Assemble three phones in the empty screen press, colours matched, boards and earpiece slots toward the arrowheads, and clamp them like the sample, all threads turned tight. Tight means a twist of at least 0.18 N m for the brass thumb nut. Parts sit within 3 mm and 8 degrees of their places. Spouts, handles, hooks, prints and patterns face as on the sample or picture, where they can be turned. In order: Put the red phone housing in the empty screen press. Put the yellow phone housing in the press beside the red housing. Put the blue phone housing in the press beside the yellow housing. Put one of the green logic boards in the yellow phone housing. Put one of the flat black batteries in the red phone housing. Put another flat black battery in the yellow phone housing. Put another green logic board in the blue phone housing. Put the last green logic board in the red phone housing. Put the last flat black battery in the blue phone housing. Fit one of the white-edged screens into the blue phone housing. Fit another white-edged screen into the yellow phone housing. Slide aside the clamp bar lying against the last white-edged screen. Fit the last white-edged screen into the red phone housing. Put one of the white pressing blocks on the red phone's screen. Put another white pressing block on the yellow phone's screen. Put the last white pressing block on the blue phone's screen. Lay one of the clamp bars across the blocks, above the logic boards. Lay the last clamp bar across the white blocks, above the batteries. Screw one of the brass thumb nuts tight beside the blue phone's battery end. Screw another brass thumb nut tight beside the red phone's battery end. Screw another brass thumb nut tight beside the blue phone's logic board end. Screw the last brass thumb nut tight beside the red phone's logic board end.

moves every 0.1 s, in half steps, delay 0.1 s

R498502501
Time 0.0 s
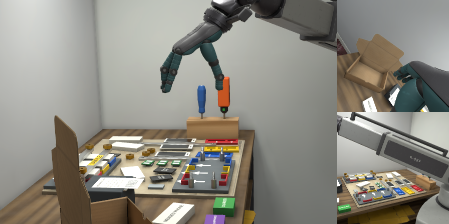C511 R510547546499600500401500484093t515490622i521603619m504605623r487605619l472601598e556504569

hold
R499504503e500500500
Re503496501
Re501494502
Re500496500
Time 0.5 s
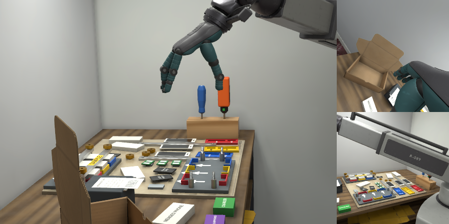C511 R510547546499600500401499484093t515490622i521603619m504605623r487605619l472601598e556503569

Re503494501
R500502500e502494499
Re502494499
R498502501
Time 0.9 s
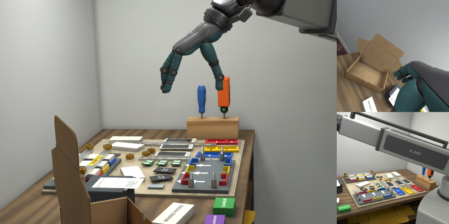C511 R510547546500600500401500484093t515490622i521603619m504605623r487605619l472601598e556502569

R498500501e500494500
hold
hold
hold
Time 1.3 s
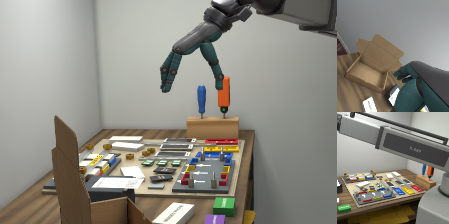C511 R510547546500600500401500484093t515490622i521603619m504605623r487605619l472601598e556502569

hold
R499502503
hold
Ri501500500m501500500r500487503l500496502
Ri502500500r500461499l501477507
Ri502500500m502500500r502437478l506450499
Rr503445462l509443479
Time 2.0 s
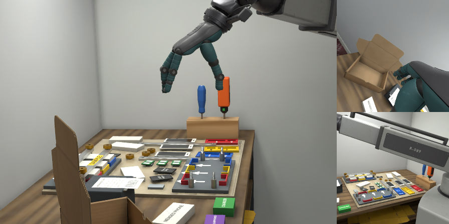C511 R510547546499600500401500484093t515490622i522603619m505605623r487589623l472594602e556502569

Rr503468462l507459471
Rl504481475
Rl502495490
Rt500501500i500499500m500499500r500499496l503497492
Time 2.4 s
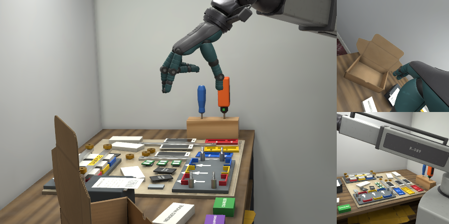C511 R510547546499600500401500484093t515490622i523603619m506605623r491532582l480535578e556502569

R499508519500506500500t500505500i500496501m500496500
R498514544500512500500t500508500i500494502m500492500
R499520566500518500500t500510500i500492503m500490500l501500499
R499526584500522500500t500510500i500493502m500489500
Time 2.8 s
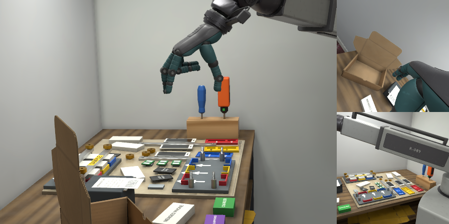C511 R510548550499600500401499488090t515495622i523600620m506601623r491532578l481532571e557503572

R501530595500524500500t500510500i500493502m500490500
R499530600500526500500t500504500i500496501m500495500
R498530603500528500500t500502500i500496501m500496500
R498530603502528499500t500501500i500496501
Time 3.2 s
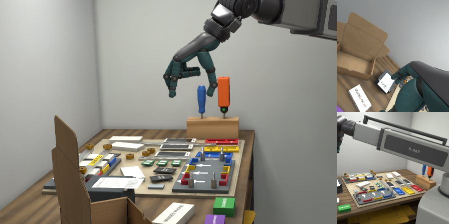C511 R510554570499600499400499506069t515506622i523591623m506589623r491531578l481532571e559508586

R500530602502528499500t500502500
R500528602502528499500t500506500i500497501m500496500l501500500
R501528604502528499500t500499500i500502500m501500500
R501530604502528499500t500499500i501500500m500501500
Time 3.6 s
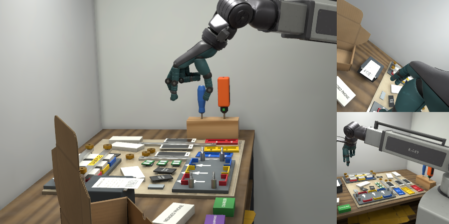C511 R511560593500600500404500527063t515509622i523587623m506586623r491531578l481532571e560513600

R503528603503528501500t500511499i500496500m500495499r500499498l501500499
R503526603501528502500t500500499i500502500m500501500r501500500l501500500
R503528603500528500500t500498500i500501500
R504528602502528499500
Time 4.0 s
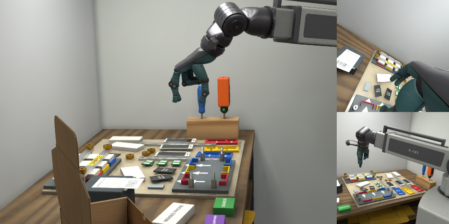C511 R511566616499600500412500547055t515514622i524586623m506583623r491531578l481532570e561518615

R504526602502528499500i500499500
R507526603502528499500r499500500
R508526604502528499500
R509526602502528499500
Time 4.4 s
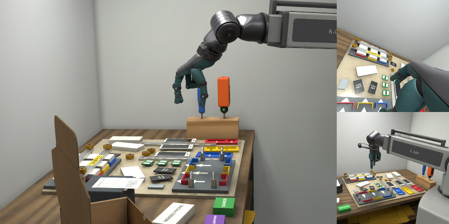C511 R513571638500600499424500565063t515509622i524587623m506587623r492531578l482532570e561523629

R511526601502528499500
R512526603503528501500
R512524603503528501500
R513524602502528499500
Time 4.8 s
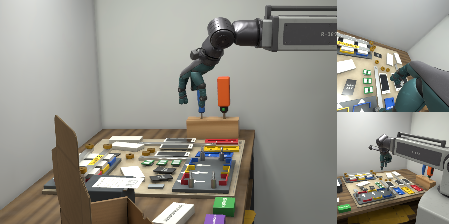C511 R516576661500600500439500579063t515509622i524587623m506587623r491531578l482532570e560527643

R518526602500528500500
R520526601500528500500
R521526600502528499500
R526528600502526499500
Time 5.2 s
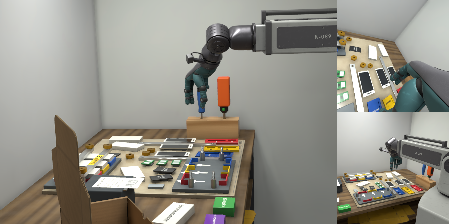C511 R520582684500600499457501590063t515509622i524587623m506587623r491531578l482532570e560531658

R529528598502526499500
R533532596502528499500
R537538591502528499500
R540540588502528499500
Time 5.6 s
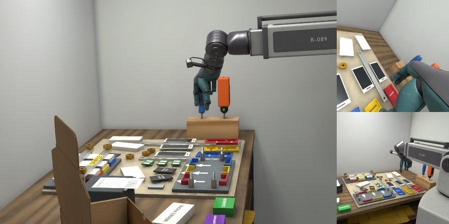C511 R527588705500600499477501597063t515509622i524587623m506587623r491531578l482532570e560536674

R543548581502528499500
R547558575502528499500
R543568559502526499500
R534574543502524499500
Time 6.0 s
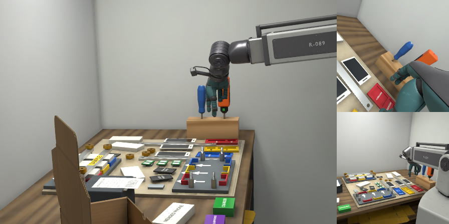C511 R537598723500600499498501600063t515509622i524587623m506587623r491531578l482532570e564544687

R521568527502520499500
R511558512502514499500
R504536503502508499500
R500514500
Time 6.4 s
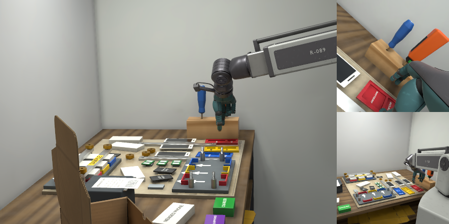C511 R542612730500600500513500599063t515509622i524587623m506587623r491531578l482532570e564556692

hold
hold
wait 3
R497504499
hold
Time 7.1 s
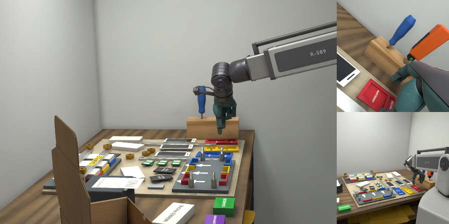C511 R542614730500600500514500599063t515509622i524587623m506587623r491531578l482532570e564557692

hold
hold
R501516497
R503530496
R503536496498500501500
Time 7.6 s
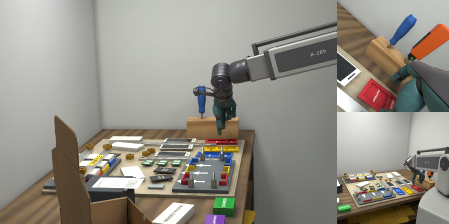C511 R542615730500600500514500599063t515509622i524587623m506587623r491531578l482532570e564558692

R501536497
R500534500
R498528501
R498518501
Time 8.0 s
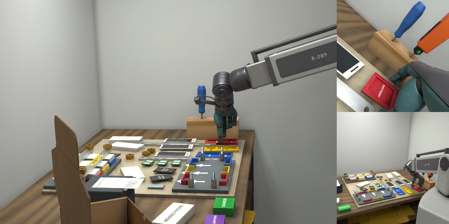C511 R543622729500600500514500599063t515509622i524587623m506587623r491531578l482532570e564564692

hold
R499506498
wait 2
R500504500t500499500
Rt500501500i500499500m500498500
R498502501t500505500i500496500m500495500
Ri500496500
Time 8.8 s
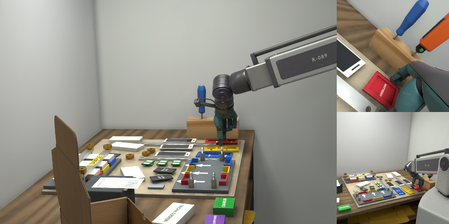C511 R543624729500600499514501599063t515509622i524586623m507587623r491531578l482532570e564565692

Ri500496500m500495500
Ri500496500m500495500
Ri500496500m500495500
Rt500502500i500496500m500495500
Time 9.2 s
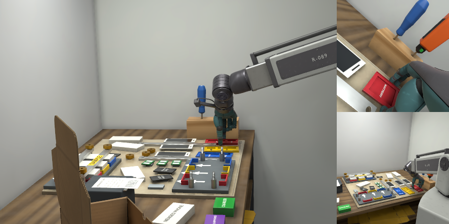C511 R543624729500600499514501599053t515513622i524581623m506581623r491531578l482532570e564565692

Rt500498500i500496500m499500500
Rt500504500i500499500m500498500r500500499
R499504498t500507499m500497499r500499496l501500497
Rl502499496
Rt500507499i500497500m500496499r500499496
Rr500499496l502499496
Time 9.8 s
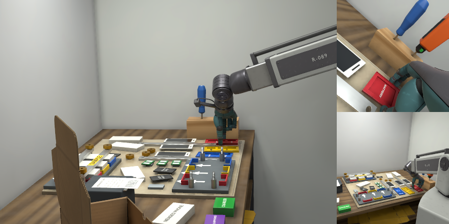C511 R543624729500600500514500599051t515514622i524580623m506580623r491531576l482531568e564565692

Rr500499496
Rm500495500r500499496
R500500500r500499496l501500498
R498486501
R496470500500496500500
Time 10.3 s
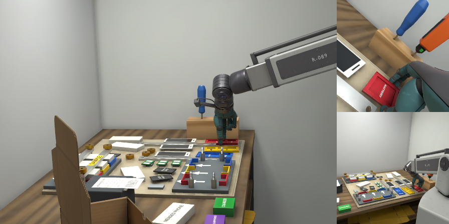C511 R543624729500600499514501599051t515514622i524580623m506580623r492529572l483530563e564565692

R486452494500478500500r500500497
R472440486500460500500
R456448469500448500500
R443466453501440502500
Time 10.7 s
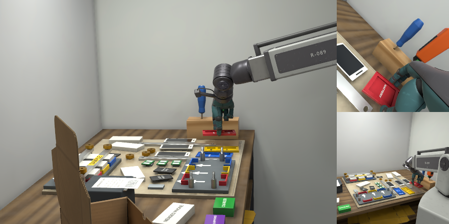C511 R540613728500600499498501600051t515514622i524580623m506580623r492529570l483530561e565557691

R438482443501438502500
R439496433500440500500
R445502427498440501500
R451504422498438501500
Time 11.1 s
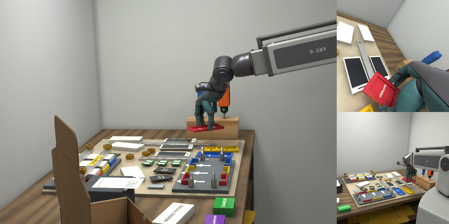C511 R527608715500600500455500589051t515514622i524580623m506579623r492529570l483530561e565552684

R459504420498438501500
R464504415498438501500
R470504414496438502500
R474504412496438502500
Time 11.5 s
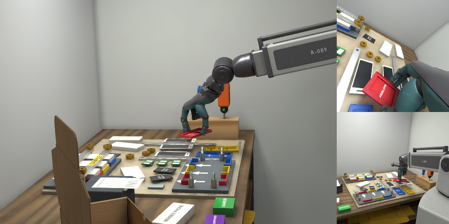C511 R517607698501600501419500559051t515514622i524580623m506579623r492529570l483530561e565552677

R478504412498440501500
R482504410497440499500
R488504409497438499500
R490504408496438500500
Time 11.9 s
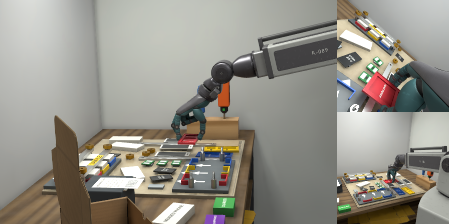C511 R513607679501600501401500517051t515514622i524580623m506579623r492529570l483530561e564552672

R494504408496438500500
R497504409497438499500
R501504409497438499500
R506504409497438499500
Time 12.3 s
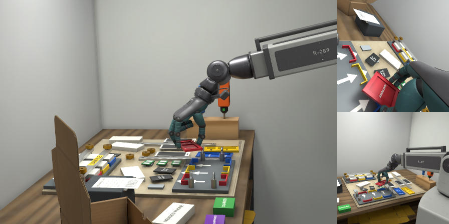C511 R511607659501600501404501470051t515514622i524580623m506579623r492529570l483530561e560552666

R510504408497438499500
R515504408497440499500
R520504410497440499500
R522506414497438499500
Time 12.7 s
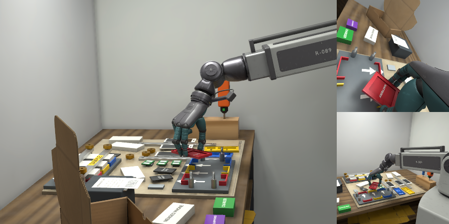C511 R513608639500600501428501431051t515514622i524580623m506579623r492529570l483530561e554552658

R524514417496438497500
R525526423498442496500
R519538447499454498500
R512542471499468498500
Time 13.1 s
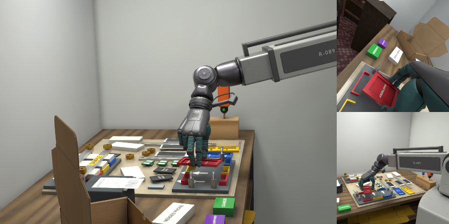C511 R518610620500600501466501406051t515514622i524580623m506579623r492529570l483530561e548554648

R505530488499482498500
hold
hold
hold
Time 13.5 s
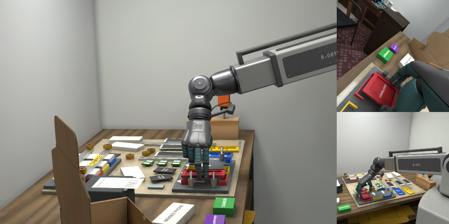C511 R520616617500600501481501402051t515514622i524580623m506579623r492529570l483530561e545559645

R501504502498502501500
R504506503500502504500
R503510501
R500514500
R500516500
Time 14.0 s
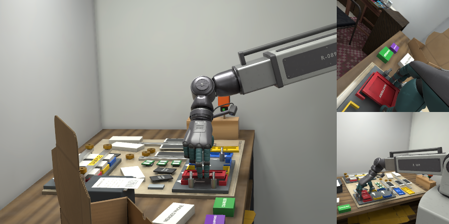C511 R520617617498600501480501402051t515514622i524580623m506579623r492529570l483530561e547560645

R500518500
R498518501
R498518501
hold
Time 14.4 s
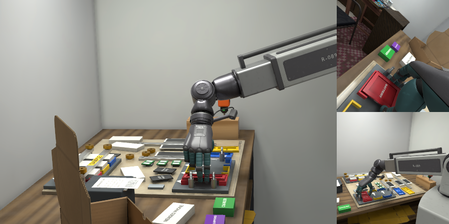C511 R520619617498600501480501402051t515514622i524579623m506579623r492529570l483530561e546562645

hold
R500504500
hold
hold
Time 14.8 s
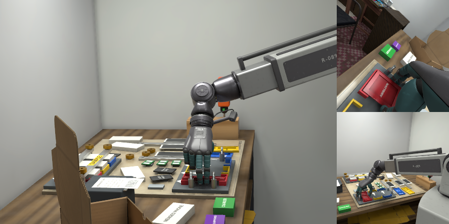C511 R521621617498600501480501402050t515514622i524579623m506578623r492529570l483530561e546563645

R501502502
R501500502
R500500504
R501502506
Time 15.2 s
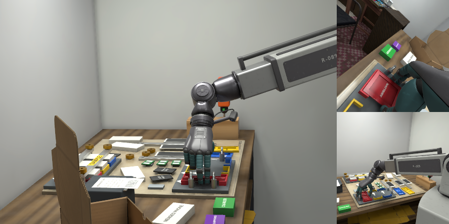C511 R521621617498600501480501402050t515514622i524579623m506578623r492529570l483530561e547563645

R499508503503498496500t501506500i499497500m500497499r500500497l500501500
R497512499502496492500
R497510499
R500512500
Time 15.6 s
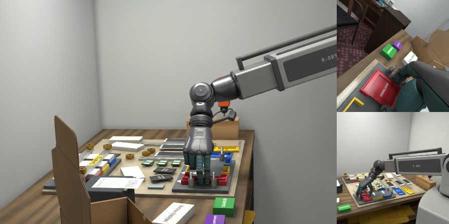C511 R521621617501600502482502402050t516513622i523579623m506578623r492529568l483531561e545563645

R500514500
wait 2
R500506500
R499502503
R499502503
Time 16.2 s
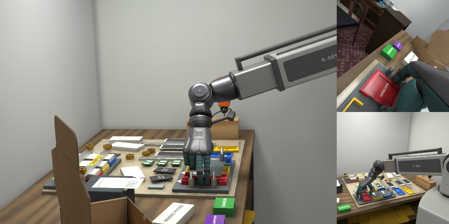C511 R521621617501600502482502402050t516513622i523579623m506578622r492529568l483531561e545563645

hold
R498506501500498496500
R497510499501498493500
R498512501500498496500t499506499
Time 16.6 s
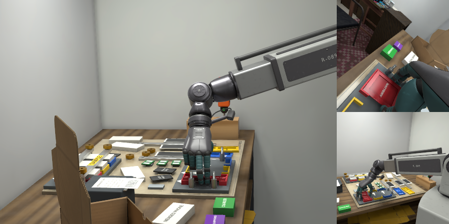C511 R521621617503600502483503402050t516513623i523579623m506578623r492529568l483531561e544563645

R500514500
R500514500
hold
Rm500500501
hold
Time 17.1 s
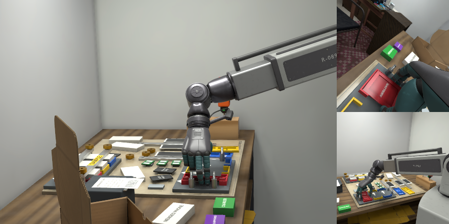C511 R521621617504600501484502401050t516513622i523579623m506577622r492529568l483531561e543564645

Rt499505499i500498500r500500499
Rt500502500i500499500m500500501
Rt500499500i500501500m500501500r499500500l500500499
Rr499500500l500500499
Rt500499500i500501500r501500500l500500501
Rt500498500i500501500m500502501r501500500l500500501
Rt500496500i500503500m500505501
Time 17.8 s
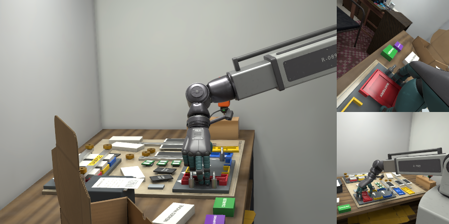C511 R521621617504600502484502401051t516512622i523580623m506577621r492529568l482531560e543564645

Rt500495500i500504500
Rt500495500i500504500m500506501
Rt500494501i500504500m500507502
Ri500504500m500508502
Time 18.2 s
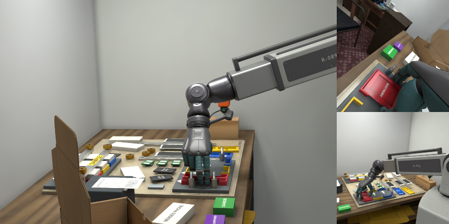C511 R521621617504600502484502401054t516511622i523582623m506578621r493529568l482531561e543564645

Rt500494501
Ri500501500m501509502
Rt501493500i500499500m501510502
Rt501492500
Ri500499500m501511502
R500508500t499499500i501501500m500509502r499502510l500502510
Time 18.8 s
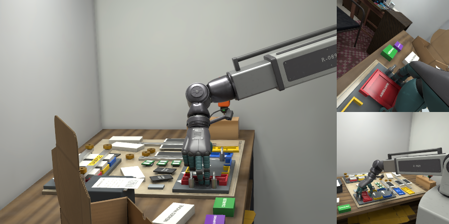C511 R521621617504600502484502401057t516509622i523584623m506578621r493529568l482531561e543564645

R500496500t499502500i500501500m500502502r499502509
R500486500t499507499i500499500m500499501r499501503l501501504
R498478501t500506499m500499500r500499496l501499497
R503480501496500500500t500500499i500500499m500504500r500500501l500500502
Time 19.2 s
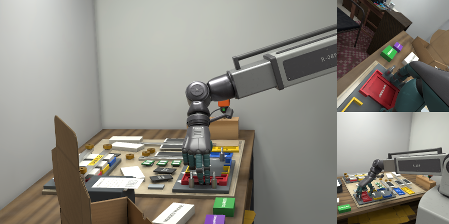C511 R521620617505600502484503401057t515510622i523585623m506581623r492531577l482532569e543562645

R514492501487502505500t500498500l500501502
R522500504480504506500i500501500l500501502
R524502503477504508500l500501502
R522504504477502508500
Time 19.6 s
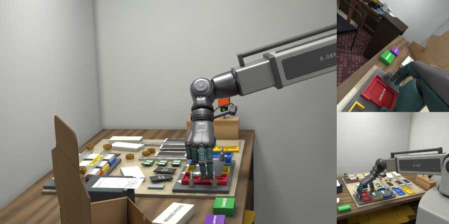C511 R524616617502600493482494402058t515511622i523585623m506584623r492531577l482532569e547562649

R524504503477502508500
R519504501483502507500
R510504502493502504500
hold
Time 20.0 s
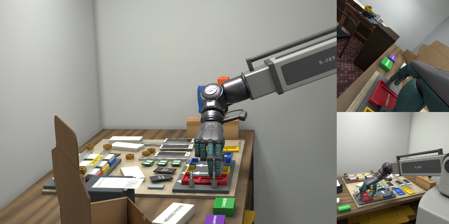C511 R528616617496597478481477404059t515511622i523585623m506584623r492531578l482533570e555566655

hold
Rt500502500i500498500m500497500
Rt500504500i500496500m500495500
Rm500495500
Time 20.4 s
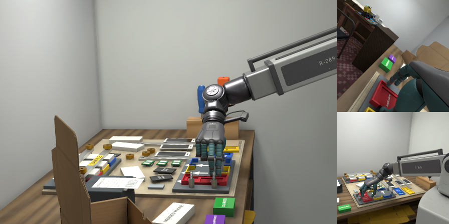C511 R529617617495597477481477405057t515512622i523584623m506583623r492531578l482533570e556566655

Rt500503500i500497500m500495500
Rt500502500i500497500m500495500
Rt500502500i500497500m500495500
Rt500502500i500497500m500495500
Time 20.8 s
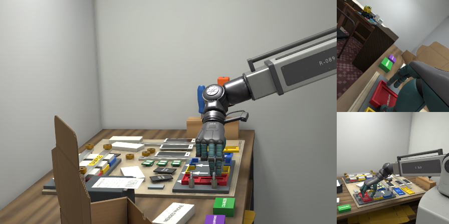C511 R529617617495597477481477405047t515515622i523579623m506576623r492531578l482533570e556566655

Rt500503500i500496500m500495500
Ri500495500m500495500
Rt499503500i500494500m500495500
Rt499504500i500494500m500495500
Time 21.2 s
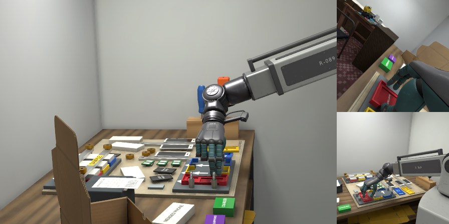C511 R529617617495597477481477405039t516518622i523574623m506570623r492531578l482533570e556566655

Rt500504500i500493500m500495500
Rt500505500i500493500m500495500
Rt500505500i500493500m500495500
Rt500505500i500493499m500495500
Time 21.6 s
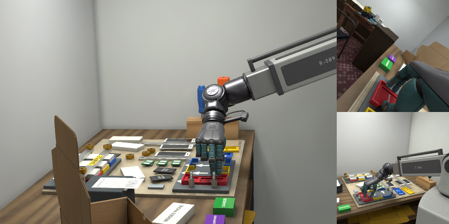C511 R529617617495597477481477405026t515523622i523566623m506564623r492531578l482533570e556566655

Rt500505500i500494499m500495500
Rt500505500i500496499m500495500
Rt500505500i500497499
Rt500505500
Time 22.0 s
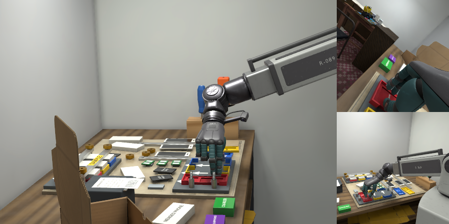C511 R529617617495597477481477405014t515529622i523558622m506557623r492531578l482533570e556566655

Rt500505500i500501500
Rt500505500i500502501
Rt500505500
Rt500505500
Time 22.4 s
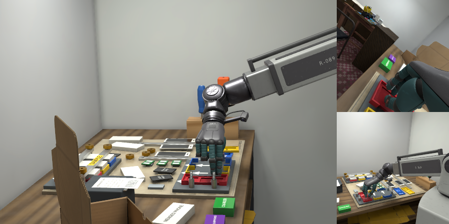C511 R529617617495597477481477405008t515535622i523559622m506556623r492531578l482533570e556566655

Ri500498500
Rt500502499i500499500m500499499
Rt500505498i500497500m500497499r500499497l501499498
R498508501t499500500m500501500r499500500l500500501
R498518501t500502500i500499500m500499500l500500501
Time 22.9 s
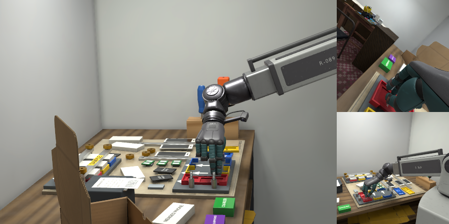C511 R529617617495597477481477405001t515540621i523558622m506555622r492531577l482532570e556566655

R500520500t500498501m500501501r500501501
R502514504
R503506505m500501500
R501502506
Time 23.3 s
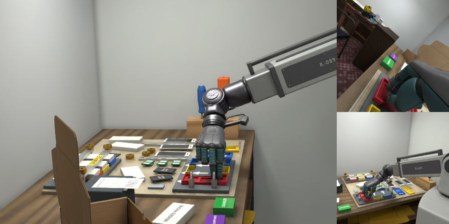C511 R529620618495597477481477405001t515540622i523557622m506555623r491531578l481532570e556569655

R500502504
hold
R501498502
R500488500
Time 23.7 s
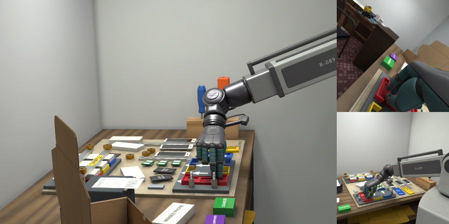C511 R529619618495597477481477405002t515540622i523557622m506556623r491532578l481532570e556568656

R500486500
hold
hold
hold
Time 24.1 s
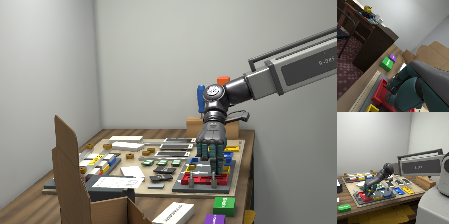C511 R529617618495597477481477405002t515540622i523557622m506556623r491532578l481532570e556566656

R498484501
R498466505
R503460528502498499500
R507462555504498498500t500497500i500502500m500502500
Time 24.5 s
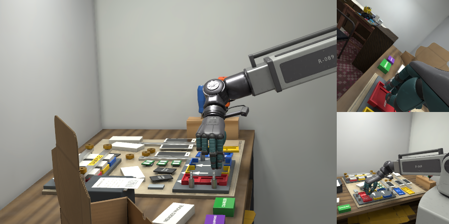C511 R529612620495597477481477405002t515540622i523557622m506556623r491532578l481532570e556563656

R509476581506498499500t500494500i500505501m500506500
R513492597508498498500t500491500i500508501m500509500
R512500603508498498500t500489500i500510501m500510500
R513502604508496498500t500489500i500511500m500511500
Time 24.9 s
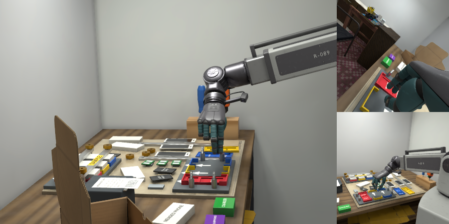C511 R532607638496598482482481403016t515532622i523563623m506563623r491532578l481532570e558557668

R513504606508496498500t500489500i500511500m500511500
R513504604510498497500t500489500i500511499m500511500
R513504604510498497500t500488500i500511500m500511500
R513504604510496497500t500491500i500508500m500509500
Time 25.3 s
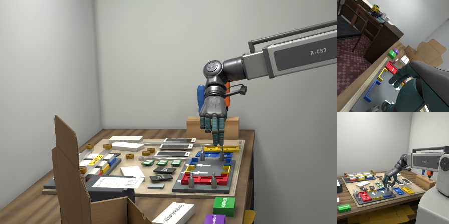C511 R535607661497599487484487402044t515519622i523577623m506577623r491532578l481532570e559555685

R513504604510496497500t500494500i500505500m500505500
R512504607510496497500
R512506607508498498500
R512510603508498498500
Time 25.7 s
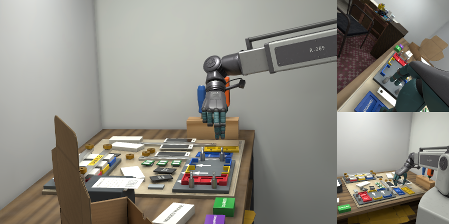C511 R538607685499600493486493401058t515511622i524584623m506584623r491532578l481532570e559554702

R511526589510498497500
R507544573510498497500
R504554546506498499500
R501550520504498500500
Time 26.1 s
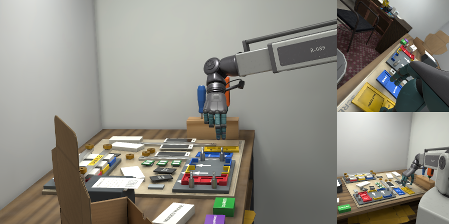C511 R540613703500600498487498401058t515511622i524584623m506584623r491532578l481532570e560557717

R500532504504498500500
hold
hold
hold
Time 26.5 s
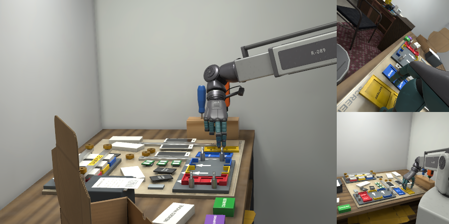C511 R541619704500600500489500401058t515511622i524584623m506584623r491532578l481532570e559562719

R498514501
R498526501
R498528501
R500524500
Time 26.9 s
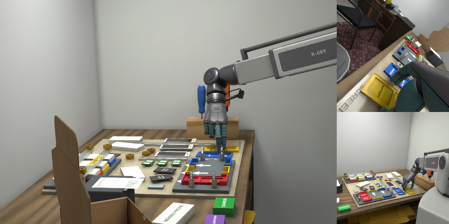C511 R541622704500600500488500401058t515511622i524584623m506584623r491532578l481532570e559564719

R499516498
hold
hold
R500504500
R500502500t500502500i500497500m500498500
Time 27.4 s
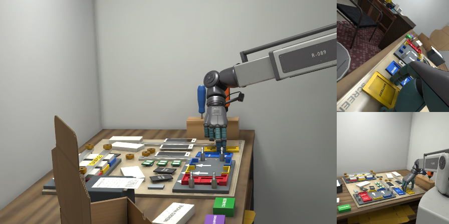C511 R541624704500600500488501401058t515511622i524584623m506584623r491532578l481532570e559566719

Rt500505500i500494500m500495500
hold
Ri500495500m500495500
Rt500499500i500499500m499500500
Rt500504500i500498500m500498500r500499498l501500499
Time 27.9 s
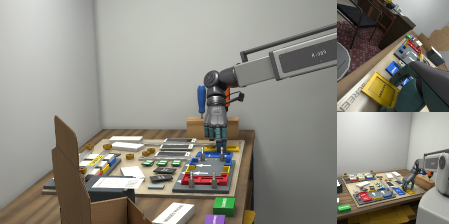C511 R541624704500600500488500401053t515512622i524579623m506580623r491532578l481532570e559566719

Rt500506499i500497500r500499496l502499496
Rt500507499m500497499
Rt500507499i500496500m500496499r500499496l501499496
Rr500499496l501499497
Rr500499496l501500497
R498500501r500499496l501500497
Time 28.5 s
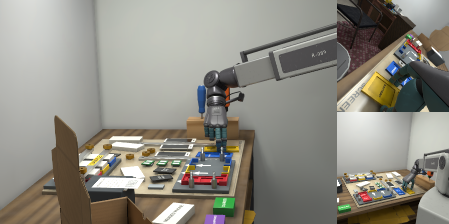C511 R541624704500600500489500401051t515514622i524579623m506580623r492530573l483531564e559566719

R498486501
R499468498r500500496
R497446490500502500500
R495432478
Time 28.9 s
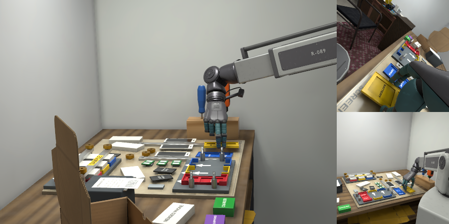C511 R540618704500600500488500401051t515514622i524579623m506579623r492529570l483531561e559563719

R488438448500502500500
R480452420
R476474404499504498500
R475494398
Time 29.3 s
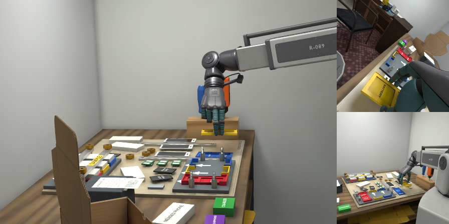C511 R537606691500600501487501401051t515514622i524579623m506579623r492529569l483531561e558551709

R474502396
R473504394498504501500
R473504394
R473504394498504501500
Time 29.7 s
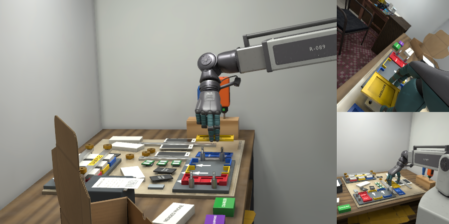C511 R532605668501600500484501401051t515514622i524579623m506579623r492529569l483531561e555550690

R473504394
R474508396497504499500t501506500
R475522407
R478538421500502500500
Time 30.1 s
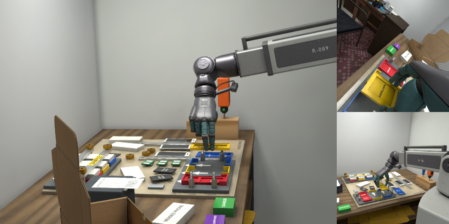C511 R526606645502600500482500402051t515513622i524579623m506579623r492529569l483531561e551551671

R486548448
R494550476498502501500
R499534494
hold
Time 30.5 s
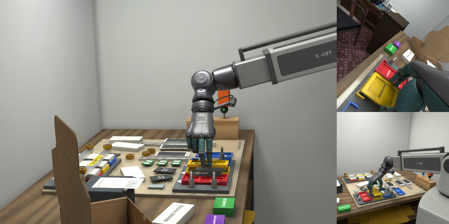C511 R524615636502600500480500402051t515513623i524579623m506579623r492529569l483531561e548558661

hold
hold
R497504499502500499500
R496506497505500497500
R497510499
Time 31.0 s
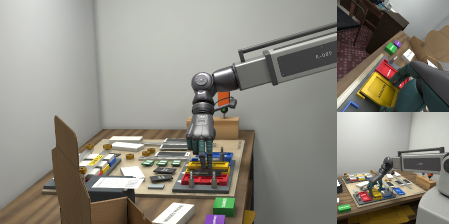C511 R524616635502600500480501402051t515513623i524579623m506579623r492529569l483531561e548559661

R500512500
R500516500
R498518501
R498518501
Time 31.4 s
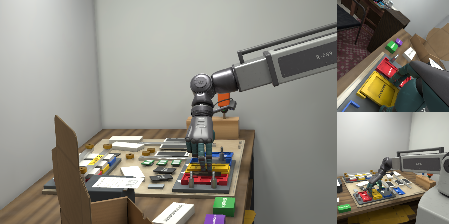C511 R524618635503600502480503402051t515513623i524579623m506579623r492529569l483531561e547561660

R500514500
R500510500
hold
hold
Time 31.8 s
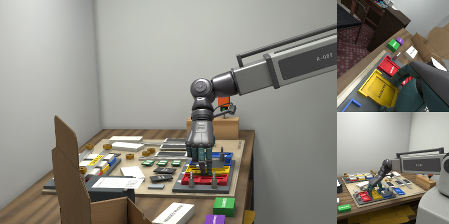C511 R524621635503600502481503402051t515513623i524579623m506579623r492529569l483531561e547563660

hold
Rt500504499i500498500m500499500r500500499
Rt500499500i500501500m500501500r500500499
Rr499500500
Rt500499500i500501500m500501500r499500500
Rt500499500i500501500m500501500r500500499
Rt500498500i500502500m500501500r500500499
Rt500497500i500503500m500503500
Rt500499500i500504500m500504500r500500503l500500502
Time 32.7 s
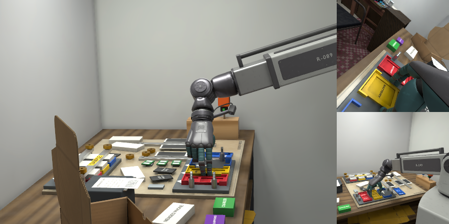C511 R524621635503600502481503402056t515510623i524581623m506581623r492529569l483531561e547563660

Rm500503500r500501503l499501504
Rr500501503l499501505
Rr500501503l500501504
Rr499501504
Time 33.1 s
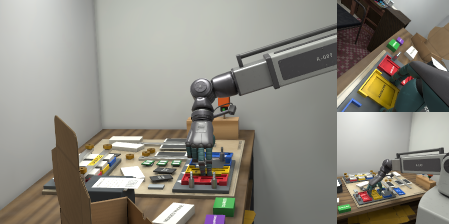C511 R524621635503600502481503402060t515510623i524584623m507584623r492530573l482531565e547563660

Rt500501499l500501502
Rr500501503l500501502
Rr500500502l500501502
R500494500t500501500m500499500r500500501l500500503
R500480500t500505500i499498500m500497500r500499497l501499500
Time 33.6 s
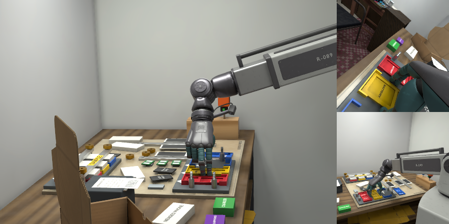C511 R524621635503600502481503402058t515511622i524584623m507584623r491531578l482532568e547563660

R501470515t500499500i499500500m500499500r500500499l500500502
R505470540t500499500m500501500r500500501
R511478564500502500500r500500501
R514490586499504503500
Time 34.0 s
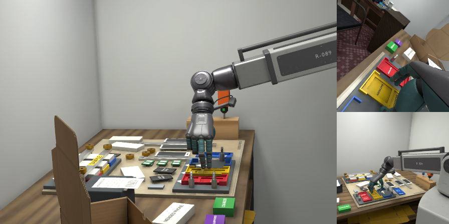C511 R524615639503600502481503402057t515512622i523584623m507583623r491531578l482532570e548558663

R516498598i501500500
R517502600500502500500
R517502600500504500500
R518502602
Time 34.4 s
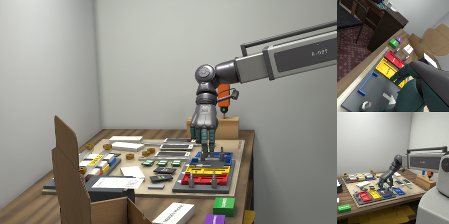C511 R528613659501600501478501402058t515511622i524584623m507584623r491531579l482532571e553557680

R516506598501502502500
R514512590501502502500
R513520570500504500500
R508532545
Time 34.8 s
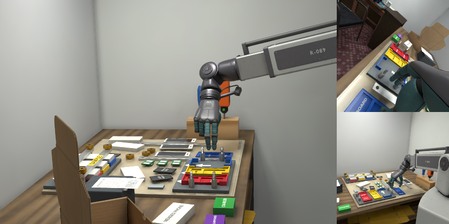C511 R532614681500600500476500403058t515511622i524584623m507584623r491531579l482532571e556558698

R503530523
R499516507
hold
hold
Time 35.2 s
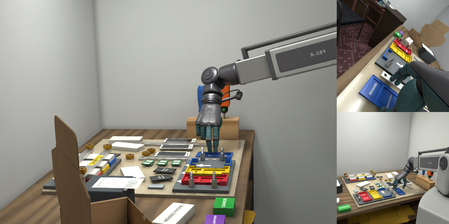C511 R533619687500600500475500403058t515511622i524584623m507584623r491531579l482532571e557562704

R499514503
R500524504
R500526504
R501524502
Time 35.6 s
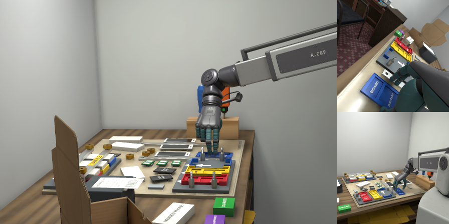C511 R533621688500600500475500403058t515511622i524584623m507584623r491531579l482532571e557564704

R499516503
R500508504
hold
hold
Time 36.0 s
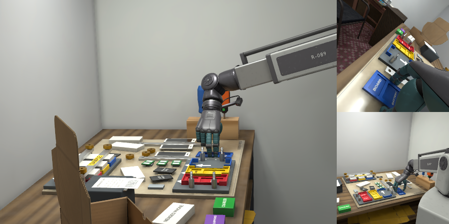C511 R533624688500600500475500403057t515512622i524585623m507584623r491531579l482532571e557566705

Rt500498501
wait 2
Rt500497500
R499504498
Rt500496500
hold
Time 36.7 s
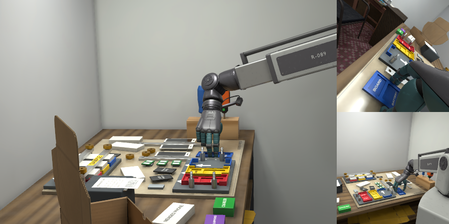C511 R534624688500600501475501403058t515512622i524584623m507584623r491531579l482532571e557566704

R498504501
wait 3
R500502500t500498500i500499500m500498500
Rt500503500i500496500m500495500
hold
Ri500496500m500495500
R498502501500502500500t500503500i500496500m500495500
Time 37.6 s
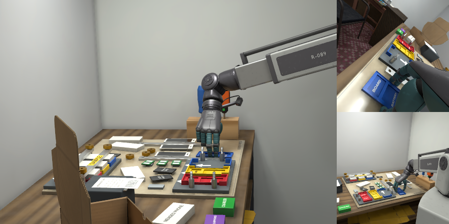C511 R534624688500600500475500403054t515512622i524581623m507581623r491531579l482532571e557566705

Rt500499500i500496500m500501500
Rt500501500i499500500m500499500
Rt500507499i499499500m500497499r500499497l501500498
Rr500499496l502499496
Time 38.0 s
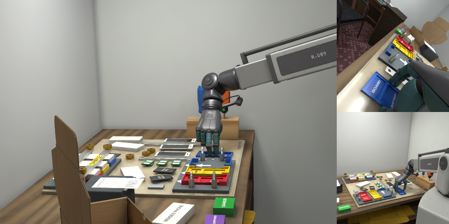C511 R533624688500600500474500403053t515512622i524579623m507580623r491531579l482532571e557566705

Ri500497500m500496499r500499496
Ri500496500r500499496l501499496
Rr500499496l501499497
Rr500499496l501500497
R499500498r500499496l501500498
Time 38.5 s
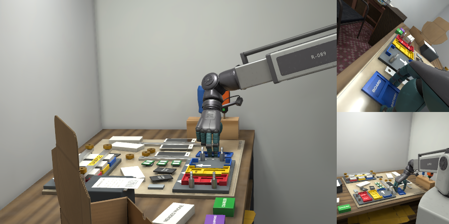C511 R533624688500600500474500403051t515514622i524580623m507579623r492530573l483531565e557566705

R497488499
R495470503
R488450504r500500497l500500499
R483438502500502500500
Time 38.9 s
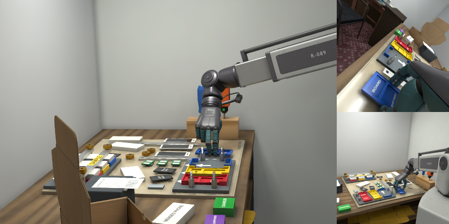C511 R533620688500600500474500403051t515514622i524580623m507579623r492529571l483531562e557563705

R475440500500518500500
R470450498500536500500
R468462495500550500500
R467472493500556500500
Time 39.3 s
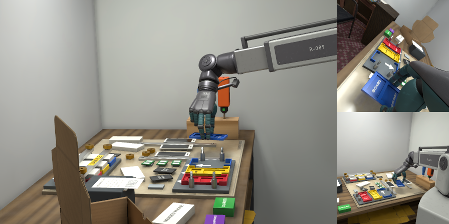C511 R528607689500600500461501408051t515514622i524580623m507579623r492529569l483530561e556552704

R465478489500558500500
R464486483501560502500
R464492479501560502500
R464494474499558503500
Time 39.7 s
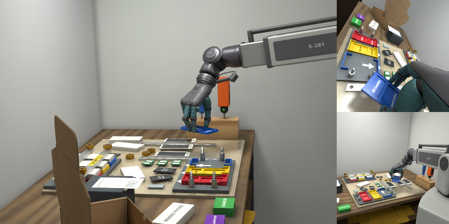C511 R520601686501600500425501434051t515514622i524580623m507579623r492529569l483530561e560547697

R468498470501558502500
R472502465500560500500
R475504461501560502500
R478504459501558502500
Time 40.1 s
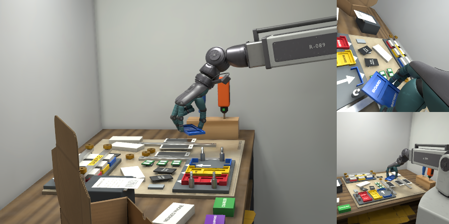C511 R513600680501600499404501473051t515514622i524580623m507579623r492529569l483530561e561546683

R485504458501558502500
R488504456500558500500
R493504454500560500500
R499504455500560500500
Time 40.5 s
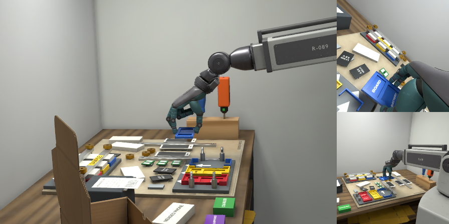C511 R510600671500600499401500517051t515514622i524580623m507579623r492529569l483530561e561546666

R506508456500558500500
R512512459500560500500
R520514465500560500500
R525516471500558500500
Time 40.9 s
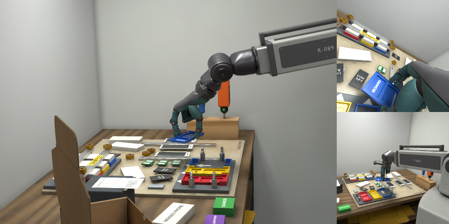C511 R511601661499600499419500558051t515514622i524580623m507579623r492529569l483530561e560547649

R531520477500558500500
R534522482499560498500
R535524488499560498500
R535528493499560498500
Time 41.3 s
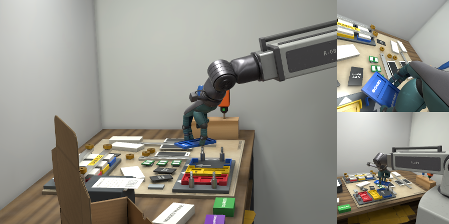C511 R517605655498600499452500588051t515514622i524580623m507579623r492529569l483530561e559550637

R534532496499560498500
R530536497499558498500
R525538500499552498500
R519538501499544498500
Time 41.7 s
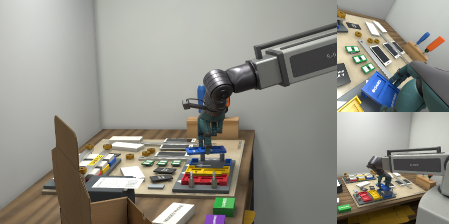C511 R525611654498600500495500600051t515514622i524580623m507579623r492529569l483530561e555555631

R510524502498526496500
R503510501
hold
hold
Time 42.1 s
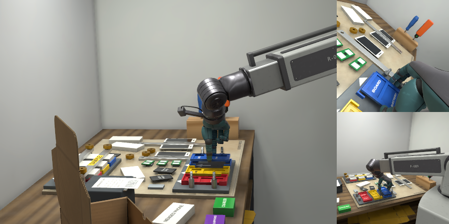C511 R528616654499600500515501599051t515514622i524580623m507579623r492529569l483530561e551559631

R501504502498500501500
R501506502496500502500
R498510501
R498514501
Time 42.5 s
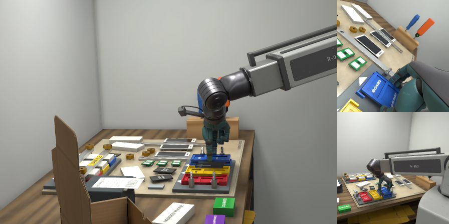C511 R528616655498600498515502599051t515514622i524580623m507579623r492529569l483530561e551559631

R500516500
R500518500t499505499i500497500m499496500r500501498
R498518501
R498516501
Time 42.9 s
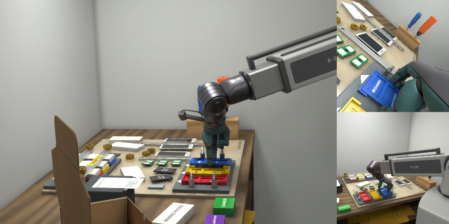C511 R528619655498600498515502599051t515514622i524580623m506579623r492529568l483530561e551561631

hold
R500504500
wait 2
Rt500503500i500498500m500498500r500500499
Rt501500500i500499500m500499500r500500501
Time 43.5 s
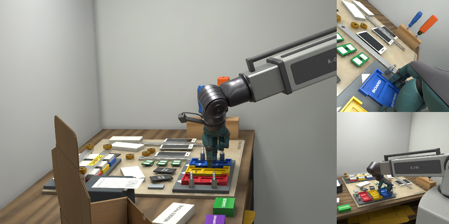C511 R528621655498600498515502599051t515514622i524580623m506579623r492530568l483530561e551563632

Rt500499500i500501500m500501500r499500500
Rr500500499
Rt500499500i500502500m500502500r500500499
Rt500499500i500502500m500502500
Rt500498500i500502500m500503500
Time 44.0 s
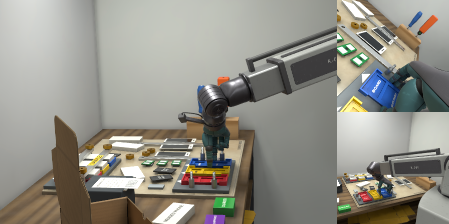C511 R528621655498600498515502599055t515512622i524582623m506581623r492530569l483530561e551563631

Ri500501500m500502500
Ri500501500m500503500r500500503l500500503
Ri500501500m500502500l500501506
Rr499500503l500501505
Ri500501500r499501503l500501504
Rr499501503l500502504
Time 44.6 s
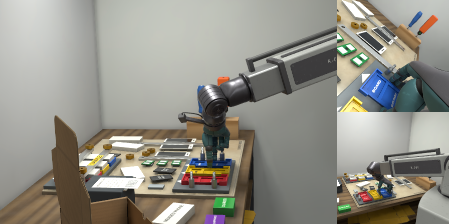C511 R528621655498600498515502599059t515510622i524583623m506585623r492530573l482531566e551563632

Rr500501503l500501502
Rr500501503l500501502
R498494501
R498478501l501500502
R498456501r500500501
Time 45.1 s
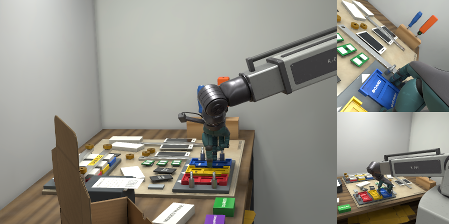C511 R528620655498600498515502599059t515510622i524584623m506585623r492531577l482532569e551562632

R493434504502502499500
R479436511l500500501
R460456519501500497500
R460478519
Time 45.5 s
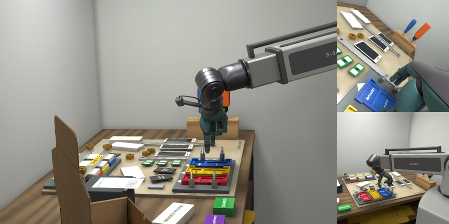C511 R525607656498600499516502599059t515510622i524584623m506585623r492531578l482532570e549552632

R479494511502500499500
hold
hold
hold
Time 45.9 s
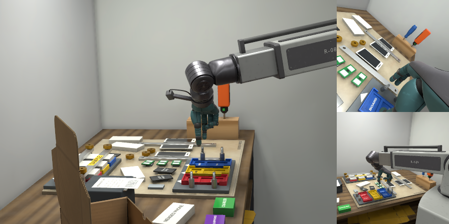C511 R520604658500600499516501599059t515510622i524584623m506585623r492531578l482532570e544550634

R498502501
Ri500501500
Rt500498500i499504499m500496499
Rt500492501i496509499m499484495
Rt500485501i494515497m499467485
Rt500483499i494515496m500460471
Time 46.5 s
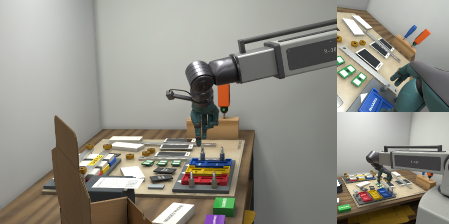C511 R520604658499600500516501599061t515507623i522588623m506579622r492531578l482532570e544550634

Rt500488499i495510497m501470471
hold
Rm501495491
hold
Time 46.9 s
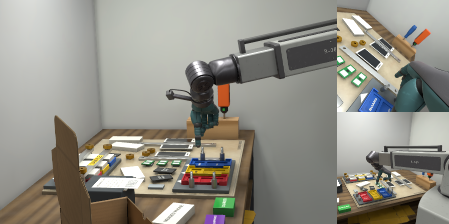C511 R520604658499600500516501599065t515490622i516603619m506538591r492531578l482532570e544550634

R498504501t500502500i500499501
R488510504t500505500i500495502m500500499
R480516509t500508500i500492502
R477520512t500510500i500491503
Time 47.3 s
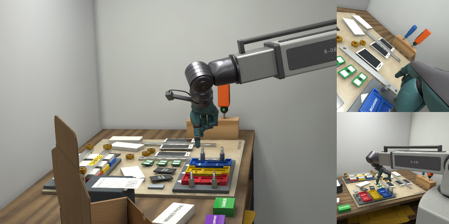C511 R519605659500600500516501599062t515492622i515602619m506536587r492531578l482532570e543550634

R477520512t500510499i499491501
R477518512t500510494i499491496
R477518512t500511487i500491490
R477520512t500509487i501491486
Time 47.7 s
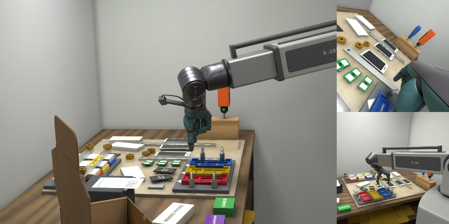C511 R514609661500600499516501599042t515505621i515589621m506536587r492531578l482532570e538554636

R476520510i501496492
R476520510t501505495i501496493
R479520511t500502499i500498500r500500499
R479522511t500504499i500496499m500499496r500499496l501500497
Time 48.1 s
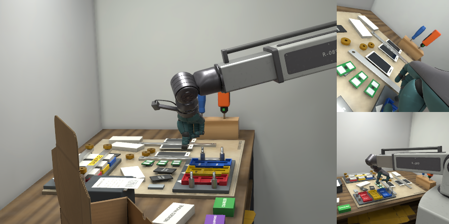C511 R509613664500600499516501599029t515515607i516581608m506536587r492531578l482532570e532557638

R481524510t501500500i500500499m499500500r500500499l500501500
R482526509t501503499i501498498m500500499r500500499l501500500
R484526508t500503499i500498499m500499497r500499496l501500498
R488528507500502500500t500500499i500501500m500500501r500500501l500500502
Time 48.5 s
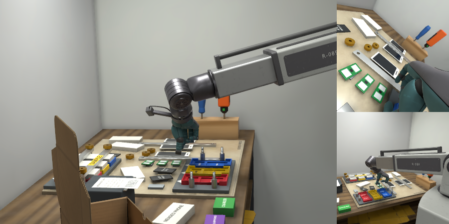C511 R505617666500600499516501599025t516518607i516578606m506536585r492531577l482532569e528561640

R493528504t500499500i500501499
R496518502m500501503l500501502
R500508500l500501501
hold
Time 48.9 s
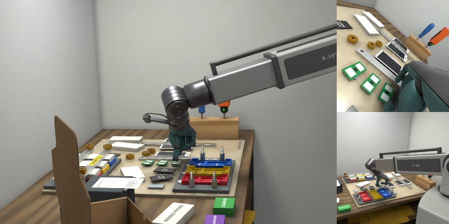C511 R503622667500600500517501599024t516518606i516578605m506536586r492531578l482532570e526565641

hold
R498512501
R498522501
R498522501
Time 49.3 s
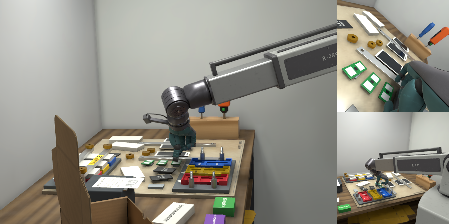C511 R504623667500600499517501599024t516518606i516578605m506536587r492531578l481533570e526566641

R500518500
R500512500
hold
hold
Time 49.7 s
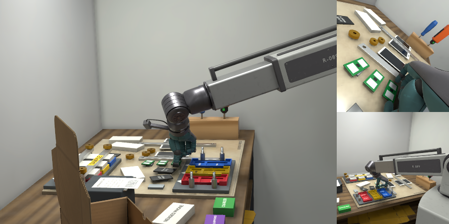C511 R503627667500600500517501599024t516518606i516578605m506536587r492531578l481533570e526569641

Rt500503499i500496500
Rt501504498i501495500
Rt501504498i501495500
Rt501504499i501495500
Rt500501500i500499500l501500500
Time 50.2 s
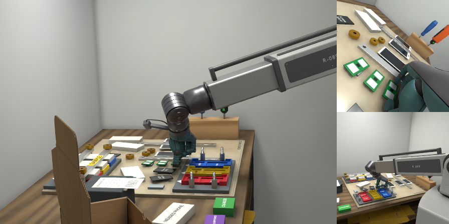C511 R503627667500600499517501599018t517522605i517574605m506536587r492531578l481533570e526569641

Rt500503500i500497499m500499498r500499497l501499498
Rt500504499i500496498m500498496r500499496l501499496
Rt500505498i500495498m500498496r500499496l502499496
Rm500498496r500499496l502499496
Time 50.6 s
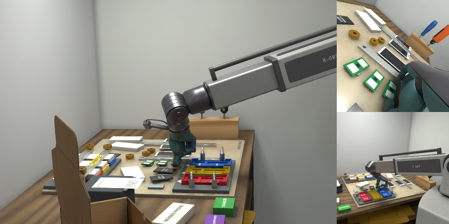C511 R503627667500600500517501599016t517522605i517573605m506535585r492531576l482532568e526569641

Rm501498496r500499496l501500496
Rm501499496r500499496l501499496
Rm500499496r500499496l501500497
Rm500499496r500499496l501500497
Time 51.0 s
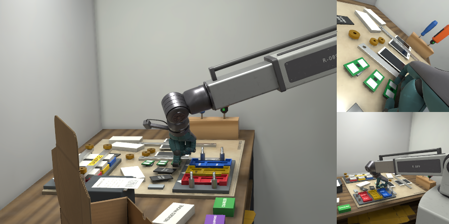C511 R503627667500600500517501599014t517523604i517572605m507533579r492530572l483531563e526569641

R500496500t500504499m500499496r500499496
R501480497
R507470483501500502500
R517468459i501495499m500501498r500500497
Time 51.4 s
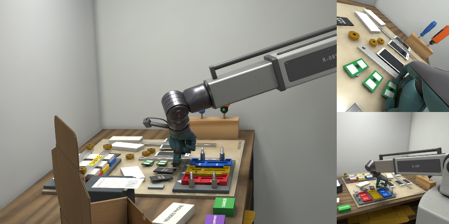C511 R504625667500600499517501599013t517524604i517572605m507532575r492528568l484531560e526567640

R527476436502502504500
R535488418504502503500
R539498411504502503500
R538506414502502504500
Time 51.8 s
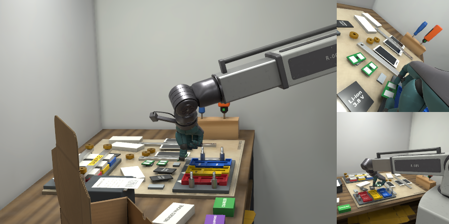C511 R509619653497600502518499598014t517524604i517572605m507533573r492528567l484531559e533563629

R530512429502502504500
R521520450501502502500
R512520471
hold
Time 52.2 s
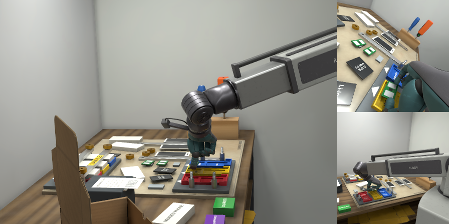C511 R516621638494600504519497598014t517524604i517572605m507533573r492528567l484531559e540565615

hold
hold
R500502500501496506500
R503502501502494512500
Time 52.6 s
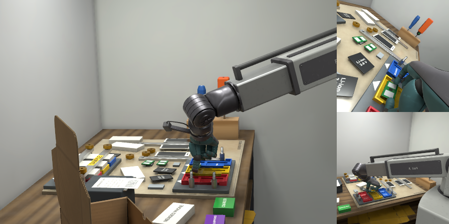C511 R517622637495600503519498598014t517524604i517572605m507533573r492528567l484531559e540566614

R503506501
R500510500
R500512500
R500510500
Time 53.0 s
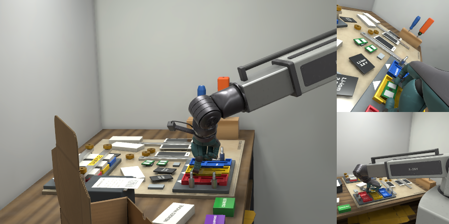C511 R517622637489599504517498599014t517524604i517572605m507533573r492528567l484531559e543566614

hold
R498504501
hold
hold
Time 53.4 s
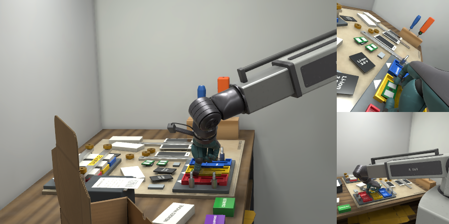C511 R517624637489599504517498599014t517524604i517572605m507533573r492528567l484531559e543567614

Rt500503500i500496499
Rt500501500i500499500r500500499l501500500
Rt500499500i500501500r500500501l501500500
Rr499500500l500500501
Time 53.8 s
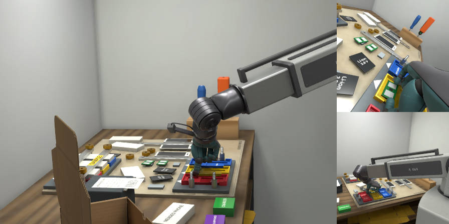C511 R517624637489599504517498599014t517524604i517572605m507533573r492528567l484531559e543567614

Ri500502500r500500499l500500501
Rt500498501r500500499
Rt500497501i500503500
Ri500502500
Rt499497501
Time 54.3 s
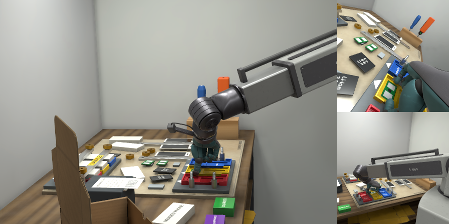C511 R517623637489599504517498599018t517521605i517575605m507533573r492528567l483531559e543567614

hold
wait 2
R495490498500496500500
R485478497500492500500
R460480494500480496500m500501505r500500503l500500503
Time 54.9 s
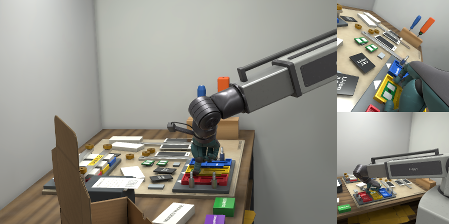C511 R516622637489599504516498599020t516519606i517576605m507533573r492528567l483531559e543566614

R434488492497466490500i499501500m500502508r499502505l500499505
R419496489498458488500m499502510r499501506l499501508
R416506488499456489500t501500500m499502508r499502505l499501505
R434518490498464492500m500502506r500501503l500501504
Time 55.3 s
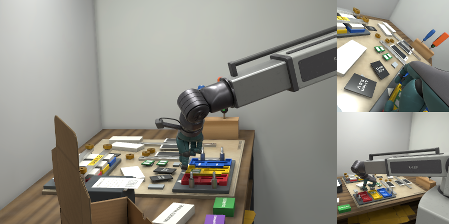C511 R504619634495600501493499600021t516519606i516576605m507534581r492530573l483530564e535563613

R456524494499476494500r500501503
R480518497499486498500m500501502l500501502
R496508500l500501502
Rl500501502
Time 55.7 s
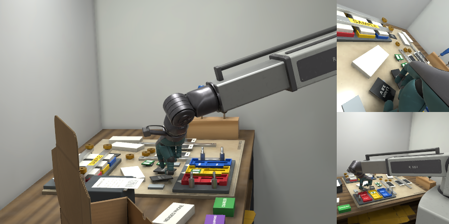C511 R494622633500600500473501596022t517519606i516577605m506536586r492531577l482531568e527565613

Rl500501502
hold
hold
Rl500500501
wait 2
R500514500
R500524500
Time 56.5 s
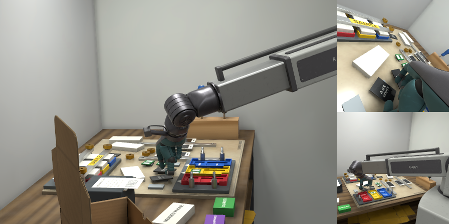C511 R494622633500600499473501596022t517519606i516577605m506536587r491531578l482532570e528566614

R498524501
R498518501
R498512501
hold
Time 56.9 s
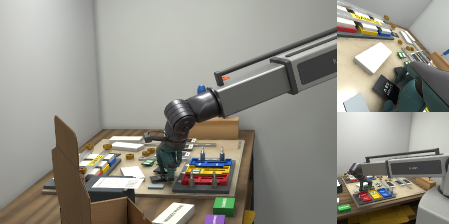C511 R494627633500600499473501596022t517519606i516577605m506536587r491531578l482532570e528569614

hold
Rt500503499i500496500
Rt500504498i501495500
Rt500504499i500495500
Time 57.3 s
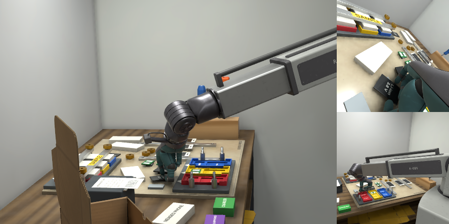C511 R494627633500600499473501596020t517520605i517575605m506536587r491531578l482532570e528570614

Rt501504499i501495500
Rt501504500i501495500
Rt500501500i500498499
Rt500504499i501496498m500499496r500499497l501500498
Rm500498496r500499496l502499496
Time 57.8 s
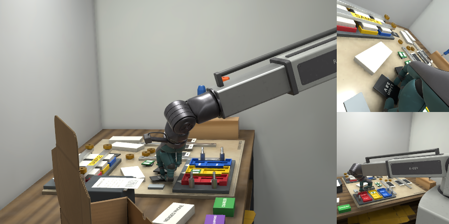C511 R494627633500600499473501596016t517523605i517571606m506536586r491531578l482532570e528569614

Rt500505498i500495498m500498496r500499496
Rm500498496r500499496l501499496
Ri500496499m500498496r500499496l501499496
Rm500499496r500499496l501499496
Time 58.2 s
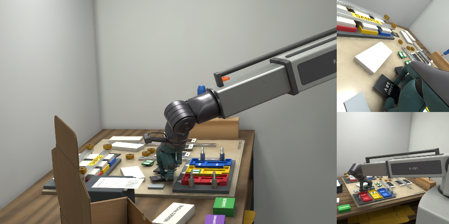C511 R494627633500600499473501596013t517524604i517570605m506534581r492530573l483531565e528570614

Rm501499496r500499496l501500497
R501496502500498500500m501499496r500499496l501500498
R503482501500494500500
R505476497500480500500i501495499m500500497r500500497l500501498
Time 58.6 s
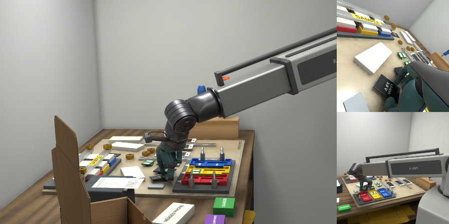C511 R494626633500600499472500596011t517525604i517570605m507532576r492528569l483530561e528569614

R511478494500458500500
R514484492501444502500
R518490491499442503500t500504499i501495498m500500499r500500497
R521492489499442503500
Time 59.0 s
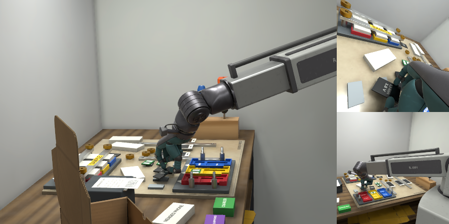C511 R497621631499600500442500582011t517525604i518570606m507533574r492529567l483531559e537564616

R522494490499442503500
R522498490498442501500
R521500489498442501500
R523500488498442501500
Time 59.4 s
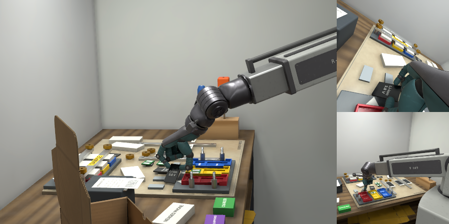C511 R501619629499600499413499549011t517525604i518570606m507532573r492529566l483531558e550563623

R524500490496440502500
R522502490496440502500
R522502490498442501500
R521502489497442499500
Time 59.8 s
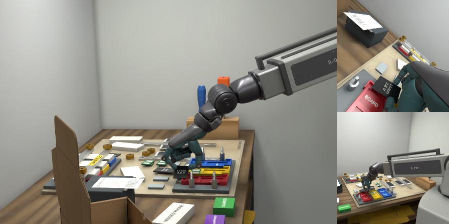C511 R507619626498600498400498505011t517525604i518570606m507532573r492529566l483531558e558562632

R521504489497442499500
R521504489496442500500
R523504488495440498500
R522504486496440497500
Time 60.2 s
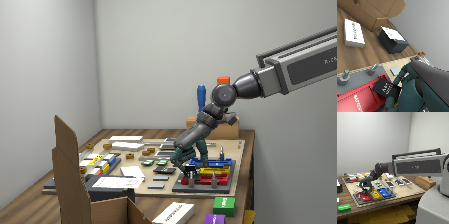C511 R512619624499600496407498463011t517525604i518570606m507532573r492529566l483531558e560562640

R520504487497440499500
R521504489497440499500
R521504489497440499500
R520506487498442496500
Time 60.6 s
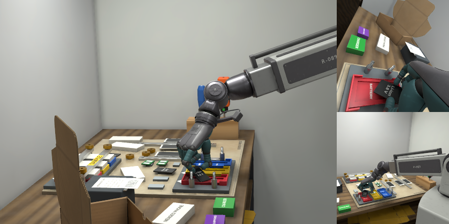C511 R517619621502600495433498426011t517525604i518570605m507532573r492529566l483531558e556562647

R520506487498442496500
R518510488499444498500
R516518492499450498500
R511518494499464498500
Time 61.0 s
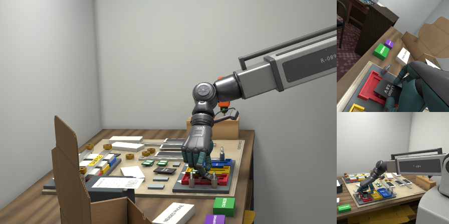C511 R521620618504600496470498405011t517525604i518570605m507532573r492529566l483531558e548564648

R504510498499484498500
Rt500500501i499502501m499502509r499501507l500500508
Rt500499501
Rm500502508
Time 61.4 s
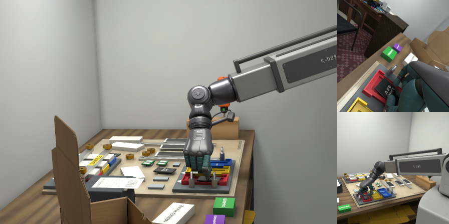C511 R522622617506600496481497402007t517528604i518567604m507533578r492529570l483531562e544566648

Rm500501503r500501503
Rm500501503r500501503l500501502
Rm500501503r500501503l500501502
R500494500501502502500m500501503r500501503l500501502
R500480500502508504500m500501503l500501504
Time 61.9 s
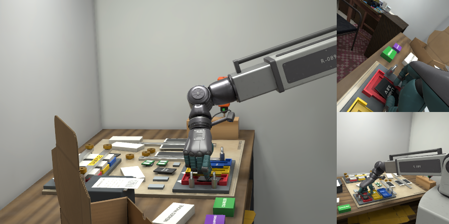C511 R522622617506600496481497402009t517527604i517568605m507535585r491531577l482532567e544566648

R496482502503516505500t500496500i500503500
R491500505506526508500t499493501i499507500
R491510505506524508500t499493501i499508500
Ri499505500r500500499
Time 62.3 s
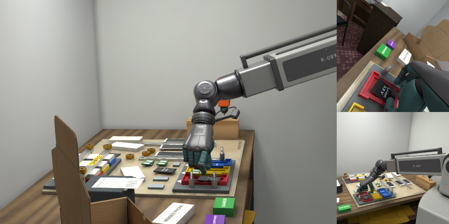C511 R521619618501600499467499406017t517522605i517573605m507536587r491531579l482532570e549562647

R498504501501504502500
hold
R500502500500500500500
R500508500
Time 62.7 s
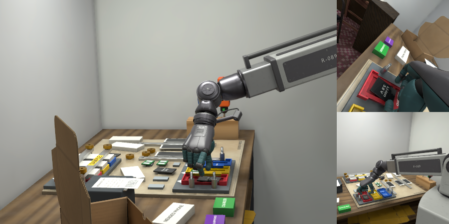C511 R520620618499600500464500407021t517520605i516576605m507536587r491531579l482532570e551562646

R497518499
R497522499502498499500
R499522498
R500516500
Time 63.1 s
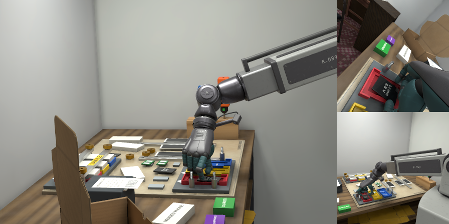C511 R520623618500600501465501406021t517520605i516576605m507536587r491531579l482532570e550565646

hold
Rt500499500
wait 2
Rt500503499i500497501
Rt501504499i501496501
Rt501504499
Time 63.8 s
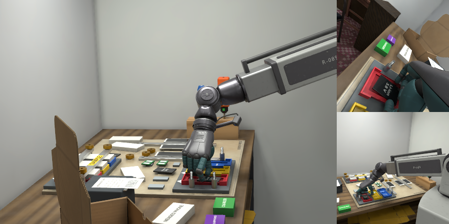C511 R520623618500600500465500406019t517521605i517576605m507536587r491531579l482532570e550566646

Rt501504499i501495500
Rt500504500i500495500
R500506500
Rt500501500i500498499m500500499
Rt501503499i501496498m500499496r500499496l501499497
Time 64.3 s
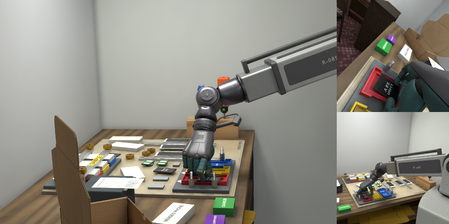C511 R520624618500600501465501406014t517524604i517571606m507536587r491531579l482532570e550566646

Rm500498496l501499496
Rt501504499i501496499m500498496r500499496
Rt500504499m500498496r500499496l501499496
Ri500496499m500498496r500499496l501499496
Rm500499496r500499496
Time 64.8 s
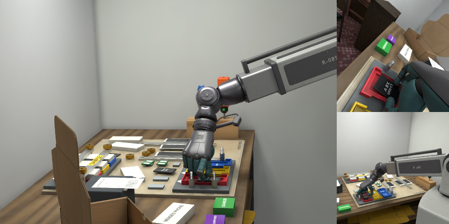C511 R520624618500600501465501406012t517524604i518570605m507534582r492530574l483531565e550566646

R500498500499498498500m500499496r500499496l501500497
R498486501496494497500m500499496r500499496
R502484499494486494500
R508494498493476490500m500500497r500500496l500500499
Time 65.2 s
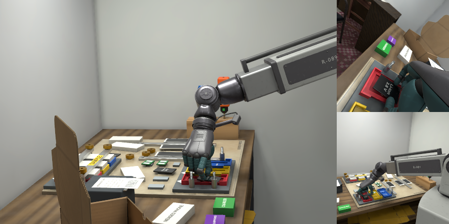C511 R520622618501600500467500406011t517525604i517570605m507532576r492529570l484531561e549565647

R508502498494476492500
R504504498497488495500
hold
hold
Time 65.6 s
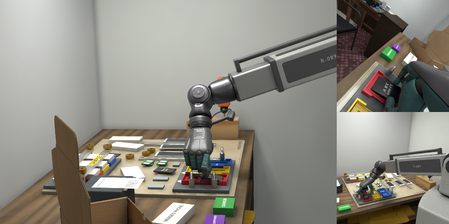C511 R522621617506600496481498402011t517525604i517570605m507532574r492529568l483531559e544565648

hold
R498502501500500496500
R498504501500498491500
R498506501498498492500
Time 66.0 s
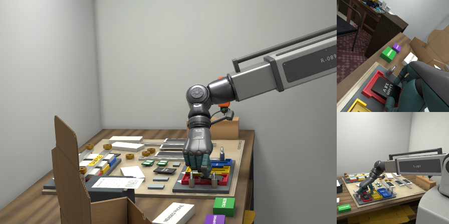C511 R522621617509600496481498402011t517525604i517570605m507532574r492529567l483531559e543565648

R500510500
R500512500
R498510501
R498506501
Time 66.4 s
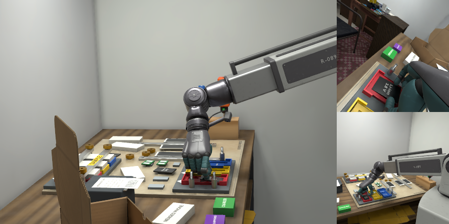C511 R522623617511599495481498402011t517525604i517570605m507532574r492529567l483531559e541567648

R500504500
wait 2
Rt500502499i501496499m500501499r500500498
Rt500501500i500499500m500500499r500500499
Rt500499500i500501500m500500501r500500501
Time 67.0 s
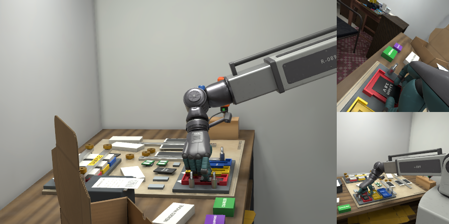C511 R522623617511599495481498402011t517525604i517570605m507532573r492529567l483531559e541567648

Rm500500501r500500501
Rt500498500i500502500r500500499
Rt500497501i500503500m500501506r500500503l500500505
Rm500502509r499501506l499501505
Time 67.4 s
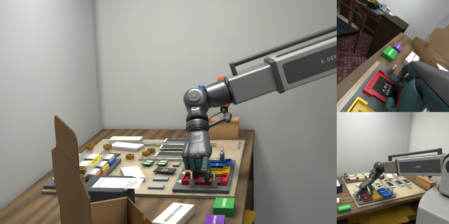C511 R522623617511599495481498402014t517523604i517572605m507532574r492529568l483531560e541567648

Rm500503509r499502506l499500504
Rm500503507r499502505l500500502
Rl500501506
hold
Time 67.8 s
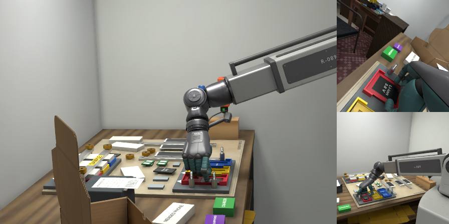C511 R522623617511599495481498402018t517521605i517574605m507536585r491531576l482531565e541567648

Rt499500499l500501502
Rl500501501
R500500500l500501502
R500488500r501500500
R496474505500502500500
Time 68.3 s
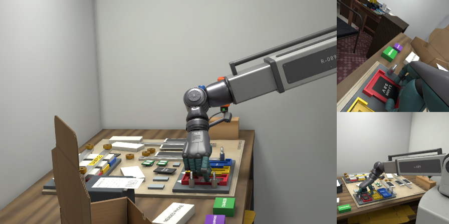C511 R522623617511599495481498402018t516522604i517574605m507536586r491531577l482532569e541567648

R481470524501514502500m499500501
R464474544501526502500t500498501i499502500
R447484562501536502500i499503500r499500500
R437496574504544503500t500498501
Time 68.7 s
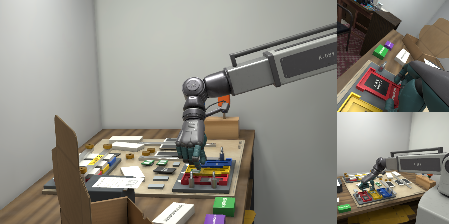C511 R517616624510599494468498405019t516521605i517575605m506536587r492531578l482532570e541561652

R435502578504546503500
R433502579502546504500
R431502580502546504500
R433504579504546503500
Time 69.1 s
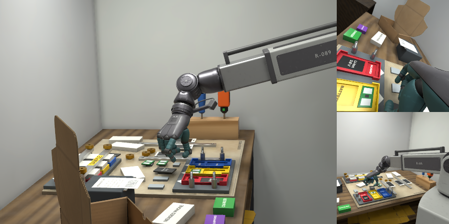C511 R502616641506600493438498422022t516520606i516577605m506536587r491531578l482532570e537561664

R433504579504546503500
R431502580504548503500
R431502580505548502500
R433502579506546503500
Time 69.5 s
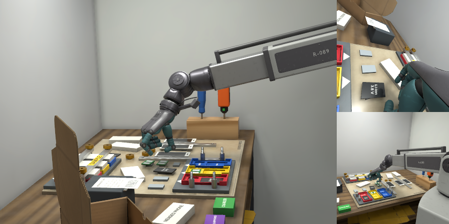C511 R487616659503600493414499449022t516520606i516577605m506536587r491531578l482532570e532561674

R433504579506546503500
R433504579505548502500
R432504577504548500500
R432502577505546502500
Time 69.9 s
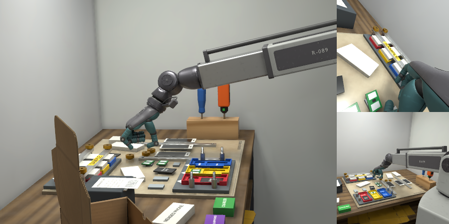C511 R473616676500600496402500481022t516520606i516577605m506536587r491531578l482532570e524561681

R430502578505546502500
R432504577504546500500
R437512572504544500500
R443522564504540500500
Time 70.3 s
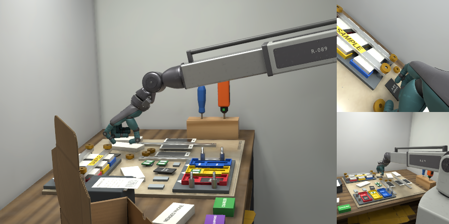C511 R458616693500600498401500516022t516520606i516577605m506536587r491531578l482532570e511561687

R462532543504532500500
R480538522503522501500
R490526507503510501500
R496512502
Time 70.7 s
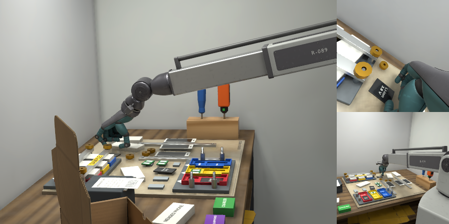C511 R451622702499600499407500536022t516520606i516577605m506536587r491531578l482532570e502566690

hold
hold
R501516497
R501528497500502500500
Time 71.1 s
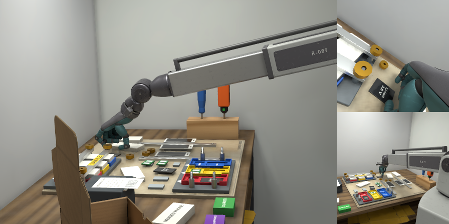C511 R451623702499600500407499536022t516520606i516577605m506536587r491531578l482532570e501567689

R500528500
R498522501
R500516500
hold
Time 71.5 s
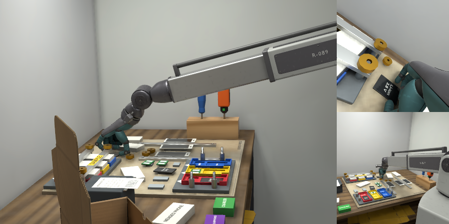C511 R451628702499600500407499537022t516520606i516577605m506536587r491531578l482532570e501571689

hold
R500504500t500501499i500498500
Rt501504498i501495500
hold
Rt501505499i501495500
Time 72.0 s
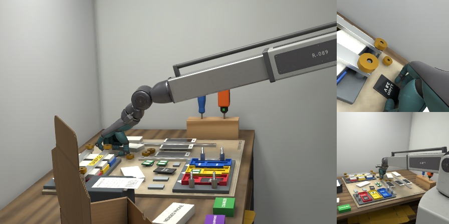C511 R451628702499600500407499537018t517522604i517575605m506536587r491531578l482532570e501572689

Rt500504500i500495500
Ri500495500
Rt500499500i500499499
Rt500502499i500497498m501500498r500499498l501500499
Rt500503499i500496498m501498496r500499496l502499496
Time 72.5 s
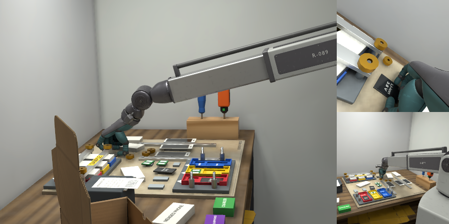C511 R451628701499600500407499537014t517525604i517572605m506536587r491531578l482532570e501572689

Rm500498496
Ri500496499m500498496r500499496l502499496
Rt500503499m500498496r500499496l501499496
Rm500499496r500499496l501499496
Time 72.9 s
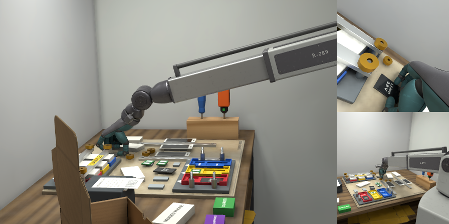C511 R451628701499600500407499537012t517525604i517571604m507533581r491530573l483531564e501572689

R500502500m500499496r500499496l501500497
R500488500t500504499m500499496r500499496l501500498
R502470499500498500500i500496500m500499496r500499496l501501498
R507448496500484500500
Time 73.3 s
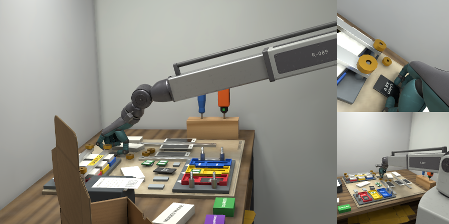C511 R451626701499600500407499536011t517525604i517571605m507532576r491529570l483530561e501571689

R517436489500470500500i501495499m500500498r500500497
R543442475498460501500
R567456460496454502500t501503499i501497499m500501498r500500497
R583478451496450500500t500498501i499501501m500504513r500503510l498501512
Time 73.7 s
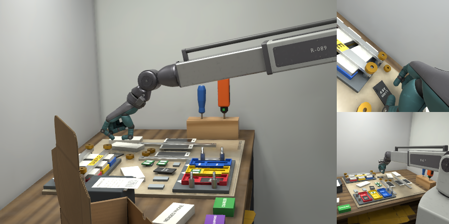C511 R458613697499600500401499513005t517529603i518566604m507532574r492529568l484531559e507560691

R588494449497448499500t500498501i499502501l499501512
R576502455497456499500
R539504475497478499500l500501502
Rl500501501
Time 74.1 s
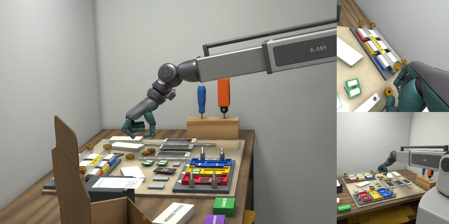C511 R474611688499600498402498480009t517528604i518568605m507536586r492532578l482532570e524557691

R500504500
R500502500500500500500
R496494502501502502500
R489480506499506503500
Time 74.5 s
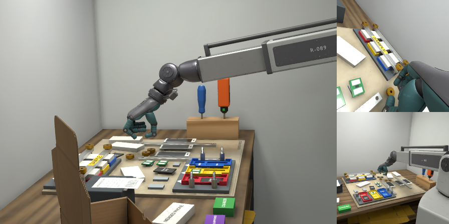C511 R474611687499600498402498480009t517528604i518568605m507536587r492532578l482532570e524557691

R479478511500514504500
R466486518499524507500t500499500
R458494520498528510500t500496500i500504500
R455498522501530511500t499493501i499507500
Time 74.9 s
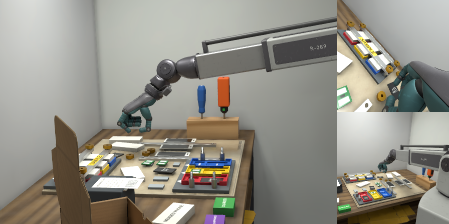C511 R469607690494600498400494493010t517527604i517568605m507536587r492532578l482533570e523554690

R456500523503532510500t499491502i499510500
R458504523503532510500t498489505i498510505
R458506523504532512500t498488509i498511510
R458508523504530512500t499488513i499511513
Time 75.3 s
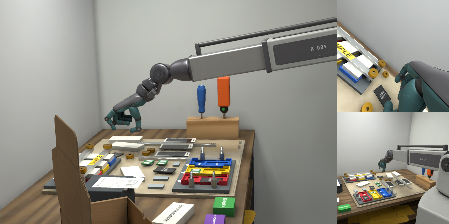C511 R459606696487599501402487517027t516516608i516580608m507536587r492532578l482533570e517555688

R458516520504530512500t500490512i500510511
R460524519506532511500t501494507
R469532514505530509500t502497503
R481540508505524509500t501498501
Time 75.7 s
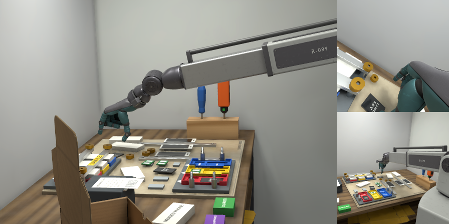C511 R450610700480598508410479538045t516504621i515592621m507536587r492532578l482533570e510560684

R492534502506516506500
R498518501503508501500t498499500
hold
hold
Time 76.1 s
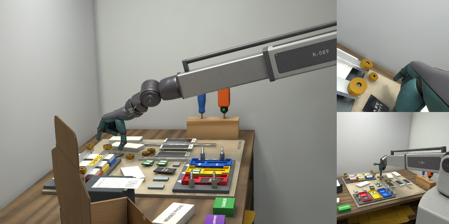C511 R448615701478597511415475546047t516502622i515592621m507536587r492532578l482533570e508567681

R500504500
R502516499
R502526499
R498528501
R495528503
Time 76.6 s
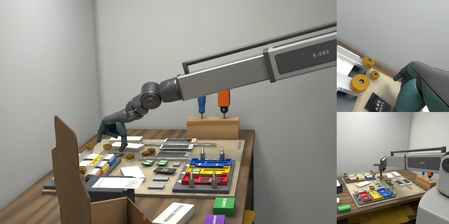C511 R448618701478597512415475546047t515502622i515592621m507536587r492532578l482533570e508569680

R491518505
R487506509
R485502510
R482502509
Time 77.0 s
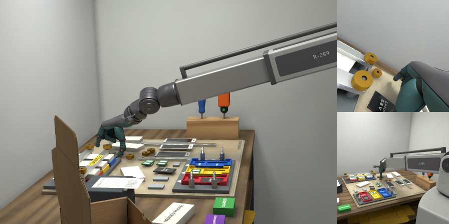C511 R446621702478597512415475546047t515502622i515592621m507536587r492532578l482533570e506572682

R484502508
R486502508
R493496504
R500492500
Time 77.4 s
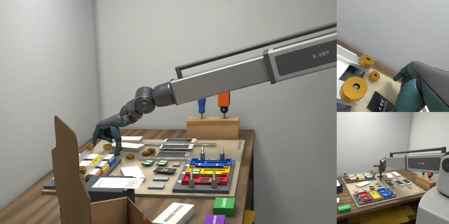C511 R443621704478597511415475546047t515502622i515592621m507536587r492532578l482533570e502572683

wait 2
R500502500
hold
R500500500t500502500i500498499
R500488500t500504497i500493492
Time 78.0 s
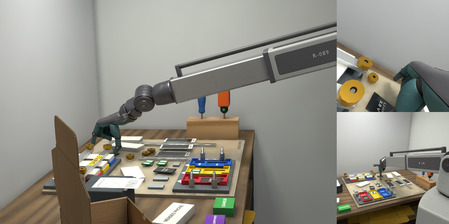C511 R443620704478597512415475546047t515502622i515592621m507536587r492532578l482533570e503571683

R504478498498502496500t500508490i500490488
R512480496494502489500t501511486i501490485
R519490492492502484500t501510488i500496493
R517510493490502481500i501496495
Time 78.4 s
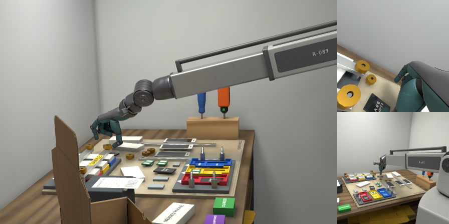C511 R444616703482598510414479547032t516511613i515581610m507536587r492532578l482533570e502567683

R512528496490502481500t500504497
R504536500489502483500t500502499i500498499
R500536500490500485500t500506499i500496499m500499497r500499496l501499497
R499522498495500491500t500501500i500499500m500501500r500500499l500500501
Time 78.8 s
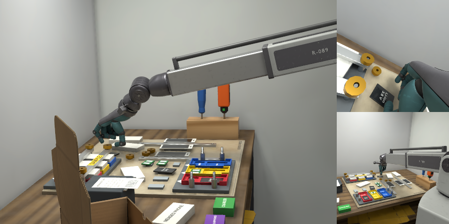C511 R448620702495600502413495550023t516518606i516577605m507536587r492532578l482533570e499566685

R499508498l500500501
hold
Rt500499500
R500504500
R500516500
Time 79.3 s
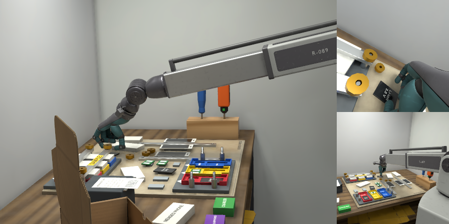C511 R448623702499600500413499550022t516519606i516576605m507537587r492532578l482532570e497567686

R500526500499500498500
R498528501
R498524501
R500516500
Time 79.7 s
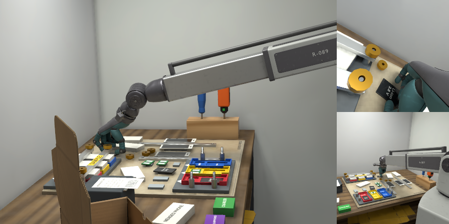C511 R448627702500600500413500550022t516519606i516576605m507537587r492532578l482532570e497570686

hold
hold
Rt500501499i500498500
Rt501504498i501495500
hold
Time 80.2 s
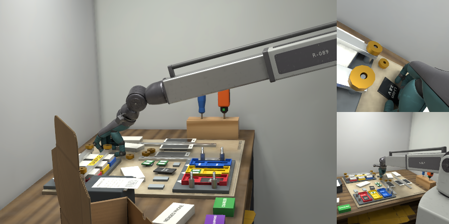C511 R448628702500600500413500550022t516520606i516576605m507537587r492532578l482532570e497572686

Rt501505499i501495500
Rt500505500i500495500
Rt500504500i500495500
Rt500499500i500499500
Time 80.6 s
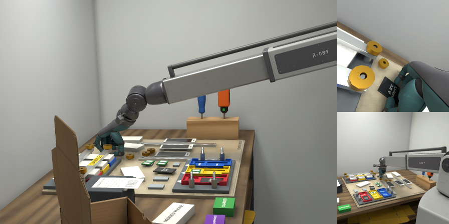C511 R448628702499600500413500550015t517525604i517573605m507537587r492532578l482532570e497572686

Rt500502499i500497498m500499497r500499497l501500498
Ri501496498m500498496r500499496l502499496
Rt500503499i501495499m500498496r500499496
Rm500498496r500499496l501499496
Rt500503499m500498496r500499496l501499496
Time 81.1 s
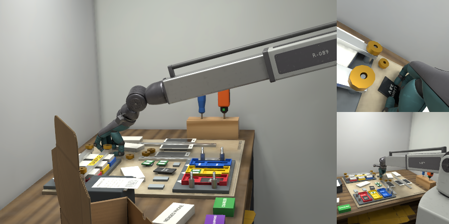C511 R448628702500600500413500550013t517525604i517571604m507535583r492531574l483531566e497572686

Rt500504499m500499496r500499496l501499496
Ri500496499m500499496r500499496l501500497
R500504500m500499496r500499496
R500500500m500499496r500499496l501501498
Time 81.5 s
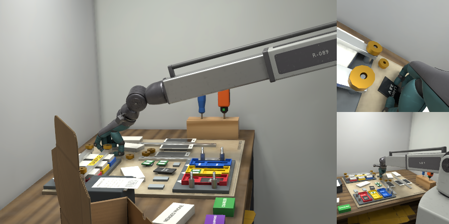C511 R448628702500600500413500550012t517525604i517571605m507533577r492529570l483530561e497572686

R500496500
R500490500m500500497r500500497
R500484500
R500484500
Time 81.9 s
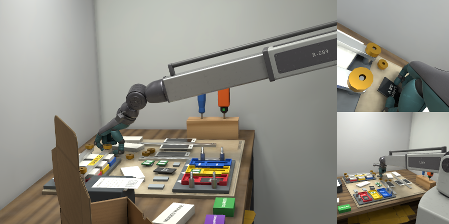C511 R448627702500600500413500550011t517525604i517571605m507532573r492529567l483531559e497571686

R498490501
Ri501495499r499500497
R500502500
hold
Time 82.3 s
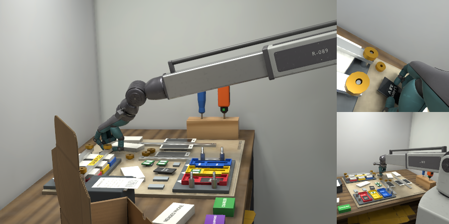C511 R448624702500600500413500550011t517525604i517570605m507533573r492529567l483531559e497568686

R502500499
R503488496500498500500
R509476491500492500500
R528478476500480500500
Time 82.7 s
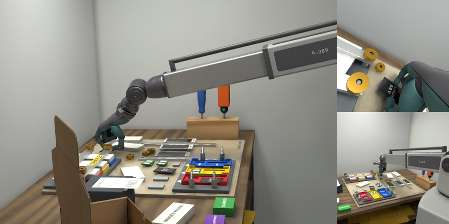C511 R448622701500600500413500549011t517525604i518570605m507533573r492529566l483531559e497567686

R551484459498466501500
R568490445498454501500
R575496437498448501500
R578502434496446502500
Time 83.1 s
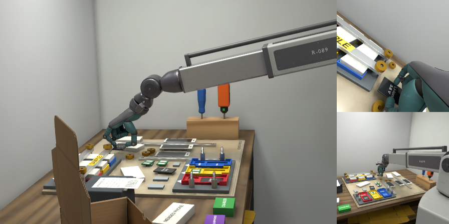C511 R460618692499600500403499523011t517525604i518570605m507533573r492529566l483531559e509563684

R581504434496444500500
R582504433497444499500
R581502434496444500500
R580502433496444500500
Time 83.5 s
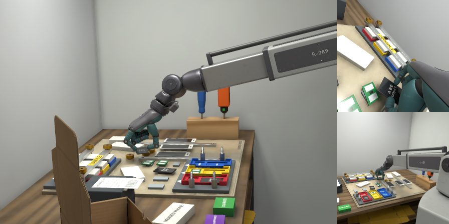C511 R478619677499600499402499482011t517525604i518570605m507533573r492529566l483531559e526563681

R580504433496444497500
R581504434496444497500
R581504434495444498500
R580504433496444497500
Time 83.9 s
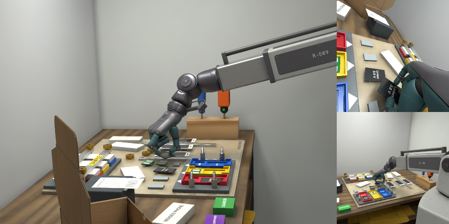C511 R496618663500600497418498443011t517525604i518570605m507533573r492529566l483531559e538562678

R580504433496444497500
R580502433496446497500
R580502433495446496500
R574504435497448495500
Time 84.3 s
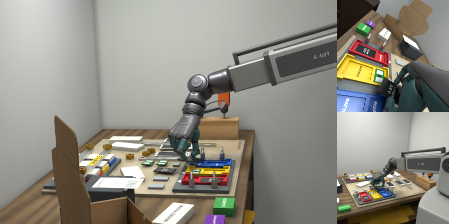C511 R513618648502600496448498415011t517525604i518570605m507533573r492529566l483531559e546562672

R567508444498452496500
R552516457498462496500
R535522472498474496500
R516516487498486496500
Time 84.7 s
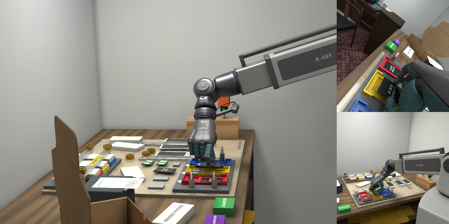C511 R527620637505600497477498403011t517525604i518570605m507533573r492529566l483531559e550563664

R503506496
hold
R500504500
hold
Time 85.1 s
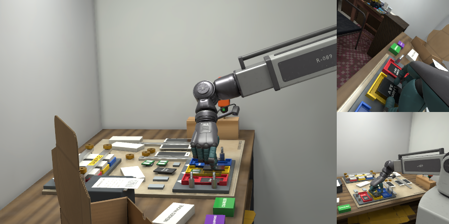C511 R528621635506600496481497402011t517525604i518570605m507533573r492529566l483531559e549565663

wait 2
R498504501
R497508499
R497510499
R500510500
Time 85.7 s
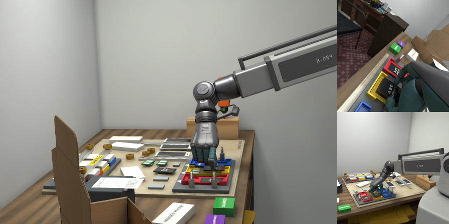C511 R528622635506600496481497402011t517525604i518570605m507533573r492529566l483531559e549566663

R501510502
hold
hold
hold
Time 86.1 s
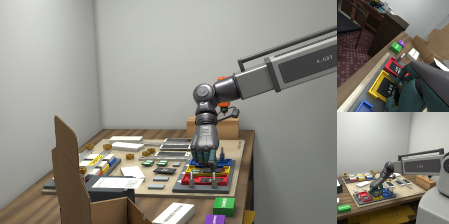C511 R528624635506600496481497402011t517525604i518570605m507533573r492529566l483531559e549567663

Rt500502500i500497499r500500499l500500501
Rt500501500i500501500r500500499l500500499
Rt500499500r500500499l501500500
Ri500501500r499500500l501500500
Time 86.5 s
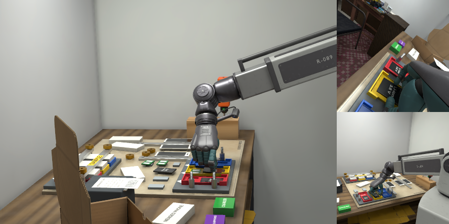C511 R528623635506600496481497402011t517525604i517571605m507533573r492529566l483531558e549567663

Rt500498500i500501500r500500501l500500501
Rt500498500i500502500r500500501
Rt500496501i500503500r500500499
Rr500500499
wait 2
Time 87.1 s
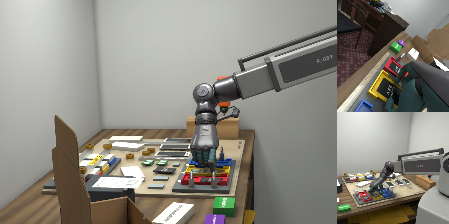C511 R528623635506600496481497402017t517522605i517574606m507533573r492529567l483531559e549567663

hold
Rt499499500
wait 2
R496492502500502500500t501503499i500496500m499504514r499502511l500502512
R490480507500510500500t500501500i499498499
R476480519500528500500t501504499i500495498m500502507r500501505l500501507
R465486532501546502500t500504499i500495498m501499496r500499496l501500497
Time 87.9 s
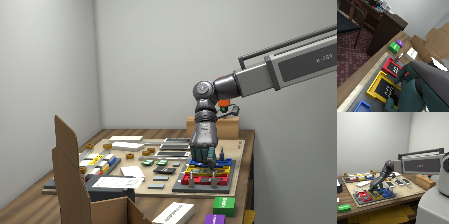C511 R527621636506600496478498403016t517523604i517572605m506535583r491530576l482532567e549564663

R459494538502554504500t500502500i500498501m500501502r500501501l500500502
R457498539502556504500i500500501r500501502
R457500539504556503500t500503499i500497499m500500501r500500499l500500501
R457502539504556503500t501500500i500501500m500501502r500500501l500501502
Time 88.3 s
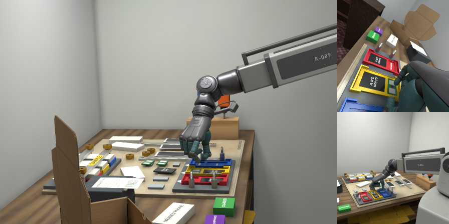C511 R519619644503600495443498418012t517526604i517569605m506536585r492531577l482532569e553562668

R454504538503556501500
R454504538503556501500t500498500m500501502
R457502539504556503500
R457502539505556502500
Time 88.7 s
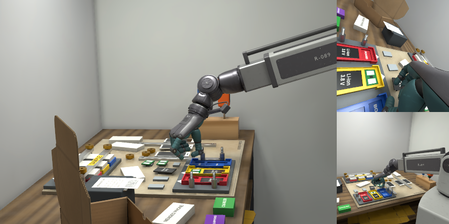C511 R509619652501600496414499449012t518526604i517570605m506536587r492531578l482532570e553562668

R456504537505556502500
R455504535504556500500
R454506538504556500500
R456508537504554500500
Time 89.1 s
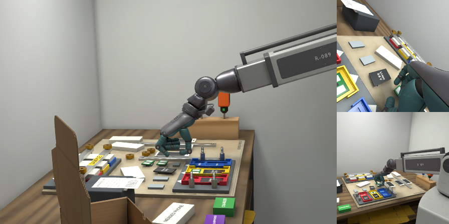C511 R500619661500600498401500488013t517525604i517570605m507536587r492531579l482532570e550562666

R463516529503548501500
R473522521504538503500
R486516512503520501500
R495508503502506499500
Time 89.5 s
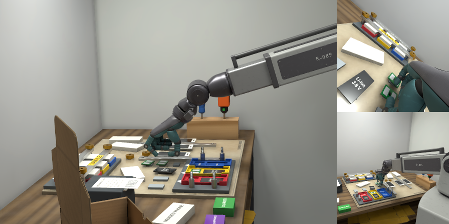C511 R492621668499600499403499523013t517525604i517570605m507536587r492531579l482532570e543564663

hold
hold
R502514499
R502524499
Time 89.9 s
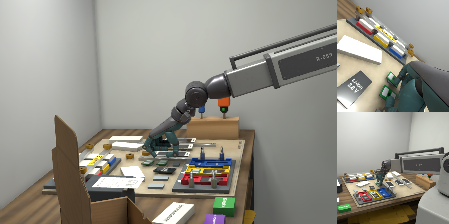C511 R491622668499600500403500526013t517525604i517570605m507536587r492531579l482532570e542565662

R500524500
R498518501
R500512500
hold
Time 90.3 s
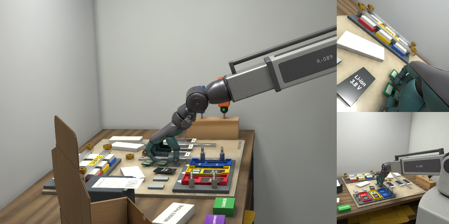C511 R491626668499600500403499526013t517525604i517570605m507536587r492531579l482532570e542568662

hold
Rt500501500i500499500
Rt500505500i500495500
hold
Ri500495499
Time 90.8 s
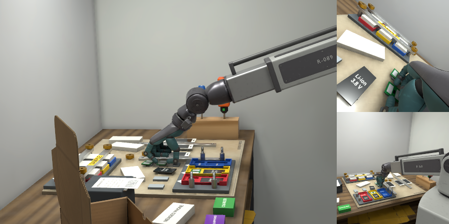C511 R492627668499600500403499526009t517528604i518568605m507536587r492531579l482532570e543569662

Rt500499500i500499499r500500499
Rt501501499i501497498m500499497r500499497l501500498
Rt501502498i501496498m500498496r500499496l501499496
Rt501504499m500498496r500499496l502499496
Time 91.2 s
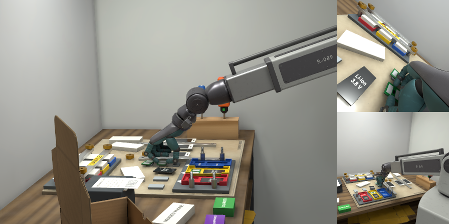C511 R492627668499600500403499526008t517528604i518566604m507536585r492531577l482532569e543569662

Ri500496499m500498496r500499496l501499496
Rm500498496r500499496l501499496
Rm500499496r500499496l501499496
Rm500499496r500499496l501500496
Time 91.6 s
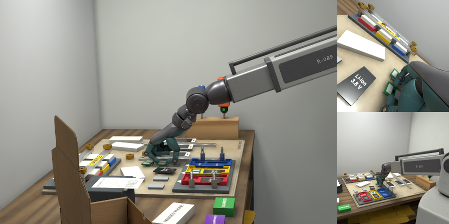C511 R492626668499600500403499526005t518529604i518565604m507533580r492529573l483531564e543569662

R498500501m500499496r500499496
R498494501m500499496r500499496l500500498
R500488500
R500482500t499503498m500500497r500500497
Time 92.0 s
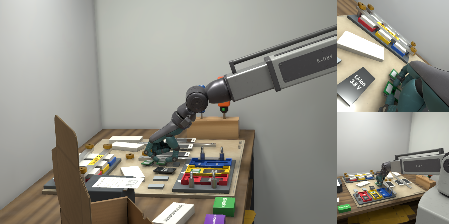C511 R491625668500600500403500526005t518529604i518565605m507532575r492528568l483531560e543568662

R500466500
R500448500
R502434499500498500500
R506428499
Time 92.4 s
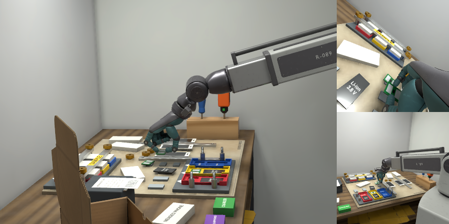C511 R492616668499600500403499526005t518529604i518566605m507532573r492528567l483530559e543561662

R519444497500498500500
R527464495
R518484495500498500500
hold
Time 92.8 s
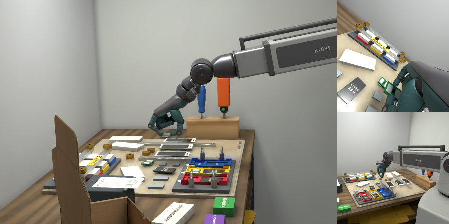C511 R496604667499600500403499524005t518529604i518566605m507532573r492528567l483530559e548550661

R500502500
hold
B499501500
B494506500
B486514500
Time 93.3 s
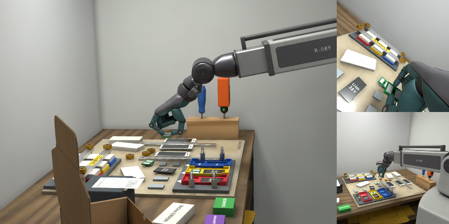C511 R496604667499600500403499524005t518529604i518566605m507532573r492528567l483530559e549550661

B479522500
B477524500
B482519499
B491509499
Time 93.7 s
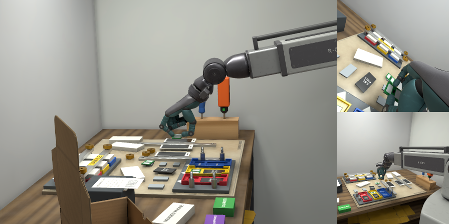C511 R506604660499600500403499524005t518529604i518566605m507532573r492528567l483530559e558550654

hold
hold
R498504501
hold
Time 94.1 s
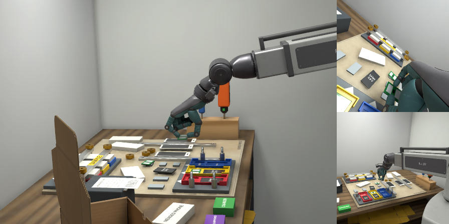C511 R508604658499600500403499524005t518529604i518566605m507532573r492528567l483530559e560550653

hold
R516520496498498501500
R532540492496496502500i501495498r500501498
R544554490496494502500
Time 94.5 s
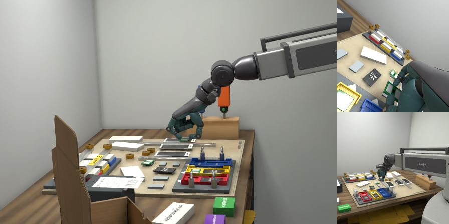C511 R510607658499600499403499523005t518529604i518566605m507532573r492528567l483530559e562551653

R546562489497494504500
R535562493497494504500
R519552497496496502500
R506530499
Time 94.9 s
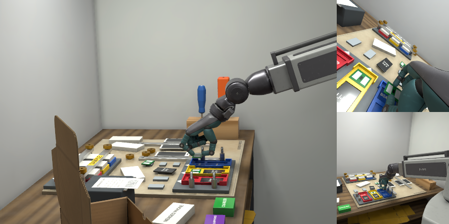C511 R519619656496600497402497519005t518529604i518566605m507532573r492529566l483530559e571561653

hold
hold
hold
R500504500
R501506502498500501500
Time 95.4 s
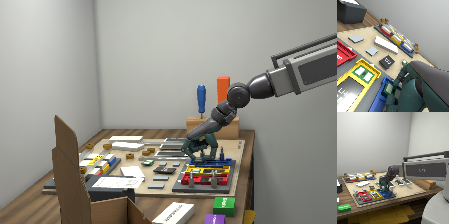C511 R519621655496600496402497519005t518529604i518566605m507532573r492529566l483530559e572564653

R501508502
R498510501
R497510499
R500510500
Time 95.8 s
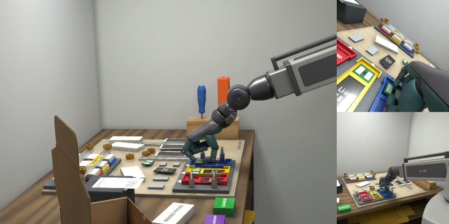C511 R519623656496600496402496519005t518529604i518566605m507532573r492529566l483530559e572565653

R500508500
hold
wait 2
Rt499501499i500497499
Rt500499500i500499500r500500499
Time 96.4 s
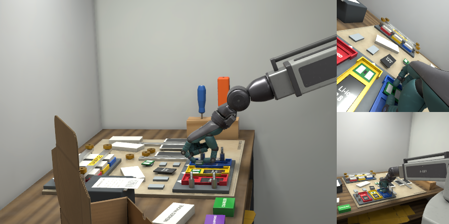C511 R519623656496600496402497519005t518529604i518566605m507532573r492529566l483530559e572566653

Ri500501500r500500499
Rt500499500r499500500
Rt500499500i500502500r499500500
Rt500498500i500503500r500500499
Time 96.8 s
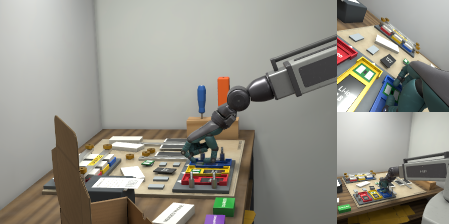C511 R519623656496600496402497519006t518528604i518566605m507532573r492529567l483530559e572566653

Rt500498500i499504501r500500499
Ri499504501l500500499
Ri499504501l500500499
Ri499505501l501500500
Rl500500501
hold
Ri499505502l500500501
R496496502i499506502
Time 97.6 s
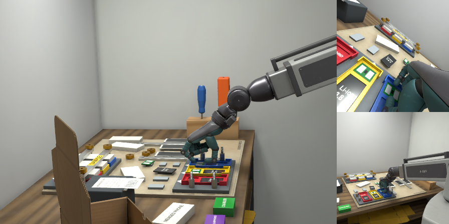C511 R520623655496600496402497518009t518526604i518567604m507532573r492529566l482530559e572566653

R493484504500502500500
R478478510500504500500
R457484516501506497500i501500500m500501503r500500502l500500502
R434490524501510497500t499497500i500500499m500502508r500502505l500501506
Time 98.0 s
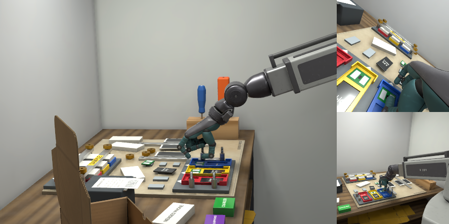C511 R516620657496600496402497520012t518526604i517573606m507532573r492529567l482530559e571563654

R419496530504512498500i500499499m500502510r499501506l500500505
R412500536504512498500m500502508r499502505l501500506
R410502535504512498500m499502506l500500505
R413504533504512498500r500501503
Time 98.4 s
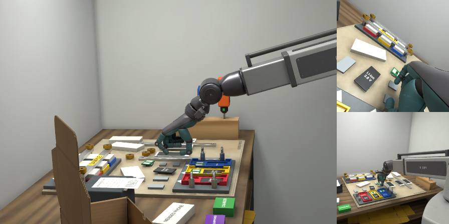C511 R498619664498600498404499529015t517523604i517572605m507535583r491531574l482530565e553562657

R419506532504512498500m500501503r500500502
R434512526504510498500r500500502l500501502
R455520517502506499500l500501502
R475520509501504502500r500500501
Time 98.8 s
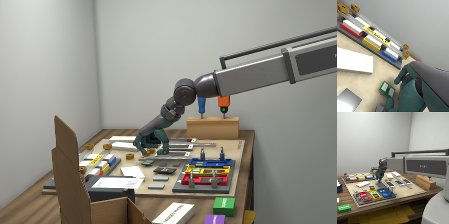C511 R482620670500600500407500536016t517523604i517572605m507536587r491531577l482531568e534564660

R490512503501502502500r500500501l500501502
hold
hold
R502512499
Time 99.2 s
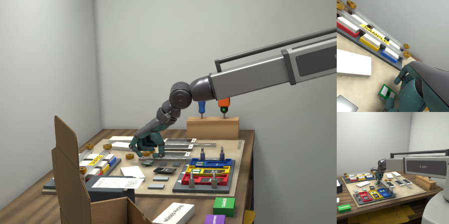C511 R480622671500600500407500538016t517523604i517572605m507536587r491532578l481532570e531566661

R502522499
R500524500
R500520500
hold
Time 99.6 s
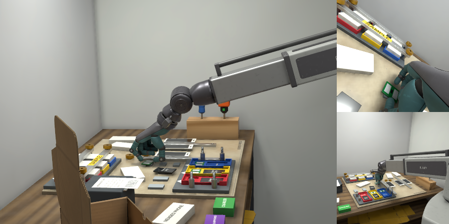C511 R481626671500600500407500537016t517523604i517572605m507536587r491532578l481532570e531569661

hold
Rt500501500i500498500
Rt501505500i501495500
hold
Ri500495500
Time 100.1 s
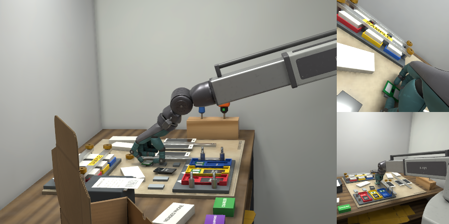C511 R481627671500600500407500537013t517525604i517570605m507536587r491532578l481532570e531570660

Rt500502500i500495499
hold
Rt500500499i501498499m500500499r500499499l501500500
Rt500502498i501497498m500498496r500499496l502499497
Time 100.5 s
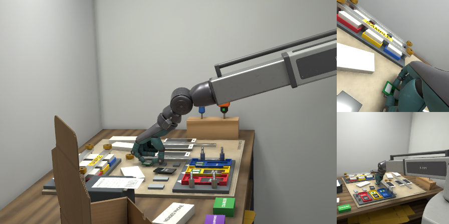C511 R481627671500600500407500537008t518528604i518565605m507536587r491532578l481532570e531570660

Rl502499496
Rt500504499i500496499m500498496r500499496l502499496
R498504501m500498496r500499496l502499496
Rm500498496r500499496l501499496
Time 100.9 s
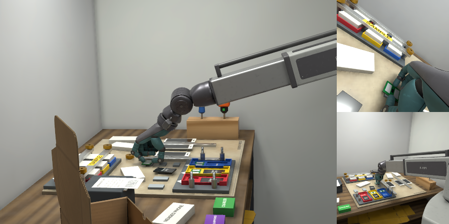C511 R481627671500600500407500537006t518528604i518565605m507534583r492531575l483531566e531570660

Ri501495498m500499496r500499496
R500504500m500499496r500499496l501500498
R500500500r500499496l501501498
R500494500m500500497r500499496
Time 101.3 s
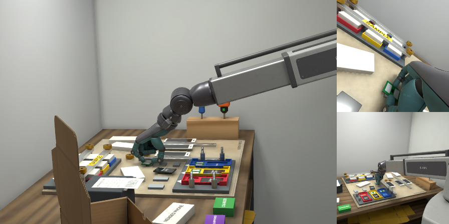C511 R481626671499600500407499537005t518529604i518565605m507532578r492529571l484530562e531569661

R501484497
R504476491m500500498r500500497l500501499
R518474470500496500500m500501498
R534474445498492501500
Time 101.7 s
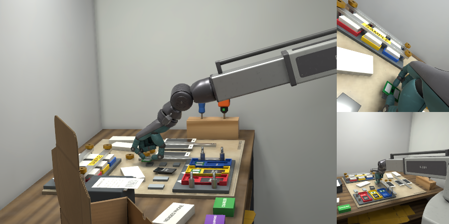C511 R481623670499600500407499537005t518529604i518565605m507532575r492528568l484531559e532566660

R548482424498492501500r500500497
R555494412498490501500
R557502408496488502500
R557504408496488502500
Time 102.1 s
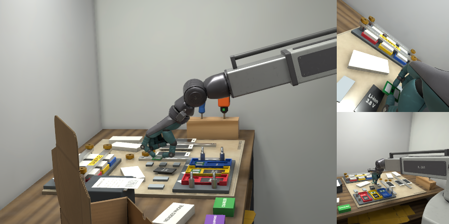C511 R491618654498600499405499531005t518529604i518565605m507533573r492529566l483531558e543562648

R559504407496490502500
R557504408496490502500
R555504412496490502500
R550506419498490501500
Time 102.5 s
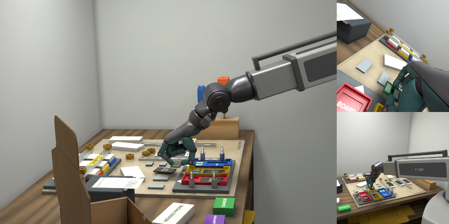C511 R504618634496600497403497524005t518529604i518565605m507533573r492529566l483531558e557562634

R537514437497492499500
R524522460497494499500
R512516480
hold
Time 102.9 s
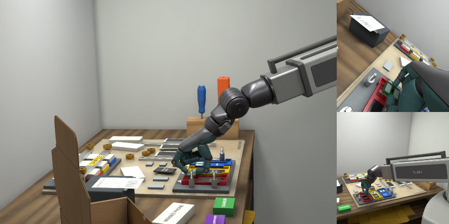C511 R512621620496600496402497518005t518529604i518565605m507533573r492529566l483531558e565564624

hold
hold
hold
R498504501
R498506501500502500500
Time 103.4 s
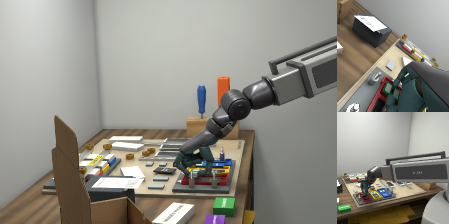C511 R513621619496600496402497517005t518529604i518565605m507533573r492529566l483531558e566564624

R498510501
R498510501
R500510500
R501510502
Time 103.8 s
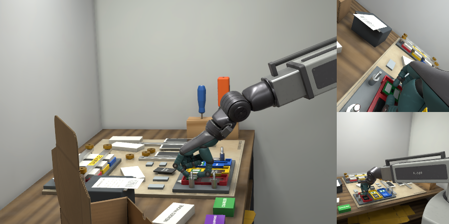C511 R513622619496600496402497518005t518529604i518565605m507533573r492529566l483531558e565566624

hold
R498504501
hold
hold
Rt499502498i501496498
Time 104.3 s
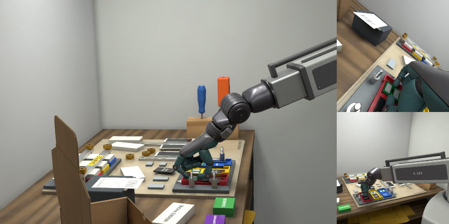C511 R513624619496600496402497518005t518529604i518565605m507533573r492529566l483531558e565566624

Rt499501500i500499500r500500499
Rt500499500i500501500r500500501l500500501
Rr499500500l500500499
Rt501498500i500501500r500500499l501500500
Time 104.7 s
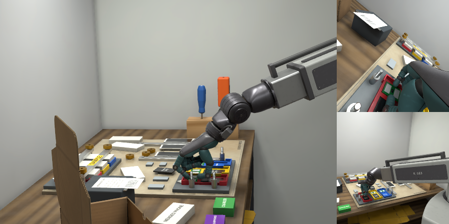C511 R513623619496600496402497518006t518529604i518566605m507533573r492529567l483531558e565566624

Rt500498500i499502500m500500501r500501500l500500501
Rt500497500i499503500r501500500l500500501
Rt500498500i500504500
Ri500504501
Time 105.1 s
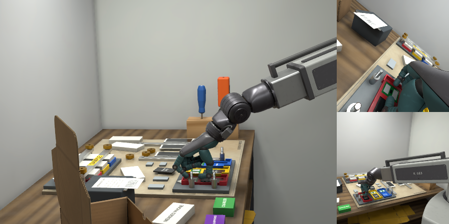C511 R513623619496600496402497518009t518526604i518567605m507533574r493529567l483531559e565566624

Rr499500500
Ri499504501
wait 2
R496490505500504500500i499505502
R491478509500512500500
R485480519500532500500i500501501m500500502r500500502l500500502
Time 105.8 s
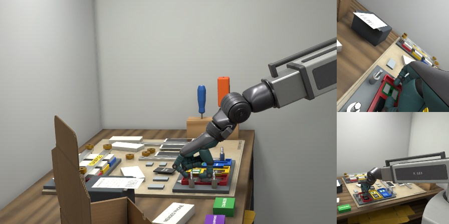C511 R513622619496600496402497519011t518525604i517570605m507533574r492529567l483531559e565566624

R481490528501550497500t499498500i500500499m500501507r500501504l500501504
R477496533501556497500t499495501i500503499m500502508r500502505l500500507
R477498533502558499500t498495501i499505499m500503508r499502505l500500504
R478500535502560499500t499496501m499502506r499502504l500500506
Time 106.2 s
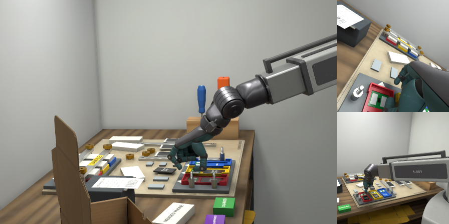C511 R509619625496600497413498549015t517523605i517573605m507534580r492530571l482532563e560563621

R476502536503560496500r500501503l500501506
R474502536503558496500m500501502r500500502l500500504
R474502536501558497500r500500502l500501502
R476504536501560497500l500501502
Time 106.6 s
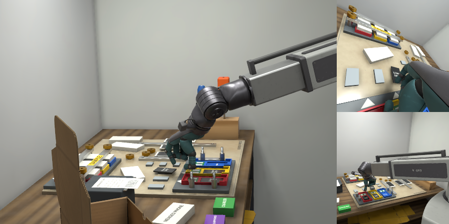C511 R504619633497600499443499582022t516519606i516577605m506536586r491532576l482532569e547563617

R475504534501558497500m500500501r500500501
R475504534501558497500
R476504536501558497500
R476506536501558497500
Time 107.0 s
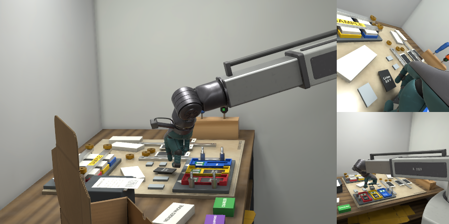C511 R499619641498600500484500599022t516519606i516577605m506536587r491532578l482532570e531563618

R478510535499558498500
R481516528499552498500
R484520522499542498500
R490516512499524498500
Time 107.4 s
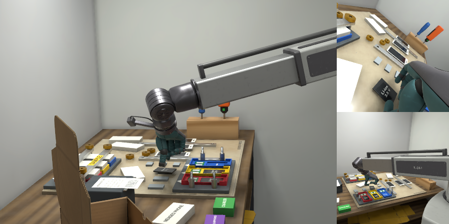C511 R494621648499600500527500596022t516519606i516577605m506536587r491532578l482532570e514565623

hold
hold
hold
R500512500
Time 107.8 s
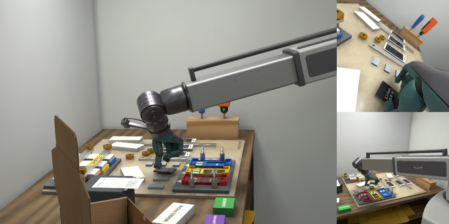C511 R493623649500600500537501593022t516519606i516577605m506536587r491532578l482532570e510566625

R500522500
R500524500
R500520500
R500512500
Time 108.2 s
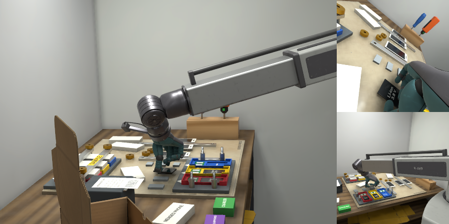C511 R493626649500600500537500593022t516519606i516577605m506536587r491532578l482532570e510569625

hold
Rt500502499i500498500
Rt501504498i501495500
Rt501504498
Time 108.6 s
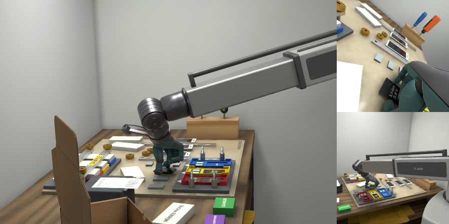C511 R493627649500600500537501593020t516520605i517576605m506536587r491532578l482532570e510570625

Rt501505499i501495500
Rt500505500i500495500
Rt500502500i500498499m500500499r500499499l501500500
Rt500504499i500496498m500498496r500499496l501499496
Rl502499496
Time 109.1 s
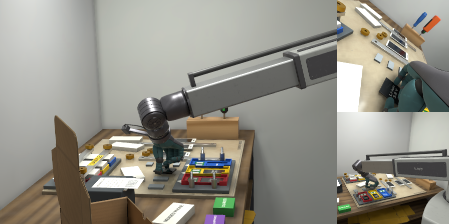C511 R493627649500600500537501593015t517524605i517571605m506536586r491531578l482532570e510570625

Rt500505498m500498496r500499496l502499496
Rm500498496r500499496l501499496
Ri500496500m500498496r500499496l501499496
Rm500499496r500499496l501500497
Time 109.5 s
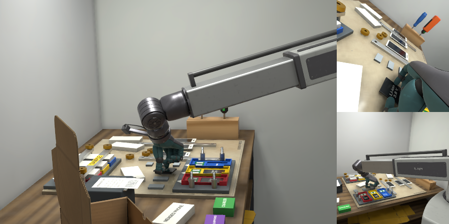C511 R493627649500600500537500593012t517525604i517570604m507533581r492530573l483531564e510570625

R500500500m500499496r500499496l501500497
R500494500
R501488502i501496498m500500497r500499496
R505482502
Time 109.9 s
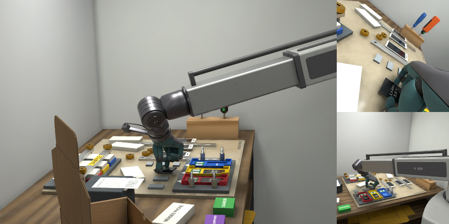C511 R493626649500600500537500593011t517525604i517571606m507532576r492529569l484530560e510570625

R524476503503496501500m500500497r500500497l500501499
R546472505503492501500
R569480506501490502500
R586492508504488503500t500503499r500500497
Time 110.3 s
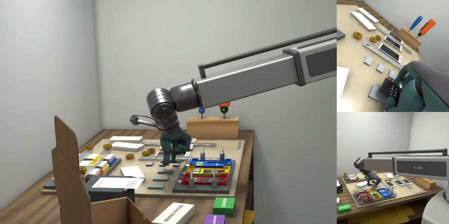C511 R500620650499600501533500594011t517525604i517571605m507532573r492529567l483531559e516565625

R593498509504486503500
R592502507503488501500
R586504508503488501500
R574508508504490503500
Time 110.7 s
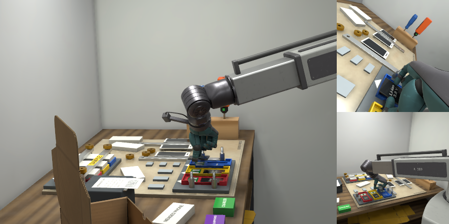C511 R521619652497600503524498597011t517525604i518571605m507532573r492529566l483531558e540563625

R556516507501492502500
R534520504500494500500
R517514502
hold
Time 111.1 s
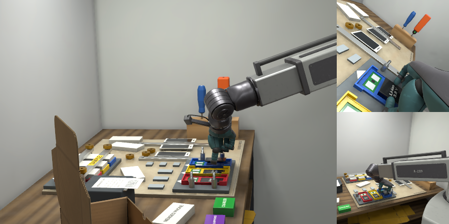C511 R531622653495600503518498598011t517525604i518571605m507532573r492529566l483531558e555565626

hold
hold
R500504500502502504500
R500506500503502505500
R500508500
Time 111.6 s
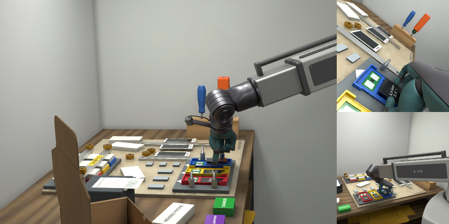C511 R532622653494600504519497598011t517525604i518571605m507532573r492529566l483531558e556566626

R498510501
R498510501
R500508500
R500506500
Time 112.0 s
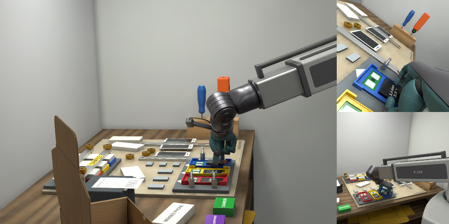C511 R532623653493600505519497598011t517525604i518571605m507532573r492529566l483531558e556567626

hold
Rt501503500i501495498r500501498
hold
Rt500502500i500496498r500500499
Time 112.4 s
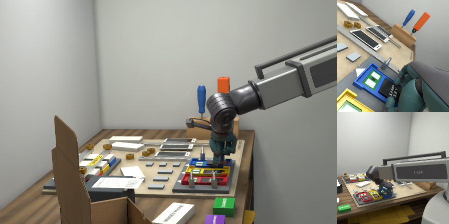C511 R532624653493600505519497598011t517525604i518570605m507532573r492529566l483531558e556567626

Rt500501500i500499500
Rt500500499i500501500r500499500l500500501
Rt500499499l500500501
Rt500499500i500502500l501500500
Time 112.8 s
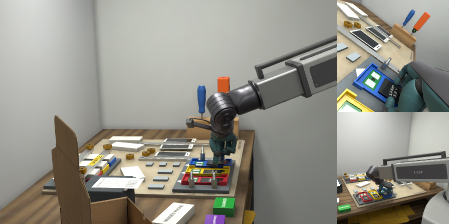C511 R532624653493600505519497598011t517525604i518571605m507532573r492529566l483531558e556567626

Rt500497501i500502500m500500501r500500501l500500501
Rt499497501i499502500
Rt499497501
Rt499496501i500501500
hold
Rt499496501
R499504498t499496501
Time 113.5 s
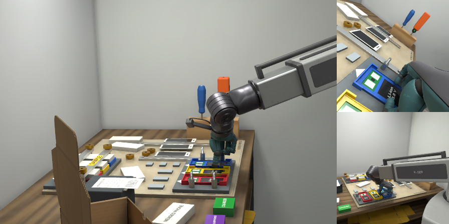C511 R532624653493600505519497598014t517524605i517574605m507532574r493529567l483531559e556567626

Rt499495501
R499502498
R499490498
R498474501t499494500
R493458513t500499499m500501504r499501503l500500502
R486450530499498498500t500499500i499503500m500502508r499500504l500501504
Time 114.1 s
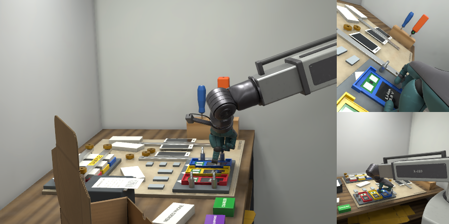C511 R531619654493600505519497598019t516519606i517574605m507532574r492529567l483531559e557564626

R475460554t499496501i498507502m500503509r500500505l500501507
R464478576499498498500t499495502i498506503m500503507r500500505l500501505
R457492589499498498500i499504502m500502505r500501503
R458500591499498498500r499501502l500501502
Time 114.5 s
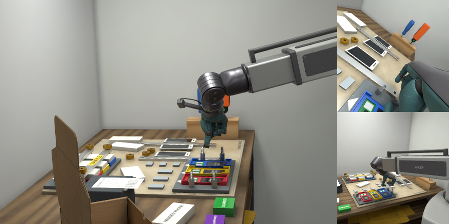C511 R525611667495600503518498598027t516516607i516580607m507535584r492529574l482532566e552557636

R456502592499498498500t500499500r500501502l500501502
R457502593499498498500r500501502l500500502
R457504593499498498500r500501502l500500502
R458504591499498498500l500500503
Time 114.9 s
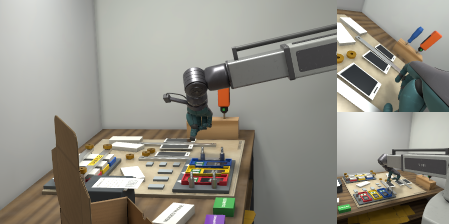C511 R516611687497600501516499599029t516515607i516581608m507536586r492530576l482532568e542556653

R458506591501498497500l500500502
R459512590501500497500
R465526578499500498500l500500501
R469542562499498498500
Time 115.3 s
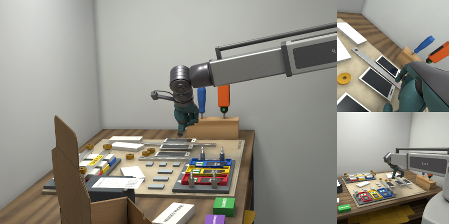C511 R507613707499600500515500599029t516515607i516581608m507536586r492531578l482532570e531557671

R481548537
R491546516
R497528504
R500512500
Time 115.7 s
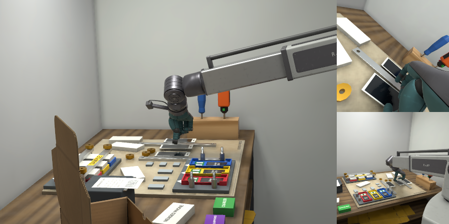C511 R504622714500600500515500599029t516515607i516581608m507536586r492531578l482532570e526565680

hold
hold
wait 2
R500510500
R500518500
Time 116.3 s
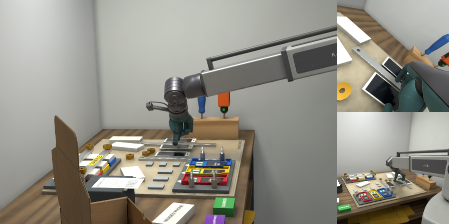C511 R504622714500600500515500599029t516515607i516581608m507536586r492531578l482532570e526566679

R498520501
R497516499t501502499i501498497
R500512500t501505498i501495498
R502510499t501505498
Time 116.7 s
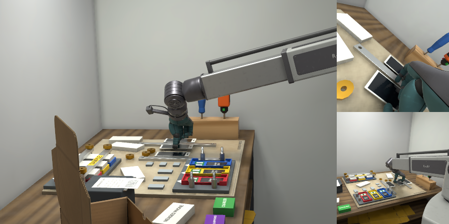C511 R504626714500600500515500599028t516515607i516580607m507536586r492531578l482532570e526569680

R500508500t500504498i500496500
Rt500503499i500497499r500500499l501500500
Rt500505499i501495498m500498496r500499496l501499496
Rl502499496
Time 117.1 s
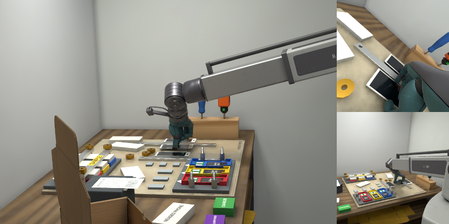C511 R504626714500600500514500599022t517520605i516577605m507536586r492531578l482532570e526570679

Rt500504499m500498496r500499496l502499496
R500500500m500498496r500499496l501499496
R500498500m500499496r500499496l501499496
R500490500m500499496r500499496l501500497
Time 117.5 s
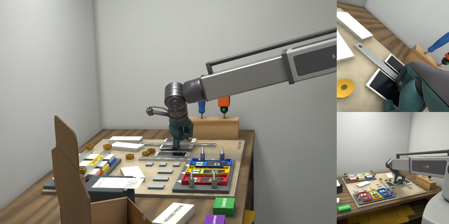C511 R504626714500600500515500599020t517520606i517577605m507533581r492530573l483531564e526570680

R500486500i500496499m500499496r500499496l501500498
R500490500
Rm500500497r500500496l500500498
hold
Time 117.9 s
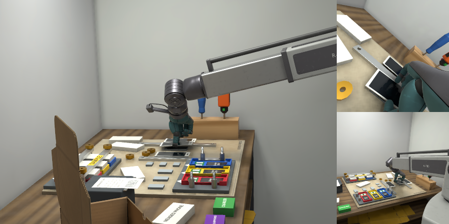C511 R504624714500600500515500599020t517520606i516577605m507532576r492529569l484530561e526567680

hold
R499486498m500500498r500500497
R499468498
R502446495
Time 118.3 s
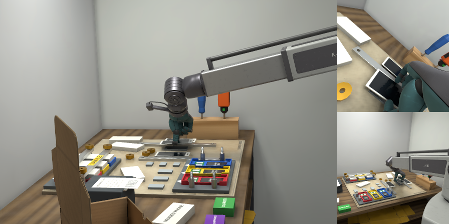C511 R504621714500600500515500599020t517520606i516577605m507532574r492529567l483530559e526566679

R504434486499496498500
R509442475500480500500
R513458466500460500500
R516472462500448500500
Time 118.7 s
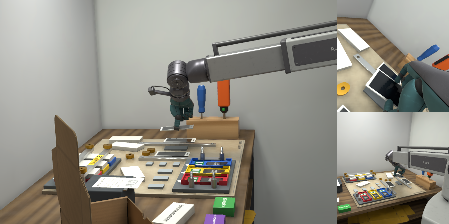C511 R505608710500600500504500600020t517520606i516577605m507532573r492529566l483530559e530555677

R517486459500444500500
R518496457499442503500
R518500457499440503500
R518502457499440503500
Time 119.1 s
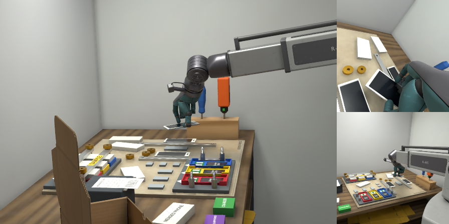C511 R509605700499600500461500592020t517520606i516577605m507532573r492529566l483530559e545551671

R518504457498440501500
R518504457498440501500
R518504457498442501500
R518504457498442501500
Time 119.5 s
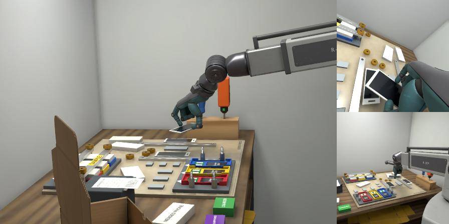C511 R513605691499600500424499565020t517520606i516577605m507532573r492529566l483530559e559550669

R516502458498440501500
R516502458496440502500
R518502457496440502500
R518504457497440499500
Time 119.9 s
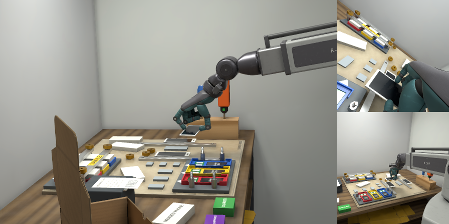C511 R517604681498600499403499526020t517520606i516577605m507532573r492529566l483530559e568550671

R515504456497440499500
R515504456496440500500
R518504457496440500500
R518504457496440497500
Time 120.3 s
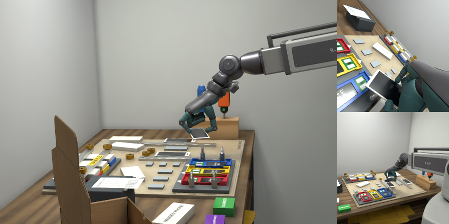C511 R521604671499600498402499481020t517520606i516577605m507532573r492529566l483530559e570550673

R515506456496440497500
R515510456496440497500
R516516458496440497500
R512526464496440497500
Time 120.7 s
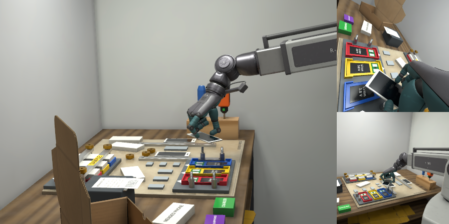C511 R525606662501600498420499440020t517520606i516577605m507532573r492529566l483530559e567551675

R511536469496438497500
R508544477496438497500
R503546485496442497500
R501548493498448496500
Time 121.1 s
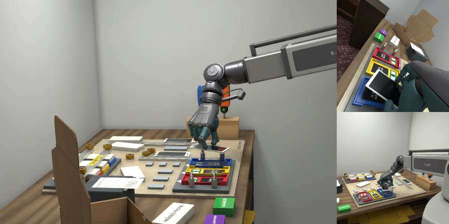C511 R527613656503600498456499410020t517520606i516577605m507532573r492529566l483530559e559557676

R501544497499456498500
R499528498499474498500
hold
hold
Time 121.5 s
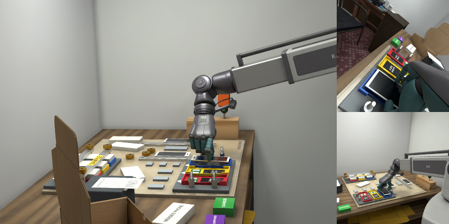C511 R527620655504600498481499402020t517520606i516577605m507532573r492529566l483530559e549564677

hold
R500504500499500498500
R500506500
R500508500
R500510500
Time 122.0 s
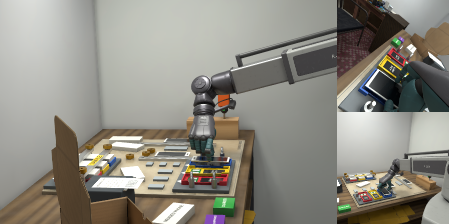C511 R527621655505600498481499402020t517520606i516577605m507532573r492529566l483530559e549565677

R500512500
R500512500
hold
hold
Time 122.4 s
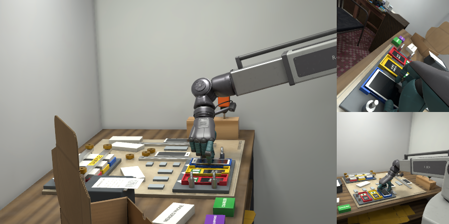C511 R527623655505600498481499402020t517520606i516577605m507532573r492529566l483530559e549566677

hold
Rt500502499i500498500r500500499
Rt499500500i500501500r500500501
Rt500499500r499500500
Rr500500499
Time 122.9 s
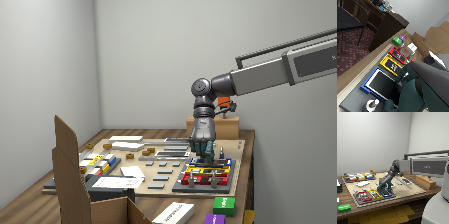C511 R527623655505600498481499402020t516520606i516577605m507532573r492529567l483530559e549566677

Rt499496501i499503502m500501504r500501503l500500502
Rt499496502m500502508r500502505l500499505
Rm500503509r499501506l499501508
Rm500502508r499502505l500501505
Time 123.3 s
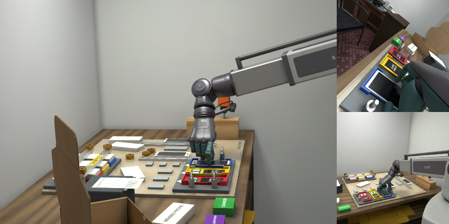C511 R527623655505600498481499402025t516517607i516580607m507533577r492529570l483530561e549566677

Rt500499500m499502506r499501503l500501503
Rr500501503l500501502
Rm500501502l500501502
Rr500500502l500501502
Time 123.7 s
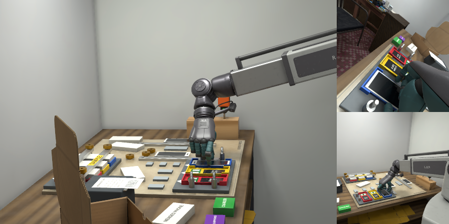C511 R527623655505600498481499402028t516515607i516581607m506536586r491531576l482531567e549566677

Rl500501504
R498494501r500500501
R498476501
R495456507
R485442519
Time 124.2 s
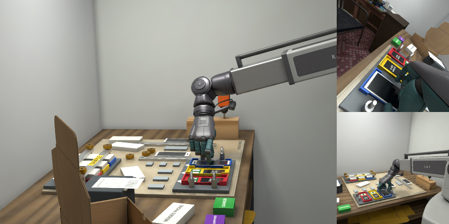C511 R527620655505600498481499402028t516515607i516581607m506536586r491531578l482532570e549564677

R469446539501500502500i500500501
R450464563502500504500
R439482578
R435496582501500502500
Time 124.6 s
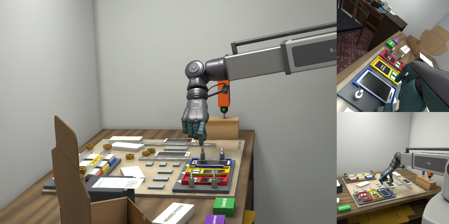C511 R521609663504600498481499402029t516515607i516581608m506536586r491531578l482532570e543555684

R434504585502500504500
R436510584
R444526573504500503500
R454550559
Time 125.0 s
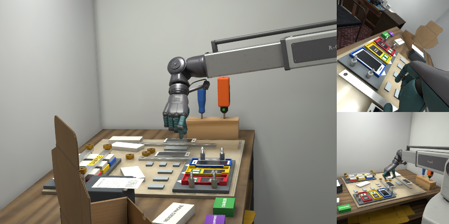C511 R506609682502600499481499402028t516515607i516581608m506536586r491531578l482532570e529555701

R470562537502500504500
R484558517
R497542506
R499520503
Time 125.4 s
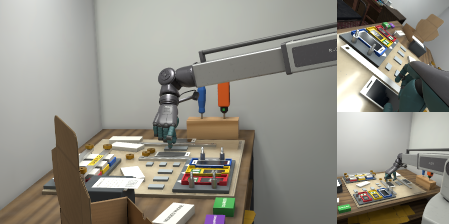C511 R499620691501600500481500402028t516515607i516581608m506536586r491531578l482532570e522565709

R500506500
hold
hold
R499510498
R499518498
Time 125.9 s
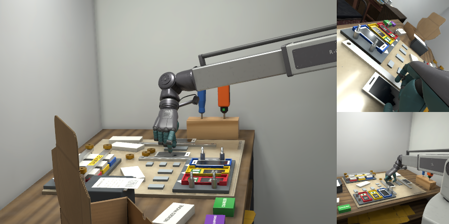C511 R499622691500600500481500402028t516515607i516581608m506536586r491531578l482532570e522566709

R500520500
R500518500t501502499i501499497
R500512500t501505498i501496497
R500510500t501505498i501495498
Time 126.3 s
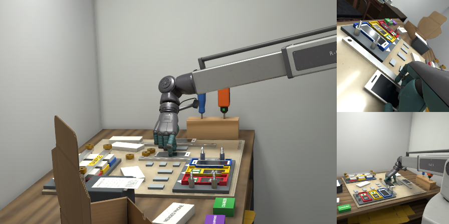C511 R499626691500600500481500402028t516515607i516580607m506536586r491531578l482532570e522569709

Rt500504498i500495500
Rt500502500i500497500m500500499r500500499l501500500
Rt500504499i500495499m500498496r500499496l501499497
Rl502499496
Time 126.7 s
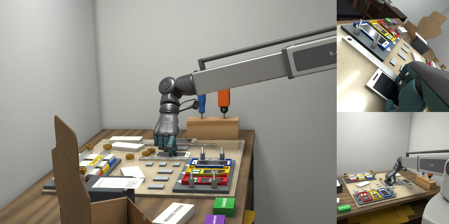C511 R499626691500600500481500402021t516520605i516577605m506536586r491531578l482532570e522570709

Ri501495499m500498496r500499496
R500500500m500498496r500499496l501499496
R500494500m500499496r500499496l501499496
R500486500t500504499i500495499m500499496r500499496
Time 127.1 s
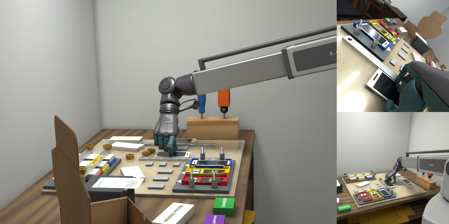C511 R499626691500600500481500402018t516521605i517575605m507534581r492530574l483531565e522570709

R499476498500504500500t500498500i499502501m500503507r500501503l499502505
R502466495500524500500m500502505r499502506
R502472495500528500500r499502504
R501490497500514500500m500501503r500501502
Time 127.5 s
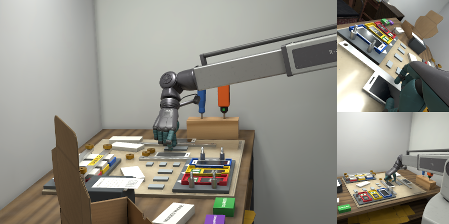C511 R499621691500600500473500404017t516522605i517574605m507535583r492531575l482531567e525565708

Rr500500501l500501502
hold
R500500500
R500490500
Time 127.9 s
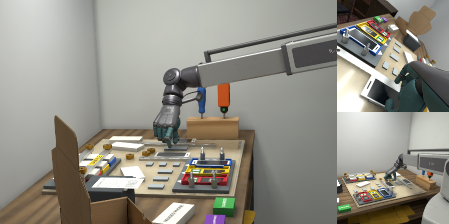C511 R499619690500600500467500405019t516522605i517575605m507536586r491531578l482533569e526564708

R500482500500498500500
R498494496500490500500
R495514496500484500500t500498501i500501500
R496530497500484500500t500495502i500504500
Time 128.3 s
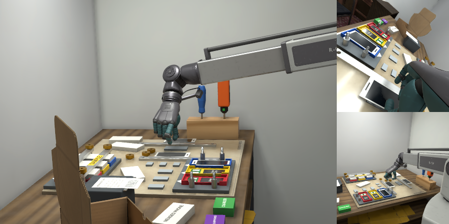C511 R499617690500600500471500404019t516522605i517575605m507536586r491531578l482533570e526561708

R499534498500486500500t499493503i499506503
R500524500t499495502
R500510500500498500500
hold
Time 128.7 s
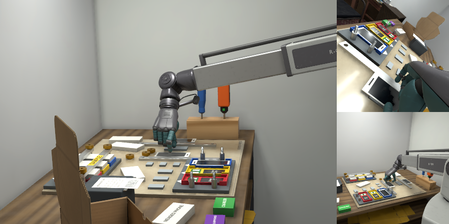C511 R499622690500600500480500402028t516515607i516580608m507536586r491531578l482533570e523566708

hold
R500512500
R498520501
R497520499
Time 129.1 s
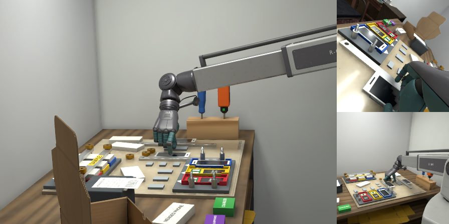C511 R499624690500600500480500402029t515514608i516581608m507536586r491531578l482533570e523567708

R499516498t500502499i500498497l500500501
R500512500t501505498i501495497
R500510500t501505498i501495498
R500508500t501503499i501495500
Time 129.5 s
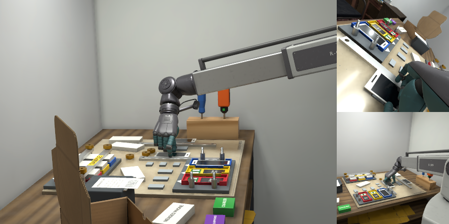C511 R499626690500600500480500402025t516517607i516578605m507536586r491531578l481533570e522570708

Rt500502500i500499500r500500499l501500500
Rt500504499i500498499m500499496r500499496l501499497
Ri500498499m500498496l502499496
Rt501506499i501496500m500498496r500499496l502499496
Ri500497500m500498496r500499496l502499496
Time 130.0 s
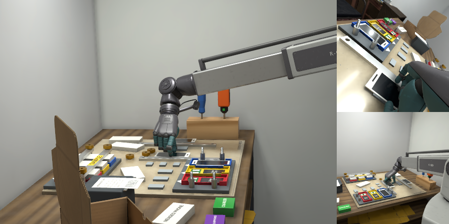C511 R499627690500600500480500402022t516519606i517576604m507535583r491531576l482532567e522570708

R499502498m500498496r500499496l501499496
R499498498m500499496r500499496l501499496
R498492501m500499496r500499496
R500482500t500504499i500497500m500499496r500499496l500500498
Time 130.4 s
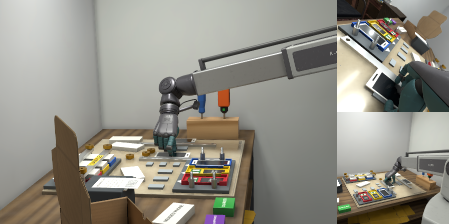C511 R499626690500600500480500402017t517521606i517574604m507532579r491530572l483530562e522570708

R501472497500510500500t500499499i500501501m500503508r500502507l499502509
R503464494500530500500
R507462487500548500500m500503508
R509466479500556500500m499502504
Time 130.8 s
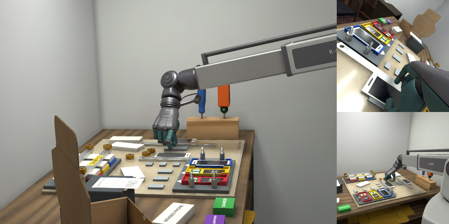C511 R499620689500600500470500405016t517523605i517573605m507534583r492530576l483531567e526564707

R514474470498560501500l500501502
R517482464498560501500m500501501
R518488461500558500500
R518494461500560500500
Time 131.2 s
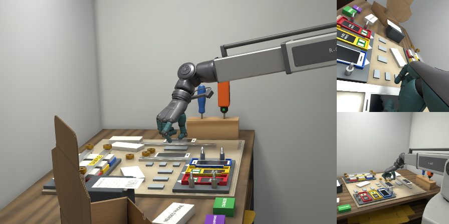C511 R502613683500600499431499427018t517522605i517574605m506536587r492531578l482532570e540558697

R519500460498560501500
R519502458498558501500
R519502458500558500500
R519502458500560500500
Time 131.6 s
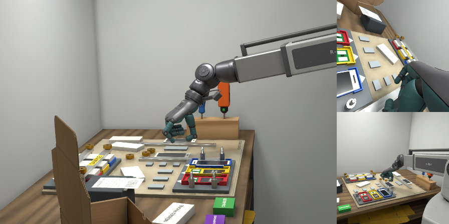C511 R506612674499600498406499465018t517522605i517574605m506536587r492531578l482532570e554557681

R519502458498560501500
R519504458498560501500
R519504458500560500500
R519502458500560500500
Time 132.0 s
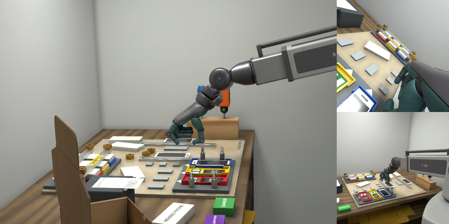C511 R511612665498600498400498510018t517522605i517574605m506536587r492531578l482532570e563556663

R519502458500560500500
R519502460500560500500
R519502460501560502500
R517504459501562502500
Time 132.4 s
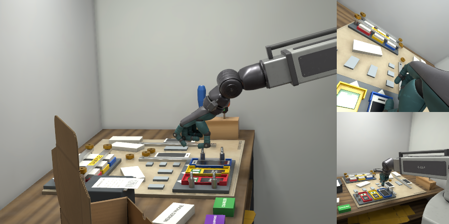C511 R515612656497600498414498552018t517522605i517574605m506536587r492531578l482532570e566556645

R517504459500562500500
R518504461499560498500
R519506460499560498500
R519510458500560500500
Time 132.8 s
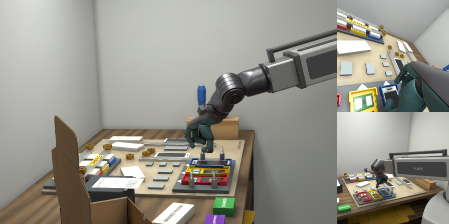C511 R519612647495600500446497584018t517522605i517574605m506536587r492531578l482532570e563557628

R517514459500560500500
R516520462499562498500
R513528470499558498500
R508538480499552498500
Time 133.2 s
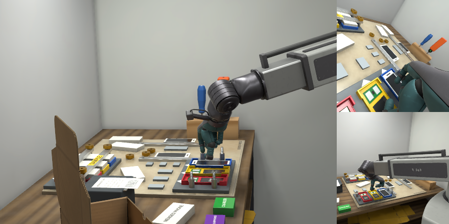C511 R523614638494600503489497599018t517522605i517574605m506536587r492531578l482532570e556559615

R503534489498538496500
R501520497498518496500
R500508500
hold
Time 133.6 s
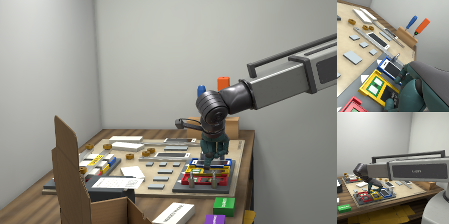C511 R524620636496600504517497599018t517522605i517574605m506536587r492531578l482532570e548564611

hold
R498484501
R497462504
R492444515497500499500
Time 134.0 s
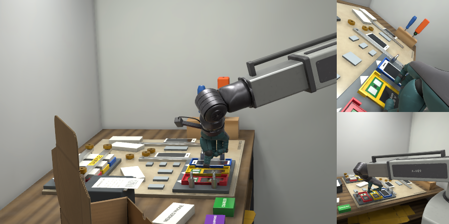C511 R524617635496600503517497599018t517522605i517574605m506536587r492531578l482532570e548563611

R482436530496500497500
R468452555497502495500
R456474578497502495500
R454490579
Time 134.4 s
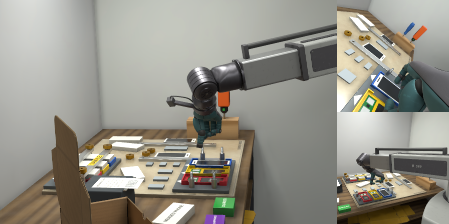C511 R519605645499600501518499598018t517522605i517574605m506536587r492531578l482532570e544552618

R462500565499500498500
R480502538
R493502513
hold
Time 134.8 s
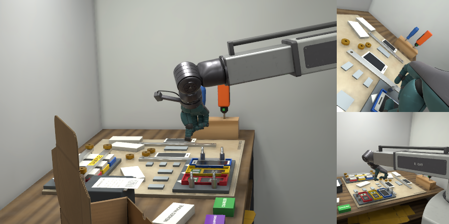C511 R513604656500600500518500598018t517522605i517574605m506536587r492531578l482532570e535550630

hold
hold
Rt500498503i500504505m499502504
Rt503490511i501513513m498512519
Rt498482515i504524513m498539533
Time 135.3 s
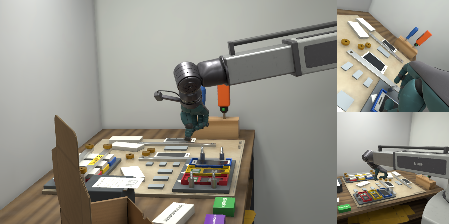C511 R513604656500600500518500598022t517520607i517577609m506537589r492531578l482532570e536550630

Rt495475512i506527506m499559530
Rt497480506i505514502m499552516
Rt498487502i503502501m503530503
Rt500494500i502500500m502513499
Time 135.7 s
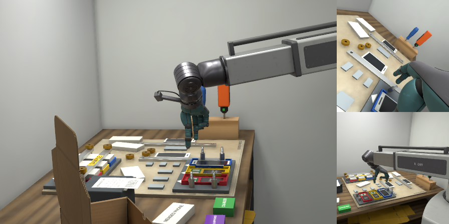C511 R513604656500600500518500598091t514494622i523603619m504597624r492531578l482532570e536550630

Rt501497500i501501500
R497504504t501502500i500499501m501499500
R487506523502500499500t501506500i500495502m500494500
R475510543506500499500t500509500i500492502m500491500
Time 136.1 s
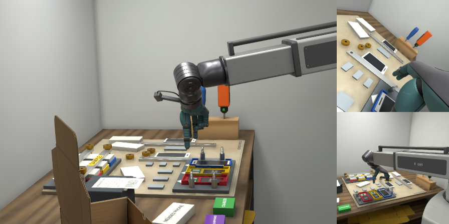C511 R512605657500600500518500598093t515492622i524602620m506603623r492531578l482532570e535550630

R463514563509500500500t500510500i500491503m500490500
R455516576511500499500t500511500i500490502m500489500
R450518585512500498500i500492501m500496500
R448520589514500497500t500503500i500494501m500496500
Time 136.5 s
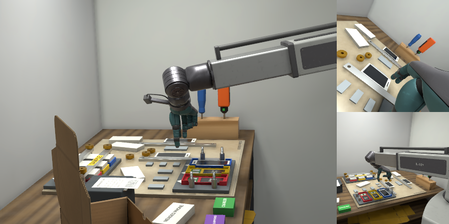C511 R504607672501600507518493598070t515505622i524590623m506590623r492531578l482532570e527554639

R447520592514500497500t500501500m500496500
R446520590515500499500t500501500i500499500
R450522585515500499500i500501500m500500499
R456526578513500500500t500504500i500499500m500498500r500500498l500500499
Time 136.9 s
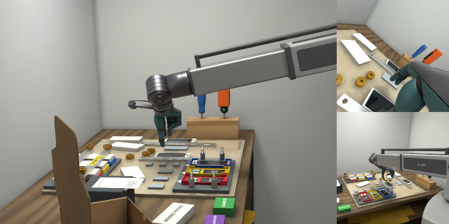C511 R492611692504598517518482597064t515507622i524586623m506586623r492531578l482532570e515560652

R466528559511500499500t500501500i500500499m500499500r500500499l500500501
R477528537t500502500i500501500l500500501
R489520517504500500500t499500500i500501500m500501500
hold
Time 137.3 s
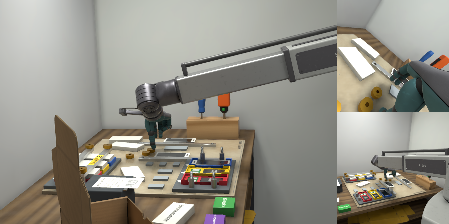C511 R486616703505597523518476596062t515510622i524587623m506585623r492531578l482532570e506568661

R500502500t500499500i500499500
hold
R500504500
R499512498
R499522498
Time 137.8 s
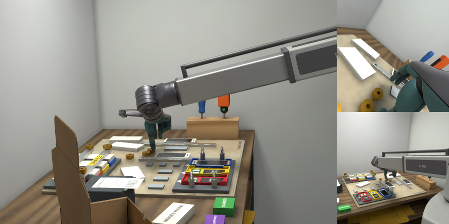C511 R486617703505597524518476595062t515509622i524586623m506586623r492531578l482532570e506569661

R500524500
R501522502
hold
R504506503
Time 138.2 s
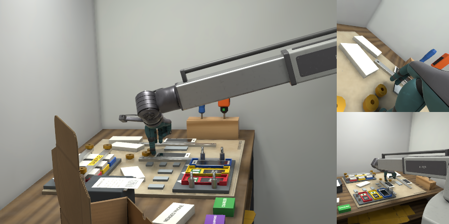C511 R486621703505597524517476595062t515509622i524586623m506586623r492531578l482532570e506573661

R507502505
R511502508
R512502510
R514504513
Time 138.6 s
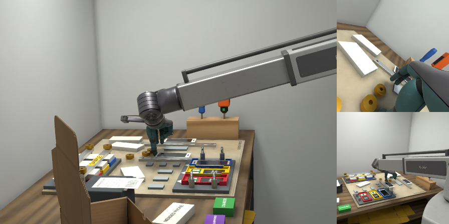C511 R487622704505597524518476595062t515509622i524586623m506586623r492531578l482532570e507573662

R515504515
R516502517
R518502517
R521502518t498501500
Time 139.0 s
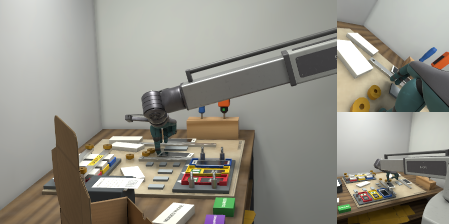C511 R491622707505597524518476595063t517508622i524586623m506586623r492531578l482532570e510573665

R520504516
R518502513t496501500
R509502509t499500500
hold
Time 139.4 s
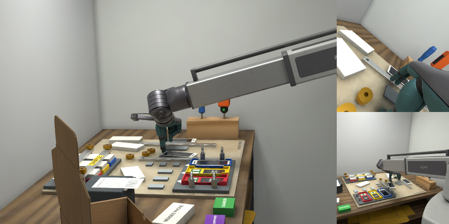C511 R495622711505597524518476595062t515509622i524586623m506586623r492531578l482532570e514573668

R498500501
hold
hold
hold
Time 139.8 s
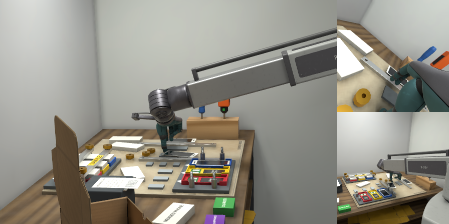C511 R495621712505597524518476595062t515509622i524586623m506586623r492531578l482532570e515573668

R501488497498500501500t500504500i500498500m500497500
R505474488496504502500t501502500i500499500m500499500
R516476466490512503500t501507499i500498500m500497499r500499497l501500498
R527484445482520505500t500501500m500498500r499500500l501500500
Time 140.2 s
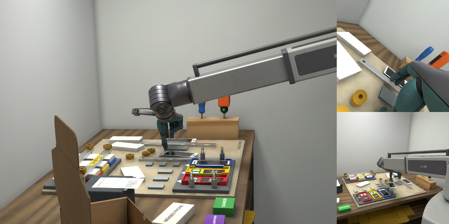C511 R496618709504598522520478595058t515511622i524585623m506585623r492531578l482532570e515569668

R536492431476524506500
R539502429474526507500t500504500i500497500m500497500r500499498l501500499
R532514442479522507500t500499500i500498500m500499500r501500500l500501501
R520522462487514505500t500502500i500499500m500498500r500500499l500500501
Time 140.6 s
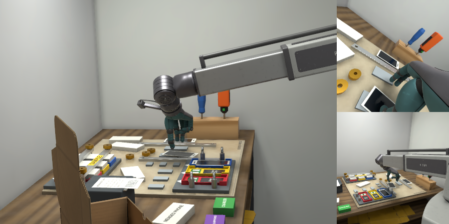C511 R504616694501600505538495592052t515515622i524582623m506582623r491531577l482532569e519562662

R508516482492508502500t500498500m500501500r500500501
R502506495
hold
hold
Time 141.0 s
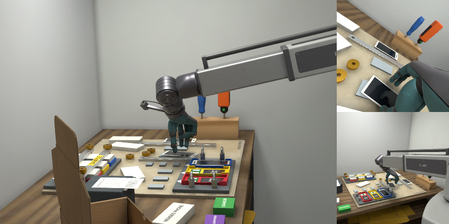C511 R505619691499600500543500590054t515513622i524582623m506582623r491531578l482532570e521563661

R496512505
R492522506
R494526506
R498524501
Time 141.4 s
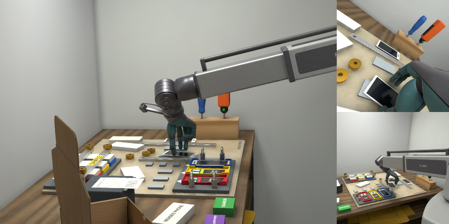C511 R504621691500600500543500590054t515513622i524582623m506582623r491531578l482532570e520565661

R501516502
R503508505
hold
hold
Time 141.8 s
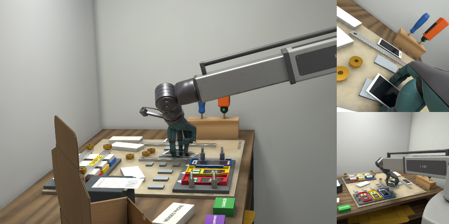C511 R505624692500600500543500591054t515513622i524582623m506582623r491531578l482532570e520567662

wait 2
R499502498500502500500t500502500m500499500
Rt500505500i500497500m500495500
hold
Ri500497500m500495500
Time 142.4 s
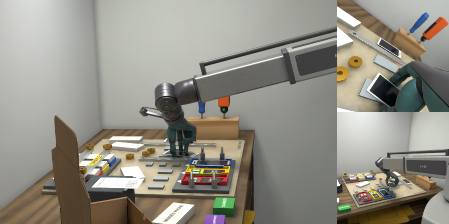C511 R505624692500600500543500590049t515516622i524580623m506580623r491531578l482532570e520567662

Rt500497500i500497500m500501500
Ri500496500
Ri500496500
Rt500504500i499500500m500497500r500500499
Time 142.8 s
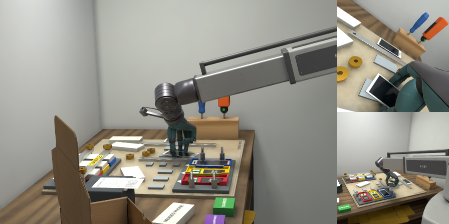C511 R505624692500600500543500590051t515513622i524577623m506580623r491531578l482532570e520567662

Rt500508499i500499500m500495500r500499496l501500497
Rl502499496
Ri500496499m500496499r500499496
Rr500499496l501499496
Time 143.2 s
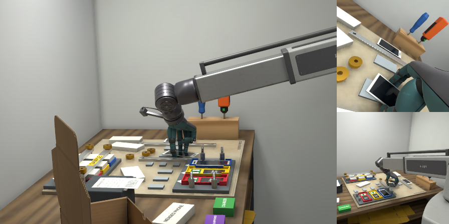C511 R505624692500600500543500590048t515515622i524578623m506578623r492530575l483531567e520567662

Rr500499496l501500497
R500500500i500497500r500499496l501500497
R500486500
R500470500500496500500r500500497l501500498
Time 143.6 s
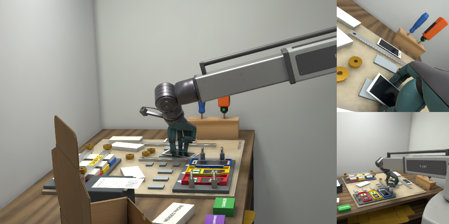C511 R505623692500600500543500590047t515515622i524577623m506577623r492529571l483531563e520567662

R500462496500476500500
R503462489500456500500
R507466483500444500500r500500497
R509472475500440500500
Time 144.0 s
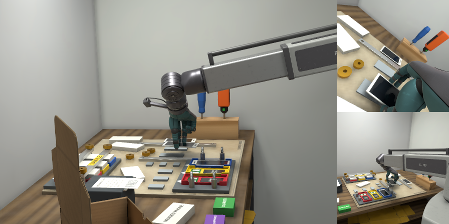C511 R505615690500600499522501598047t515515622i524577623m506577623r492529570l483531561e525560660

R513480468501440502500
R513486466501440502500
R514492463500440500500
R513498461498440501500
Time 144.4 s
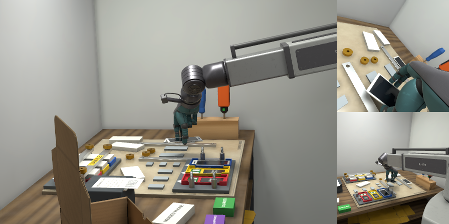C511 R508610683500600500475500597047t515515622i524577623m506577623r492529568l483531561e541555655

R514502458498440501500
R515502460498440501500
R515502460498440501500
R513502461498440501500
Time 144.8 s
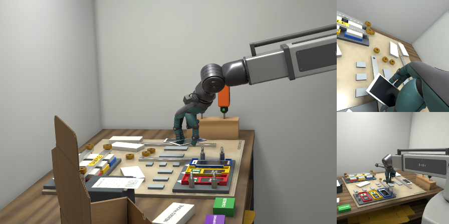C511 R511609674500600500434500575047t515515622i524577623m506577623r492529568l483531561e555554653

R513502461498440501500
R513504461498440501500
R513504461498440501500
R513504461498440501500
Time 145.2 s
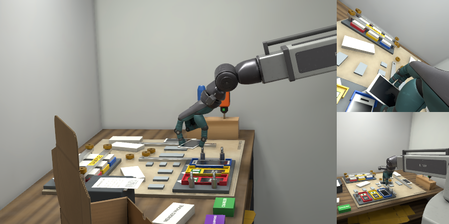C511 R514609665499600500408499538047t515515622i524577623m506577623r492529568l483531561e564554655

R513504461497438499500
R514504463497438499500
R513502461496440500500
R514502458496440500500
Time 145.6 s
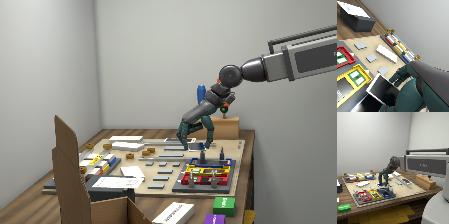C511 R518609657499600500400499493047t515515622i524577623m506577623r492529568l483531561e569554658

R513504461497438499500
R513504461496438497500
R512504459496440497500t501506499
R512506459497440499500
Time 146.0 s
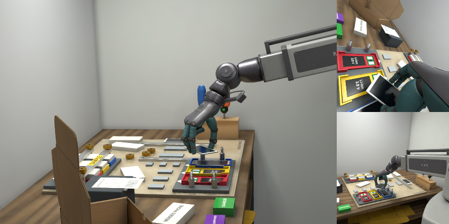C511 R521609648500600499414500449047t515515622i524577623m506577623r492529568l483531561e567554661

R513508461499438498500
R513512461498438496500
R511518462496438497500
R510524468496440497500
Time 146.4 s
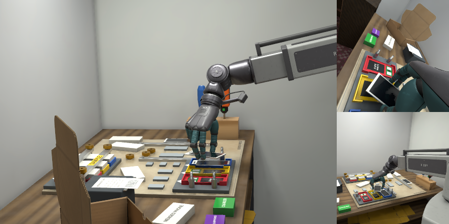C511 R524611640500600500446500416047t515515622i524577623m506577623r492529568l483531561e560555661

R508532477498446496500
R504536486498454496500
R501524493499472498500
hold
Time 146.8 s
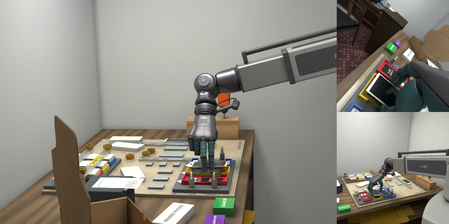C511 R525617635501600500481500402047t515515622i524577623m506577623r492529568l483531561e550560660

hold
hold
R500504500501500502500
R500506500504500507500
R500510500
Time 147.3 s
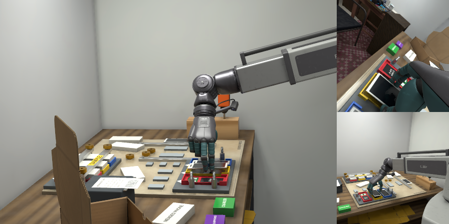C511 R525617635501600500482500402047t515515622i524577623m506577623r492529568l483531561e549561659

R500512500
R498514501
R500514500
hold
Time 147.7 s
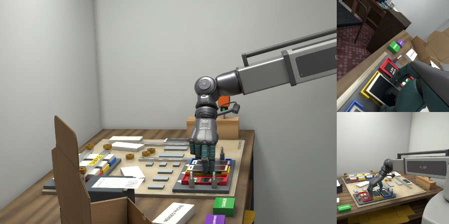C511 R525620635498600501482501402047t515515622i524577623m506577623r492529568l483531561e550562659

hold
R498504501
hold
Rt500504500i500498500m500498500
Rt500501500i500499500m500499500r500500499
Rt500499500i500501500m500501500r500499500
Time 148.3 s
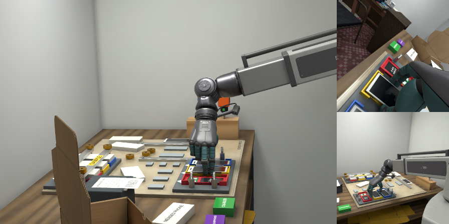C511 R525620635498600501482501402047t515515622i524578623m506577623r492529568l483531561e550563659

Rr499500500
Rt500499500i500501500m500501500r500500499
Rt500499500i500501500m500501500r500500499
Rt500497500i500503500m500503500
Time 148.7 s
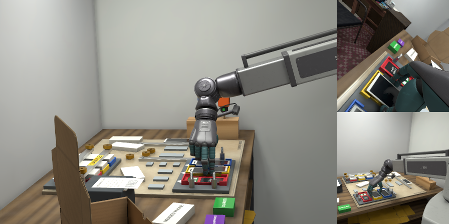C511 R525620635498600501482501402050t515514622i524579623m506579623r492529569l483530561e550563659

Rt500497500i500503500
Rr500501500l500500501
Rt500501500i500502500m500501500r500501503l499501505
Ri500501500m500501500
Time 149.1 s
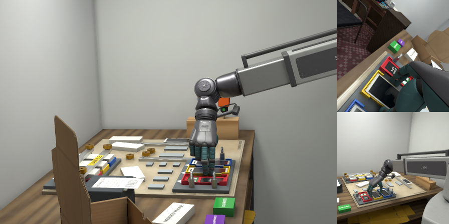C511 R525620635498600501482501402056t515511622i524582623m506581623r492529569l483530561e550563659

Rr499501503
Rr499501503l500501502
Rr499501503l500501502
Rr500501503l500501502
R500500500t500502500i500497500m500499500r500501503l500501505
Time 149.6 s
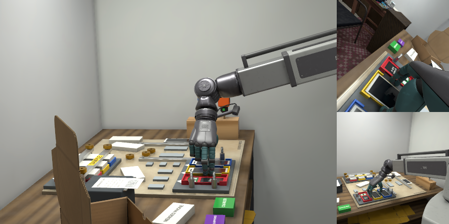C511 R525620635498600501482501402055t515512622i524582623m506582623r491531575l482532566e550563659

R500486500t500505500i500493500m500495500
R499470503500504500500t500508500i500490500m500492500
R500458513500522500500t500510500i500495500m500490500
R499456528500544500500i500495500m500495500
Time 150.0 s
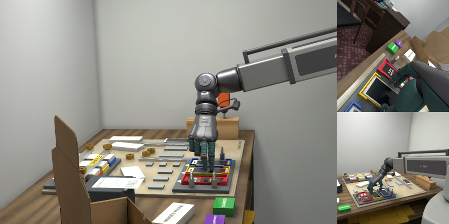C511 R525615636498600501479501402042t515518622i524574623m506576623r491532578l482533570e551560659

R499466541500556500500t500505500i500496500m500495500
R499480553500560500500t500497500l501500500
R498490560500560500500t500501499i499495500m500495499r500499496l501499497
R497496563500560500500t500502500i500499500m500499500r500499500l500500501
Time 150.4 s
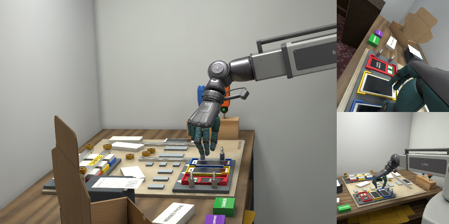C511 R525608646499600501440501420032t515522622i524570623m506570623r491532578l482532570e561553664

R498502564500562500500t500504500m500499500l500500501
R499504562502560499500t500506499i500499500m500498500r500499497l501500498
R499504562503560501500t499500500i500501500m500501500r500501500l501500501
R497502563503560501500t499499500r500501501
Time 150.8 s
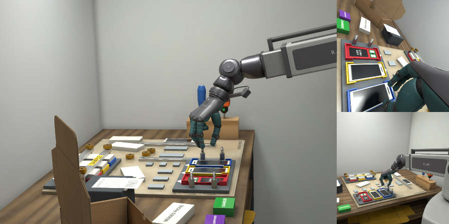C511 R525608659500600501411501455025t516527621i524568623m506567622r492531576l482532568e570552668

R497502563500560500500i500501500
R498504564502562499500
R499504562503562501500
R499504562503560501500
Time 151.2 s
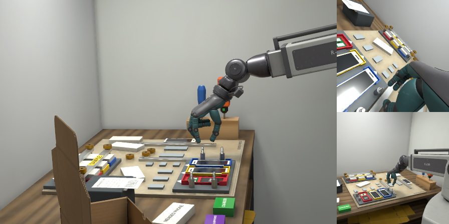C511 R525607673501600500400501500029t515526622i524569623m506569623r492532578l482532570e575552670

R497504563502560499500
R497504563502562499500
R497504563503562501500
R497502563503560501500
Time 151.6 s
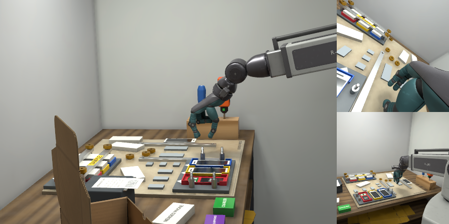C511 R525607687500600499410501544029t515525622i524569623m506569623r492532578l482532571e574552671

R498502564502560499500
R498504564504562498500
R497504563504562498500
R497504563502562499500
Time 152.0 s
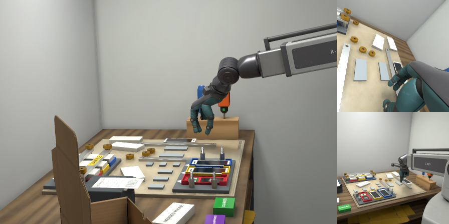C511 R525608701500600499439500579029t515525622i524569623m506569623r492532578l482532571e568552673

R497508563502562499500
R499514562502560499500
R499526557501560497500
R499538548501560497500
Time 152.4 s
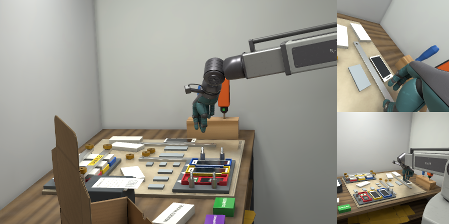C511 R524609714499600499481501598029t515525622i524569623m506569623r492532578l482532571e558553679

R497546533501554497500
R498548517502542499500
R498532505502524499500
hold
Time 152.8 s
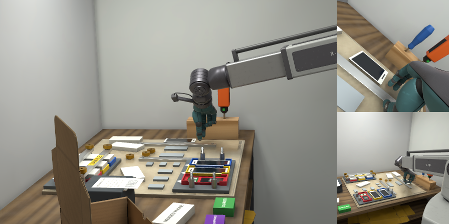C511 R524618720499600500517500599029t515525622i524569623m506569623r492532578l482532571e546561685

hold
hold
R500514500
R500528500
R498530501
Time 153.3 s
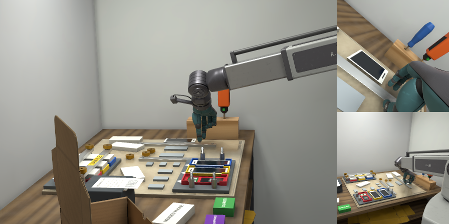C511 R524620720500600500519500598029t515525622i524569623m506569623r492532578l482532571e545563685

R500524500
R500514500
hold
hold
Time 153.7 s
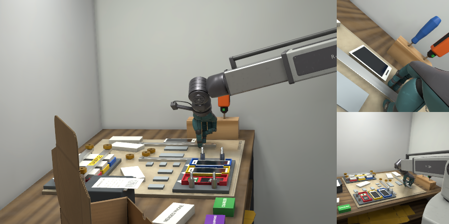C511 R524624720500600500518500598029t515526622i524569623m506569623r492532578l482532571e545567685

hold
R500502500t501501500i500499500m500499500
Rt501504500i500495500m500496500
hold
Rt500504500i500495500m500496500
Rt500504500i500495499m500496500
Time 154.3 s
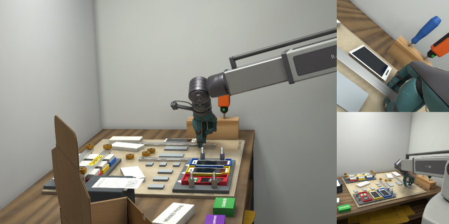C511 R524624720500600500518500598022t515528622i524565623m506566623r492532578l482532571e545567685

Rt500503500i500499500m500496500
Rt500499500m500496500
Rt500502500m500499500
Rt500507498i499497499m500498499r500499498l500500499
Rt501513496i499494499m500495498r500499496l501499497
Rt501514495i499494498m500494497l502499496
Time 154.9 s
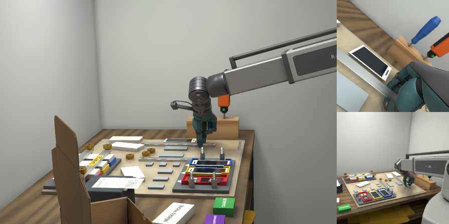C511 R524624720500600500518500598018t515530622i524563623m506563623r492531578l482532570e545567685

Rt501513496i499493499m500493497r500499496l502500496
Rr500499496l502500496
Rr500499496l501499496
Rr500499496l501499496
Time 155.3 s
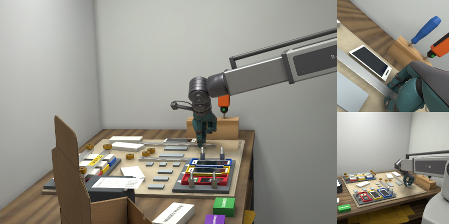C511 R524624721500600500518500598016t515531622i523562623m507562622r492530573l484531564e545567685

R502502499r500499496l501499496
R512502493r500499496
R524502490r500499496l500500498
R531500486r500499496
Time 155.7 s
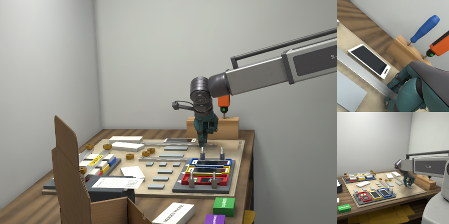C511 R526624720500600500518500598016t515531622i523562623m507562622r492529569l484530560e546567684

R534502484
R534502484r500500496l500501499
R533502485
R531502486
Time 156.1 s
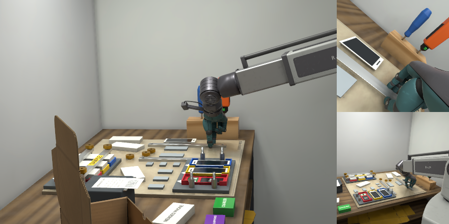C511 R534624716499600500518500598016t515531622i523562623m507562622r492528566l483530557e554566681

R526502489t501510497i500496499m499495498
R515502494t500503499i500499499m500498499r499500500
Rt500499500i500501500m500501500r500500501
hold
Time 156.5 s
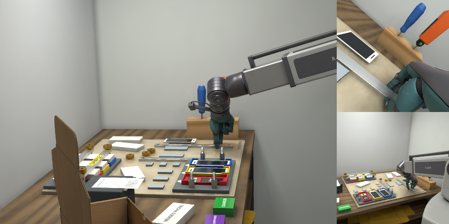C511 R538624714500600500518500598017t515530622i524563623m506563623r492528565l483531557e559566679

Ri500501500m500501500
Rt500499500i500501500m500501500
Rt500497500i500503500m500503500
hold
Ri500504500r500500503l500500502
Rt500501500i500502500m500501500r500500505l500499506
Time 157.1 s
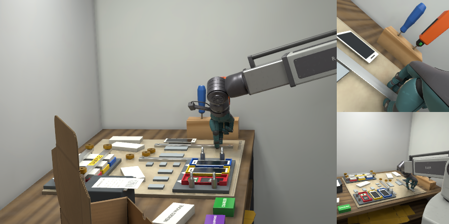C511 R538624714500600500518500598024t515527622i524566623m507566623r492528566l483531557e559566679

Rt500501500m500501500r499502508l500501508
Rl500501505
Rr499502505l500501503
Rl500500502
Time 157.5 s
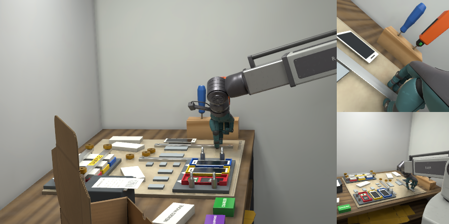C511 R538624714500600500518500598025t515527622i524568623m507567623r492530574l483531564e559566679

Rr500501503l499501506
R499500498
R500490500l500501502
R495478503l500501501
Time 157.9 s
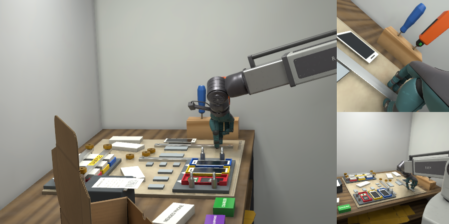C511 R538623714500600500518500598025t515527622i524568623m507568623r491531578l482532570e559566679

R480470513
R463470524t500499500i500501500m500501500
R445480536t500495500i500505500m500505500
R431492546500498500500t500492500i500508500m500508500
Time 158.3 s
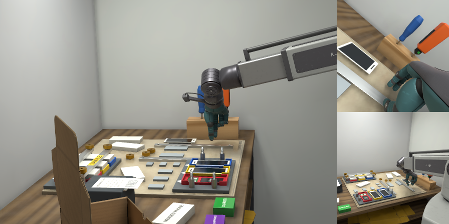C511 R533616718500600500518500598026t515527622i524569623m507568623r491531578l482532570e555561681

R423498550t500490500i500510500m500510500
R423502550t500489500i500510500m500510500
R429504545m500507500
R438506540
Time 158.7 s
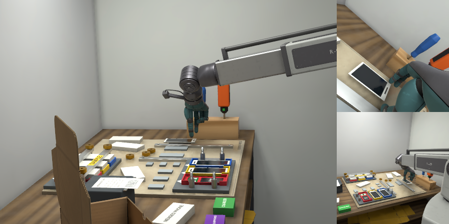C511 R516616729500600499518501598050t515515622i524580623m507580623r491531578l482532570e539560691

R455514531
R472520520
R486514508
R494506501
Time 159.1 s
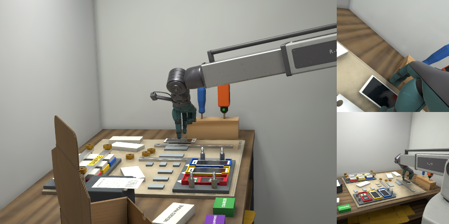C511 R507619735500600500518500598055t515512622i524582623m507582623r491531578l482532570e528562698

hold
hold
R500514500
R500524500
R500526500
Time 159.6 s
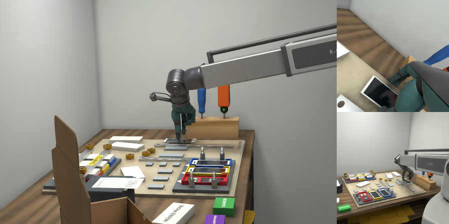C511 R507620735500600500518500598055t515512622i524582623m507582623r491531578l482532570e528564698

R502524499
hold
hold
R497502499
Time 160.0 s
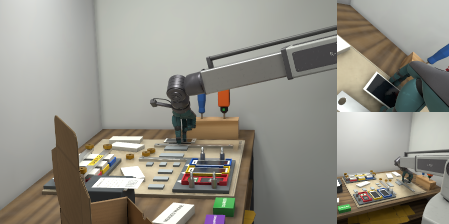C511 R507624735500600500518500598055t515512622i524582623m507582623r491531578l482532570e528567698

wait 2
R500502500
Rt500503500m500497500
Rt500505500i500499500m500495500
Rm500495500
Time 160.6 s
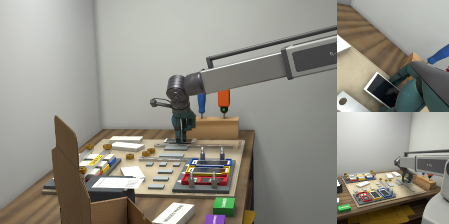C511 R507624735500600500518500598054t515513622i524582623m507582623r491531578l482532570e528567698

Rm500495500
Rt500498500m499500500
Rm500501500
Rt500498500
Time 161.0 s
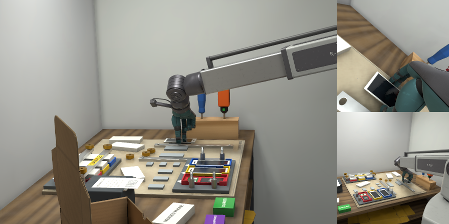C511 R507624735500600500518500598051t515514622i524582623m506579623r491531578l482532570e528567698

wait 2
Rt500501500i500504500m500499500
Rt500506499i500502500m500497499r500499498l501500499
Rt500502500i500502500m500498500r499500500l501500501
Rt500499500i500499500
Rt500499500m499500500l500500501
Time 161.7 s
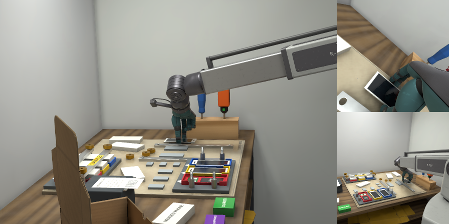C511 R507624735500600500518500598052t515515622i524584623m507579623r491531578l482532570e528567698

hold
Rr501500499
Rm501500500
hold
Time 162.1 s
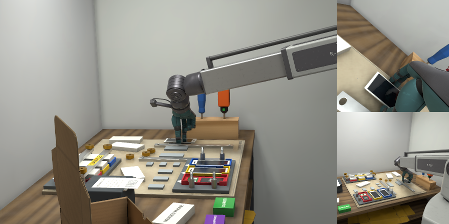C511 R507624735500600500518500598052t515514622i524583623m506579623r491532578l481532570e528567698

hold
hold
hold
Rt500502500i500503500m500499500
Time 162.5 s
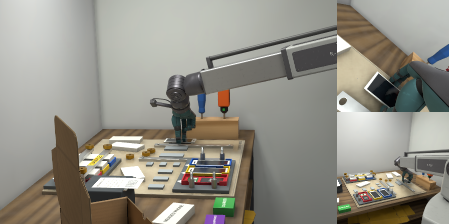C511 R507624735500600500518500598052t515514622i524583623m507579623r492532578l482532570e528567698

Rt500507499i500501500m499496499r500499497l501500498
Rr500499496l501499496
Rr500499496l502499496
Rt500504500r500499496l501499496
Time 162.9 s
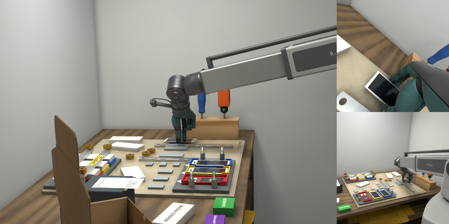C511 R507624735500600500518500598050t515516622i524584623m506578623r492531575l482531567e528567698

Rr500499496l501500496
Rr500499496l501500497
Rr500499496l501500498
R500492500
R500476500r500500497
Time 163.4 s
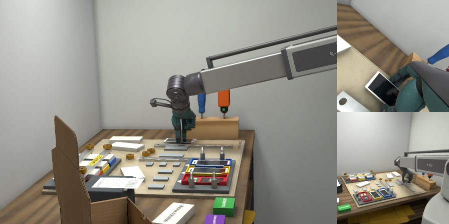C511 R507624735500600500518500598050t515516622i524584623m506578623r492530571l483531562e528567698

R501458493502488499500
R502440483502466499500
R505438463500448500500
R508454439498442501500
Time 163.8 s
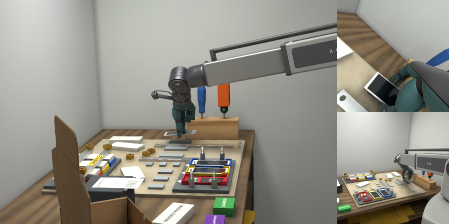C511 R507614733500600501506499600050t515516622i524584623m506578623r492529569l483531561e531559696

R509474423499440503500t499504500m501496500r499500498
R510490417499438503500
R510500413500436500500
R509502411500438500500
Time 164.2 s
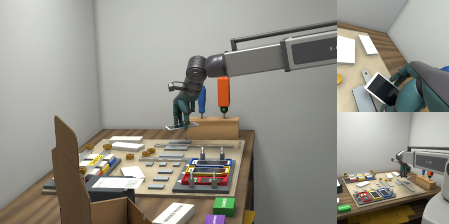C511 R509607718499600500461500592050t515516622i524584623m507578623r492529569l483531561e547553685

R510504413498438501500
R510504413496438502500
R510504413496438502500
R509504411497438499500
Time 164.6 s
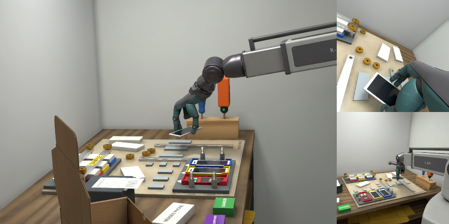C511 R511607698499600500423499564050t515516622i524584623m507578623r492529569l483531561e559552676

R509504411497436499500
R509504411496436500500
R510504413496438500500
R510504413497438499500
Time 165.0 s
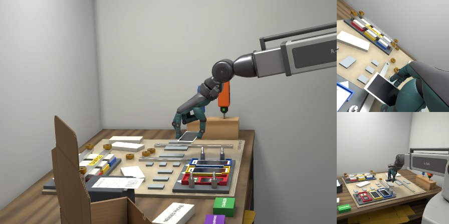C511 R514606679499600499402499521050t515516622i524584623m507578623r492529569l483531561e565552671

R509504411497438499500
R507504412496436500500
R508506414495436498500
R509506411496436497500
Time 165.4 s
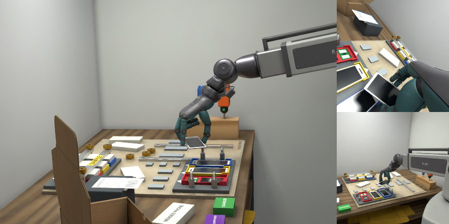C511 R516606660500600499403499474050t515516622i524584623m507578623r492529569l483531561e565552666

R509504411497438499500
R509504411497438499500
R509506411496436497500
R509506411496436497500
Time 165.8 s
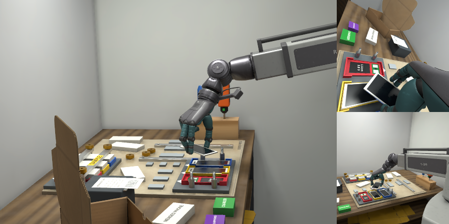C511 R518607641501600499426500433050t515516622i524584623m507578623r492529569l483531561e560552659

R508514414498438496500
R508530421498438496500
R506544440498444496500
R502552465498458496500
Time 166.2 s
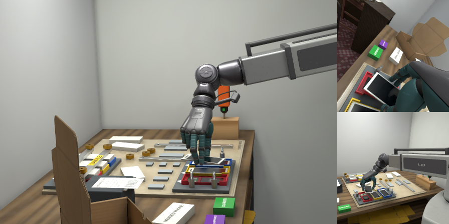C511 R520610622502600500466500406050t515516622i524584623m507578623r492529569l483531561e549554648

R499544485496474497500
R500522496497488499500
hold
hold
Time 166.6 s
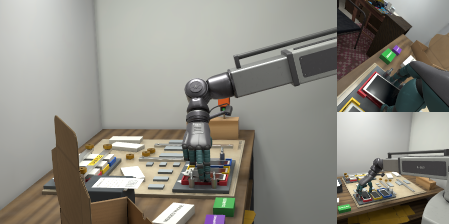C511 R521618617503600499487499401050t515516622i524584623m507578623r492529569l483531561e543562645

hold
R496504502500502491500
R496506500499504485500
R496508500499502489500t501504499l501500500
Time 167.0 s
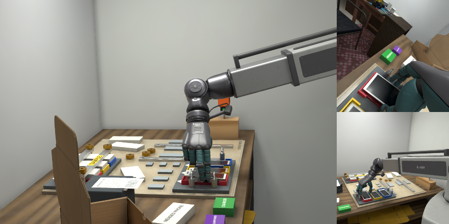C511 R521618617506600499487500401050t515516622i524584623m507578623r492529569l483531561e542562645

R498512501
R500514500
R500512500
R500508500
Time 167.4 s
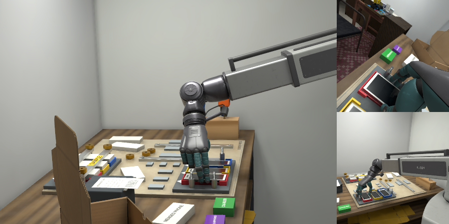C511 R521619617511599498486500401050t515516622i524584623m507578623r492529569l483531561e539564645

hold
hold
Rt500502500m500498500r500500499
Rt500500501m500501500r500500501l500500501
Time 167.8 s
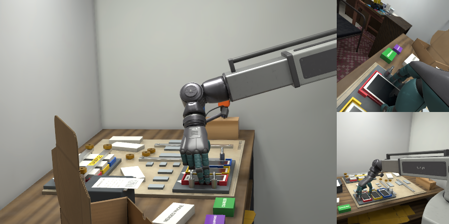C511 R521620617510599498486500401050t515516622i524584623m507578623r492529569l483531561e539564645

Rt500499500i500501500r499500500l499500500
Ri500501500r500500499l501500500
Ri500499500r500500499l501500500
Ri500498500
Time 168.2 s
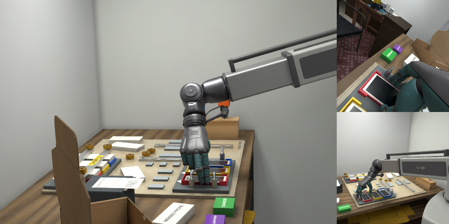C511 R521620617510599498486500401051t515515622i524584623m507579623r492529569l483531561e539564645

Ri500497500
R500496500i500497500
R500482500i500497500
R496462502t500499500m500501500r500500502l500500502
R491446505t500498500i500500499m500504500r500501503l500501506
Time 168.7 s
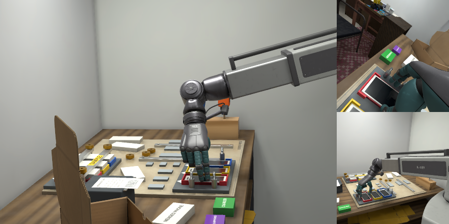C511 R521617617510599498486500401050t515515622i524580623m507579623r492529569l483530561e539562645

R477440512500508500500t500495500i500504500m500506500r500502505
R451444524501522502500t500494500i500506500m499506500r499502504l500501505
R432460534502536504500i500505500r499501503l500501504
R420484541502546504500r500500502
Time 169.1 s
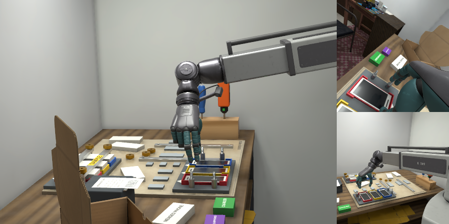C511 R513604621509600498475500403060t515510622i524585623m506586623r491531575l482531567e537552648

R413498544502552504500r500500502l500501502
R411502545503554505500l500501502
R411504545503554505500
R411504545503554505500
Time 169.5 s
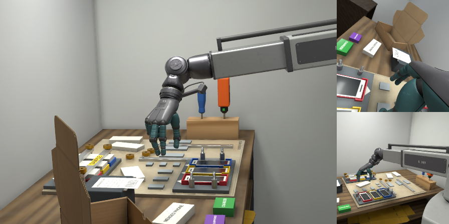C511 R494602630506600496440501420062t515509622i524586623m506586623r491531578l482532569e530549654

R413510544506554506500l500500501
R416520543506556506500
R429538533505554504500
R450560522506548503500
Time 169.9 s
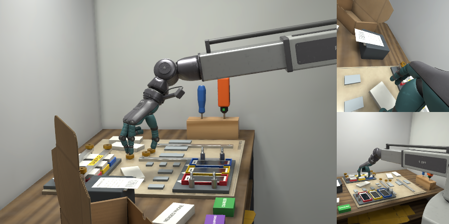C511 R475605640502600497413500451063t515509622i524586623m506586623r491532578l481532570e522550656

R471566513506540503500
R488560507504530503500
R496542502502518504500
R500522500
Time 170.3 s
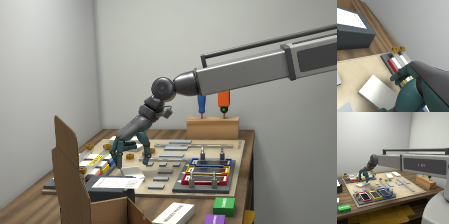C511 R470617643500600499403500476063t515509622i524586623m506586623r491532578l481532570e519561652

hold
R500502500502500499500
hold
hold
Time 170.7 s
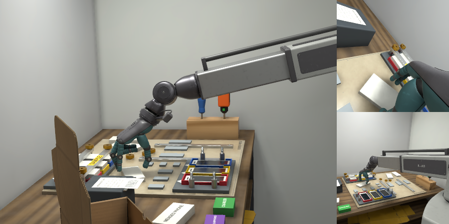C511 R470618643500600500403500478063t515509622i524586623m506586623r491532578l481532570e520563651

R502514499
R502524499
R500526500
R500522500
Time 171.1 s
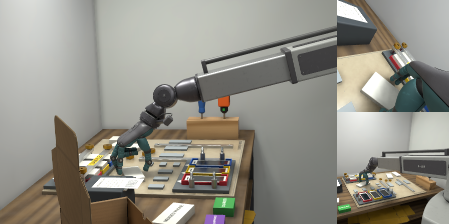C511 R470621642500600500403500478063t515509622i524586623m506586623r491532578l481532570e520565651

R500514500
hold
hold
Rt500503500i500498500m500496500
Rt500505500i500496500m500495500
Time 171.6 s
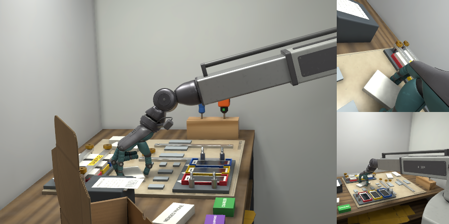C511 R470624642500600500403500478062t515509622i524586623m506586623r491532578l481532570e520567651

Rm500495500
Ri500497500m500494500
Rt500502500i500497500m500494500
Rt500499500i500497500m500499499
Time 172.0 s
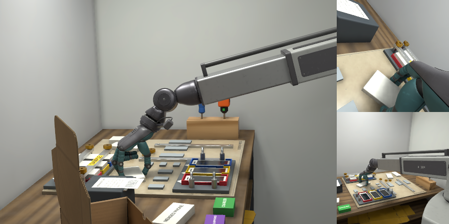C511 R470624642500600500403500478053t515513622i524582623m506580624r491532578l481532570e520567651

Rt500498500i500497500
Ri500497500
Ri500497500
Rt500504500i500501500m500499500
Rt500509499i500499500m500496500r500499497l501500499
Rt500514498i499496499m500494499r500499496l502499496
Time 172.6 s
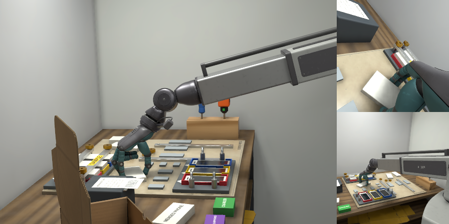C511 R470623642500600500403500478053t515512622i524580623m506580623r491532578l481532570e520567651

Ri499494499r500499496
Ri499493500m500492499r500499496l502500496
Rr500499496l502500496
Ri500493500r500499496l501499496
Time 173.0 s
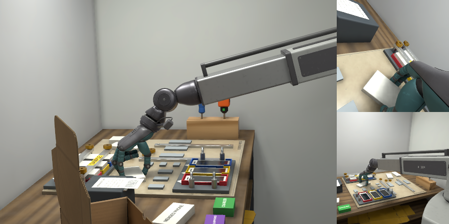C511 R470624642500600500403500478050t515514622i523579623m506579623r491530574l483531565e520567651

Rt501512498r500499496l501499496
R500494500500502500500r500499496l500499496
R500478500500506500500r500499496
R509466495500520500500r500499496l500500498
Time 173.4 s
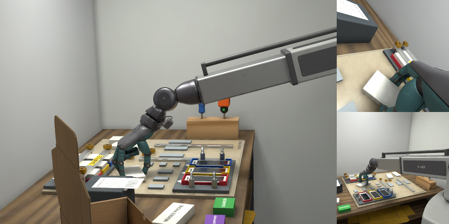C511 R470622642500600500402500479050t516514622i524579623m506579623r492529569l483530559e520567650

R523460488500540500500t500512498r500500496
R538464482500554500500
R547476477500558500500
R552488474500558500500r500500497l501501499
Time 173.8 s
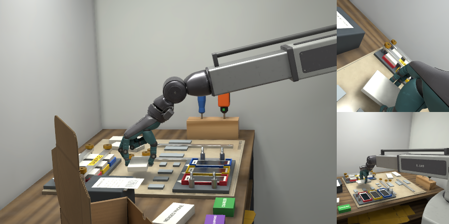C511 R476614639500600500401500510050t515514622i524579623m506579623r492529566l483530557e527559642

R556496473502560499500
R557500472501560497500
R556502473499558498500
R556504473502558499500
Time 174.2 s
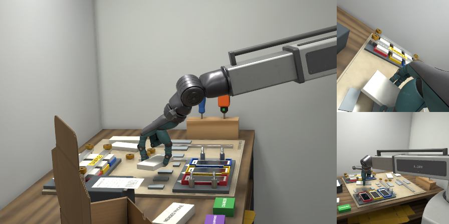C511 R488612633500600499415500552050t515514622i524579623m506579623r492528565l484531556e537557627

R557504472502560499500
R557504472501560497500
R556504473501558497500
R556504473501558497500
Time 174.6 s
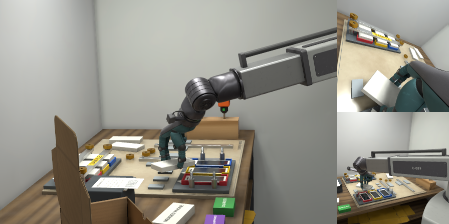C511 R501612627499600499446500584050t515514622i524579623m506579623r492528565l484531556e542557613

R557504474499558498500
R557504472499558498500
R557506472500560496500
R550512475500554496500
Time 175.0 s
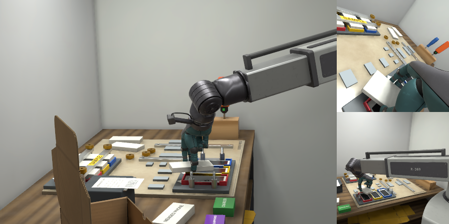C511 R513613621499600499487500599050t515514622i524579623m506579623r492528565l484531556e544557603

R541520478499544498500
R527518488499532498500
R512510496
R502506499
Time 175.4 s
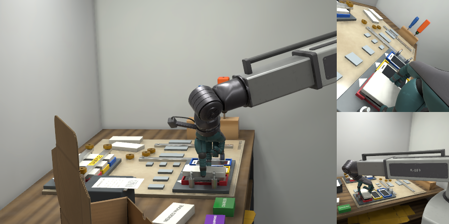C511 R521615618499600500516501599050t515514622i524579623m506579623r492528565l484531556e543559598

hold
hold
R498504501501500497500
R498506501501502497500
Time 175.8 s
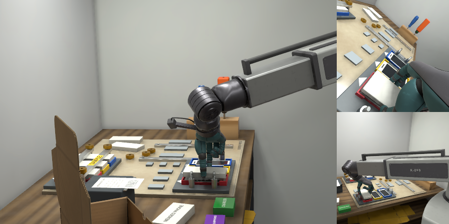C511 R521616618500600499516501599050t515514622i524579623m506579623r492528565l484531556e543560598

R500508500
R500512500
R500512500
R500512500
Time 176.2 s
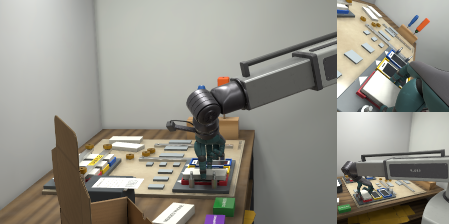C511 R521617618501600500517500598050t515514622i524579623m506579623r492528565l484531556e542561597

hold
hold
hold
R498502501t500506499i500497500m500496499
Rt499500500i501500500m500500499r500500501
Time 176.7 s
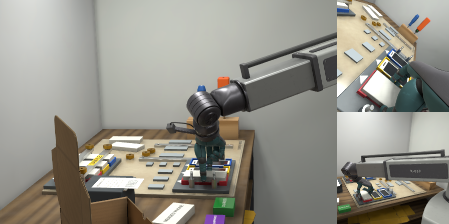C511 R521618618501600500517500599050t515514622i524579623m506579623r492528565l484531556e542562597

Rt500499500i500501500m500501500r500500501
Rt500499500r500500499
Rt500499500i499501500m500501500r500500499
Rt500499500i500501500m500501500
Rt500496500i500503500m500503500
Rt500497500
Rt500499500m500503500r500500503l499500502
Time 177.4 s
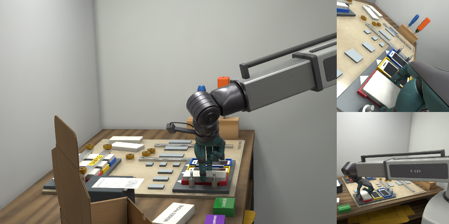C511 R521618618501600500517500599056t515511622i524582623m506582623r492528565l484531556e542562597

Rt500501500i500501500r500499505l499500509
Ri500501500r499502508l499500506
Rr500501504l500501509
Rr500501503l500501505
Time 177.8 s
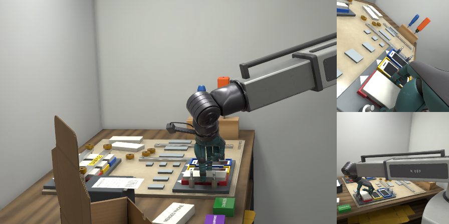C511 R521618618501600500517500599059t515510622i524584623m506585623r492528571l482531562e542562597

Rr500501503
Rr499501503l500501502
R501496502l500501502
R501482502r500501502l500501502
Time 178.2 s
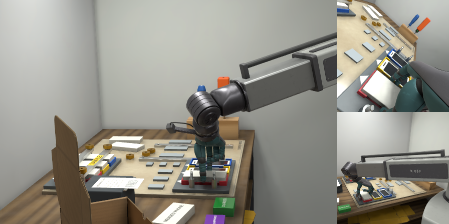C511 R521618618501600500517500599059t515510622i524584623m506585623r492530576l482532567e542562597

R497466506
R492454515500502500500
R487452534500506500500l500500501
R480460560500508500500
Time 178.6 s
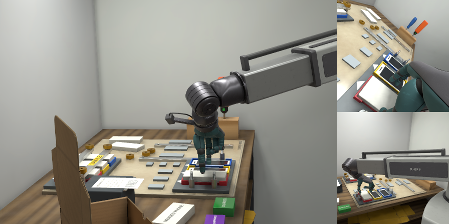C511 R520611619501600500518500598059t515510622i524584623m506585623r492531578l482533569e541556599

R473474576500506500500l500500501
R472490583500506500500l500500501
R473500580501506502500
R476502570501506502500l500500501
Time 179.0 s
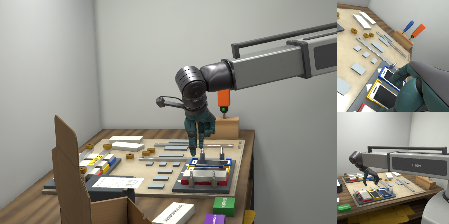C511 R515604635501600499523501597059t515510622i524584623m506585623r492531578l482533569e535550612

R483502548
R492502523
hold
hold
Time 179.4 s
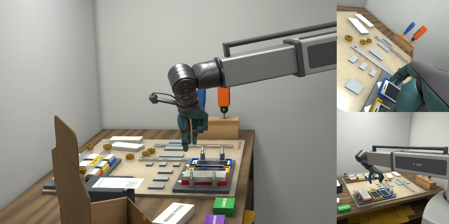C511 R511604645500600499526501597059t515510622i524584623m506585623r492531578l482532570e532550621

hold
B504498500
B514492500
B527483500
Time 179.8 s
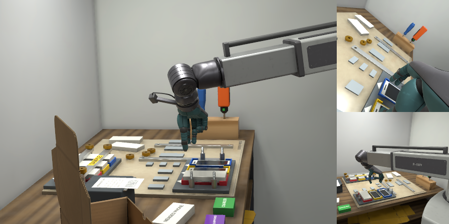C511 R510604646500600500526500597059t515510622i524584623m506585623r492531578l482532570e531550621

B537476500
B543473500
B542474500
B536478500
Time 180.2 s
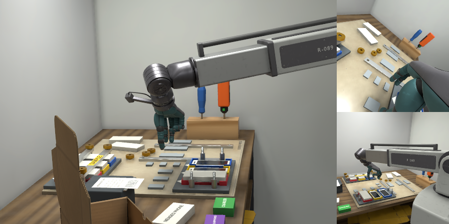C511 R492604653500600500526500597059t515510622i524584623m506585623r492531578l482532570e515550628

B525485500
B512493500
R504500498
hold
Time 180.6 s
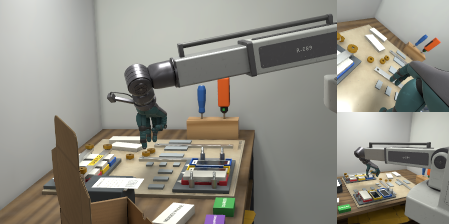C511 R482605657500600499526500597059t515510622i524584623m506585623r492531578l482532570e502550633

hold
hold
R492506523500502500500t500498500i500503500m500502500
R483510550500504500500
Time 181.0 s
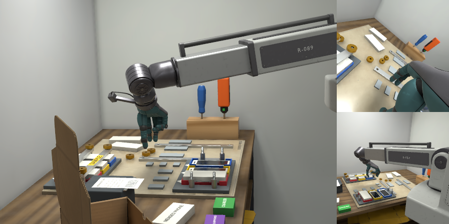C511 R482605658500600500526500597059t515510622i524584623m506585623r492531578l482532570e503550633

R473514573500508500500
R469516587500508500500
R466518598500508500500
R465518600500510500500
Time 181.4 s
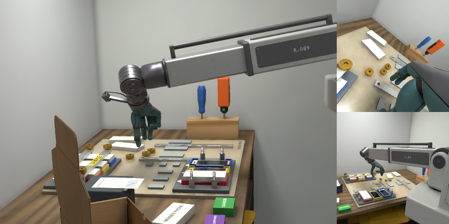C511 R476607675500600499531501595063t515508622i524587623m506586623r492531578l482532570e496552646

R463518601501510502500
R464518603503510501500
R466520602503510501500
R465522600501510502500
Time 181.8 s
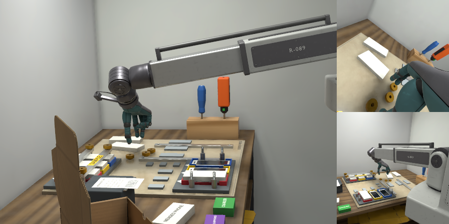C511 R468611697500600499538500592063t515508622i524587623m506586623r492531578l482532570e486556666

R467522595500510500500
R468524585500508500500
R476528565503506501500
R486530542503504501500
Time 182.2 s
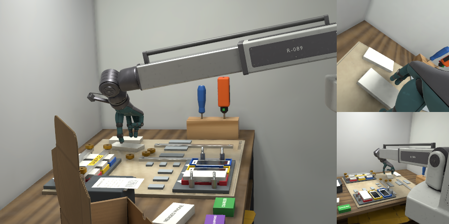C511 R461616717500600499545501590063t515508622i524587623m506586623r492531578l482532570e477560685

R494520519
hold
hold
hold
hold
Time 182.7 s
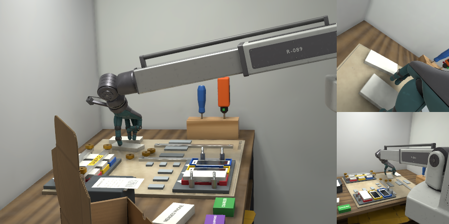C511 R460619721500600500546500589063t515508622i524587623m506586623r492531578l482532570e474563689

hold
R500514500
R499524498
R497524499
R498518501
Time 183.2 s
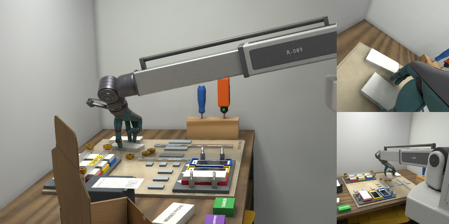C511 R460621721500600500546500589063t515508622i524587623m506586623r492531578l482532570e474566689

R500512500
hold
hold
Rt500503500m500498500
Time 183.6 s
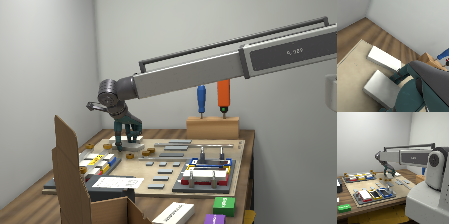C511 R460624721500600500546500589063t515508622i524587623m506586623r492531578l482532570e474568689

Rt500506500i500497500m500495500
Rm500495500
Ri500497500m500495500
Ri500497500m500499500
R500502500i500497500
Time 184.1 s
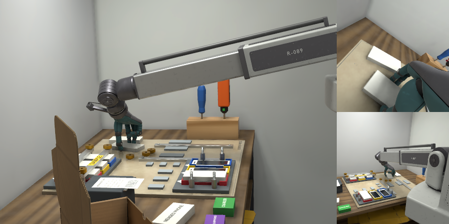C511 R460624721500600500546500589054t515514622i524584623m506582623r492531578l482532570e474568689

Rt500496500m500501500
Ri500497500
hold
hold
Ri500497500
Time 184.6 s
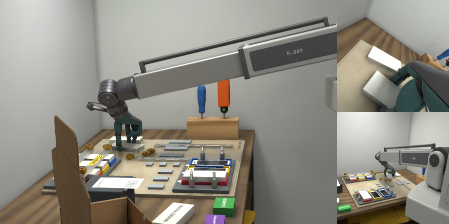C511 R460624721500600500546500589056t515510622i524580623m506582623r492531578l482532570e474568689

hold
hold
Ri500496500
Ri500495500
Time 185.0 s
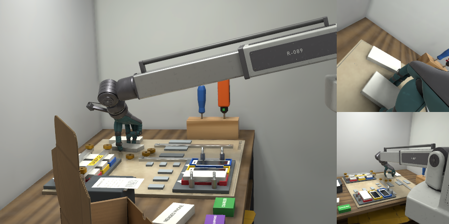C511 R460624721500600500546500589056t515510622i524578623m506582623r492531578l482532570e474568689

Rt500503500i500498500m500499500
Rt500509499i499497499m500497499r500500499l501500500
Rt501514498i499495499m500494499r500499496l501499496
Rt501514498i499492499m500494499l502499496
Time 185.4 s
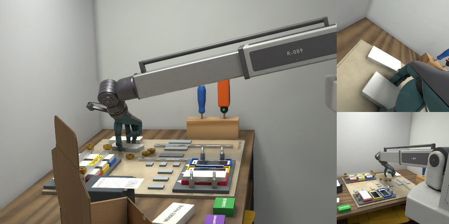C511 R460624721500600500546500589052t515512622i524578623m506580622r492531578l482532570e474568689

Rt501511498i499490499r500499496l502499496
Rt501512498i499489499m500495499r500499496l502500496
Rr500499496l501499496
Rr500499496l501499496
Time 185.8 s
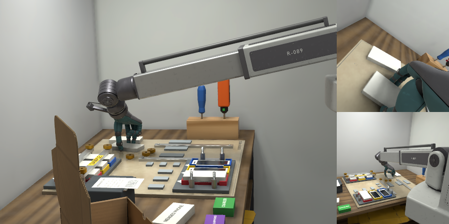C511 R460624721500600500546500589050t515514622i524578623m506579622r492530573l484531564e474568689

R500498500r500499496l500499496
R500484500r500499496
R504470495r500499496l500500498
R517458477500498500500r500499496l500501498
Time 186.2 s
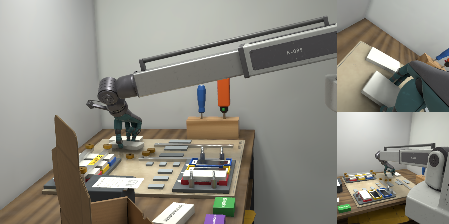C511 R460621721500600500546500589050t515513622i524578623m506579622r492528568l483530559e474566689

R531456456500494500500
R547470436500494500500
R560486421500494500500r500501498
R566496415500492500500
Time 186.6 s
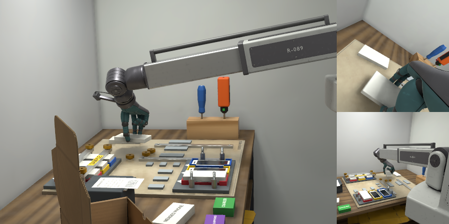C511 R468613710499600500542500591050t515513622i524578623m506579622r492528566l483531557e482559681

R565502413500492500500
R565502413499492498500r499501498
R565502413499492498500
R565504413497494499500
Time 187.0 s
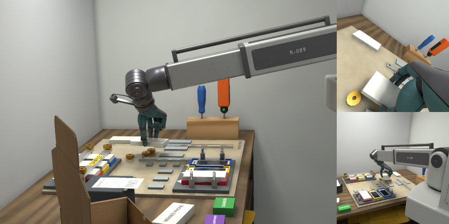C511 R483612691499600500536500593050t515513622i524578623m506579622r492529565l483531557e499557664

R565504413497494499500
R563502414500492500500
R563502414500492500500
R565504413499492498500
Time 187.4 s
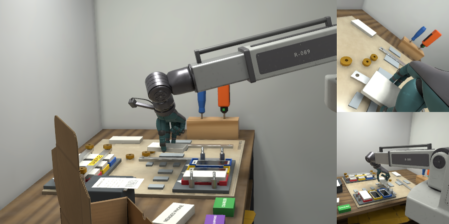C511 R497612671498600501531500595050t515513622i524578623m506579622r492529564l483531557e515557647

R565504413499492498500
R565502413497494499500
R563502414497494499500
R560504418499494498500
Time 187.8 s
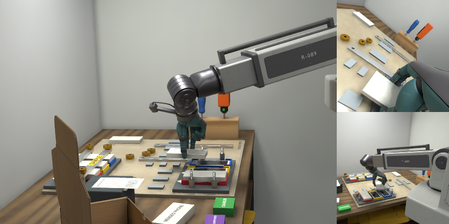C511 R512612652498600500526500597050t515513622i524578623m506579622r492529564l483531557e531557631

R555508425499494498500
R542516443497494499500
R528522463
R513516482
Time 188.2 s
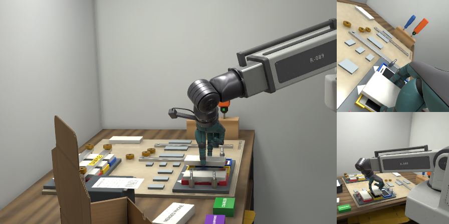C511 R523614638498600500521500598050t515513622i524578623m506579622r492529564l483531557e543557619

R502506495
hold
hold
R498504501499498498500
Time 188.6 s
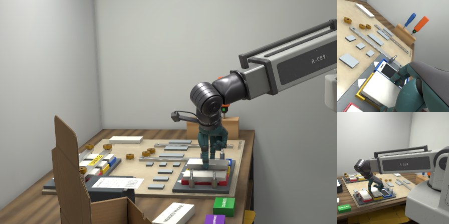C511 R524615636499600499521501598050t515513622i524578623m506579622r492529564l483531557e544559617

R498506501
R498508501499500498500
R498510501
R498512501
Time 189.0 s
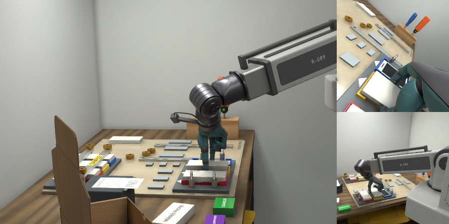C511 R524617636500600499521501598050t515513622i524578623m506579622r492529564l483531557e544559617

R498512501
R500508500
Rt502511498r500500498
hold
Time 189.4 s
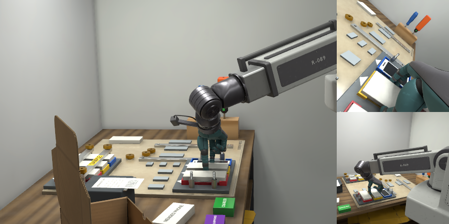C511 R524618636500600499521501598050t515513622i524578623m506579622r492529564l483531557e544561617

hold
Rt501506500i499495500m500498500r500500499
Rt499500500i499500500m499500500r500500501l500500501
Ri500501500m500501500r499500500l500500501
Rt500499500r499500500l501500500
Ri500501500m500501500r500500499l500500499
Rt500499500i500501500m500501500
Rt500497500i500503500m500503500
hold
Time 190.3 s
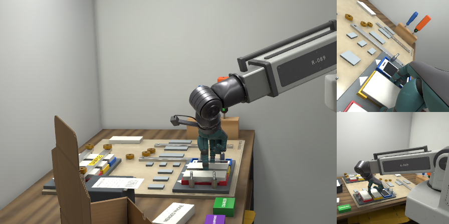C511 R524618636500600499521501598055t514511623i524580623m506581622r492529564l482531556e544561617

Rt500499500i500504500r500500503l500500502
Rm500501500r500501507l500500505
Rt501501499r500501505l500500508
Rm500501500r499502509l500500510
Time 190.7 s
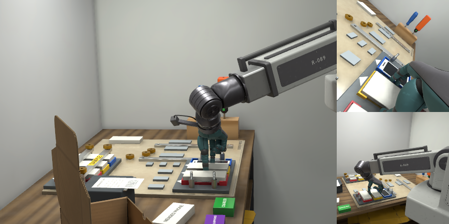C511 R524618636500600499521501598060t514509622i524585623m506584622r492529569l482531559e544561617

Rr499502507l500501509
Rr500500504
Rr500501502
R499494503l500501502
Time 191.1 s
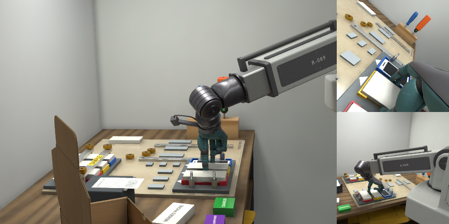C511 R524618636500600499521501598059t515510622i524585623m506584622r491531577l482531569e544561617

R497480504
R487474518
R472478545
R459486567t500498500i500502500m500503500
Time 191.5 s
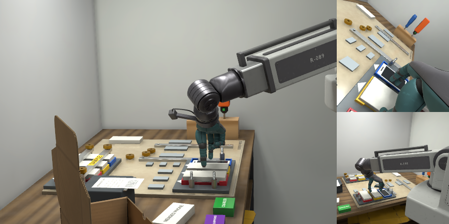C511 R522613639500600499521501598059t515510622i524585623m506584622r491532578l482532570e543557619

R450496581
R446500590501498502500
R444502594
R443502592
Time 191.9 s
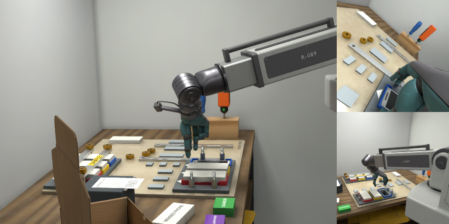C511 R511612657500600498520502598064t515508622i524587623m506587622r491532578l482532570e534556632

R444502591
R444504591503498501500
R444504591
R443502592
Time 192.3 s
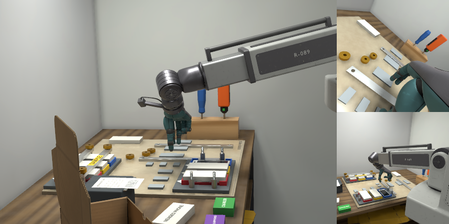C511 R499612677500600499519501598064t515508622i524587623m506587622r491532578l482532570e523556649

R443502592
R443504592
R444504591
R444502591
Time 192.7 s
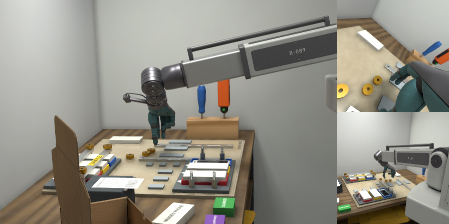C511 R487612698500600499519501598064t515508622i524587623m506587622r491532578l482532570e510557666

R444502591
R443504592503498501500
R443504592
R444502591
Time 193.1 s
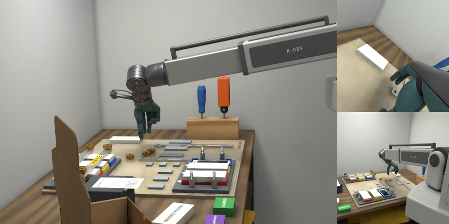C511 R475612718500600499518501598064t515508622i524587623m506587622r491532578l482532570e498557683

R444502591
R445506588
R449514582
R457524564501498502500
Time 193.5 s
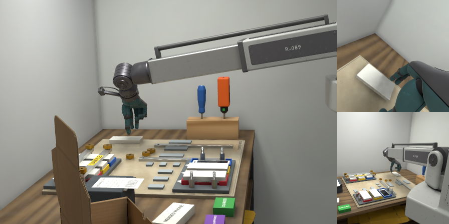C511 R463613738500600500518500598064t515508622i524587623m506587622r491532578l482532570e486558701

R473536539
R487534518
hold
hold
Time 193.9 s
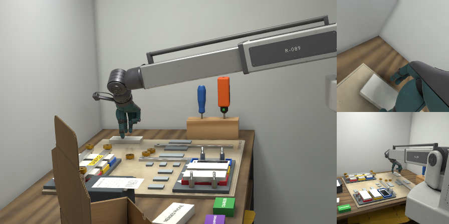C511 R458619746500600500517500598064t515508622i524587623m506587622r491532578l482532570e479563709

hold
hold
R499514498
R499524498
R500526500
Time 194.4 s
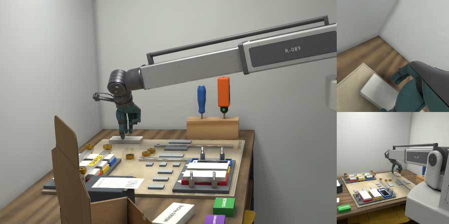C511 R458620745500600500517500598064t515508622i524587623m506587622r491532578l482532570e479564709

R500520500
R498512501
hold
Ri500498500m500498500
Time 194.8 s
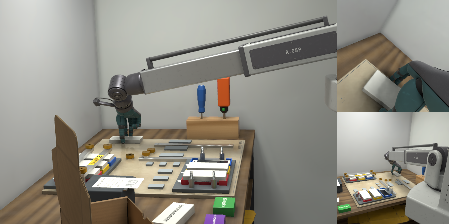C511 R458624745500600500517500598064t515508622i524587623m506587622r491532578l482532570e479568709

Rt500503500i500495500m500495500
Ri500495500
Rt500503500i500495500m500495500
Rt500503500i500495500m500495500
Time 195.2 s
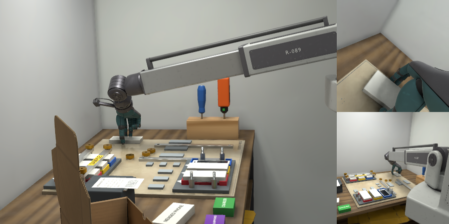C511 R458624745500600500517500598058t515510622i524583623m506583622r491532578l482532570e479568709

Rt500503500i500495500
Rt500503500i500495500m500496500
Rt500502500i500499500m500499500
Rt500506500i499497500m500497500r500499498l501500499
Rt500511499i499495500m500495499r500499496l501499496
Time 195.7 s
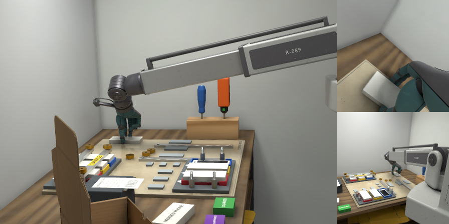C511 R458624745500600500517500598052t515513622i524579623m506579623r491532578l482532570e479568709

Ri499494500l502499496
Rt501513498i500492499m500493499r500499496l502499496
Rr500499496l502500496
Rr500499496l501499496
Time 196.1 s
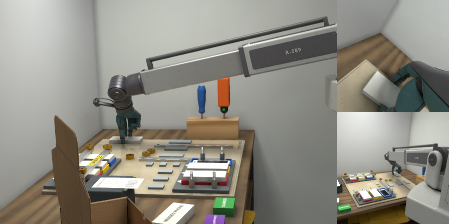C511 R458624745500600500517500598050t515513622i524578623m506579623r492530574l483531565e479568709

Rr500499496l501499496
R500500500i499493500r500499496l500500496
R500490500
R501474497r500499496
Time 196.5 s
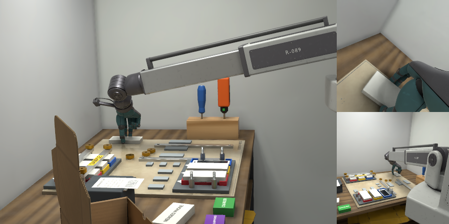C511 R458623745500600500517500598050t515514622i524579623m506579623r492529569l484530559e479568709

R502456495r500500496l500501498
R502444490
R506438474r500500496
R512438455
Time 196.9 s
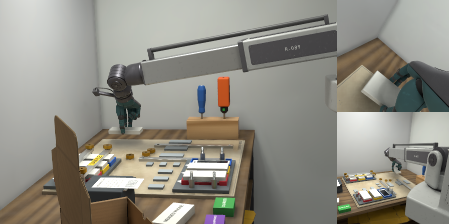C511 R458613744500600500517500598050t515514622i524579623m506579623r492529566l483531557e480560708

R520458435
R521482425
R520498428
R516502441
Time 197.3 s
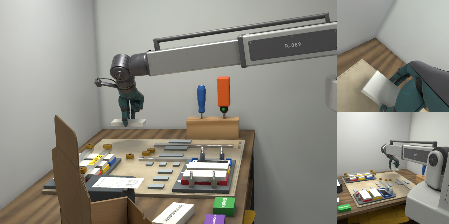C511 R463604729499600500517500598050t515514622i524579623m506579623r492529565l483531556e484551697

R509502466
R503502489
hold
hold
B497502500
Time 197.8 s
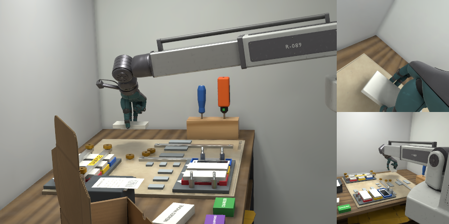C511 R464605723500600500517500598050t515514622i524579623m506579623r492529565l483531556e487551689

B488506500
B476512500
B464518500
B455523500
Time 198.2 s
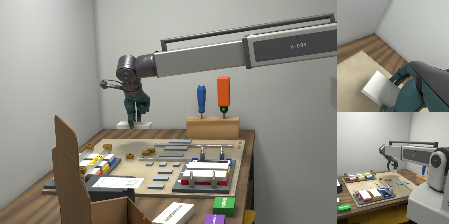C511 R470605721500600500517500598050t515514622i524579623m506579623r492529565l483531556e493551688

B450526500
B448526500
B449525501
B454524501
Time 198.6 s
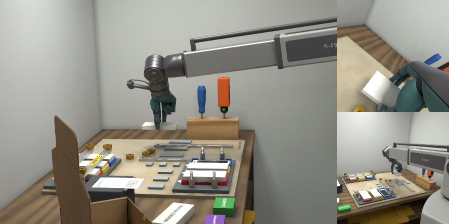C511 R493604714500600500517500598050t515514622i524579623m506579623r492529565l483531556e515551680

B462520500
R497504499 B472514500
B483508500
hold
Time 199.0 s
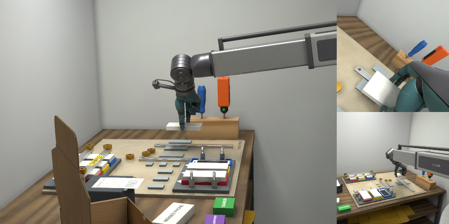C511 R511604708499600500517500599050t515514622i524579623m506579623r492529565l483531556e534551674

hold
hold
hold
R505486484
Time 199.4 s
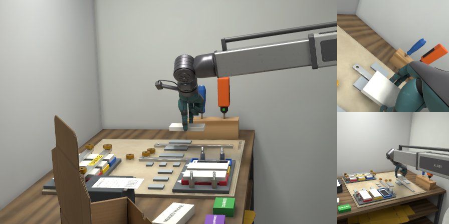C511 R513605707500600500517500598050t515514622i524579623m506579623r492529565l483531556e535551674

R509474466
R516478441
R523488420
R525494407
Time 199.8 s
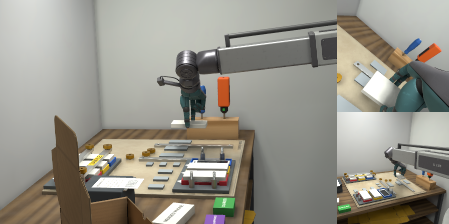C511 R515601700500600500517500598050t515514622i524579623m506579623r492529565l483531556e538547667

R527500402
R529502401
R529504401
R527510402497502499500
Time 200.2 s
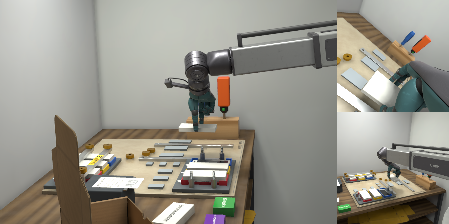C511 R521600678499600500517500599050t515514622i524579623m506579623r492529565l483531556e544546648

R526522404
R521546425
R514564450
R506564472
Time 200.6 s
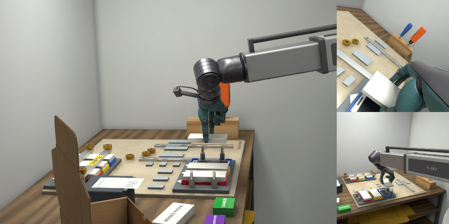C511 R527605659499600500518500598050t515514622i524579623m506579623r492529565l483531556e550551632

R503554489
R501530497
R500510500
hold
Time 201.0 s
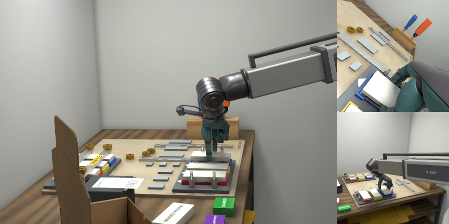C511 R528615655500600499518501598050t515514622i524579623m506579623r492529565l483531556e550560628

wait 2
R498504501
R498506501
R498508501
R498510501
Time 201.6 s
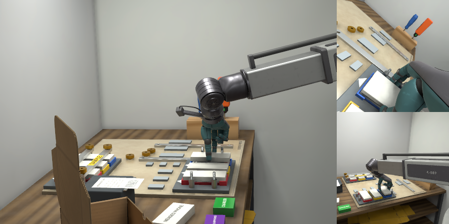C511 R527616655500600499518501598050t515514622i524579623m506579623r492529565l483531556e550560629

R500512500
R500512500
R500508500
hold
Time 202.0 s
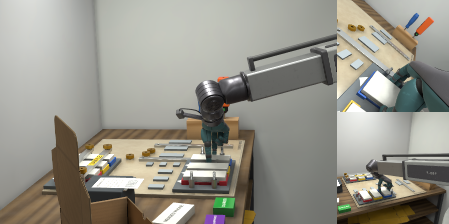C511 R527618655500600499518501598050t515514622i524579623m506579623r492529565l483531556e550562629

hold
R498504501t500506499i500496500m500496499r500500499
Rt501500500i501500500m500499500r500500501
Rt500499500i500501500m500501500r499500500
Rt500499500r500500499
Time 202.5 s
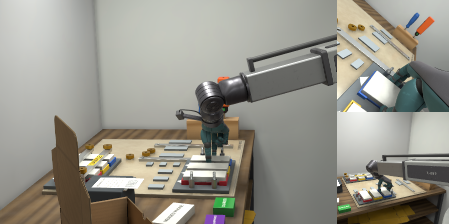C511 R527618655500600499518501598051t515513622i524579623m506579623r492529565l483531556e550562629

Rt500499500i499501500m500501500r500500499
R500502500t500499500i500502500m500502500r501500500
Rt500496500i500504500m500504500r500500501
Rt500497500
Rt500499500r499501505l499501504
Rt500501500r499501506l499500505
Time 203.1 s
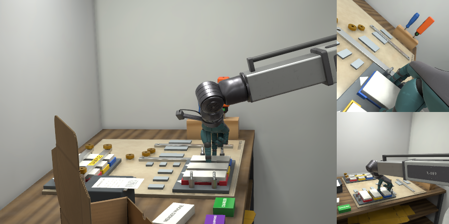C511 R527618655500600499518501598060t516509622i524584623m506584623r492529566l483531557e550562629

Rl500500509
Rt500501500r500502507l500501507
Rr500502506l500501505
Rr500501503
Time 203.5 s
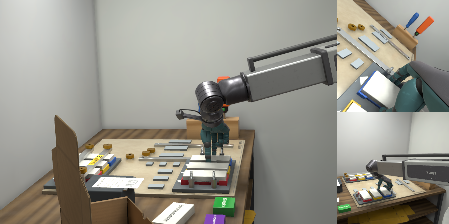C511 R527618655500600499518501598059t515510622i524584623m506584623r491531575l482532566e550562629

Rr500500502l500500504
R500494500t500504500i500499500m500496500r500500501l500500504
R500478500t500508500i500495500m500493500
R494460506t500510500i500492500m500490500
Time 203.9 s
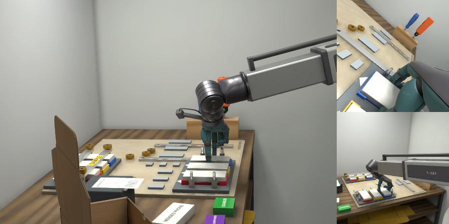C511 R527617655500600499518501598056t515512622i524583623m506582623r491531578l482532570e550561629

R487444514t500510500i500491500m500489500
R472446533i500491500m500494500
R450460554t499504500i500493500m500494500
R435482569t499504500i500494500m500496500
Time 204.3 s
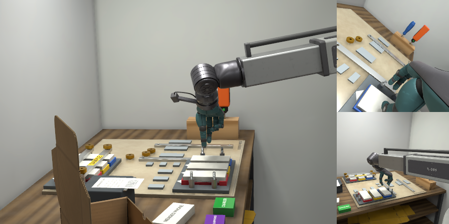C511 R523605660500600499518501598034t516522623i524572623m506571623r491531578l482532570e547552632

R431504575
R438530567503498501500t500502499i500497499
R452554550t501507498i499496499m500496499r500499498l500500499
R471566531t500502500i500499500m500499500r500500499l500500501
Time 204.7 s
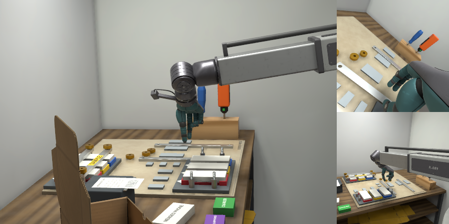C511 R509608675500600500518500598026t515526622i524567623m506567623r491531578l482532570e533552645

R488562516i500501500m500501500
R496542505m500502500
R500520500i500501500
hold
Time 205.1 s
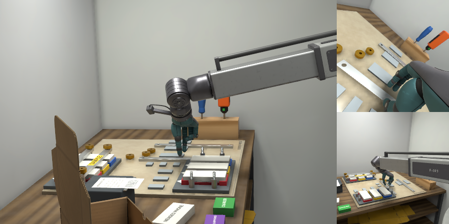C511 R506619678500600500517500598024t515528622i524567623m506567623r491531578l482532570e529563648

hold
hold
hold
R500514500
R499526498
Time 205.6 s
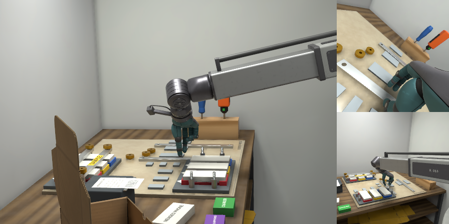C511 R506619678500600500517500598025t515528622i524567623m506567623r491531578l482532571e529563648

R499528498
R500524500
R500516500
hold
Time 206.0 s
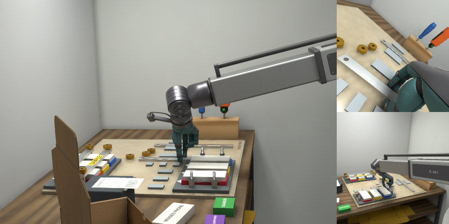C511 R506624678500600500517500598025t515528622i524567623m506567623r491531578l482532571e529568648

hold
R500502500
Rt500502500i500499500m500499500
Rt500506500i500496500m500495500
hold
Rt500506500i500496500m500495500
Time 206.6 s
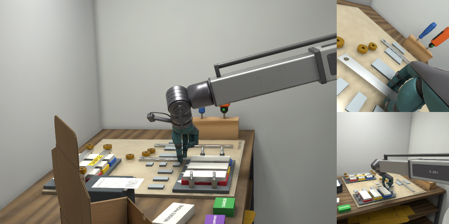C511 R506624678500600500517500598020t515530622i524565623m506565623r491531578l482532571e529568648

Rt500502499i500498500m500499500
Rt501508497i499497499m500497498l501500499
Rt501514495i499494499m499494497r500499496l501499497
Rt502518493i499492498m499491496l502499496
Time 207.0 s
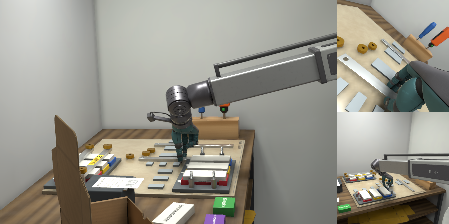C511 R506624678500600500517500598017t515532622i524564623m507564623r491531578l482532570e529568648

Rr500499496l502499496
Ri499492498r500499496l502500496
Rr500499496l501499496
Rr500499496l501499496
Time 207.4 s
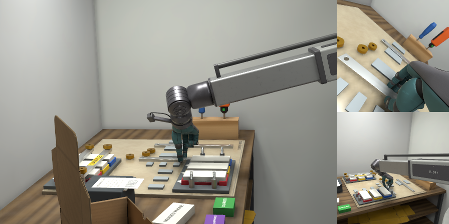C511 R506624678500600500517500598016t515533622i524564623m506564623r492530573l483531564e529568648

Rr500499496l501499496
R500498500r500499496
R500486500500496500500r500499496
R500472500500490500500r500499496l500501499
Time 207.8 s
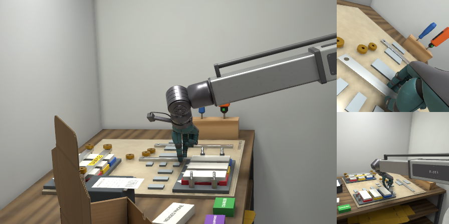C511 R506623678500600500517500599016t515533622i524564623m506564623r492529569l484529560e529568648

R501462497500480500500
R502458495500470500500
R503460489500464500500t501516494r500500497l500501499
R503462485500462500500
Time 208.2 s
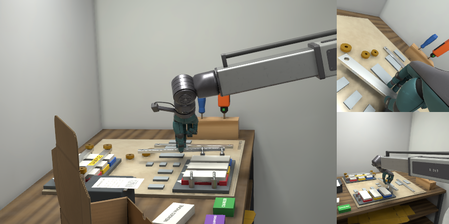C511 R506615677500600500499500600016t515533622i524564623m506564623r492528567l483530558e533560647

R505466479501462502500
R508470473501462502500
R510478468500464500500r500501498
R510484463500464500500
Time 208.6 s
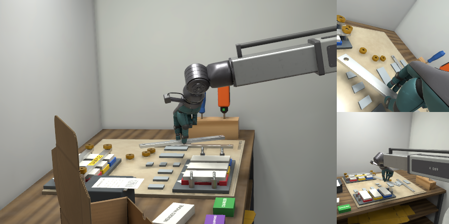C511 R508607671499600501470499595016t515533622i524564623m506564623r492528565l483531557e543554645

R509490461501462502500
R510496459501462502500
R511500458500464500500
R512502459500464500500
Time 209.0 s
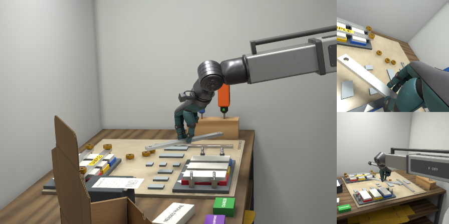C511 R510605662499600501444498583016t515533622i524564623m506564623r492529564l483531557e552551641

R511502460498464501500
R510502459498462501500
R511502458500462500500
R512502459500464500500
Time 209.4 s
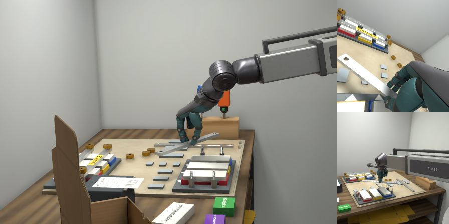C511 R512605653498600501423498564016t515533622i524564623m506564623r492529564l483531557e560551638

R511502460498464501500
R511504460498464501500
R511504460500464500500
R511506460500464500500
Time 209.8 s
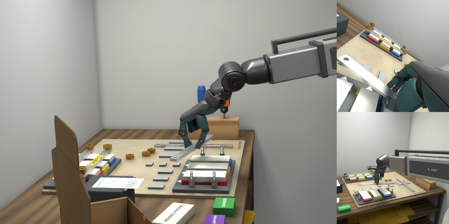C511 R515605644498600501408498540016t515533622i524564623m506564623r492529564l483531557e567551637

R508512464498466501500
R506518472498472501500
R504514486498484501500
hold
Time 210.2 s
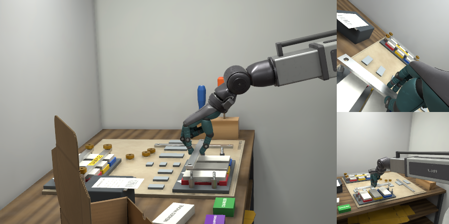C511 R517607637497600500402497518016t515533622i524564623m506564623r492529564l483531557e570553636

R500502500
hold
hold
R498506501
R500510500502502499500i498491498
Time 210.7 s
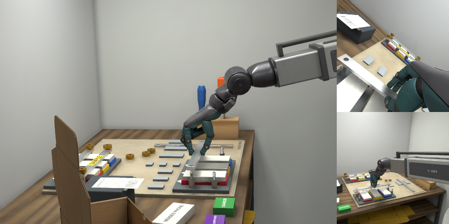C511 R517608637497600500402497518016t515533622i524564623m506564623r492529564l483531557e570554636

R500510500
hold
hold
R500502500
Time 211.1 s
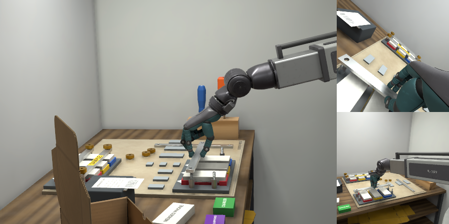C511 R517609637497600500402497518016t515533622i523564623m506564623r492529564l483531557e570555636

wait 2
R500502500498498501500
hold
R498504501
R498506501
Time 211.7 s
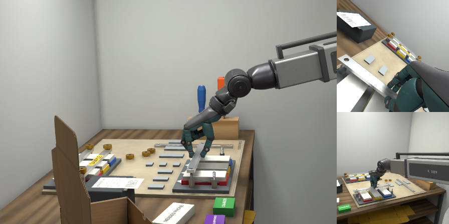C511 R517609637497600500402497517016t514533622i523564623m506564623r492529564l483531557e570555636

R500508500
R500508500
hold
hold
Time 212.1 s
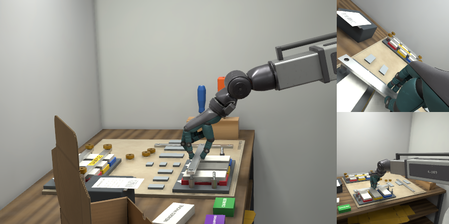C511 R517611637497600500402497517016t514533622i523564623m506564623r492529564l483531557e570556636

hold
R500506500
R500510500t501515495
R500514500
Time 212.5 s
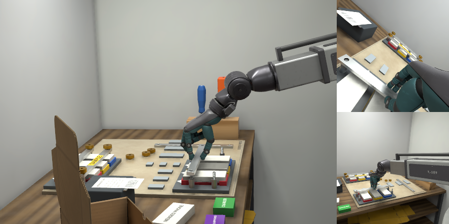C511 R517611637497600500402497517016t514533622i523564623m506564623r492529564l483531557e570556636

R500516500
R498516501
R498512501t501512496i500493498m500494498
R501508502t500504499i500498500m500498500
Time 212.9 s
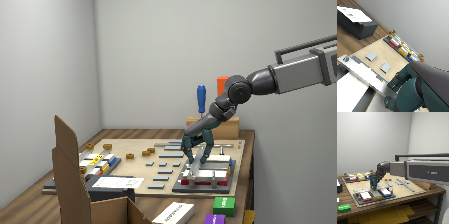C511 R517614637497600500402497517016t514532622i523563623m506563622r492529564l483531557e570559636

Rt500499500i500501500m500501500r500500499
Rr500500499
Rt500499500i499500500m500501500r499500500
Rt500499500i500501500m500501500r499500500
Rt500497500i500504500m500503500r500500499
Ri500503500r500500499
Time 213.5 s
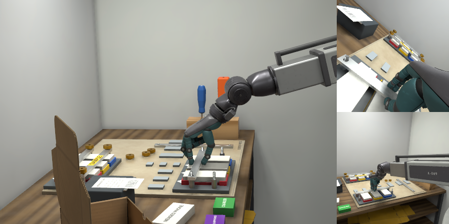C511 R517615637497600500402497517020t514530622i523565623m506565623r492529565l483531557e570559636

Ri500501500m500501500
Rm500499500
Rt500499500r500500502l500500502
Rt501499500r500501505
Rm500501500r500501505l500500508
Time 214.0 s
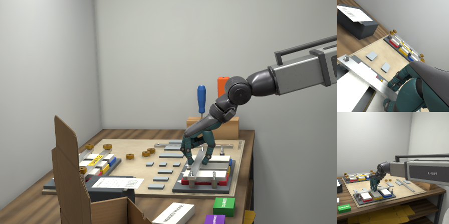C511 R517615637497600500402497517024t514527622i523567623m506567623r492529566l483531558e570559636

Rt501500500i501500500l500501510
Rr499501504l500500506
R498500501l500500505
R498486501r499501503l500500504
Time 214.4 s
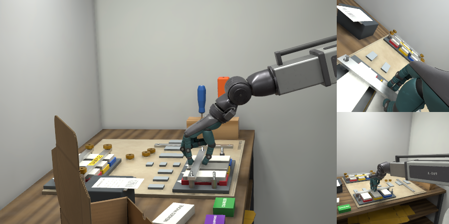C511 R517615637497600500402497517025t515527622i524567623m506568623r492530572l482531566e570559636

R500474504498502501500r500501503l500501502
R500472525500514500500r500501503l501501502
R500474552499528498500i500501500m500501500l501501502
R500484577499540498500t500498500i500503500m500502500r500500502
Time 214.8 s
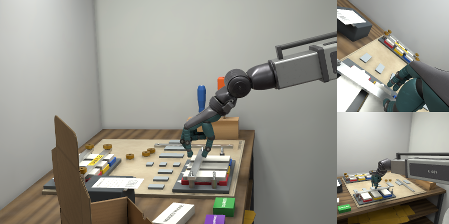C511 R517609641497600499403497525025t515527622i524567623m506568623r492531576l482531569e570555637

R500496593502548499500
R500502598502552499500l500501501
R501502599502554499500
R500502602502554499500
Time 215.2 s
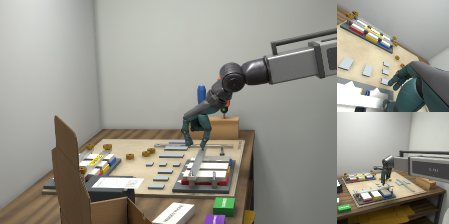C511 R517607661497600500418498558029t515525622i524570623m506570623r492531578l482532570e568553645

R500502602501552497500
R500504602501552497500
R500504602502554499500
R499502600502554499500
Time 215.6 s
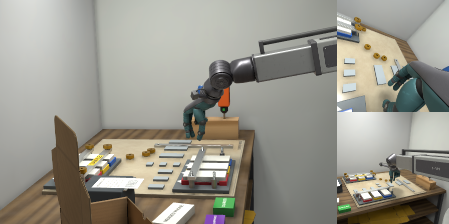C511 R517607683499600500447500585030t515525622i524570623m506570623r492531578l482532570e561553656

R499504600502554499500
R499506600501554497500
R500512598501552497500
R500528586501548497500
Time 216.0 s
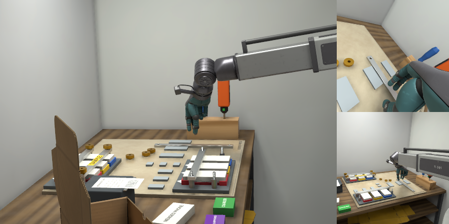C511 R518608705499600500485500599030t515525622i524570623m506570623r492531578l482532570e550553671

R501544570502544499500
R499550541500536500500
R498546517500524500500
R500530504502512499500
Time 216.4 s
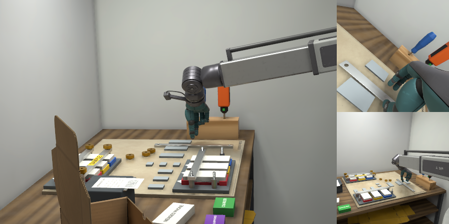C511 R518616718499600500516501599030t515525622i524570623m506570623r492531578l482532571e541560683

R500512500
hold
hold
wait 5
R499514498
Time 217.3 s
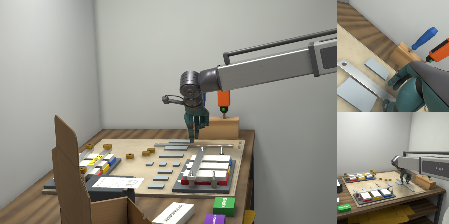C511 R518619718500600500519500598030t515525622i524570623m506570623r492531578l482532570e539563683

R500526500
R500528500
R500526500
hold
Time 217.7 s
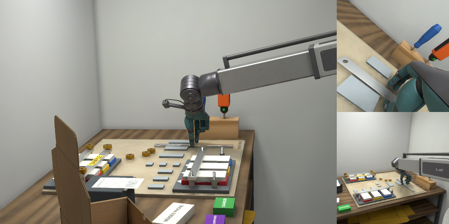C511 R518623718500600500519500598030t515525622i524570623m506570623r492531578l482532570e539566683

R500506500
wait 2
R498502501
Rt500502500i500495500m500498500
Rt500506500i500492500m500495500
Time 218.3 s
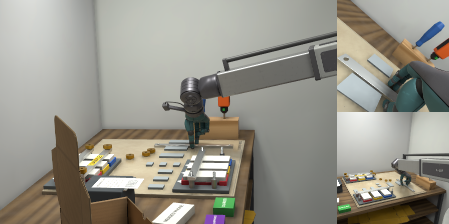C511 R518624718500600500519500598030t515525622i524570623m506570623r492531578l482532571e539568683

Ri500491499m500495500
R500502500t500505500i500493499m500495500
Rt500505500i500499500m500495500
Rt500501500m500495500
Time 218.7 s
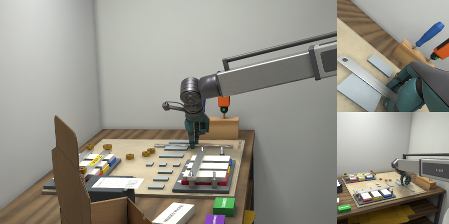C511 R518624718500600500519500598019t515529623i524562623m506564623r492531578l482532571e539568683

Rt500502499i499499500m500499500
Rt501508497i499494499m500497498r500500499l501500499
Rt501515495i499492498m500494497r500499496l501499496
Rt502519493i499491498m500491496l502499496
Rr500499496l502499496
Ri498491498r500499496l502500496
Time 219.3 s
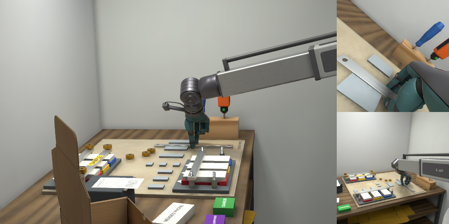C511 R518624718500600500519500598016t515531622i524561623m506562623r492531575l482532567e539568683

Rt502517494r500499496l501499496
Rr500499496l501499496
Rr500499496l501499496
R500498500r500499496
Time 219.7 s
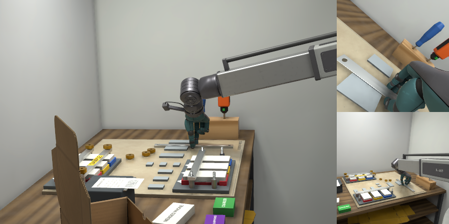C511 R518624718500600500519500598016t515531622i524561623m507562623r492529571l484530562e539568683

R499486498498498501500r500499496l500500498
R499470498498494501500t502518494r500499496
R501452493500484500500
R503442485502472499500r500500497l500501499
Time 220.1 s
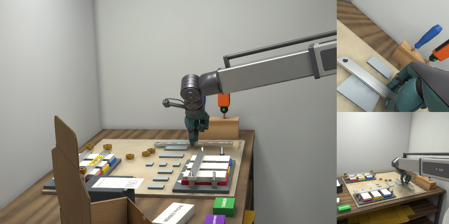C511 R518620718500600500517500599016t515530622i524561623m507561623r492528567l483530558e540564683

R505440470500466500500
R508448455500466500500
R509464441500466500500i499492498r499501498
R512482433500464500500
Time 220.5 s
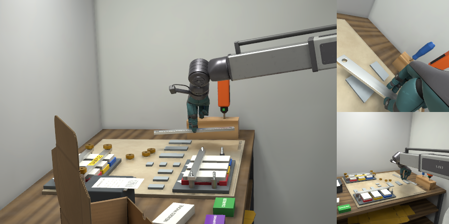C511 R519607712500600500493500600016t515530622i524561623m507561623r492528565l483531557e548553677

R512494428500464500500
R511500426500466500500
R511502426500466500500
R512502428498464501500
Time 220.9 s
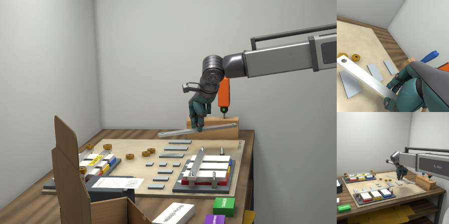C511 R521605696500600501467499594016t515530622i524561623m507561623r492529565l483531557e558551666

R511502426498464501500
R512502428500466500500
R511502426500466500500
R512502428498466501500
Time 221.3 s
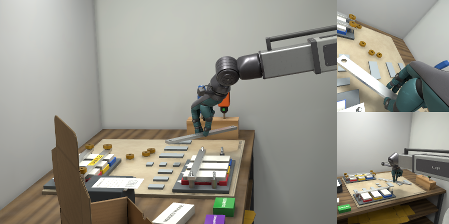C511 R524605680500600501443499582016t515530622i524561623m507561623r492529565l483531557e567551655

R512502428498466501500
R512502428498464501500
R511502426498464501500
R512502428500466500500
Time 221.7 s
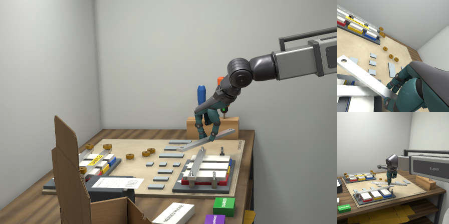C511 R526605663499600501423499564016t515530622i524561623m507561623r492529565l483531557e575550646

R512502428500466500500
R511502426498464501500
R511504426498464501500
R511506431497466499500
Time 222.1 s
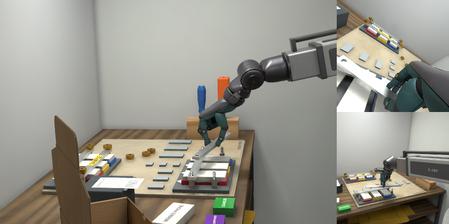C511 R529605647498600501409498541016t515530622i524561623m507561623r492529565l483531557e581550639

R508514446497472499500
R505520463500480500500
R503514480500490500500
hold
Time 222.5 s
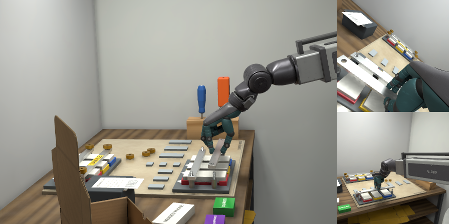C511 R531607635498600501402498521016t515530622i524561623m507561623r492529565l483531557e584552633

R498502501
hold
hold
hold
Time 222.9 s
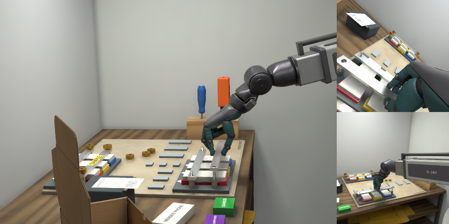C511 R531608634498600500402498519016t515530622i524561623m507561623r492529565l483531557e584553633

R498504501498502496500
R498508501497502495500
R498510501
R500508500499500498500
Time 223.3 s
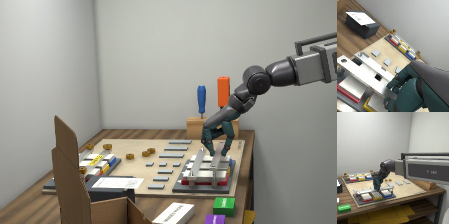C511 R531608634500600499402500520016t515530622i524561623m507561623r492529565l483531557e583553633

hold
hold
hold
R498502501502500499500
hold
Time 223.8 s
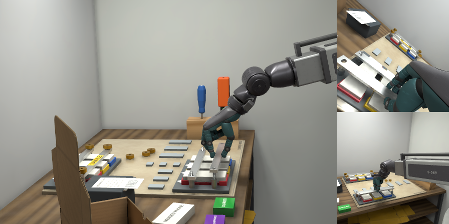C511 R531609634501600499402501520016t515530622i524561623m507561623r492529565l483531557e582553634

R498504501
R500506500
R500508500
R500508500
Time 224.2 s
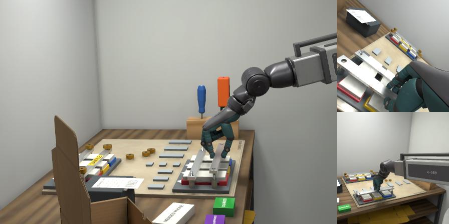C511 R531610634501600500402501520016t515530622i524561623m507561623r492529565l483531557e582554633

hold
Rt503518494i499493498m499492497r500500498l501500500
hold
hold
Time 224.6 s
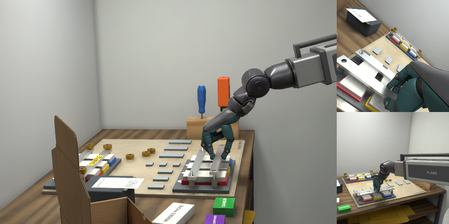C511 R531610634501600500402501520016t515530622i524561623m506561623r492529564l483531556e582554633

R498506501
R498512501
R500516500
R500518500
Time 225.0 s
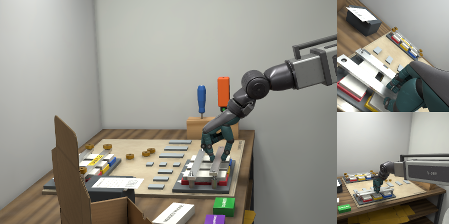C511 R531612634501600500402501520016t515530622i524561623m506561623r492529564l483531556e582555633

R500514500
R498512501t502514496i499495499m499494498r500500499
Rt501505499i500498500m500498499
Rt500499500i500501500m500501500r499500500
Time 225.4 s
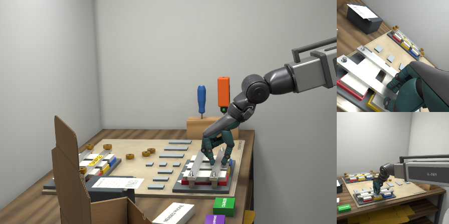C511 R531615634501600500402501520016t515530622i524561623m506561623r492529564l483531556e582558633

Rr499500500
Ri500501500m500501500r500500499
Rt500499500i500501500m500501500r500500499
Rt500497500i500503501m500503500
Rt500496499i500506500m500504500r500500503l500499504
Rt500499500i500505500r500499505l500500505
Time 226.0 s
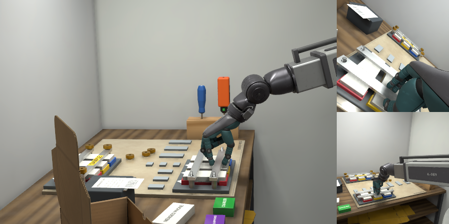C511 R531615634501600500402501520021t515527623i524563623m506564623r492528564l483531556e582558633

Rt500501500r499502508l500501510
Rm500501500r499501506
Ri499500500l500500503
Rt500501500r500501503l500501502
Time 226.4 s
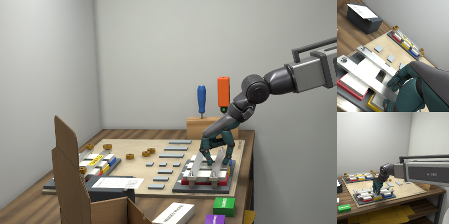C511 R531615634501600500402501520026t515526622i524568623m506567623r491529573l483531565e582558633

Rr500501503l500501502
hold
R500500500r500501502l500501504
R500486500
R497472504
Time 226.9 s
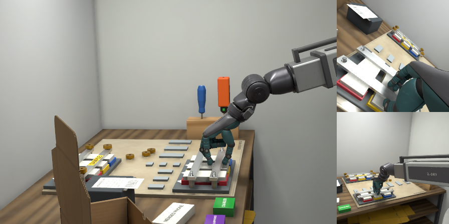C511 R531614634501600500402501520025t515527622i523568623m506568623r491531578l482532569e582558633

R484460517
R470458534500498500500l500500501
R452470555501494502500
R441488568501494502500
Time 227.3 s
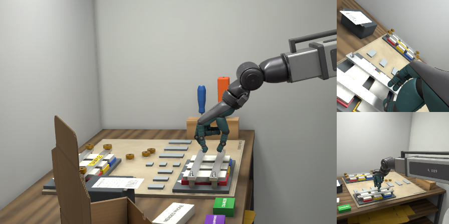C511 R526605639501600500402501519025t515527622i523568623m506568623r491531578l482532570e579551637

R443496567501496502500
R454500554501496502500
R476502531
R492504511
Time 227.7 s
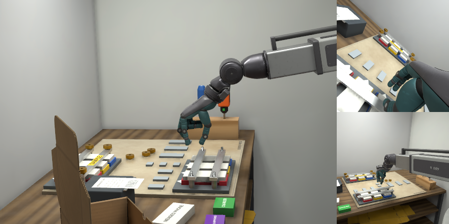C511 R515604653500600500401500516025t515527622i523568623m506568623r491531578l482532570e568550649

hold
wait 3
Rt500499500i500502500
Rt500491501i500511500m500506501r499501505l500500502
Rt500478502i499523499m500518502r498508523l499504513
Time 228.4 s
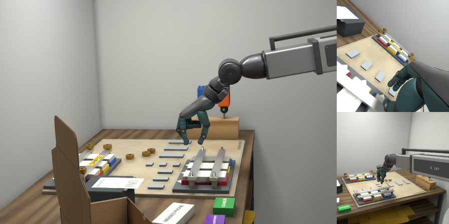C511 R515604653500600500401500516026t515527622i523568623m506568623r491531578l482532570e567550650

Rt500470501i498529497m499529501r496536541l494524531
Rt500473499i498524496m498526500r497561535l491554530
Rt500483498m498520498r498562516l492559514
Rt500492498r500533502l495540499
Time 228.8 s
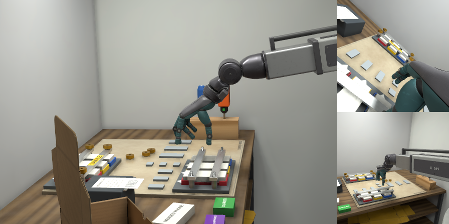C511 R515604653500600500401500516084t515498624i522598621m505595625r488565619l476556602e567550650

Rr500514498l499520494
Rr500507498l500508496
R493504508t500503500i500497501m500497500r500502498l500501500
R479508525t500507500i500494502m500493500r500496499l500495502
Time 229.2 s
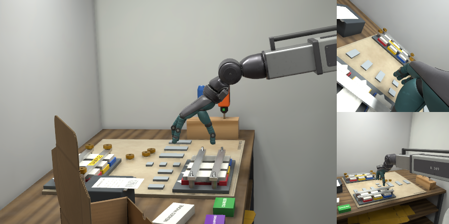C511 R515604653500600500401500516093t515490622i521603619m504605623r487602621l472600600e567550650

R467510536500498500500t500510500i500491503m500490500r500491499l500493504
R465512541500496500500t500511500i500490503m500489500r500490500l501493503
R464512542t500510500i500490502m500489500r500490500
R464512542500498500500t500511500i500490501m500489500r500489500l500494502
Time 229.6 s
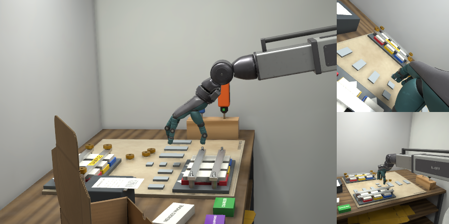C511 R509606660500600500401500514079t515500622i521594622m504595623r487594619l472593603e561551656

R464512542500496500500t500510500i500489501m500489500r500489500l500493502
R465512541t500507500i500489500m500489500r500489500l500493502
R464512544501498502500t500506500i500489500m500489500r500489500l500495502
R464512542501496502500t500505500i500492500m500494500r500495500l500495501
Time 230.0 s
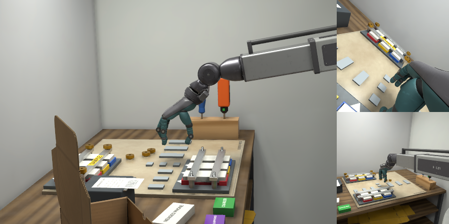C511 R501608669500600500401500512053t515512622i521580623m504581623r488580620l472585605e553553665

R464512542t500506500i500498500m500495500r500496500l500493501
R465512541500498500500t500507500i500498500l500493501
R465512541500496500500t500500499i500496499m500497499
R464512542t500497500i500499500m500499500
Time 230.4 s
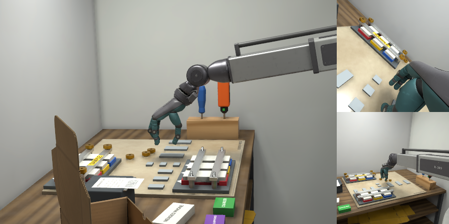C511 R493610679500600500400500510039t515519622i521574623m504573623r488574620l472577607e545556673

R465514541500498500500t500499500
R465514541500496500500t500504500
R465514541t500508499i500497500m500499500
R464516539501498502500t500504500i500499500m500500499
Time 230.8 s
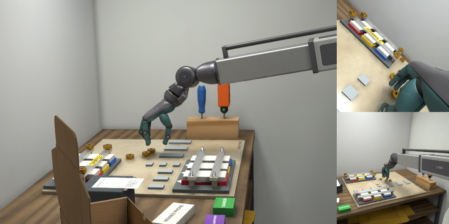C511 R485613688500600500400500507038t515519622i521572623m504572623r488573620l472575607e536558683

R469522535501498502500t500501500m500501500
R475528529500498500500i500502500
R484524520500498500500i500501500
R493514508
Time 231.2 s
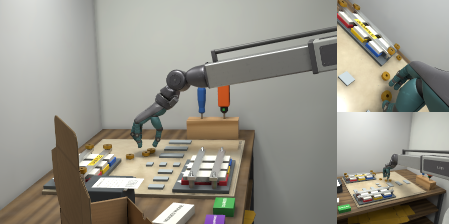C511 R479617696500600500400500505034t515523622i521572623m504572623r488573620l472575607e529562690

hold
hold
R501514497
R501524497
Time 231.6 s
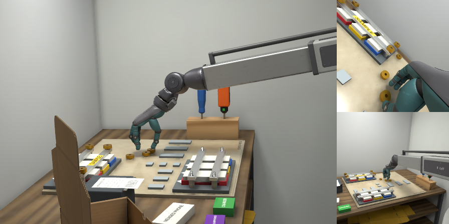C511 R478619697500600500400500505034t515523622i521572623m504573623r488573620l472575607e528563691

R500526500
R500520500
R500512500
hold
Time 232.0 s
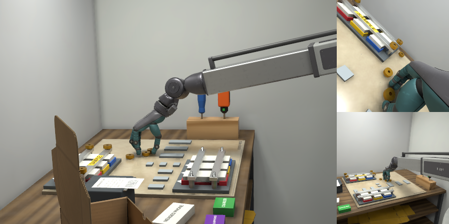C511 R478623697500600500400500505034t515523622i521572623m504573623r488573620l472575607e528567691

hold
Rt500503500i500495500m500496500r500496500l501492501
Rt500505500i500493500m500494500r500494500l501491501
Ri500493500m500494500r500494500
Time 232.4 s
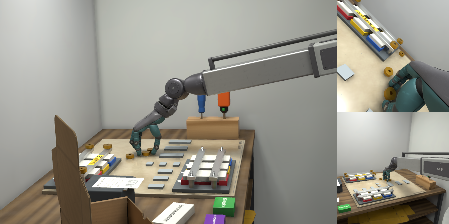C511 R478624697500600500400500505030t515525622i521569623m504570623r488571620l472571608e528568691

Rt500504500i500493499m500494500r500494500l500501500
Rt500504500m500494499r500494500
Rt500499500i500498500m500494500r500494500l500503500
Rt500503499m500499500r500494500l500500499
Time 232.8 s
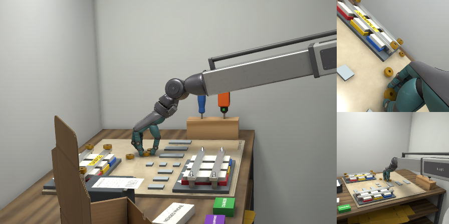C511 R478624697500600500400500505022t515527623i521564623m504564623r488563620l472569608e528568691

Rt501509497i499497499m500499499l500496500
Rt501512497i499496499l500492500
Rt501510498i500495499m500497499l500492500
Ri500494499m500496499
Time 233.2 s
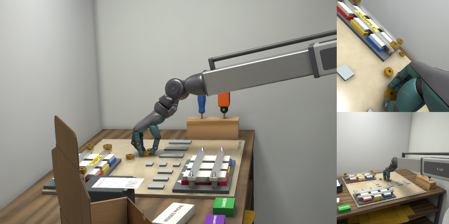C511 R478624697500600500400500505021t515529622i521565623m504565623r488558620l472564608e528568691

Ri500493499
hold
hold
Rt500509497m500496498
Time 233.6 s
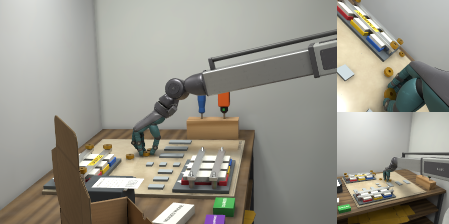C511 R478624697500600500400500505020t515528622i521563623m504564623r488558620l472560608e528568691

R500494500500496500500t500510497
R500478500500492500500
R504458498498478501500t501511497
R509442495498458501500
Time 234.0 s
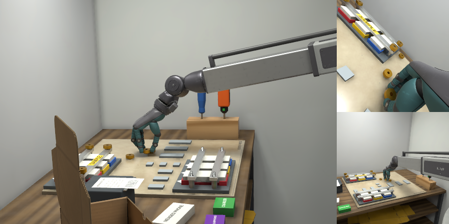C511 R478620696500600500400500500020t514528622i521563623m504564623r488558620l472560608e528566692

R519440490500444500500t502512497
R534444482500438500500t502513496i499494499
R548460475500438500500
R557476472498438501500
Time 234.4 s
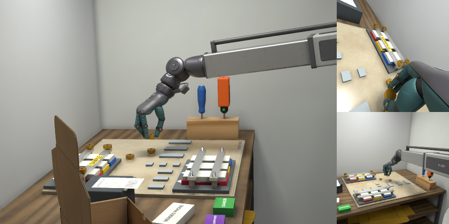C511 R484607693499600501409500459020t515528622i521563623m504564623r488558620l472560608e530554698

R563490469497436499500
R564498466499436498500
R564502466499438498500
R564502466499438498500
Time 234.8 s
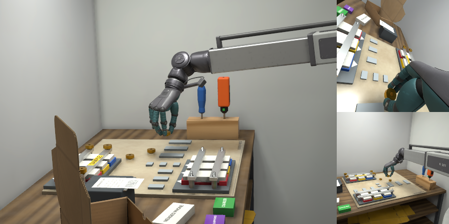C511 R497605686499600501438500422020t515529622i521563623m504564623r488558620l472560608e534551701

R564502466499436498500
R564502466499436498500
R565504465499438498500
R565504465499438498500
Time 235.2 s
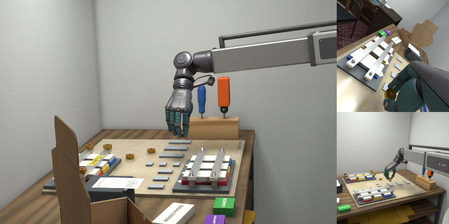C511 R511605679498600500480500402020t515529622i521563623m504564623r488558620l472560608e536551698

R564504466499438498500
R564504466501438497500
R565504465501436497500
R565504465501436497500
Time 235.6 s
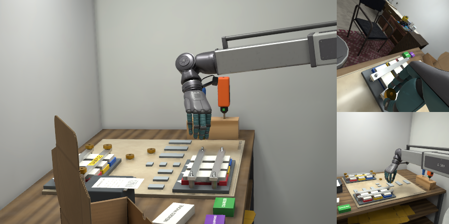C511 R525605671498600500527500404020t515529622i521563623m504564623r488558620l472560608e538551690

R558510469498442496500
R546520476498454496500
R528520485501468497500
R512512493
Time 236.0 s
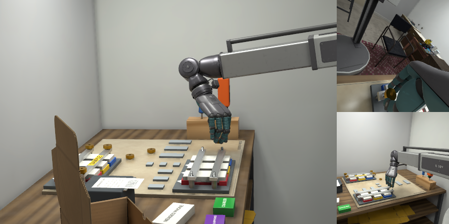C511 R537607665499600499562500421020t515529622i521563623m504564623r488558620l472560608e540553680

hold
R500502500
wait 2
R500504500
R500508500502500499500
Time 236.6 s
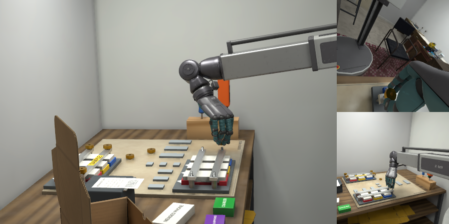C511 R538608665500600500564500424020t515529622i521563623m504564623r488558620l472560608e540554677

R500510500
R500512500
R500512500
R500514500
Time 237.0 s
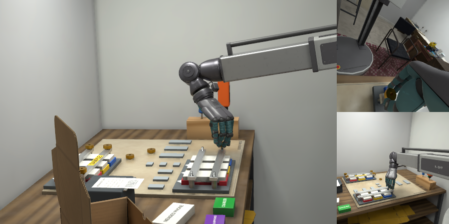C511 R538610665500600500564500424020t515529622i521563623m504564623r488558620l472560608e540555677

R500514500
hold
R498504501
hold
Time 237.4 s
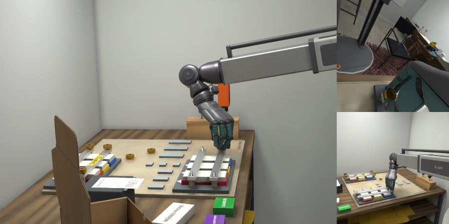C511 R538612665500600500564500424020t515529622i521563623m504564623r488558620l472560608e540557677

Rt501512497i500493499
hold
R499502498500524500500
R501504497500572500500
R501504497500604500500
R499502498498612501500
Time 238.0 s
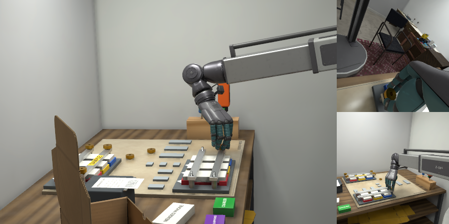C511 R538612665501600501543500410020t514529622i521563623m504564623r488558620l472560608e545557681

R497504499499588503500t501506498i500497499m500498499
R496508500499542503500t500501500i500501500m500501500
R495508498501510502500t500499500r500501500l500501500
R495508496i500501500m500501500
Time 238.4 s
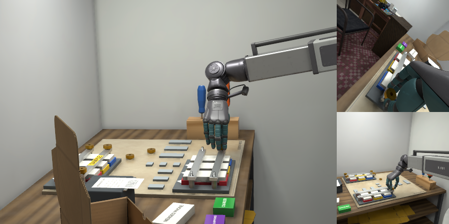C511 R538612665500600500484500401021t514528622i522563623m504565623r488558620l472560608e561557684

R497506490i500501500m500501500r500502500l500502500
R497504486t499500500m500502500r500502500l500502500
R501504486500496500500t499498499i500505500m500505500r500505500l500506500
R511504487498494501500t500499499i500507500m500506500r500509500l500510500
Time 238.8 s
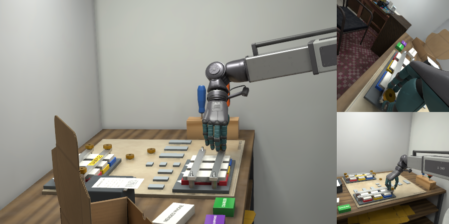C511 R537612663500600500483500401029t515522623i522565623m504566623r488560620l472562608e561557683

R515506485498490501500t501502499r500509500l500510500
R515504481500490500500t502505499r500508500
R509504479500490500500t503508499i499501500l500503500
R501504477500490500500t502510498
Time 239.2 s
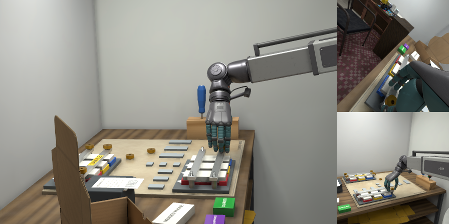C511 R540612660500600500488500401041t514515623i522572623m504572623r487570620l472573608e562557680

R492502477500490500500t500512498
R487502480500488500500t497512498
R482502487500488500500t493511498
R478502496500488500500t491505499
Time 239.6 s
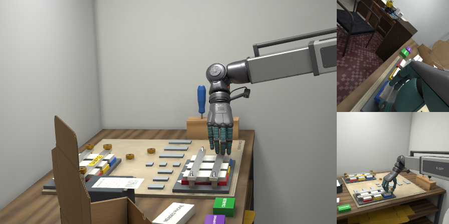C511 R539612656500600500495500400033t522524621i521572623m504572623r487572620l472574608e560557676

R480504504500490500500t491500500
R481504510500490500500t492496501
R486504516500488500500t494493502
R492504520500490500500t497490502
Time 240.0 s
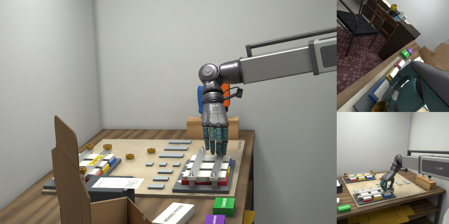C511 R535612656500600500502500400024t514533619i521572623m504572623r487572620l472574608e554557677

R500504521500490500500t499489503
R506504520499490498500t502489503
R512504518500490500500t504491502
R517504516500492500500t506493501
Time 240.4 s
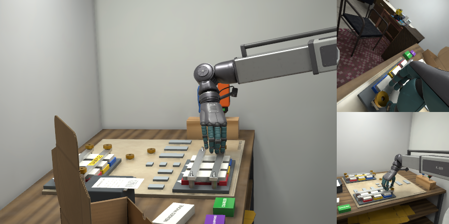C511 R535612660500600500510500400032t508524622i521572623m504572623r487572620l472574608e551557680

R521502509500492500500t507496501
R523502501500492500500t506499500
R521502493500492500500t505502500
R516502487500490500500t503504500
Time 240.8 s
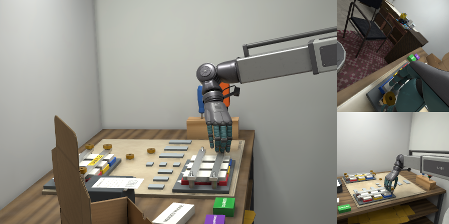C511 R539612662499600500516500401040t515517623i521572623m504572623r487572620l472574608e554557681

R511502483499490498500t502505499
R508502480499492498500t501507499
R500504479500492500500t499509499
R493504479500490500500t497509499
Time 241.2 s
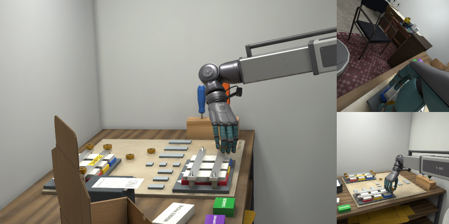C511 R542612659500600500523500403041t519516623i521572623m504572623r487572620l472574608e555557678

R486502482500490500500t495508499
R480502488500490500500t491507498
R478504496500490500500t489502499
R478504505500490500500t490497500
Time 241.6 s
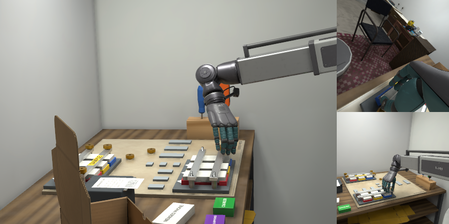C511 R540612655500600500529500404027t521530621i521572623m504572623r487572620l472574608e552557674

R479504511500490500500t492492502
R484504517500490500500t495490502
R491504521500492500500t498488502
R498504522500492500500t501489502
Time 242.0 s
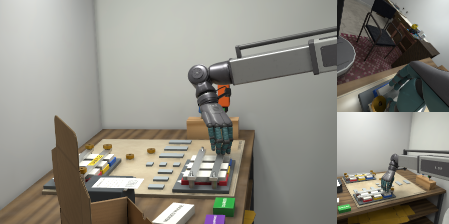C511 R537612657500600500536500407027t510530620i521572623m504572623r487572620l472574608e546557675

R505502522500490500500t503491502
R510502519500490500500t505494502
R509502518500494500500t507497501
R500502521t507500501
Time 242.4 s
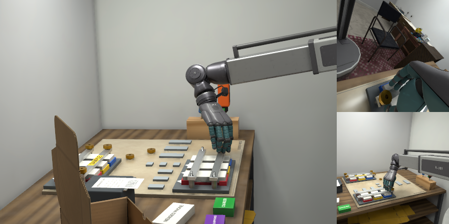C511 R537612662500600500543500410038t510518622i521572623m504572623r487572620l472574608e545557678

R493502517t504503500
Rt501505499
Rt499505499
hold
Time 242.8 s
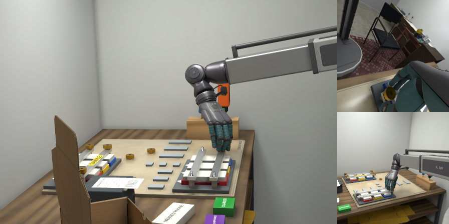C511 R537612665500600500544500410037t516520623i521572623m504572623r487572620l472574608e545557681

hold
R504504491
R509504484
R516502487
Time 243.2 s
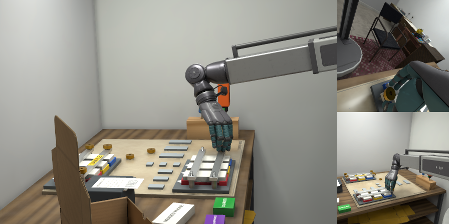C511 R538612664500600500544500410034t515523622i521572623m504572623r487572620l472574608e545557680

R520502494
R520504494t502506499
R518504488t502509499
R515502481t502511499
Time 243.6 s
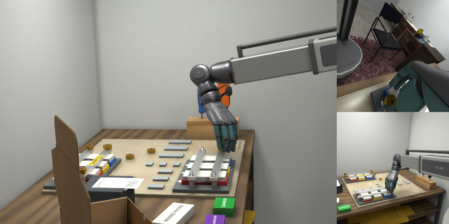C511 R541612662499600500544500410041t514516623i521572623m504572623r487572620l472574608e549557679

R508502477t500512498
R498504476t497513498
R490504478t494510498
R484502483t492505499
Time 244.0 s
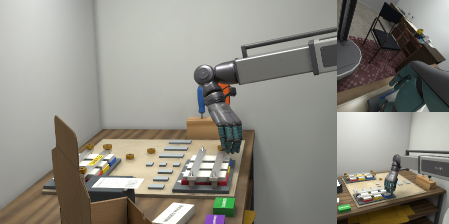C511 R543612658500600500543500410031t521526622i521572623m504572623r487572620l472574608e551557675

R478504489t492500500
R478504496t494496500
R478504505t495494501
R482504512t497492501
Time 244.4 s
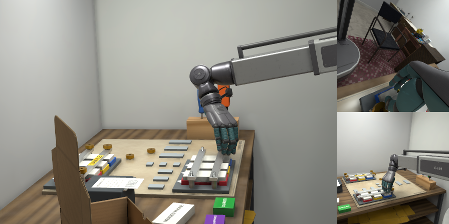C511 R540612656500600500544500410024t514533620i521572623m504572623r487572620l472574608e547557673

R486504516t499490502
R492502520t501489502
R499502523t502490502
R507502521t504492502
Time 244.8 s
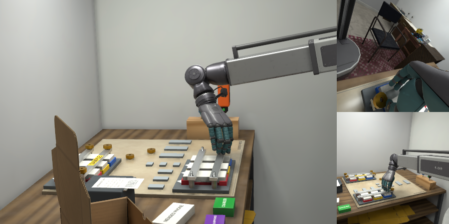C511 R536612659500600500544500410030t510527621i521572623m504572623r487572620l472574608e544557676

R514502518t506495502
R520504512t507498501
R522504504t506501500
R520502496t506504500
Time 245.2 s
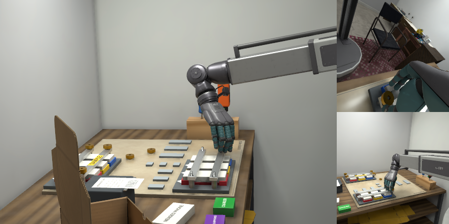C511 R539612662499600500544500410040t512517623i521572623m504572623r487572620l472574608e547557679

R518502488t504506499
R514502484t503508499
R508502480t500509499
R499502478t498509499
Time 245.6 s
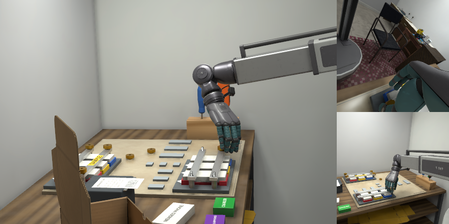C511 R543612661499600500544500410040t519517623i521572623m504572623r487572620l472574608e551557677

R490502478t496509498
R483504482t493508498
R477504483t491507498
R469504485t489501500
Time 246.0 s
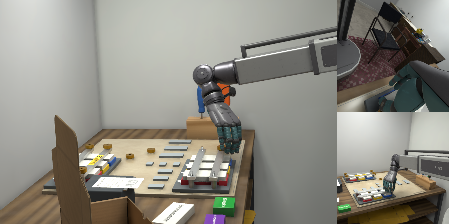C511 R542612657500600500543500410030t524527621i521572623m504572623r487572620l472574608e550557674

R465504489t488497501
R470504507t493495501
R478502523t500495501
R488502533t503496501
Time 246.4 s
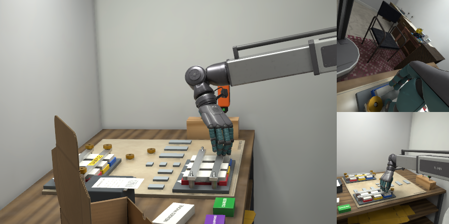C511 R536613655500600500544500410029t511528621i521572623m504572623r487572620l472574608e544558673

R500502534
R512502530
R519502526t501499500
R514502518
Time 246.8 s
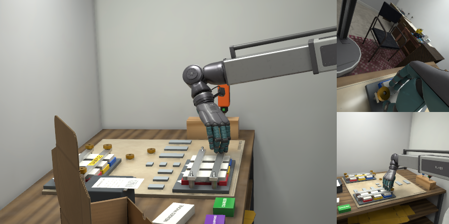C511 R536613662500600500544500410033t514524622i521572623m504572623r487572620l472574608e543558679

R504502507
hold
hold
hold
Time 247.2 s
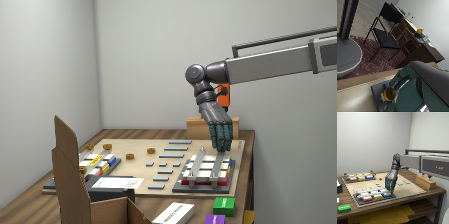C511 R537612665500600500544500410034t515523622i521572623m504572623r487572620l472574608e545557681

R498504501t500503500i500495500m500496500r500495500l500498500
Rt500505500i500494500m500495500r500494500l500497500
R500504500i500493500m500495500r500494500l500496500
Rt500504500i500493499m500495500r500494500l500495500
R500502500t500504500i500498500m500495500r500494500l500495500
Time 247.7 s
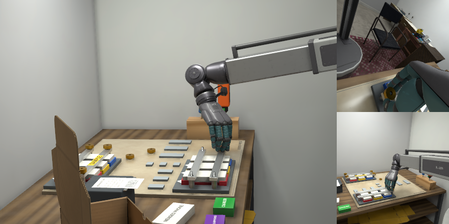C511 R537613665500600500544500410024t515527622i521566623m504567623r487566620l472570608e545558681

R500502500500506500500t500499500m500495500r500494500l500495500
R500502500500540500500m500495500r500494500l500495500
R500504500500574500500t501511497i500492499m501497499r500498500l500494500
R501502502500590500500t503523492i500486497m501495497
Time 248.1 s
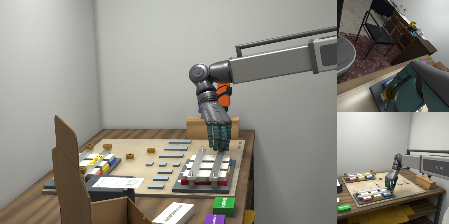C511 R537613665500600500524500403022t514527622i521566623m504563624r487558620l472563608e548558682

R500502500500594500500t505531487i499483495m501491495
R500502500500596500500t507530487
R499502498501596502500t508527490i499485496m500489496r500499500l501499500
R497502499501594502500t509528488i499484495m500487495
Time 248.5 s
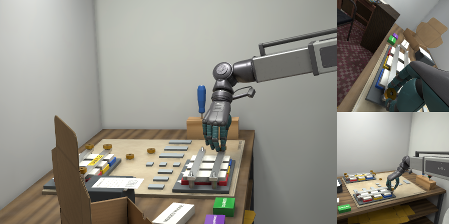C511 R538613665501600500455501411019t510530621i521563623m505565623r487559620l472560608e566557683

R497502499501594502500t511529488
R497502499501594502500t514529488
R496502502501594502500t516529487i497486496m500487495
R495502503501594502500
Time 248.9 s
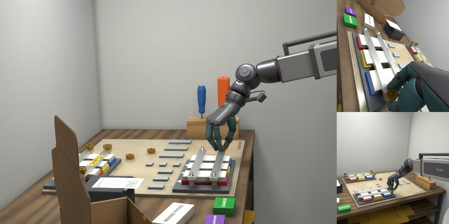C511 R538613664501600500408501462016t506531621i523561622m504565623r487558620l473559608e583557673

R496502505503590501500t519529487m501485494
R497502506503572501500
R499502503502550499500t523529487i498484495
R499502503502540499500
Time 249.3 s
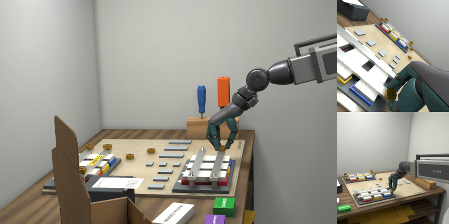C511 R537612664500600500402500518016t504532620i522562623m505565624r487558620l473559608e588556659

R499502503502540499500
R500502500500540500500t524530486i497484495m499486494
R499502498500538500500
R500500500500526500500
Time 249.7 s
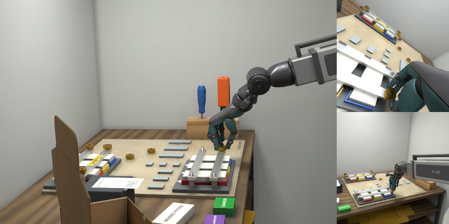C511 R537612664500600500410500544014t503533620i524561623m504563623r487558620l473559608e588556653

R498500501502512499500i496482494m501489495
hold
hold
hold
hold
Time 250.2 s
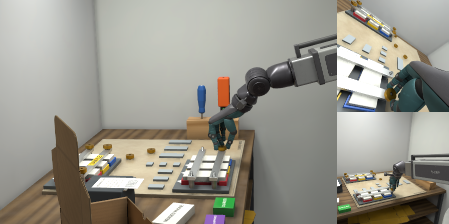C511 R537612664500600500413499550013t501533620i523561623m503562623r487558620l473559608e587556651

hold
R502500499
Rm500494498
hold
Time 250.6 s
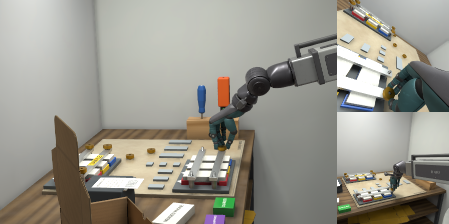C511 R537612665500600500414500550013t505534620i521564623m503559622r487558620l473559608e587556651

hold
R497492495t514516495i499489497m501497499
R497482495t501501500i500499500m501500500
R497478495t500499500i500501500m500500499r500501500l500501500
R499478494m500501499
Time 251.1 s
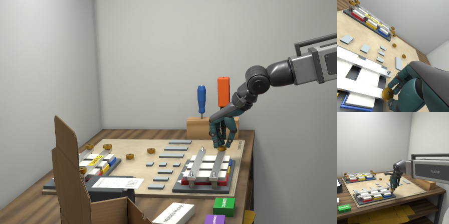C511 R537610665500600500414500551013t506534620i521564623m504560622r487558620l473559608e587555651

R499492498t502495500i500503500m500504500r500505500l500505500
R498498501t506493501i500506500m500508501r500510500l500508500
R498500501t507491501i500509500m500511501r500511500l500510500
Rt506493501i500506500r500509500
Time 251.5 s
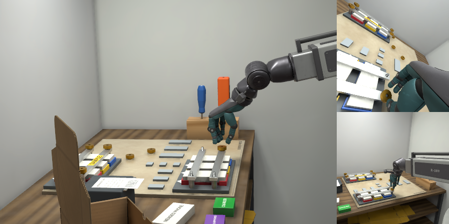C511 R537608664500600500414500551023t510529621i521568623m503566622r487565620l473566608e587552650

Rm501504501l500507500
R500502500i500499500
hold
hold
hold
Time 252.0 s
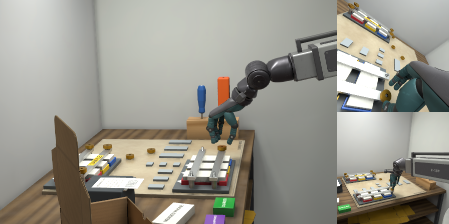C511 R537608665500600500414500551034t514523622i521572623m504572623r487572620l473574608e587552650

R498504501
hold
R500504500
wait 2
R500512500
R500522500
R500524500
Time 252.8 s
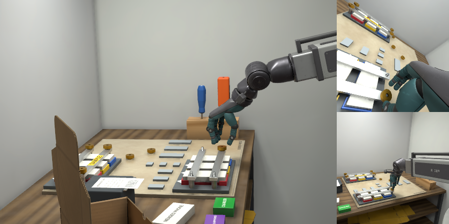C511 R537609665500600500414500551034t514523622i521572623m504572623r487572620l473574608e587553650

R500520500
R500512500
hold
hold
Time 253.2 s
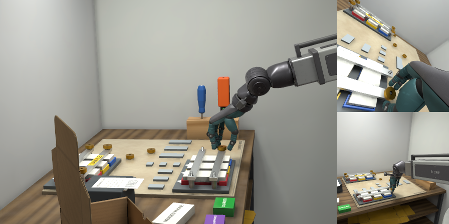C511 R537612664500600500414500551034t514523622i521572623m504572623r487572620l473574608e587556650

Rt501502501i500496500m500498500r500497499
R497502499t501505501i500492500m500494500r500493499l500496500
Rt501505500i500492500r500494500
Rt500506500i500492499m500494500r500496500l500496500
Rt500506500i500498500m500494500r500496500l500495500
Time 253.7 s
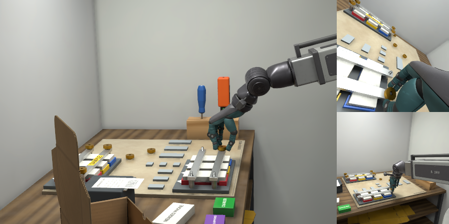C511 R537612664500600500414500551024t515527622i521566623m504567623r487566619l473571608e586556650

R500502500498504501500t500500499m500494500r500495500l500495500
R500502500498516501500t501507498i499495499m500498499r500494500l500494500
R500504500500528500500t502518493i499489497m500496497r500495500l500493500
R500502500502536499500t503527489i499484496m500493496
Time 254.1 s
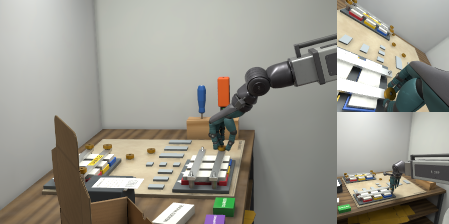C511 R537612664499600500417500556022t515527622i522565623m504564624r487561619l473565608e586556650

R500502500502538499500t504525490
R498502501500536500500m500491497
R499502503500536500500t505522492i498486497
R501502502499538498500t507525490i498486496m500490496
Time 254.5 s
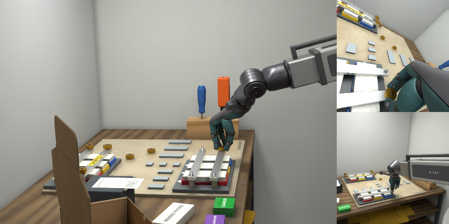C511 R537612664499600500435500576019t512530621i522563623m504565623r487558619l473560608e582556644

R501502502499534498500t509528489i498485496m501489496
R502502504502522499500t511529487i498484495m501488495
R504502503t513529487
Rt514529487i499486496m500487495
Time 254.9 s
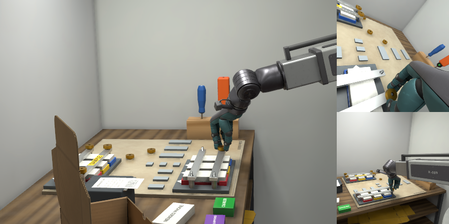C511 R536612664499600500454500589018t508530621i522561623m505566623r487558619l473560608e577557641

hold
R504502503499504498500
R505502504499516498500t514529487i497485495
R505502504499530498500
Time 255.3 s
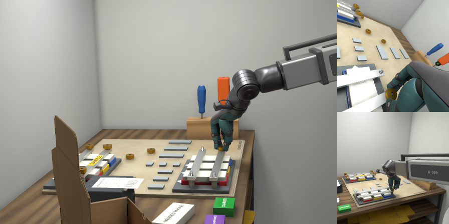C511 R537612664499600500456500590018t510531621i523561623m505566624r487558619l473560608e577557640

R505502504499536498500t515529487
R506502503499536498500
R506502503501524497500t516529487i498486496
hold
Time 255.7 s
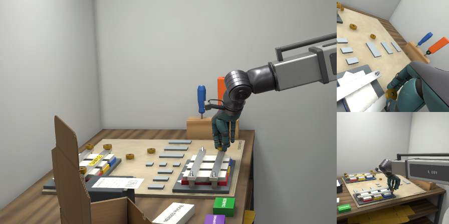C511 R536612664499600500478500598018t509531621i522560622m505566624r487558619l473560608e571557638

Rt518529486m500486494
hold
R507502505500504500500
R509502504500514500500t519530486
R509502504499524498500
R507502505499528498500
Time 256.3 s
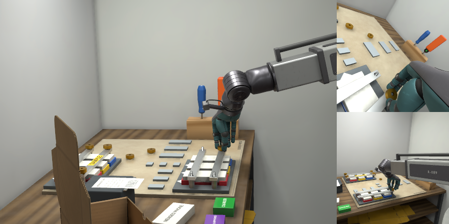C511 R536613664499600500483500598017t510531621i523560622m504566623r487558619l473560608e569557638

R509502504499528498500t514523491i498489497m500489496
R509502504499520498500t505508498i499497499m500496499
R507502501t491496501i500503501m500501500
Rt491497500r500501500l500501500
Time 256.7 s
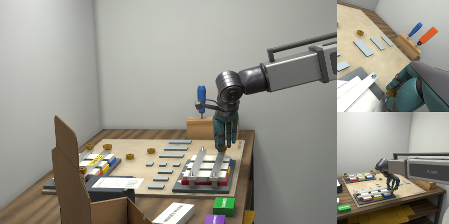C511 R536613665499600500499500600014t519533621i524557622m504566623r487558619l473560608e565557637

Rt493497500i500503501r500502500l500502500
Ri500503500m500500499r500502500l500502500
Rt498497499i500505501m500502499r500504500l500504500
R506502503t500494499i499511501m500506499r500509500l500508500
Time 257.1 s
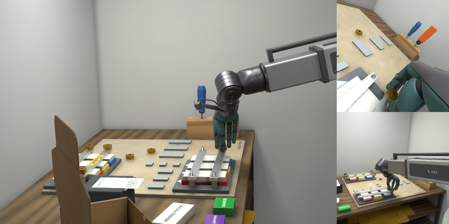C511 R536613664499600500500500600020t511529622i524559622m504568623r487559619l473561608e564557637

Rt503494500i499518501m500507500r500510500l500512500
Rt504497501i496516500m500504500r500509500l500509500
R500502500i497504499m500500501
R498490501t502501500i498496499m500498500r500502500
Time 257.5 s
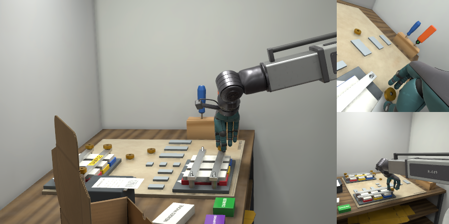C511 R537612665500600500501500600037t513523622i523575623m504575623r487570619l472573608e565557637

R495476503500498500500i500495500m500497500
R477474517500484500500
R454480533500466500500t501499500m500499500r500501500
R436490546500454500500
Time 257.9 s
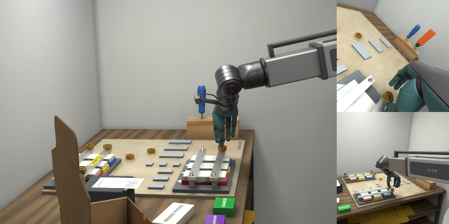C511 R535608666500600500495500600033t514524622i521572623m504572623r487572619l472574608e564553639

R426498553500446500500
R422500558500442500500
R422502558501442502500
R422504558501442502500
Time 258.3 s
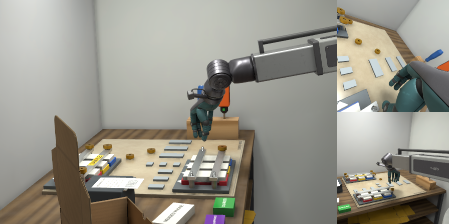C511 R520606677501600499458501591034t515523622i521572623m504572623r487573619l472574608e558552651

R422504558501442502500
R423502559499442503500
R423502559499442503500
R422506558499442503500
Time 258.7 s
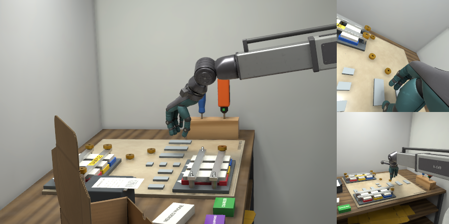C511 R503606690501600500423501564034t515523622i521572623m504572623r487573619l472574608e549552669

R422512558499442503500
R432528552500444504500
R446546540499448503500
R466552525501460502500
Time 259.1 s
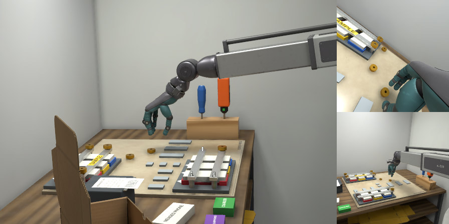C511 R487609702500600500404500526034t515523622i521572623m504572623r487573619l472574608e537555690

R483550511501472502500
R495532503499484503500
R500514500
hold
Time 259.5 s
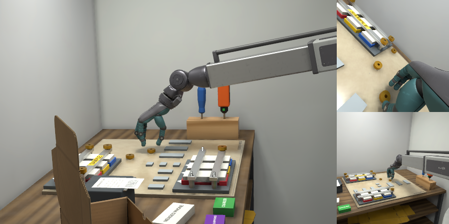C511 R482618706499600501400499504034t515523622i521572623m504572623r487573619l472574608e532563699

hold
R500514500499500498500
R500524500
R500526500
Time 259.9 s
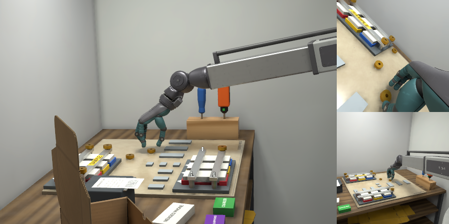C511 R482620706500600500400500504034t515523622i521572623m504572623r487573619l472574608e532564699

R499520498
R499512498
R500506500
Rt500501500i500497500m500498500r500498500
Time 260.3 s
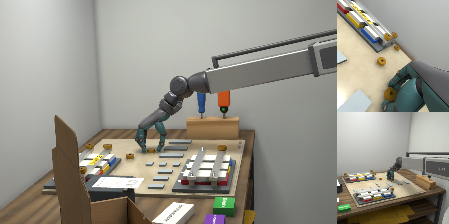C511 R482624705500600500400500504034t515523622i521572623m504572623r487573619l472574608e532568699

Rt500504500i500494500m500495500r500495500l500496500
Ri500494500m500495500r500495500
Rt500504501i500494500m500495500r500495500l500496500
Rt500504500i500494499m500495500r500495500l500496500
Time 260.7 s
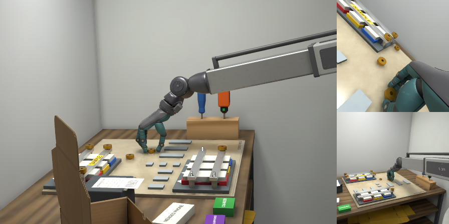C511 R482624705500600500400500504027t515526622i521567623m504568623r487569619l472571608e532568699

Rt500504500i500496499m500495500r500495500l500495500
Rt500500499i500499500m500494500r500495500l500495500
Rt500504499i500499500m500499499r500494500l500494500
Rt501509498i500496500m500499499l500495500
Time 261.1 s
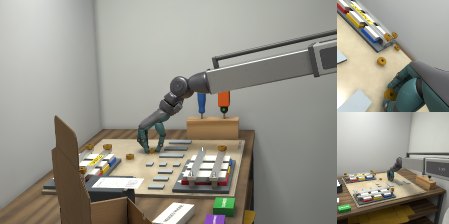C511 R482624705500600500400500504022t515526622i521564623m504563624r487563619l472565608e532568699

Rt501511497
Rm500497499
Rt500510498i499495499m500495499r500499500l500498500
Rt500509498i499494499m500495498
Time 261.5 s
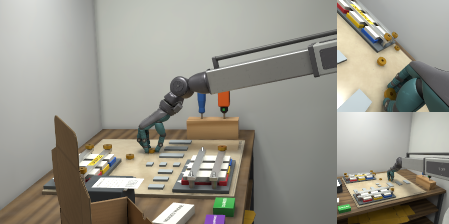C511 R482624705500600500400500504020t515529622i522564623m504564623r487558619l472560608e532568699

hold
Rt501510497
Rt501511497
hold
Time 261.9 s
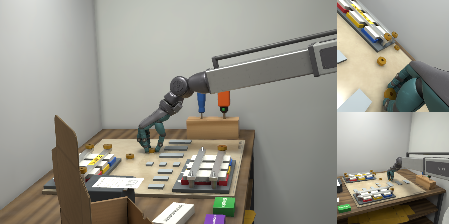C511 R482624705500600500400500504020t515528622i521563623m504563623r487557619l472559608e532568699

R500494500500498500500
R499478498500496500500t501512497i500494499
R502456495500484500500
R506436486500464500500
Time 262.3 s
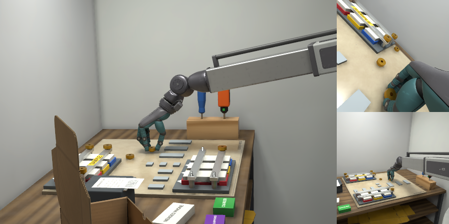C511 R482621705500600500400500502020t515528622i521563623m504563623r487557619l472559608e532566700

R514434470500450500500t501513496
R522442448500442500500i499493499
R530462429499440498500
R535482418499440498500
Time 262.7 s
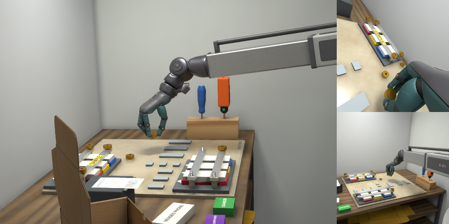C511 R485608699500600501405500469020t515528622i521563623m504564623r487557619l472559608e533554701

R539496411497438499500
R540502409497438499500
R538504410499438498500
R538504410499438498500
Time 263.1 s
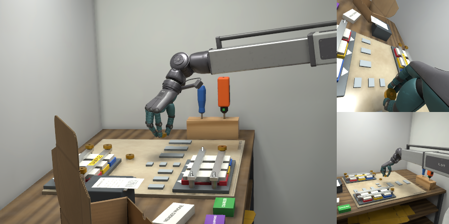C511 R493605680500600501429500430020t515528622i521563623m504564623r487557619l472559608e533551694

R539504411497438499500
R539504411499438498500
R539504411499440498500
R538504410499440498500
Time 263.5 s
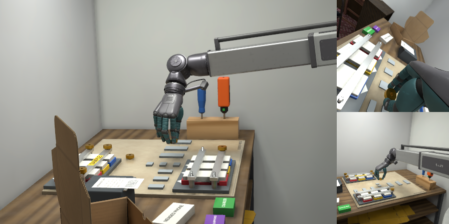C511 R502605660499600501469501405020t515528622i521563623m504564623r487557619l472559608e530551681

R540504409499438498500
R541504410499438498500
R539504411499438498500
R538504410499438498500
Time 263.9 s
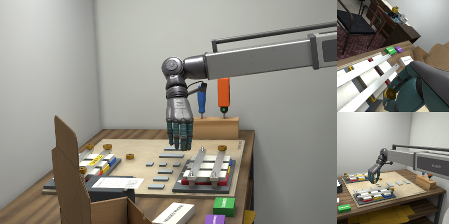C511 R510605641499600500514501401020t515528622i521563623m504564623r487557619l472559608e527551664

R538502410499440498500
R539502411499440498500
R539504411501440497500
R538506414501442497500
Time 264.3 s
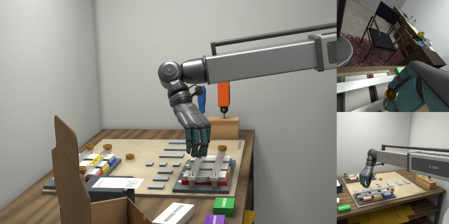C511 R519605621499600500557501418020t515528622i521563623m504564623r487557619l472559608e524551641

R531512427499450498500
R522520448499462498500t500513496m501495498
R514520470500476500500
R505510488
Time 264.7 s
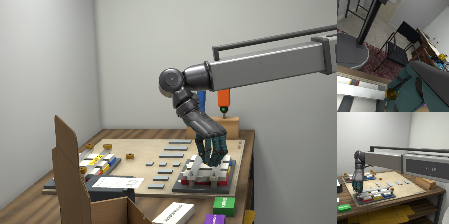C511 R526607606500600500584500445019t515529622i521562623m504564623r487557619l472559608e525553620

hold
hold
hold
R499504503
R500506504498500501500
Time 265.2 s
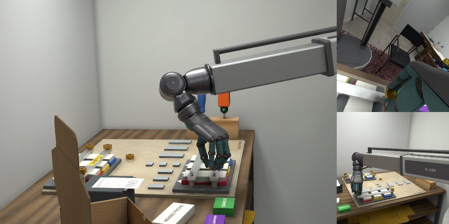C511 R526608604500600500586500449019t514529622i521562623m504564623r487557619l472559608e525554618

R502508504
R501508502
R500512500
R500514500
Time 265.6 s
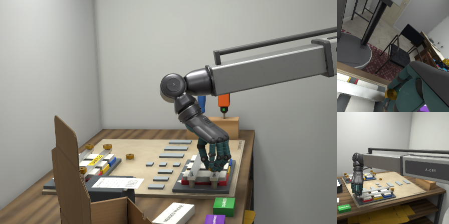C511 R527610605499600500586500449019t514529622i521562623m504564623r487557619l472559608e525555619

R500512500
R500512500
hold
hold
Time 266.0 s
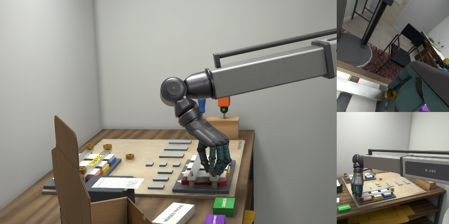C511 R527612605499600500586500449019t514529622i521562623m504564623r487557619l472559608e525557618

hold
R499504498500548500500
R501504497500596500500
R501504497500612500500
R498504496500606500500t501509497i500496499m500496499
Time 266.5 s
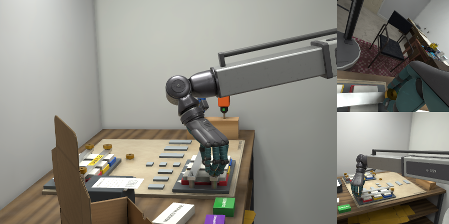C511 R527612604499600500563501422019t515529622i521562623m504564623r487557619l472559608e531557625

R495506498497568499500t500503499i500499500m500499500
R493508499t501500500i500501500m500501500
R495508498t499500500r500501500l500501500
R497506495t499500500i500501500m500502500r500502500l500502500
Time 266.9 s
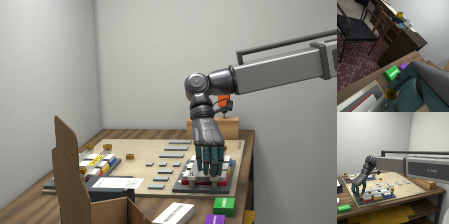C511 R526612604500600500516500401021t516527622i521562623m504564623r487557619l472559608e542557632

R499504489t499500500i500501500r500502500
R501504486t499499499i500503500m500503500r500504500l500505500
R510504488500498500500t498497499i500508500m500506500r500508500l500508500
R516504492500496500500i500508500r500509500l500509500
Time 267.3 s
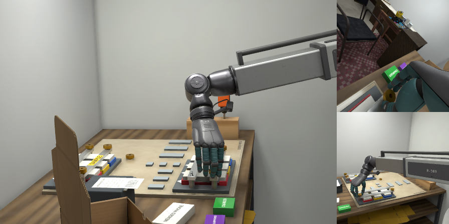C511 R526612602500600500516500401029t516521623i521564623m504567623r487560619l472561608e542557630

R519504490500494500500t500503499r500510500l500510500
R518504486500494500500t501506499r500506500
R512504480500494500500t502509499
R504504478500494500500t500511499
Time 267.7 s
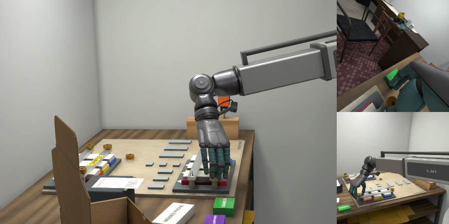C511 R530612600500600500519500402042t515515622i521572623m504572623r487571620l472573608e545557628

R495504478500494500500t498513498
R487502480500494500500t495513498
R481502485500492500500t492509498
R477504494t490503500
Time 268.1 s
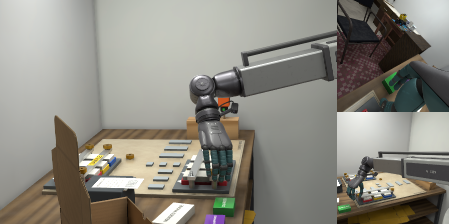C511 R530612595500600500521500402030t522527621i521572623m504572623r487572620l472574608e544557624

R477504503500494500500t491497501
R478504510500494500500t493493502
R483504516500494500500t496490502
R489504522500494500500t498489502
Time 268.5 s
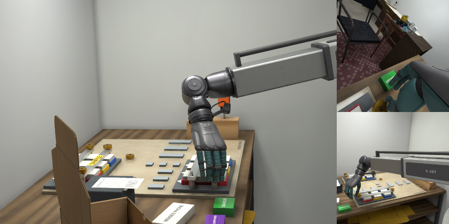C511 R525612595500600500525500403024t512533620i521572623m504572623r487572620l472574608e539557623

R497502524498494501500t501489502
R503502523498494501500t503490502
R512502518500494500500t505492501
R516502514t506495501
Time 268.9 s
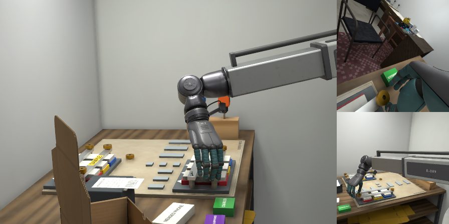C511 R524612599499600499529500404035t509522622i521572623m504572623r487572620l472574608e537558627

R520502508500496500500t507498501
R522502502500494500500t506501500
R520502496t505504500
R517502489501496497500t504506499
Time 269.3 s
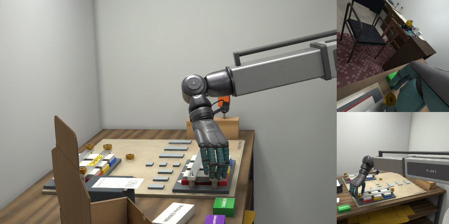C511 R528612601499600500533500406041t514515623i521572623m504572623r487572620l472574608e540557628

R511502483499496498500t503507499
R506502481500496500500t501509499
R500502479500496500500t498509499
R491502480500494500500t496510499
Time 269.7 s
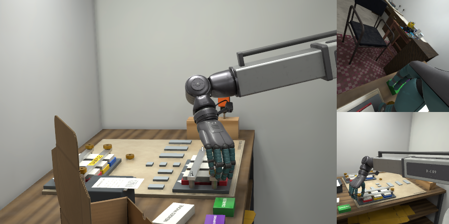C511 R531612599500600500536500407040t520517623i521572623m504572623r487572620l472574608e542557625

R484504483500494500500t494507499
R478504489500494500500t491505499
R476504497t490500500
R476504506498496501500t491495501
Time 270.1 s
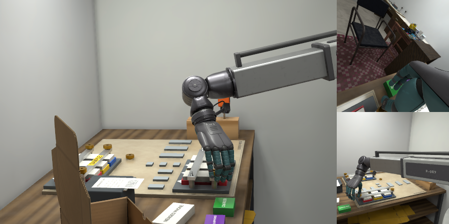C511 R529612595500600500539500408026t520531621i521572623m504572623r487572620l472574608e539558621

R478504514498494501500t493491501
R484504520500494500500t495489502
R493504524500496500500t498487502
R500504525500496500500t501488502
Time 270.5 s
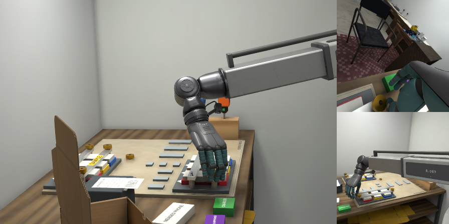C511 R525612597500600500543500409027t510529620i521572623m504572623r487572620l472574608e534558623

R507502521500496500500t504491501
R514502518500496500500t506495501
R517502511500496500500t507498501
R521502505500496500500t506501501
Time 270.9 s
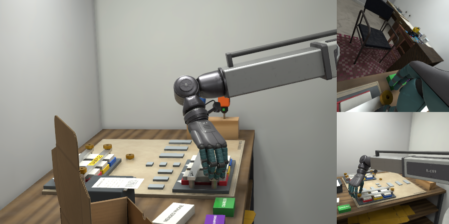C511 R527613601500600499545499411040t510517622i521572623m504572623r487572620l472574608e535558626

R521502498500496500500t506503500
R519502492500496500500t505505500
R513502486500496500500t503507499
R508502482500494500500t501509499
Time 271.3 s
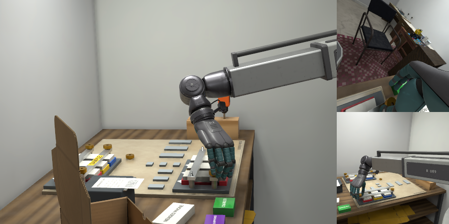C511 R531612601500600499548500412042t517515623i521572623m504572623r487572620l472574608e538558626

R502502478500494500500t499510499
R495502478500496500500t496510499
R487502480500496500500t493509498
R481504485500494500500t491506499
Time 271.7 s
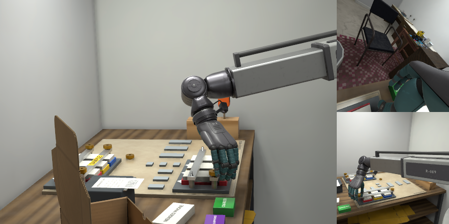C511 R532612597500600500551500414035t524522622i521572623m504572623r487572620l472574608e539558622

R477504494500494500500t489500500
R476504502500494500500t490495501
R478504510t492492501
R482504517500496500500t496490502
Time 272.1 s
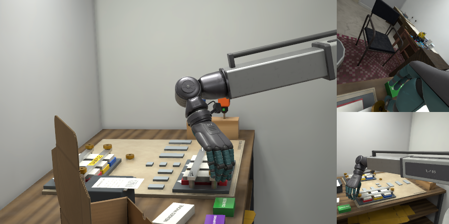C511 R528612595500600500554500416025t514532620i521572623m504572623r487572620l472574608e534558619

R489504522500494500500t499489502
R496504522t502489502
R503502523500496500500t504491502
R511502521500496500500t506494501
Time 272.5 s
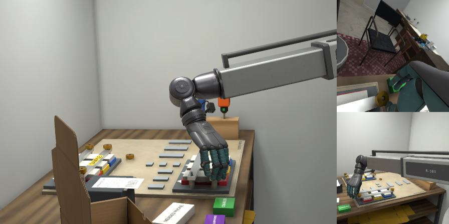C511 R526613599500600500557500418034t508523621i521572623m504572623r487572620l472574608e531558622

R516502514500496500500t506498501
R520502508500496500500t506501500
R521502500500496500500t504503500
R520502494500494500500t503505500
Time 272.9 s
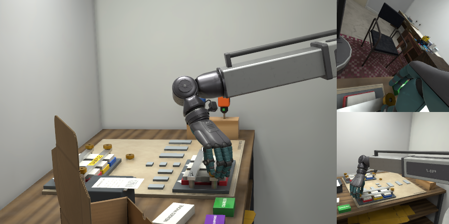C511 R529612602499600500560500420041t514516623i521572623m504572623r487572620l472574608e534558624

R517502489t502507499
R513504482500496500500t501509499
R515504474500496500500t499510499
R513502468499496498500t496510499
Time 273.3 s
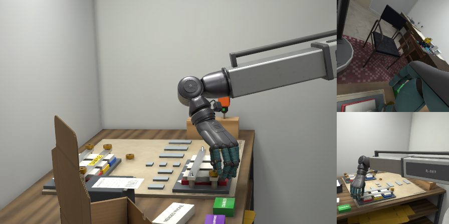C511 R533613600499600500563500422040t520517623i521572623m504572623r487572620l472574608e537558622

R496502468499494498500t495508498
R477502474500494500500t496503499
R468502487500496500500t498498500
R466502500500496500500
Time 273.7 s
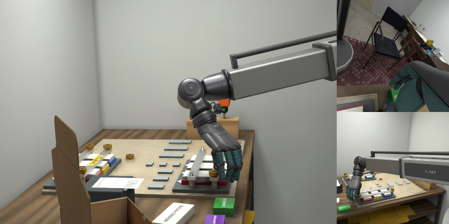C511 R533613594500600500566500425030t516527621i521572623m504572623r487572620l472574608e535558616

R468502512500496500500t500497501
R473502521500496500500
R481502528498496501500
R489502531498496501500
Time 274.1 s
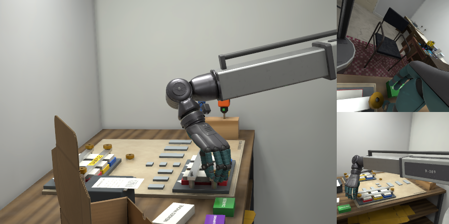C511 R526613596500600500568500427033t515523622i521572623m504572623r487572620l472574608e528558617

R497502520
R499502507
hold
hold
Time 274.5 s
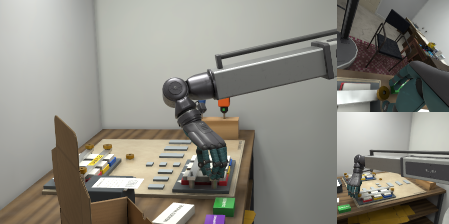C511 R524612600500600499569500428034t515523622i521572623m504572623r487572620l472574608e527558620

R505504513502498499500
R511504526502496499500
R509502520
R500502509
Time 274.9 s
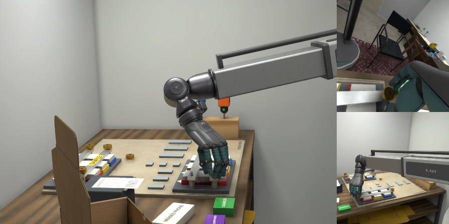C511 R526613603500600500570500429034t515523622i521572623m504572623r487572620l472574608e527558622

hold
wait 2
R500502500t500504500i500496500m500496500r500496500l500498500
R501502502t500506500i500495500m500494500r500495500l500496500
Ri500495500r500495500l500496500
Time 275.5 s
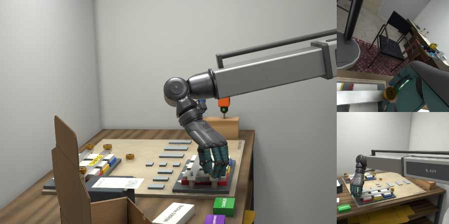C511 R526613604500600500570500429032t515524622i521571623m504571623r487571620l472574608e527558623

Rt500505500i500494500m500494500r500495500l500495500
Rt500500499i500495500m500494500r500495500l500494500
R500504500500506500500m500499500r500495500l501494500
R500504500501538502500t501513496i499494499m500497498r500495500l501494500
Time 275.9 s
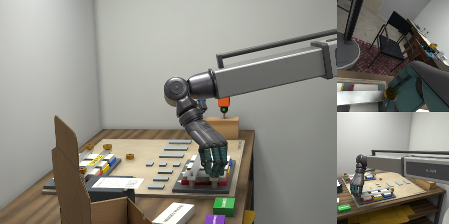C511 R526613604500600500571500429022t515528622i521565623m504565624r487564620l472567608e528558623

R500504500501572502500t503525491i499489497m500494497
R500502500498588501500t504527490i499487497m500492497
R499502498498592501500t503522492i499488497
R499502498500592500500t503520493i499489497
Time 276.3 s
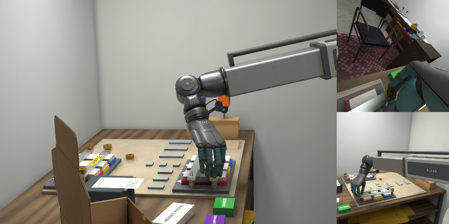C511 R526613604500600500532500405019t514530621i521564623m504565623r487559620l473561608e538558630

R499502498500592500500t504523491i499488497
R499502498499592503500t506526489i499487496m500490496
R497502499501592502500t508529488i499486496
R497502499501592502500t510529488m501489496
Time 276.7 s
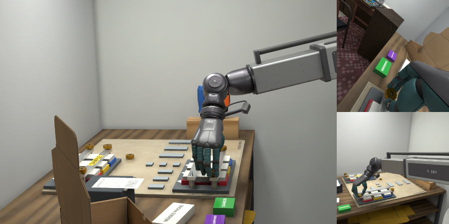C511 R526613604500600500463500407018t510530621i522563623m504565623r487559620l473561608e557557632

R496502500501590502500t513528488
R496502500501570502500t515528487i497487496m501489495
R494502501501548502500t517527488m500487495
R495502503501540502500t519528487m500488495
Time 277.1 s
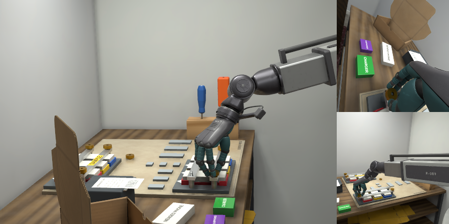C511 R526612603500600500416500446017t505532621i523562623m505566623r487559620l473561608e571557624

R498502501501538502500t520528487i498486496
R498502501500538500500
R498500501500536500500t522528487
R499500498502524499500t523528486i497485495
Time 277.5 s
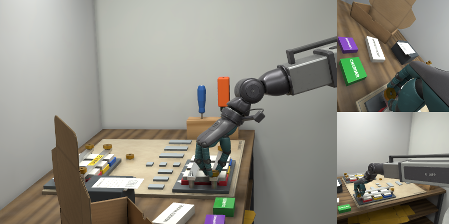C511 R526612604499600499404499472016t505532621i523562623m505564623r487559620l473561608e575557619

R499502498
Ri496484494m500491496
R499500498500502500500
Rt516522491i498487496m500493497
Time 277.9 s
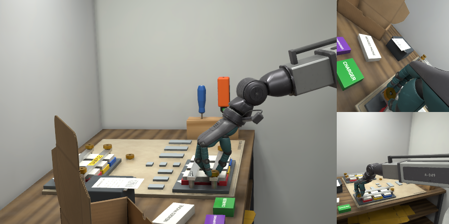C511 R526612604499600500402499481015t505533620i523563623m504563622r487559620l473561608e576557617

R500492500t507508498i500496499m500498499
R500484500t501500500i501500500m501500500
R499480498t501499500i500501500m501501500r500501500l500501500
R502482499r500502500l500502500
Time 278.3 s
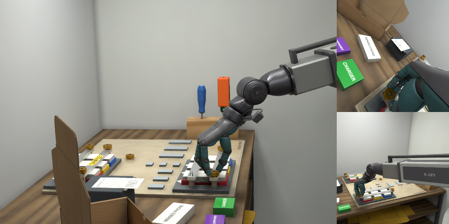C511 R526611604499600500402499481017t505531621i524564623m504564622r487559620l473561608e576556617

R500492500t502495500i500504500m500504500r500506500l500506500
R500496500t506492501i499508500m499507500r500509500l500510500
Rt507492501i498509500m499508500r500510500l500511500
Rt506495501i498506500m500504500r500507500l500507500
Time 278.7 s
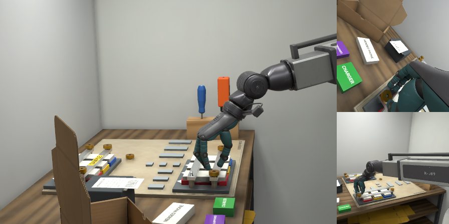C511 R526608603499600500402499482025t508528621i523567622m504568622r487565620l473567608e576553617

Ri499501501
hold
R498504501t501500500i500499500
R499512503
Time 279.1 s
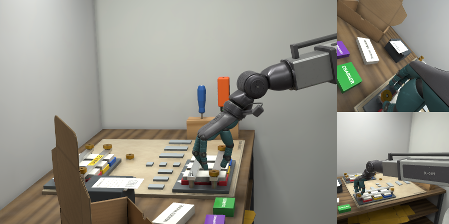C511 R526608603499600500402499482034t514523622i521572623m504572622r487572620l473574608e576553617

R500522504
R499524503
R498520501
hold
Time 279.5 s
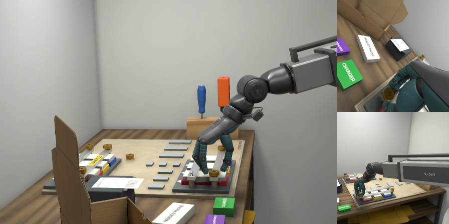C511 R526611604499600500402499482034t514523622i521572623m504572622r487572620l473574608e576556617

hold
R500502500
hold
Rt501501500i500499500r500498500l500499500
Rt501504500i500496500m500496500r500494500l500496500
R499502498l500496500
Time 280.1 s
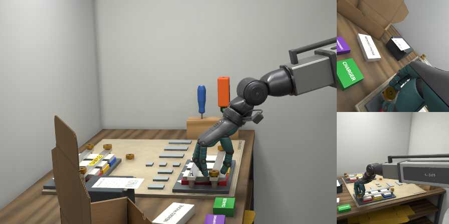C511 R526612604499600500402499482034t515523622i521572623m504572622r487572620l473574608e576557617

Rt500504500i500496500m500496500r500494500l500495500
Rt500503500i500496500m500496500r500494500l500495500
Rt500503500i500496500m500496500r500494500l500495500
R500504500500502500500t500499500m500496500r500494500l500495500
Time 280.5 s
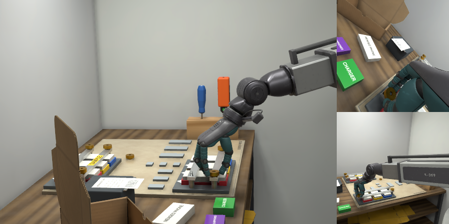C511 R526612604499600500402499482024t515527622i521567623m504567622r487564620l473568608e576557617

R500504500500516500500t500504499m499500500r500499500
R500504500500530500500t501516495i499492498m500497499
R500504500502536499500t503526490i499486496m500494497
R498502501501536497500t504528488i499484495m501492497
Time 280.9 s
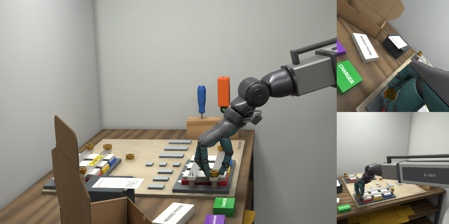C511 R526612603499600500400499493021t514529621i521565623m504565623r487560620l472563608e577557614

R498502501500536500500t506527488i499483495m500491497
R498502501501536502500r500499500l500499500
R498502501500536500500
R497502504500534500500t511527489
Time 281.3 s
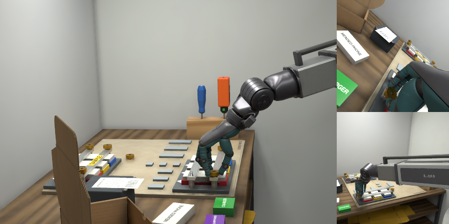C511 R526612603500600500402500520018t510531621i522564623m504565623r487561620l472563608e577557608

R497502504500522500500
Rt514527488i498485496m501490496
hold
R499502503502502499500t515528488
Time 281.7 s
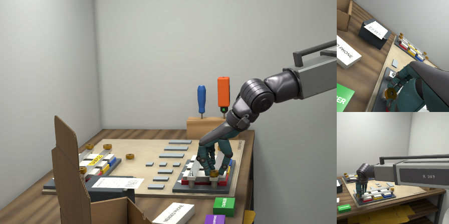C511 R526612603499600500407500536018t508531621i522563622m504565623r487560620l472562608e576557604

hold
Rt517528487
R499502503500504500500
R497502504499516498500
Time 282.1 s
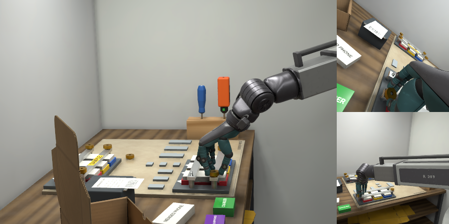C511 R526612603500600500407499536018t509531621i522563623m505565623r487560620l472562608e576557604

R498502505499530498500t517529487
R498502505500538500500
R498502505500536500500
R501502506502524499500t509527488m500488496
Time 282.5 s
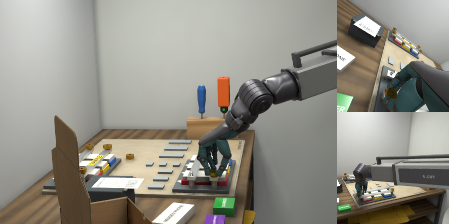C511 R526612603500600500415500552017t517532621i522562623m505566623r487560620l472562608e574557600

hold
hold
R503502510499514498500
R501502511499524498500
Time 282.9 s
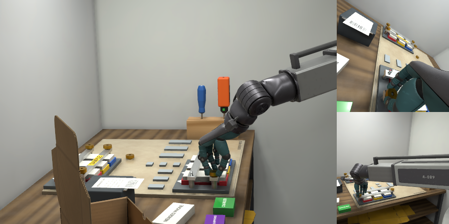C511 R525612603499600500420499560018t516531621i522561622m505567623r487560620l472562608e573557597

R501502511501528497500
R503502510502528499500
R503502510500518500500t512528486i497489496m499486494
R506502511t499524488i498489496m500490496
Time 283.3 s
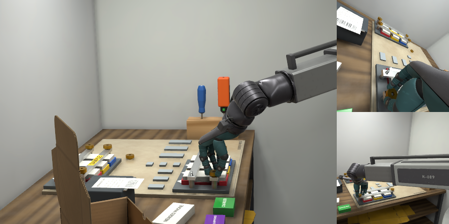C511 R525612603499600500431500573014t520534621i522559622m505567623r487560620l472562608e570557594

R508502511501504497500
Rt493508496
hold
R509500509t495507497i499492498
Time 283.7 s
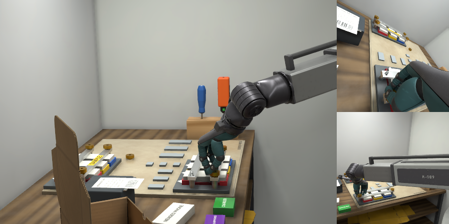C511 R524613603499600500433500575000t525548615i521557621m505565622r487560620l472562608e569557593

R509492509t494500500i499498499m499496498r500503500l500503500
R509484509t491486505i500507501m499502500r500509500l500508500
R509480509t490477506i500514501m499506500r500511500l500511500
R508482507t489476506i500513502m500507501r500509500
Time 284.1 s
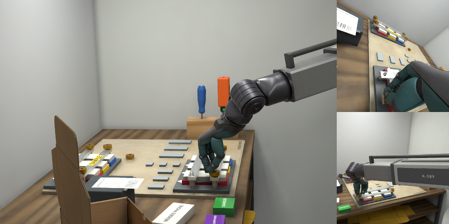C511 R525611604500600500434500575007t525542618i521561622m504566622r487566620l472567608e569556593

R504490503t493485503i500508501l500505500
R500496500t498495501
hold
R498502501
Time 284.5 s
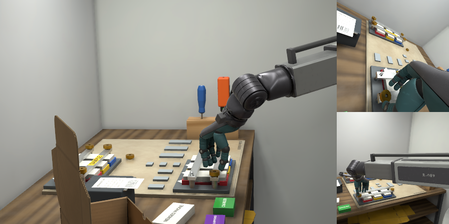C511 R526608604500600500434500575034t515522622i521572623m504572623r487572620l472574608e570553594

hold
hold
R497488506500498500500
R491474516500496500500
R480478540500490500500
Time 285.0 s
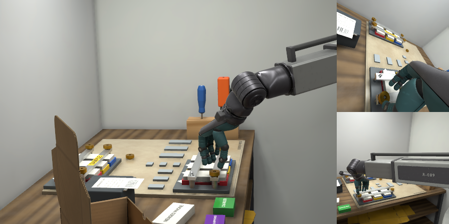C511 R525606605500600500433500574034t515523622i521572623m504572623r487572620l472574608e569552595

R470490563500482500500
R461496580498478501500
R456500587498478501500
R461506580500480500500
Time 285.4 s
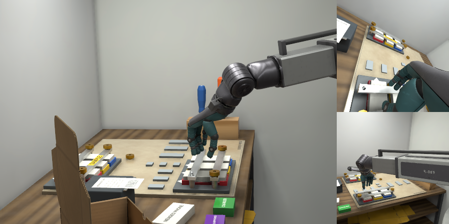C511 R518603620500600499424501565034t515523622i521572623m504572623r487572620l472574608e566549607

R468510563501482502500
R480508535501490502500
R495504512
hold
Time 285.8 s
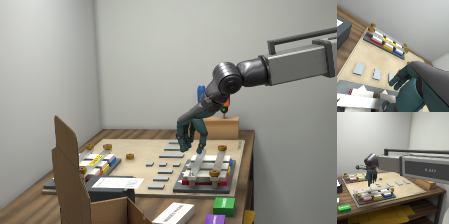C511 R512604631500600500417500556034t515523622i521572623m504572623r487572620l472574608e561550621

hold
B501500500
B507498500
B518496500
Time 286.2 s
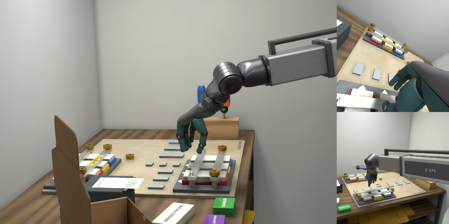C511 R512604631500600500418500557034t515523622i521572623m504572623r487572620l472574608e562550621

B530493500
B541491499
B549489499
B554488499
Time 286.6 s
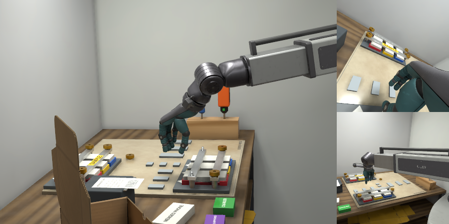C511 R497604632500600500418500557034t515523622i521572623m504572623r487572620l472574608e549550622

B555488499
B553489499
B548490500
B541491500
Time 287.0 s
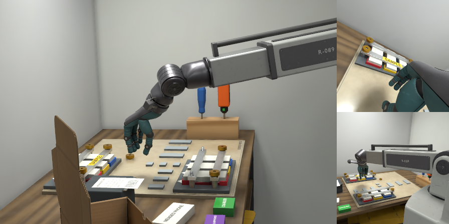C511 R473604634500600500418500557034t515523622i521572623m504572623r487572620l472574608e524550624

B531493500
B519496499
hold
hold
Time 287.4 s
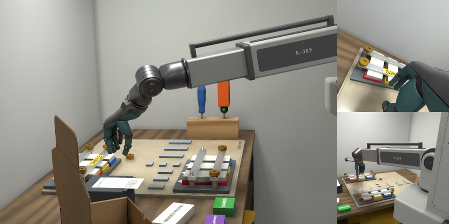C511 R461604635500600500418500557034t515523622i521572623m504572623r487572620l472574608e510550625

R499482510500496500500t500501500 B500500500
R489466522500490500500t500500499
R476468545500486500500t500500499
R468478567500484500500t500499500
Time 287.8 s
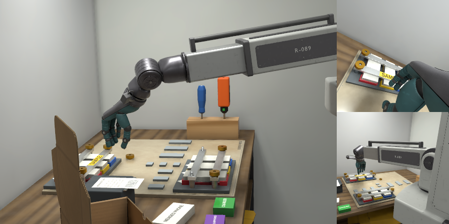C511 R459599638500600500415500553034t515523622i521572623m504572623r487572620l472574608e509547628

R461488583500482500500t500500501
R457496589500480500500
R455502590500480500500
R455504590501480502500
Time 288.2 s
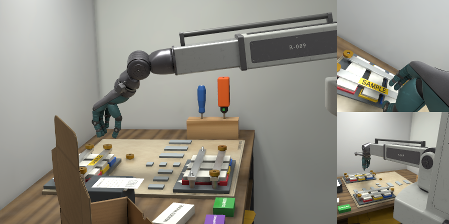C511 R450597656501600500409501540034t515523622i521572623m504572623r487572620l472574608e502544645

R456504592501480502500
R456502592498480501500
R455504590499480503500
R457510589501480502500
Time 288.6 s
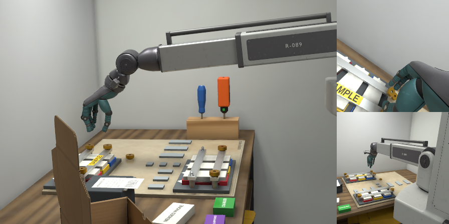C511 R440597677500600500403500526034t515523622i521572623m504572623r487572620l472574608e493544666

R461530580500480500500
R466554568500480500500
R478572548501482502500
R487576527501484502500
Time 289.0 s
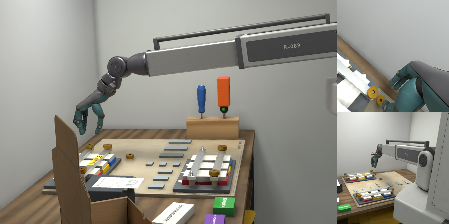C511 R433605693500600500401500511034t515523622i521572623m504572623r487572620l472574608e484550685

R495568512500486500500
R498552505500490500500
R500528500
R501512497
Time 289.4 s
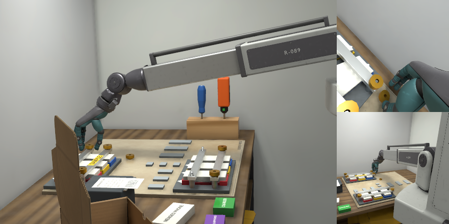C511 R432618696500600500400500502034t515523622i521572623m504572623r487572620l472574608e482562692

hold
R500502500
hold
R498512501
R498524501
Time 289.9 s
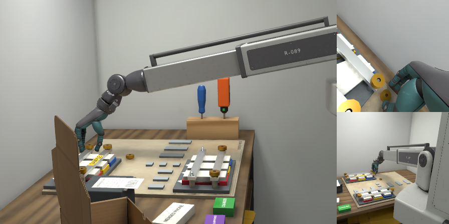C511 R432618696500600500400500502034t515523622i521572623m504572623r487572620l472574608e482563691

R497526499
R499522498503500501500
R500514500
R500506500500500500500
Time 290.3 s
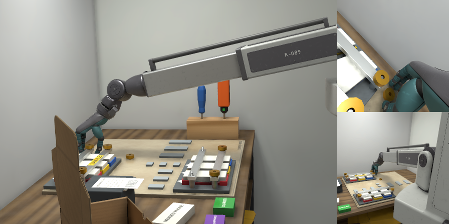C511 R431623696499600501400499502034t515523622i521572623m504572623r487572620l472574608e482567691

hold
Rt500505500i500495500m500496500r500495500l500497500
Rt500506500i500493500m500494500r500494500l500496500
Rt500506500i500493500m500494500r500494500l500496500
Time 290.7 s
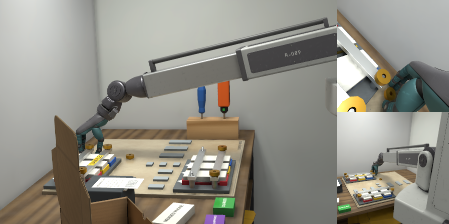C511 R431623696499600501400499502029t515526622i521569623m504570623r487570620l472573608e482567691

Rt500505500i500493499m500494500r500494500l500495500
Rt500500499i500498500m500494500r500494500l500494500
Rt500500499m500494500r500494500l500495500
Rt501507498i500497499m500499499r500495500l500494500
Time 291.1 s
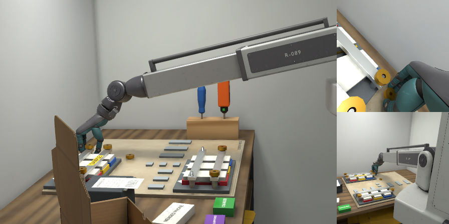C511 R431623696499600501400499502022t515527623i521565623m504563624r487562620l472566608e482567691

Rt501513497i499494499l500495500
Rt501513497
Ri500493499m500497499
Rt500509497
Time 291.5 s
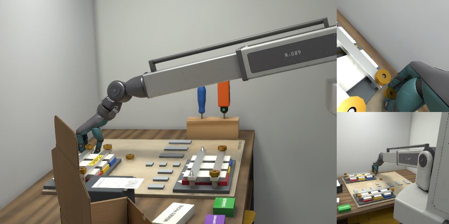C511 R431623696499600501400499502021t515529622i521566623m504565623r487558620l472561608e482567691

Rt501510497
hold
Rt501511497
hold
R500494500t501512497i499493499
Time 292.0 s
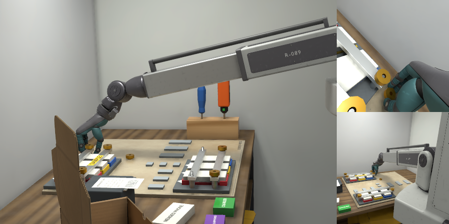C511 R431623696499600501400499502020t514529622i522565623m504564623r487558620l472560608e482567691

R500478500500496500500
R504456500500486500500t502512496
R509434500500474500500m501496498
R528430496500462500500i499492498
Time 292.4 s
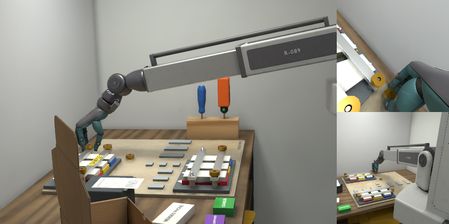C511 R432616696499600501400499494020t514529622i521565623m504564623r487558620l472560608e482563692

R556438490500454500500t502513496
R575458487499454498500
R576482489499458498500i500491498
R557500492499470498500
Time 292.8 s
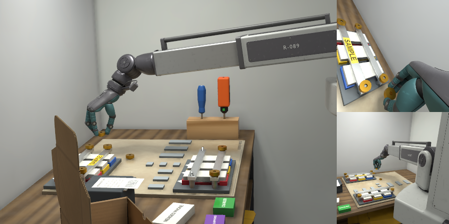C511 R444604694499600501407500463020t515529622i521565623m504564623r487558620l472560608e490551697

R528504496
hold
hold
hold
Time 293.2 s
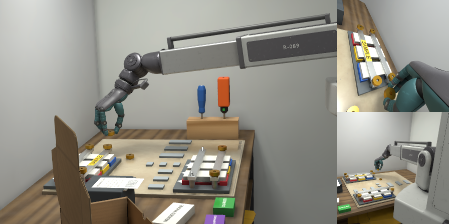C511 R450604693500600501411500454020t515529622i521565623m504564623r487558620l472560608e496550699

B497502500
B490509501
B480518501
B470526501
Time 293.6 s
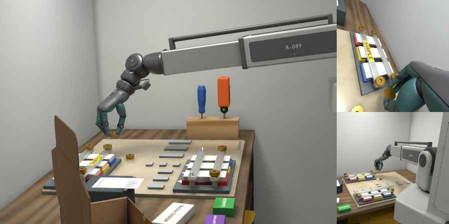C511 R453605691500600501411500454020t515529622i521565623m504564623r487558620l472560608e497550698

B464530502
B463532503
B466530502
B471525501
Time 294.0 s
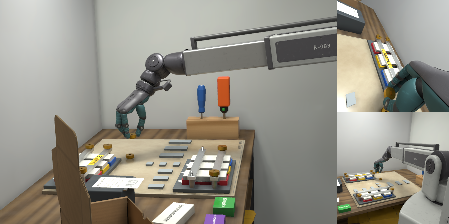C511 R470604678500600501411500454020t515529622i521565623m504564623r487558620l472560608e513550687

B479518501
B489510501
hold
hold
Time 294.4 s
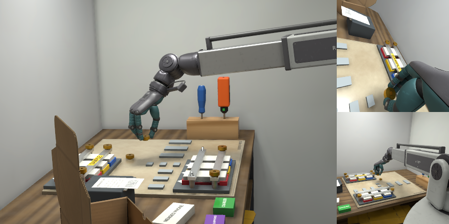C511 R479604672500600501412500453020t515529622i521565623m504564623r487558620l472560608e524550679

hold
hold
R521502498500478500500
R540502495500456500500
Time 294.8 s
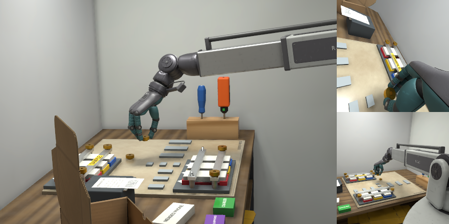C511 R479604672500600501413500451020t515529622i521565623m504564623r487558620l472560608e524550679

R549502494500446500500
R554502494500444500500
R554502494499442498500
R554502494499442498500
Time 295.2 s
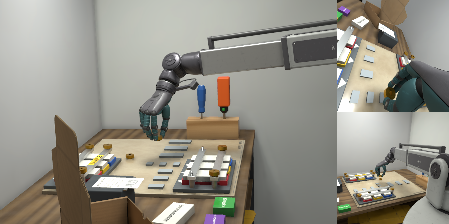C511 R490604671499600501439500421020t515529622i521565623m504564623r487558620l472560608e527550684

R554502496499442498500
R554502494499442498500
R554502494499442498500
R554502494499442498500
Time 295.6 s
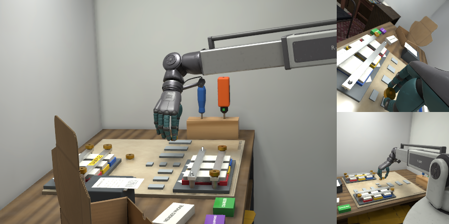C511 R502604670499600501478501402020t515529622i521565623m504564623r487558620l472560608e527550687

R554502494499442498500
R554504494499442498500
R554506494499442498500
R552508495501444497500
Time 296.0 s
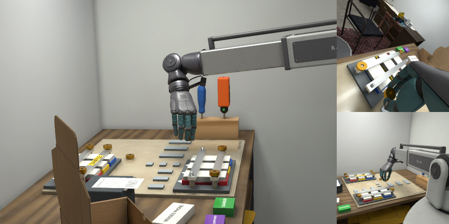C511 R514605669499600500522500402020t515529622i521565623m504564623r487558620l472560608e527550685

R543514496501450497500
R533520494499460498500
R519516497500476500500
hold
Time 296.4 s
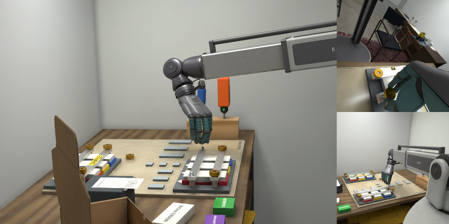C511 R523607667499600500553500415020t515529622i521565623m504564623r487558620l472560608e527553680

hold
Rt501512497
hold
R498504501501500497500
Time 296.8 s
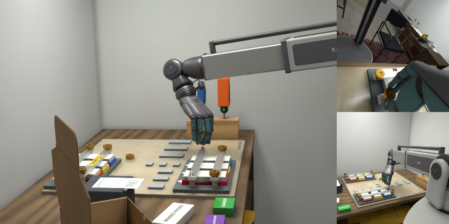C511 R523608668499600500554501416020t515529622i521565623m504564623r487558620l472560608e527553679

R496506502
R497508499
R499510498
R500512500
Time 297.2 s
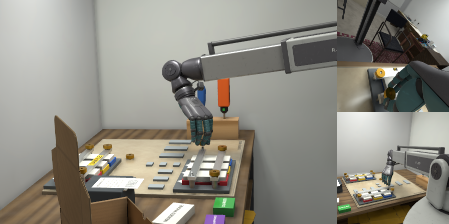C511 R523609668500600500554500416020t515529622i521565623m504564623r487558620l472560608e527554679

R500514500
R500514500
R500512500
hold
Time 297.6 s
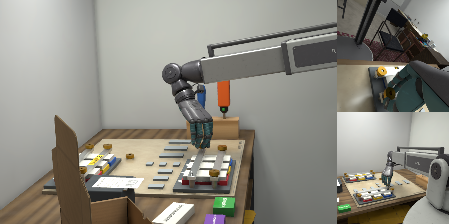C511 R523611668500600500554500416020t515529622i521565623m504564623r487558620l472560608e527556679

hold
hold
R500502500500540500500
R500502500500578500500
R500502500500590500500
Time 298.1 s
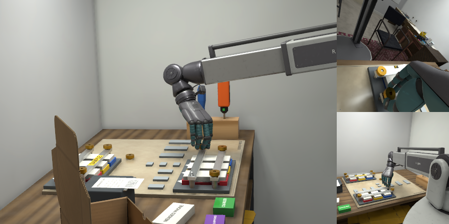C511 R523612668500600501544500410020t515529622i521565623m504564623r487558620l472560608e529557681

R500502500500592500500
R500502500500594500500
R500502500501594502500
R499502498501594502500
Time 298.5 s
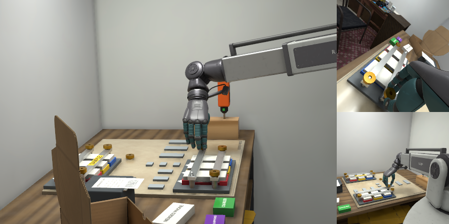C511 R523611668501600500476500403020t514529622i521565623m504564623r487558620l472560608e546556684

R499504498501586502500t501509497i499493498m500497499
R499506498501554502500t500503499i500498500m500499500
R497508499t500501500i500501500m500501500
R495508498t501500500i500501500r500501500l500501500
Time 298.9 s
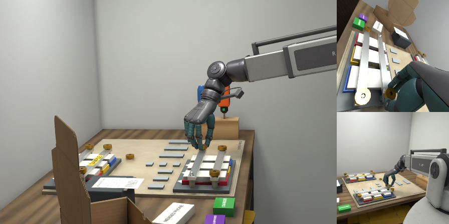C511 R523611667501600500426501432021t514528622i521565623m504564623r487558620l472560608e561556678

R493508495t501500500i500501500m500502500r500502500l500502500
R491506491t500500499i500502500r500502500l500502500
R490504489t500499499i500504500m500504500r500504500l500504500
R496504484501496502500t501498499i500506500m500506500r500508500l500508500
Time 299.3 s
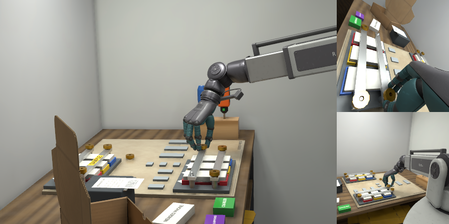C511 R522612667501600500426501433028t514524623i521566623m504566623r487560620l472562608e561556677

R502504478501490502500t501501499i500504500r500509500l500511500
R503504476500488500500t502504499r500509500l501508500
R497504477499488498500t502507499
R489504479500488500500t502509499l500501500
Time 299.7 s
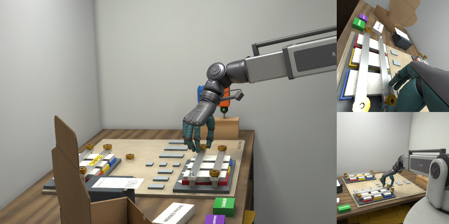C511 R522612663500600501429501429040t514517622i521572623m504572623r487569620l472573608e560556674

R484504483500488500500t500510499
R481504490500488500500t497512498
R478502496498488501500t494511498
R480502504498486501500t492507499
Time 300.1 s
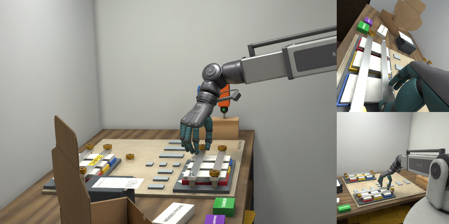C511 R520612659501600501435501424034t522523622i521572623m504572623r487572620l472574608e556556673

R483504511500486500500t492501500
R488504515500488500500t493497501
R492504520500488500500t494493501
R500504522500488500500t496491502
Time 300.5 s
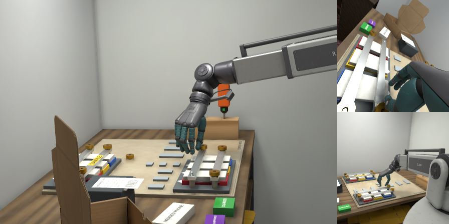C511 R516612661500600500442500418023t515533620i521572623m504572623r487572620l472574608e551557675

R508504520500488500500t498489502
R515504515500488500500t501489502
R519502510500488500500t503490502
R522502504500488500500t505492502
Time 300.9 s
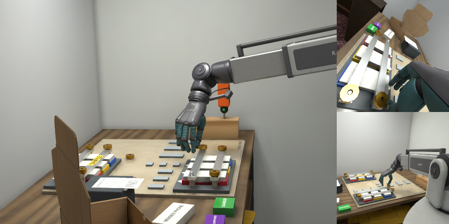C511 R517612665500600500450500414030t509526621i521572623m504572623r487572620l472574608e549557680

R523504497500488500500t507495501
R519504490500490500500t506498500
R518502486500490500500t506501500
R513502482499488498500t505504500
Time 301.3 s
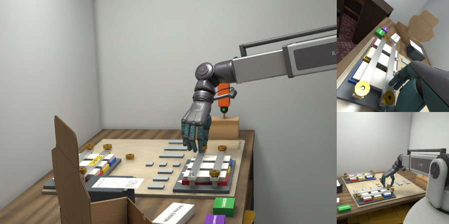C511 R522612665500600500457500410040t513516622i521572623m504572623r487572620l472574608e552557680

R505502479499488498500t504506500
R498502479500490500500t501507499
R492502481500490500500t499508499
R485502485500488500500t498509499
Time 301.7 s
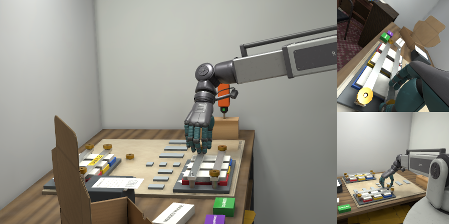C511 R524612661500600500465500406040t519517623i521572623m504572623r487572620l472574608e551557677

R481502490500488500500t495509499
R478504496500488500500t492508499
R478504505500488500500t490503499
R481504512500488500500t489498500
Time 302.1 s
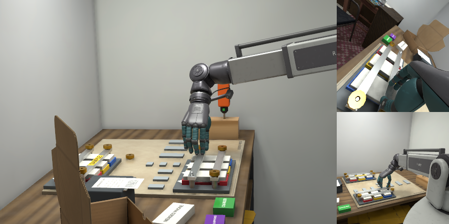C511 R521612658500600500474500404027t522529621i521572623m504572623r487572620l472574608e546557676

R486504516500488500500t491494501
R492504520500488500500t494491501
R500506522500488500500t497490502
R507504521500490500500t500489502
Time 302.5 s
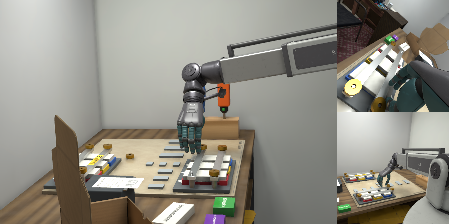C511 R518612661500600500482500402026t511531620i521572623m504572623r487572620l472574608e541557679

R512504519500490500500t502490502
R517504511500488500500t504493501
R521502505500488500500t505496501
R522502500499490498500t506499501
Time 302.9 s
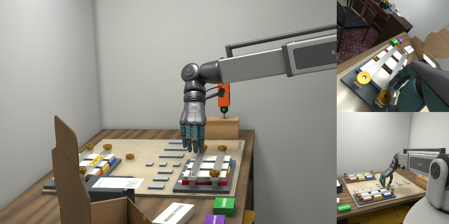C511 R521612665500600500491500400037t509520622i521572623m504572623r487572620l472574608e541557682

R521502493499490498500t506501500
R518502486500490500500t506504500
R513504482500490500500t505506499
R508504480500488500500t503508499
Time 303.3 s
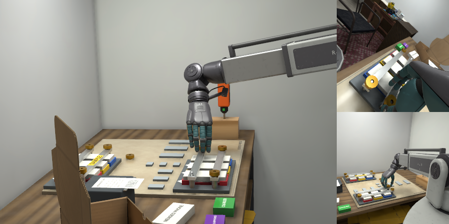C511 R525612663500600500499500400041t515516623i521572623m504572623r487572620l472574608e543557681

R500502479500488500500t501509499
R492502481500488500500t499510499
R486502482500488500500t496509498
R480502488500488500500t493507499
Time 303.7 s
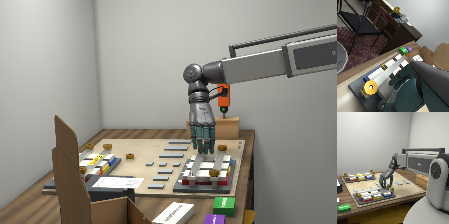C511 R526612660500600500508500400036t523521622i521572623m504572623r487572620l472574608e542557677

R478504496500488500500t491503499
R478504505500488500500t490499500
R481504510500490500500t491495501
R485504515500490500500t494492502
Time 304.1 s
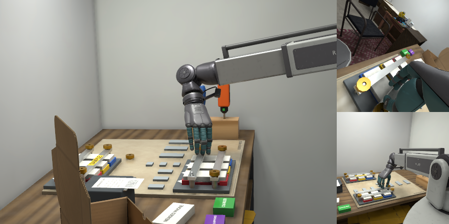C511 R523612658500600500517500401024t517533620i521572623m504572623r487572620l472574608e536557675

R491504521500488500500t497490502
R499504523500488500500t499489502
R505502522500490500500t501489502
R512502519500490500500t504491502
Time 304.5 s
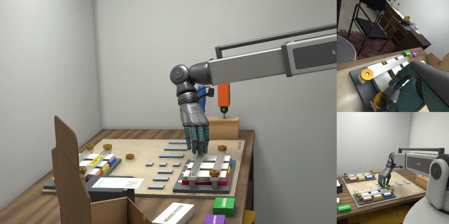C511 R521612662500600500525500403030t509527621i521572623m504572623r487572620l472574608e532557678

R516502517500490500500t506495501
R507502517t507498501
R497502520500498500500t506501500
Rt503504500
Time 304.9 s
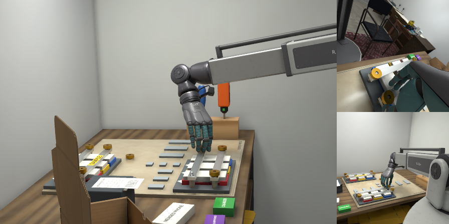C511 R523612666500600500531500405039t513518623i521572623m504572623r487572620l472574608e533557681

R497504504t500505499
hold
hold
R500502500t500502500i500494500m500498500r500497500
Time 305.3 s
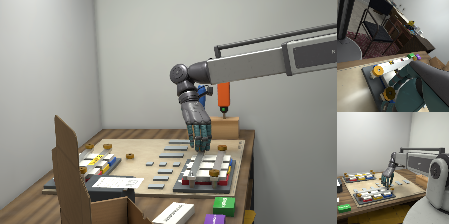C511 R523613667500600500532500405034t515522622i521572623m504572623r487572620l472574608e532558683

R503502501t500505500i500491499m500495500r500494500l500497500
Ri500491499r500494500
Rt500504500i500493499m500495500r500494500l500496500
Rt500504500i499500500m500495500r500494500l500496500
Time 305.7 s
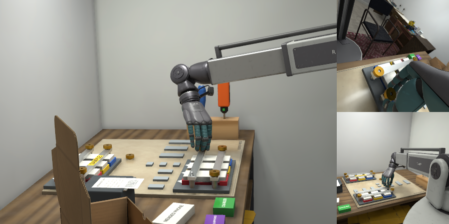C511 R523613668500600500532500405024t515527622i522565623m504567623r487566620l472571608e533557683

R498504501502506499500t500504500m500495500r500494500l500495500
R498504501502540499500t500501500i500497500m500499500r500495500l500495500
R499504498500576500500t501511496i500490498m500497498l500493500
R499504498500594500500t501521492i499484496m500493497
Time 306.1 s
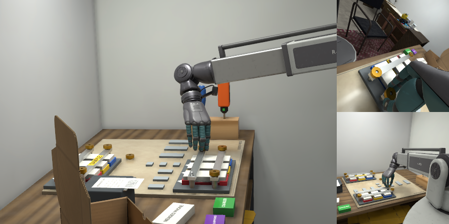C511 R523612668500600501511501401022t516528622i521565623m504566624r487559620l472565608e535557683

R500504500500598500500t503528487i499481494m500491496
R499502498501596502500t502527488i499482495
R497502499501596502500t502527488i499481494m500490496r500499500l501499500
R497502499501596502500
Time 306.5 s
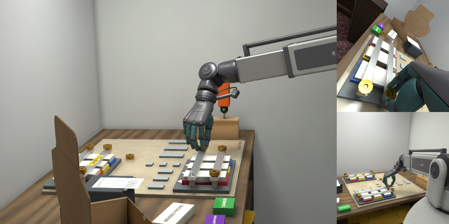C511 R523613667501600500441501419018t516530621i522563623m504564623r487558620l472560608e554557682

R497502499501596502500
R497502499503594501500
R498502501503594501500
R498502501501592502500
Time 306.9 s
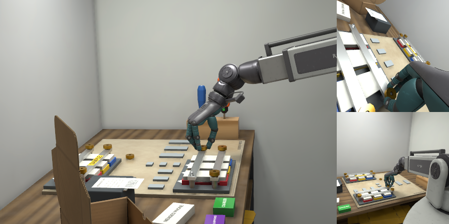C511 R523612667501600500402501479018t515531621i522563623m503564623r487558620l473560608e569556669

R498502501501588502500
R498502501503570501500
R498502501503550501500
R498502501500540500500
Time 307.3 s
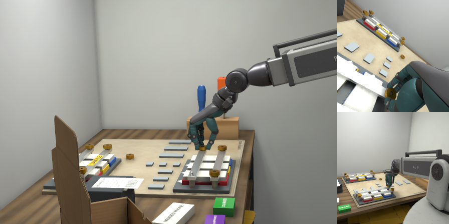C511 R523612667500600500407500535018t514531621i523563623m503564623r487558620l473560608e573556654

R498502501500538500500
R498502501500536500500t506527488
R499502503500536500500
R499502503500524500500
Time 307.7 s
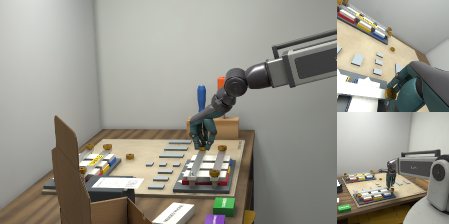C511 R522612667499600500420500560018t513531621i523563623m503564623r487558620l473560608e570556648

R498502501502510499500
hold
R499502503499500498500
hold
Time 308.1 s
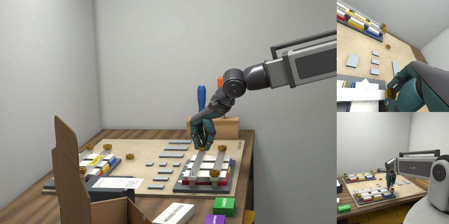C511 R522612667500600500425499566018t513531621i523562623m503564623r487558620l473560608e569556646

hold
R501502502500516500500
R499502503500532500500t507527488
R499502503500536500500
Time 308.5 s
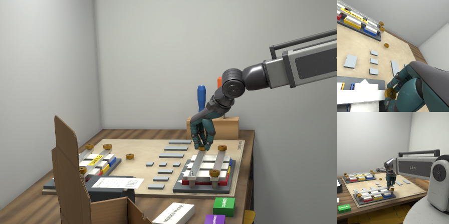C511 R522612667500600500430500572018t514531621i523563623m503564623r487558620l473560608e568556645

R499502503500536500500
R499502503500538500500
R499500503500536500500
R501500502499522498500
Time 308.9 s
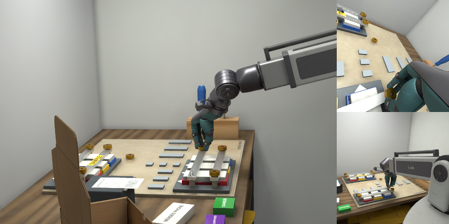C511 R522612667499600500452500588018t513531621i523562623m503564623r487558620l473560608e563556641

Rt510528487i497482494
hold
hold
R501502502500516500500
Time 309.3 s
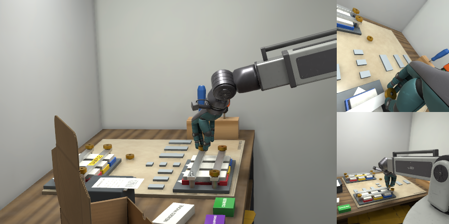C511 R522612667500600500458500591018t513531621i522562623m503564623r487558620l473560608e561556640

R502502504500532500500
R502502504499538498500
R502502504501538497500
R502502504501538497500t511528487
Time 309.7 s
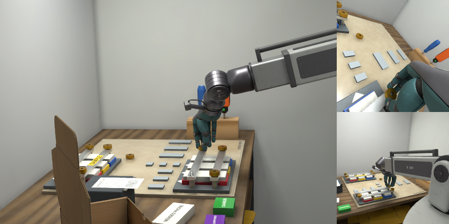C511 R522612667500600500478500598018t512530621i522562623m503564622r487558620l473560608e557557638

R503502501499536498500
R503502501499524498500
Rt514528487m502490496
hold
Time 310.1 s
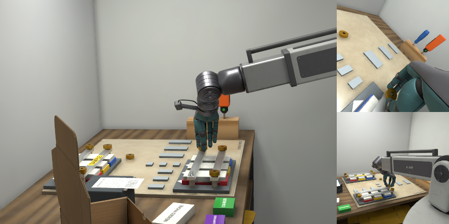C511 R522612667500600500498500600018t511530621i522562623m503565623r487558620l473560608e550557637

hold
R505502502500512500500t515529487
R505502502500524500500
R504502503499528498500
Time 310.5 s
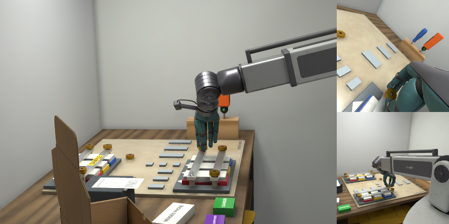C511 R522612668499600501503499600018t511530621i523562623m505565623r487558620l473560608e549557636

R504502503499528498500t512522491i498486496m500492497
R503502501497518499500t505508498i499495499m500497499
R502502499t501500500i499500500m500501500
Rt501500500i499501500r500501500l500501500
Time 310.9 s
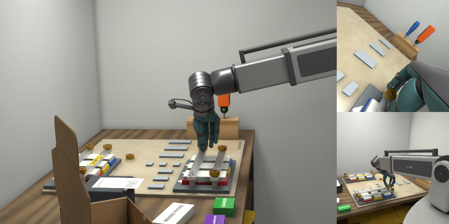C511 R522612668499600500517500598020t510529621i523562623m505565623r487558620l473560608e545557637

R502502499499502498500t502500500m500501500r500502500l500502500
Rt502500500i500500499m500501500r500502500
Rt502498500i500502500m500503500r500504500l500504500
Rt503493500i500507500m500507500r500508500l500508500
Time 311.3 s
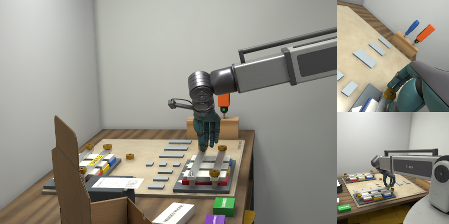C511 R522612668500600500518500598023t511528622i523565623m505567623r487560620l473561608e545557637

Rt504494500i499508500m499505500r500509500l500509500
Rt503497500i499505500r500509500l500509500
Rt502507500i499496500m499495500r500493500l500502500
Rt501507500i499496500r500493500
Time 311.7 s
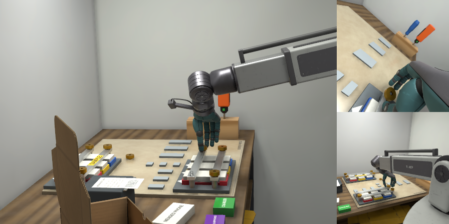C511 R522612668500600500518500598035t515522622i522572623m504572623r487570620l473572608e544557637

Rt500506500i499495500m500495500r500493499
Rt500502500i500495500m500495500r500495499
Rt500499500m500495500r500494500
Ri500496500m500495500l500502500
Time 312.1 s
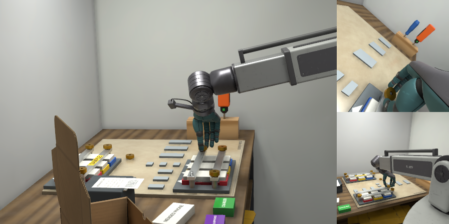C511 R522612668500600500518500598023t515527622i521566623m504565623r487559619l473570608e544557637

Rt501508498i499496499m500499499r500501500l500505500
Rt502520494i499491498m500497498l500504500
Rt503529489i499485496m501493497l500502500
Rt503529488i499483495m501491496
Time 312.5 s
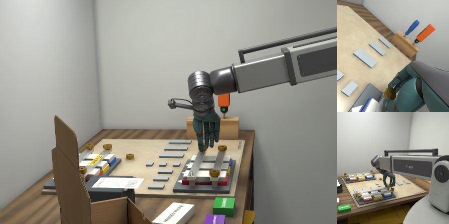C511 R522612668500600500518500598020t515529622i521565623m504564623r487559619l473574608e544557637

Ri499481495m501490496r500499500
hold
hold
hold
R500502500500508500500
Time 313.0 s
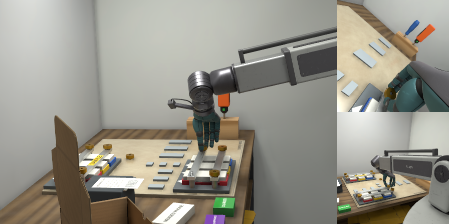C511 R522612668500600500518500598019t515530622i520564623m504564623r487558619l472574608e544557637

R500502500500520500500
R500502500500530500500
R501502502500534500500
R502502499500534500500
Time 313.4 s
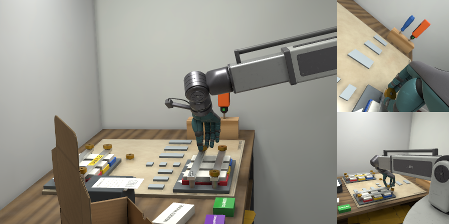C511 R522612668500600500531500595019t514530622i521564623m504564623r487558619l472574608e541557637

R502502499500532500500
R502502499499532498500
R504502498499534498500t509528488i499485496m500488496
R504502498499526498500
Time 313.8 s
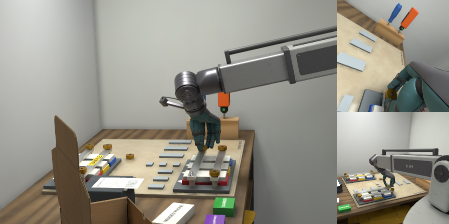C511 R522612668499600500554500584018t510530621i521562623m505565623r487558619l472574608e534557639

R504502498500514500500t512528487
hold
hold
R504502495499514498500t514529487
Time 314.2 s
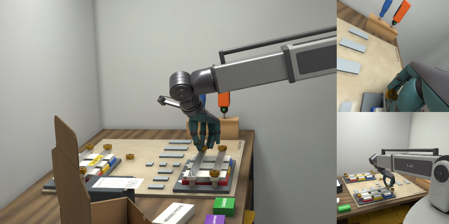C511 R522612668499600500563500577018t509530621i522561623m505566623r487558619l472574608e531557641

R504502495499528498500
R505502497499534498500
R505502497500532500500t514529487m499486494
R504502495500522500500
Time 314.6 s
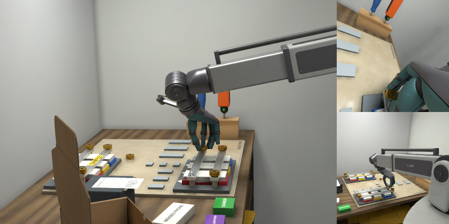C511 R522612669500600501575500567018t510530621i522560622m505566624r487558619l472574608e528557643

hold
Rt516529486m501488495
hold
Rt513523491i498491497m501491497
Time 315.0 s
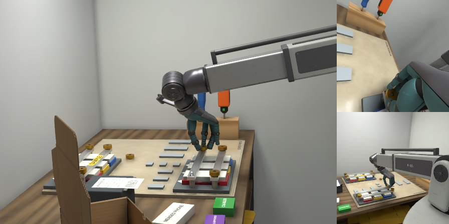C511 R522613669500600501580500560017t510530621i522560622m503565623r487558619l472574608e526558644

Rt504508498i499497499m500497499
Rt499500500i500499500m499500500
Rt499499500i500499500m500501500r500501500l500501500
Rt500499500i499500500r500502500l500502500
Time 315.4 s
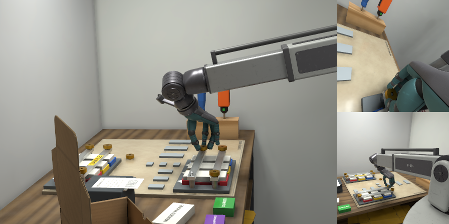C511 R522613668500600501580500560019t510529622i523562623m502566623r487558619l472574608e526557644

Ri499501500m500501499r500502500
Rt500498499i499503500m500503499r500504500l500504499
Rt502494500i499509501m500506500r500508500l500507499
Rt504494500i499511500m501506500r500510500l500507499
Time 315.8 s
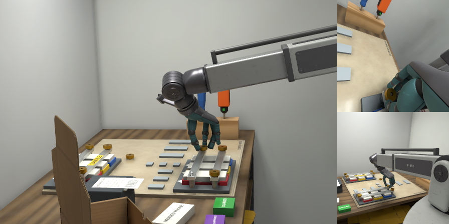C511 R522612668500600501581500559024t510527621i523564623m502569623r487562619l472578607e526557645

Rt504497500i498509499m501503500r500508500l500504499
Rt503500500i499502499m501500500l500501500
Ri500498499l500499500
Rm501499500l500498501
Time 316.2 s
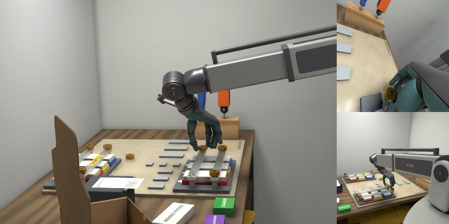C511 R523612668500600501581500559034t514523621i521573623m503572623r487571619l472583606e526557644

Rl500497501
Rl500497501
Rl500497501
hold
Rl500498500
Rl501497500
R498500501
R496486502l500497501
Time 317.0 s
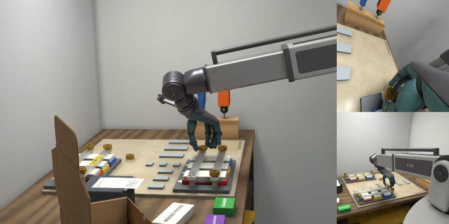C511 R523612668500600501581500559033t515523622i521571623m504572623r487571619l472576607e526557644

R492474502500494500500
R472474510498474501500
R451484519498452501500i500501500r500501500l500501500
R443494521500442500500l500501500
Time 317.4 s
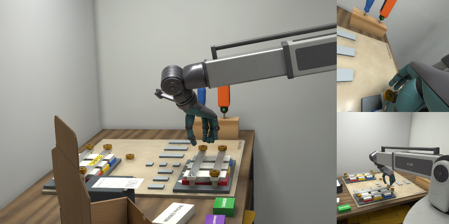C511 R520608669500600500575500566033t515523622i521571623m504572623r487571619l472574608e525553644

R441498522502442499500
R441500525500442500500
R438502524501440502500
R440502523501440502500
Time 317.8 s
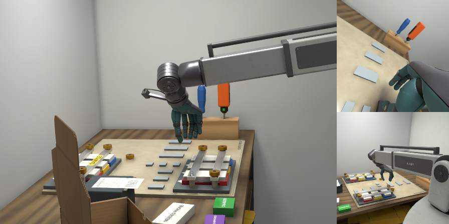C511 R507606674501600499540500592034t515523622i521572623m504572623r487572620l472574608e523552644

R440502523501442502500
R441502525501442502500
R441502525499440503500
R440502523499440503500
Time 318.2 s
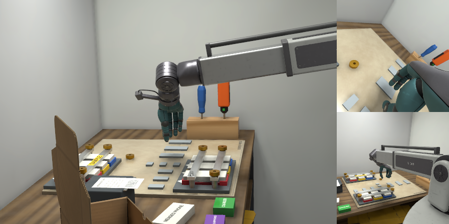C511 R494606679501600500497500600034t515523622i521572623m504572623r487572620l472574608e522552647

R441502525501442502500
R440504523501442502500
R441504525499440503500
R441510525499440503500
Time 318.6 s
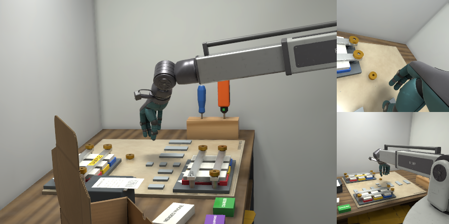C511 R480606684501600500454500589034t515523622i521572623m504572623r487572620l472574608e520552655

R442518524499442503500
R449530520498442501500
R459542517499442503500
R474550511499450503500
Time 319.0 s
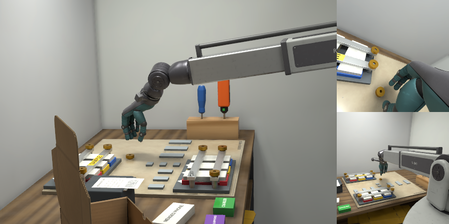C511 R468610689501600500420501560034t515523622i521572623m504572623r487572620l472574608e515555668

R489548506501462502500
R496530502501478502500
hold
R500502500498500501500
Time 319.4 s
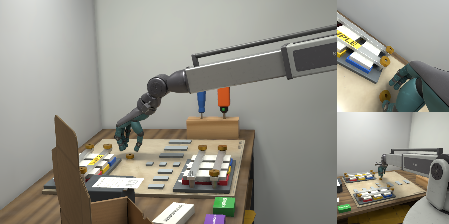C511 R465618690500600501406500534034t515523622i521572623m504572623r487572620l472574608e515563676

R500502500
R500504500
R500514500
R499524498
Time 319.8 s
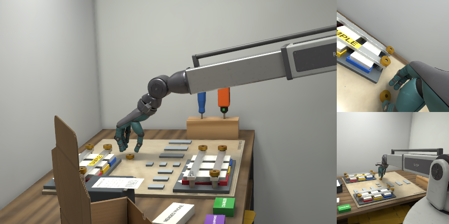C511 R465619690500600500406499534034t515523622i521572623m504572623r487572620l472574608e515563676

R499526498
R500522500
R500514500
hold
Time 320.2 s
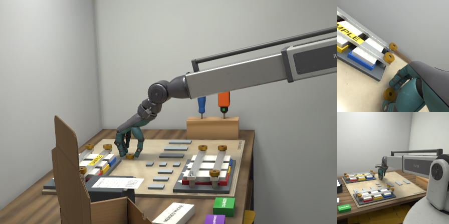C511 R465623690500600500406499534034t515523622i521572623m504572623r487572620l472574608e515567676

hold
Rt500503500i500498500m500497500r500496500l500497500
Rt500504500i500497500m500495500r500495500l500496500
Ri500497500m500495500r500495500l500495500
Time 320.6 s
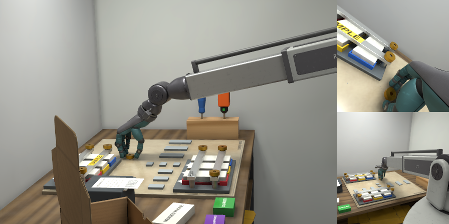C511 R465624690500600500406499534031t515525622i521571623m504570623r487570620l472573608e515568676

Rt500503500i500497500m500495500r500495500l500495500
Rt500503500i500497500m500495500r500495500l500494500
Rt500503500i500497500m500495500r500495500l500494500
Rt500499500i500497500m500501500r500495500l501495500
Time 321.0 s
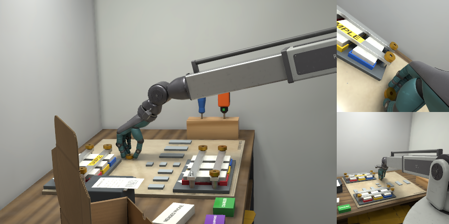C511 R465624690500600500406499534024t515528622i521567623m504565623r487564620l472566608e515568676

Ri500497500m500501499r500495500l501495500
Ri500496500r500495500l500495500
Ri500496500r500494500l500494500
Rt501505499i500499500m500499500r500502500l500502500
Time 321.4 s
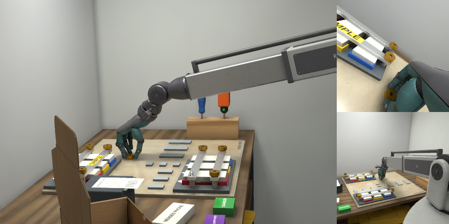C511 R465623690500600500406499534024t515526622i521564623m504566622r487557620l472559608e515567676

Rt501508499m500498500
Rt501507499
Rt500507499i499497499m500497500r500501500l500501500
R500504500t500507498i499495499
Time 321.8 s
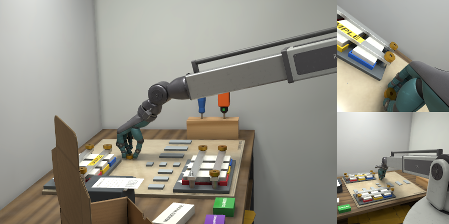C511 R465623690500600500406499534022t515528622i521565623m504565623r487560620l473562608e515567676

Rt500508498m500496499l500499500
Rt501508498
R500494500499498498500
R500478500499494498500
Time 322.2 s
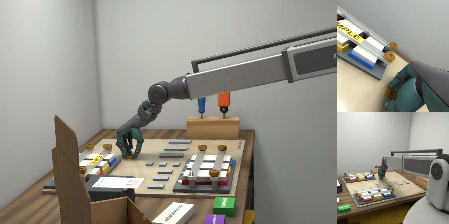C511 R465623690500600500406500534021t515529622i521565623m504565623r487560620l472561608e515568676

R503460496500480500500
R506444490500460500500
R511438478500448500500
R518444466498442501500t500509498i500494499
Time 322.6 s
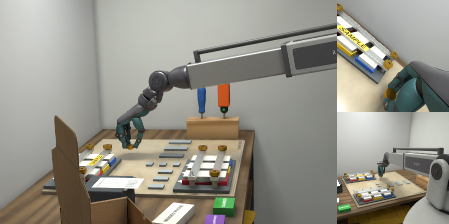C511 R466613689500600501401500514021t515529622i521565623m504565623r487560620l472561608e516560679

R527458452498440501500t500510497m500496498
R533476442498440501500t500511496i500493498
R536490436497440499500m500495498
R537498433499438498500t501511497
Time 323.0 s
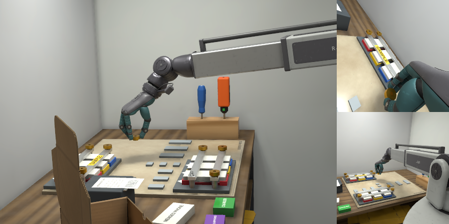C511 R472605678499600500405500469020t514529622i521564623m504565623r487560620l472561608e520552681

R536502431499438498500
R537504433497440499500
R538504435497440499500
R537504433499440498500
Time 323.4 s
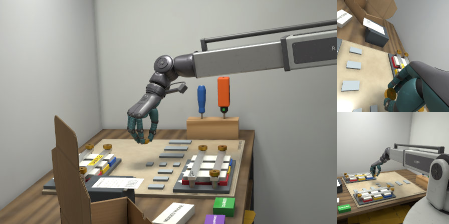C511 R480605663499600500428500430020t514529622i521564623m504564623r487560620l472561608e521551677

R536504431499440498500
R537504433499440498500
R538504435499438498500
R537504433499438498500
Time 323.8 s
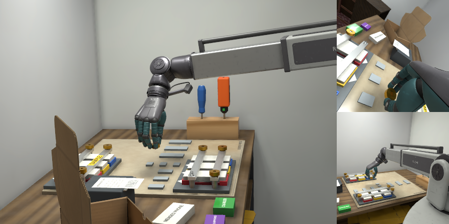C511 R488605648499600501467500406020t514529622i521564623m504564623r487560620l472561608e518551669

R537502433498440496500
R537502433498440496500
R537504433499440498500
R537504433499440498500
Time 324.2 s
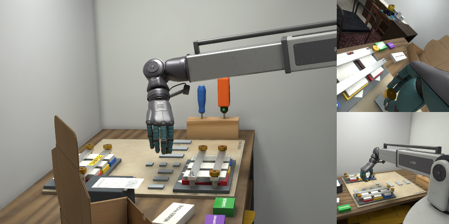C511 R496605634500600500512500401020t514529622i521564622m504564623r487560620l472561608e514551657

R537504433501440497500
R537504433501440497500
R537504433499440498500
R537506433499440498500
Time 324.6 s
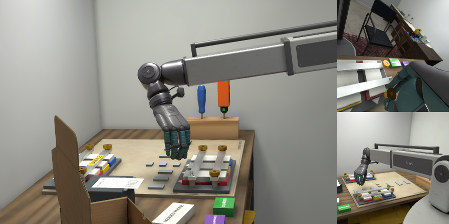C511 R505605619500600500555500416020t514529622i521564622m504564623r487560620l472561608e511551640

R533512442499446498500
R524518456500456500500
R515518472500472500500
R507510487
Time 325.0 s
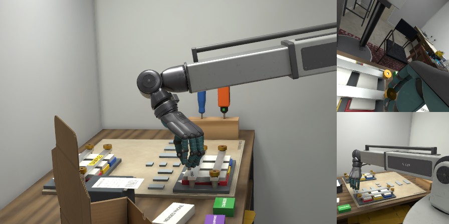C511 R511607608500600500582500442020t514529622i521564623m504564623r487560620l472561608e511553622

Rt502509497i499496499
Rt502507498m501496499
hold
hold
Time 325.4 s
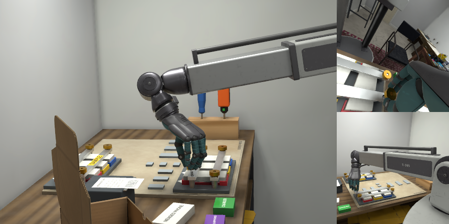C511 R512608607500600500583500444021t515529622i521564623m504564623r487560620l472561608e511554620

R499504503500498500500t500508498
R499508503
R500510500
R500510500
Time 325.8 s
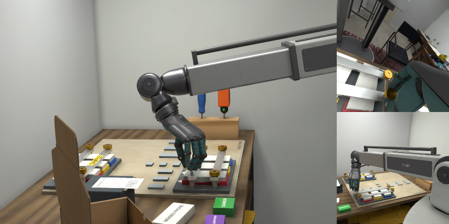C511 R512609607500600500583500445021t515528622i521564622m504564623r487560620l472561608e510554620

R500512500
R500514500
R500514500
R500510500
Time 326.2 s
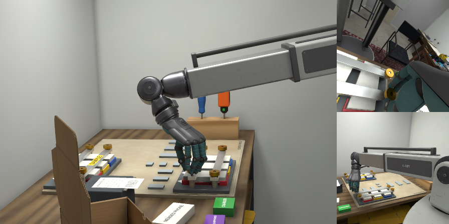C511 R512611607500600500583500445021t515528622i521564622m504564623r487560620l472561608e511556620

hold
hold
R500502500502542499500
R500504500502586499500
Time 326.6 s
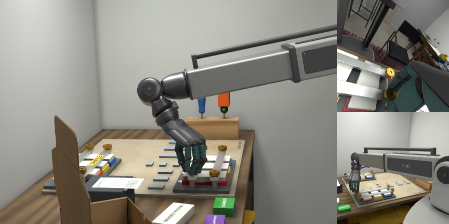C511 R512612607500600500581500441021t515528622i521564622m504564623r487560620l472561608e511557620

R502504499500600500500
R499502498498600501500t500510497i500495499m500495498
R499502498498600501500t501511497
R499504498501602502500t501512496
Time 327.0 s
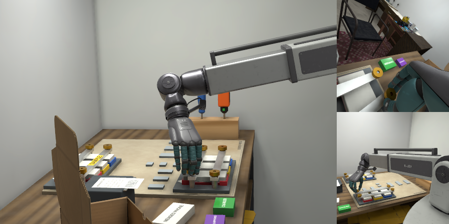C511 R512612607501600500519500402021t515529622i521564623m504564623r487560620l472561608e524557631

R499504498501600502500
R499502498501600502500i500495499
R499502498501600502500
R497504499501592502500t500508498i500496500m500496499
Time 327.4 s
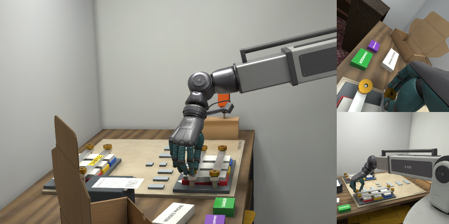C511 R512611607501600500445501417020t515529622i521564623m504564623r487560620l472561608e545556631

R496506500501556502500t500503500i500499500m500499500
R496508502501518502500t500499500i499500500m500501500
R494508501i500501500r500501500l500501500
R492506497i500502500m500501500r500502500l500502500
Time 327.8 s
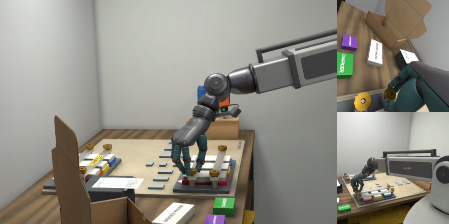C511 R511612607500600500420500440023t515527622i521565623m504565623r487560620l472561608e555556626

R490506494t499500500i500503500m500502500r500502500l500502500
R488506490t499499500i500503500m500504500r500504500l500504500
R494506485500494500500t499500499i500504500m500506500r500506500l500506500
R500506479500488500500t500503499r500509500l500507500
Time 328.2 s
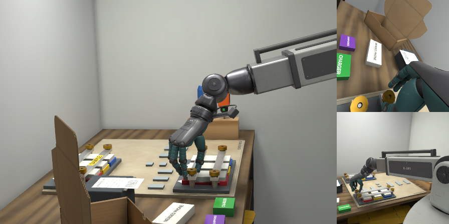C511 R510612605500600500420500440034t514519623i521568623m504568623r487563620l472564608e553556625

R501506477500486500500i500503500r500508500l500508500
R497504477500486500500t502508499l500506500
R489504479500484500500t502511498
R483504484500484500500t500513498i500501500
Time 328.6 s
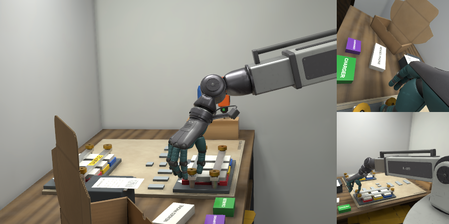C511 R510612601500600500426500433041t517515623i521571623m504572623r487572620l472573608e552556622

R479504491500484500500t497513498
R479504500500484500500t494510498
R479504507500484500500t493505499
R484504513500484500500t492499500
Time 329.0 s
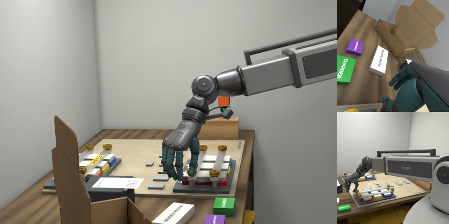C511 R506612599500600500433500426025t519532620i521572623m504572623r487573620l472574608e546556622

R491504516500484500500t494495501
R496504518500486500500t495493502
R503504519500486500500t497490503
R510504519500484500500t499489503
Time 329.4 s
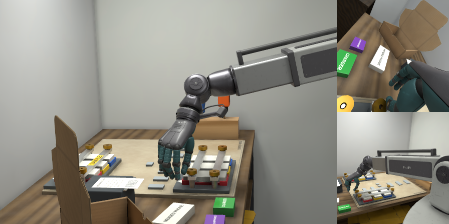C511 R504612602500600500441500420024t512533620i521572623m504572623r487573620l472574608e542557625

R515504515500484500500t501488503
R519504510500486500500t503489502
R524502503499486498500t505492501
R523502497499486498500t507495501
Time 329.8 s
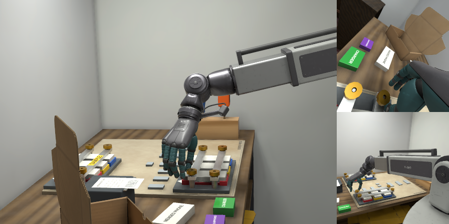C511 R507612605500600500449500414036t510521622i521572623m504572623r487573620l472574608e542557629

R520502492500486500500t507499500
R518502486500486500500t506502500
R510502481500486500500t504504499
R505504479500486500500t503506499
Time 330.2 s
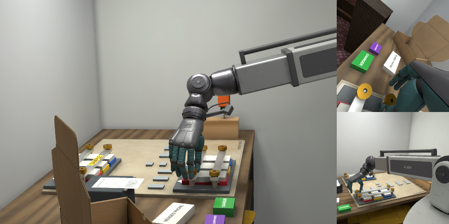C511 R512612603500600500459500409041t516516623i521572623m504572623r487573620l472574608e544557629

R500504479499486498500t501508499
R492502481499488498500t500509499
R485502485500488500500t498509499
R481502490500486500500t495509498
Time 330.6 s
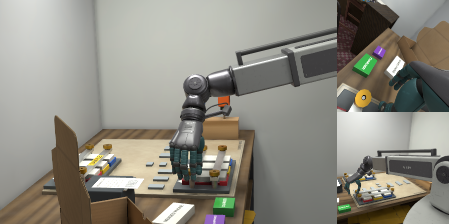C511 R512612598501600500468500405037t522519623i521572623m504572623r487573620l472574608e541557626

R478502498500486500500
R478504505500486500500t490502499
R481504512500486500500t490498501
R486504516500486500500t491494502
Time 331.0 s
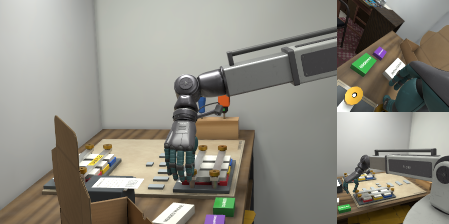C511 R508612598501600500478500402025t518532620i521572623m504572623r487573620l472574608e535557625

R493504522500486500500t494492502
R500504522500486500500t497490502
R508504520500488500500t500490502
R514504518500488500500t502491502
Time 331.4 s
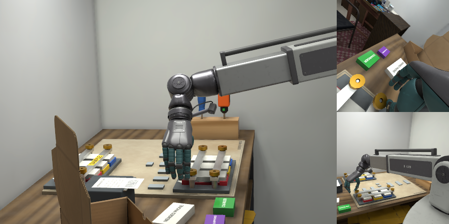C511 R507612602500600500488500401030t509527621i521572623m504572623r487573620l472574608e531557628

R516504514500486500500t504493501
R520504508500486500500t506496501
R522502500500488500500t506499500
R522502495499488498500t506501500
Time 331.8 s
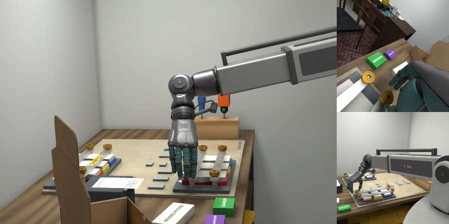C511 R511612604500600500498500400039t511518622i521572623m504572623r487573620l472574608e532557630

R519502488499488498500t506504500
R514502484500488500500t505506500
R509502482500486500500t503508499
R501502481500486500500t500509499
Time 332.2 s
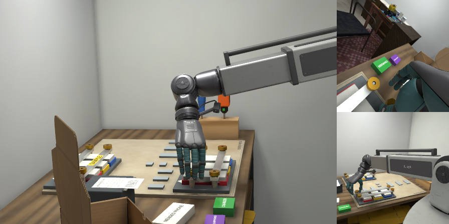C511 R515612601500600500508500400040t518517623i521572623m504572623r487573620l472574608e533557628

R494502480500488500500t498509498
R488504481500488500500t496507499
R483504489500486500500t493505499
R479502495500486500500t492501500
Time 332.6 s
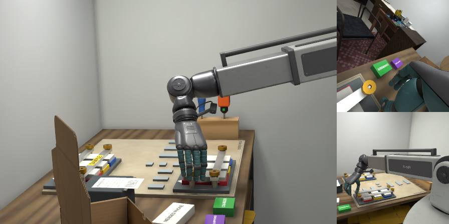C511 R514612597500600500518500402029t521528621i521572623m504572623r487573620l472574608e530557624

R479504502500486500500t491497500
R481504510500486500500t493494501
R483504516500488500500t495491501
R490504519500488500500t497489502
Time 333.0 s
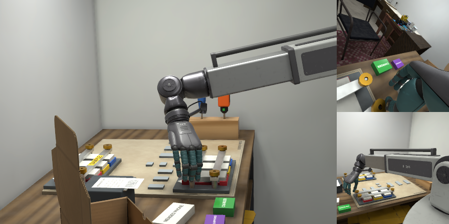C511 R511612598500600500528500404025t513532620i521572623m504572623r487573620l472574608e524557623

R496504522500486500500t500488502
R503504523500486500500t502490502
R509502522500488500500t504492502
R513502520500488500500t506496502
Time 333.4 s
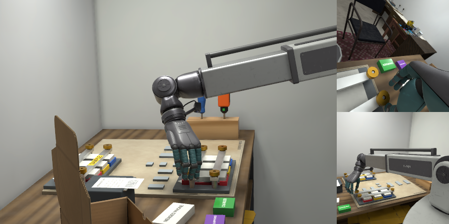C511 R511612602500600500538500407036t509520622i521572623m504572623r487573620l472574608e521557626

R506502520t506499501
R496502518t505502500
R493502513t501505499
hold
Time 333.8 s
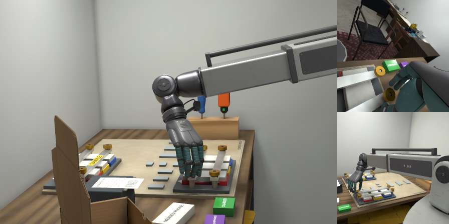C511 R511612607500600500542500409038t516519623i521572623m504572623r487573620l472574608e521557629

hold
Rt500502500
Rt500502500i500497500m500498500r500498500
R500504500t500505500i500493500m500495500r500494500l500497500
R502506499t500505500i500493500m500495500
R502504499t500505500i500493499m500495500r500494500l500496500
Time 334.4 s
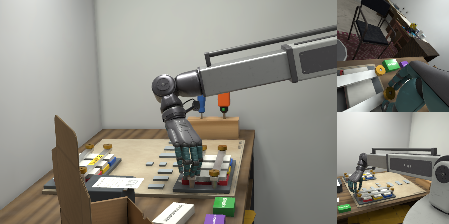C511 R511612607500600500542500409030t515524622i521569623m504569623r487570620l472573608e520557629

Rt500505500i500498500m500495500r500494500l500496500
Rt499500500m500495500r500494500l500495500
R498502501500506500500t500502500i500498500m500499500r500495500l500495500
R500504500500544500500t501513496i499491498m500497498l500493500
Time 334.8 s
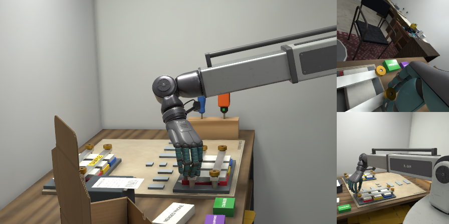C511 R512613607500600500542500409023t515527623i521566623m504564623r487562620l472567608e521558629

R500504500500584500500t502522492i499487497m500495497
R500502500500600500500t503523491i499486497m500494498
R499502498500604500500t504525490i499484496m501494498
R501502497500604500500t504527488i499482495m501493497
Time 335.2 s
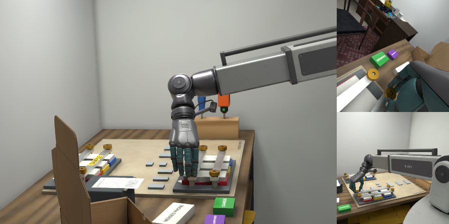C511 R511613607501600500491500400019t515530622i521565623m504564622r487559620l472561608e534557633

R501502497501604502500t504528487i499482495m501493497
R499502498501604502500m500492497
R499502498501602502500
R499502498501598502500
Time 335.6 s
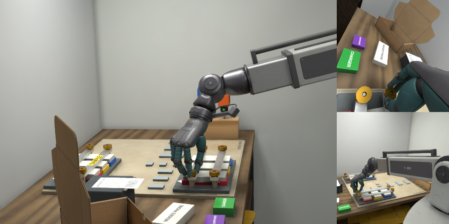C511 R511613607501600500423501437018t515531622i522564623m504564622r487559620l472561608e554557626

R499502498501592502500
R498500496501574502500
R496500497503552501500
R497502499503540501500
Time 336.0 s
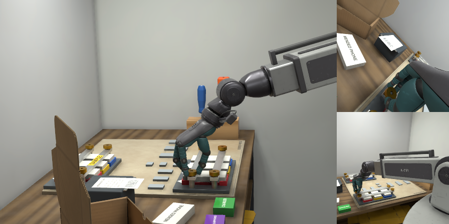C511 R512612606500600499400500498018t514531621i522565623m503564623r487559620l472561608e563556613

R497502499503538501500t507526488
R498500501502538499500
R498500501500536500500
R498500501500526500500
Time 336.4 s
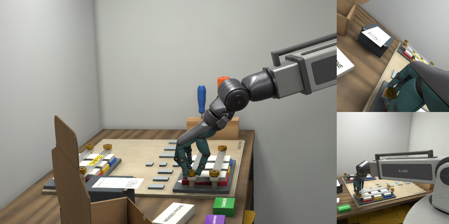C511 R511612606500600499404500527018t514531621i523564623m503564623r487559620l472561608e563556606

R498500501
R498500501502502499500
hold
hold
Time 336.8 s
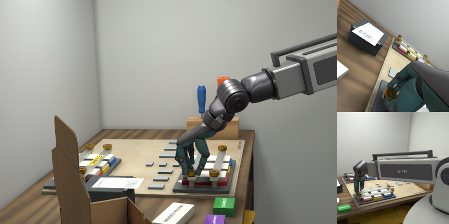C511 R511612606500600500407500538018t513531621i523564623m503564623r487559620l472561608e562556604

R498500501500512500500
R498500501500526500500t508526488i497481494m501491496
R498500501500534500500
R498500501500538500500
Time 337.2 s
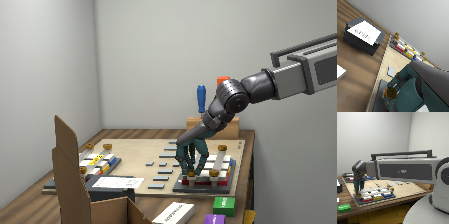C511 R511612606499600500411500546018t513531621i522564623m503564623r487559620l472561608e561557602

R499500503500538500500t510527488i499481494
R498500501502536499500
R501500502501526497500
R500500500499512498500t512528488
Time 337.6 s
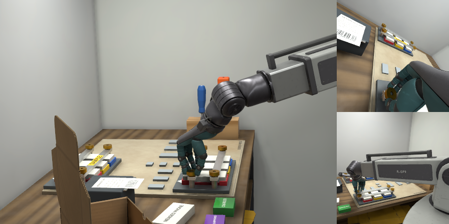C511 R511613606499600500427500568018t511530621i522564623m504564622r487559620l472561608e557557596

hold
Rt514528488
hold
hold
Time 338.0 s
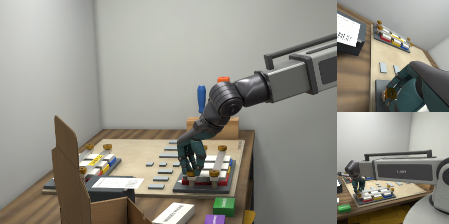C511 R511613606500600500430500572018t511531621i522564623m504564622r487559620l472561608e556557595

hold
Rt515528487
hold
hold
R498500501500518500500
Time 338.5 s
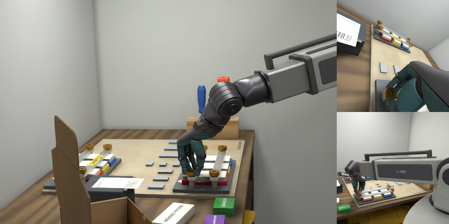C511 R511613606500600500430500572018t512530621i522564623m504564622r487559620l472561608e556557595

R498500501500532500500
R498500501500538500500
R498500501500538500500t515528487
R498500501502538499500
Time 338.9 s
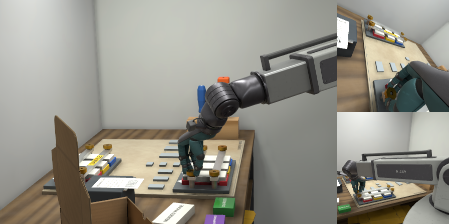C511 R511613606500600499445500583018t512530621i522564623m504564622r487559620l472561608e553557592

R499500503502536499500t517529487i497481494
R498500501500524500500
hold
hold
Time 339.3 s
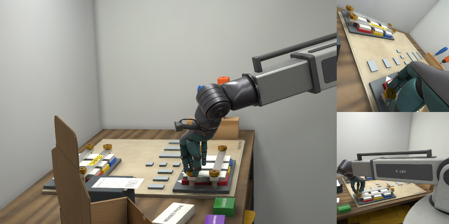C511 R511613606500600500464500593018t511530621i521564623m504564622r487559620l472561608e548557588

R498500501500514500500
R498500501500526500500
R498500501499530498500
R500500500499528498500t514523491i499486496m500494498
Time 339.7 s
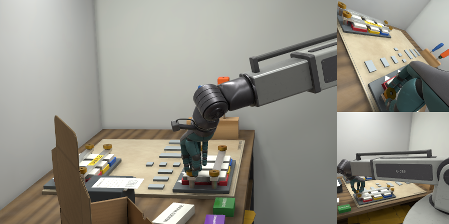C511 R511613607499600500473500596019t510530621i521564623m504564622r487559620l472561608e545557587

R500500500500518500500t506508498i500495499m500498499
Rt501499500i500501500m500500499
Rm500500499r500501500l500501500
R500500500t503499500i499501500m500501500r500502500l500502500
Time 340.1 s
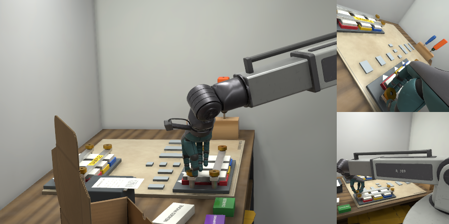C511 R511613607500600500485500599020t508529621i521564623m504565622r487559620l472561608e542557586

Rt503499500i499501500r500502500l500502500
Rt502497500i499503500m500502500r500504500l500504500
Rt503493500i500507500m500506500r500508500l500508500
Rt504495500i500507499m500506500r500510500l500511500
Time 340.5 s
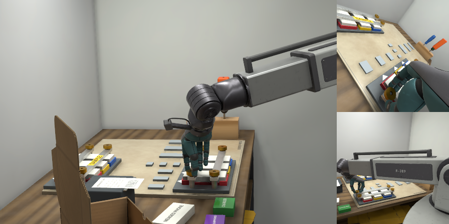C511 R511612607500600500485500599025t510527621i520567623m504567622r487562620l472563608e542557586

Rt503498500i501503499m500504500
Rt502501500i500499500m500500501
Rm500499500
hold
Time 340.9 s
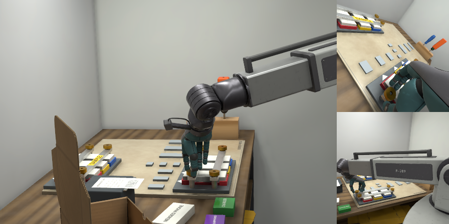C511 R511612607500600500486500599035t514523622i521573622m504572623r487572620l472574608e542557586

Rt501501500
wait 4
R500504500
hold
hold
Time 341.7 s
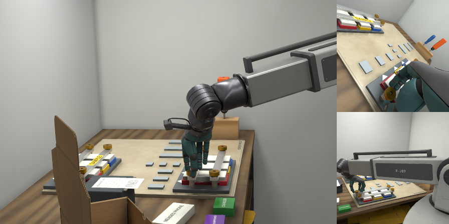C511 R511612607500600500486500599032t515524622i520571623m504571622r487572620l472574608e542557586

R498502501
hold
R498498501
R500480500
R501458502
R504438500
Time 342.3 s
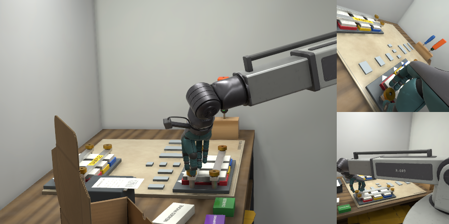C511 R511610606500600500486500599032t515524622i520571623m504571622r487572620l472574608e542555586

R512424498t500497500i501503500m500503500r501503500l500502500
R525420496t500494500i501506500m500506500r501506500l500505499
R536422495t500491500i500509500m500509500r500509500l500508498
R544430493t500489500i500510500m500510500r500510500l501509498
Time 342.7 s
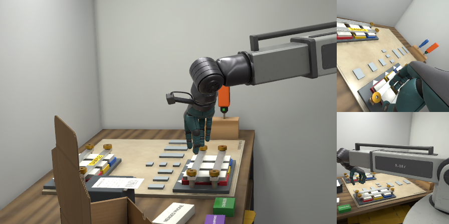C511 R514594606499600500485500599038t515521622i521574623m504574623r488575620l472576607e545541586

R547440491i500508500m500508500r500508500l500508498
R541454492
R531468495
R515484499
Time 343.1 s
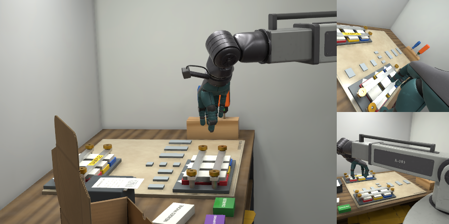C511 R523580604499600500485500599059t515511622i521585623m504585623r488585620l472586605e555530585

hold
hold
R500504500
hold
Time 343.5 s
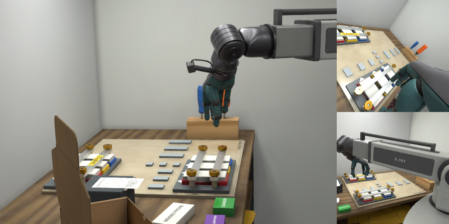C511 R525578604500600500485500599059t515511622i521585623m504585623r488586620l472587605e557528585

hold
hold
hold
hold
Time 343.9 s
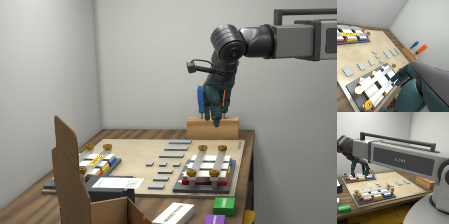C511 R526578604500600500486500599059t515511622i521585623m504585623r488586620l472587605e557528585

hold
hold
hold
hold
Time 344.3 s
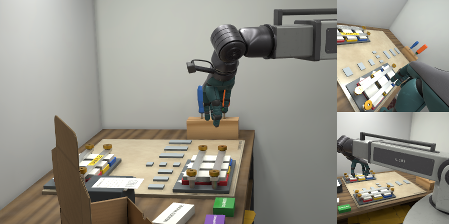C511 R526578604500600500486500599059t515511622i521585623m504585623r488586620l472587605e557528585

done
